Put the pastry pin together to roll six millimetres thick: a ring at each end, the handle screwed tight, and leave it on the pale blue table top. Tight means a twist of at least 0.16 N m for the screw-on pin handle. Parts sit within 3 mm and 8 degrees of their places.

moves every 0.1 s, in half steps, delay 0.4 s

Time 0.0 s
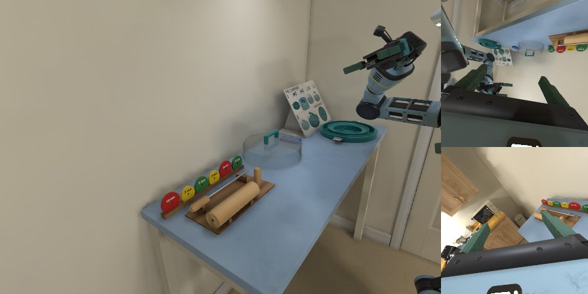C522 R605515445411517458467539586110e661566515 L615547360493542591400495494110e611594277

hold
R502492499 L500494500e507492492
R504476499501500502500e502480496 L502478499501500502500e516472482
R506458498e503464495 L503460498e523452477
R504448499e505454493 L504450499e523440477
R502446499e507452492 L503448500e521438481
R500454500500500500500e511458494 L500452500500500500500e520446487
R498462501e516464495 L497460500e521456491
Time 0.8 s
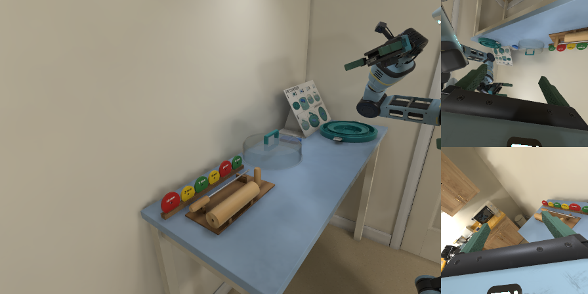C522 R606510444411516458467539586110e662562515 L615542360492541591400494494110e614588274

R494480502499500498500e522478498 L497476502e522474498
R492498503e514496499 L497496502499500498500e518490496
R492508503
L497502500
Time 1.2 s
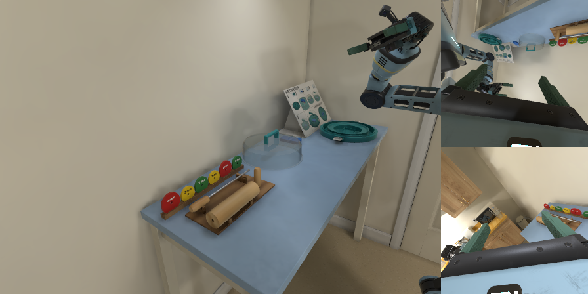C522 R606499444410516458467538586110e664552513 L616532359492541591400494494110e618575270

R502494499500500500500
L502498499500500500500
hold
B501502499
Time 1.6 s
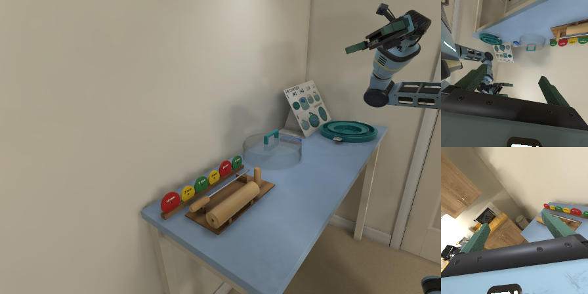C522 R605500445411517458467539586110e666552513 L615531360493542591400495495110e620574270

B504505497
B507509496
B509512494
B512515492
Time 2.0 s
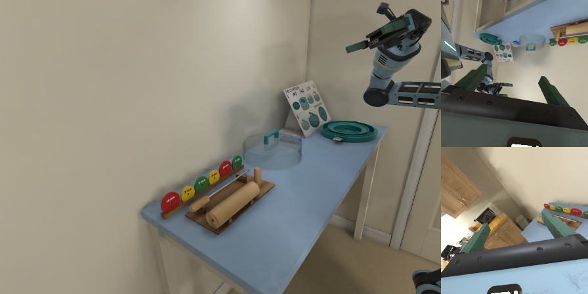C522 R605499445411517458467540586110e666552513 L615531360493542591400495495110e620574270

B515519490
B517522489
B519524488
B521527486
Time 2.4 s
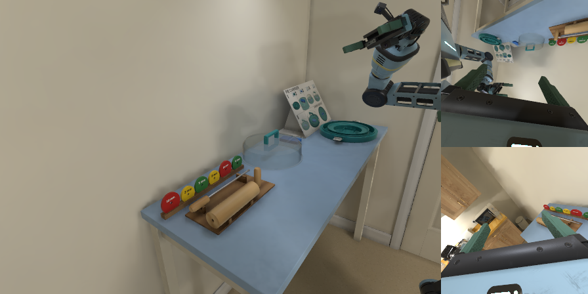C522 R600499443410517460469539586110e662552510 L609531358495542591400495496110e612574268

B523529484
B525532483
B526534483
B527535482
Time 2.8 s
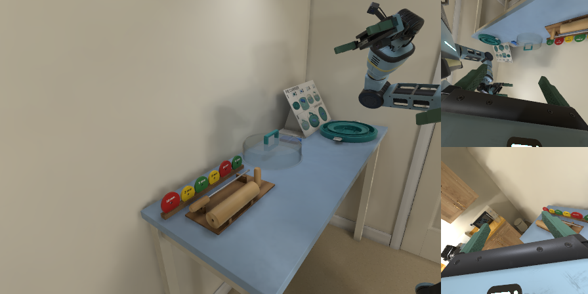C522 R591499441408517463472539588110e655551505 L596531355498542591400495500110e596574265

B528535481
B529537481
B530538481
R499500498 B530538480
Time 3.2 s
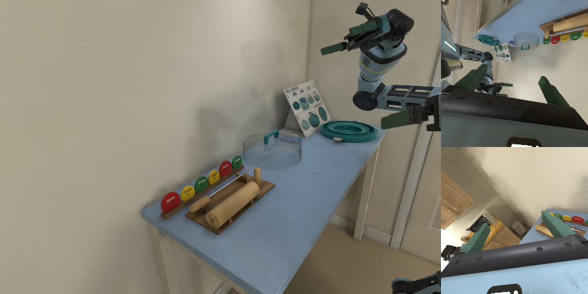C522 R578499437407517468477539589110e646551499 L578531352503542591400495506110e574574262

B530538480
B530537481
B529537481
B528536481
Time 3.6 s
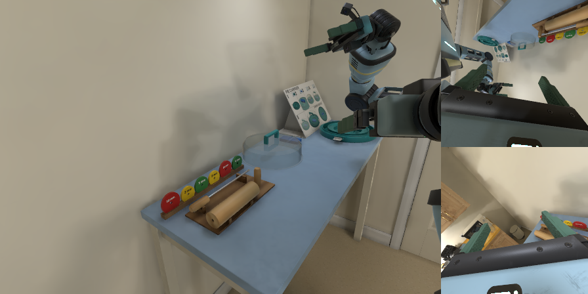C522 R563499435405517474482539590110e634551492 L558531349508542590401495512110e548574260

B527535482
B526532483
B524530484
B522529485
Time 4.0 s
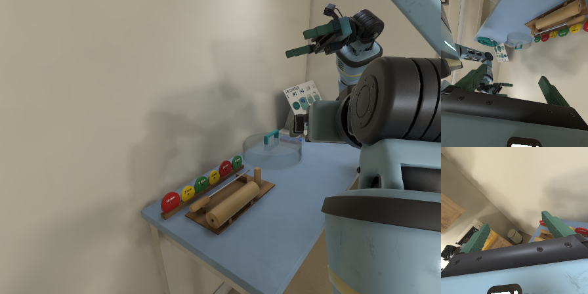C522 R548499433404517480488540591110e623551486 L538531348514542590402495517110e523574260

B520527486
B518523488
B516520489
B514517491
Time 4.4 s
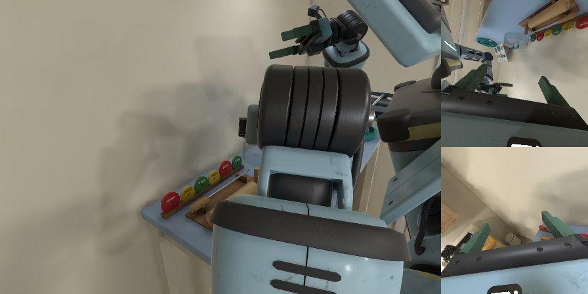C522 R535499433403517484492540592110e612551481 L521531348518542589403495522110e502574260

B511514493
B508511495
B506508496
hold
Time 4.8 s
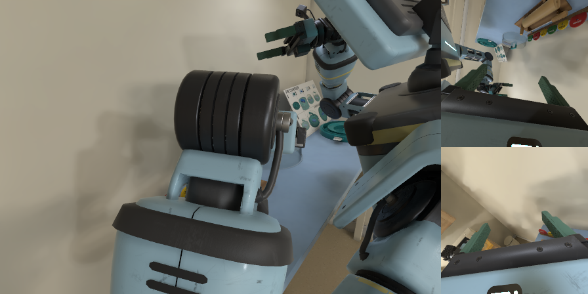C522 R527499432402517488495540592110e606551479 L510531349521542588403495526110e487574262

hold
hold
hold
hold
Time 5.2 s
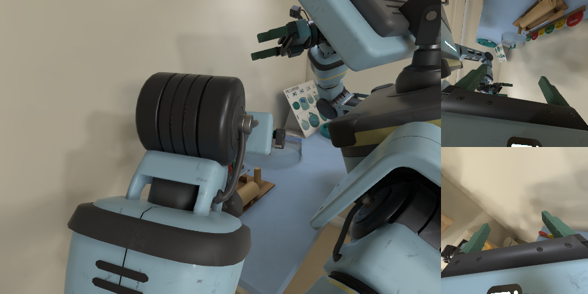C522 R523499432402517489496539592110e603551478 L505531349522542588404495527110e482574262

hold
hold
hold
R501522514505494496460 L495516517497502502460
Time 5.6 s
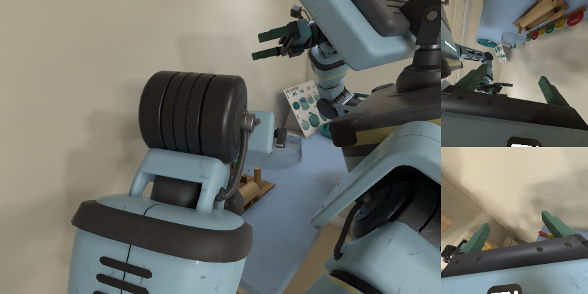C522 R524499432402517489496539592110e603551478 L506531349522542588404495527110e482574262

R501546530509486493460 L486534537492506503460
R502570547514480489460 L478548556490510503460
R503586559519476485460 L474558567488512504469
R503592562520474484460 L473564572487512506500e477492536
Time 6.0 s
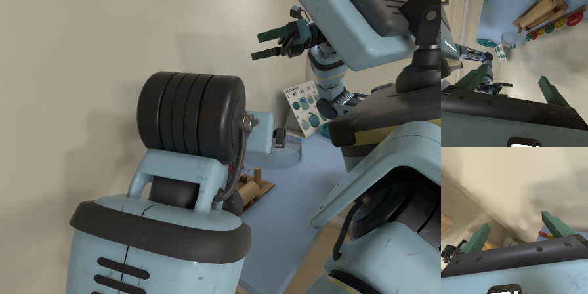C522 R524501433402518487495538592106e604553478 L506533350522543588404494527102e482574262

R504594560520474484471 L472566574486512508500e472504555
R504594560520474484500 L470564572486510508500e474516570
R504594563520474484500 L470564572487510506500
R504594563520472484500 L472566574487512506500
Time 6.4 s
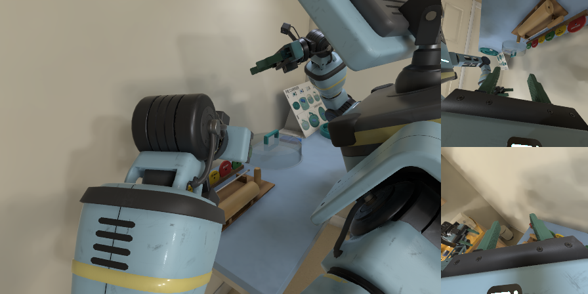C522 R524518445408530474482527595049e615564480 L500545364528551581407495536056e479572266

R506594562522472483500 L472566574485512507500
R507594563522474483500 L472564574485512507500
R507594563520474484500 L470564572486512508500
R505594565520474484500 L470564572486510508500
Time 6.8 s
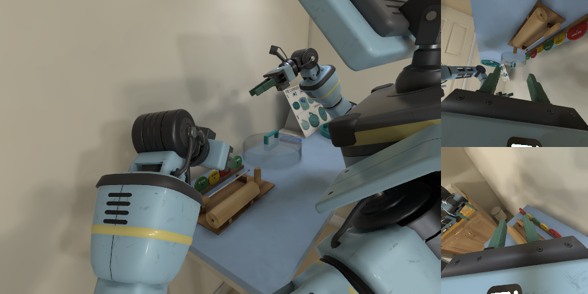C522 R525539459419545462465516592034e622571479 L494559380533561572411495545056e474577282

R505592565522474485500 L470564572487510506500
R507594566523474484500 L469564573487512506500
R508592565522474483500 L469564573486512508500
R508590565520474484500 L469564573486510508500
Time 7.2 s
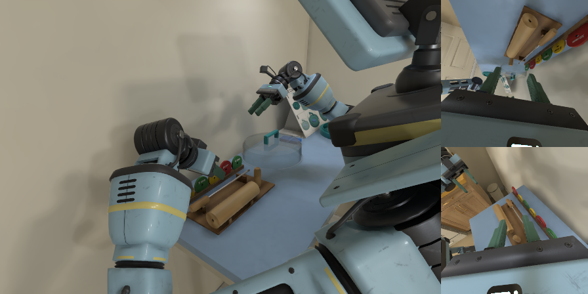C522 R526560473434561455448507585034e622572478 L487574396536570562416496554056e473580299

R507588563520476484500 L471560569488510507500
R505572552517480486500 L476548557489510506500
R503548536514486492500 L483532539492506503500
R504524518508492497500 L491516520497502502500
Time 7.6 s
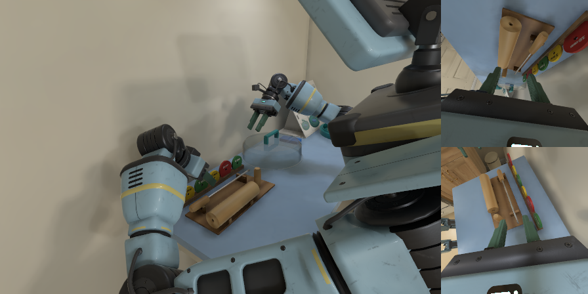C522 R528580487452574454432502574034e616571478 L481588412538578550421498562056e473580317

R502508506
R500500500
hold
R496502501 L501504502
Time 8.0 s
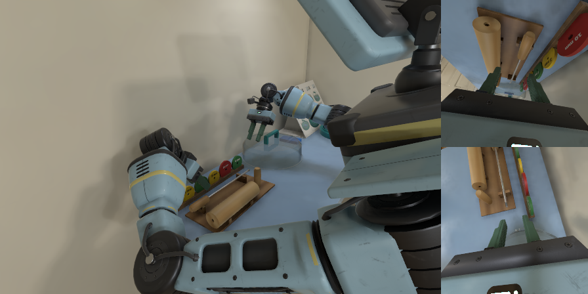C522 R529592495462582456424500565034e611568477 L477596421538582543425500566056e475578328

R480514503 L503520510
R461526505 L505540519
R442538508502500499500 L504558528
R437544507 L506564531
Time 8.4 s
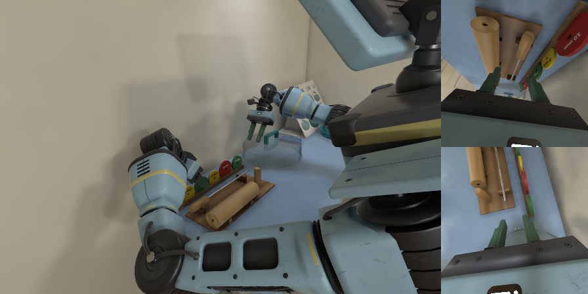C522 R529592496462582456424500565034e611568477 L477596421538582543425500566056e475578327

R451542503 L507554522
R470538498 L504542512
R486536496 L501532504
R491536492 L501530502
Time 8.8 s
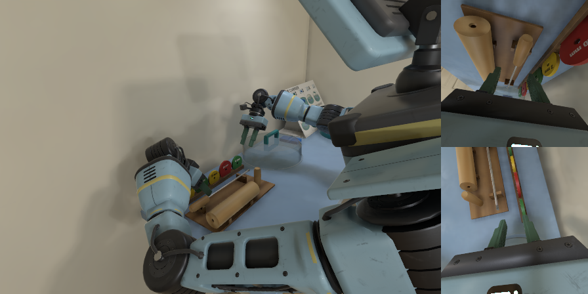C522 R517600497463582456424500565034e598566473 L478608427538582543425500566056e478582331

R492536493 L500528500
R492532493 L500524500
R496518495 L500514500
hold
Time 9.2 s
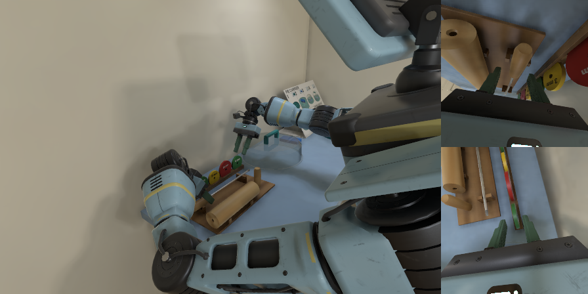C522 R513608496463582457424500565034e593567471 L479616428538582543425500566056e480585332

R500500500 L500500500
R500500500500500500466 L500502500500500500460
L500502500500500500460
L500500500500500500460
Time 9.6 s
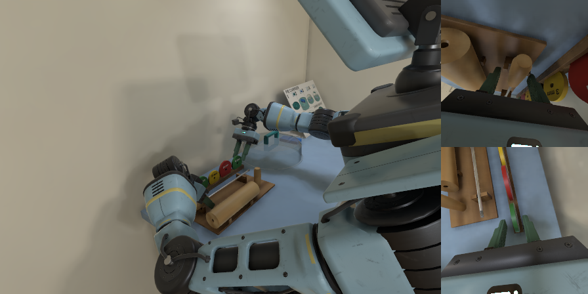C522 R512612495463582457424500565034e593569470 L479619428538582543425500566056e481586332

R500500500 L500498500500500500460
hold
hold
hold
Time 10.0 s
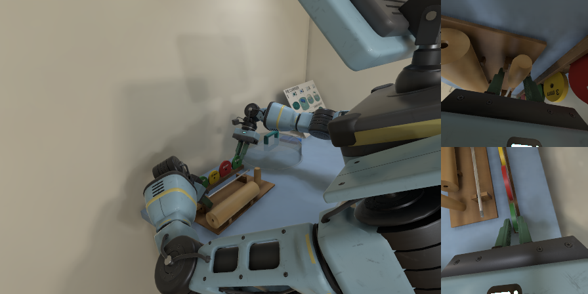C522 R512612495463582457424500565008e593569470 L479620428538582543425500566026e481586332

hold
R500480500 L500478500
R500460500 L499456498
R502442499 L498444494504498505500
R502438499 L497450487507498509500
R500440500 L494464479510496515500
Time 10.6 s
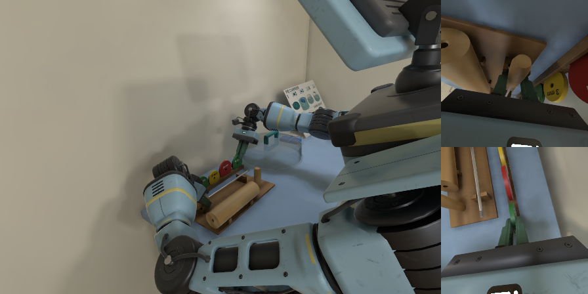C522 R512612495463582457424500565008e593569470 L479619428538582543425500566026e480586332

R499444498 L492480473513494520500
R499444498 L491488469517494525500e493520439
R499440498 L491488466520494528500
R501440494 L490486465521494529500
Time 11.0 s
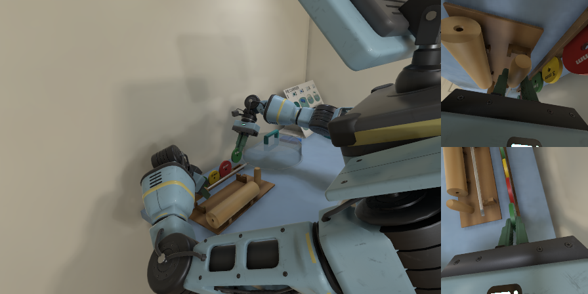C522 R512600495463582457424500565008e593563472 L478608426532582547424493564026e477583327

R498446488498504501500 L490484465521494529500
R499460476500512503500e522516508 L490486465520494528500
R497472461501518504500 L490486465520492528500
R496484447499524506500 L490484465520492528500
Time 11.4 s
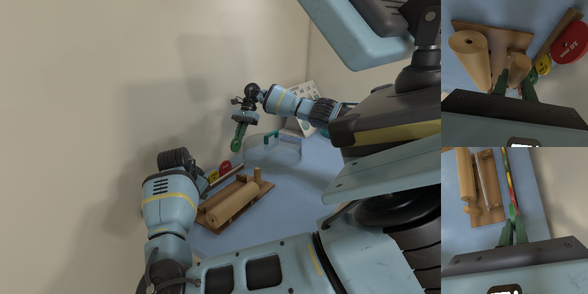C522 R512587494463582457424500565008e593558473 L476605419513580559424470558026e476586313

R496492434499530506500 L490484465518494529500
R496496427501532507500 L490484465518494529500
R496496424499532508500 L490482465520492528500
R496498424498532507500 L490482465521492529500
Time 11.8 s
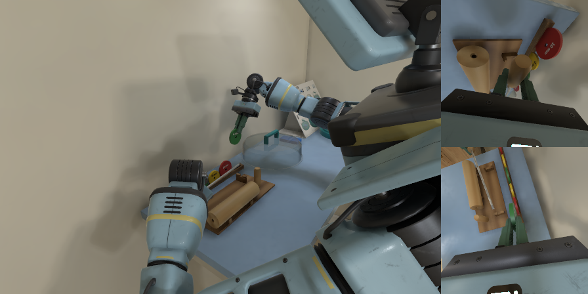C522 R511579488457582462432498573008e600564475 L473602412492571570431445547026e477588298

R496496424499534508500 L491482463521492529500
R500496429499534508500 L491482463520494528500
R501498438499534508500 L494480467520494528500
R502500455499530506500 L501480479517496525500e557564478
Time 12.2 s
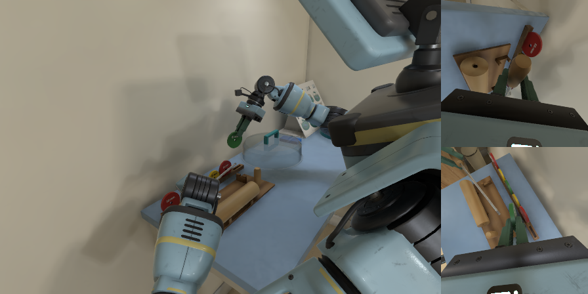C522 R511578472444579474452495588008e609573475 L471598404473556578443425535026e480590285

R505500471498522504500 L498486484512496518500e593612505
R507500479500520503500 L492492481508494514500e609616518
R507500479501522504500 L493490478510494515500e614598522
R509502475499528506500e493518491 L492488473513494520500e621586524
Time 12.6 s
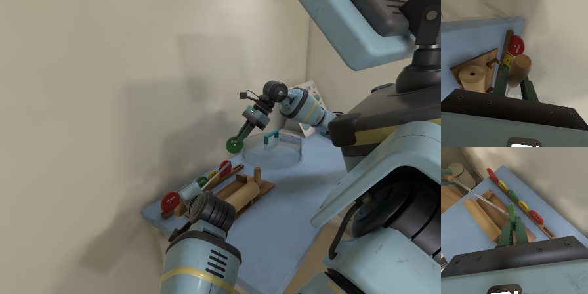C522 R511577457435575490477492597008e611578474 L470594396459537584460410520026e488596276

R512500473501534507500 L492484471516494523500e616566518
R514500473501536507500 L492484468516492523500e599546508
R516500475501534507500 L494484469517492522500e578526499
R514504476499532506500 L495486471516494520500e561516490
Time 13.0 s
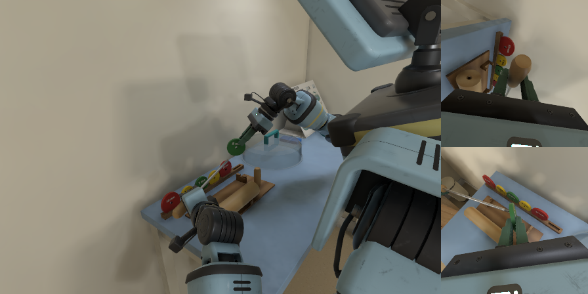C522 R512577452432573502494492600008e611580473 L469592391453526584471405513026e512618280

R511500478501528504500 L496486475513496520500e547508488
R509500483501522504500e478498492 L498490481510496515500e534504491
R507500489501514504500e489492499 L498492488506496508500e523502497
R503500495 Le510502500
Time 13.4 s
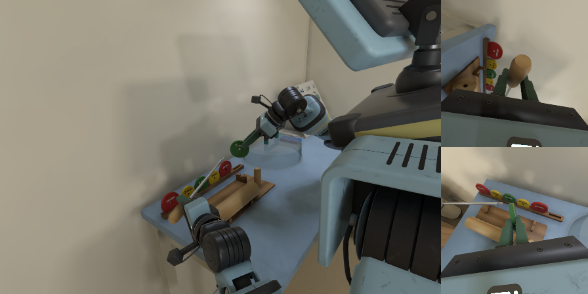C522 R515578447430569520521493598008e607583470 L467589384446507584487401500026e530625279

R500498500500502500500 L500500500501500502500
R500500500
L500500500
R493500501
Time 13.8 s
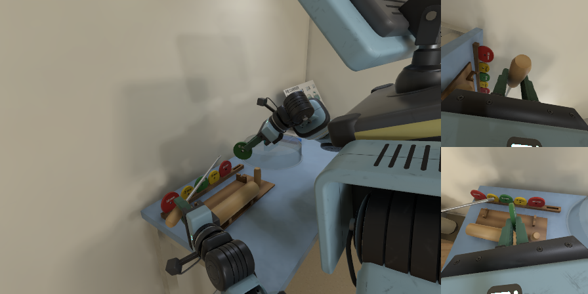C522 R517577443432567530535493594008e604583470 L467587380443497582497400494026e535625278

R471502502e485480504
R451502503e475470504
R441500503e466478496
R441500503500498500500
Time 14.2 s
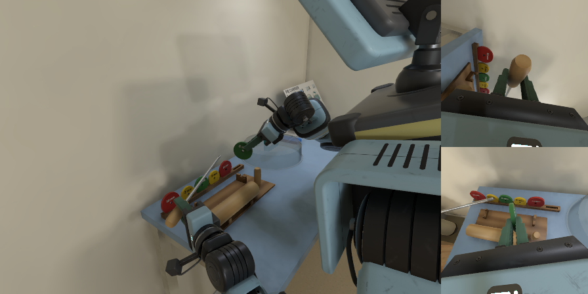C522 R517577443432567530535493593008e603583469 L466587380443496582498400494026e535625278

R446502502
R458500502
R480500501
hold
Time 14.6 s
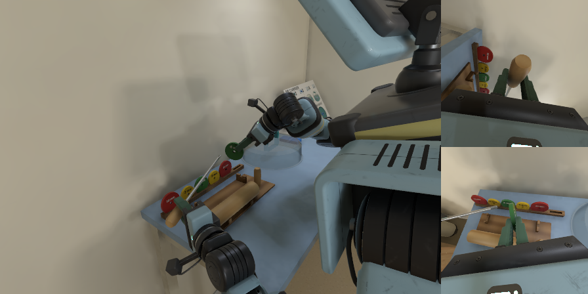C522 R506578444432567530535493593008e596578469 L466587380443496582498400494026e535625278

hold
hold
hold
R502498499
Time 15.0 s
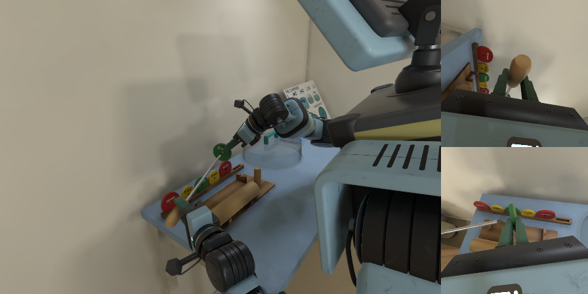C522 R499578444432567530534493594008e593577467 L466587380443496582498400494026e535625278

R501496494
R500494490498500501500
R501494489
R500496490
R497498490
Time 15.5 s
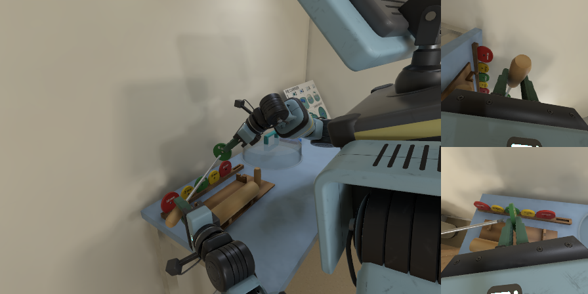C522 R499578444432567530534493594008e593577467 L467587381443496582498400494026e535625278

R495500491
R495500491
R498500491
R498500491
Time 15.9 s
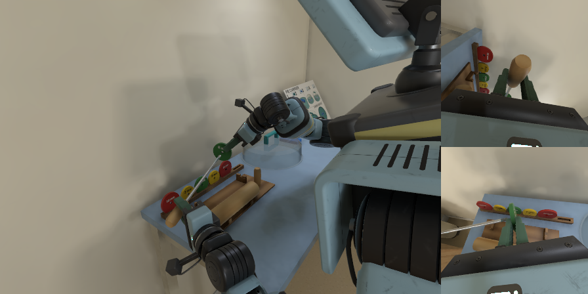C522 R499577442432567530534494594008e591577466 L467587380443496582498400494026e535625278

R497500490
R495502491
R495502491
R497500490
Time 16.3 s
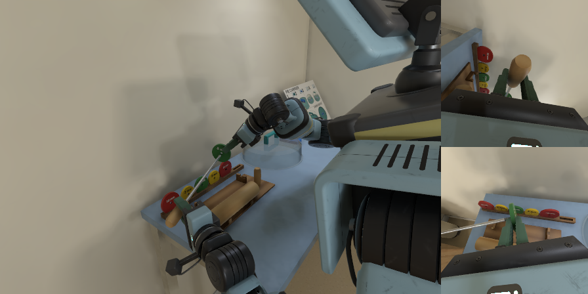C522 R498577440432567530534494594008e590577465 L467587380443496582498400494026e535625278

R500500500 L500500500
R501500502 L501500502
hold
hold
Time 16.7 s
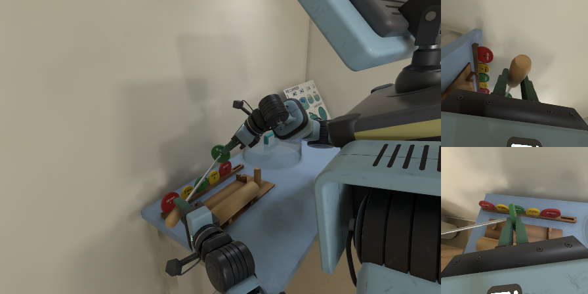C522 R498577438432567531536493593008e588577464 L466587380443496582498400494026e535625278

hold
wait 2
R504500505
R505498509
R503498510
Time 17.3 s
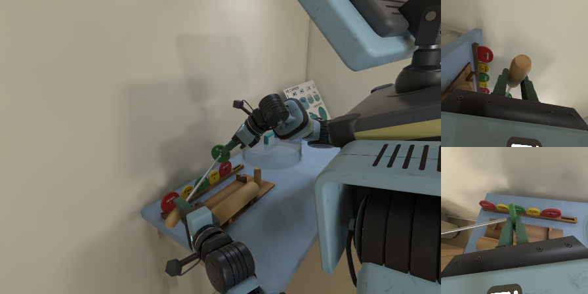C522 R498577439432567530535494594008e589577465 L466587380443496582498400494026e535625278

R503496508498498501500
R504494502
R502496496
R498498491
R495500491
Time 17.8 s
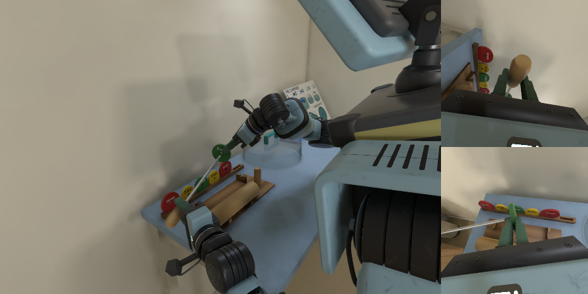C522 R499577440432567529534494594008e591577466 L466587380443496582498400494026e535625278

R495500491
R497500490
R497500490
R496500485
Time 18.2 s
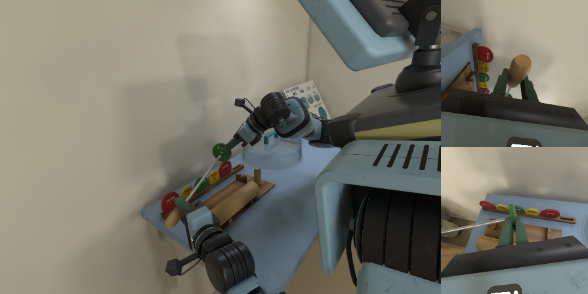C522 R499576439431567528534495594008e590577465 L466587380443496582498400494026e535625278

R501500502 L500500500
hold
hold
hold
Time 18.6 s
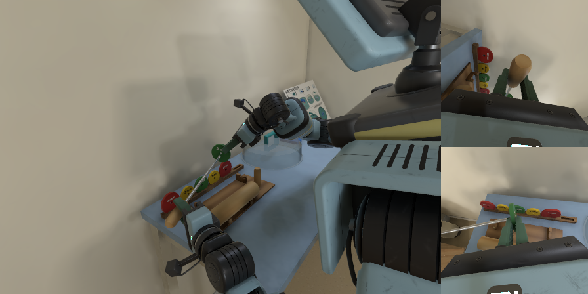C522 R498576438432567530535494594008e588577464 L466587380443496582498400494026e535625277

hold
hold
hold
R502500506
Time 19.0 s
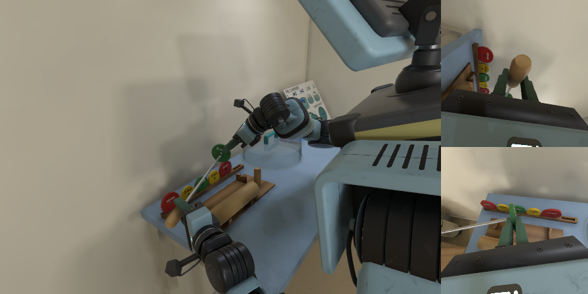C522 R498576438431567528534495594008e589577465 L466587380443496582498400494026e535625277

R505498509
R505500509
R501504507
R497508505
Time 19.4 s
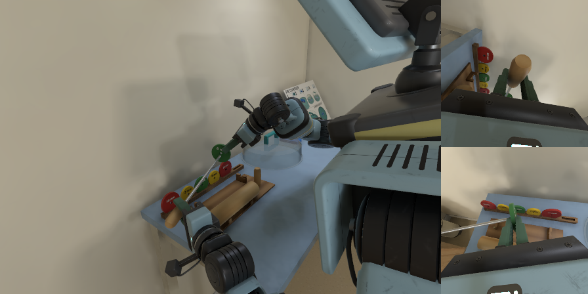C522 R498576439431567528534495594008e590577465 L466587380443496582498400494026e535625277

R497510502502500499500
R498506497
R497502492
R495500491
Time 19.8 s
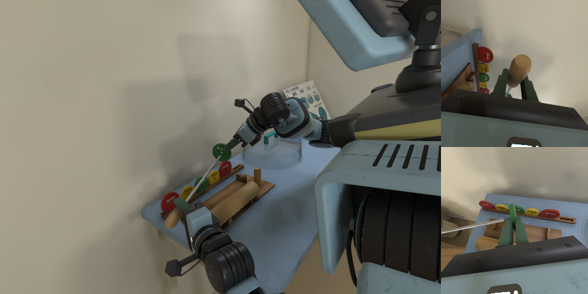C522 R499577440431567528534495594008e591577466 L466587380443496582498400494026e535625277

R496500488
R496500488
R497500490
R500500500500500500500 L500500500
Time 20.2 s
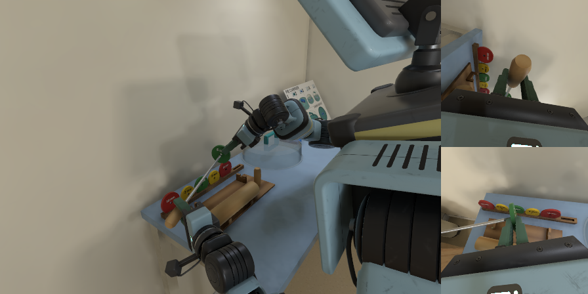C522 R498578439432567529534494594008e590578465 L466587380443496582498400494026e535625277

hold
hold
hold
hold
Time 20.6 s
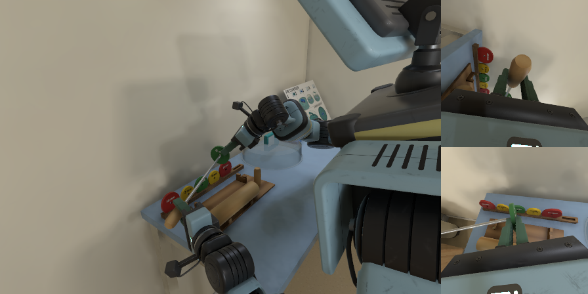C522 R497578438432567530534493594008e589577464 L466587380443496582498400494026e535625277

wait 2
R502500503
R503500508498498501500
R505498509
R505498509500500500500
R503496508
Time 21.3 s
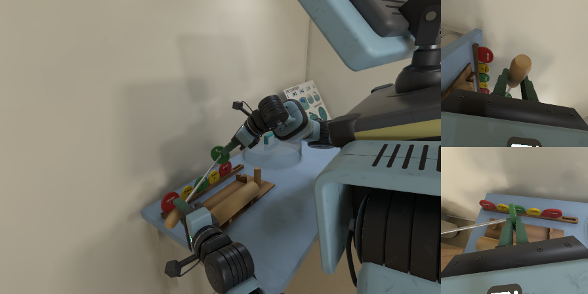C522 R498578438432567529534493594008e589578465 L466587380443496582498400494026e535625277

R504494505
R504490499
R505488496498500501500
R503490495
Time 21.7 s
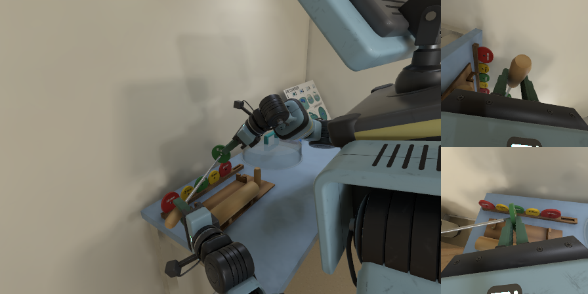C522 R498578440431567529533494594008e591578466 L466587380443496582498400494026e535625277

R501496494
R498500491
R495502491
R494500489
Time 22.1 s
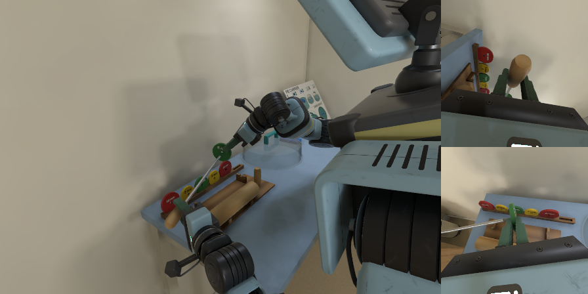C522 R499576440431567528534495594008e591577466 L466587380443496582498400494026e535625277

R496500488
R497500490
R496500488e496492501
R501500502e504500502 L501500502
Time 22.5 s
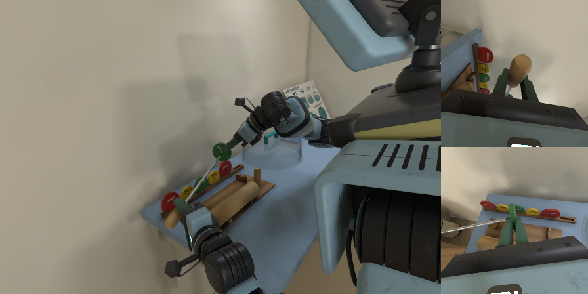C522 R499576438431567528534495594008e589577465 L466587380443496582498400494026e535625277

hold
hold
hold
hold
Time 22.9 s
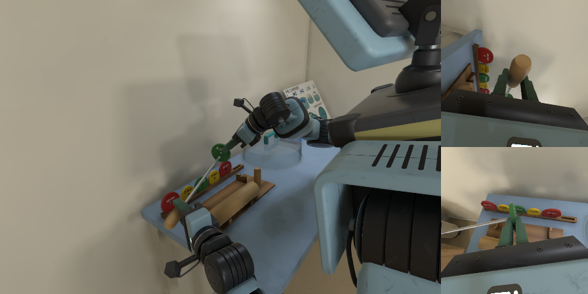C522 R498575437432567530535493594008e588576465 L466587379443496582498400494026e535625277

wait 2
R502498503
R505498509
R504498512
R503502510
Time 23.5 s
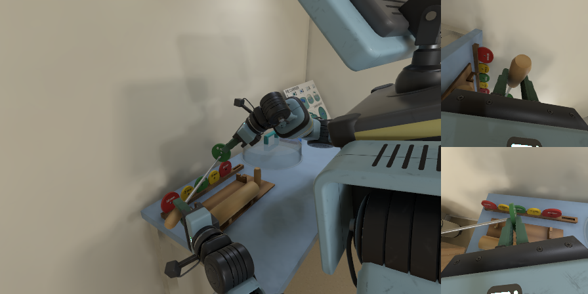C522 R499576438431567528534495594008e589577465 L466587380443496582498400494026e535625277

R501506507
R498510504
R497510502
R494510502
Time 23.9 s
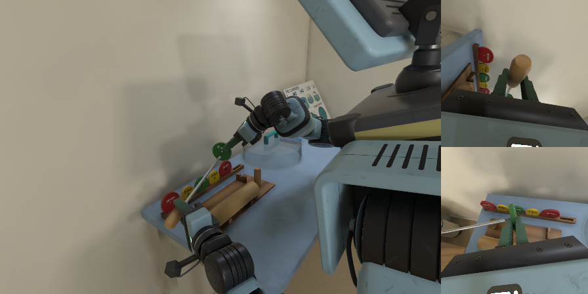C522 R499575440431567528533495594008e590577466 L466587380443496582498400494026e535625277

R494510502502500499500
R496508498
R498502494
R497500490
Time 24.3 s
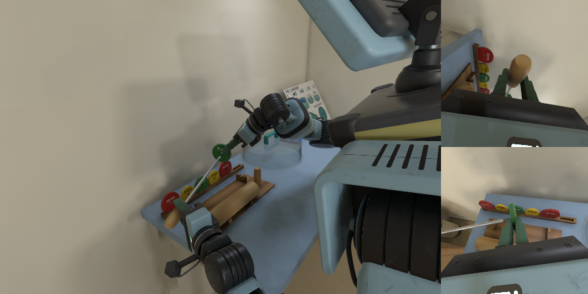C522 R498578440431567528534495594008e591578466 L466587380443496582498400494026e535625277

R497500490
R497502490
R497500490
R497500490
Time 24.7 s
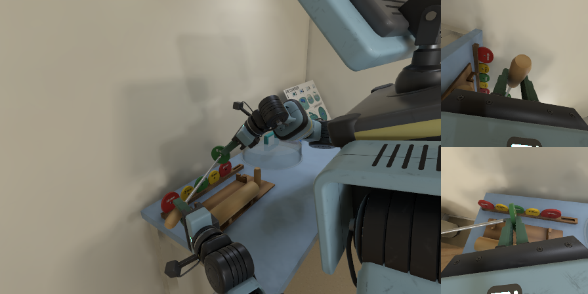C522 R498578439432567529534494594008e590578465 L466587380443496582498400494026e535625277

R497500490
R497500492
hold
hold
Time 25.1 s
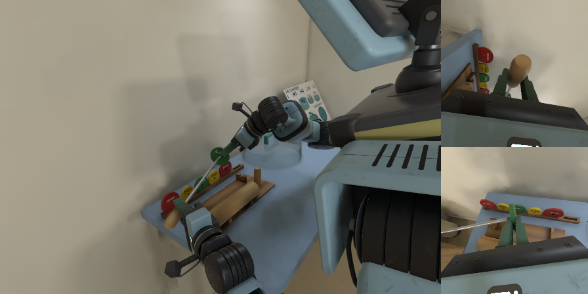C522 R497579437432567529534494594008e588578464 L466587380443496582498400494026e535625277

R495500484e492488499
R488502466e480476498
R483502452e472470494
R481504451e468470489 L499500498
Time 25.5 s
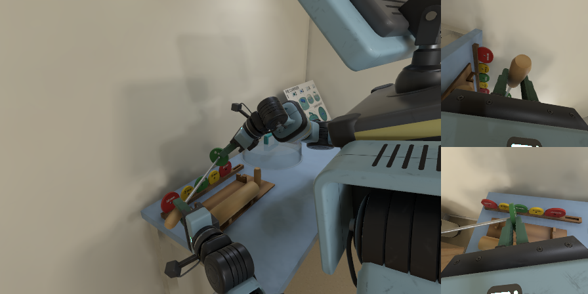C522 R496579436432567529534494594008e588578463 L466587380443496582498400494026e535625277

R482502455e470478485
R487502464e477482487
R494500479e488486494
hold
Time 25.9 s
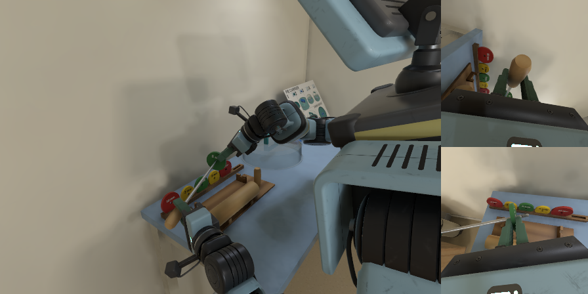C522 R493579427432567529534494594008e582572462 L466587380443496582498400493026e535625277

hold
R500498500
hold
hold
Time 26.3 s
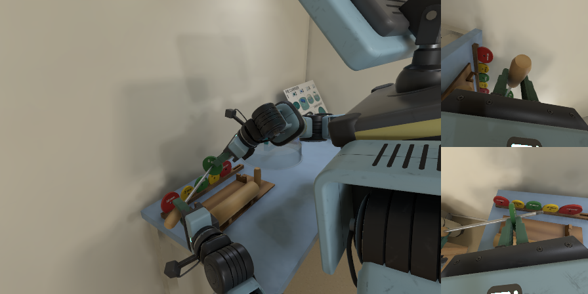C522 R492580422432567529533494594008e579569460 L466587380444496582498400493026e535625277

R500500500500500500514
hold
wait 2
R509490495e502490506
R524476489e504470515
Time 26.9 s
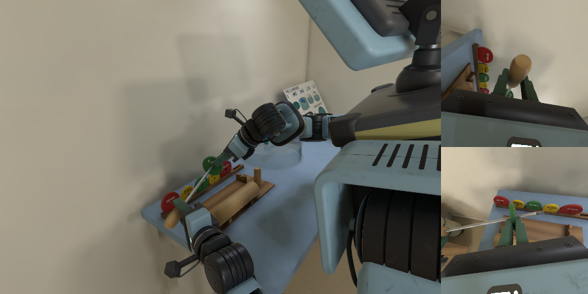C522 R491580422432567529533494594020e579569460 L466587380443496582498400494026e535625277

R533468487500498500540e505462516 L498498501
R531474488499494498540e508476514 L494500499e497500502
R520490489499488496540 L487502500500504500500e489498499
R508506491501478494540 L477502500500508500500e475492491
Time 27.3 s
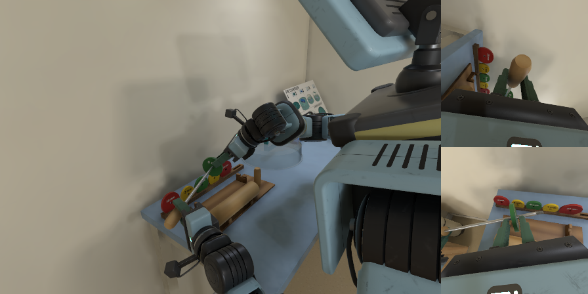C522 R493578421431567529533494594022e579566461 L466587380443496582498400494026e535625277

R499518493501470492530 L470502501502510499500e463486486
R498524494500466490500 L466504499500510500500e454480478
R498526494500464490500 L465504497500510500500
R498524494501464489500 L464504500500510500500
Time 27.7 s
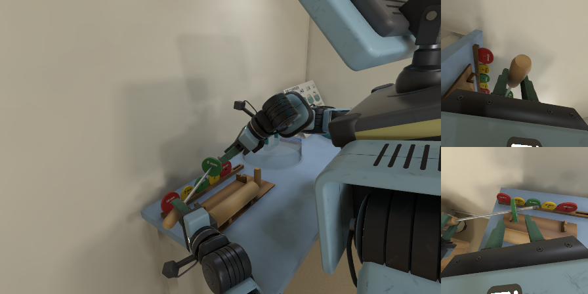C522 R498574419431568524526493596057e582563464 L464588380445496584498400494026e531624276

R499524496501464489500 L464504500500512500500
R501524494500464490500 L465504497500512500500
R501524494500464490500 L465504497500510500500
R501524494500464490500 L464504500500510500500
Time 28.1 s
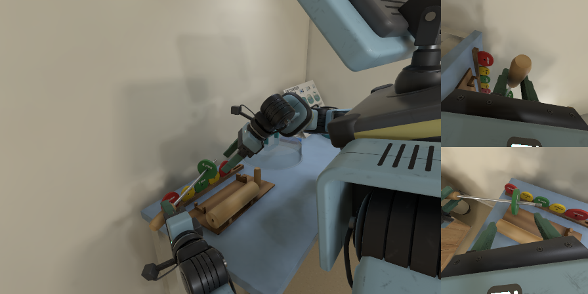C522 R498579417432573506500492600080e586565467 L456588379452496588497400494026e520618270

R501524494500464490500 L464506500499512498500
R502524496500464490500 L464506500499512498500
R502524496501464492500 L463504499500510500500
R502524496503464490500 L462504494500510500500e435396495
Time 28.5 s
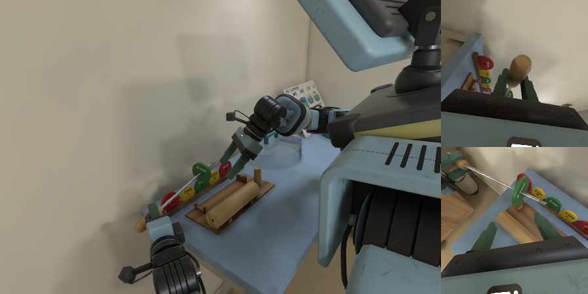C522 R498585416439579489472492596080e589566469 L448589379460496591497400494026e505604262

R502524496501464489500 L462504494499510498500e451416506
R502524496500466490500 L465506495499510498500e463438514
R502520496501470492500 L469504496500510500500
R503516498501476494500 L479504499500508500500
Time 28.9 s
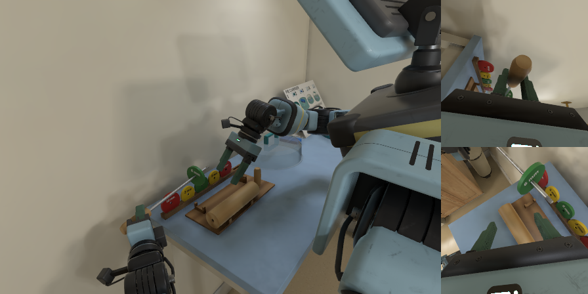C522 R498590415450583474447495584080e589567468 L440590380468496595496400494026e488580258

R502508499500486497500 L487502500
hold
hold
hold
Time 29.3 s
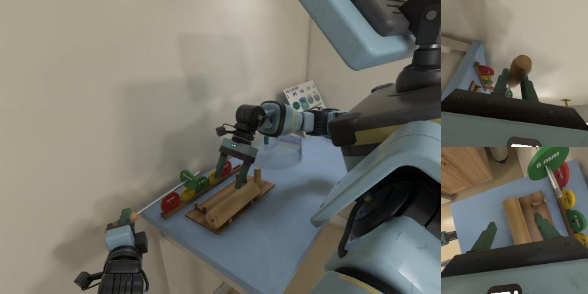C522 R499595414464586464427499569080e586567466 L433591379475496597496400495026e482570260

R508522507500500497500
R514548514500498497500
R518566519
R519572521500496500500
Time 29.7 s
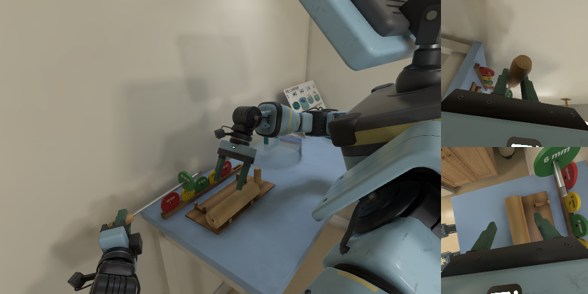C522 R499595414466586462425499566080e586567466 L432591379476496597496400495026e482570261

R514568514
R506558508 L500498500502500499500
R502550503
R500544500
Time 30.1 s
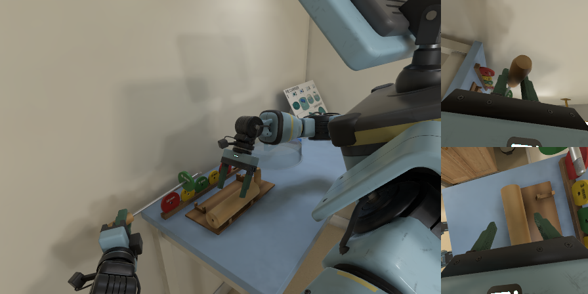C522 R502608418468587462423500564080e591574467 L432591379476496597496400495026e482570261

R500526500 L500500500
hold
hold
R500498500502500499460
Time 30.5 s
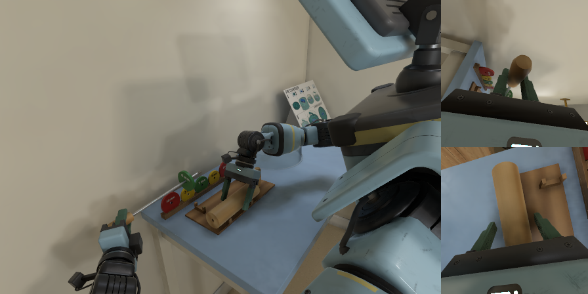C522 R503620419468587461423501564080e593579466 L432591379476496597495400495026e482570261

R500500500502500499460
R500500500500500500460
R502500499498500501460
R502500499500500500490
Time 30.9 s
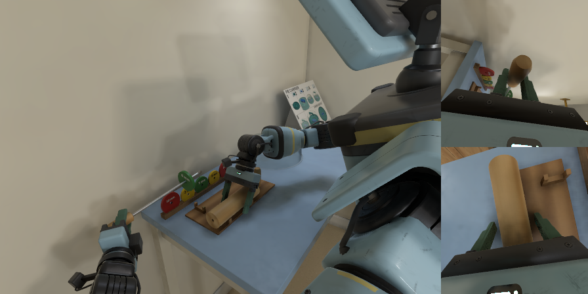C522 R503621419469587462423500564075e593579466 L432591379476496597495400495026e482571261

R502500499500500500490
R502500499500500500490
hold
hold
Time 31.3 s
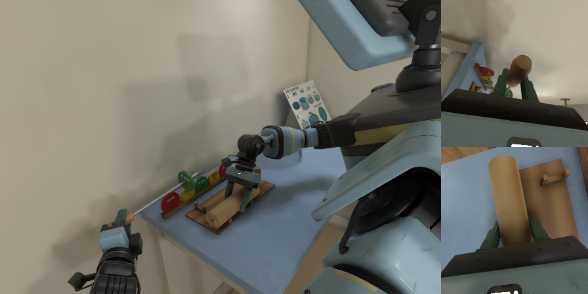C522 R503621419468587462423500564055e593579466 L432591379476496597495400495026e482571261

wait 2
R502474499
R501446502
R496416514502500499500
R496402527503500498500
R491398537505500496500
R491404540505502496500
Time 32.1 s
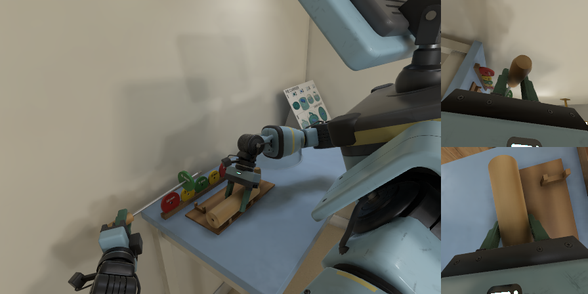C522 R503618419469587462423500564055e593577467 L432591379476496597495400495026e482571261

R493422533505502496500 L500500500
R496448524
R497472512502500499500
hold
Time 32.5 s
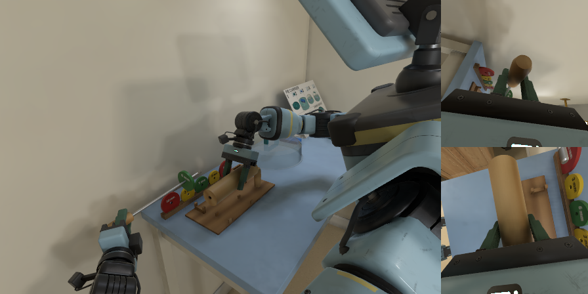C522 R502598425471589465423500564055e589565469 L432591379476496597496400495026e482570261

hold
hold
hold
R509502521
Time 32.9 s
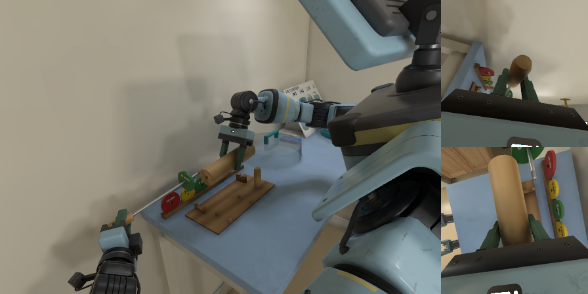C522 R501588430472590467424500565055e588560469 L432591379476496597495400495026e482571261

R514506543
R510508558
R504506560501498502500
R487502554
R471498541
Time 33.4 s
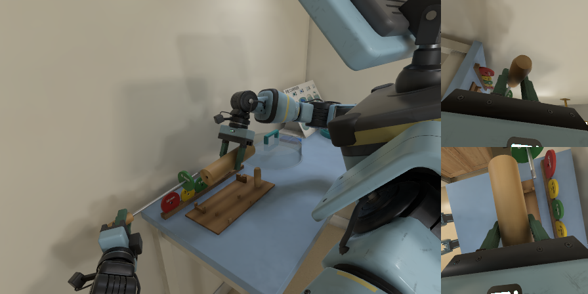C522 R502589433472590467424500565055e590561471 L432591379476496597495400495026e482570261

R469498519
R478498502
R485500491
R487498487
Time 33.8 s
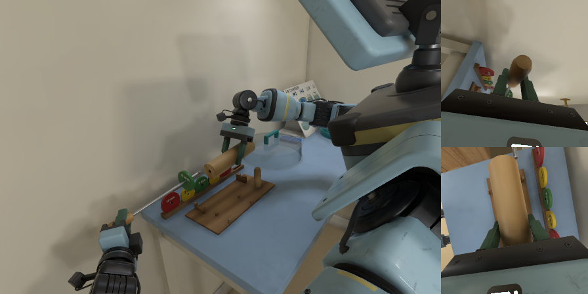C522 R501590445472590466423500564055e590560471 L432591379476496597496400495026e482570261

R489500486
R490498487
R494498492
hold
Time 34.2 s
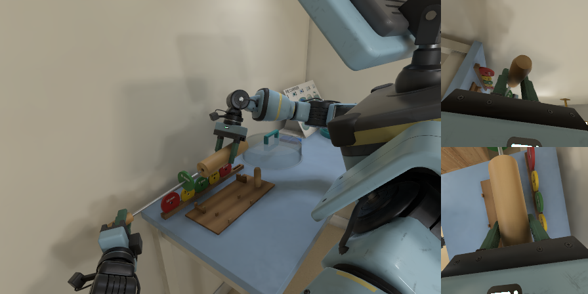C522 R496590445472590467423500564055e586559468 L432591379476496597495400495026e482571261

hold
R497498492 L505498506
R489500486 L510498510
R484500480 L514498514
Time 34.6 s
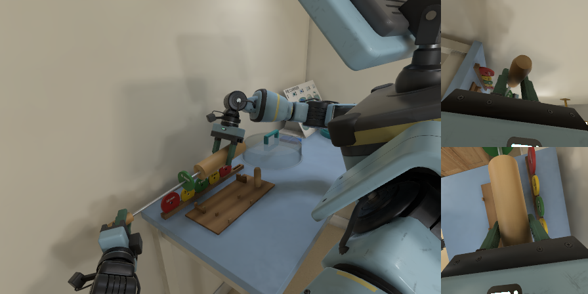C522 R494591443472590467423499564055e585559467 L432591379476496597495400495026e482571261

R481500477 L518496519
R477500475 L521496524
R475500471 L524496527
R475500469 L524496527
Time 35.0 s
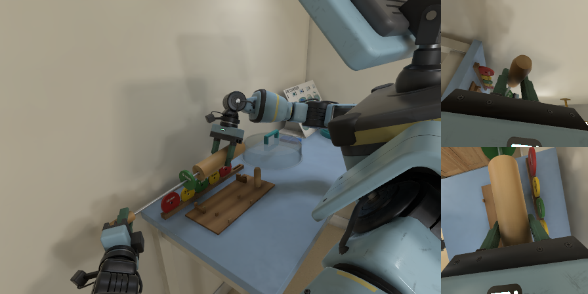C522 R492591441472590467423500564055e583559466 L433591380476496597495400495026e482572261

R475500469 L524496527
R474500470 L524496527
R472500468 L524496527
R475502469 L524496527
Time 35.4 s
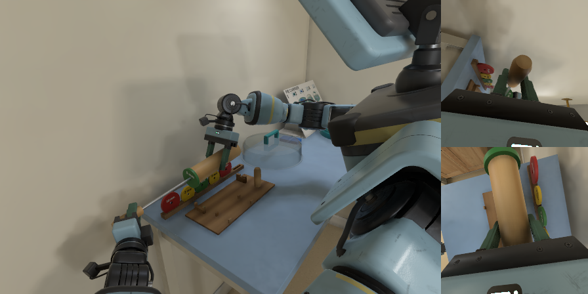C522 R487591435472590467423500564055e577559462 L438590386476496597495400495026e482576264

R475502469 L525496529
R475502469 L525494529
R474500470 L524494527
R481500477 L516496520
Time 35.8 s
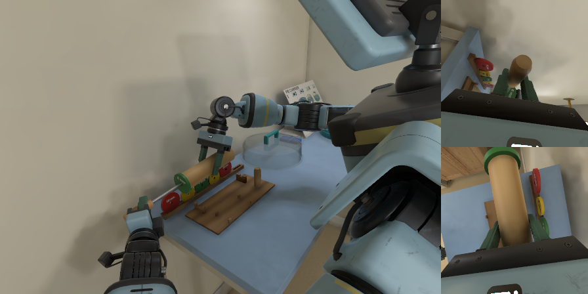C522 R481592428472590467423500564055e572558456 L443590392476496597495400495026e484583267

R486500483 L512496516
R490500487 L509496511
R494500489 L509496508503502500500
hold
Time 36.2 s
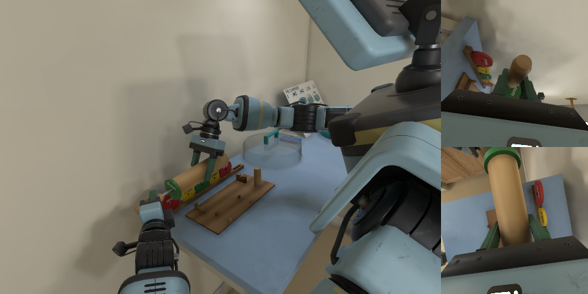C522 R476593421472590467423500564055e567557451 L448589398476497597495400495026e486591271

hold
L501498502
hold
R500500497500500500523
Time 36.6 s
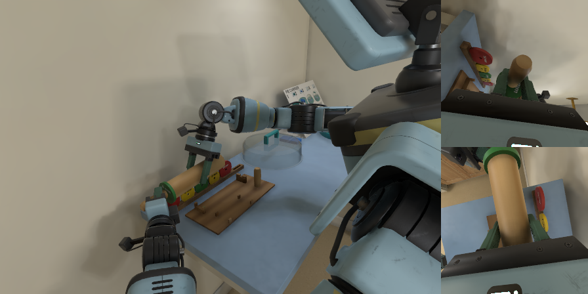C522 R474593419471590467424499565055e565557449 L450589400476496597496400495026e487593273

hold
hold
hold
R501496502
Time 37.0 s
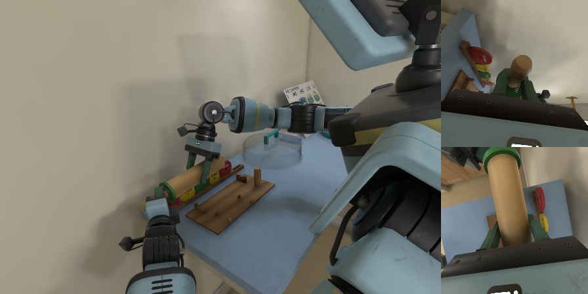C522 R474593419471590467424499565062e565557449 L450589400477496597496400495026e487593273

R501478502
R502456503
R502434503
R504420505 L502496499
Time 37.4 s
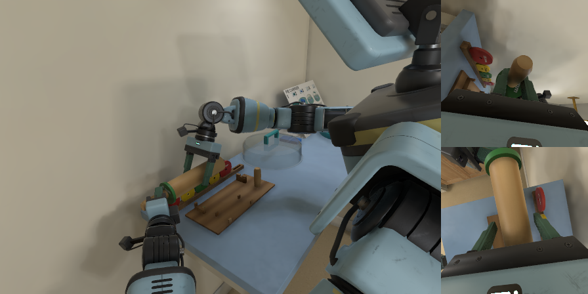C522 R474593419471590467424499564078e565557449 L450589400477497597496400496026e487593273

R510430513497500500500 L507496492503498498500
R516452526496500501500 L512496483
R526478549494500505500 L521494465505496496500
R533494568490500510500 L529486449506492495500
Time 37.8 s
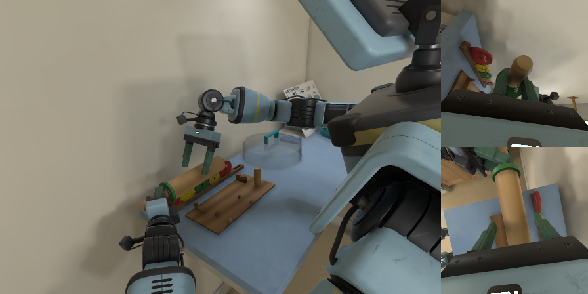C522 R474577420471590467423499564078e564549449 L450589399476497597496400496026e487593273

R542504582487500510500 L537488440506490495500
R546504586486500511500 L539486436506490498500
R544508588486502511500 L537488435508490497500
R542514584487502510460 L536488439509488495500
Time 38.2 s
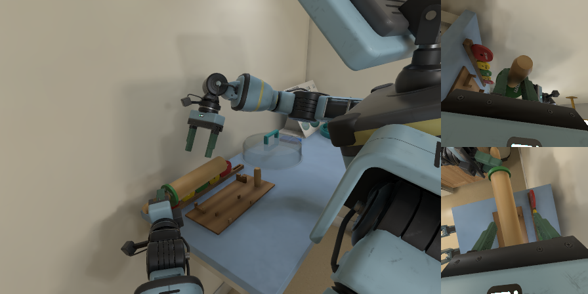C522 R479573430468587463424500565078e571549456 L454588392473497596495400495026e495598267

R535532569489500509460 L529488449511484494500
R526552549492500506462 L519488462513478494500
R514570527 L507492479515474493500e614586560
R506580511 L500494490517474492500e614586589
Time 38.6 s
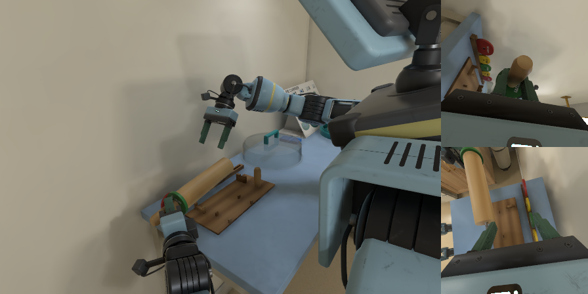C522 R488575449461580454424500565073e584555467 L462586378465495594495400492026e511605257

R501572502 L496494495515478493500e592564583
R500548500 L498494497512484496500
R500522500 L500496500509492498500
L500498500506498498500
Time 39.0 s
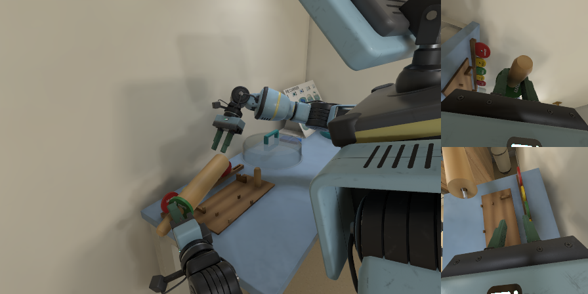C522 R492589456458577451424500565035e589564469 L464585372448490585493402484026e534621267

hold
hold
R479512499 L503496500504500499500
R456524499
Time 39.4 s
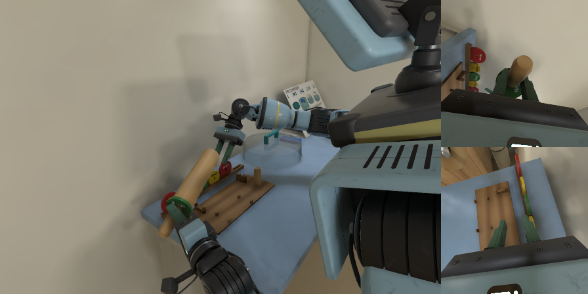C522 R492596456458577451424500565035e590568469 L464585372442488580493402480026e542625275

R439536494
R437542494
R454546490
R473546488 L500496500
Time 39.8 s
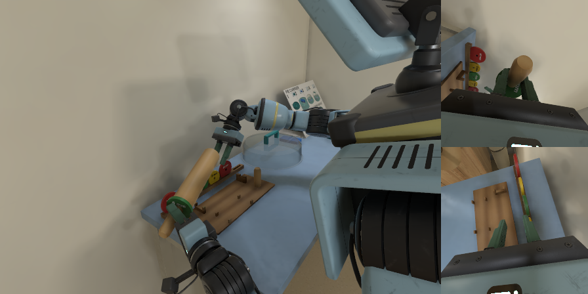C522 R487599456458577451424500565035e585567466 L464585372441488580492402479026e542625276

R487544490
R490538490 L500496500504500499500
R494524492 L500498500
hold
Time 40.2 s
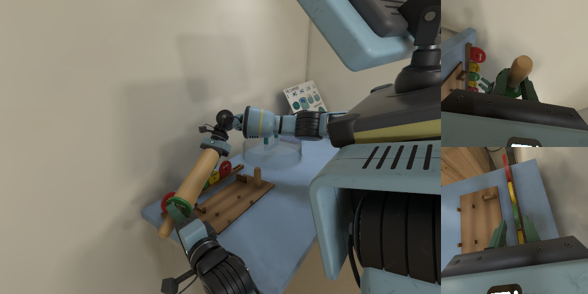C522 R477608454459577451424501565035e573567456 L464585372442488580492402479026e542625276

L502498499504500499500
R501498502500500503466
hold
R500500500500500500500
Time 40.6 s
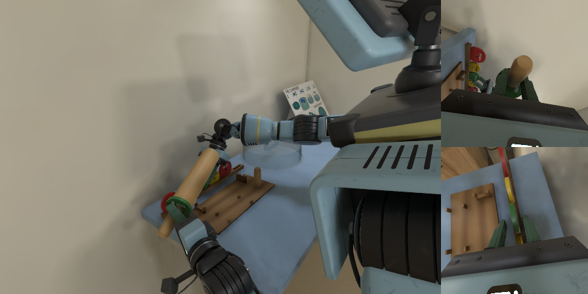C522 R476614452459577451424500565035e572568454 L464585372442487580492403479026e542625276

hold
hold
hold
L501496502
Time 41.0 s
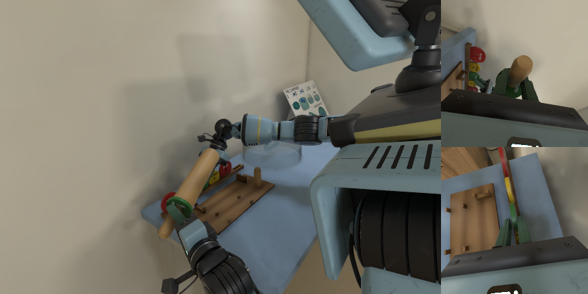C522 R476614452458576451424500565008e572569454 L464585372442487580492403479026e542625275

hold
hold
hold
R502478499
R502456499500502500500
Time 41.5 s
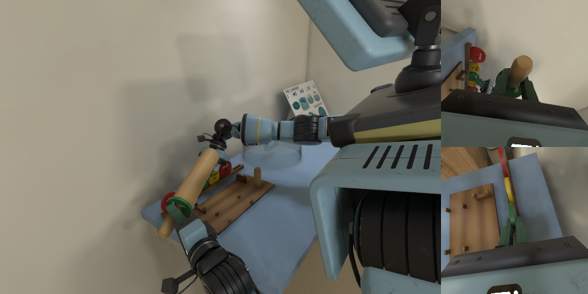C522 R476614452458577452424499565008e572569454 L464585372441487580492403479026e542625276

R505442496500506500500 Le504502505
R509442495501514502500 Le509504508
R512446493502522503500 Le510504510
R515454490504528505500 L500496500506500501500e509504511
R518456488505532506500 Le506504508
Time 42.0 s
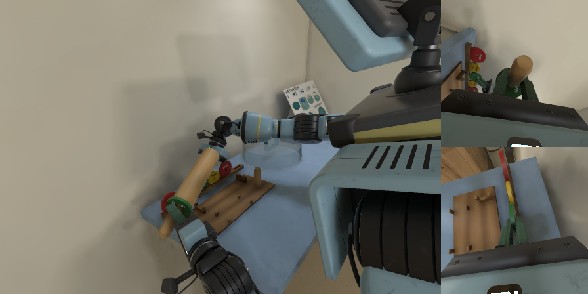C522 R476608452457577452425500566008e574567457 L464585372442487580492403479026e543626276

R522452485503534508500
R523450484503534508500 L502496499
R523452487505534506500
R521452488505534506500
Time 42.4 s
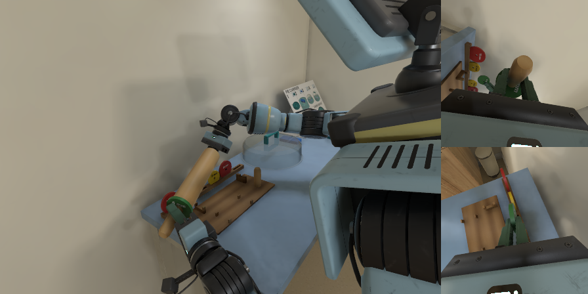C522 R479597451448577463439496579008e585567466 L464585372442486580493403478026e544626277

R523452487504536505500
R523452487504536505500
R523450487505536506500
R524454486505536506500
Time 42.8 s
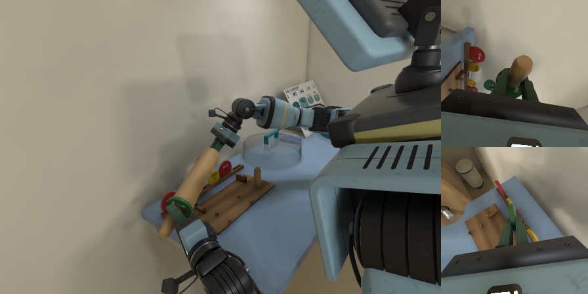C522 R484586448436575482462489592008e593564472 L464585372442486580493403478026e544626277

R524456486504536505500
R521466478505534503500
R518476471507534505500
R514490466505534506500 L500498497
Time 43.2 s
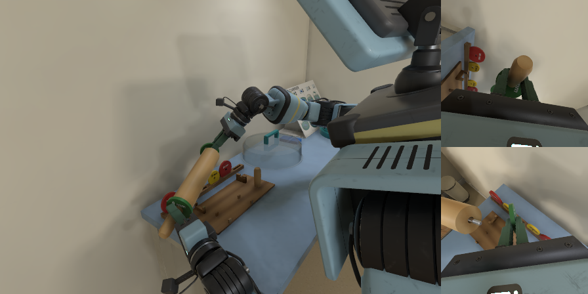C522 R489575445430572503488485598008e595559473 L464585372442486580493403478026e544626277

R509500463504532505500
R507504467502524503500
R506502475502516503500
R504502489501508502500
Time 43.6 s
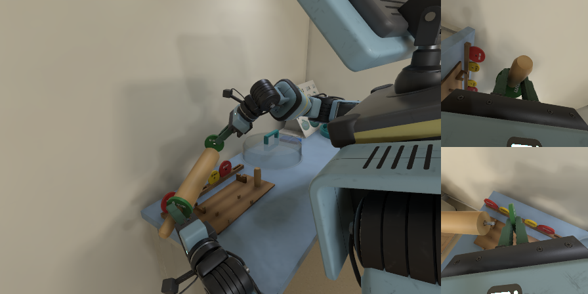C522 R493569440431568524515481597008e589556471 L464585372442486580493403478026e544626277

L501496502
R500500500
hold
R499500498
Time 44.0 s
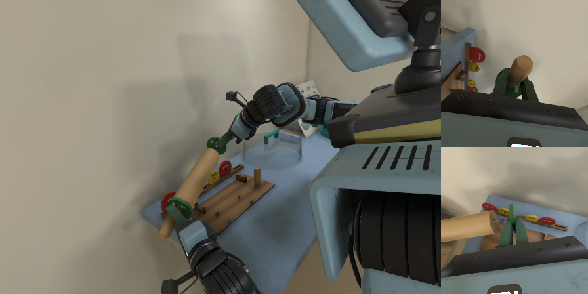C522 R495569434434566536531480593008e583556467 L464585371442486580493403478026e544626277

R496502498
R493506495497500502500
R493506495497498502500
R495504494
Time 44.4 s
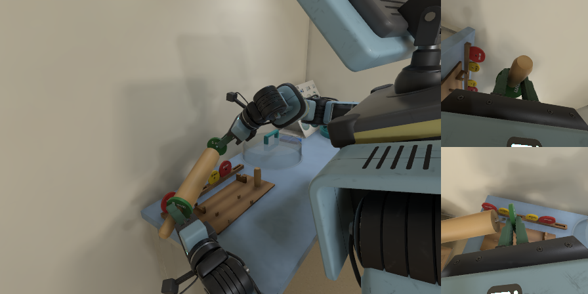C522 R495569434434566537531480593008e583556467 L464585371442486580493403478026e544626277

R495502491
R497502490
R497500490
R497500490
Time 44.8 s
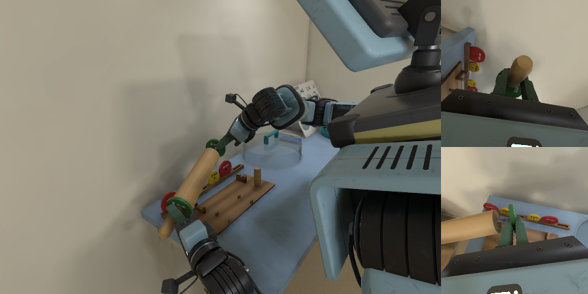C522 R493570433433566535531481593008e582557466 L464585371442486580493403478026e544626277

R497502490
R498502488
R498502488 L500496500504502499500
R497502490
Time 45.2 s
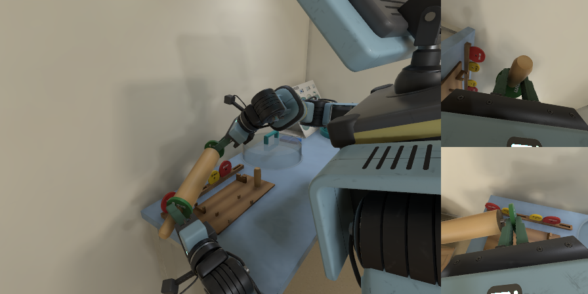C522 R492571431433566535531481593008e580557465 L464585371442486580493403478026e544626277

R497502492
hold
hold
R500498500500500500514
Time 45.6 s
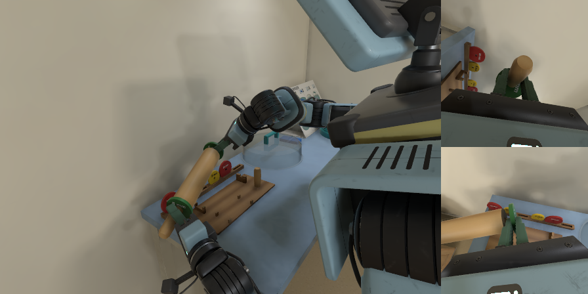C522 R492571428433566535531481593008e579557464 L464585371442486580493403478026e543626276

R500498500500500500505
hold
hold
R502500499
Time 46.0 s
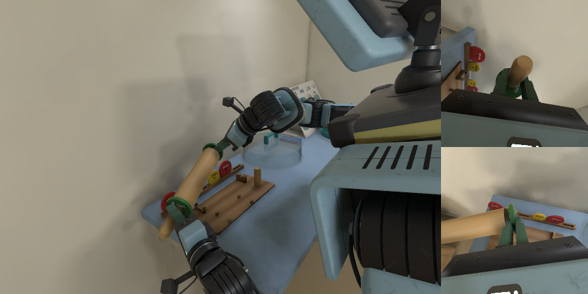C522 R491571428433566535531481593008e578557463 L464585371442486580493403478026e543626276

R509494495
R518484494500500500540
R527474489499500498540
R533470481499496498534e506470508
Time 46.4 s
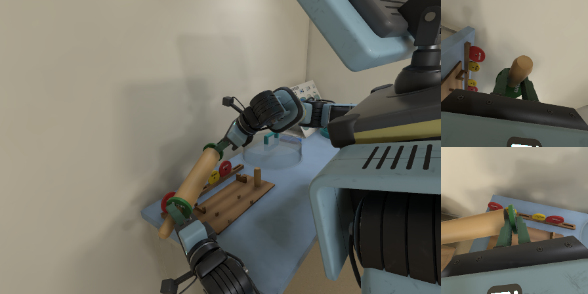C522 R491571428433566535531481593012e578557463 L464585371442486581493403478026e543626276

R530484484498490494500e517462515
R522504493497484487500e521476517
R519520508498480481500e526496520
R522530518496474475500
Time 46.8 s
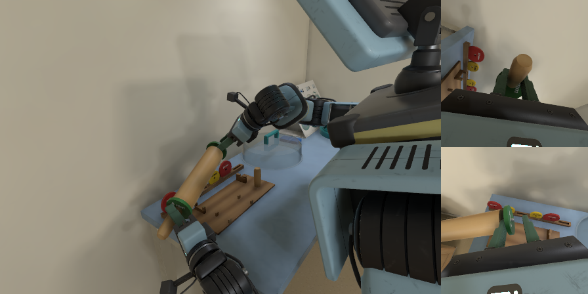C522 R497566427434566536531481593047e580553465 L464585370442485580492403476027e544626276

R526530526497472474500
R529532533499474473500
R531532539499476470500
R536532545501476469500
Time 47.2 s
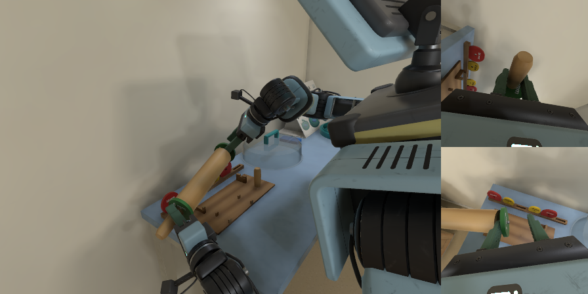C522 R502570428439575526515479597055e585551469 L464585372443486581493403478026e543626276

R539532549504476469500
R540530550505474468500
R533530535502472470500 L499500496506502498500
R529532530500474472500 L500502500508504497500
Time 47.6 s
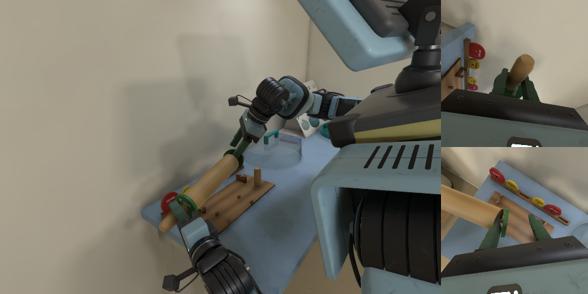C522 R507577432451586511490482598058e592553473 L465585373444486582492403478030e543626277

R530532528500474472500 L502506503513510494500
R530528528499474473500 L505510506520518489500
R527524527499476476500 L503514508523524487500
R524524524500480477500 L503516508524528486500
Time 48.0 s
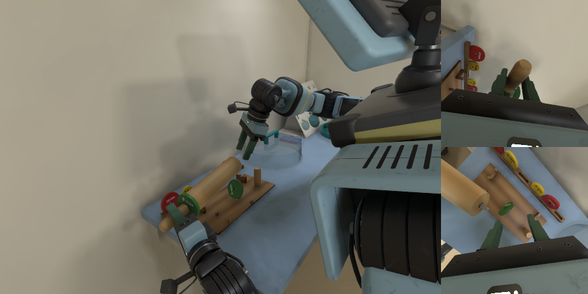C522 R515584442472596504465486593054e597553475 L464586372444485582492403476030e542625274

R521522524501482479500 L504518505524528486500
R520520522499482480500 L502516503523526487500
R516514518499486486500 L501512502518520488500
R514512512500490490500 L501506502515514490500
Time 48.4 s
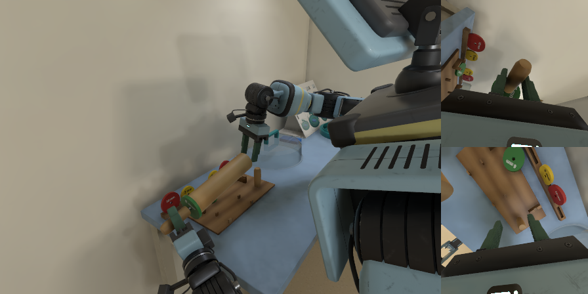C522 R520589447487599500449493586054e597553475 L465589373457476587480409465030e527614260

R509506508501494494500 L501502502509508493500
R502500503500498497500
L499498498500502497500
hold
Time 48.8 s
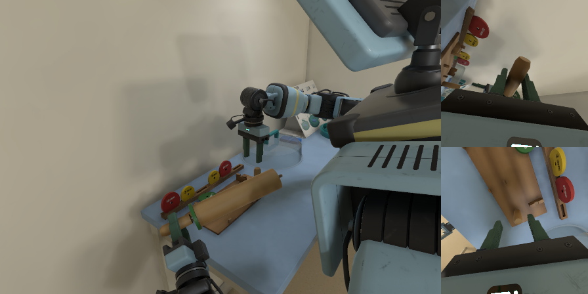C522 R524593451499600499439500580054e597553475 L466592374468466589468416457030e509600253

hold
hold
hold
R508520507
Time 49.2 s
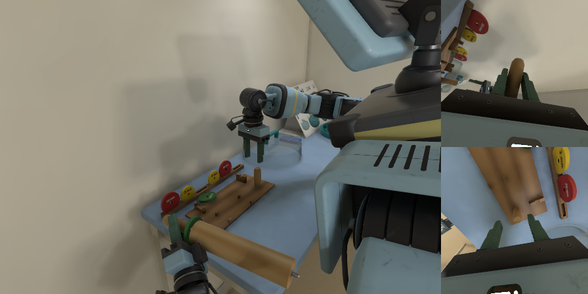C522 R524593452500600499439501579054e597553475 L465592374470464588467417455028e507599253

R516540513
R518554516
R516556513501500502500
R510558510
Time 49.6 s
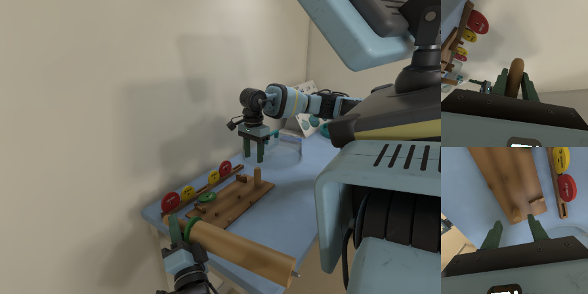C522 R525595452500600499439501579054e598554475 L465592374470464588467417455028e507599253

R504552505
R501546502
R500538500
R500522500
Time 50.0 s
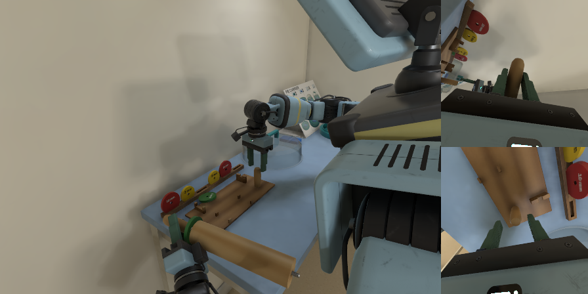C522 R528607455500600500439500579054e602560477 L466592374470465588467417455028e507599253

hold
hold
R500500500502500499460
R500500500502500499460
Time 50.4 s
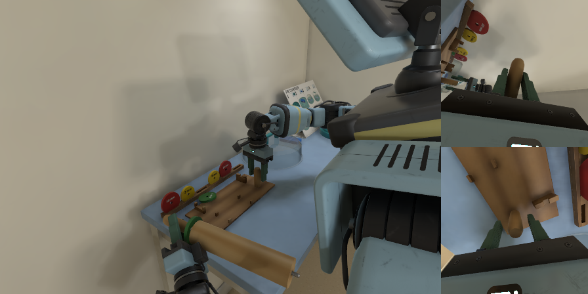C522 R528615455500600500439500579054e603564476 L466592374470465588467417455028e507599253

R500500500500500500460
R500498500500500500462
hold
hold
hold
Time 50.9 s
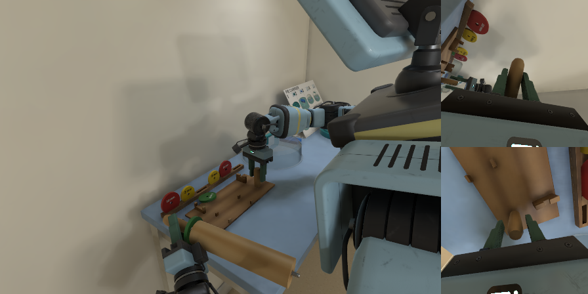C522 R528615455500600500439500579031e603564476 L466592374470464588467417455028e507599253

hold
R502500499498500501524
hold
R501500502500500500500
hold
R500500500
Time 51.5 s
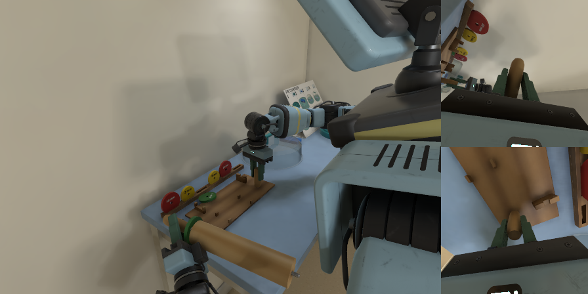C522 R528615455500600500439500579026e603564476 L466592374470464588467417455028e507599253

hold
hold
hold
R500488500
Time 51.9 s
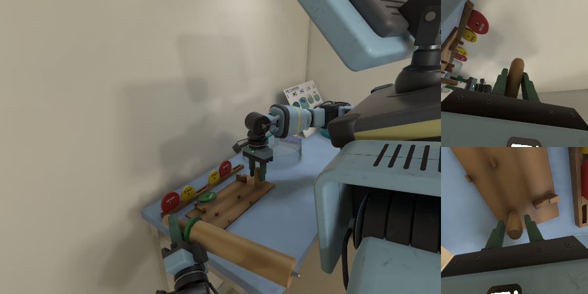C522 R528615455500600500439500579050e603564476 L466592374470464588467417455028e507599253

R500464500
R500438497
R501418494
R499420483496506501526
R497444461490512500500
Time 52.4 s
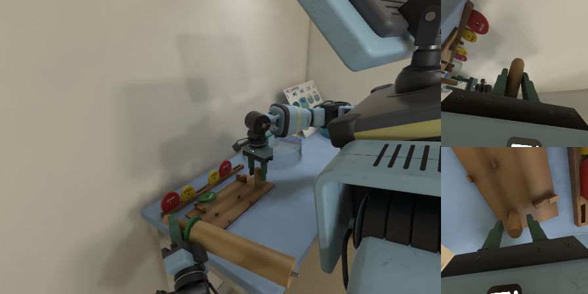C522 R528611455500600500439500579050e603562476 L466592374470464588467417455028e507599253

R494468438486518498500
R489484419482524499500e476500489
R489492409479528499500
R489492406477530500500
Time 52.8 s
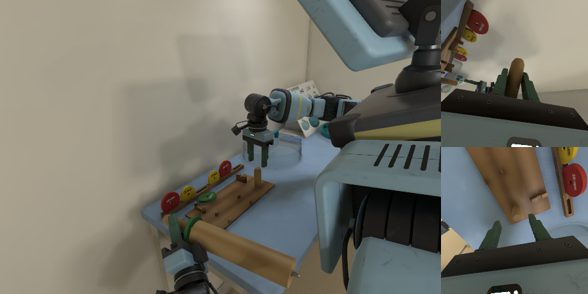C522 R528596451499600497442502582073e601556476 L466592374470464588467417455028e507599253

R489492406477530500500
R489492406477528500500
R488492407477528500500
R488492407477530500500
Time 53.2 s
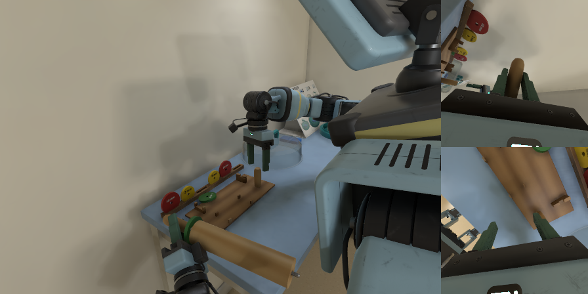C522 R525593432498598482460516590076e595557474 L466592374470464588467417455028e507599253

R488492407479530499500
R488492407479528499500
R488492407477528500500
R486490409477530500500
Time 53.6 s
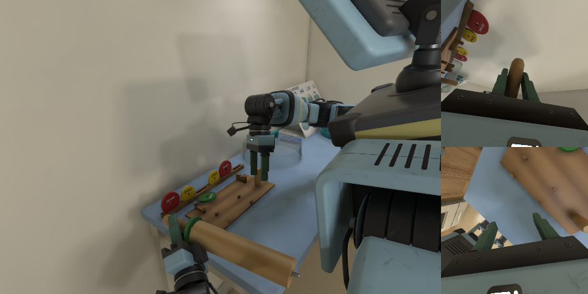C522 R523591411492594467481531593076e590562470 L466592374470464588467417455028e507599253

R486490409477528500500
R488490407477528500500
R486490409477530500500
R486492409478530502500
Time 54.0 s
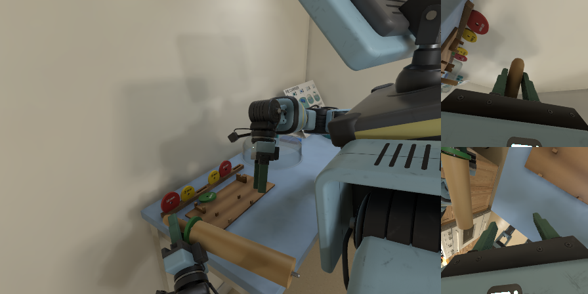C522 R520589391484588454502546589076e584566465 L466592374470464588467417455028e507599253

R488490410478528502500
R487490413479528499500
R487492426482524499500
R492494445486518501500
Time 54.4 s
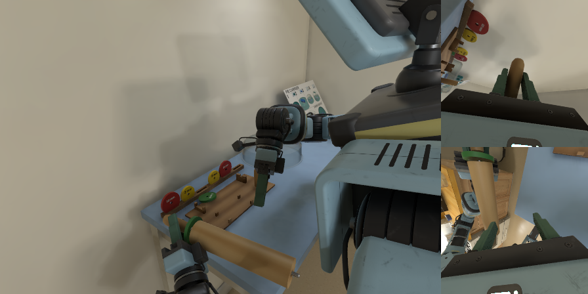C522 R518587370473579445520560577076e577571458 L466592374470464588467417455028e507599253

R497496467491512502500
hold
hold
hold
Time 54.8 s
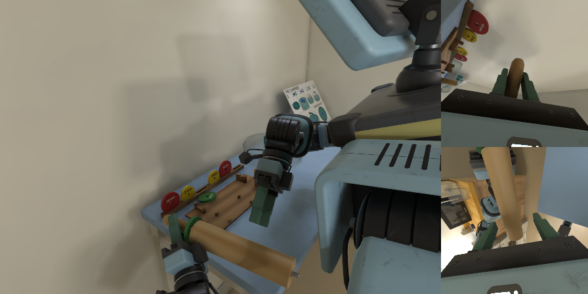C522 R515585354463571441533570563076e571575449 L465592374470464588467417455028e507599253

R500500500
R499502498
R487514490
R475528484e488504484
R471534480502500499500
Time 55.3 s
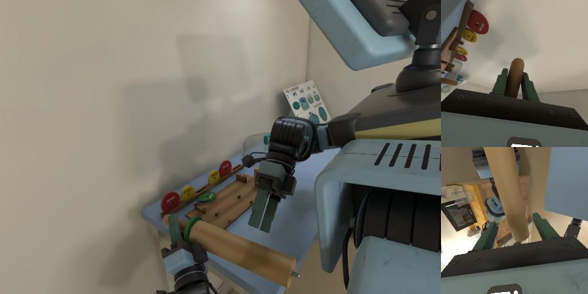C522 R515585352461570440534571561076e570576448 L466592374470464588467417455028e507599253

R475532479
R481528477
R485528478
R487526480
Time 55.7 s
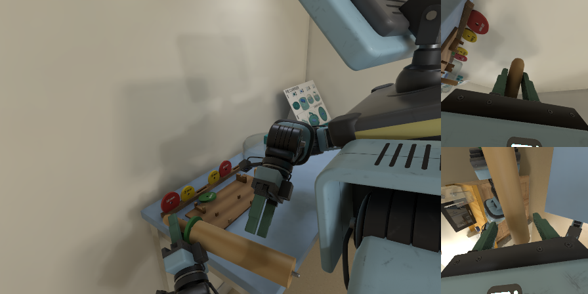C522 R511589350461571441534571562076e568577445 L466592374470465588467417455028e507599253

R488524479
R493516488
R498504497
hold
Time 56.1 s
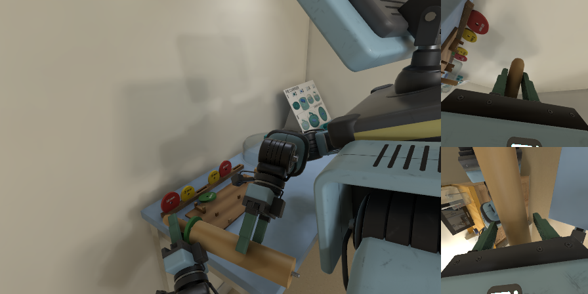C522 R507596345462571441535570562076e566580440 L466592374470464588467417455028e507599253

R500498500500500500460
R500498500500498500460
R500500500500498500460
R500500500500500500460
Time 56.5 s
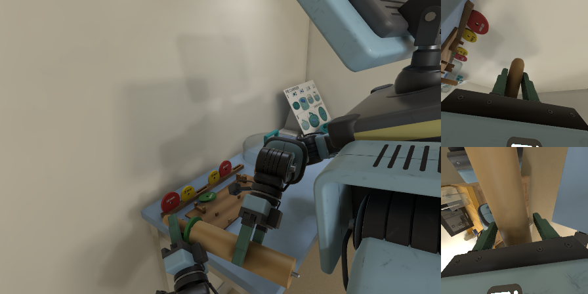C522 R506598343462571441535570562076e566581439 L466592374470464588467417455028e507599253

R500500500500500500490
R500500500500500500490
R500500500500500500490
hold
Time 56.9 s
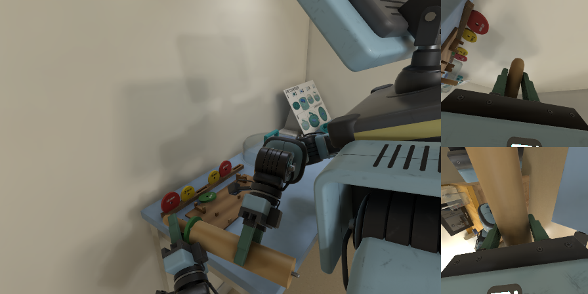C522 R506598343462571441534570562054e566581439 L465592374470464588467417455028e507599253

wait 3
L500500500493500498514
L500500500493500498509
hold
hold
R502496503501498502500 L501500502500500500500
R506494508503494500500 L502498499498500504500
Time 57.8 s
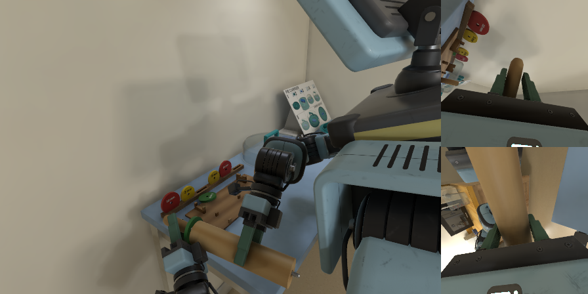C522 R506598343462571441535570562054e566581439 L465591374470466589467416457038e507598253

R508492514506488498500 L500498497497500510500
R511492520508484497500 L500498497496502514500
R513494526509482495500 L500496497495504517500
R515494532512478493500 L500496497495504519500
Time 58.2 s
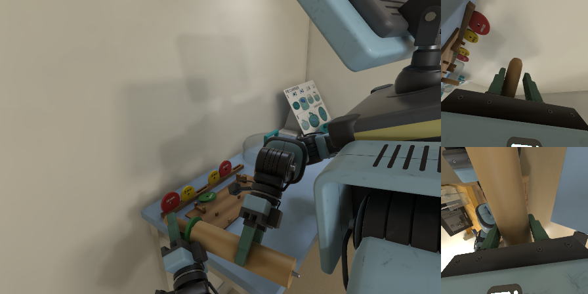C522 R507598343463572441534570563054e566580439 L466591374470467590468415458037e507598253

R516494536512476493500 L500496497492504519500
R514494537513476494500 L500496497489504519500
R511492537513476494500 L500496497488504517500
R508492539513476494500 L499496496487504516500
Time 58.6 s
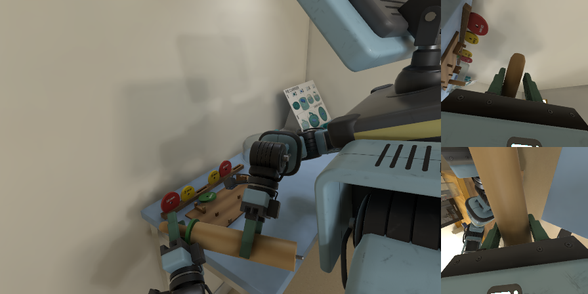C522 R509597349475577442526563573054e566576442 L466591373477466591478411461038e503593252

R507494541513476497500 L500496497487502513500
R504494540513478497500 L499496498489502512500
R501494540515476496500 L500498497487504510500
R497494541513476497500 L499498496486504508500
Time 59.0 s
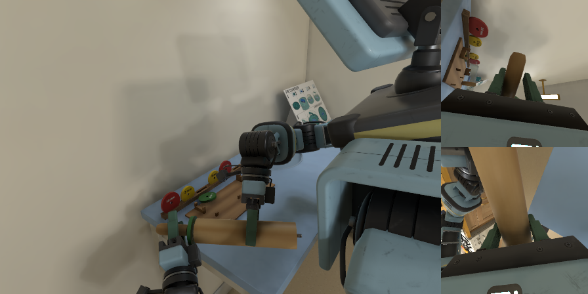C522 R512596357490583446512555583054e565570445 L465590373483472595489405470038e499587250

R494494541513476497500 L499498496485502507500
R494494541514476499500 L500496497487502506500
R491496540514476499500 L500496497488502504500
R489496537513476500500 L498498497487504503500
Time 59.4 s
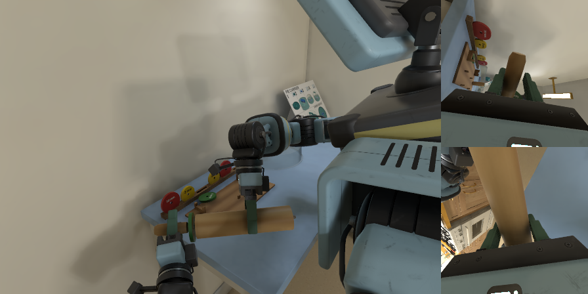C522 R512595366501588453495547588054e564566445 L465590372487480597496402480038e496580248

R486494537513476500500 L498498497488504502500
R483494536514476502500 L499496496490502500500
R482494535514476502500 L500496497492504499500
R479492535514476502500 L500496497493504501500
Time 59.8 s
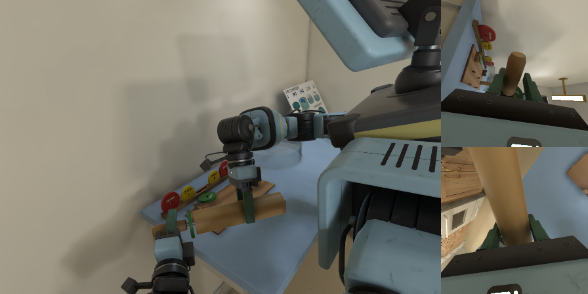C522 R510594374508593463477538590054e562560444 L465589372490490599499401490038e494572247

R478492533512476503500 L499496496493504501500
R477494529514476504500 L499496496493504498500
R477494526511478504500 L499496496
R479494522508480504500 L499498496497502500500
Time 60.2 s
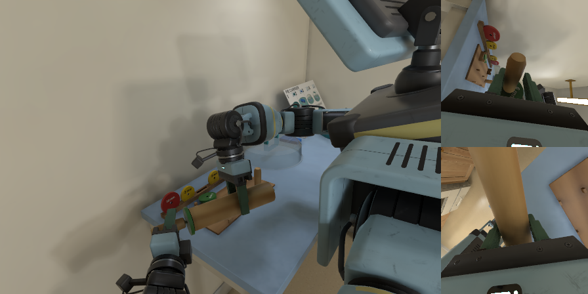C522 R505593383513596476457527586054e560555442 L465588371492498600499400497038e492566247

R482494516508484504500 L499498498497504500500
R486494511507488505500 L499496498
R492496506504494502500
hold
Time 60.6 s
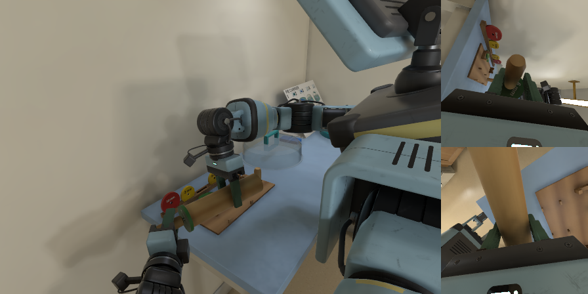C522 R501593388513598484443521580054e558551438 L464588370494501600498400500038e491562246

R500498500500498500500
hold
hold
L501500504
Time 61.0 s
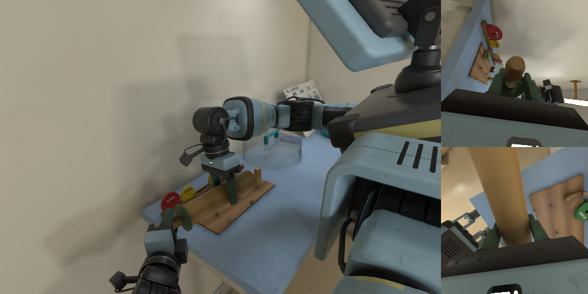C522 R498592390512599488439517577054e557549437 L464588370495501600497400501038e490561246

L501500507500500500462
hold
hold
hold
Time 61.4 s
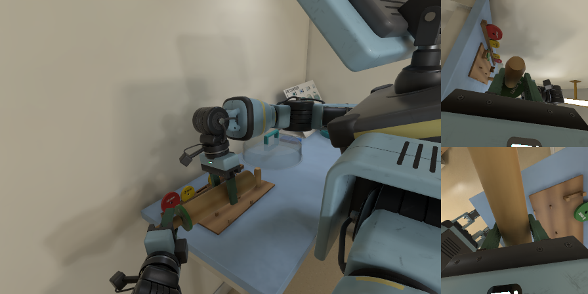C522 R498592390512599488438517577054e557549437 L464588370495501600497400501038e490561247

hold
hold
hold
hold
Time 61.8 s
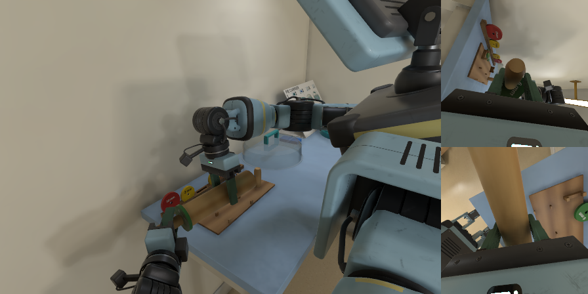C522 R498592390512599488438517577054e557549437 L464588371495501600497400501038e490562247

hold
R498498497
R493498495
R493498495
hold
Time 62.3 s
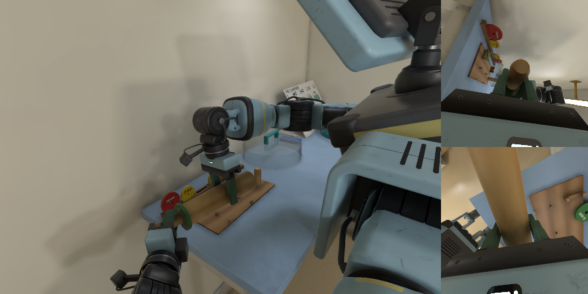C522 R498592390512599488438517577054e557549437 L464588371495501600497400501027e490562247

hold
hold
R499500498500500500524
hold
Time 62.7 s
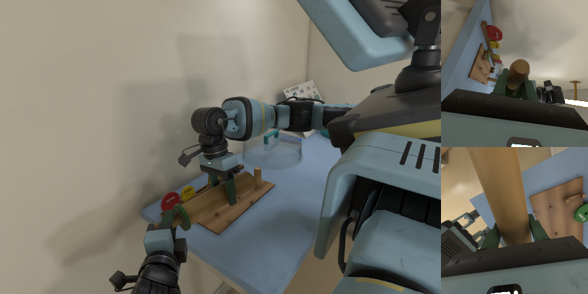C522 R498592389513599488438517576054e556549436 L464588371495501600497400501027e490562247

hold
hold
R502500499
hold
R498488501 L500496500
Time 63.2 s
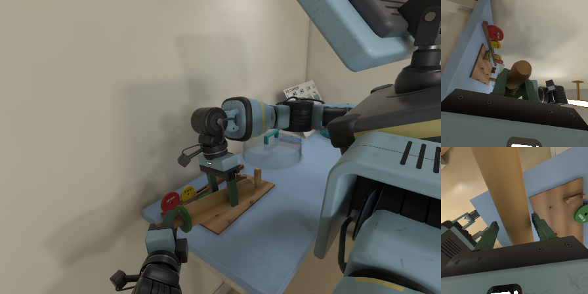C522 R497592389512599488438517576078e556549435 L464588371495503600499400503027e490561247

R495466504e502466499
R493446508498502501500e502448499
R493436511e502440496
R491446515501506502506e503448498
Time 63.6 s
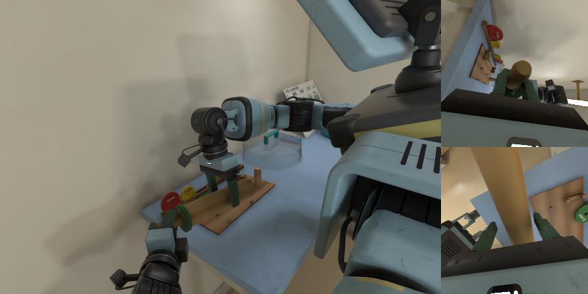C522 R497591389513599488438517576078e556549435 L464588371495503600499400502027e490561247

R492468519503514500500e504470502
R491488527503524500500
R490496536504530502500
R488502540504534502500
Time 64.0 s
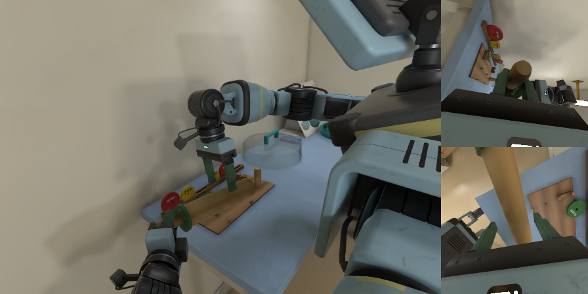C522 R495579391512599488440516578078e557537435 L464588371495502600499400502027e490561247

R488504540504536502500
R488504543505538503500
R488504543505538503500
R490504542504536502500
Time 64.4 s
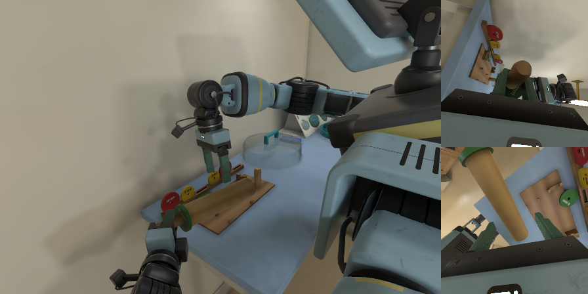C522 R493578398508599489457514589084e558535437 L464588371495502600499400502027e490561247

R490504542504536502500
R488504540506536501500
R488504543506536501500
R488512543505536503500
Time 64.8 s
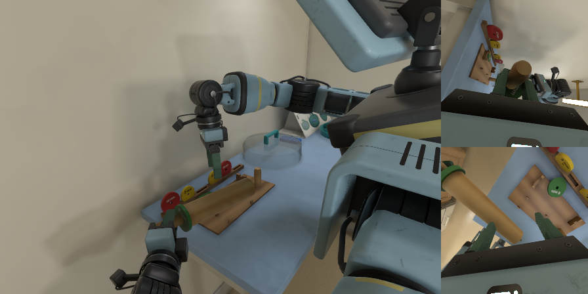C522 R490579408504599490484510598084e560535441 L464588371495502600499400502027e490561247

R488522543505536503500
R490536542504536502500
R490548542504536502500
R488562543507536502500
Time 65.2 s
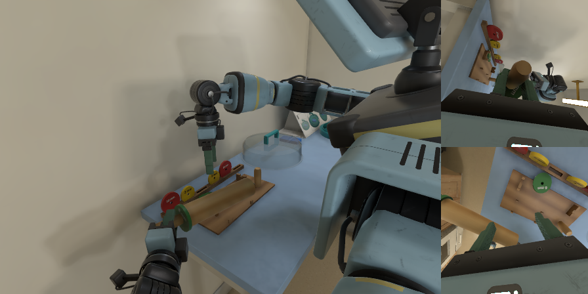C522 R488580417500600494512506599084e561535443 L464588371495502600499400502027e490561247

R488572543507536502500
R490574542504536502500
R490574542504534502500
R492564535504528502500
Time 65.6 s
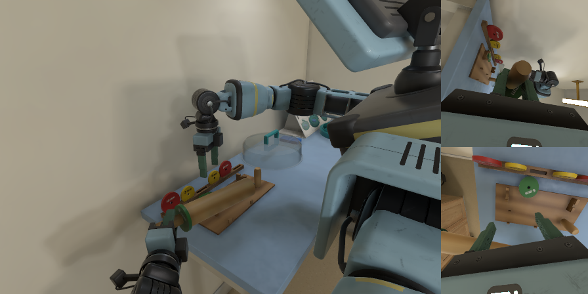C522 R485591426497600498539503592084e562540445 L464588371495502600499400502027e490561247

R493546523504522502500
R497526515504514502500
R499510506
hold
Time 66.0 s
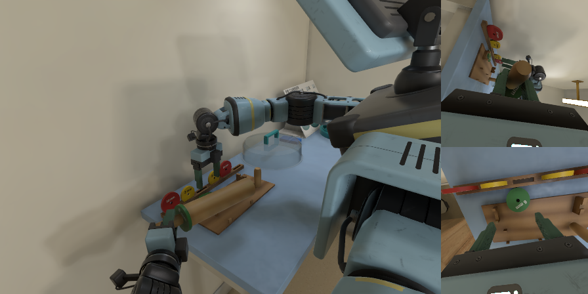C522 R483607435496600502561501579084e561548445 L464588371495503600499400502027e490561247

hold
R495516507
R490532513
R492540512
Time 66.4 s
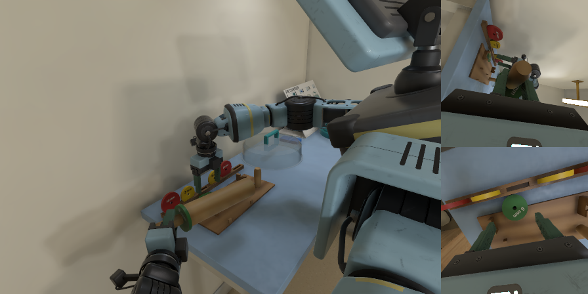C522 R482610437496600504566500575084e561549444 L464588371495502600499400502027e490561247

R493538508
R497536505500498500500
R498530501
R500518500
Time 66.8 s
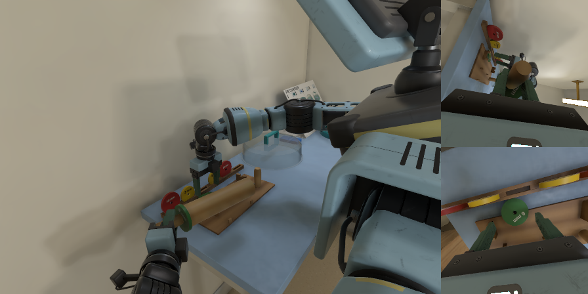C522 R480616439496600503566500576084e560553442 L464588371495502600499400502027e490561247

hold
hold
hold
R500502500
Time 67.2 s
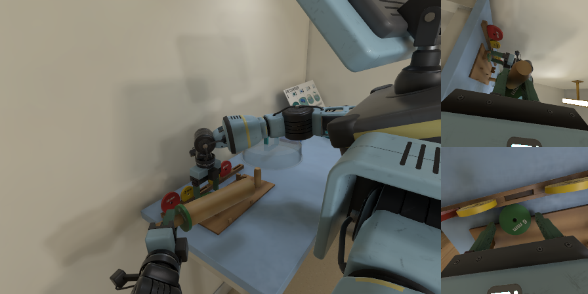C522 R480622439496600503565500576084e559556440 L464588371495502600499400502027e490561247

R500506500
R502510499
R502510499
R500510500
R500512500
R500500500 L500500500500500500500
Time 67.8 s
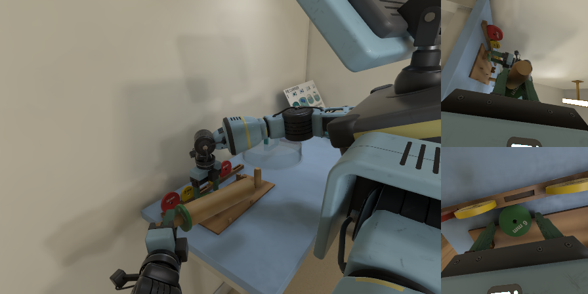C522 R480623439496600503565500576084e559557440 L464588371495502600499400502027e490561247

hold
hold
hold
hold
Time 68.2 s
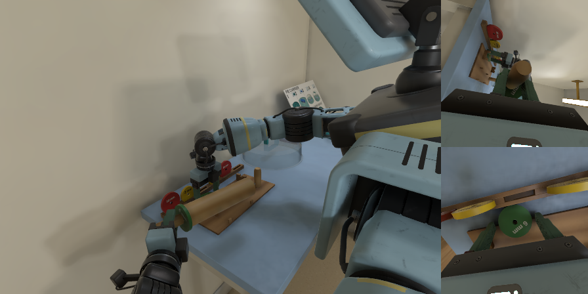C522 R480624439496600504565500576084e559557439 L464588371495503600500400503027e490561247

hold
R500500500500500500460
R500500500500500500460
R500500500498500501460
R500500500498500501460
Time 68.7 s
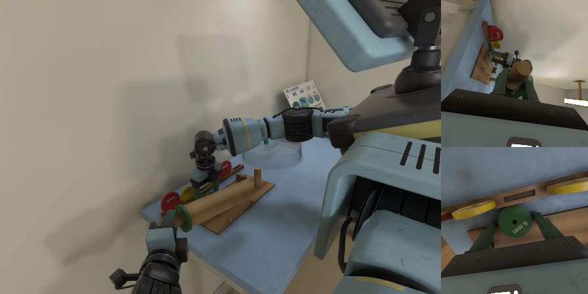C522 R480624439496600503565500576084e559557439 L464588371495504600500400504027e490561247

R500500500500500500490
R500500500500500500490
R500500500500500500490
hold
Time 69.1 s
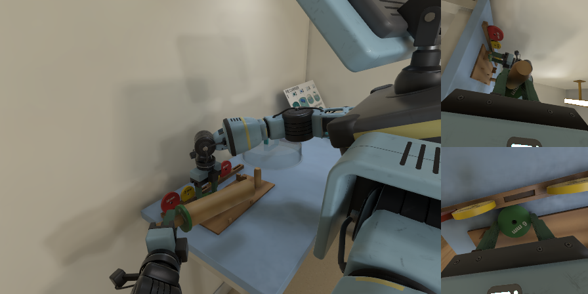C522 R480624439496600503565501576066e559557440 L464588371495504600500400504027e490561247

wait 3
R502478499
R503456498
R507442499500498503500
R513442500499492508500 L500498500506498495500
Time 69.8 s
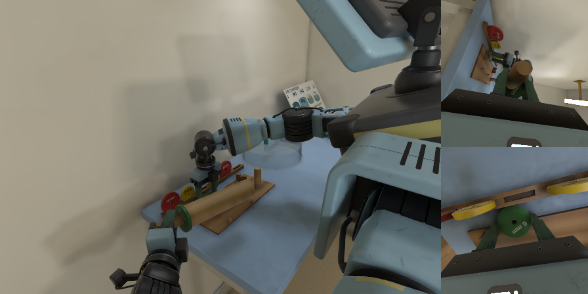C522 R480624439496600503565500576066e559557439 L464588371495504600500400504027e490561247

R517450505498488517500 L500498500507496492500
R521462504496484521500 L500498500508496491500
R525462506497480525500 L500498500509496493500
R527462504498478527500 L498498501509496493500
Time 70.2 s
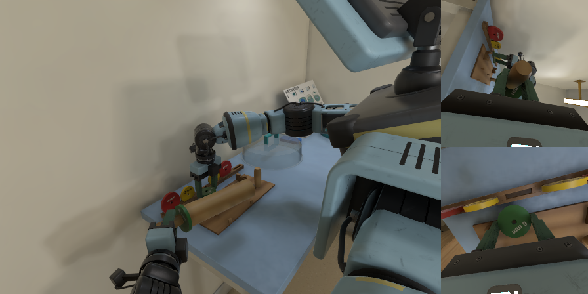C522 R481614439494600503564502577066e562551446 L464588371495503600500400503027e490561247

R529460505497476528500 L500498500510494490500
R531460504497476528500 L499498498511494491500
R531460504497476528500 L500498500511496491500
R529460505497476528500 L500498500511496491500
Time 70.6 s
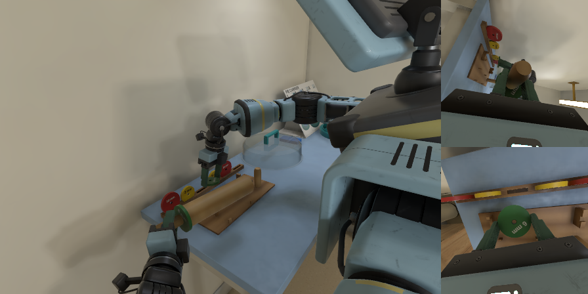C522 R486605440477597500552513585066e576548462 L464588371492499600496400499027e491564246

R529460505497476528500 L499498498510494490500
R531460504497476528500 L499498498510494490500
R531460504497476528500 L500498500511494491500
R531460504497476528500 L500498500511494491500
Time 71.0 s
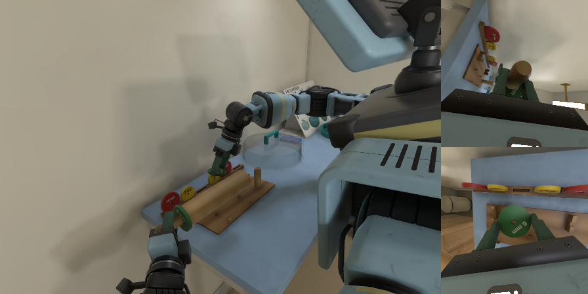C522 R492596441457590492532524592066e591548473 L464588371488494599491401492027e493569246

R531458504498476530500 L499498498511496491500
R532458502498476530500 L499498498511496491500
R532458502497478528500 L499500498508494491500
R530462499497478528500 L499498498508494491500
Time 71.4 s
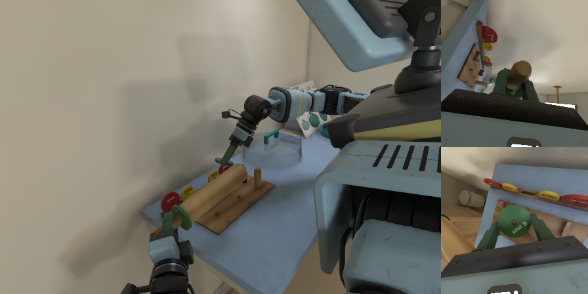C522 R499587442441578480509530595066e606550479 L463589370483489598486402486027e496575246

R525468493497476528500 L500496500511496491500
R518478488497476528500 L500498500511498494500
R512488480498476530500 L500498500508498494500
R506496472498476530500 L500498500506498495500
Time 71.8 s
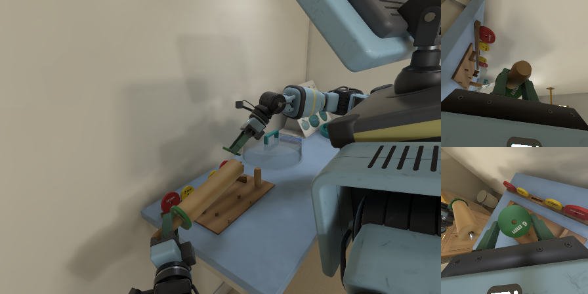C522 R506578443430564468485531594066e620554482 L463589370478485596482404481027e499580246

R505500468497476528500 L500498500506498495500
R505500468497476528500 L499498498506498495500
R504500469498476530500 L499498498505498496500
R504502466498476530500 L500498500505498496500
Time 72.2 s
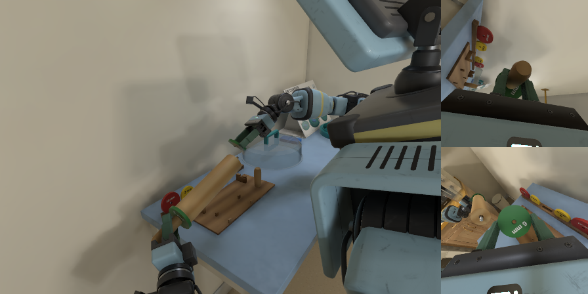C522 R509574439425547453462527588066e626561482 L463589370476482595479405476027e501583246

R504502466498476530500 L500496500506498495500
R505502468500476528500 L500496500506498495500
R506502469498478527500 L500498500506498495500
R506502472497480525500 L502498499506498495500
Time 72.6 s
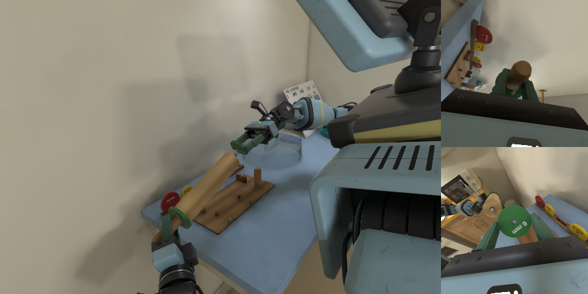C522 R510574432426529439442519579066e626573479 L462589370474480595478406474027e502585246

R505502478498484520500
R503500485500490513500
R501500492499494506500 L500498500
hold
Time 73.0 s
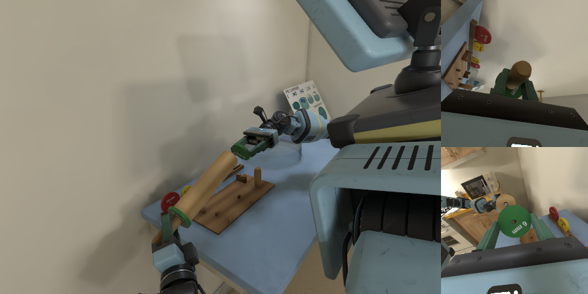C522 R512574426434513426426506567066e623585474 L462590370472479594476407472027e504587247

hold
hold
hold
L500496500
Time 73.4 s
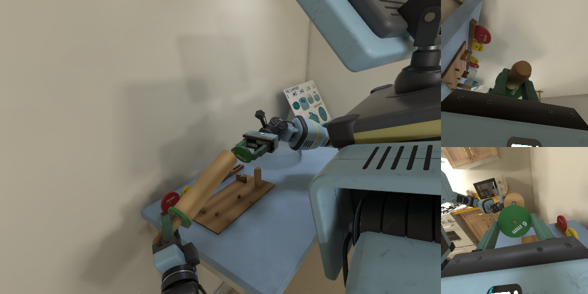C522 R512574423438507422422500562066e622588472 L462590369472478593476407471027e504588247

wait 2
R491486492498498501500 L503496500
R482472484500496503500
R479466481500494503500 L500496500
R482468484497494502500
R490480490
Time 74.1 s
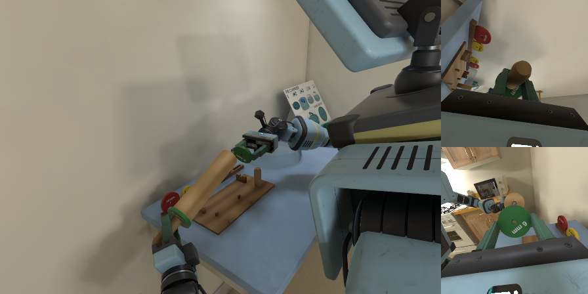C522 R511573422438506421421501562066e620588472 L462589370472478593476407471027e504588247

hold
hold
hold
hold
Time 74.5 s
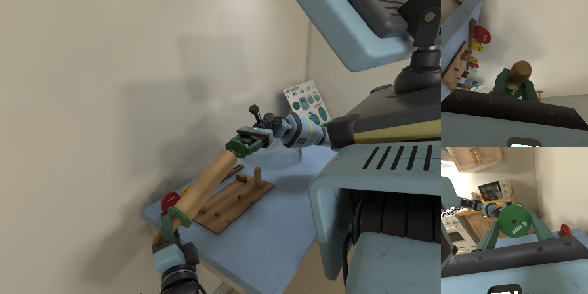C522 R508567419441504419419500559066e614586471 L462589369472478593476407471027e504588247

R498502497
R496502495
R495502494
R494502492
R495504491
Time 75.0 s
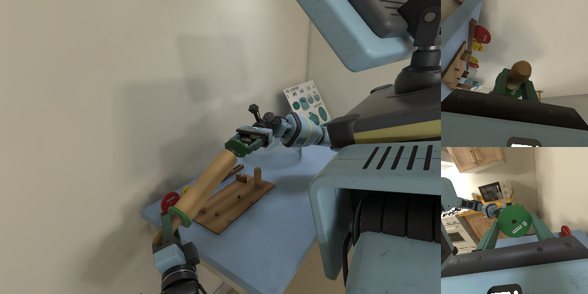C522 R507567419441504419419500559066e614586471 L462589370472478593476407471027e504588247

R495504491
R495502491
R494502492
R495504494
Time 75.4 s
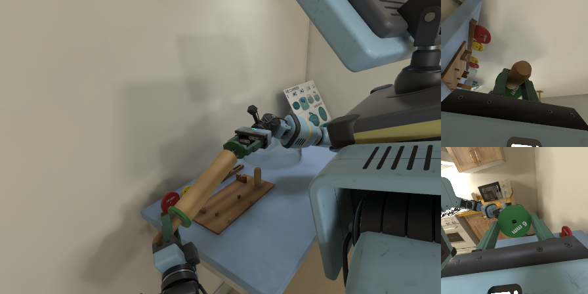C522 R506568417441504419419500559066e613587471 L462589370472478593476407471027e504588247

R495504494
R494504492e496496501
R494502492
R495502494
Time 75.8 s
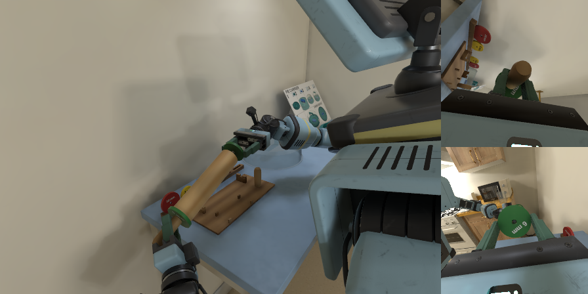C522 R505569415441504419419500559066e611587470 L462589369472478593476407471027e504587247

R495502491
R495502491
R495502494
R498502497
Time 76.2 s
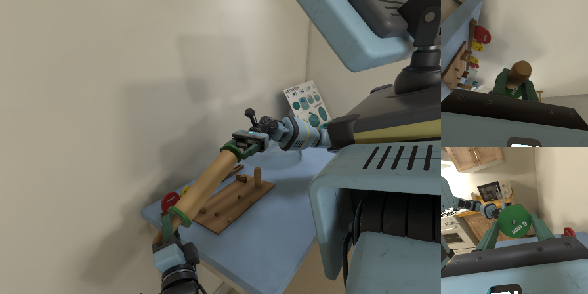C522 R504569414441504419419500559066e610587470 L462589370472479593476407471027e504588247

hold
R500500500
hold
R500500500500500500516
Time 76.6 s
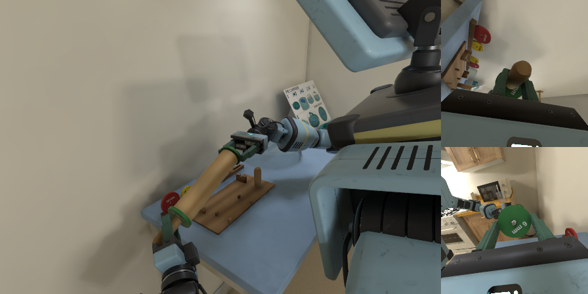C522 R503570412441504419419500559066e609587470 L462589370472478593476407471027e504588247

hold
hold
hold
R504498502
R515492519
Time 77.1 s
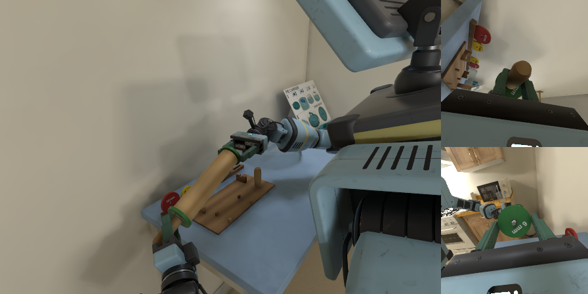C522 R502570412441504419419500559081e609587469 L462589370472479593476407471027e504588247

R527486534500500500472
R530490538503500495500
R525496534510502490500
R517508528516502485500
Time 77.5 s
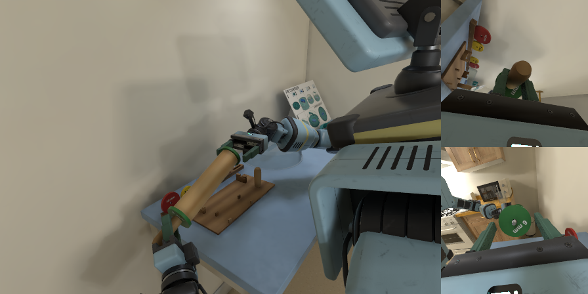C522 R504569414441504419419500559082e610587470 L462589369472479593476407471027e504588247

R510518523521504478500
R510524523524506476500
R511524524526506474500
R510526525527506473500
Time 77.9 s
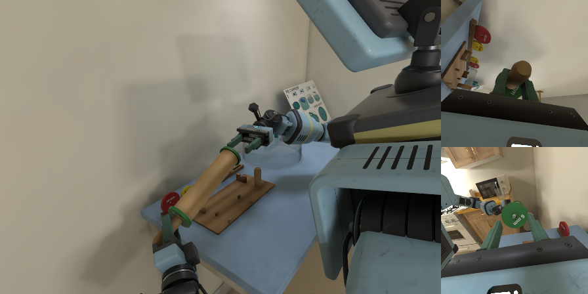C522 R509569422441514421420502560054e616581474 L462589370472479593476407471027e504588247

R510524525527504473500
R513524526527504473500
R513524526527506473500
R513524526527506473500
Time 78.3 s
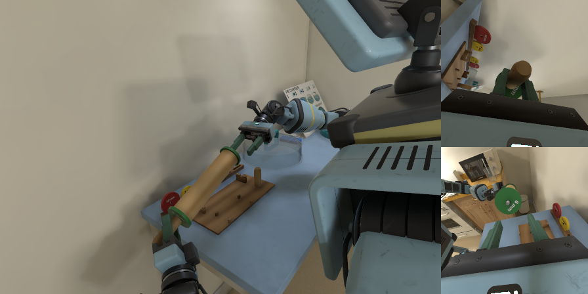C522 R511574427443540428423505564054e617570479 L462589370472479593476407471027e504588247

R513524526527506473500
R514524527527506473500e483456501
R514522527527504473500e480458501
R514520527527504473500e475464497
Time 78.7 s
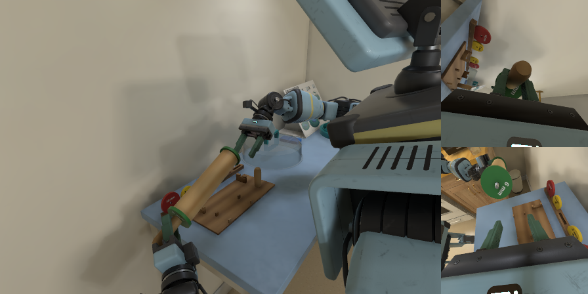C522 R514580433451564441427506568054e615560480 L462589370472479593476407471027e504588247

R516522526527506473500e473468496
R514518527526506474500
R516522526527506473500
R516520526527504473500
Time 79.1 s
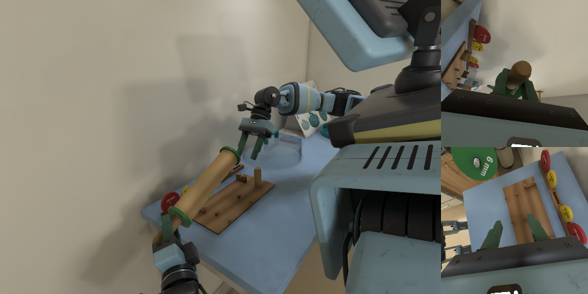C522 R517585439464584459431506572054e611552480 L462590370471479593476407472027e504588247

R514520527527504473500
R514518527526506474500
R516516526524506476500
R513512520521504481500
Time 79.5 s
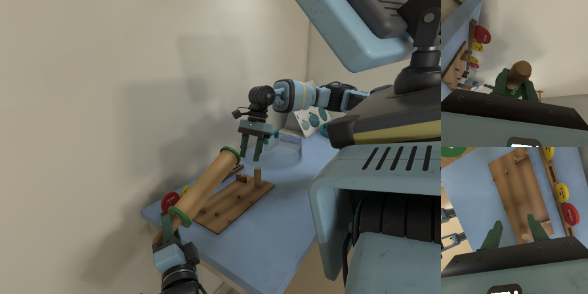C522 R520590445481596478435504576054e605546479 L462589370472478593476407471027e504588247

R508508514514502486500
hold
R501500502
hold
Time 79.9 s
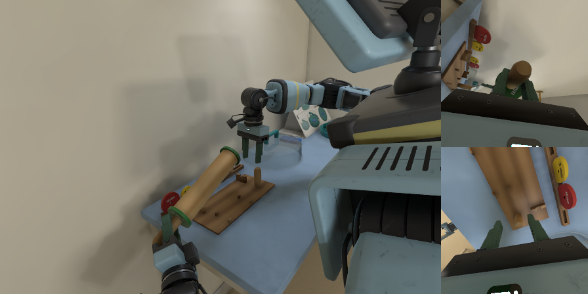C522 R523593450497600496438501579054e598542476 L462589370472479593476407471027e504588247

hold
R511518507
R521538514503500500500
R524550517
R521554517
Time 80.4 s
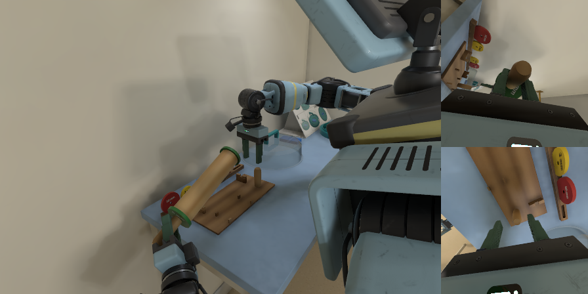C522 R523594451500600499439501579054e597542475 L462589370472479593476407471027e504588247

R515556509
R505552503
R501546502e499514498
R500538500
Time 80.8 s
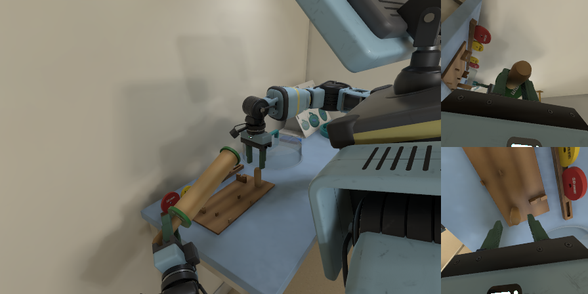C522 R527604455500600500438500579054e602547478 L462589370472479593476407471027e504588247

R500522500
hold
hold
R500498500500500500460
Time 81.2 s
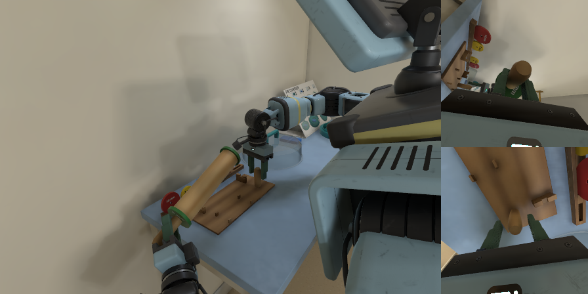C522 R528614455500600500439500579054e602550478 L462589370472478593476407471027e504587247

R500498500500500500460
R500500500500500500460
R502500499500500500469
hold
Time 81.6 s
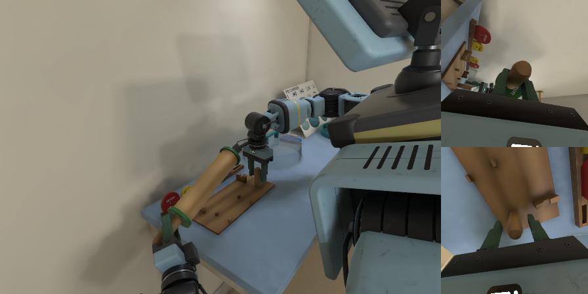C522 R528615455500600500439500579045e602551478 L462589370472479593476407471027e504587247

hold
R500500500
hold
hold
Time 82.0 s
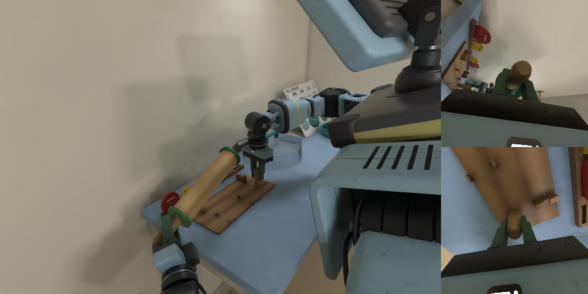C522 R528615455500600500439500579026e602551478 L462589370472479593476407471027e504587247

R500476500
R499450498500500503500
R495440491492498509500
R492446481484496515500
R489452476479494522500
R487456474476494524500
R486458473474494526500
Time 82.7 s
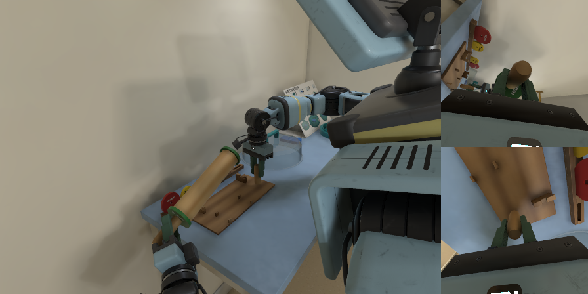C522 R528608455498600499438499579026e604548478 L462589370472478593476407471027e504587247

R486456473474494526500
R488456472474492526500
R489456473476492524500
R487456474474494526500
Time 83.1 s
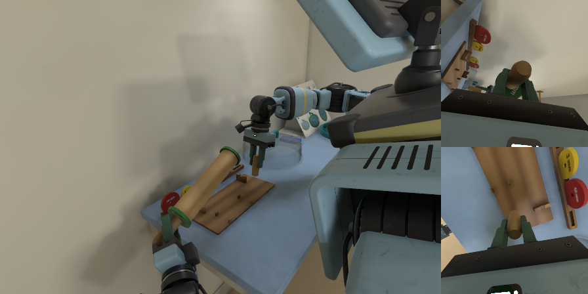C522 R525597449483597483435502576026e610549480 L462589370472479593476407471027e504587247

R486454473474494526500
R488454472474494526500
R489452473474494526500
R490454475476494524500e517514502
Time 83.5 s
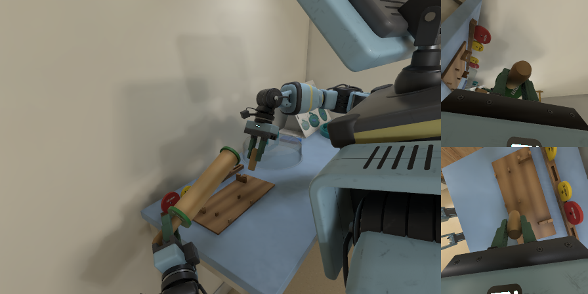C522 R522588443467587464431503572026e616552481 L462589369472479593476407471027e504587247

R490454475476494524500e513516500
R489454473476494527500e509522498
R486456473476492527500
R485466471476492524500
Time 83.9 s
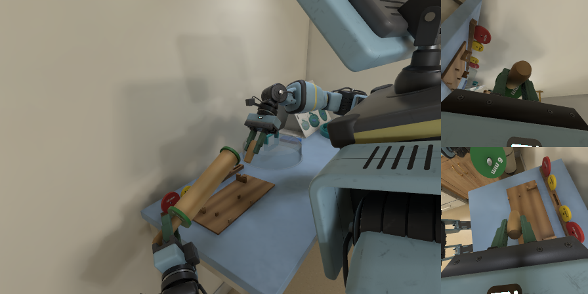C522 R520577437454571446427504568026e620555482 L462589370472479593476407471027e504588247

R482472471476494524500
R483482475479496519500
R488488482486496514500
R493494488
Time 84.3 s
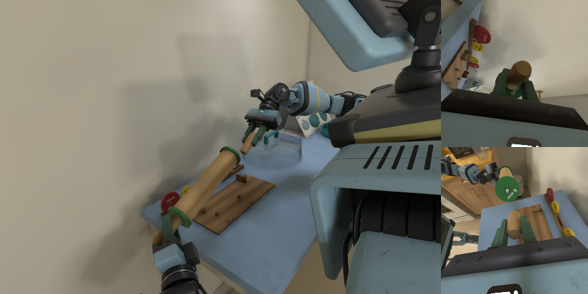C522 R517568432445549432423501563026e621561481 L462589370472479593476407471027e504587247

R498498497
hold
hold
hold
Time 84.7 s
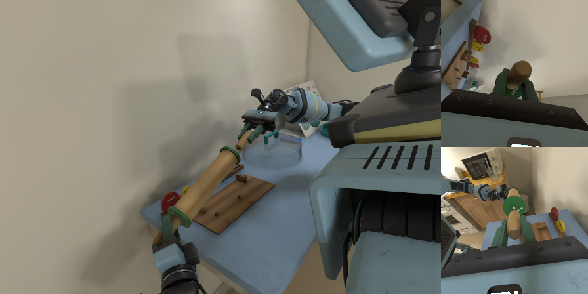C522 R514564427443533425421500561026e619567480 L462589370472479593476407471027e504588247

R498504497498502501500
R495506494
R494506492
R494502492
R495502491
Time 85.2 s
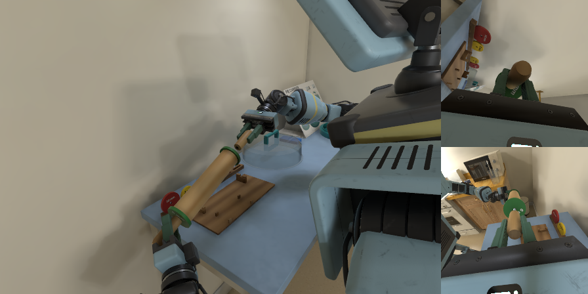C522 R513564426442532425421500561026e619567480 L462589370472479593476407471027e504587247

R495502491
R495504491
R495502494
R495502494
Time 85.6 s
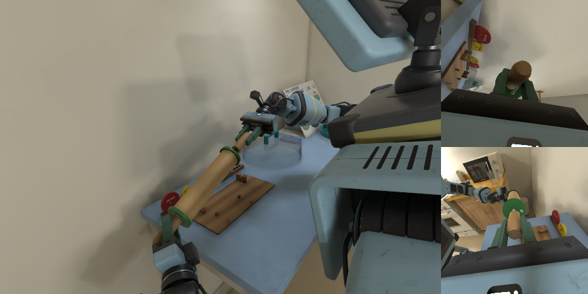C522 R512565425442532425421500561026e618568479 L462589370472479593476407471027e504588247

R494502492
R494504492
R494504492
R495504491
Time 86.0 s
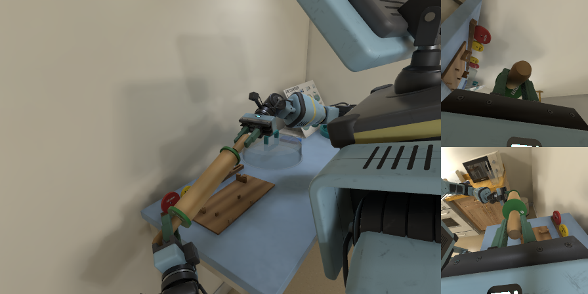C522 R511566423442532425421500561026e616568479 L462589370472479593476407471027e504588247

R495502491
R494502492
R501500502 L501500502500500500500
hold
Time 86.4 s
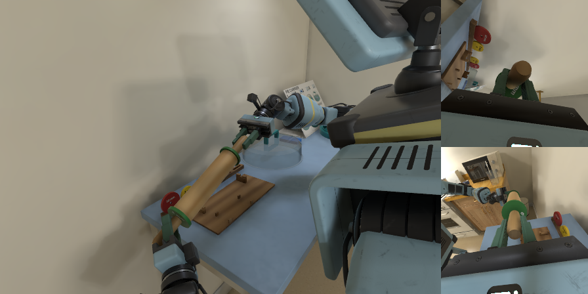C522 R509566421442532425421500561026e615568479 L462589369472479593476407472027e504587247

L501498502
hold
hold
hold
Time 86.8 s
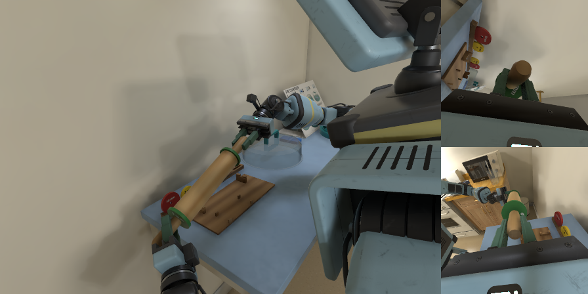C522 R509567421442532425421500561026e615568478 L462590370472479594476407472027e504587247

R500498500472516468505
R500498500446530435500
R500498500437534424500
R500500500436534423500
R500500500438534422500e506464508
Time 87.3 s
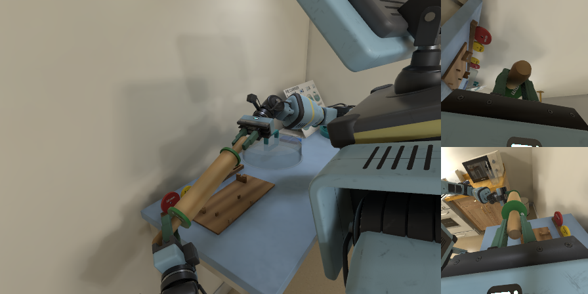C522 R509567421442532425424513564026e615567479 L462590369472479594476407472027e504587247

R500498500438534422500
R502498499438534422500
R502500499436534423500
R502498499436532423500
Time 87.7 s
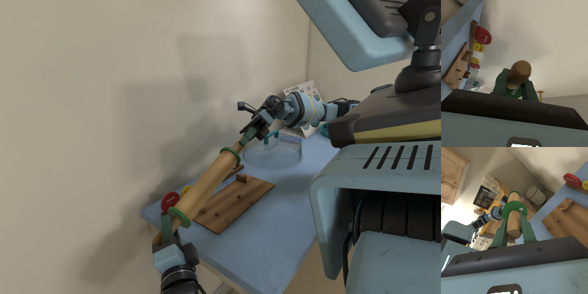C522 R509567421442531425468576557026e616561480 L462590369472479594476407472027e503587246

R500498500436532423500e500462503
R500498500436534423500
R500498500436534423500
R500498500436534423500
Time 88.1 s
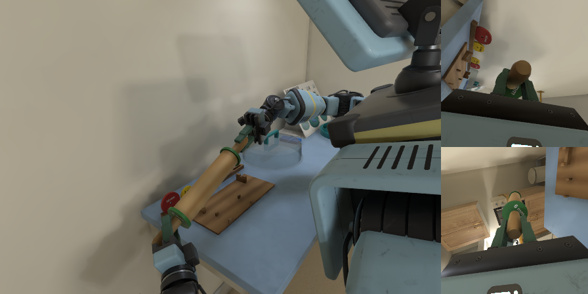C522 R509567421442532425532594514026e617554481 L462590369472479594477407472027e503587246

R500498500436534423500
R499498498436534423500
R499498498440532428500
R500500500449528439500
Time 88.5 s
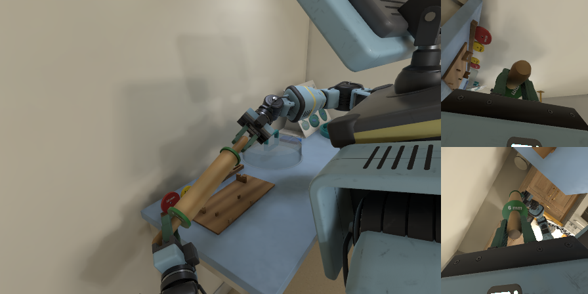C522 R509567421442532425576554464026e617545482 L462590369472479594476407472027e503587246

R500500500467518462515
R500500500509496511510
R502500499546476558500
R502500499561468577500
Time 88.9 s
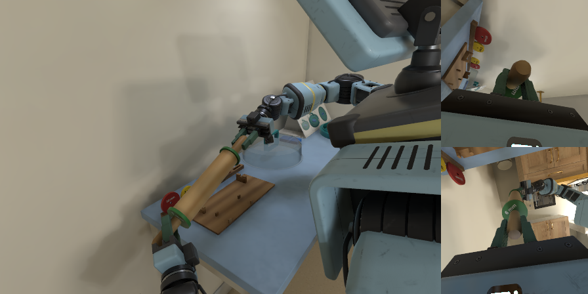C522 R509567421442532425575487436026e616538481 L462590369472479594476407472027e504587247

R501500502563466580500
R501500502566466580500
R500502500566468580500
R502500499563466580500e500532500
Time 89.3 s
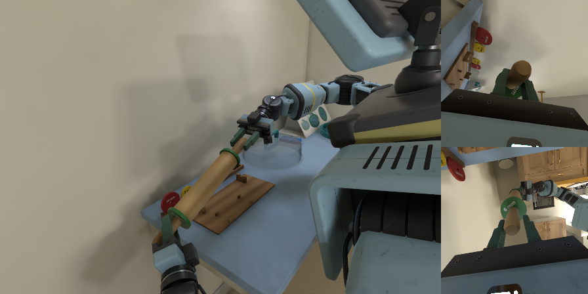C522 R509567421442531425581525447036e616543481 L462590369472480594477406473027e504587246

R502500499563466580500
R500500500565466581500
R500500500565466579500
R500500500566466580500
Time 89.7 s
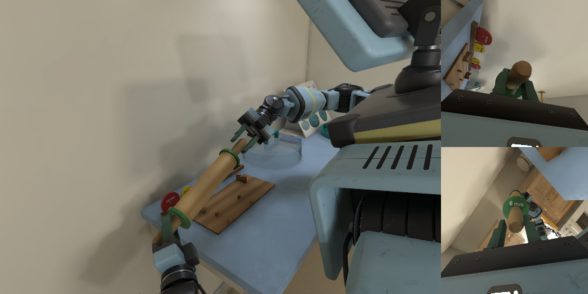C522 R509567421442532425553584494036e617551482 L462590369471480594477406473027e504587246

R500500500565466581500
R502500499565464581500
R500498500563466580500e495526494
R500498500563466580500
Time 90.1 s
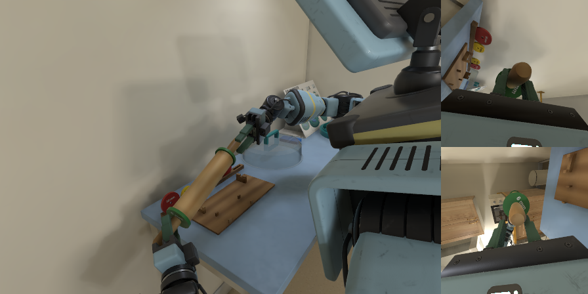C522 R509567421441532426491589545037e616559481 L462590369471480594477407472027e504588246

R502500499566466580500
R502500499565466581500
R500498500565464581500
R500498500566464580500
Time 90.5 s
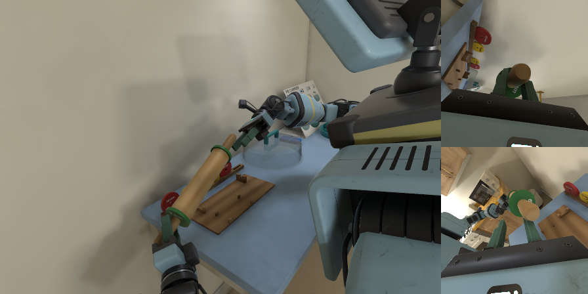C522 R509567421442532425434535566037e615566479 L462589369471479593476407471027e504588247

R499498498565466581500
R500498497563466580500e495520491
R502500499565466579500
R500498500566464580500
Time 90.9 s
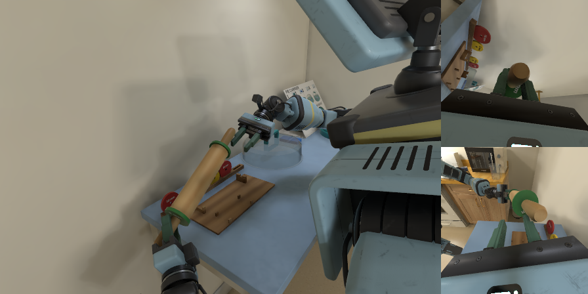C522 R509567421442532425421458544036e614573477 L462589369471478593475408471027e504588247

R500504500564466577500
R500500500551472564500
R502500499532482541487
R502500499493504491500
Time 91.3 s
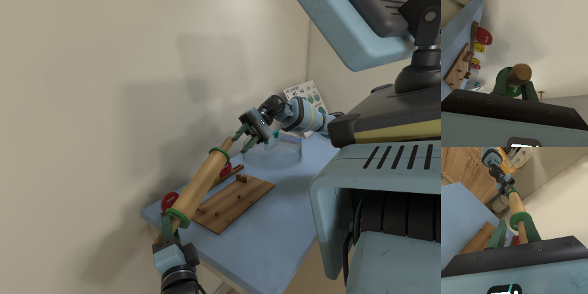C522 R509566421442532425459409493036e612578475 L462590369472481594477406474027e504587246

R500500500455524444500e507480509
R501500502436534423500
R501500502434536420500
R502500499435534421500
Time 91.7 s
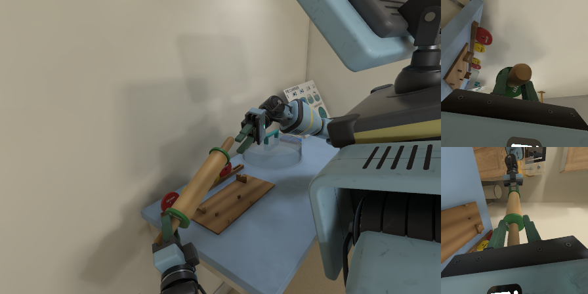C522 R509567421441532425478405477036e611580473 L462590369472480594477406473027e504587246

R500498500437534420500
R500498500435534419500e506468513
R500500500434534420500
R500500500435534421500
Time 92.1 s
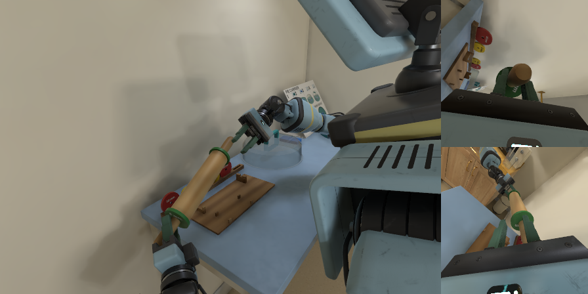C522 R509567421441531425432431525023e613575476 L462590369472480594477406473027e504587246

R502498499437534420500
R502500499437534420500
R500500500437536420500e507464509
R500500500435536419500
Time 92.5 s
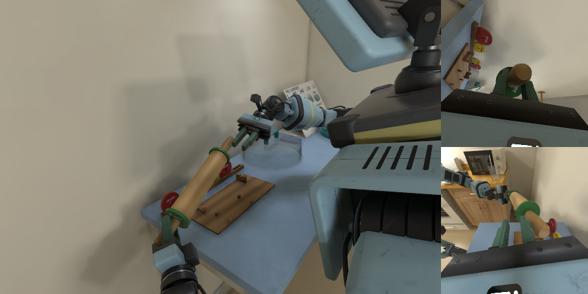C522 R509567421442531425422502562023e615569478 L462590369472480594477406473027e504587246

R500498500435534421500
R501500502434534420500
R501500502434534420500e505460506
R502500499437534420500
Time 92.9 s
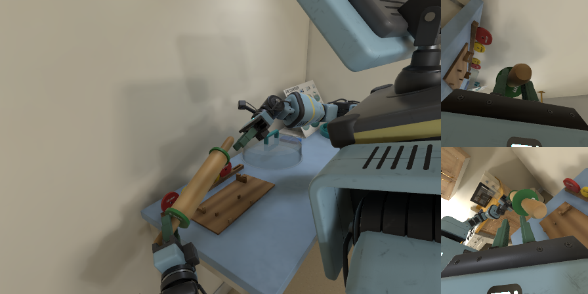C522 R509567421441532425463571560023e616562480 L462590369472480594477406473027e504587246

R502498499435534419500
R500498500437534420500
R500500500437534420500
R500500500434534420500
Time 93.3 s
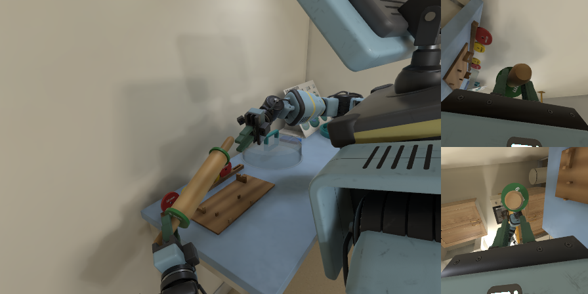C522 R509567421441531425528594517023e617554481 L462590369472480594477406473027e504587246

R500500500434534420500
R500498500435534419500
R502498499438532422500
R502500499450526437500
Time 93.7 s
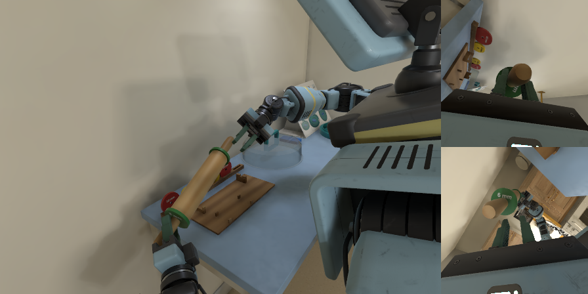C522 R509567421442531425575556464023e617547482 L462590369472480594477406473027e504587246

R499500498464520455500
R499500498481510477500
R502500499494502492500
hold
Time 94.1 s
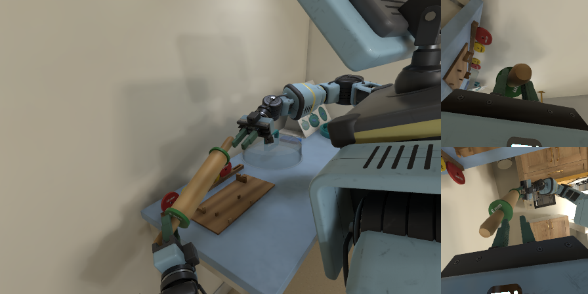C522 R509567421442531425575487436023e616539481 L462590369472480594477406473027e504587246

hold
R500500500527486534513
R500500500555472569500
R501502502565468579500
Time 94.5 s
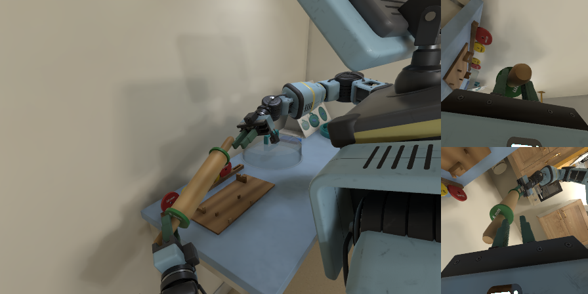C522 R509567421442531425570473434023e616538481 L462590369472480594477406473027e504587246

R503500500565466579500
R502500499564466577500
R500500500562468578500
R500500500563466580500
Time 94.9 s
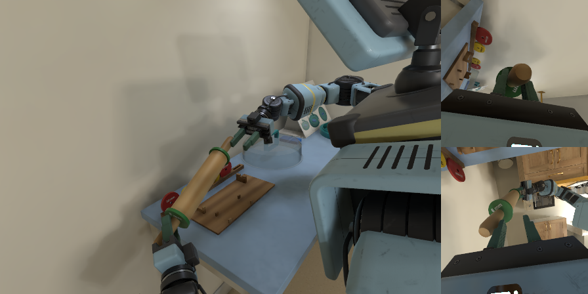C522 R509567421441532425581524447036e616543481 L462590369472480594477406473027e504587246

R501500502562466578500e499530498
R500500500562466578500
R502500499563468580500
R502500499565468579500
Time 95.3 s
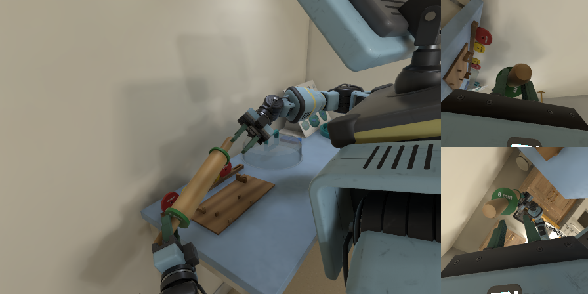C522 R509567421441532425554584493036e617552481 L462590369472480594477406473027e504587246

R500500500564466577500
R500500500562466578500
R500500500562466578500
R502500499565466579500
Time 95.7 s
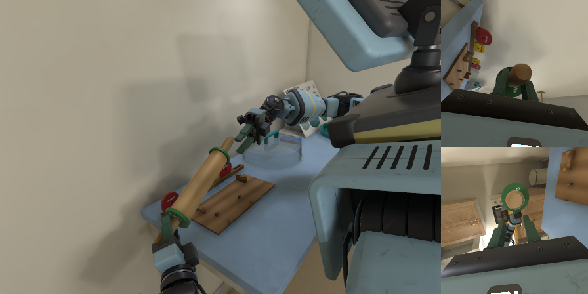C522 R509567421441532426494590543036e616559481 L462590369472480594477406473027e504587246

R502500499565466579500e495526494
R502500499563466580500
R500500500563466580500
R500500500563466580500
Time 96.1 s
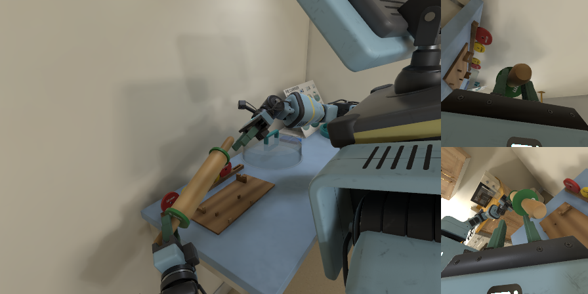C522 R509567421441532425437541567036e615566479 L462590369472480594477406473027e504587246

R500500500562466578500e493522491
R502500499564466577500
R502500499564466577500
R499500498550472563500
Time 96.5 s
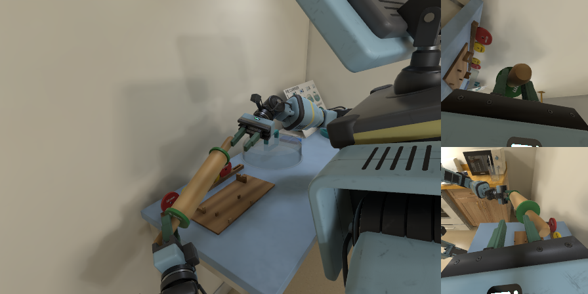C522 R509567421441531425420465548036e614573477 L462590369472480594477406473027e504587246

R500500500531484539487
R500500500493506491500
R502500499455524444500
R502498499436532423500e507472512
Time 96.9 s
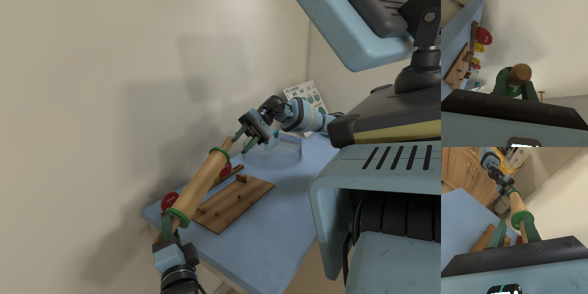C522 R509567421442531425448414504036e612578475 L462590369472480594477406473027e504587246

R501498502434534420500
R501500502437534420500
R500500500435536419500
R500500500435536419500
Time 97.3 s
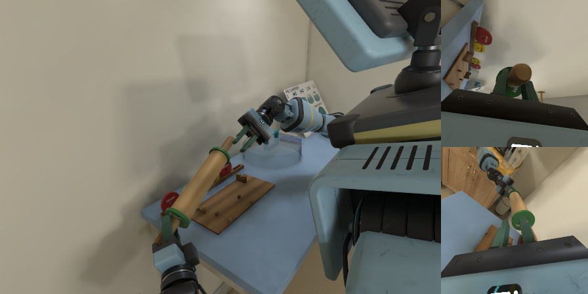C522 R509567421442531425428438530023e613575476 L462590369472480594477406473027e504587246

R500500500434534420500e507468509
R500500500435534421500
R500498500435536419500
R502500499437534420500
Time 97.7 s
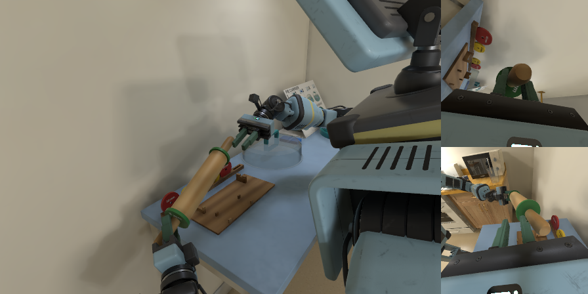C522 R509567421441532425424511564023e615569478 L462590369472480594477406473027e504587246

R502498499435534421500
R500500500435534421500
R500498500435534419500
R500498500435534419500e502458506
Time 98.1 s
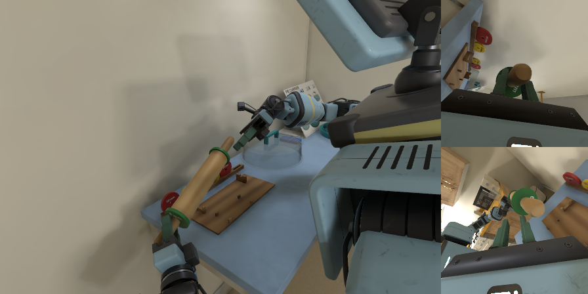C522 R509567421442532425470577556023e616562480 L462590369472480594477406473027e504587246

R500498500434534420500
R502500499435534421500
R500500500435534419500
R500500500435534419500
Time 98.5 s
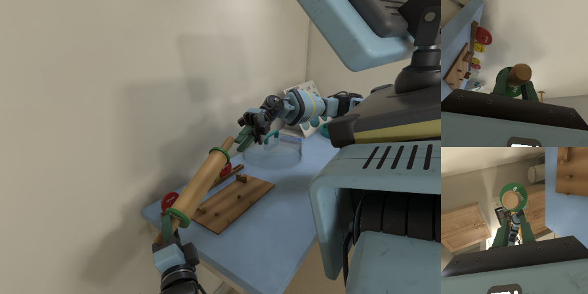C522 R509566421442531425536593511023e616554481 L462590369472480594477406473027e504587246

R500500500435534419500
R502498499437534420500
R502498499437534420500
R502500499435534421500
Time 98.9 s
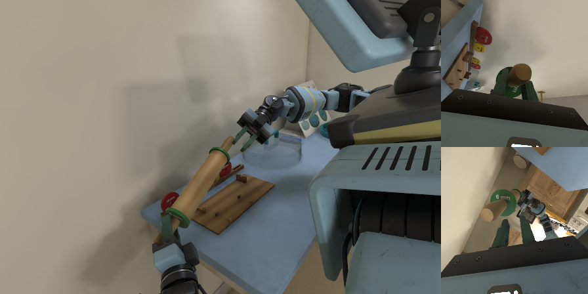C522 R509567421441531425578548459023e616547482 L462590369472480594477406473027e504587246

R500500500436532423500
R500500500449526436500
R500500500469516461513
R502500499509496511500
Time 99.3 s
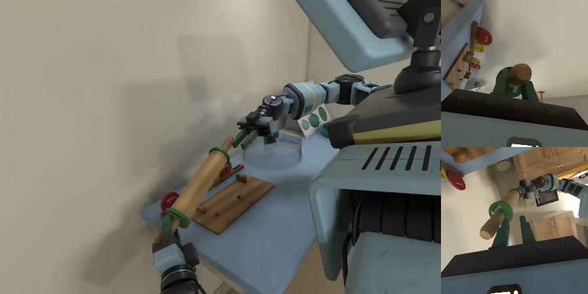C522 R509567421441531426569472433023e616539481 L462590369472480594477406473027e504587246

R502500499545476556500
R501500502563468576500
R501500502566466580500
R502500499565466581500
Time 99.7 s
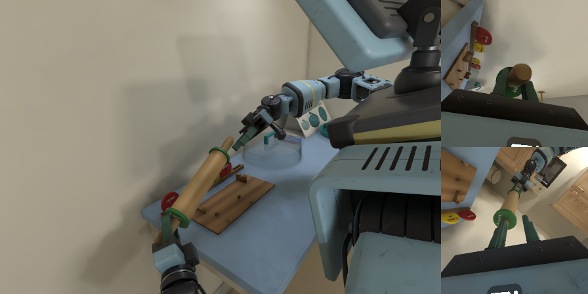C522 R509567421441531425552444436036e616535481 L462590369472480594477406473027e504587246

R500500500565466581500
R500500500566466580500e500530500
R500500500566466580500
R502500499565466581500
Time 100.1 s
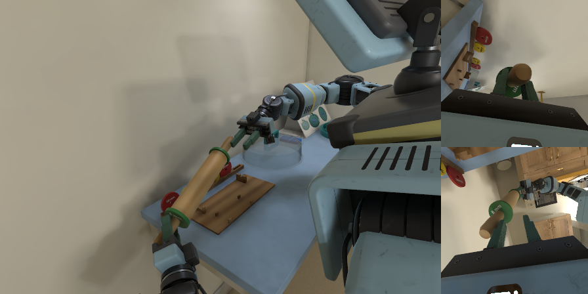C522 R509567421441531425581516443036e616544482 L462590369472480594477406473027e504587246

R503502500563466580500
R501500502566466580500
R500500500565466579500
R499500498563466580500
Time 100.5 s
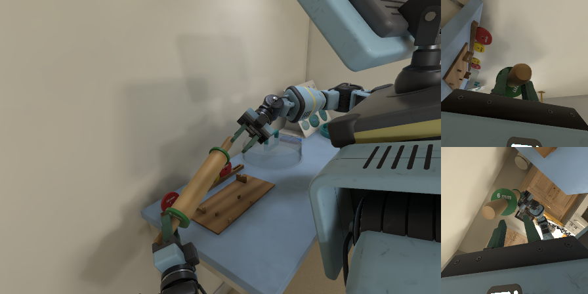C522 R509567421441531425558580488036e617551481 L462590369472480594477406473027e504587246

R500500500565466581500e496530495
R502500499566466580500
R502498499565466579500
R502500499565464581500
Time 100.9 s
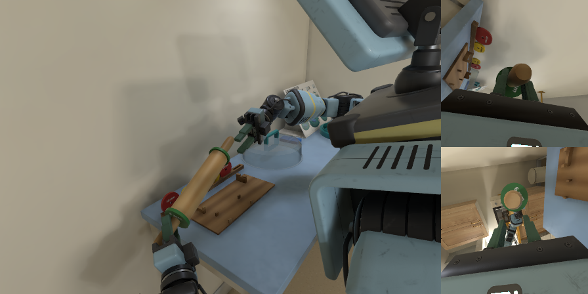C522 R509567421441531425498592540036e616560481 L462590369472480594477406473027e504587246

R500502500565464581500
R500500500565466581500
R500500500563466580500e495524491
R502500499565466579500
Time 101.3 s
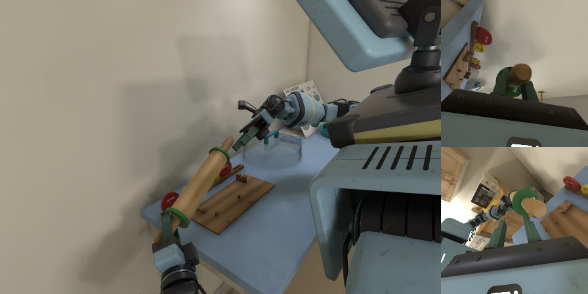C522 R509566421441532425439543566036e615566479 L462590369472480594477406473027e504587246

R500500500566466580500
R502502499565466579500
R502500499562466578500
R502498499551472564500
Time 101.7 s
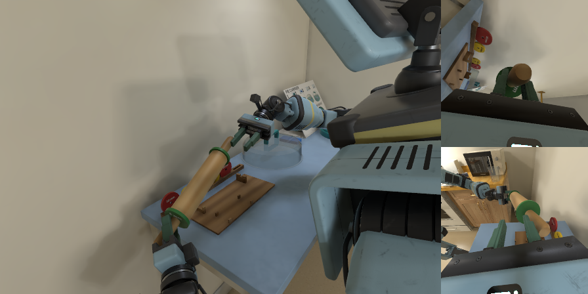C522 R509566421441531425420466549036e614572477 L462590369472480594477406473027e504587246

R500500500537480547500
R500500500520488525500
R500500500
hold
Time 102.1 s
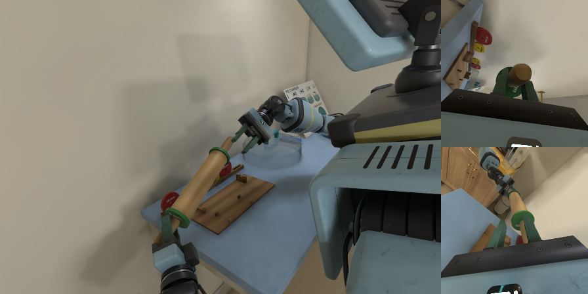C522 R509567421441531425448415505036e613578475 L462590369472480594477406473027e504587246

hold
R500500500474514467487e505484509
R500500500448528434500
R500498500439534423500
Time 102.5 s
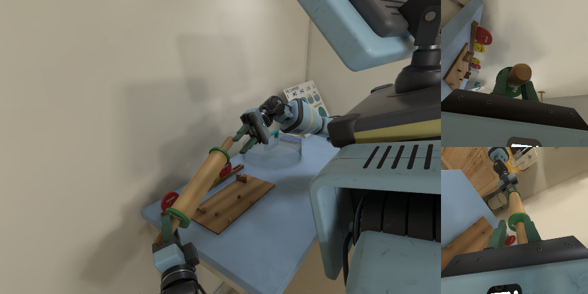C522 R509567421442531425458409495036e612579474 L462590369472480594477406473027e504587246

R502498499439534423500
R502500499436534423500
R500500500436534423500
R501500502438532422500e506470511
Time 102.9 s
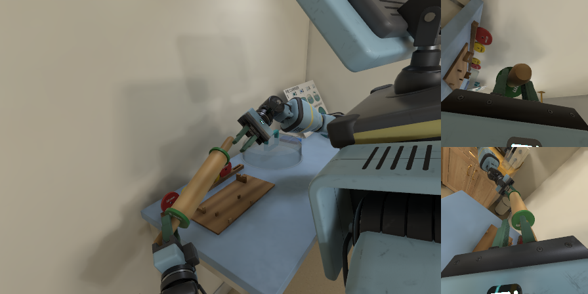C522 R509566421441532425429436529023e613575476 L462590369472480594477406473027e504587246

R500498500439532423500
R500498500437534424500
R502500499437534424500
R502500499438534422500
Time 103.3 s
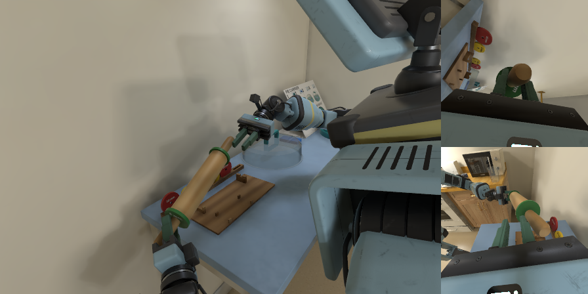C522 R509567421442532425422506563023e614570478 L462590369472480594477406473027e504587246

R500500500438532422500e503464508
R500500500436532423500
R501498502437534424500
R500500500439534423500
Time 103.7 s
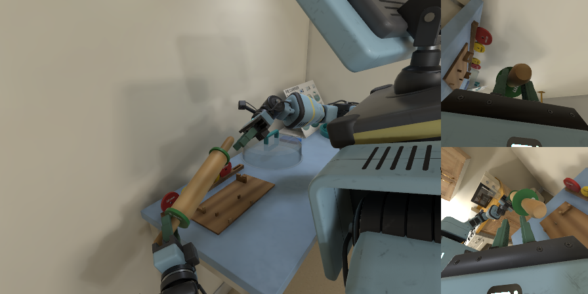C522 R509567421441532425463572559023e616564480 L462590369472480594477406473027e504587246

R502500499438532422500
R500500500439532423500
R500498500439532423500
R500498500437534424500e501458502
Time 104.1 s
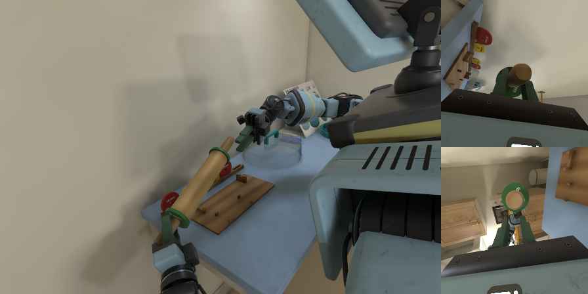C522 R509567421441531425526595519023e616556481 L462590369472480594477406473027e504587246

R500500500437534424500
R502500499439532423500
R502500499440530425500
R500498500449526439500
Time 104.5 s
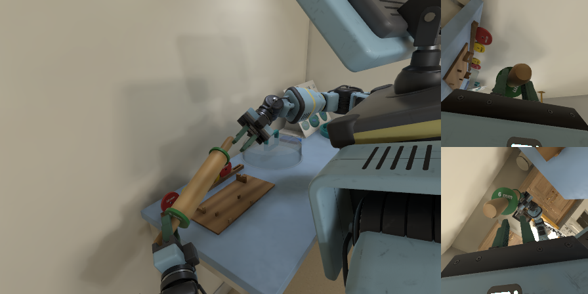C522 R509567421441531425573560467023e617548482 L462590369472480594477406473027e504587246

R500500500469516461513
R502500499509496511500
R502498499545476556500
R501500502563466576500
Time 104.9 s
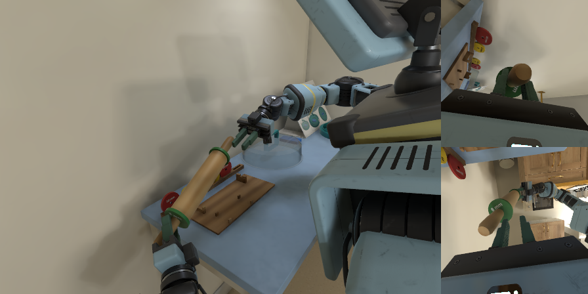C522 R509567421441531425578495437023e616541481 L462590369472480594477406473027e504587246

R501500502566466580500
R500500500565466581500
R502500499565466581500
R500500500563466580500
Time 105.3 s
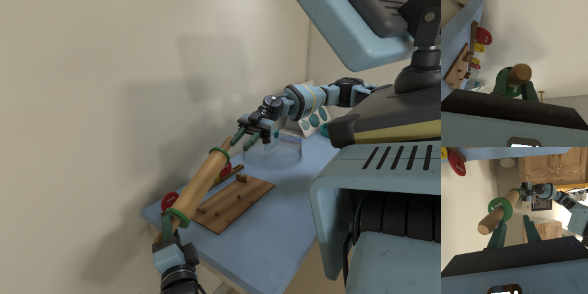C522 R509567421442532425581533451036e616545482 L462590369472480594477406473027e504587246

R500500500565466579500
R500502500566466580500
R502500499565466581500e499530496
R502500499563466580500
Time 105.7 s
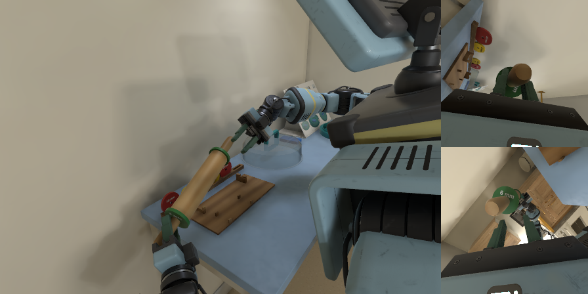C522 R509566421442531425547588500036e616554481 L462590369472480594477406473027e504587246

R502500499563466580500
R500502500565464581500
R500500500566466580500
R500500500566466580500
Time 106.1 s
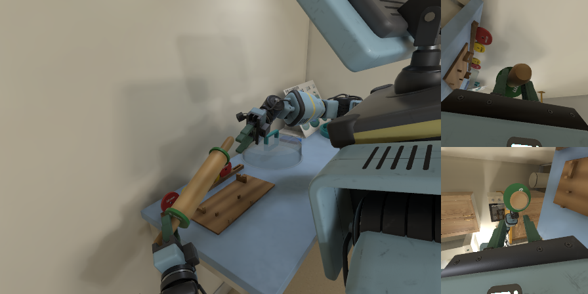C522 R509566421441532425484586549036e616561480 L462590369472480594477406473027e504587246

R502500499565466581500e494526492
R502500499565464581500
R502500499565464579500
R500498500565466581500
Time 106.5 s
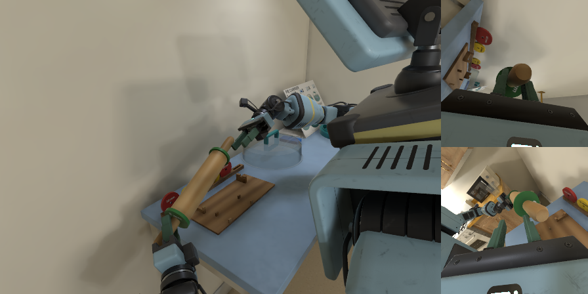C522 R509567421441532426430527566036e615568478 L462590369472480594477406473027e504587246

R500500500563466580500
R502500499566464580500
R500500500565466579500e493518491
R500500500563466580500
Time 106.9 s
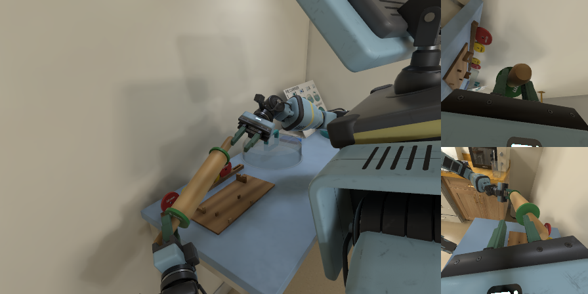C522 R509566421441531425423451540036e613575476 L462590369472480594477406473027e504587246

R502500499562466578500
R500500500551472564500
R500500500532482541487
R500500500493504491500
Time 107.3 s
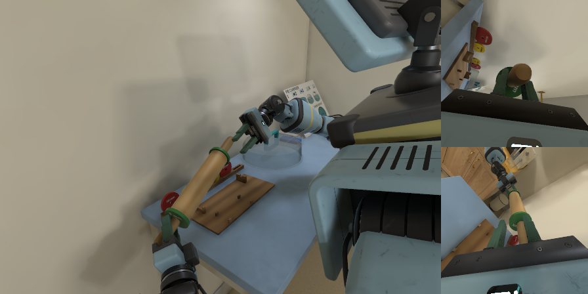C522 R509567421441532425465407488036e612580474 L462590369472480594477406473027e504587246

R502500499455524444500e507480512
R502498499439534423500
R500498500435536419500
R500500500434534420500
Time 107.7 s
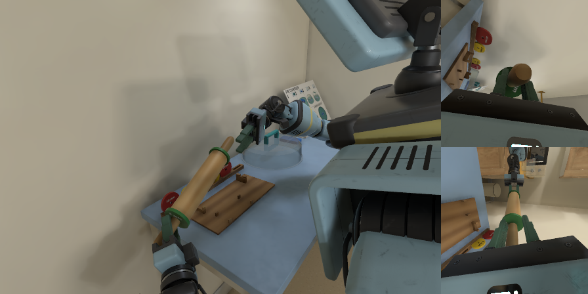C522 R509567421441531425492406467023e611582473 L462590369472480594477406473027e504587246

R500502500434534420500
R500500500435536419500e510470513
R503498500435536419500
R503498500434534420500
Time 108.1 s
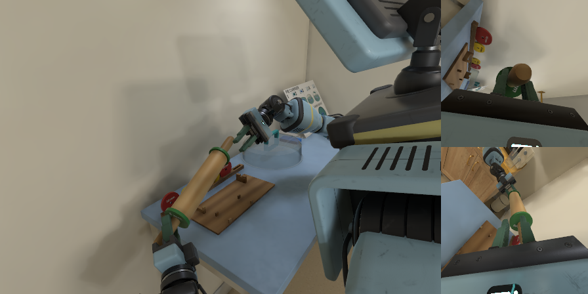C522 R509567421442532425436425518023e613577475 L462590369472480594477406473027e504587246

R500500500434534420500
R500500500435534419500
R500498500437536420500e507464509
R500498500435536419500
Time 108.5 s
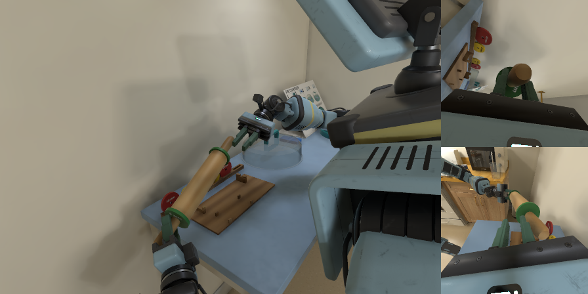C522 R509567421442531425420494560023e614571478 L462590369472480594477406473027e504587246

R500498500435534421500
R500502500435534421500
R500500500435534419500
R502498499435534419500e503458508
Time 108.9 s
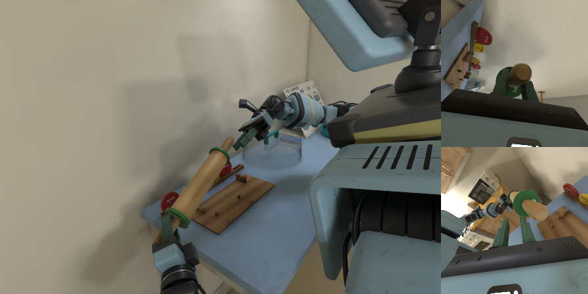C522 R509566421441532425457566562023e615564479 L462590369472480594477406473027e504587246

R500498500435536421500
R500500500435534421500
R502500499435534419500
R500500500435534419500
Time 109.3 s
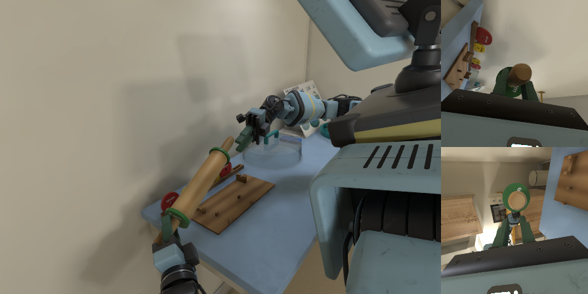C522 R509567421442532425521595523023e616557481 L462590369472480594477406473027e504587246

R502498499435534421500
R500498500435534421500
R500498500438532422500
R500500500449526436500
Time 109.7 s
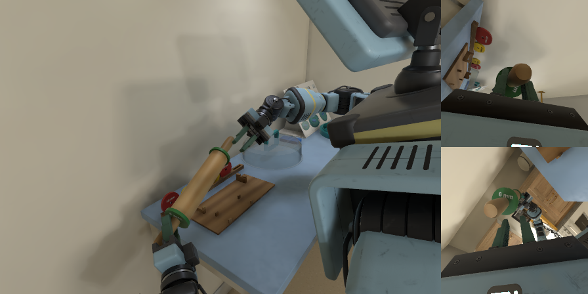C522 R509567421441531425572562470023e617550482 L462590369472480594477406473027e504587246

R502500499464520455500
R502500499480510475500
hold
hold
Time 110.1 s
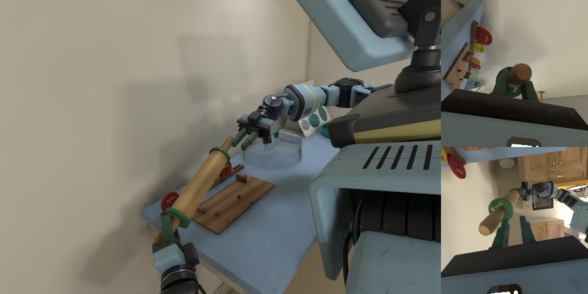C522 R509567421441531425578496437023e616542481 L462590369472480594477406473027e504587246

hold
R500500500527486534513
R500500500553472567500
R503502500564466577500
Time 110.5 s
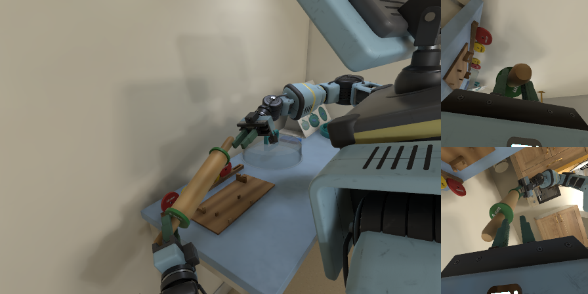C522 R509567421442532425573481435023e616541481 L462590369472480594477406473027e504587246

R503500500564466577500
R500500500563468580500e503530500
R500500500562468578500
R500500500564466577500
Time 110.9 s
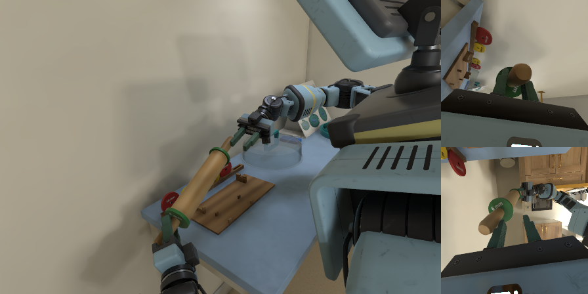C522 R509567421442532425581532451036e616546482 L462590369472480594477406473027e504587246

R500500500565466579500
R500500500563466580500
R502500499563466580500
R502500499563466580500
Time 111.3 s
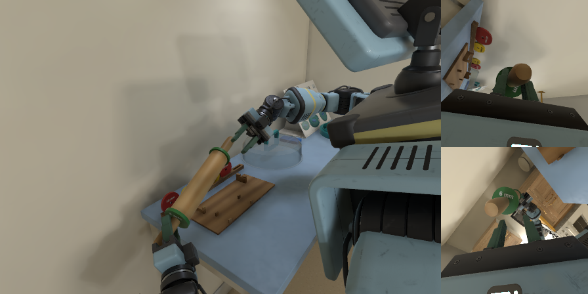C522 R509567421442532425550587498036e616553481 L462590369472480594477406473027e504587246

R502500499562466578500
R500500500562466578500
R500500500562468578500e497524492
R502500499564466577500
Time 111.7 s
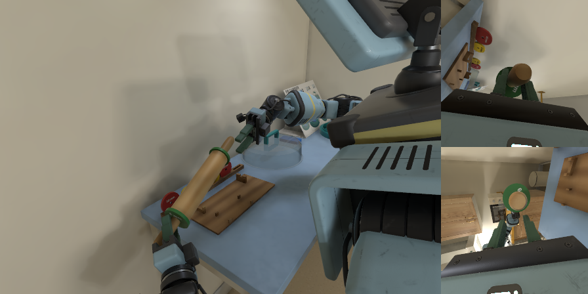C522 R509567421441532425487587547036e616562480 L462590369472480594477406473027e504587246

R502498499564466577500
R500502500563466580500
R500500500563466580500
R502500499563466580500
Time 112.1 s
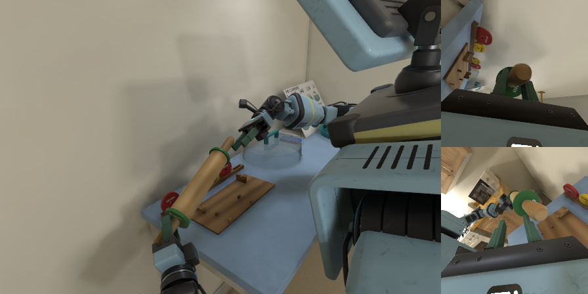C522 R509566421442532425433533566036e615568479 L462590369472480594477406473027e503587246

R500500500562466578500
R500500500565466579500e494520492
R500500500563468576500
R502500499550474563500
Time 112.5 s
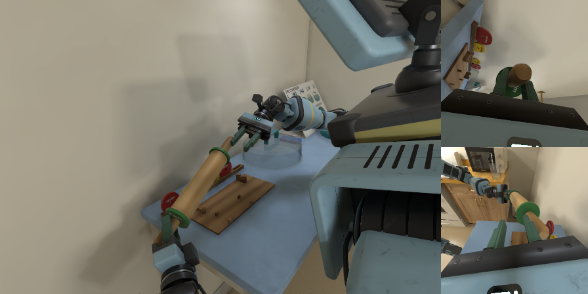C522 R509567421441531425421458545036e614575476 L462590369472480594477406473027e504587246

R502500499532482541487
R500498500493504491500
R500498500454524442500
R500500500438534422500e508474514
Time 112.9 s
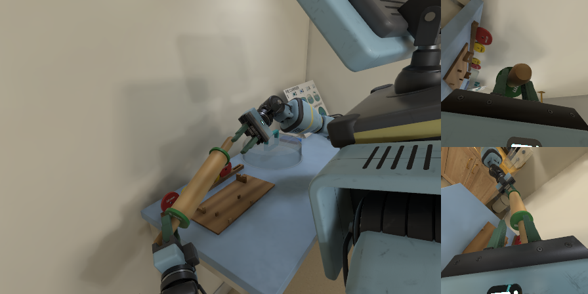C522 R509567421441531425454411499036e612579474 L462590369472480594477406473027e504587246

R500500500434534420500
R503500500434534420500
R502500499437534420500
R500498500435536419500e509466511
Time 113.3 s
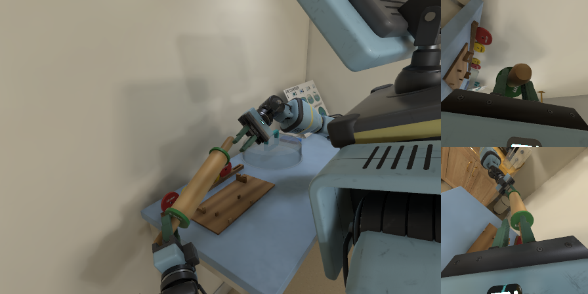C522 R509567421441532425431432525023e613577475 L462590369472480594477406473027e504587246

R500498500434536420500
R500500500435534421500
R500502500437534420500
R501498502437534420500
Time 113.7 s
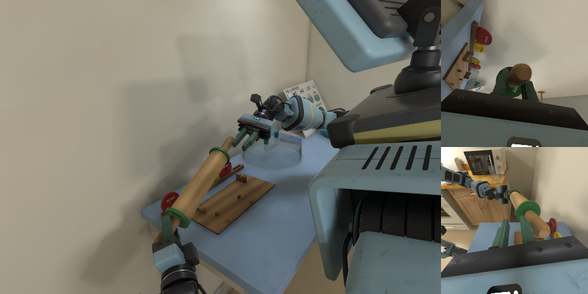C522 R509567421442532425422504563023e614571478 L462590369472480594477406473027e504587246

R502500499434534420500e505464509
R500500500434536420500
R501498502435534419500
R502498499435534419500
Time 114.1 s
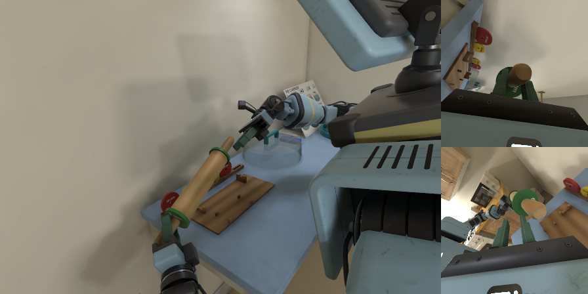C522 R509566421442532425463572559023e615565479 L462590369472480594477406473027e504587246

R500500500435534419500
R500500500435534421500
R500500500435534421500
R502498499437534420500
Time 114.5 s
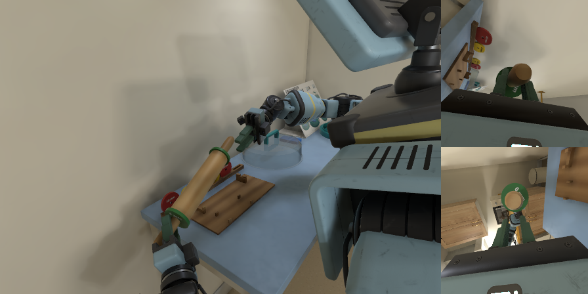C522 R509567421442532425530594516023e616557481 L462590369472480594477406473027e504587246

R502498499435534419500
R500498500435534419500
R500500500434534420500e496456498
R500500500435534421500
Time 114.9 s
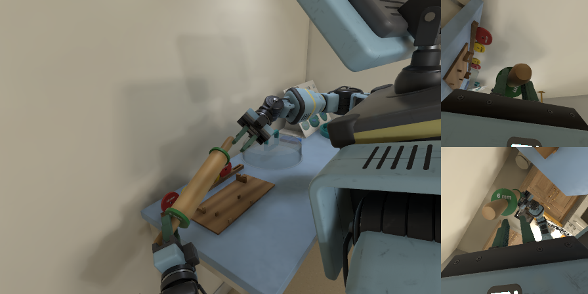C522 R509567421441531425575555464023e617550482 L462590369472480594477406473027e504587246

R502500499439532423500
R502498499450526437500
R502500499468516459513
R500500500507496509500
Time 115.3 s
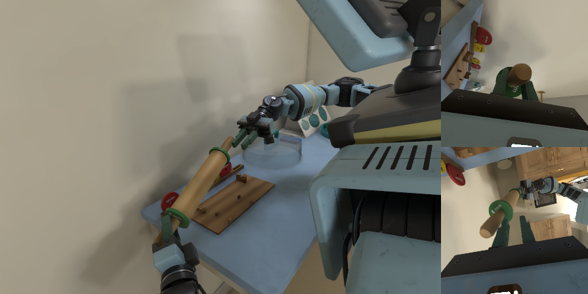C522 R509567421441531425572479434023e616540481 L462590369472480594477406473027e504587246

R500500500546476558500
R502500499564466577500
R502500499566466580500
R500500500565466581500
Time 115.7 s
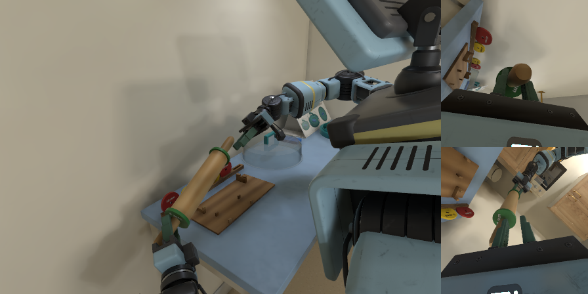C522 R509567421441531425556449435036e616537481 L462590369472480594477406473027e504587246

R501500502565466581500
R501500502565466579500
R500500500566466580500
R500500500563466580500
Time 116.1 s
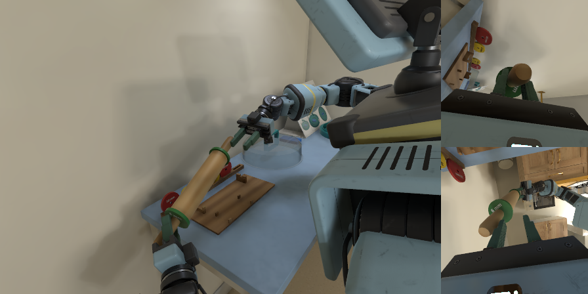C522 R509567421442531425581524447036e616545482 L462590369472480594477406473027e503587246

R500500500563466580500
R500500500563466580500
R502500499565466581500
R502500499566466580500
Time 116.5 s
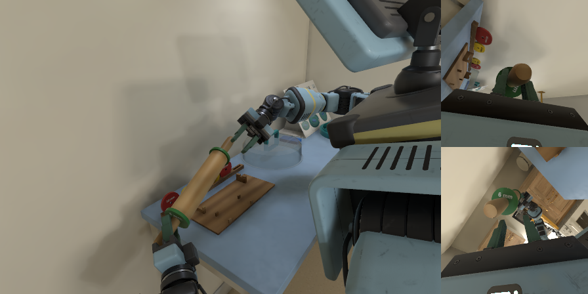C522 R509567421442532425554584494036e616554481 L462590369472480594477406473027e504587246

R502500499565466579500
R502500499565464581500e497528492
R500500500565464581500
R500500500563466580500
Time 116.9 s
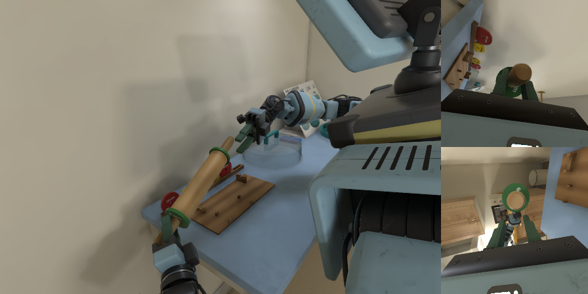C522 R509567421441532425492589545036e616562480 L462590369472480594477406473027e504587246

R500502500565466581500
R500500500565466581500
R502500499566466580500
R502500499566466580500
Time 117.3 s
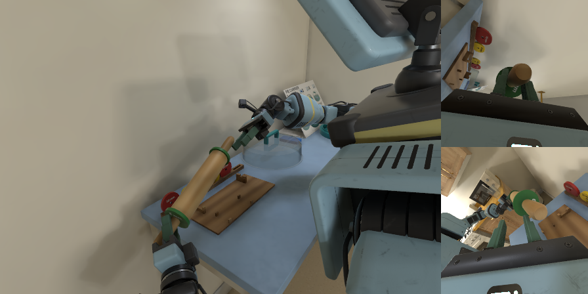C522 R509567421442532425435536566036e615568478 L462590369472480594477406473027e504587246

R500500500565464581500e494520492
R500500500563464580500
R502500499564466577500
R502498499553474563500
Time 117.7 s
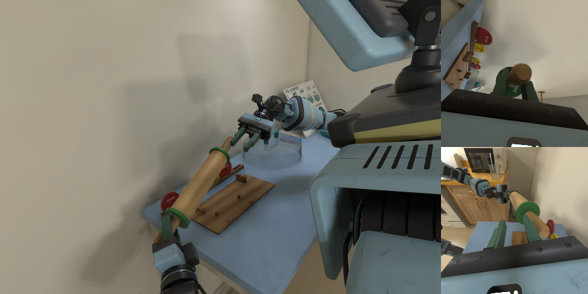C522 R509567421441532426421459545036e613575476 L462590369472480594477406473027e504587246

R502500499536480545500
R500500500520488525500
hold
hold
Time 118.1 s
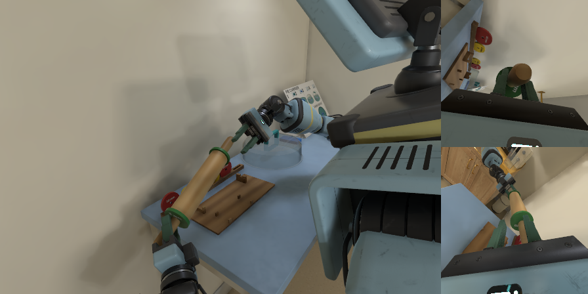C522 R509567421441532426453412499036e612579474 L462590369472480594477406473027e504587246

hold
R500500500474516467484
R500500500445530434500
R502498499436534423500
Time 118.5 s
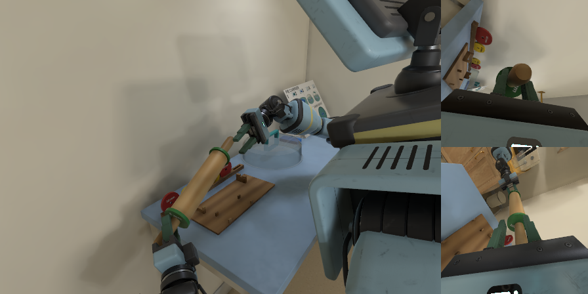C522 R509567421442532425464407489036e611580474 L462590369472480594477406473027e504587246

R500498500438534422500e507472512
R500498500436534423500
R500500500435534421500
R502500499435534421500
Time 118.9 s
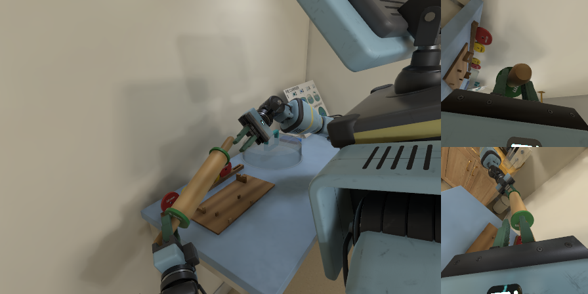C522 R509567421441532425432431525020e613577475 L462590369472480594477406473027e504587246

R500500500437534420500e507468512
R500500500438532422500
R500498500436534423500
R501498502436534423500
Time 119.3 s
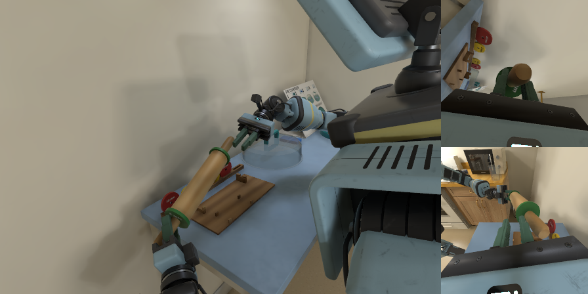C522 R509567421441531425421500562020e614572477 L462590369472480594477406473027e504587246

R503500500438534422500
R502500499437534420500e505462509
R500500500439532426500
R500500500455524444500
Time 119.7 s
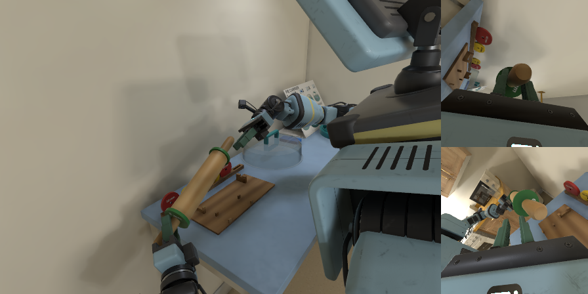C522 R509567421441531425459569560020e615566479 L462590369472480594477406473027e504587246

R500498500471516464500
R500498500478512472500
R502500499479510473500
R500498500480510475500
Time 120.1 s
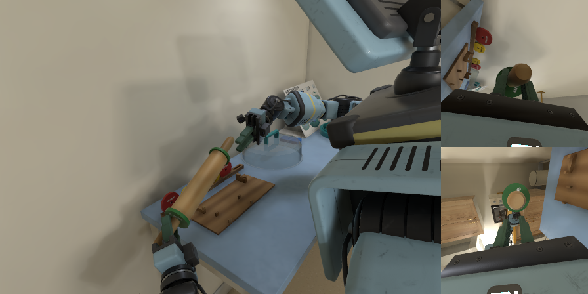C522 R509567421441532425516595528020e616559481 L462590369472480594477406473027e504587246

R500500500478512472500
R500500500461520454500
R502500499447528437500
R502500499456524445500
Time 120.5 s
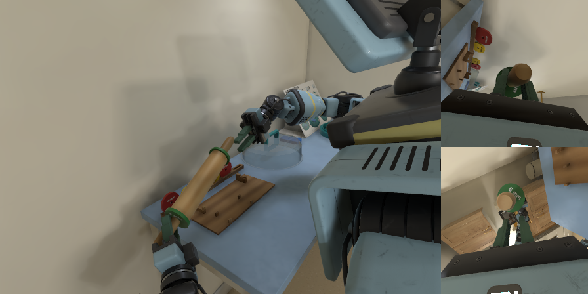C522 R509567421442532425538592510020e616557481 L462590369472480594477406473027e504587246

R500498500471516464500
R500500500478512472500
R501500502480510475500
R501500502480510475500
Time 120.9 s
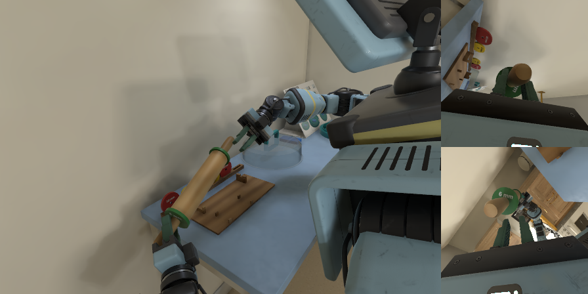C522 R509567421441531425568568475020e617552482 L462590369472480594477406473027e504587246

R502500499476512470500
R500498497461520451500
R500498497449526439500
R500500500460522453500
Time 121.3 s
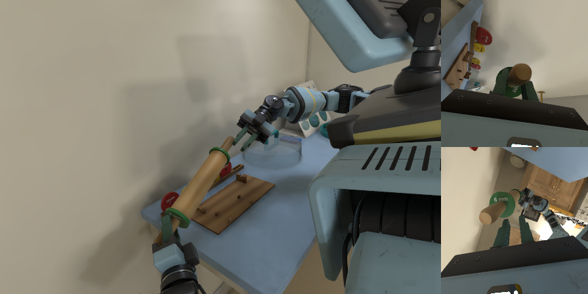C522 R509567421441532425578548459020e617549482 L462590369472480594477406473027e504587246

R501500502479512473500
R501500502488506484500
R500500500490504487500
R500500497490504487500
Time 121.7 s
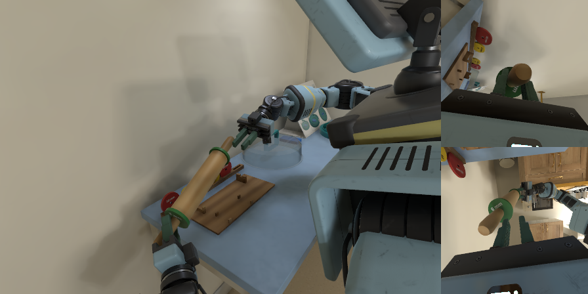C522 R509567421441531425579502438020e617545482 L462590369472480594477406473027e504587246

R502498499491504489516
R500500500502498503500
R500500500516492520500
R500500500521490527500
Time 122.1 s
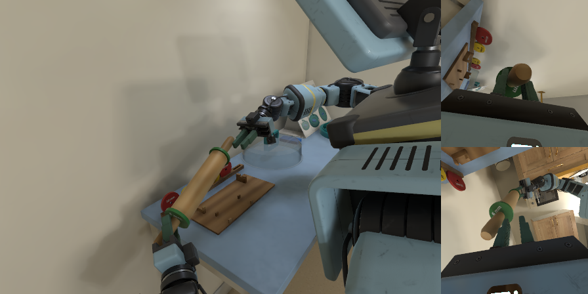C522 R509567421442531425576487436020e616543481 L462590369472480594477406473027e504587246

R503500500521490527500
R502500499523488525500
R500500500526486530500
R500500500540478550500e500516500
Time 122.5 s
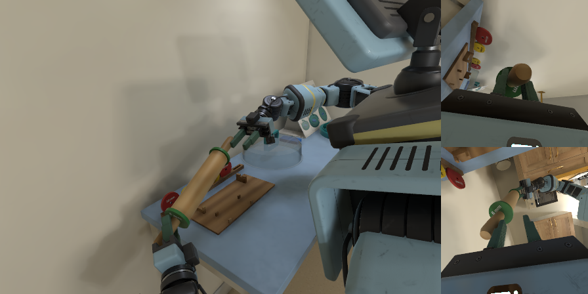C522 R509567421441531425579500438036e616544482 L462590369472480594477406473027e504587246

R500500500556470570500
R500500500562468578500
R503500500565466581500
R503500500566466580500
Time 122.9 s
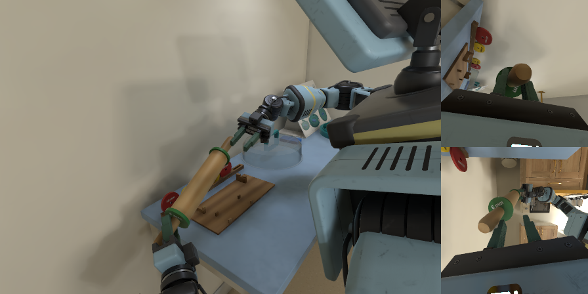C522 R509567421442532425580536452036e616547482 L462590369472480594477406473027e504587246

R500500500566466580500
R499500498563466580500
R500500500561466577500
R502500499547474560500
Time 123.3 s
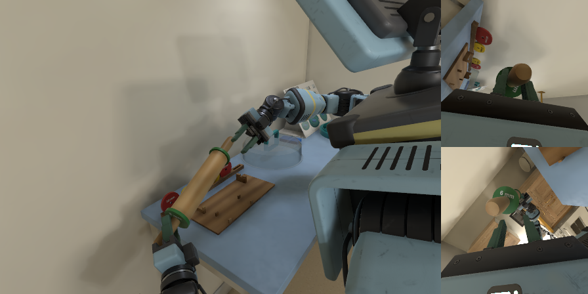C522 R509567421441532425546589501036e617555481 L462590369472480594477406473027e503587246

R502500499530484538500
R500500500522488528500
R500500500521490527500
R500500500521490527500
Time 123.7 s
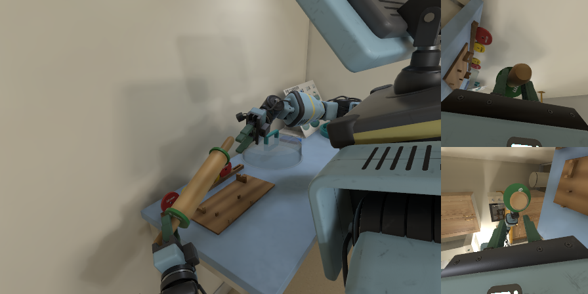C522 R509567421442532425490589545036e616563480 L462590369472480594477406473027e503587246

R502500499524488530500
R502498499539478549500
R502500499556470568500e495520494
R500500500564466577500
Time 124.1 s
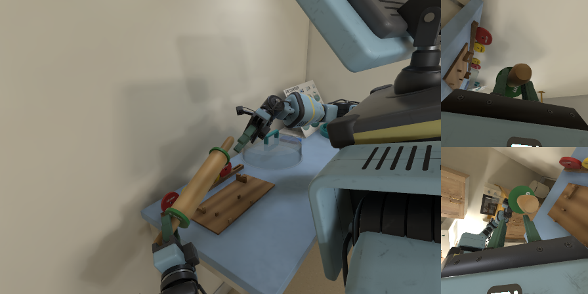C522 R509567421441532425467575557036e615565480 L462590369472480594477406473027e503587246

R500500500565466581500
R500502500565466581500
R502500499565466579500
R502498499566464580500e493520491
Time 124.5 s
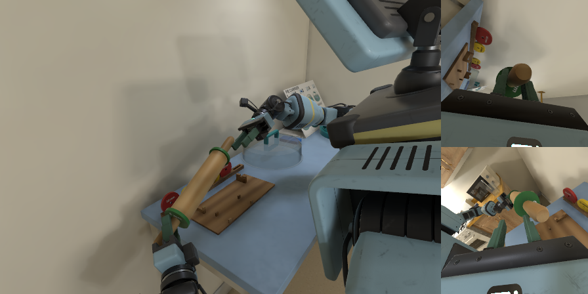C522 R509566421442532425430526566036e614570478 L462590369472480594477406473027e504587246

R500500500565464581500
R500500500563466580500
R500502500564468577500
R502500499548474557500
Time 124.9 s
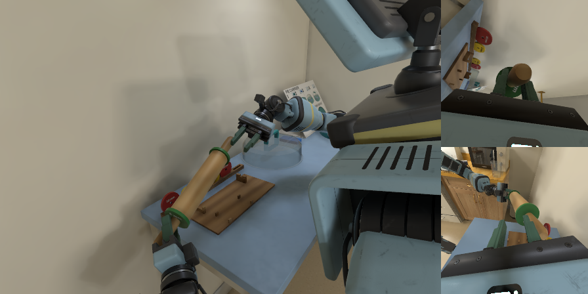C522 R509566421441532425423450539036e613576476 L462590369472480594477406473027e504587246

R502500499529484536500
R500500500522488528500
R500498500521488527500
R500498500521488527500
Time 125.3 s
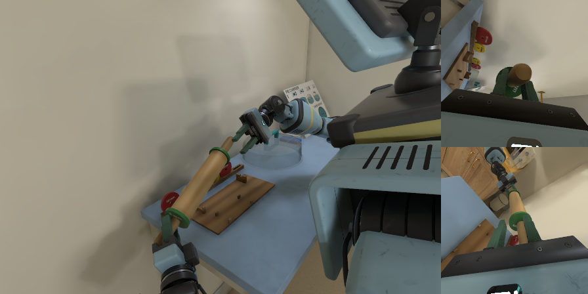C522 R509567421442532425459409493036e611581473 L462590369472480594477406473027e504587246

R500500500521488527500
R502500499525486531500e500502500
R502500499524488530484
R500500500491506489500
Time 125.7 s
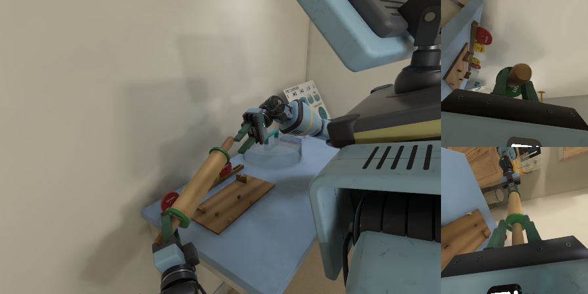C522 R509566421441531425481405475036e611582472 L462590369472480594477406473027e504587246

R500500500455524444500
R500500500439532423500
R500500500434534420500
R501500502434536420500
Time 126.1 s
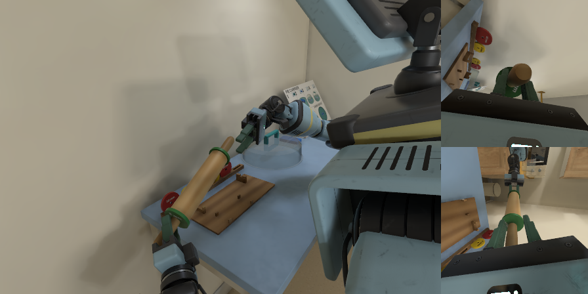C522 R509567421441531425493406466022e611582472 L462590369472480594477406473027e504587246

R503500500435536419500
R502498499437534420500e508470514
R500498500434534420500
R500498500434534420500
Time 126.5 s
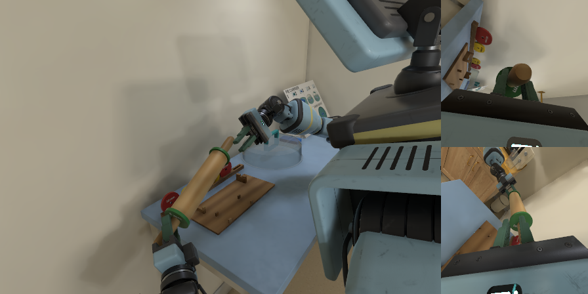C522 R509567421441531425437425519020e612579475 L462590369472480594477406473027e504587246

R500500500435534419500
R500500500435536419500
R500500500435536419500e509466511
R502498499435534421500
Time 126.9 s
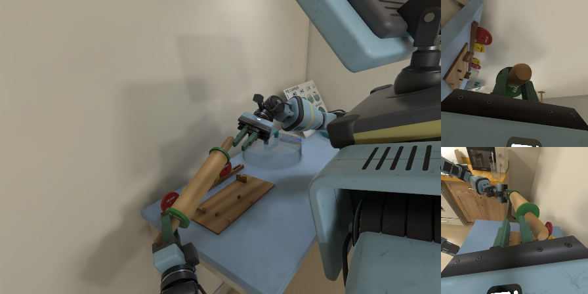C522 R509567421442531425420492559020e614573477 L462590369472480594477406473027e504587246

R501498502434534420500
R500500500437534420500
R500500500435536419500
R502500499434534420500
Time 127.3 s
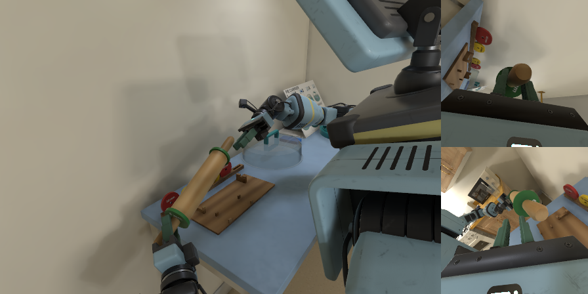C522 R509566421441531425456565562020e615566479 L462590369472480594477406473027e504587246

R502500499437532424500e505462506
R500498500454526442500
R500498500470516462500
R502500499476512470500
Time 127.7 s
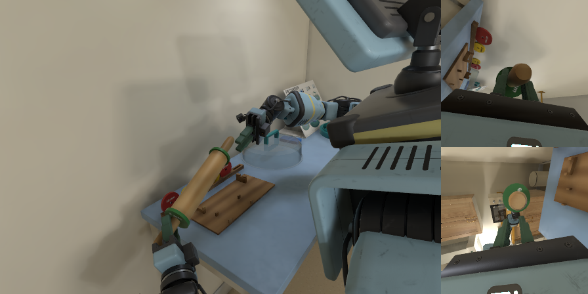C522 R509567421442531425520595524020e616560481 L462590369472480594477406473027e504587246

R500500500479510473500
R500500500480510475500
R500500500480512475500
R502500499479512473500
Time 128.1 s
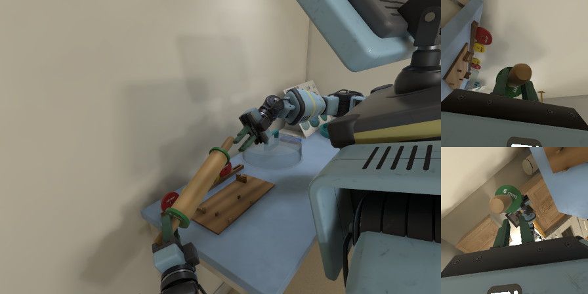C522 R509567421441531425554584493020e617554481 L462590369472480594477406473027e504587246

R503498500479510473500
R501498502479510473500
R500500500479512473500
R499500498479512473500
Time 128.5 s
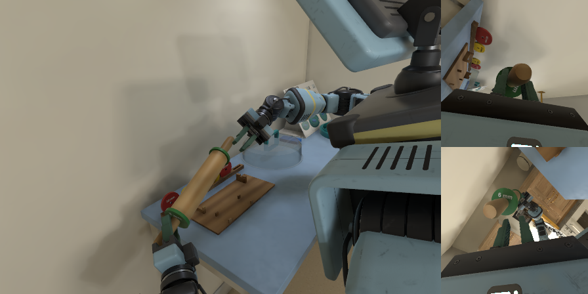C522 R509567421441531425568569475020e617552482 L462590369472480594477406473027e504587246

R500500500476512470500
R502500499460520453500
R502498499446528435500
R500500500450526437500
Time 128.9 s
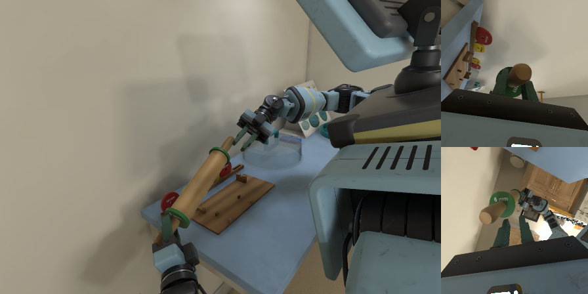C522 R509567421441532425578548459020e617549482 L462590369472480594477406473027e504587246

R500500500464520455500
R500500500480510475500
hold
R502500499500500500500
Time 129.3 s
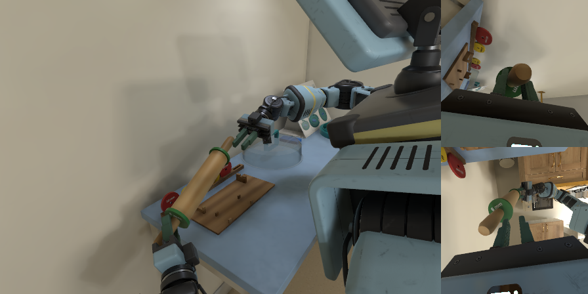C522 R509567421442531425578497438020e616544482 L462590369472480594477406473027e504587246

hold
hold
R500500500527486534516
R500500500555472566500
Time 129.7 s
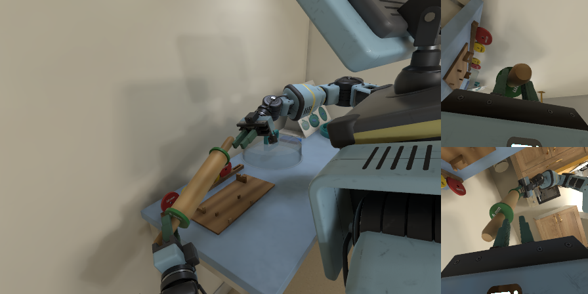C522 R509567421442531425574483435020e616542481 L462590369472480594477406473027e504587246

R501500502564466577500
R501500502563466580500
R500502500563466580500
R502500499562468578500
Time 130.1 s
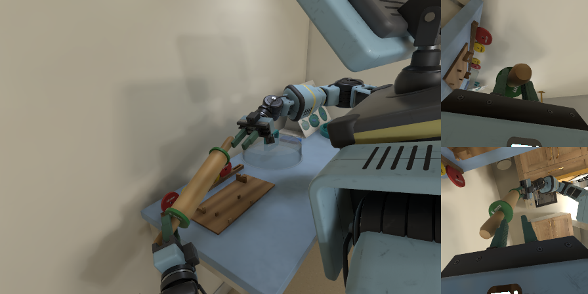C522 R509567421441532425581515443036e616546482 L462590369472480594477406473027e504587246

R502500499564468577500
R500500500565466579500
R500500500563466580500
R500500500563466580500
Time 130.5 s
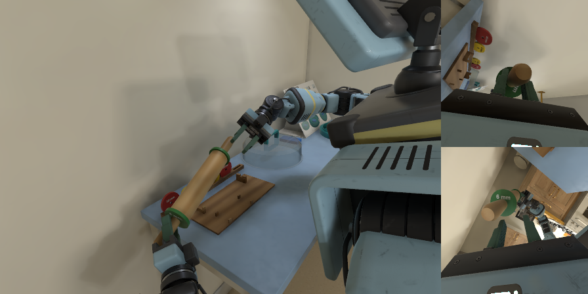C522 R509567421441531425560578486036e617554481 L462590369472480594477406473027e504587246

R502500499565466579500e496526495
R502500499564466577500
R502500499562466578500
R500500500563466580500
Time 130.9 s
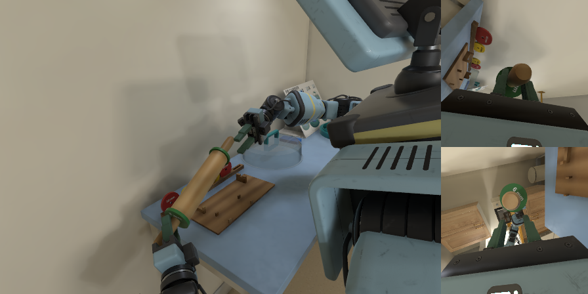C522 R509567421441531425502593538036e616562480 L462590369472480594477406473027e504587246

R500500500563466580500
R500500500563466580500
R502500499564466577500e495520491
R502500499564466577500
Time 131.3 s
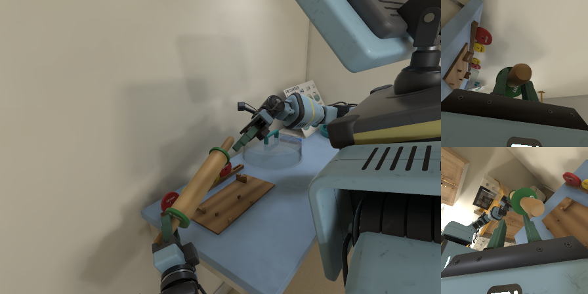C522 R509567421441532425442548566036e615569479 L462590369472480594477406473027e504587246

R500498500563466580500
R500502500563466580500
R502500499563466580500
R502500499563466576500
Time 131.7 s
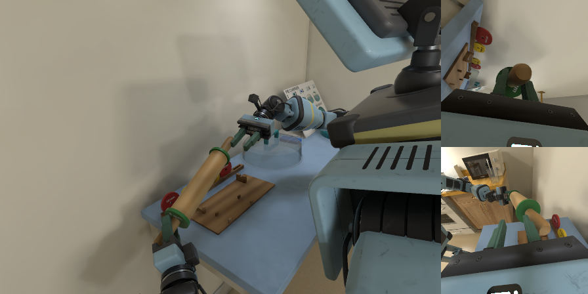C522 R509566421441532425419474553036e614574476 L462590369472480594477406473027e503587246

R502500499551472561500e493510495
R500500500531484539484
R500500500493504491500
R500498500455524444500
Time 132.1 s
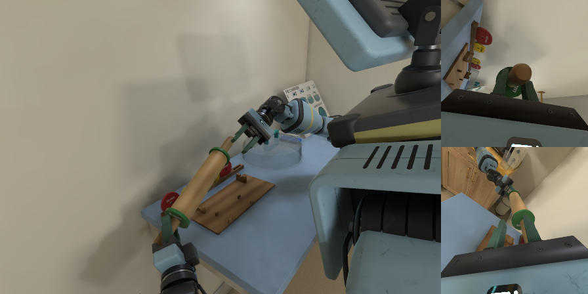C522 R509567421441531425447416506036e612580474 L462590369472480594477406473027e504587246

R500498500438534422500
R500500500434536420500
R502500499434536420500
R502500499434534420500e510470513
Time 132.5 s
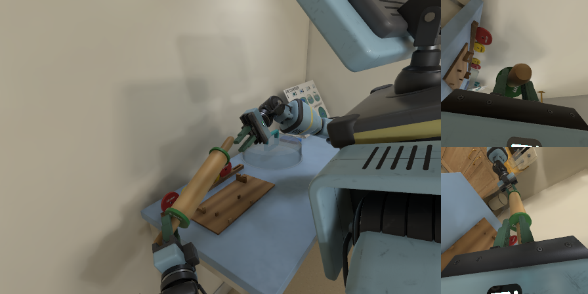C522 R509567421442532425443418509020e612579474 L462590369472480594477406473027e504587246

R500498500434534420500
R501498502435534419500
R501500502435534419500
R500500500437534420500
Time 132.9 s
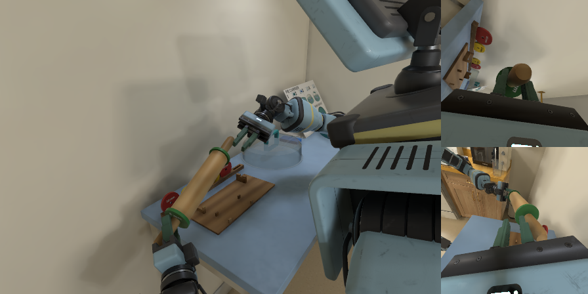C522 R509567421442531425420490559020e614574477 L462590369472480594477406473027e504587246

R500500500435536419500
R500500500434536420500
R502500499435534421500e506466508
R502500499435534419500
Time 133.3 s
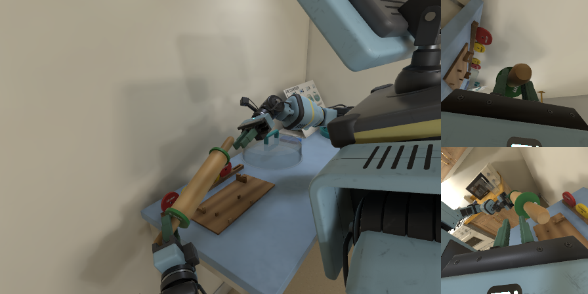C522 R509567421442532425447556564020e615568479 L462590369472480594477406473027e504587246

R500498500435534419500
R500500500437534420500
R500498500435536419500
R502498499434534420500
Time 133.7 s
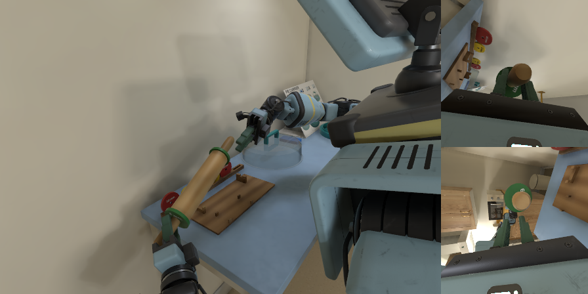C522 R509567421442531425511594531020e616561480 L462590369472480594477406473027e504587246

R502500499435534421500
R500500500437534420500
R500498500437534420500
R500500500434534420500
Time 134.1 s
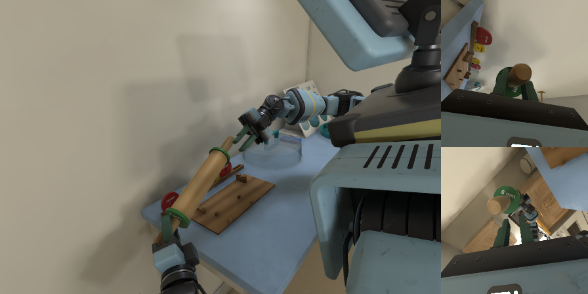C522 R509567421442531425567571478020e617554481 L462590369472480594477406473027e504587246

R502500499435534421500e496454498
R500500500438532422500
R500498500449526436500
R500500500469516461516
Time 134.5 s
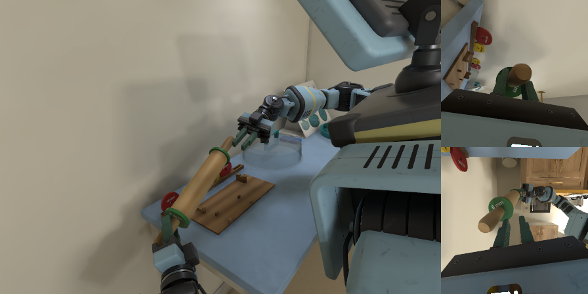C522 R509567421441531425579502439020e617546482 L462590369472480594477406473027e504587246

R502500499509496511500
R502500499546476558500
R502500499563468576500
R501500502566466580500
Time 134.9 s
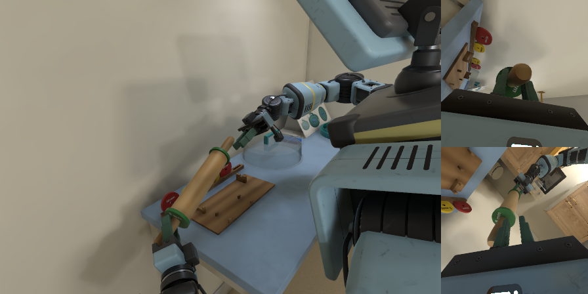C522 R509567421442532425553446435026e616538481 L462590369472480594477406473027e504587246

R501500502565466581500
R500500500565466581500
R500500500566466580500
R502500499565466579500
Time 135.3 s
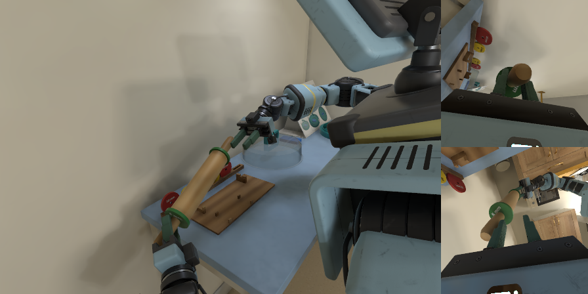C522 R509567421441532425580508440036e617545482 L462590369472480594477406473027e504587246

R500500500565466579500
R500500500563466580500
R500500500565464581500
R502500499566466580500
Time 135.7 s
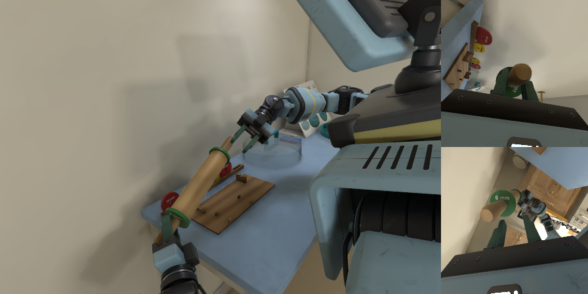C522 R509567421441532425563575482036e617554481 L462590369472480594477406473027e504587246

R502500499563466580500
R502500499565464581500
R500500500565466581500
R500498500565466581500e495524494
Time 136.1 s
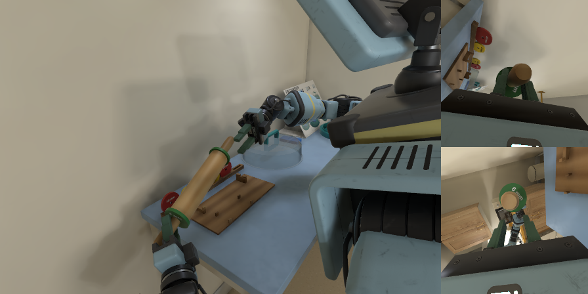C522 R509567421441532425506593535036e616562480 L462590369472480594477406473027e504587246

R502500499565466579500
R500500500565466579500
R500500500565464581500
R500500500563466580500
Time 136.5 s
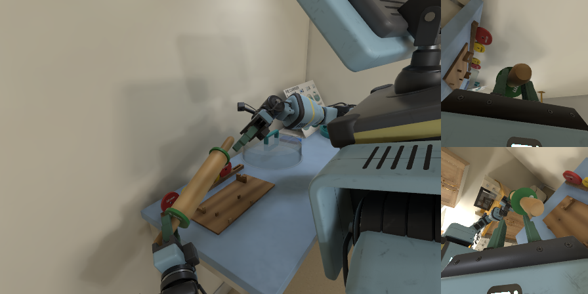C522 R509567421441531425444550565036e615569478 L462590369472480594477406473027e504587246

R502500499565466581500
R502500499566464580500
R502500499566464580500e493518491
R500500500562466578500
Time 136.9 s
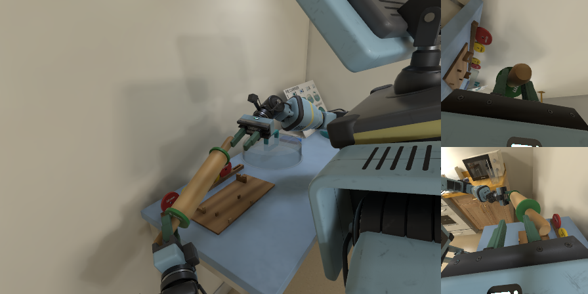C522 R509567421441531425419476553036e613575476 L462590369472480594477406473027e504587246

R500500500551472564500
R500500500536480545500
R500500500519490523500
R500500500506498508500
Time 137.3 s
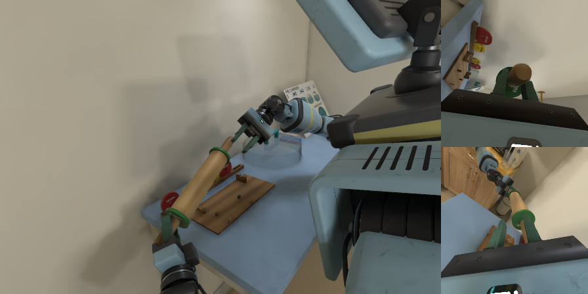C522 R509567421442532425446416507036e612580474 L462590369472480594477406473027e503587246

hold
R502500499
R502500499495502494484
R502500499473514466500
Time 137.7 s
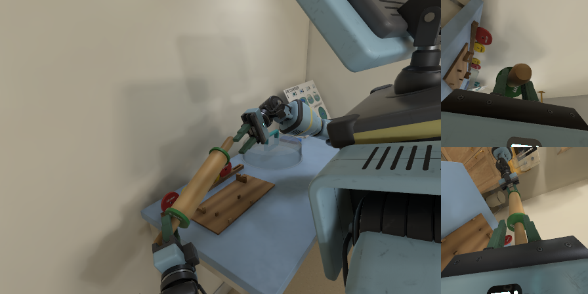C522 R509567421441531425466407487036e611582473 L462590369472480594477406473027e504587246

R500498500450528437500
R500498500439534423500e507474512
R500500500435534421500
R500500500435534421500
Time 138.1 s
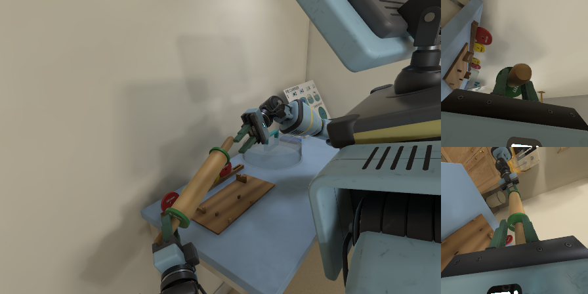C522 R509567421442532425455411497020e611581473 L462590369472480594477406473027e504587246

R500500500435534421500
R501498502438534422500e510470513
R502500499437534420500
R502500499435534421500
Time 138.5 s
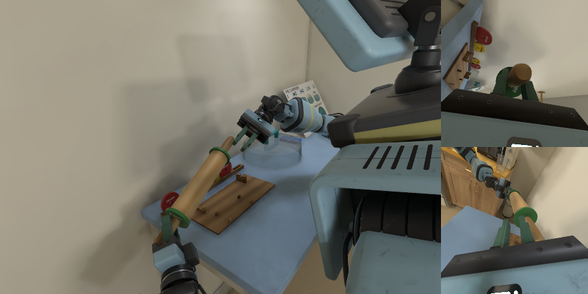C522 R509567421442532425420461546020e613576476 L462590369472480594477406473027e504587246

R500500500435534421500
R500498500438534422500
R500500500440532425500e507466509
R501500502455524444500
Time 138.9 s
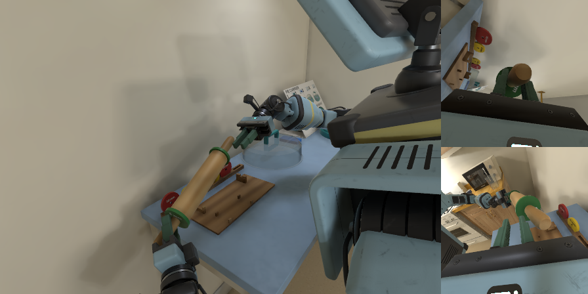C522 R509567421442531425434535566020e614570478 L462590369472480594477406473027e504587246

R501498502471516464500
R500500500478512472500
R502500499480512475500
R502500499480512475500
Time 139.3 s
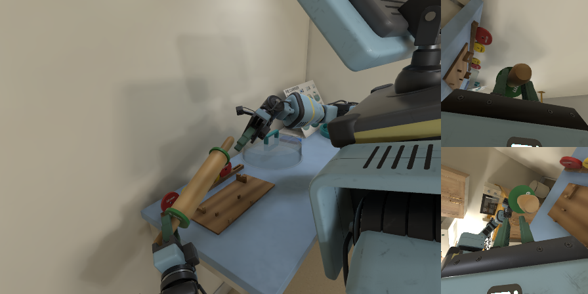C522 R509567421442532425481584550020e615564480 L462590369472480594477406473027e504587246

R500500500475512471500
R500500500460520453500
R500500500449528436500
R500498500456524445500
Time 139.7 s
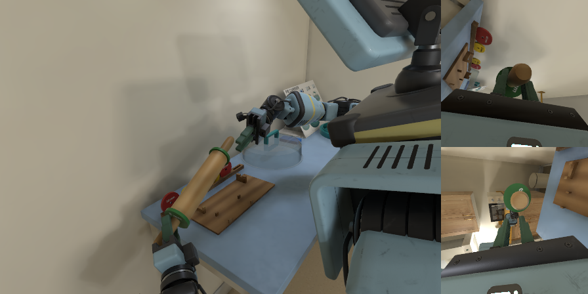C522 R509567421441532426504593536020e616562480 L462590369472480594477406473027e504587246

R502498499470516462500
R502500499478512472500
R502500499479510473500
R500500500480510475500
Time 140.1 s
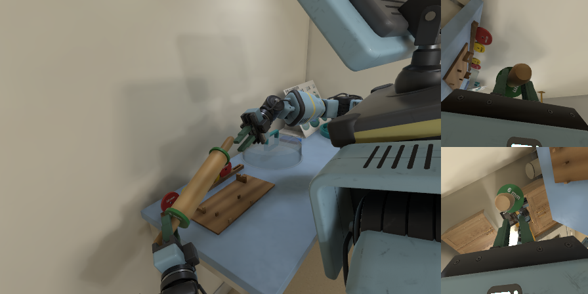C522 R509567421441532426545589503020e616558481 L462590369472480594477406473027e504587246

R500498500480510475500
R500498500477512475500
R500500500479512476500
R500500500480510475500
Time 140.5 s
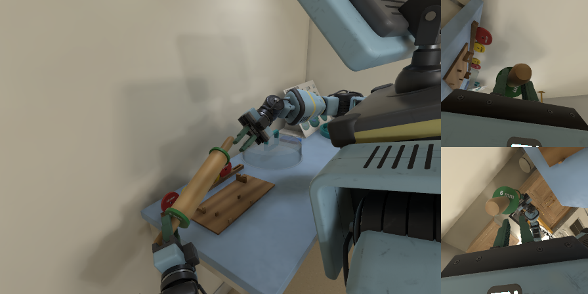C522 R509567421442532425562577484020e616555481 L462590369472480594477406473027e504587246

R502500499479510473500
R502500499479510473500
R501500502476512470500
R500500500461520451500
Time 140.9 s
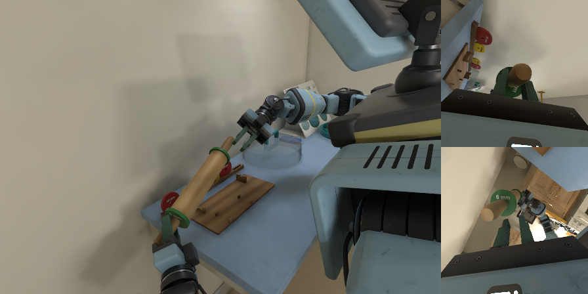C522 R509567421441531425573559467020e617553481 L462590369472480594477406473027e504587246

R500500500449528436500
R500498500453526440500e500464500
R502498499465518456516
R500498500490506487500
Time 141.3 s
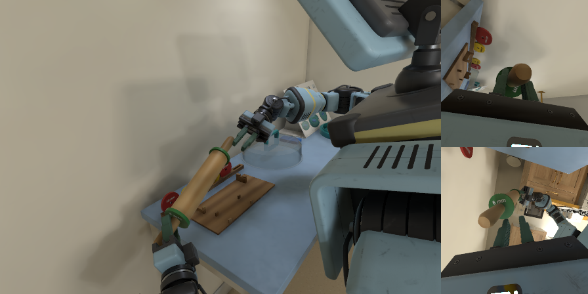C522 R509567421442532425581528449020e616549481 L462590369472480594477406473027e504587246

R500500500511494514500
R502502499520490525500
R500500500522488528500
R500498500522488528500
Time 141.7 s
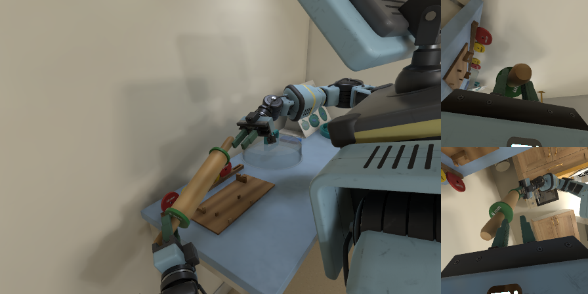C522 R509566421441532425576489436036e616544481 L462590369472480594477406473027e504587246

R500500500521488527500
R503500500521490527500
R503500500521490527500
R502500499521488527500
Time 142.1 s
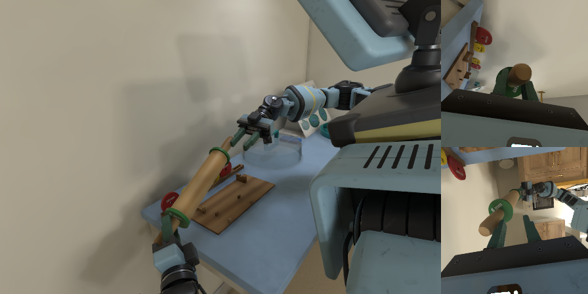C522 R509567421441532425581515443036e616547482 L462590369472480594477406473027e504587246

R500500500521488527500
R500500500521488527500
R500500500525488531500
R500500500541480549500
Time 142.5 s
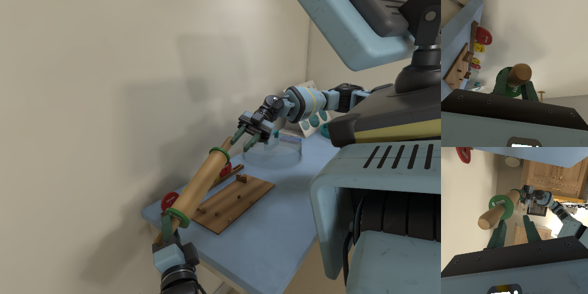C522 R509567421441531425580540454036e617550482 L462590369472480594477406473027e504587246

R502500499554472565500
R502500499544476555500
R500500500530484538500
R500500500522488528500
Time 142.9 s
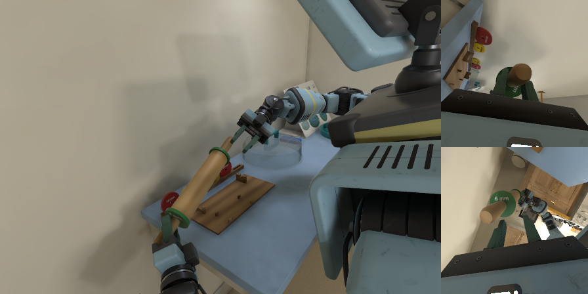C522 R509567421441532425568569476036e617554481 L462590369472480594477406473027e504587246

R502500499521488527500
R500500500521488527500
R500500500521490527500
R500500500521490527500
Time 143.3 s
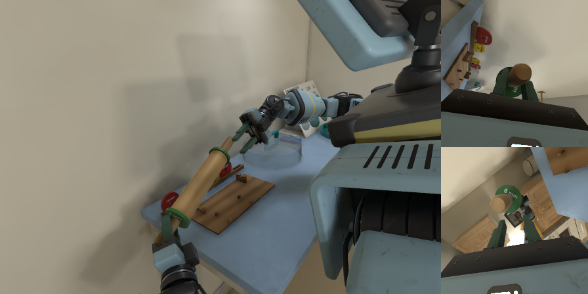C522 R509567421442531425542590505036e616558481 L462590369472480594477406473027e504587246

R502500499521488527500
R502498499521488527500
R500500500521490527500
R500500500521490527500
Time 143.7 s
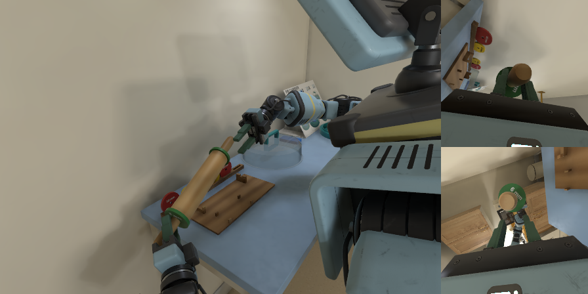C522 R509567421441531425522595523036e616561480 L462590369472480594477406473027e504587246

R502500499525486529500
R502500499541478549500
R500500500556470570500e496522495
R500500500562466578500
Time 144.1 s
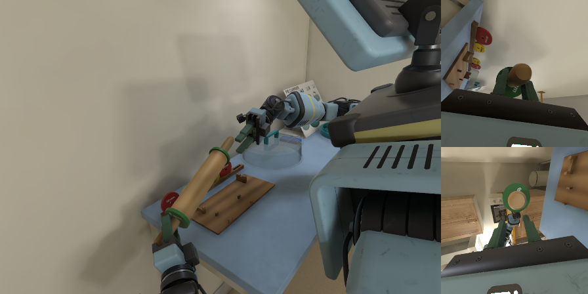C522 R509567421441531425499592539036e616563480 L462590369472480594477406473027e504587246

R500500500563466580500
R500500500565466581500
R502500499566466580500
R502498499566464580500
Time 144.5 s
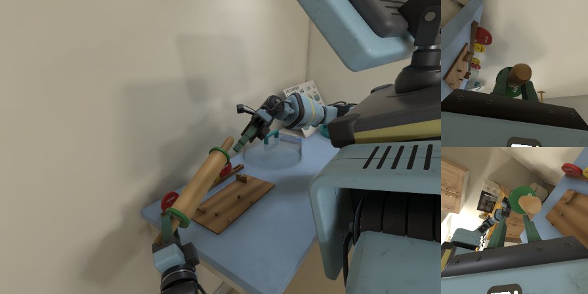C522 R509567421442532425451560563036e615568479 L462590369472480594477406473027e504587246

R500500500565464581500
R500502500565466581500e495522491
R502500499565466581500
R502498499566466580500
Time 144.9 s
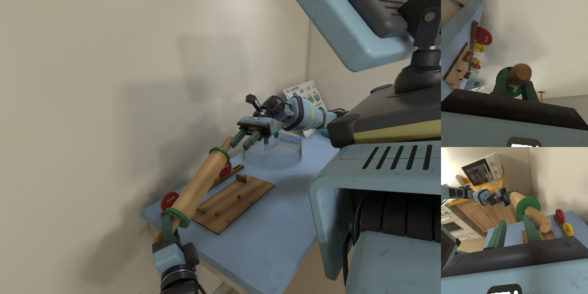C522 R509566421442532425419486557036e613575476 L462590369472480594477406473027e504587246

R500500500565466579500
R500500500565464581500
R500502500562466578500
R502500499551472564500
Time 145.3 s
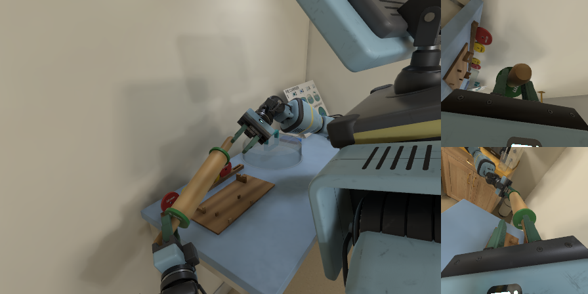C522 R509567421441532426440421514036e612580474 L462590369472480594477406473027e504587246

R502498499535482541484
R500498500493504491500
R500500500455524444500e509482511
R500502500438534422500
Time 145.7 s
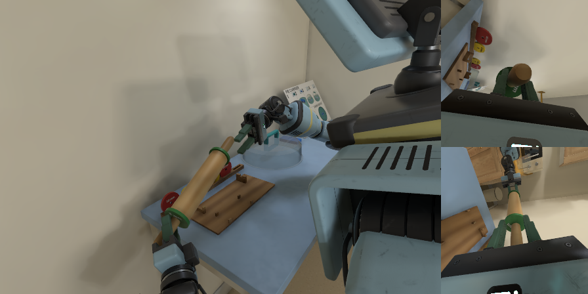C522 R509567421441531425495406465036e610584471 L462590369472480594477406473027e503587246

R501498502435536419500
R502500499434534420500
R500498500435534421500
R500500500435536419500
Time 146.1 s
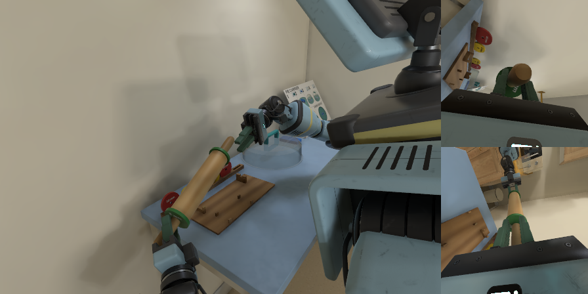C522 R509567421441532425463408489020e611581473 L462590369472480594477406473027e504587246

R500498500435536419500e510470515
R502500499434534420500
R501500502434534420500
R500498500437534420500
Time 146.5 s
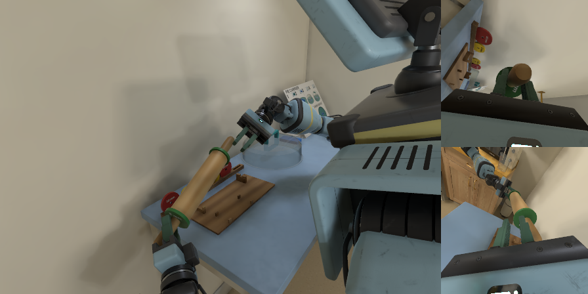C522 R509567421441532425422454542020e612577475 L462590369472480594477406473027e503587246

R500498500437536420500
R502500499434536420500e510468510
R502500499435534421500
R501498502437534420500
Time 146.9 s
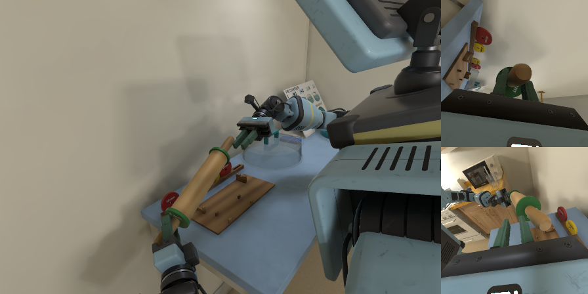C522 R509567421442532425431530566020e614571478 L462590369472480594477406473027e504587246

R500500500435534419500
R500500500434534420500
R500500500434536420500
R500498500435534419500
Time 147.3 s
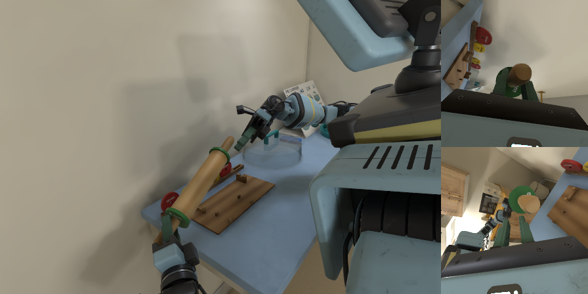C522 R509567421441532425486587548020e615565480 L462590369472480594477406473027e503587246

R502498499435534419500e502458506
R500500500435534419500
R500500500437534424500
R500500500454526442500
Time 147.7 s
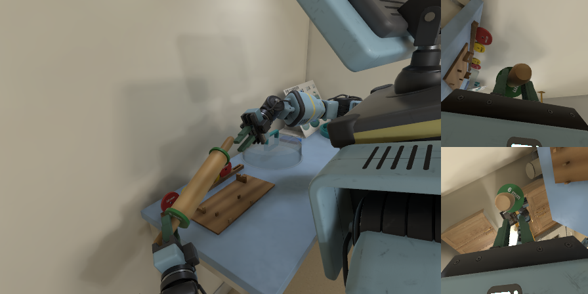C522 R509566421441531425549587498020e616558481 L462590369472480594477406473027e503587246

R503500500470516462500
R500498500478512472500
R500500500479510473500
R502500499479510473500
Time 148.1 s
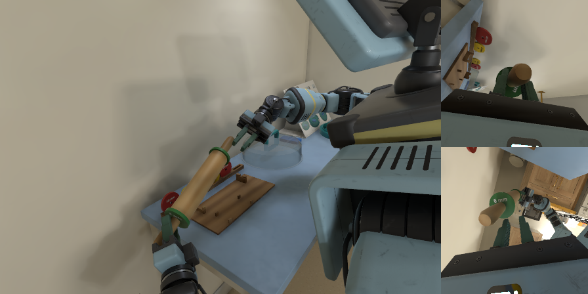C522 R509567421441532426580539454020e617550482 L462590369472480594477406473027e504587246

R502500499479512473500
R500498500474514470500
R500498500471514467500
R500500500481510477500
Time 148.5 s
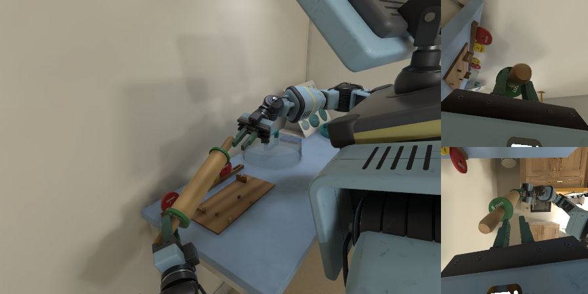C522 R509567421442532425581512442020e617548482 L462590369472480594477406473027e504587246

hold
R502500499
hold
R504500502
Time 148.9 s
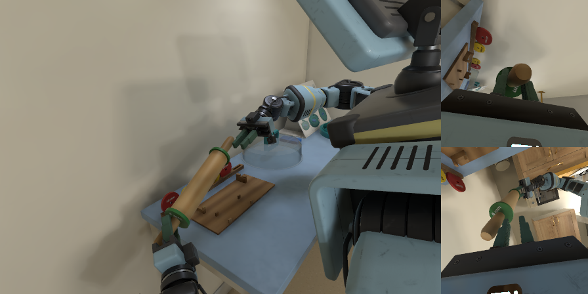C522 R509567421441531425574485435020e617545482 L462590369472480594477406473027e504587246

R515492516
R529484530
R538480541
R539480546500498500530
R517488540499494498500 L500496500506500501500
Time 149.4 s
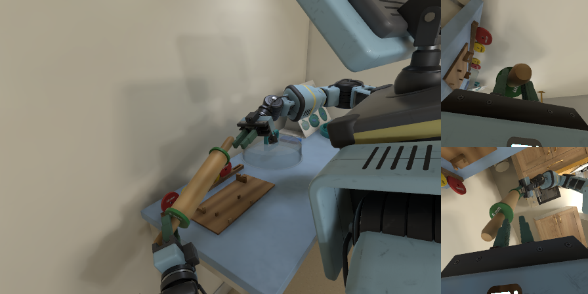C522 R510566421441532425574484435020e618545482 L462590369472480594477406473027e503587246

R489498532498490497500 L500496500507498502500
R463508527496486495500 L499496498508498504500
R447512527495482497500 L500496500508498504500
R449514510496486498500 L500496500508498504500
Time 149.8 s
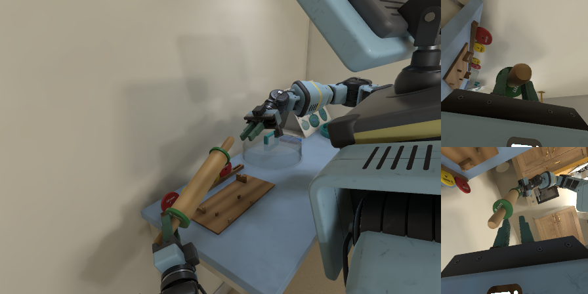C522 R517562431442532425575484435029e626544483 L462590369472480594477406473027e503587246

R458516490499492498500
R469514471
R475516461 L502496499504498499500
R478516459500500500500
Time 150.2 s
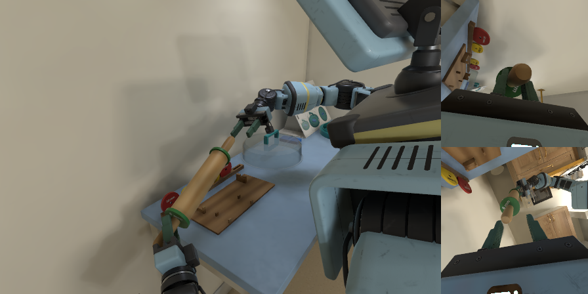C522 R508564436452530418581480445050e611547481 L462590369471477593482406471027e504589247

R481512467
R489506480
R498502494
hold
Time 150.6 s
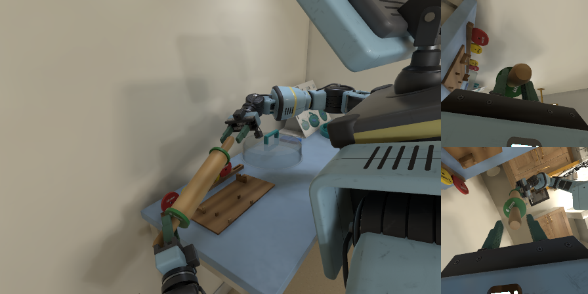C522 R502568430454530417582480447050e604549478 L462590369471476592483406470027e505590247

hold
R500500500520488535496
R500500500540474570500
R500500500547468582500e499524498
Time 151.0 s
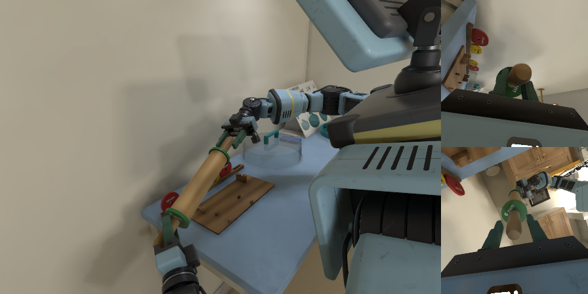C522 R500569426454530417582480447050e603549478 L462590369471475592483406470027e505590247

R500500500547470582500
R502500499547470582500
R502500499547470582500
R500500500547470582500
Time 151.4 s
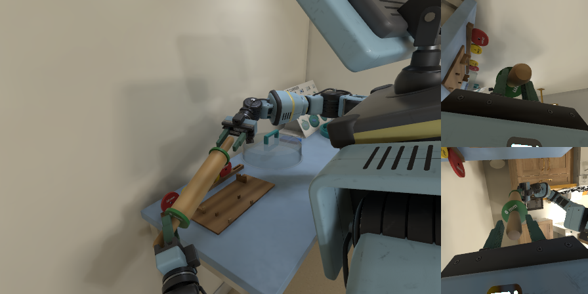C522 R500569426454530417588527461046e603553478 L462590369471475592483406470027e505590247

R500500500547470582500
R501500502547468582500
R503500500547468582500
R502500499549470584500
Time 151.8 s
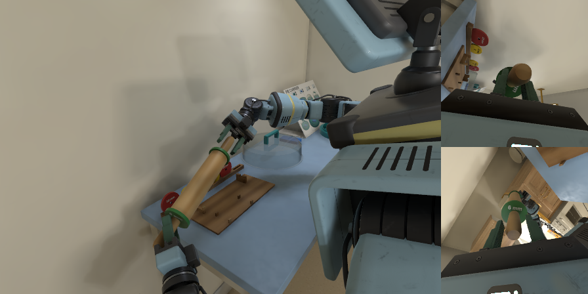C522 R500569426454531417556583499046e602560477 L462590369471475592483406470027e505590247

R500500497547470585500
R500500500546468584500
R500500500547468582500
R500498500547470582500e495516491
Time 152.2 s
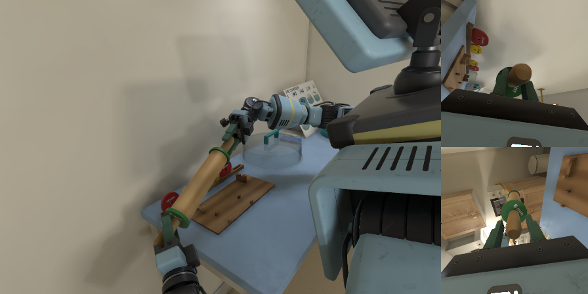C522 R500569426454531417493592538046e602566475 L462590369471475592483406470027e505590247

R502500499547470582500
R502500499547468582500
R500502500547468582500
R500498500546470584500
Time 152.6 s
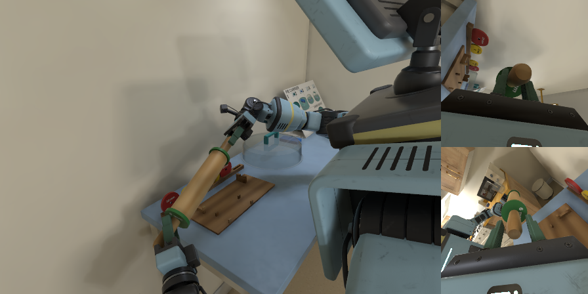C522 R500569426454530417434550555046e600572473 L462590369471475592483406470027e505590247

R500500500547470582500
R502500499547468582500
R500498500547468582500
R500500500547470582500
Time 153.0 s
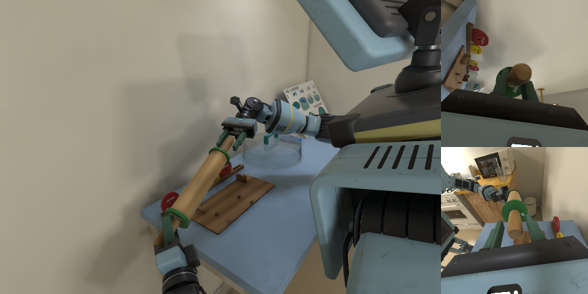C522 R500569427454530417411480542046e599577470 L462590369471475592483406470027e505590247

R502500499546470581500
R502500499538474567500
R500500500527482550500
R500500500515490529500
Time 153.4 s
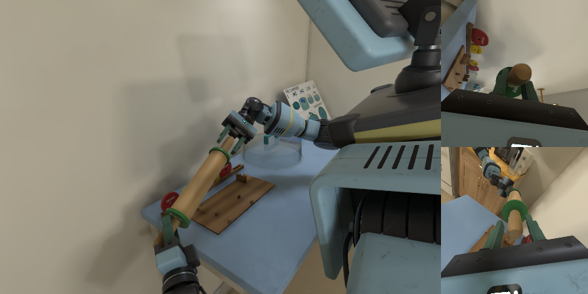C522 R500569427454531417438421505046e597581468 L462590369471475592483406470027e505590247

hold
hold
R500500500500500497477
hold
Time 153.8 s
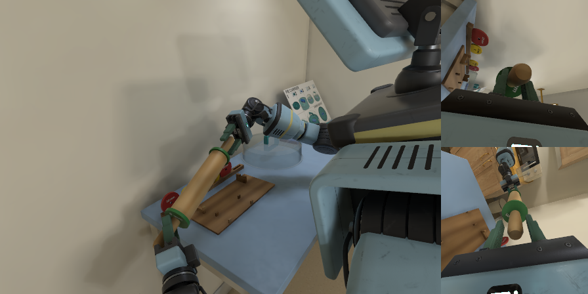C522 R500569427454530417474405480046e596583466 L462590369471475592483406470027e505590247

R500500500500500500500
R502500499
R502500499496502495494
R500500500479514463500
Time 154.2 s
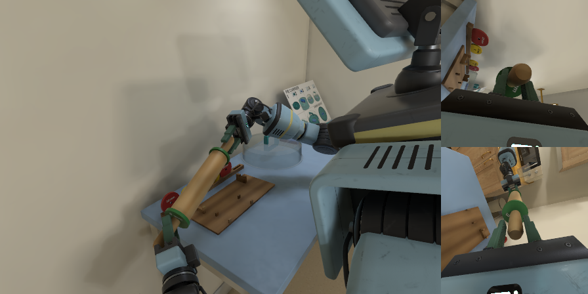C522 R500569427454531417474406480027e596583466 L462590369471476592483406470027e505590247

R500500500458528428500e510482515
R500498500450534412500
R500498500449534410500
R500500500448534409500
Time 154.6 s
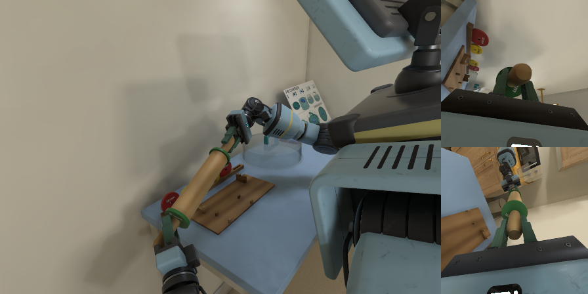C522 R500569426454530417455411493027e596582466 L462590369471476592483406470027e505589247

R500500500449534410500
R500500500449534410500
R500500500449536410500
R500500500449536410500
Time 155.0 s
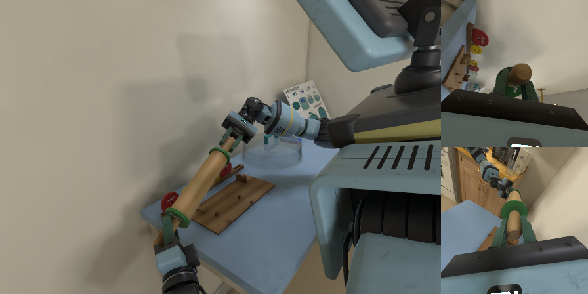C522 R500569426454531416415457531027e598578470 L462590369471476592483406470027e505590247

R500498500449534410500
R500500500449534410500e511470514
R500500500450534412500
R501500502449534410500
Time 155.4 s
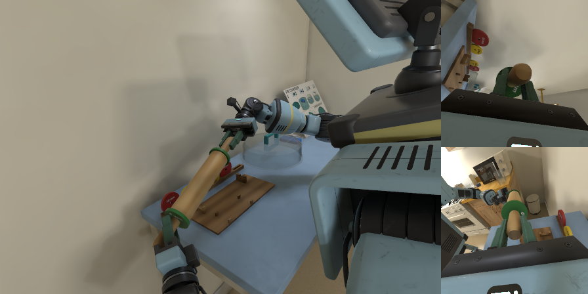C522 R500569426454531417423533554027e600573472 L462590369471476592483406470027e505590247

R500498500449534410500
R500498500449536410500
R502498499449534410500
R501500502449534410500
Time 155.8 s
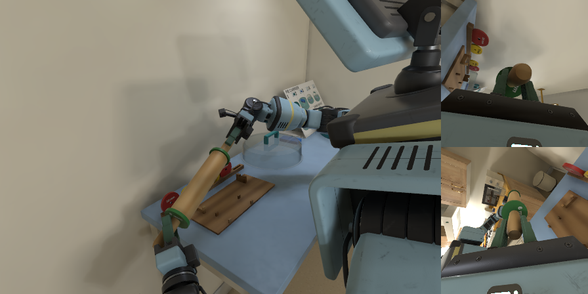C522 R500569426455530416480588543027e601567475 L462590369471476592483406470027e505590247

R500500500449534410500
R500500500449534410500
R500498500449534410500e502462506
R500498500449534410500
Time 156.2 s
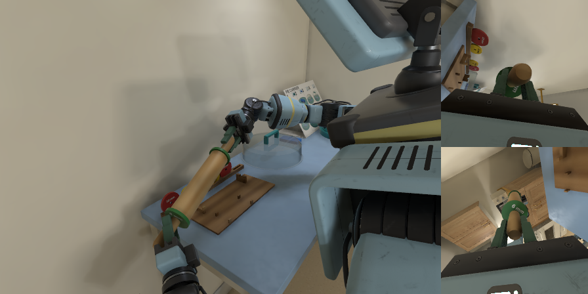C522 R500569426454530417551586503027e602561476 L462590369471475592483406470027e505590247

R500498500448534411500
R500500500448534411500
R500500500450532415500
R500498500458526428500
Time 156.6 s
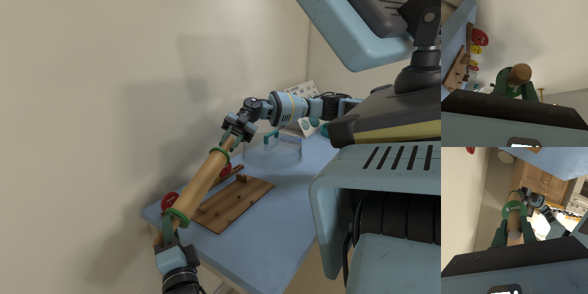C522 R500569426454531417588527461027e603554478 L462590369471475592483406470027e505590247

R500498500472520448519
R500500500486510473500
hold
hold
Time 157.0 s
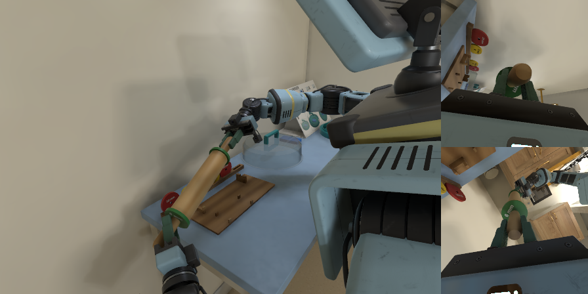C522 R500569426454530416572457445027e602548478 L462590369471475592483406470027e505590247

R502498499503498508500
R502498499521486539500
R501500502542474572500
R501502502550468585500
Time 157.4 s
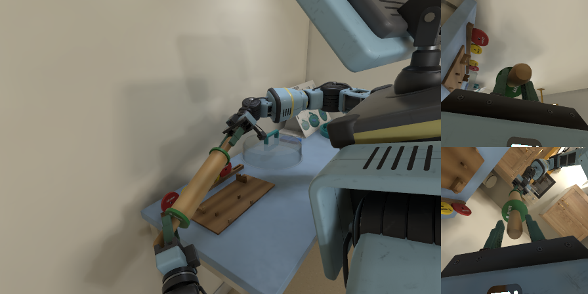C522 R500569426454531417563445445046e602546478 L462590369471475592483406470027e505590247

R500500500551466590500e502528499
R500500500552466591500
R502500499551468590500
R502500499551468590500
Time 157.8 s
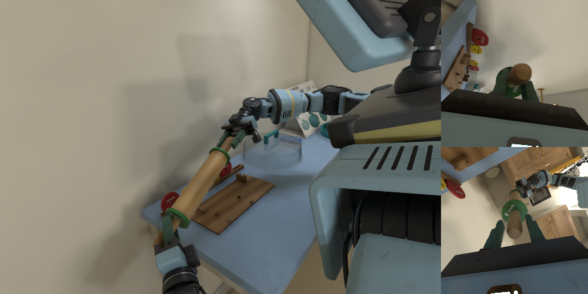C522 R500569426454531417586493450046e603551478 L462590369471475592483406470027e505590247

R500500500552466591500
R500500500552466591500
R500500500552468589500
R502500499551468590500
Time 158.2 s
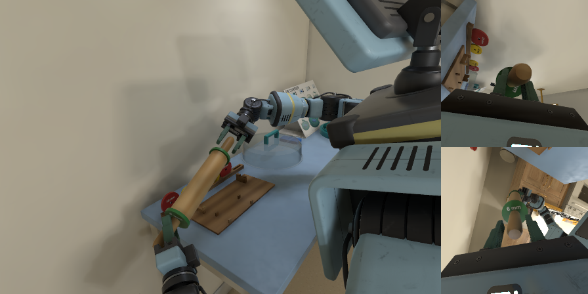C522 R500569426454530417574566483046e603558477 L462590369471475592483406470027e505590247

R502500499551466590500
R500500500551466587500
R500500500552466591500
R500500500551466590500e497522490
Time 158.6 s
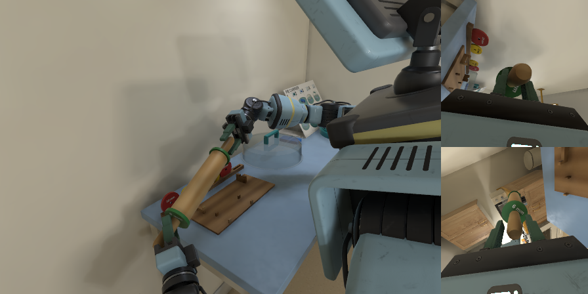C522 R500569426454530417512595528046e602565476 L462590369471475592483406470027e505590247

R502500499551466590500
R502500499551468590500
R500502500551468590500
R500498500551466590500
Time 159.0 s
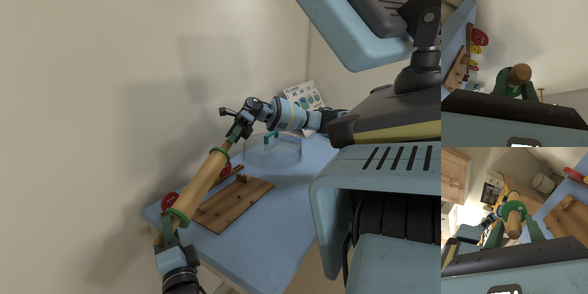C522 R500569426454531417443562554046e600571473 L462590369471475592483406470027e505590247

R500500500551466590500
R502500499551466590500
R502500499552466591500
R502500499552466591500
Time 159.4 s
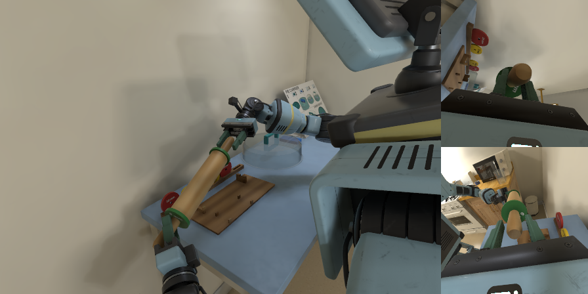C522 R500569427454530417411489545046e599576471 L462590369471475592483406470027e505590247

R500500500550468585500
R500500500542474572500
R502500499530482550500
R500500500517490528500
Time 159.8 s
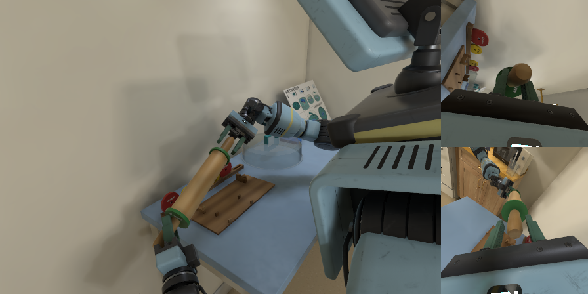C522 R500569426454530417437422507046e597581467 L462590369471475592483406470027e505590247

R500500500
hold
hold
R502500499500500500477
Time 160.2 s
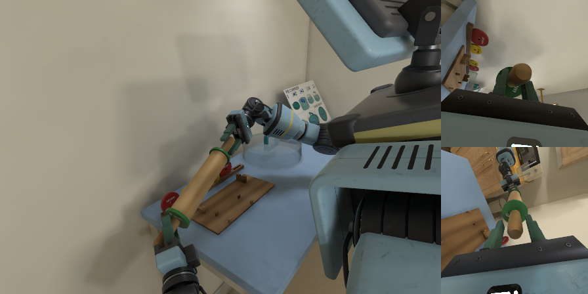C522 R500569427454531417474406480046e596583466 L462590369471475592483406470027e505590247

hold
R500500500
hold
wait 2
R500498500488508479494e505490509
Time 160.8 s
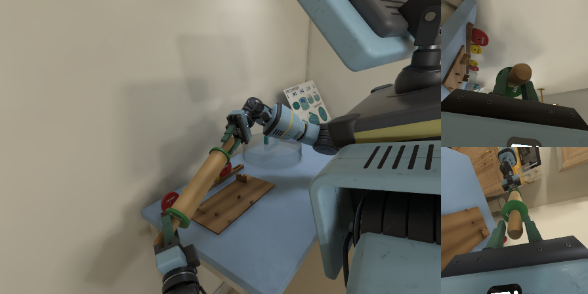C522 R500569426454531417474406479027e596583466 L462590369471476592483406470027e505590247

R500498500467522442500
R501500502453530418500
R501500502449534413500
R500500500449534410500
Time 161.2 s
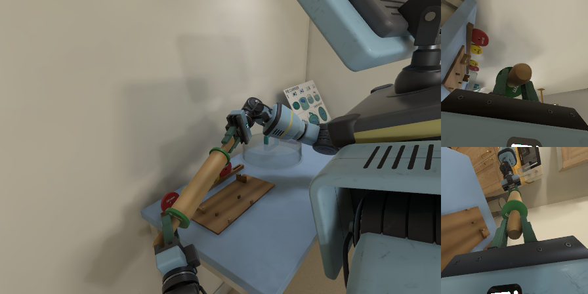C522 R500569426454531417468407483027e596582467 L462590369471475592483406470027e505590247

R500498500448534409500
R500498500449534410500
R501500502449534410500
R501500502449536410500
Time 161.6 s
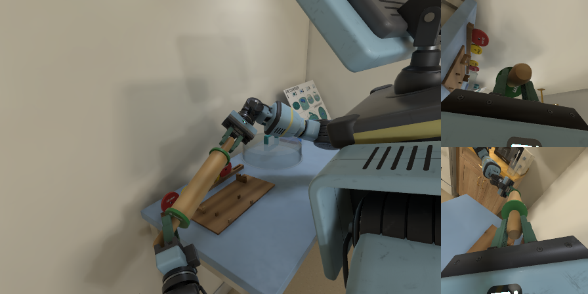C522 R500569426454531417419448526027e598579469 L462590369471476592483406470027e505590247

R500500500448536409500e511472514
R500498500449534410500
R500498500449534410500
R501500502449536410500
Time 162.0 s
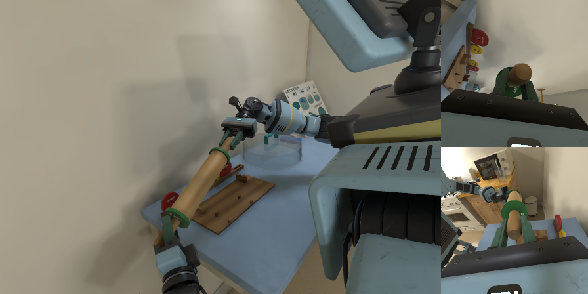C522 R500569426454531417419524553027e599574472 L462590369471476592483406470027e505590247

R501500502448536409500
R501500502448534409500
R500500500449534410500
R500498500449534410500
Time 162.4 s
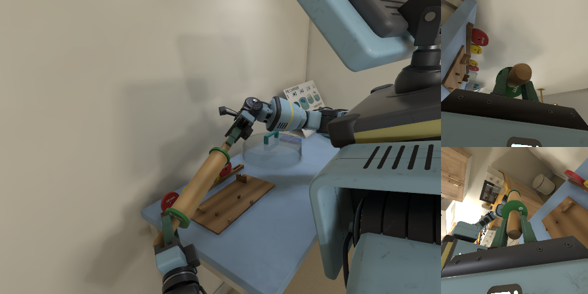C522 R500569426454530416472584546027e601569474 L462590369471475592483406470027e505590247

R500498500449534410500e506462511
R501498502449534410500
R501498502449534410500
R500498500449534410500
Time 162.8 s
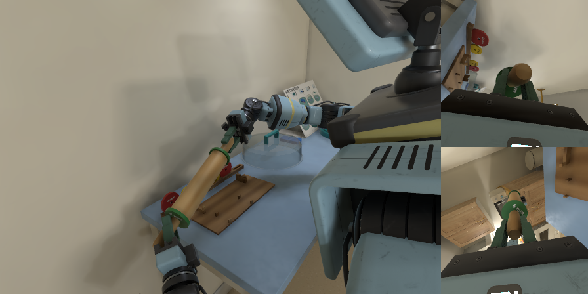C522 R500569426454530416543590509027e602563476 L462590369471475592483406470027e505590247

R500500500449534410500
R500500500449534410500
R501498502448534411500
R501498502454530419500
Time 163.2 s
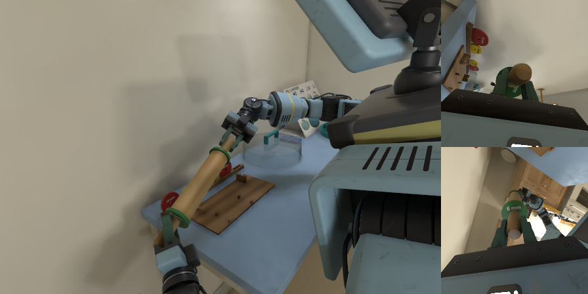C522 R500569426454531417587537466027e602555477 L462590369471475592483406470027e505590247

R500498500464524439500
R500500500477516462519
hold
R501500502499502496500
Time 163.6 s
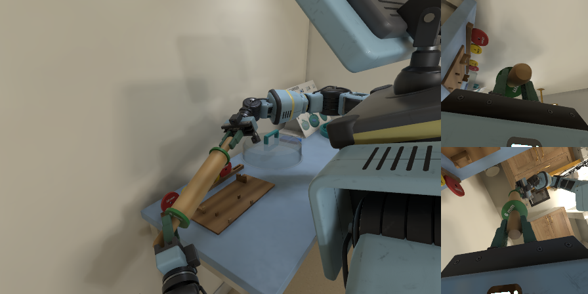C522 R500569426454530416575463445027e602548478 L462590369471475592483406470027e505590247

hold
R502500499512492521500
R500500497532478556500
R500500500546470581500
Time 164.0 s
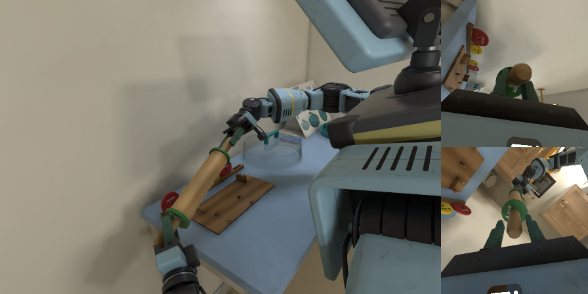C522 R500569426454531417563445445046e603546478 L462590369471475592483406470027e505590247

R500500500551466590500
R500500500551466590500
R502500499551468590500
R502500499552468591500e502526496
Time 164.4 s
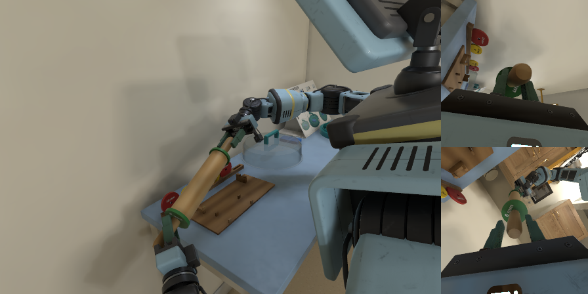C522 R500569426454530417584484448046e603551478 L462590369471475592483406470027e505590247

R501500502554468590500
R500500500552466589500
R500504500551466590500
R500500500551466590500
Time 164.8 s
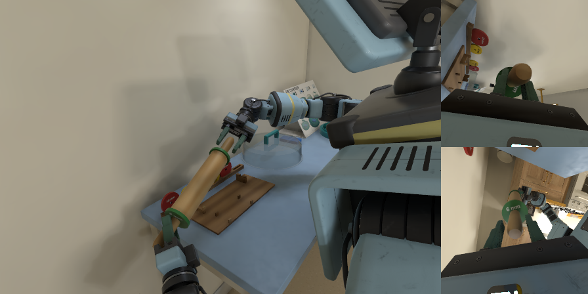C522 R500569426454530417578559478046e603558477 L462590369471475592483406470027e505590247

R502500499551468590500
R502498499552468591500
R502500499551466590500
R500500500551466590500
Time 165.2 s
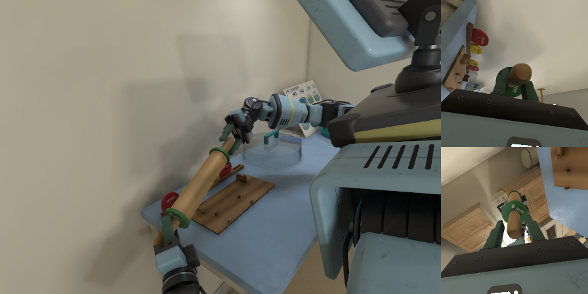C522 R500569426454531417522595523046e602564475 L462590369471475592483406470027e505590247

R500500500551466590500
R500498500551466590500e494518492
R500500500552466591500
R502500499552466591500
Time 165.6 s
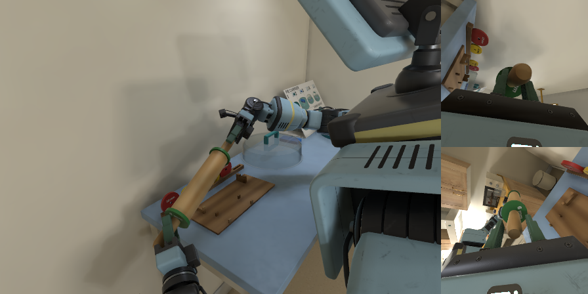C522 R500569426454530417451569552046e600571473 L462590369471475592483406470027e505590247

R502500499552466591500
R500500500552466591500
R500500500551466590500
R500500500551468590500
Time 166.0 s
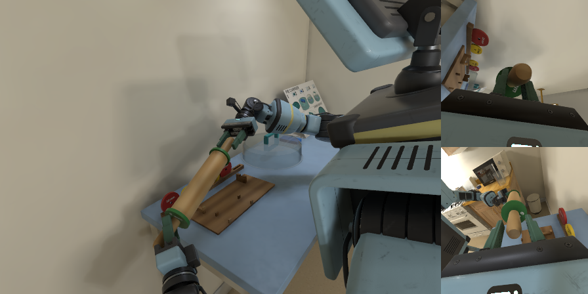C522 R500569426454530417412499548046e599576471 L462590369471475592483406470027e505590247

R502500499551468590500
R502500499546470581500
R500500500537476563500
R500500500523486538500
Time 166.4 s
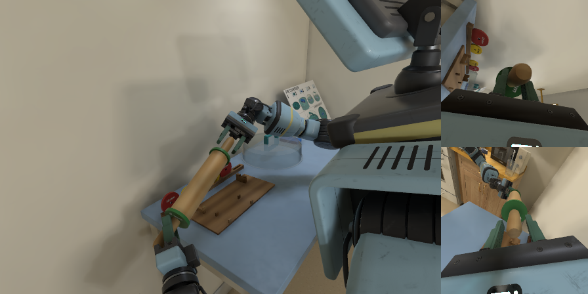C522 R500569427454530417431429512046e597581468 L462590369471475592483406470027e505590247

R500500500510494515500
R502500499502498503500
hold
hold
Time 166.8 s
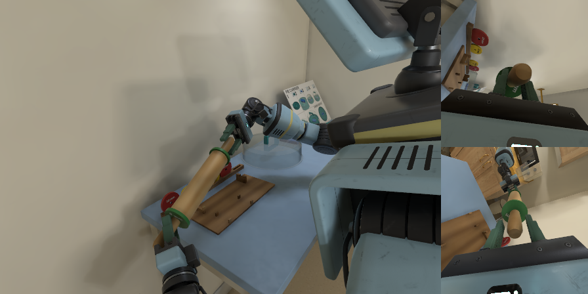C522 R500569427454530417473406481046e596583466 L462590369471475592483406470027e505590247

R500500500500500500477
hold
hold
hold
R500498500488508479500
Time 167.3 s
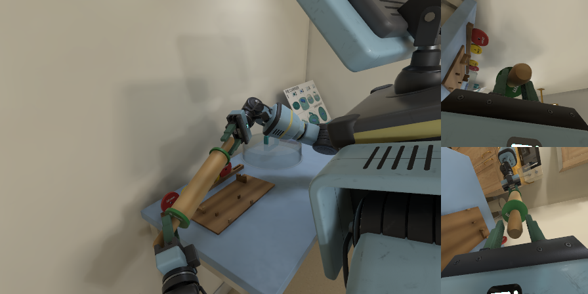C522 R500569426454531417474406479043e596583466 L462590369471475592483406470027e505590247

R500500500467522442495
R500500500453532418500
R500500500449534413500e512480516
R502498499449534410500
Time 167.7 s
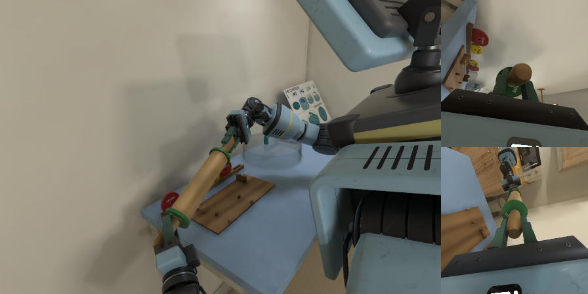C522 R500569426454531417472406481027e596583466 L462590369471475592483406470027e505590247

R503500500449534410500
R500500500449534410500
R500500500449534410500
R500498500449534410500
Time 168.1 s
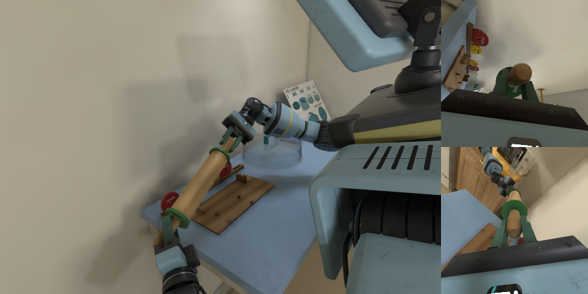C522 R500569426454530417423440521027e598579469 L462590369471476592483406470027e505590247

R501498502448534411500
R501498502446534410500
R500500500448534409500
R500498500448534409500e508468514
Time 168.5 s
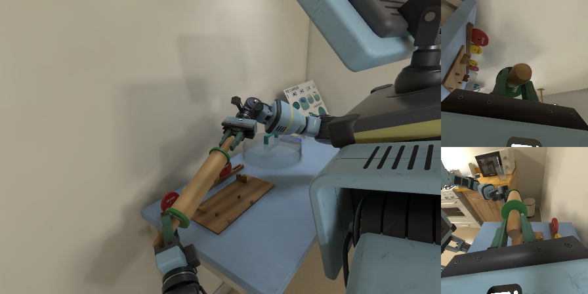C522 R500569426454531417415514552027e599574472 L462590369471475592483406470027e505590247

R500500500449534410500
R501500502449534410500
R501500502451534409500
R501498502451534409500
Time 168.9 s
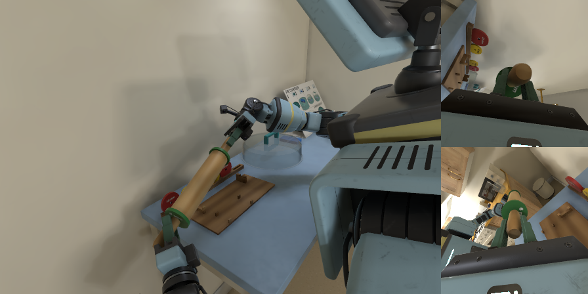C522 R500569426454530416463579548027e601569474 L462590369470475592483406470027e505590247

R500498500449534410500
R500500500449534410500
R500500500448534409500
R501498502448534409500
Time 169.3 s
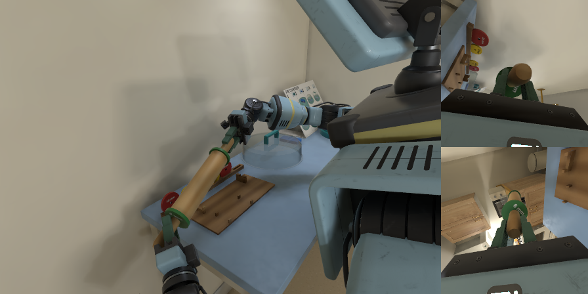C522 R500569426454530417535593514026e602563476 L462590369470476592483406470027e505590247

R501498502448534411500
R500498500448534411500e502462503
R500500500449534410500
R500498500455530421500
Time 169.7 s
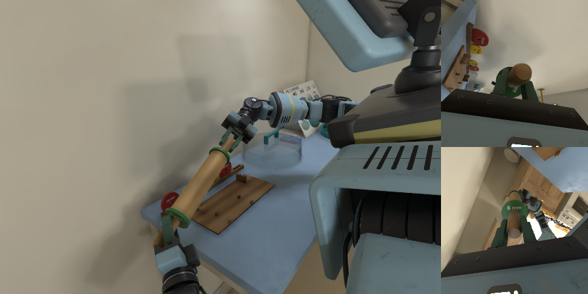C522 R500569426454531417584545470026e602556477 L462590369471476592483406470027e505590247

R500500500464524439500
R501498502477514462520
R501500502489506483500
hold
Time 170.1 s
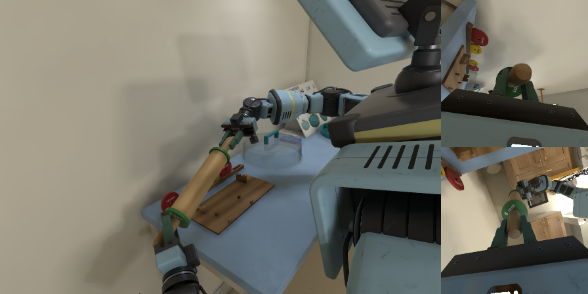C522 R500569426454531417578470446027e603548478 L462590369471475592483406470027e505590247

hold
R502500499513492520500
R502500499533480558500
R500500500547470582500
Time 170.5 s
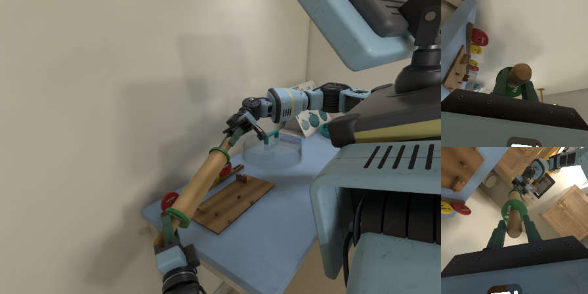C522 R500569426454530416563444445047e602547478 L462590369471475592483406470027e505590247

R500500500552466589500
R500500500552466591500
R502500499552468591500
R502500499551468590500
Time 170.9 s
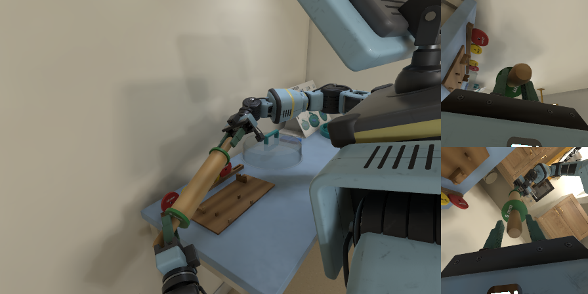C522 R500569426454530417580474446047e603551478 L462590369471475592483406470027e505590247

R500500500551466590500
R500502500551466590500
R500500500552468591500
R502500499551468590500e496522495
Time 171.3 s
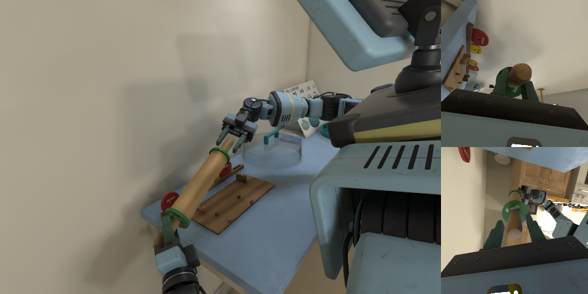C522 R500569426454530417582551473047e603558477 L462590369471475592483406470027e505590247

R502500499552466589500
R500498500554466590500
R500500500551466590500
R500500500551466590500
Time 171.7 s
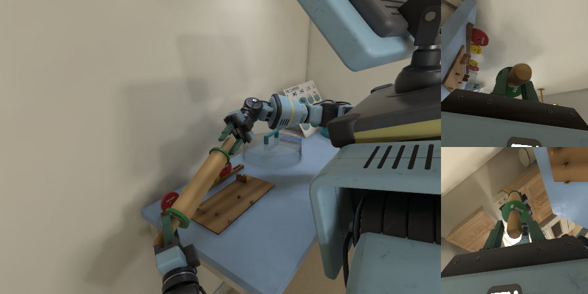C522 R500569426454530417530594517047e602565475 L462590369471475592483406470027e505590247

R502500499551466590500
R502500499551466590500
R502500499552466591500
R500500500551468590500
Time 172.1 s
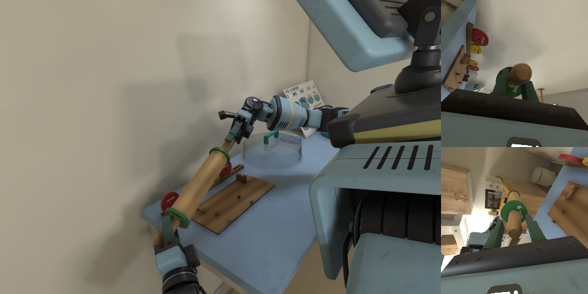C522 R500569426454531417459576550047e600571473 L462590369471475592483406470027e505590247

R500500500551466590500
R502500499552466591500
R500500500551466590500
R500500500551466590500
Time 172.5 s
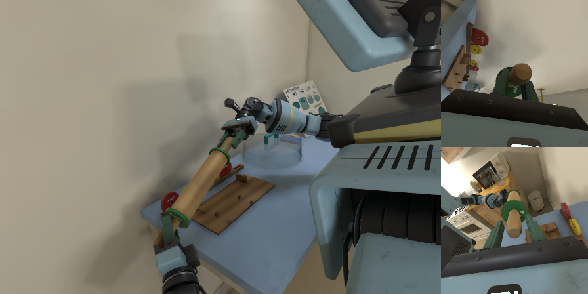C522 R500569426454531417414509551047e599576471 L462590369471475592483406470027e505590247

R500498500552466591500
R502500499546470581500
R502500499536476561500
R500500500523486538500
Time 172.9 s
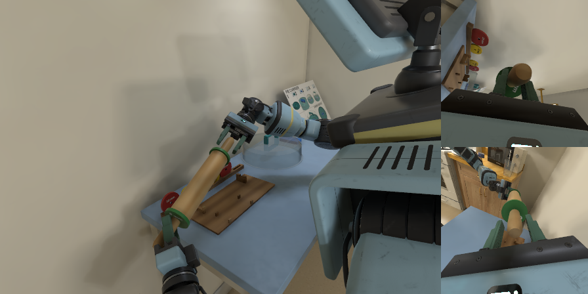C522 R500569427454530417425436518047e597581468 L462590369471475592483406470027e505590247

R500500500510494515500
hold
R502500499500500500500
hold
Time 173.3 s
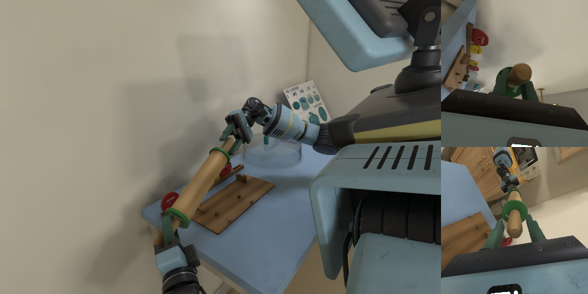C522 R500569427454530417470406482047e596584466 L462590369471475592483406470027e505590247

hold
R500500500500500500477
hold
hold
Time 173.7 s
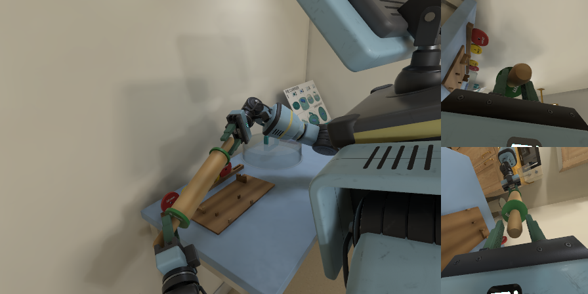C522 R500569426454531417474406480047e596584466 L462590369471475592483406470027e505590247

hold
R500498500500500500495
hold
R501500502488508479500e506492508
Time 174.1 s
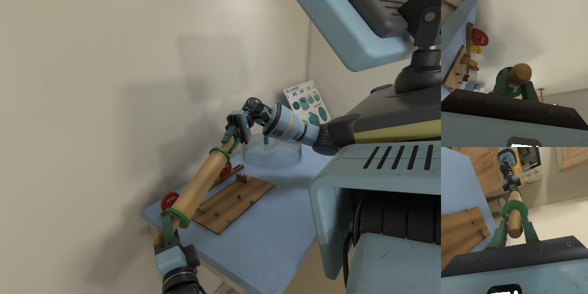C522 R500569426454531417474406480027e596584465 L462590369471476592483406470027e505590247

R501500502468522444500
R501500502454530419500
R500498500449534410500
R500500500448534409500
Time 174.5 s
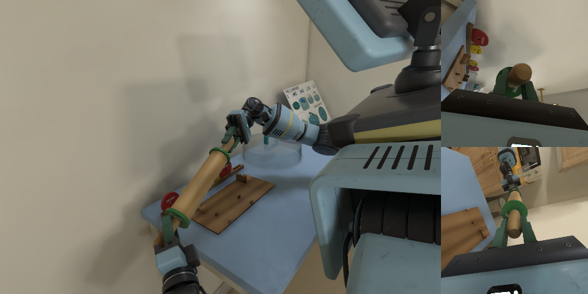C522 R500569426454531417468407484026e596583466 L462590369471476592483406470027e505590247

R502500499449534410500
R501498502449534410500
R500498500449534410500
R500500500449536410500e511474514
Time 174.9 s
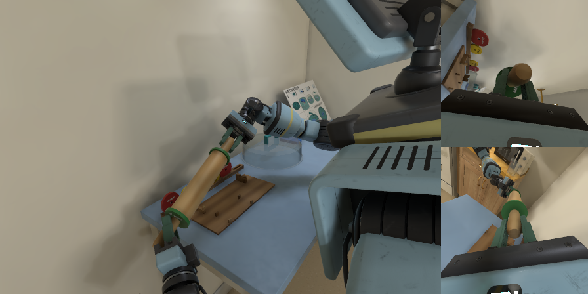C522 R500569426454531416418448526026e597579469 L462590369471475592483406470027e505590247

R500500500449536410500
R501498502449534410500
R501500502448534409500
R500498500449534410500
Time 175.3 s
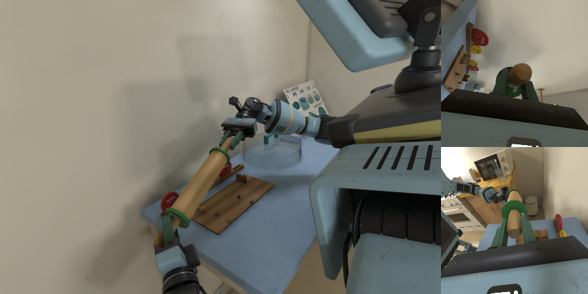C522 R500569426454531417419524553026e599575471 L462590369471475592483406470027e505590247

R500500500449534410500
R501500502449534410500
R501500502449534410500e508466514
R500498500449534410500
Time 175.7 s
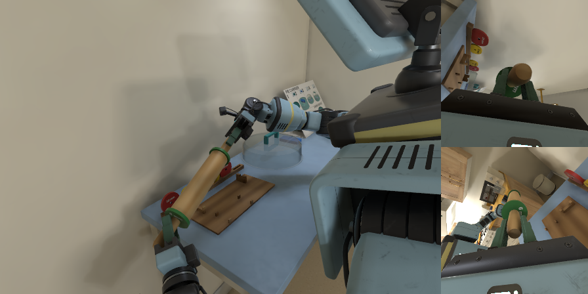C522 R500569426454530416472584546026e600569474 L462590369471475592483406470027e505590247

R500498500448534409500
R500498500449534410500
R501500502449534410500
R501500502448534409500
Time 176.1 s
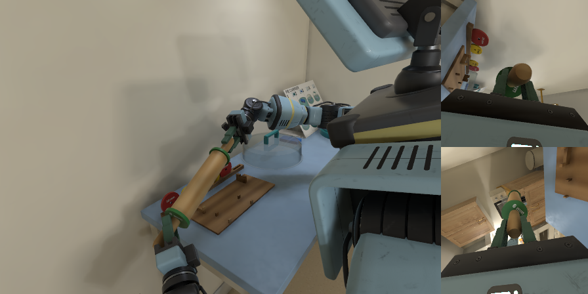C522 R500569426454530416543590509026e602563476 L462590369470476592483406470027e505590247

R501498502449534410500
R500498500450534412500
R500498500449534410500
R500500500455530421500
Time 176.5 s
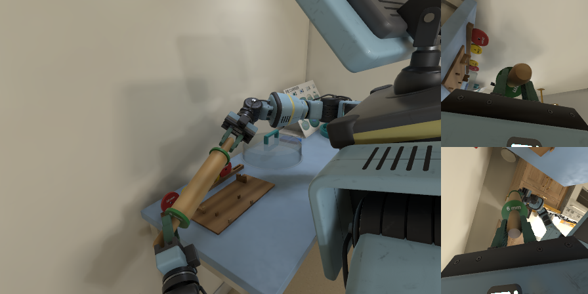C522 R500569426454530417587536465026e603556477 L462590369471475592483406470027e505590247

R500500500463524437500
R501500502476516460520
hold
R500498500
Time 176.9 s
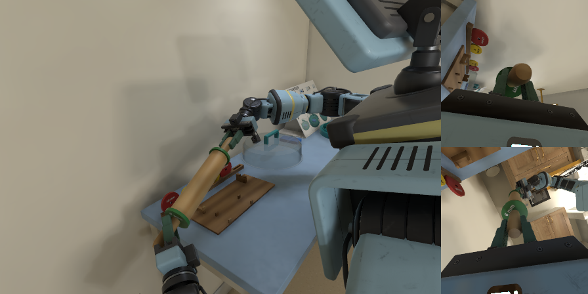C522 R500569426454531417575463445026e603549478 L462590369471475592483406470027e505590247

R499498498500500500500
R502500499512492521500
R502500499533478558500
R500500500546470581500
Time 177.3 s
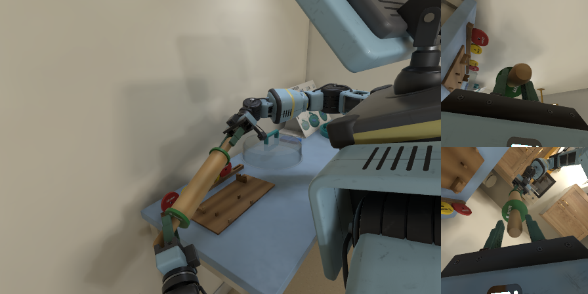C522 R500569426454530417563445445046e603548478 L462590369471475592483406470027e505590247

R500500500552468589500
R502502499552468589500e500526497
R503500500552466591500
R500500500552466591500
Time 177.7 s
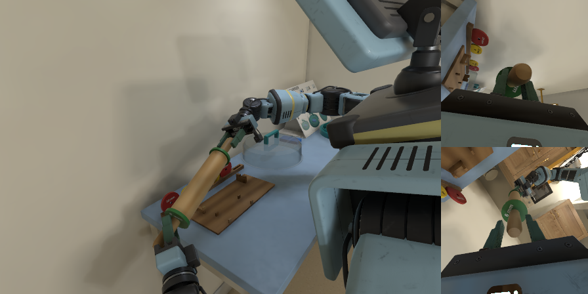C522 R500569426454530417584484448046e603552478 L462590369471475592483406470027e505590247

R500502500551466590500
R500500500551466590500
R500500500551468590500
R502500499551468590500
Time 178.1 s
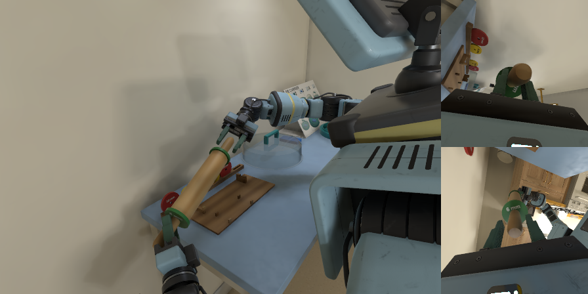C522 R500569426454530417578559478046e602559477 L462590369471475592483406470027e505590247

R502500499552468589500
R500500500552466591500
R500500500551466590500
R502500499551468590500e497520492
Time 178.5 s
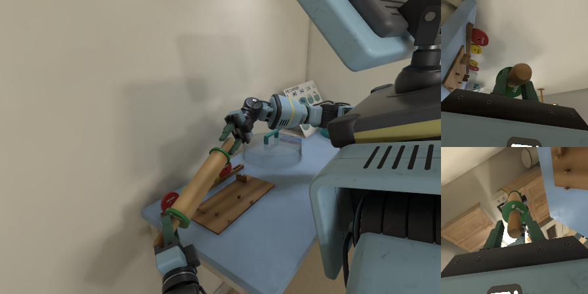C522 R500569426454530417522595522046e602566475 L462590369471475592483406470027e505590247

R502498499551466590500
R501500502552466591500
R500502500551466590500
R502500499552466591500
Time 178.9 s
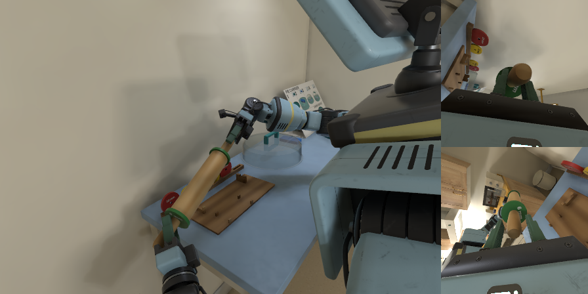C522 R500569426454530417451570553046e600571473 L462590369471475592483406470027e505590247

R500500500551468590500
R502500499551466590500
R502498499552466589500
R500500500551466590500
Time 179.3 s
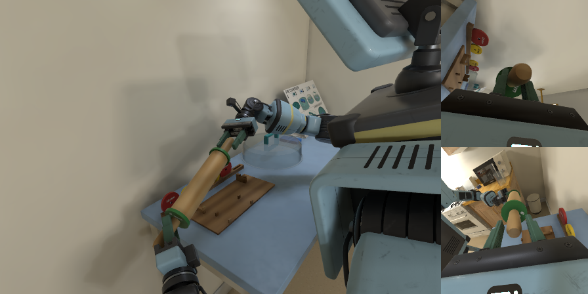C522 R500569427454530417412498548046e599577470 L462590369471475592483406470027e505590247

R500500500551466590500
R500500500546472581500
R500498497536478561500
R502500499523486538500
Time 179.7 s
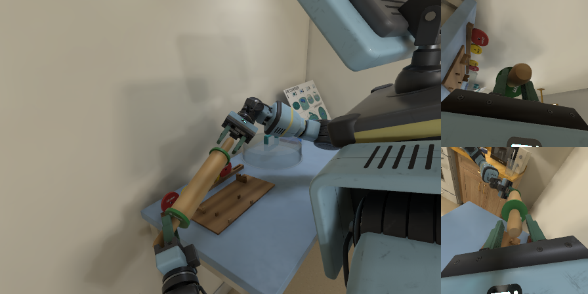C522 R500569427454530416431429512046e597581467 L462590369471475592483406470027e505590247

R500500500508494517500
hold
hold
hold
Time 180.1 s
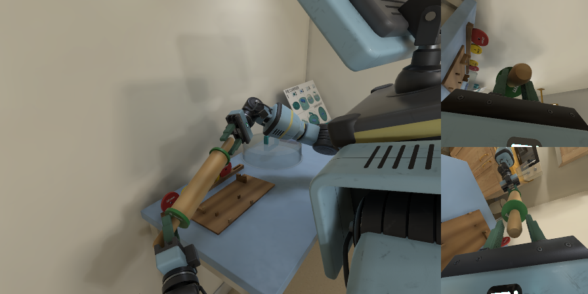C522 R500569426454531417472406481046e596584465 L462590369471475592483406470027e505590247

R502500499502500499477
hold
R501500502500500500500
hold
R500500500488508479500
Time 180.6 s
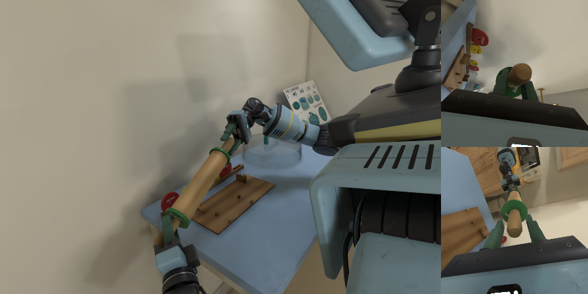C522 R500569426454530417474405480045e596584465 L462590369471475592483406470027e505590247

R500498500468520444495
R500498500454530419500
R500500500449534410500e512480518
R501500502449534410500
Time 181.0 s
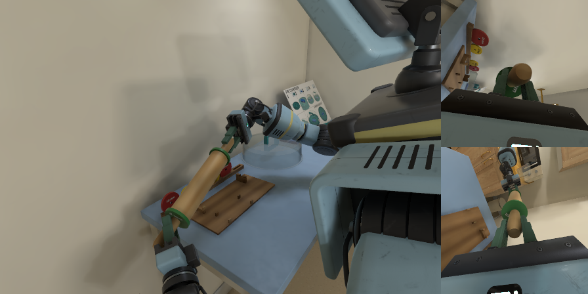C522 R500569427454530417472406481027e596583466 L462590369471476592483406470027e505590247

R501500502448534411500
R500498500448534411500
R500498500449534410500
R500498500449534410500
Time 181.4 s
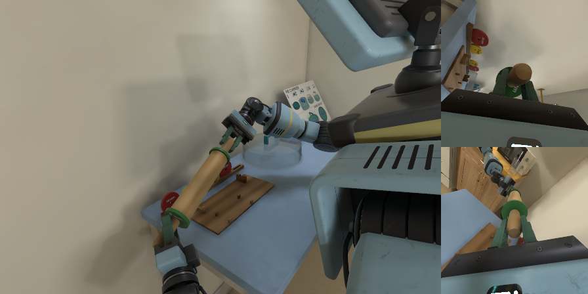C522 R500569426454531417423440520027e597579469 L462590369470476592483406470027e505590247

R501500502449534410500
R501500502449534410500
R501500502449534410500
R500498500449534410500e510468513
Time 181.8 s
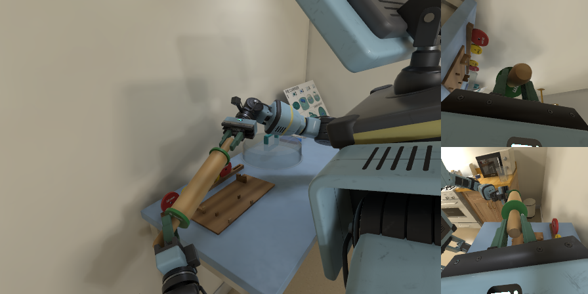C522 R500569426454530416415514551026e599575471 L462590369470475592483406470027e505590247

R500498500449534410500
R500498500449534407500
R501502502449534410500
R501500502449534410500
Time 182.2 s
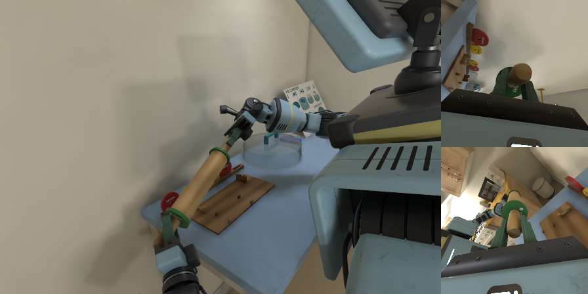C522 R500569426454530416463579549026e601570474 L462590369471476592483406470027e505590247

R501500502448534409500
R500498500449534410500
R500498500449534410500
R500498500450532412500
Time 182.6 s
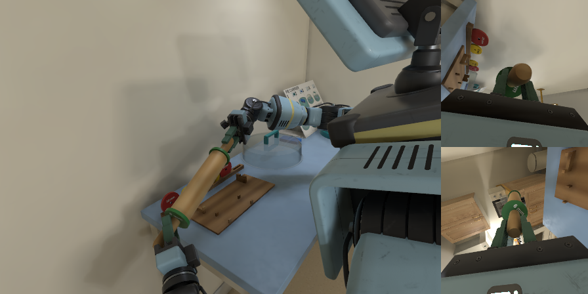C522 R500569426454530417535593514026e602564476 L462590369471476592483406470027e505590247

R501500502449534410500
R501500502448534409500e504460505
R500498500448534411500
R500498500455530421500
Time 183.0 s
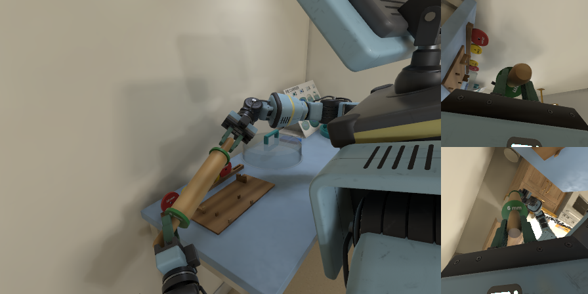C522 R500569426454531417584546470026e602557477 L462590369471475592483406470027e505590247

R502500499466524438500
R501500502477514462520
R501500502490506485500
hold
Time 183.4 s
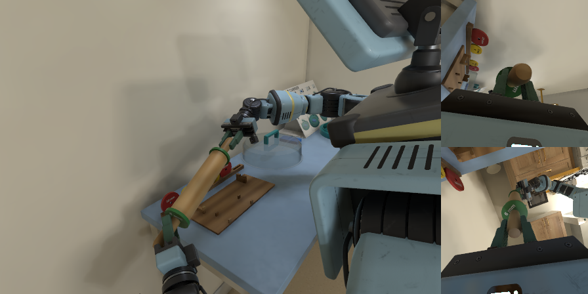C522 R500569426454530417579470446026e602549478 L462590369471475592483406470027e505590247

hold
R502498499513492520500
R500498500532480556500
R500500500547470582500
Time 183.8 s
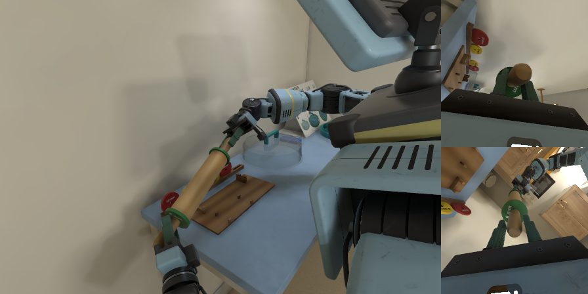C522 R500569426454530417563445445046e603548478 L462590369471475592483406470027e505590247

R500502500552466589500
R502500499552466591500
R500502500551468590500
R502500499551468590500
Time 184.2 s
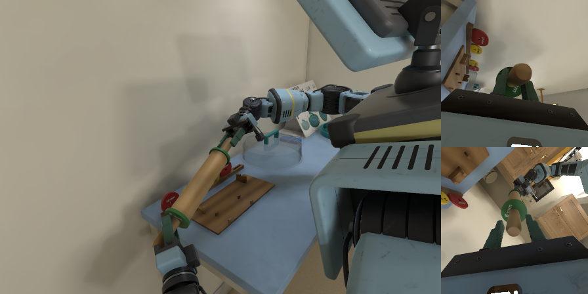C522 R500569426454530417580474446046e603552478 L462590369471475592483406470027e505590247

R502500499551466590500
R500500500552466589500
R500500500552468589500
R502500499551468590500
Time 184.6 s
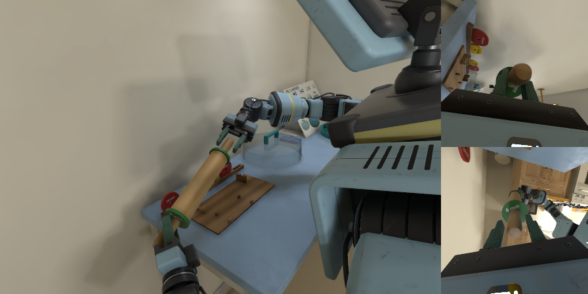C522 R500569426454530417582551473046e603559477 L462590369471475592483406470027e505590247

R502500499551466590500
R500500500552466591500e494522492
R500500500551466590500
R500500500550466588500
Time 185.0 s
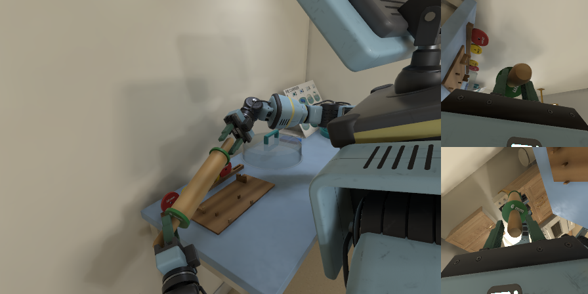C522 R500569426454531417531594518046e602566475 L462590369471475592483406470027e505590247

R500500500551468590500
R500500500551468590500
R502500499551466590500
R502500499552466591500
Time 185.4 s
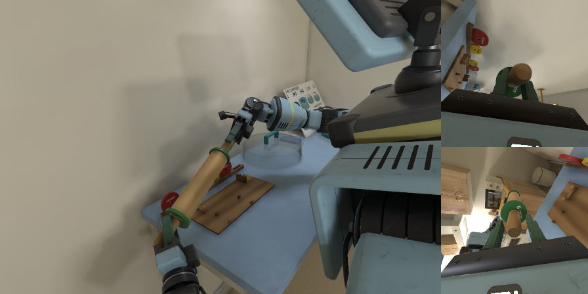C522 R500569426454531417458575551046e600572473 L462590369471475592483406470027e505590247

R500500500552468589500
R500500500552466589500
R500500500551466590500
R502500499551466590500
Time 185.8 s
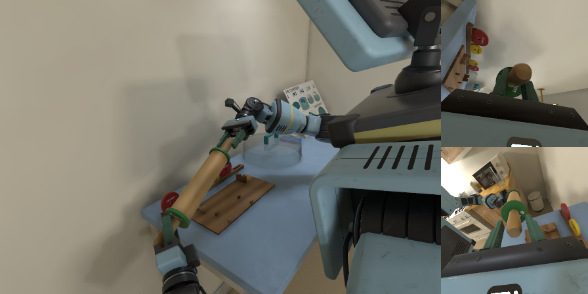C522 R500569427454530417414508551046e599577470 L462590369471475592483406470027e505590247

R502498499552466591500
R500500500546470581500
R500500500536476561500
R500500500523486538500
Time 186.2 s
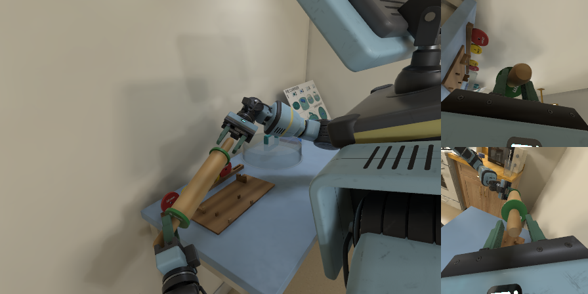C522 R500569427454530417425436518046e597581467 L462590369471475592483406470027e505590247

R502500499508494517500
R502500499
R500500500500500500500
hold
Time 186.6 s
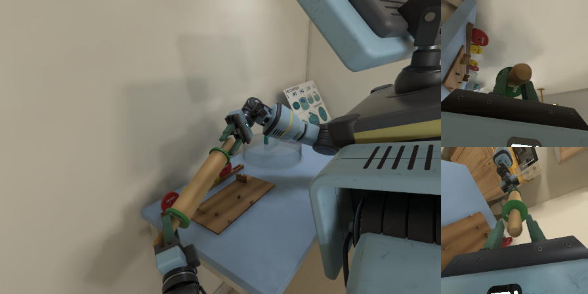C522 R500569427454531417470406482046e595584465 L462590369471475592483406470027e505590247

R500500500500500500474
hold
R502498499
hold
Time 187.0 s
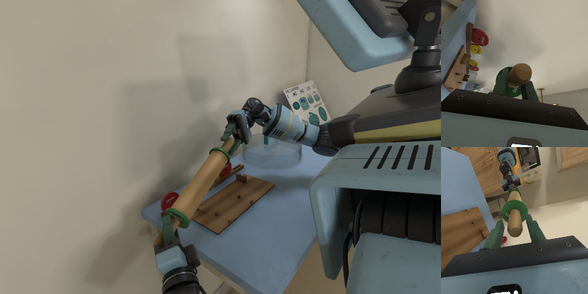C522 R500569427454530417474405480046e595584465 L462590369471475592483406470027e505590247

hold
hold
R500500500488508479490
R500500500468522444500
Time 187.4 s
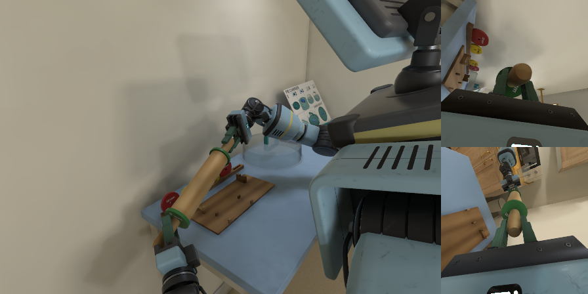C522 R500569427454530417474405480027e595584465 L462590369471475592483406470027e505590247

R500500500454530419500e510480515
R500500500449534410500
R500500500449534410500
R500500500449534410500
R500500500456530422500
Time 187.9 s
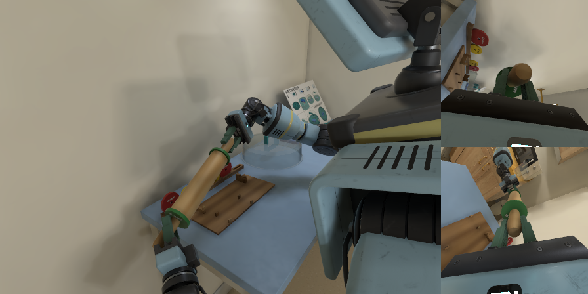C522 R500569426454530417447415498026e597582467 L462590369471475592483406470027e505590247

R500500500472520448500
R500500500480514465500
R500498500484512470500
R500498500485512471500
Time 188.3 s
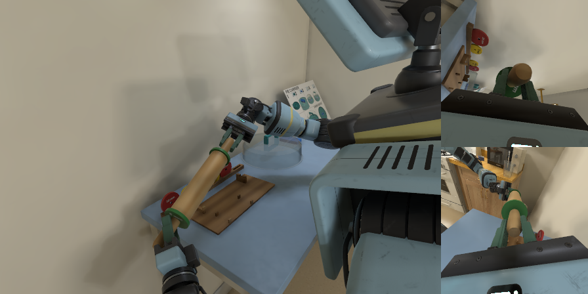C522 R500569426454530416412473538026e598578470 L462590369470475592483406470027e505590247

R500500500485512471500
R500500500484514470500
R500500500484514470500
R500500500485512471500
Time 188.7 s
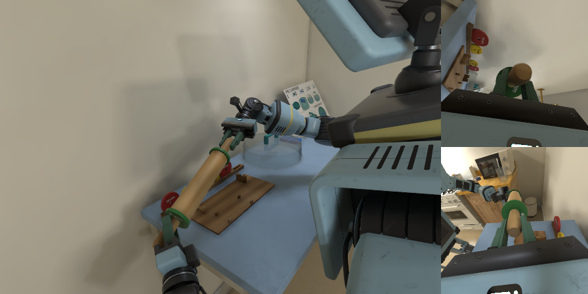C522 R500569426455530416413506549026e598576470 L462590369470475592483406469027e505590247

R500500500485512471500
R500500500484512470500
R500500500506496511500 L500500500500500500500
hold
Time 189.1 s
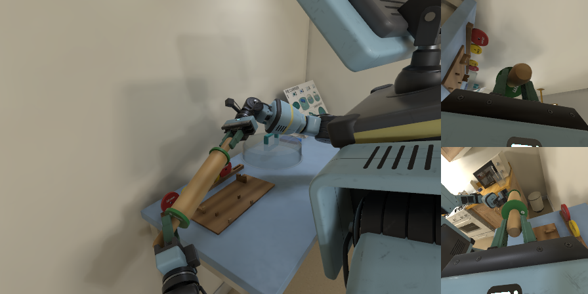C522 R500569426454530416422532554026e599575471 L462590369471475592483406470027e505590247

hold
hold
hold
R502498499495502494500
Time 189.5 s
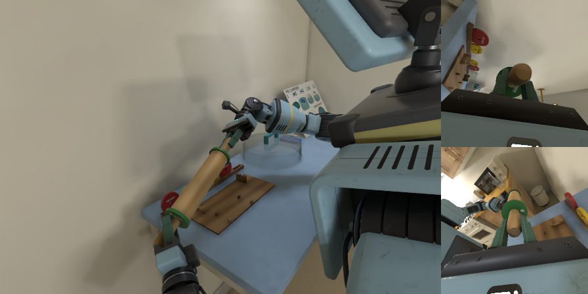C522 R500569426455530416424537554026e599575471 L462590369471476593484406470027e505590247

R502498499490506485500
R500498500489508480500
R501500502487508480500
R501500502487508480500
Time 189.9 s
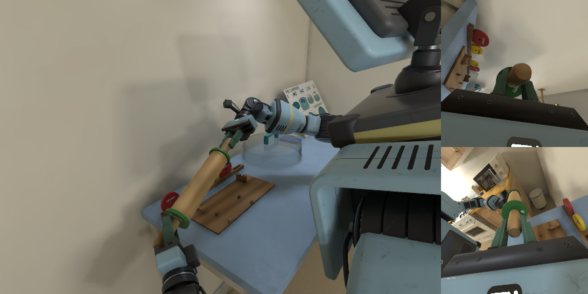C522 R500569426455531416425538554026e599575471 L462590369471476593483406471027e505589247

R501500502489508480500
R500498500492504486500
hold
hold
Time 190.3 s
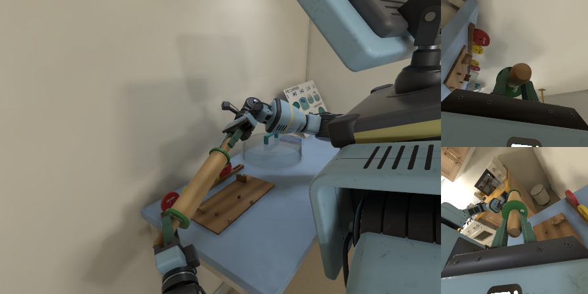C522 R500569426454530416435553555026e599574472 L462590369471477593483406471027e504589247

hold
hold
hold
R503498500
hold
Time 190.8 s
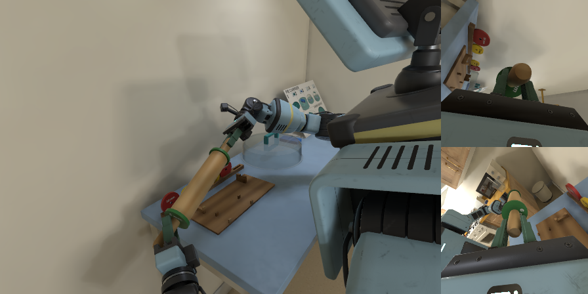C522 R500569426455530416439558554026e599573472 L462590369471477593483406471026e504589247

hold
hold
R502500499499500498520
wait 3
R505496509500500500524
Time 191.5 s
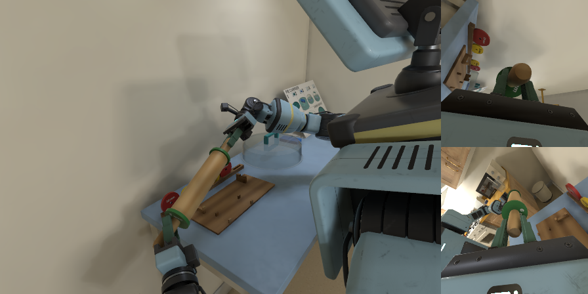C522 R500569426455530416439558554033e600573472 L462590369471477593483406471026e504589247

R513490523
R519486533503500500524 L503496500
R520484535506498501500 L504496502503502500500
R518484529511496501500 L505496503501502502500
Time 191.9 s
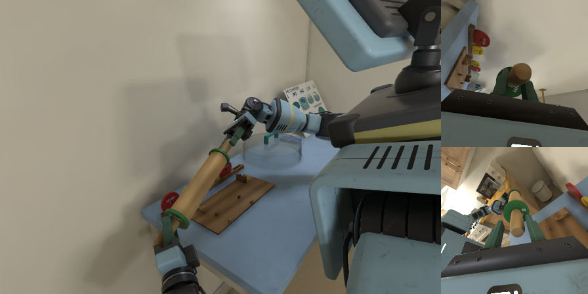C522 R500569427455530416439558554060e600573472 L462590369471477593484406471026e505589247

R512484518516496500500 L507498505500502500500
R507484509523494500500 L511500504498504501500
R505486503528492500500 L513498507498506504500
R503490490530492502500 L515498509498506504500
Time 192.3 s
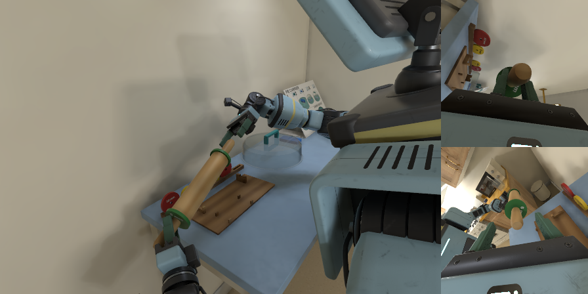C522 R504565434456534417438555556084e602570474 L463590370472478593485405473026e504588247

R498502471531492501500 L515498509497506502500
R491512453531490501500 L516500508497506502500
R486522434531490501500 L513500507497508502500
R483530424533490499500 L513500507497508502500
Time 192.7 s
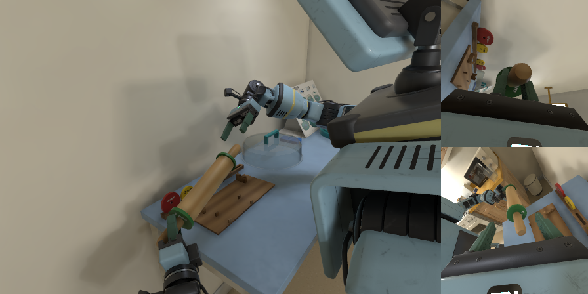C522 R505563434459549423435543562084e600562475 L465591371476481595487403478026e502586247

R482532420534490501500 L515498509495506504500
R482532420534492501500 L517500509497506505500
R482532420534492501500 L517500509498508504500
R483528424531490501500 L513500507497506502500
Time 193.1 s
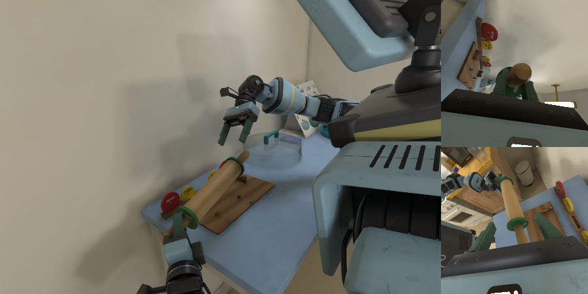C522 R503567421465567434430527566084e593557473 L468591373482487598490402485026e499582247

R486524434527492502500 L511500507497504502500
R489520447521494501500 L509498505498504501500
R493516462516496500500 L508496504502504499500
R494508477511498501500 L507498502502502499500
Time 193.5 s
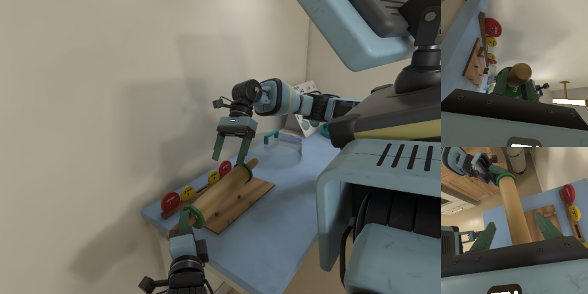C522 R499574404468581451425510565084e582552466 L472592375487492599495401491027e497580248

hold
R500500497
hold
hold
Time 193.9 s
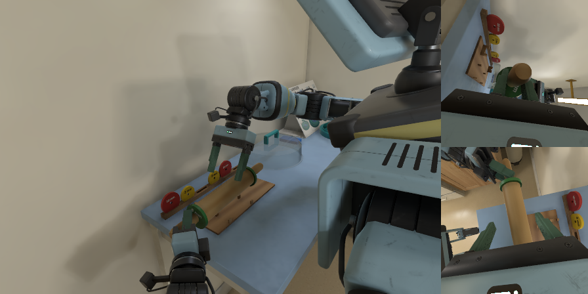C522 R497578395469587461423501563084e575548461 L473593376490495599497400495027e495578248

hold
R501518502500498500500e502504503
R500538503e505514503
R498552504500498500500
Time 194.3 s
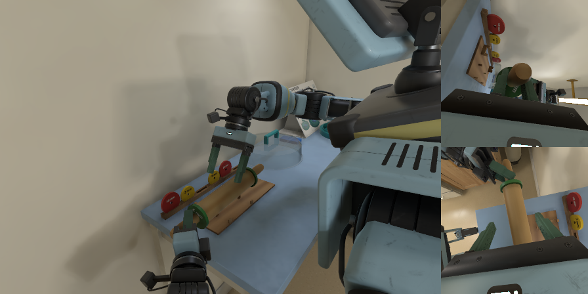C522 R497578395469587461423500563084e575548461 L473593376490495599497400495027e495578248

R497556502500498500500
R500556503
R500548500
R500542500
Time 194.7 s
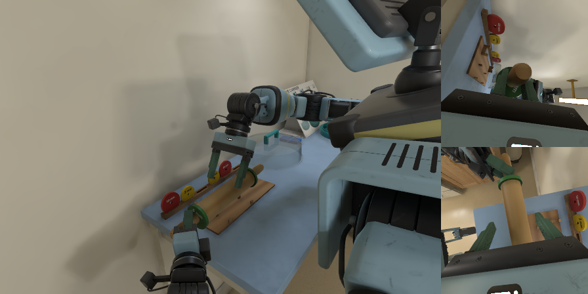C522 R497585395469587461422500562084e576551461 L473592376490495599497400495027e495578248

R500534500
R501518502
hold
R502500499
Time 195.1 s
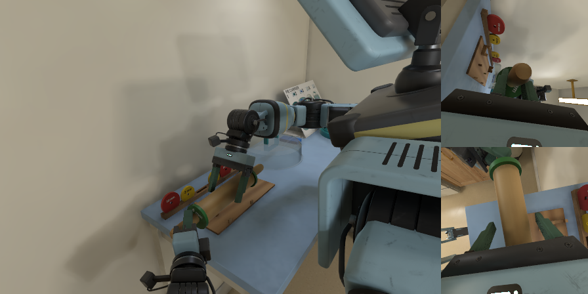C522 R496596395470587460421501562084e576557461 L473593376490495599497400495027e495578248

R502500499500500500460
R500500500500500500460
R500500500500500500460
R500500500500500500460
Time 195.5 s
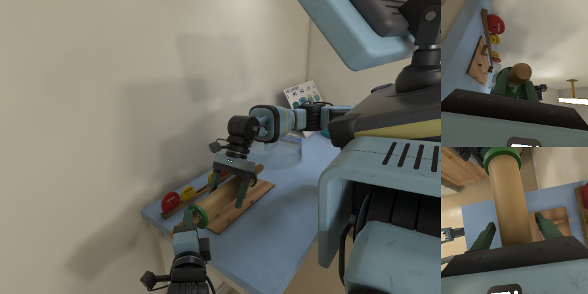C522 R496598396469587461421500562084e577559461 L473593376490495599497400495027e495578248

R502500499500498500460
R502500499500498500490
R502500499500500500490
R502500499500500500490
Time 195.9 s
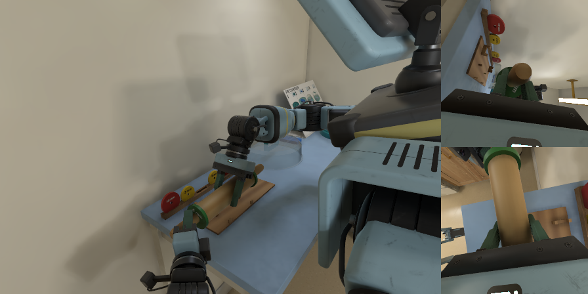C522 R496598396469587461421500562054e577559461 L473593376490495599497400495027e495578248

hold
R500500500 L500496500505500496500
hold
hold
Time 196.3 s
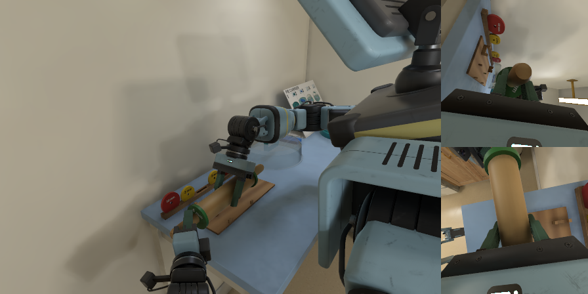C522 R496598396469587460421500562054e577559461 L473593376490495599497400495027e495578248

hold
L501496502505500496523
hold
hold
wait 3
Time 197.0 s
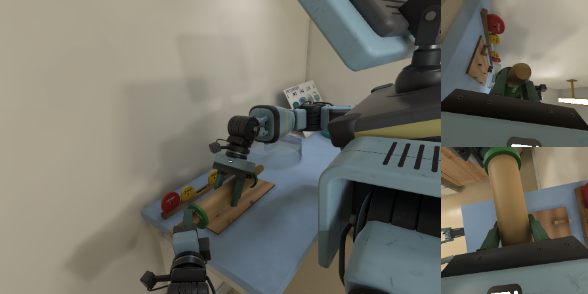C522 R497599396470587461421501562054e577559461 L473592376490494599496400494043e495578248

R505494506 L491502489
R514494517 L476502470
R531500526 L466498453
R551512529 L459492445
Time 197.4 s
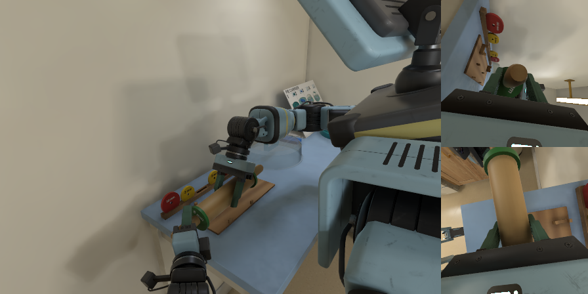C522 R496599396470587461421501562054e577559461 L473592376490493599495400493050e496579248

R569524522500502500500 L459480448
R584538512500504500500 L465466459
R590544508498504501500 L473460466
R591544505497504500500 L475460469
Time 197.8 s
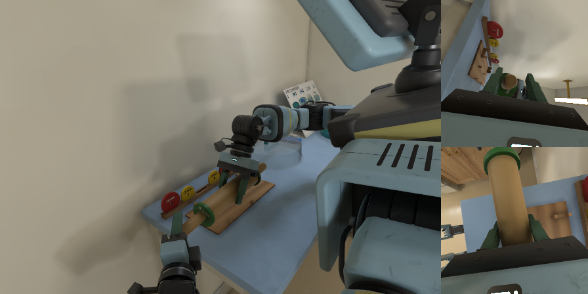C522 R503600400469587461421500562054e583560466 L466592367490494599495400493050e493565245

R577542503 L479468473
R550542501500502500500 L484478482
R523538500e521514504 L491490489
R508536501e508512501 L496496495
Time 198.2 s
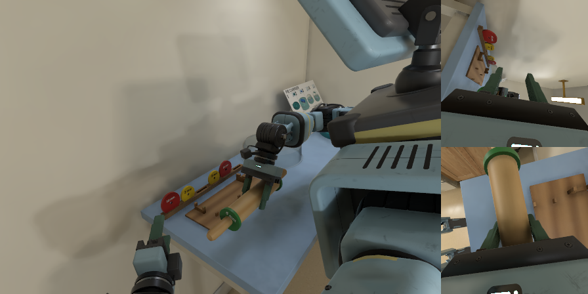C522 R522609403468586461424500564054e599566474 L460584359490494599496400493050e488541247

R501526502
R501512502
hold
hold
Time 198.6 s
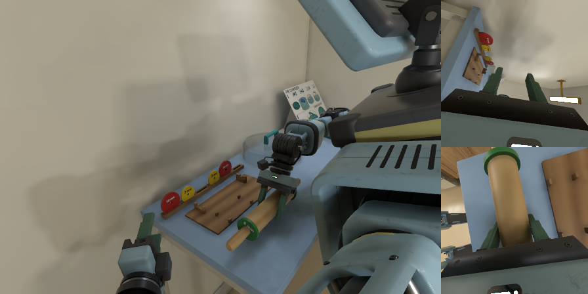C522 R529619403467586462424500565054e605570475 L458581356490493599496400493050e488534249

hold
hold
L500500500
R500494500 L500502500
hold
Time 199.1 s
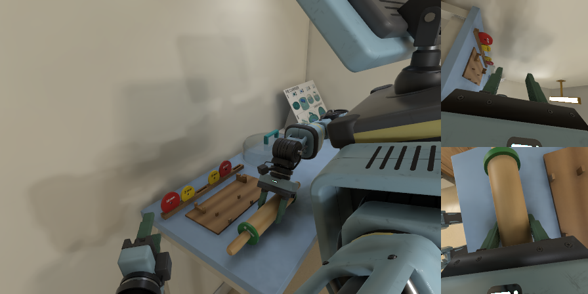C522 R529621403468587462424500565054e605571475 L458581356490493599496400493050e488534249

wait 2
R500498500
R500504500
R500508500
R500508500
R500506500
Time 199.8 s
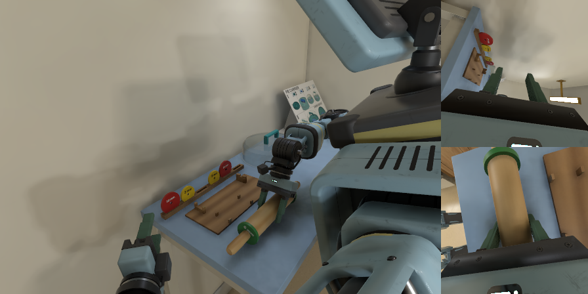C522 R529620403468586462424500565054e605571475 L458581356490493599496400493050e488534249

R501508502
R501510502
R500500500500500500500
hold
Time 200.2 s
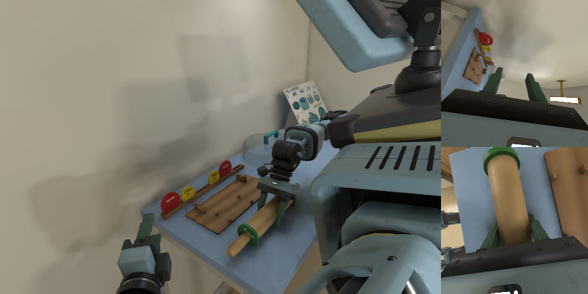C522 R529622403467586461424500565054e606572475 L458581356490493599496400493050e488534249

hold
hold
hold
hold
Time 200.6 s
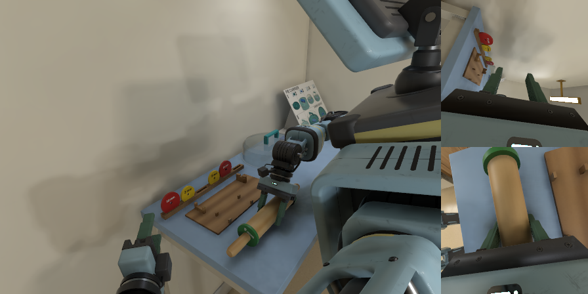C522 R529623403467586461424500565054e606573475 L458581356490493599496400493050e488534249

R501500502502500499528
hold
R502500499
hold
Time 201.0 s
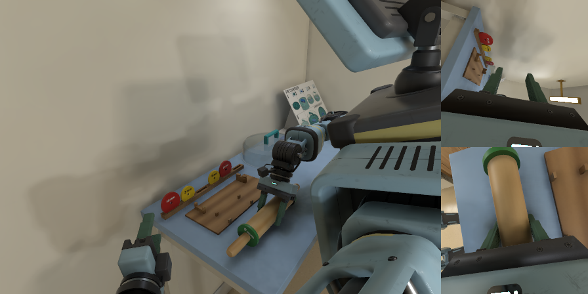C522 R529623403467586461424500565054e606573475 L458581356490493599496400493050e488534249

R500498500
R500476500
R500448500
R502420503
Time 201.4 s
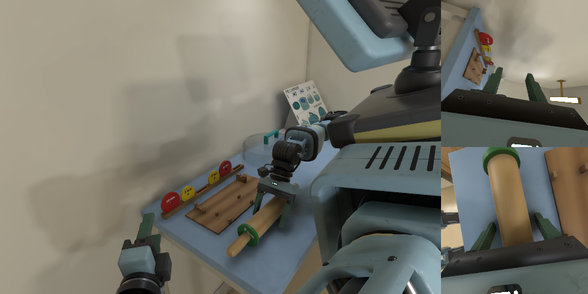C522 R529623403467586462424500565082e606572475 L458581356490493599496400493050e488534249

R506402508
R511394514
R515398519499500498500e510440513
R515418516e513448510
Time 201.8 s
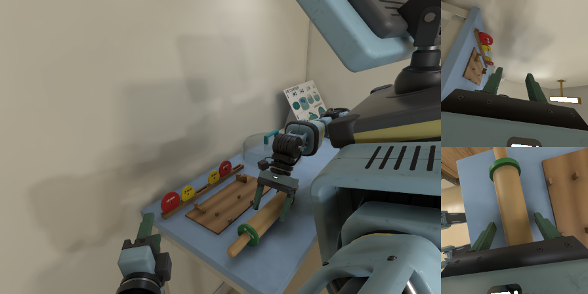C522 R529612403467586462424500565082e605567476 L458581356490493599496400493050e488534249

R512440511
R505468506
hold
hold
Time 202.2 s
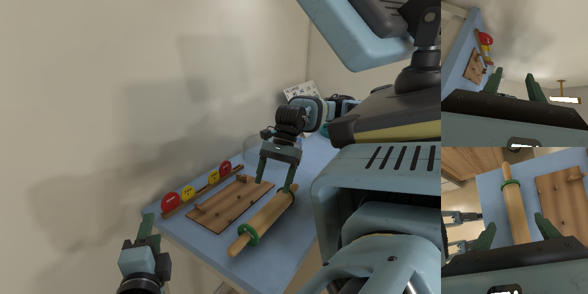C522 R532591407468586462424500565082e607555479 L458581356490493599496400493050e488535249

hold
hold
hold
hold
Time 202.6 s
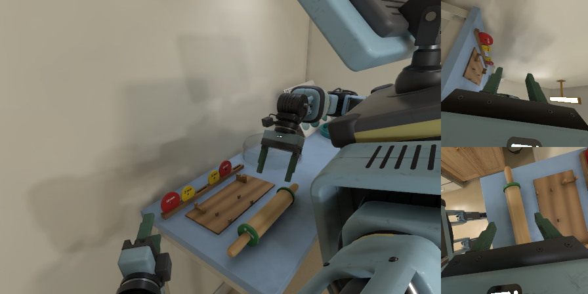C522 R533587408468586461424501565082e608553479 L458581356490493599496400493050e488535248

R500504500
hold
hold
hold
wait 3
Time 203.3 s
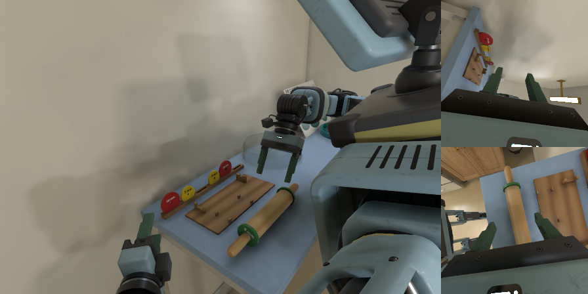C522 R533587408468586461424501565082e608554479 L458581356490493599496400493050e488535249

hold
hold
hold
hold
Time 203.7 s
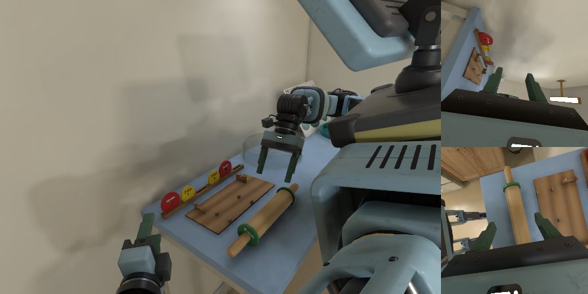C522 R533587408468586461424501565082e608554479 L458581356490493599496400493050e488535249

hold
hold
hold
hold
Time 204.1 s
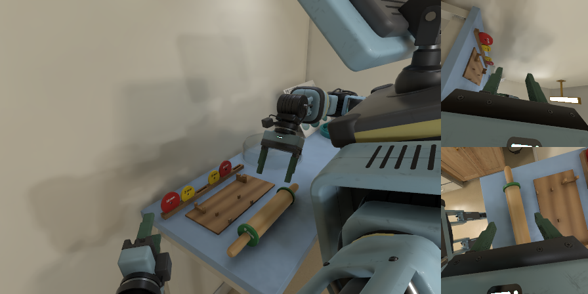C522 R533587408468586461424501565082e608554479 L458581356490493599496400493050e488535249

done
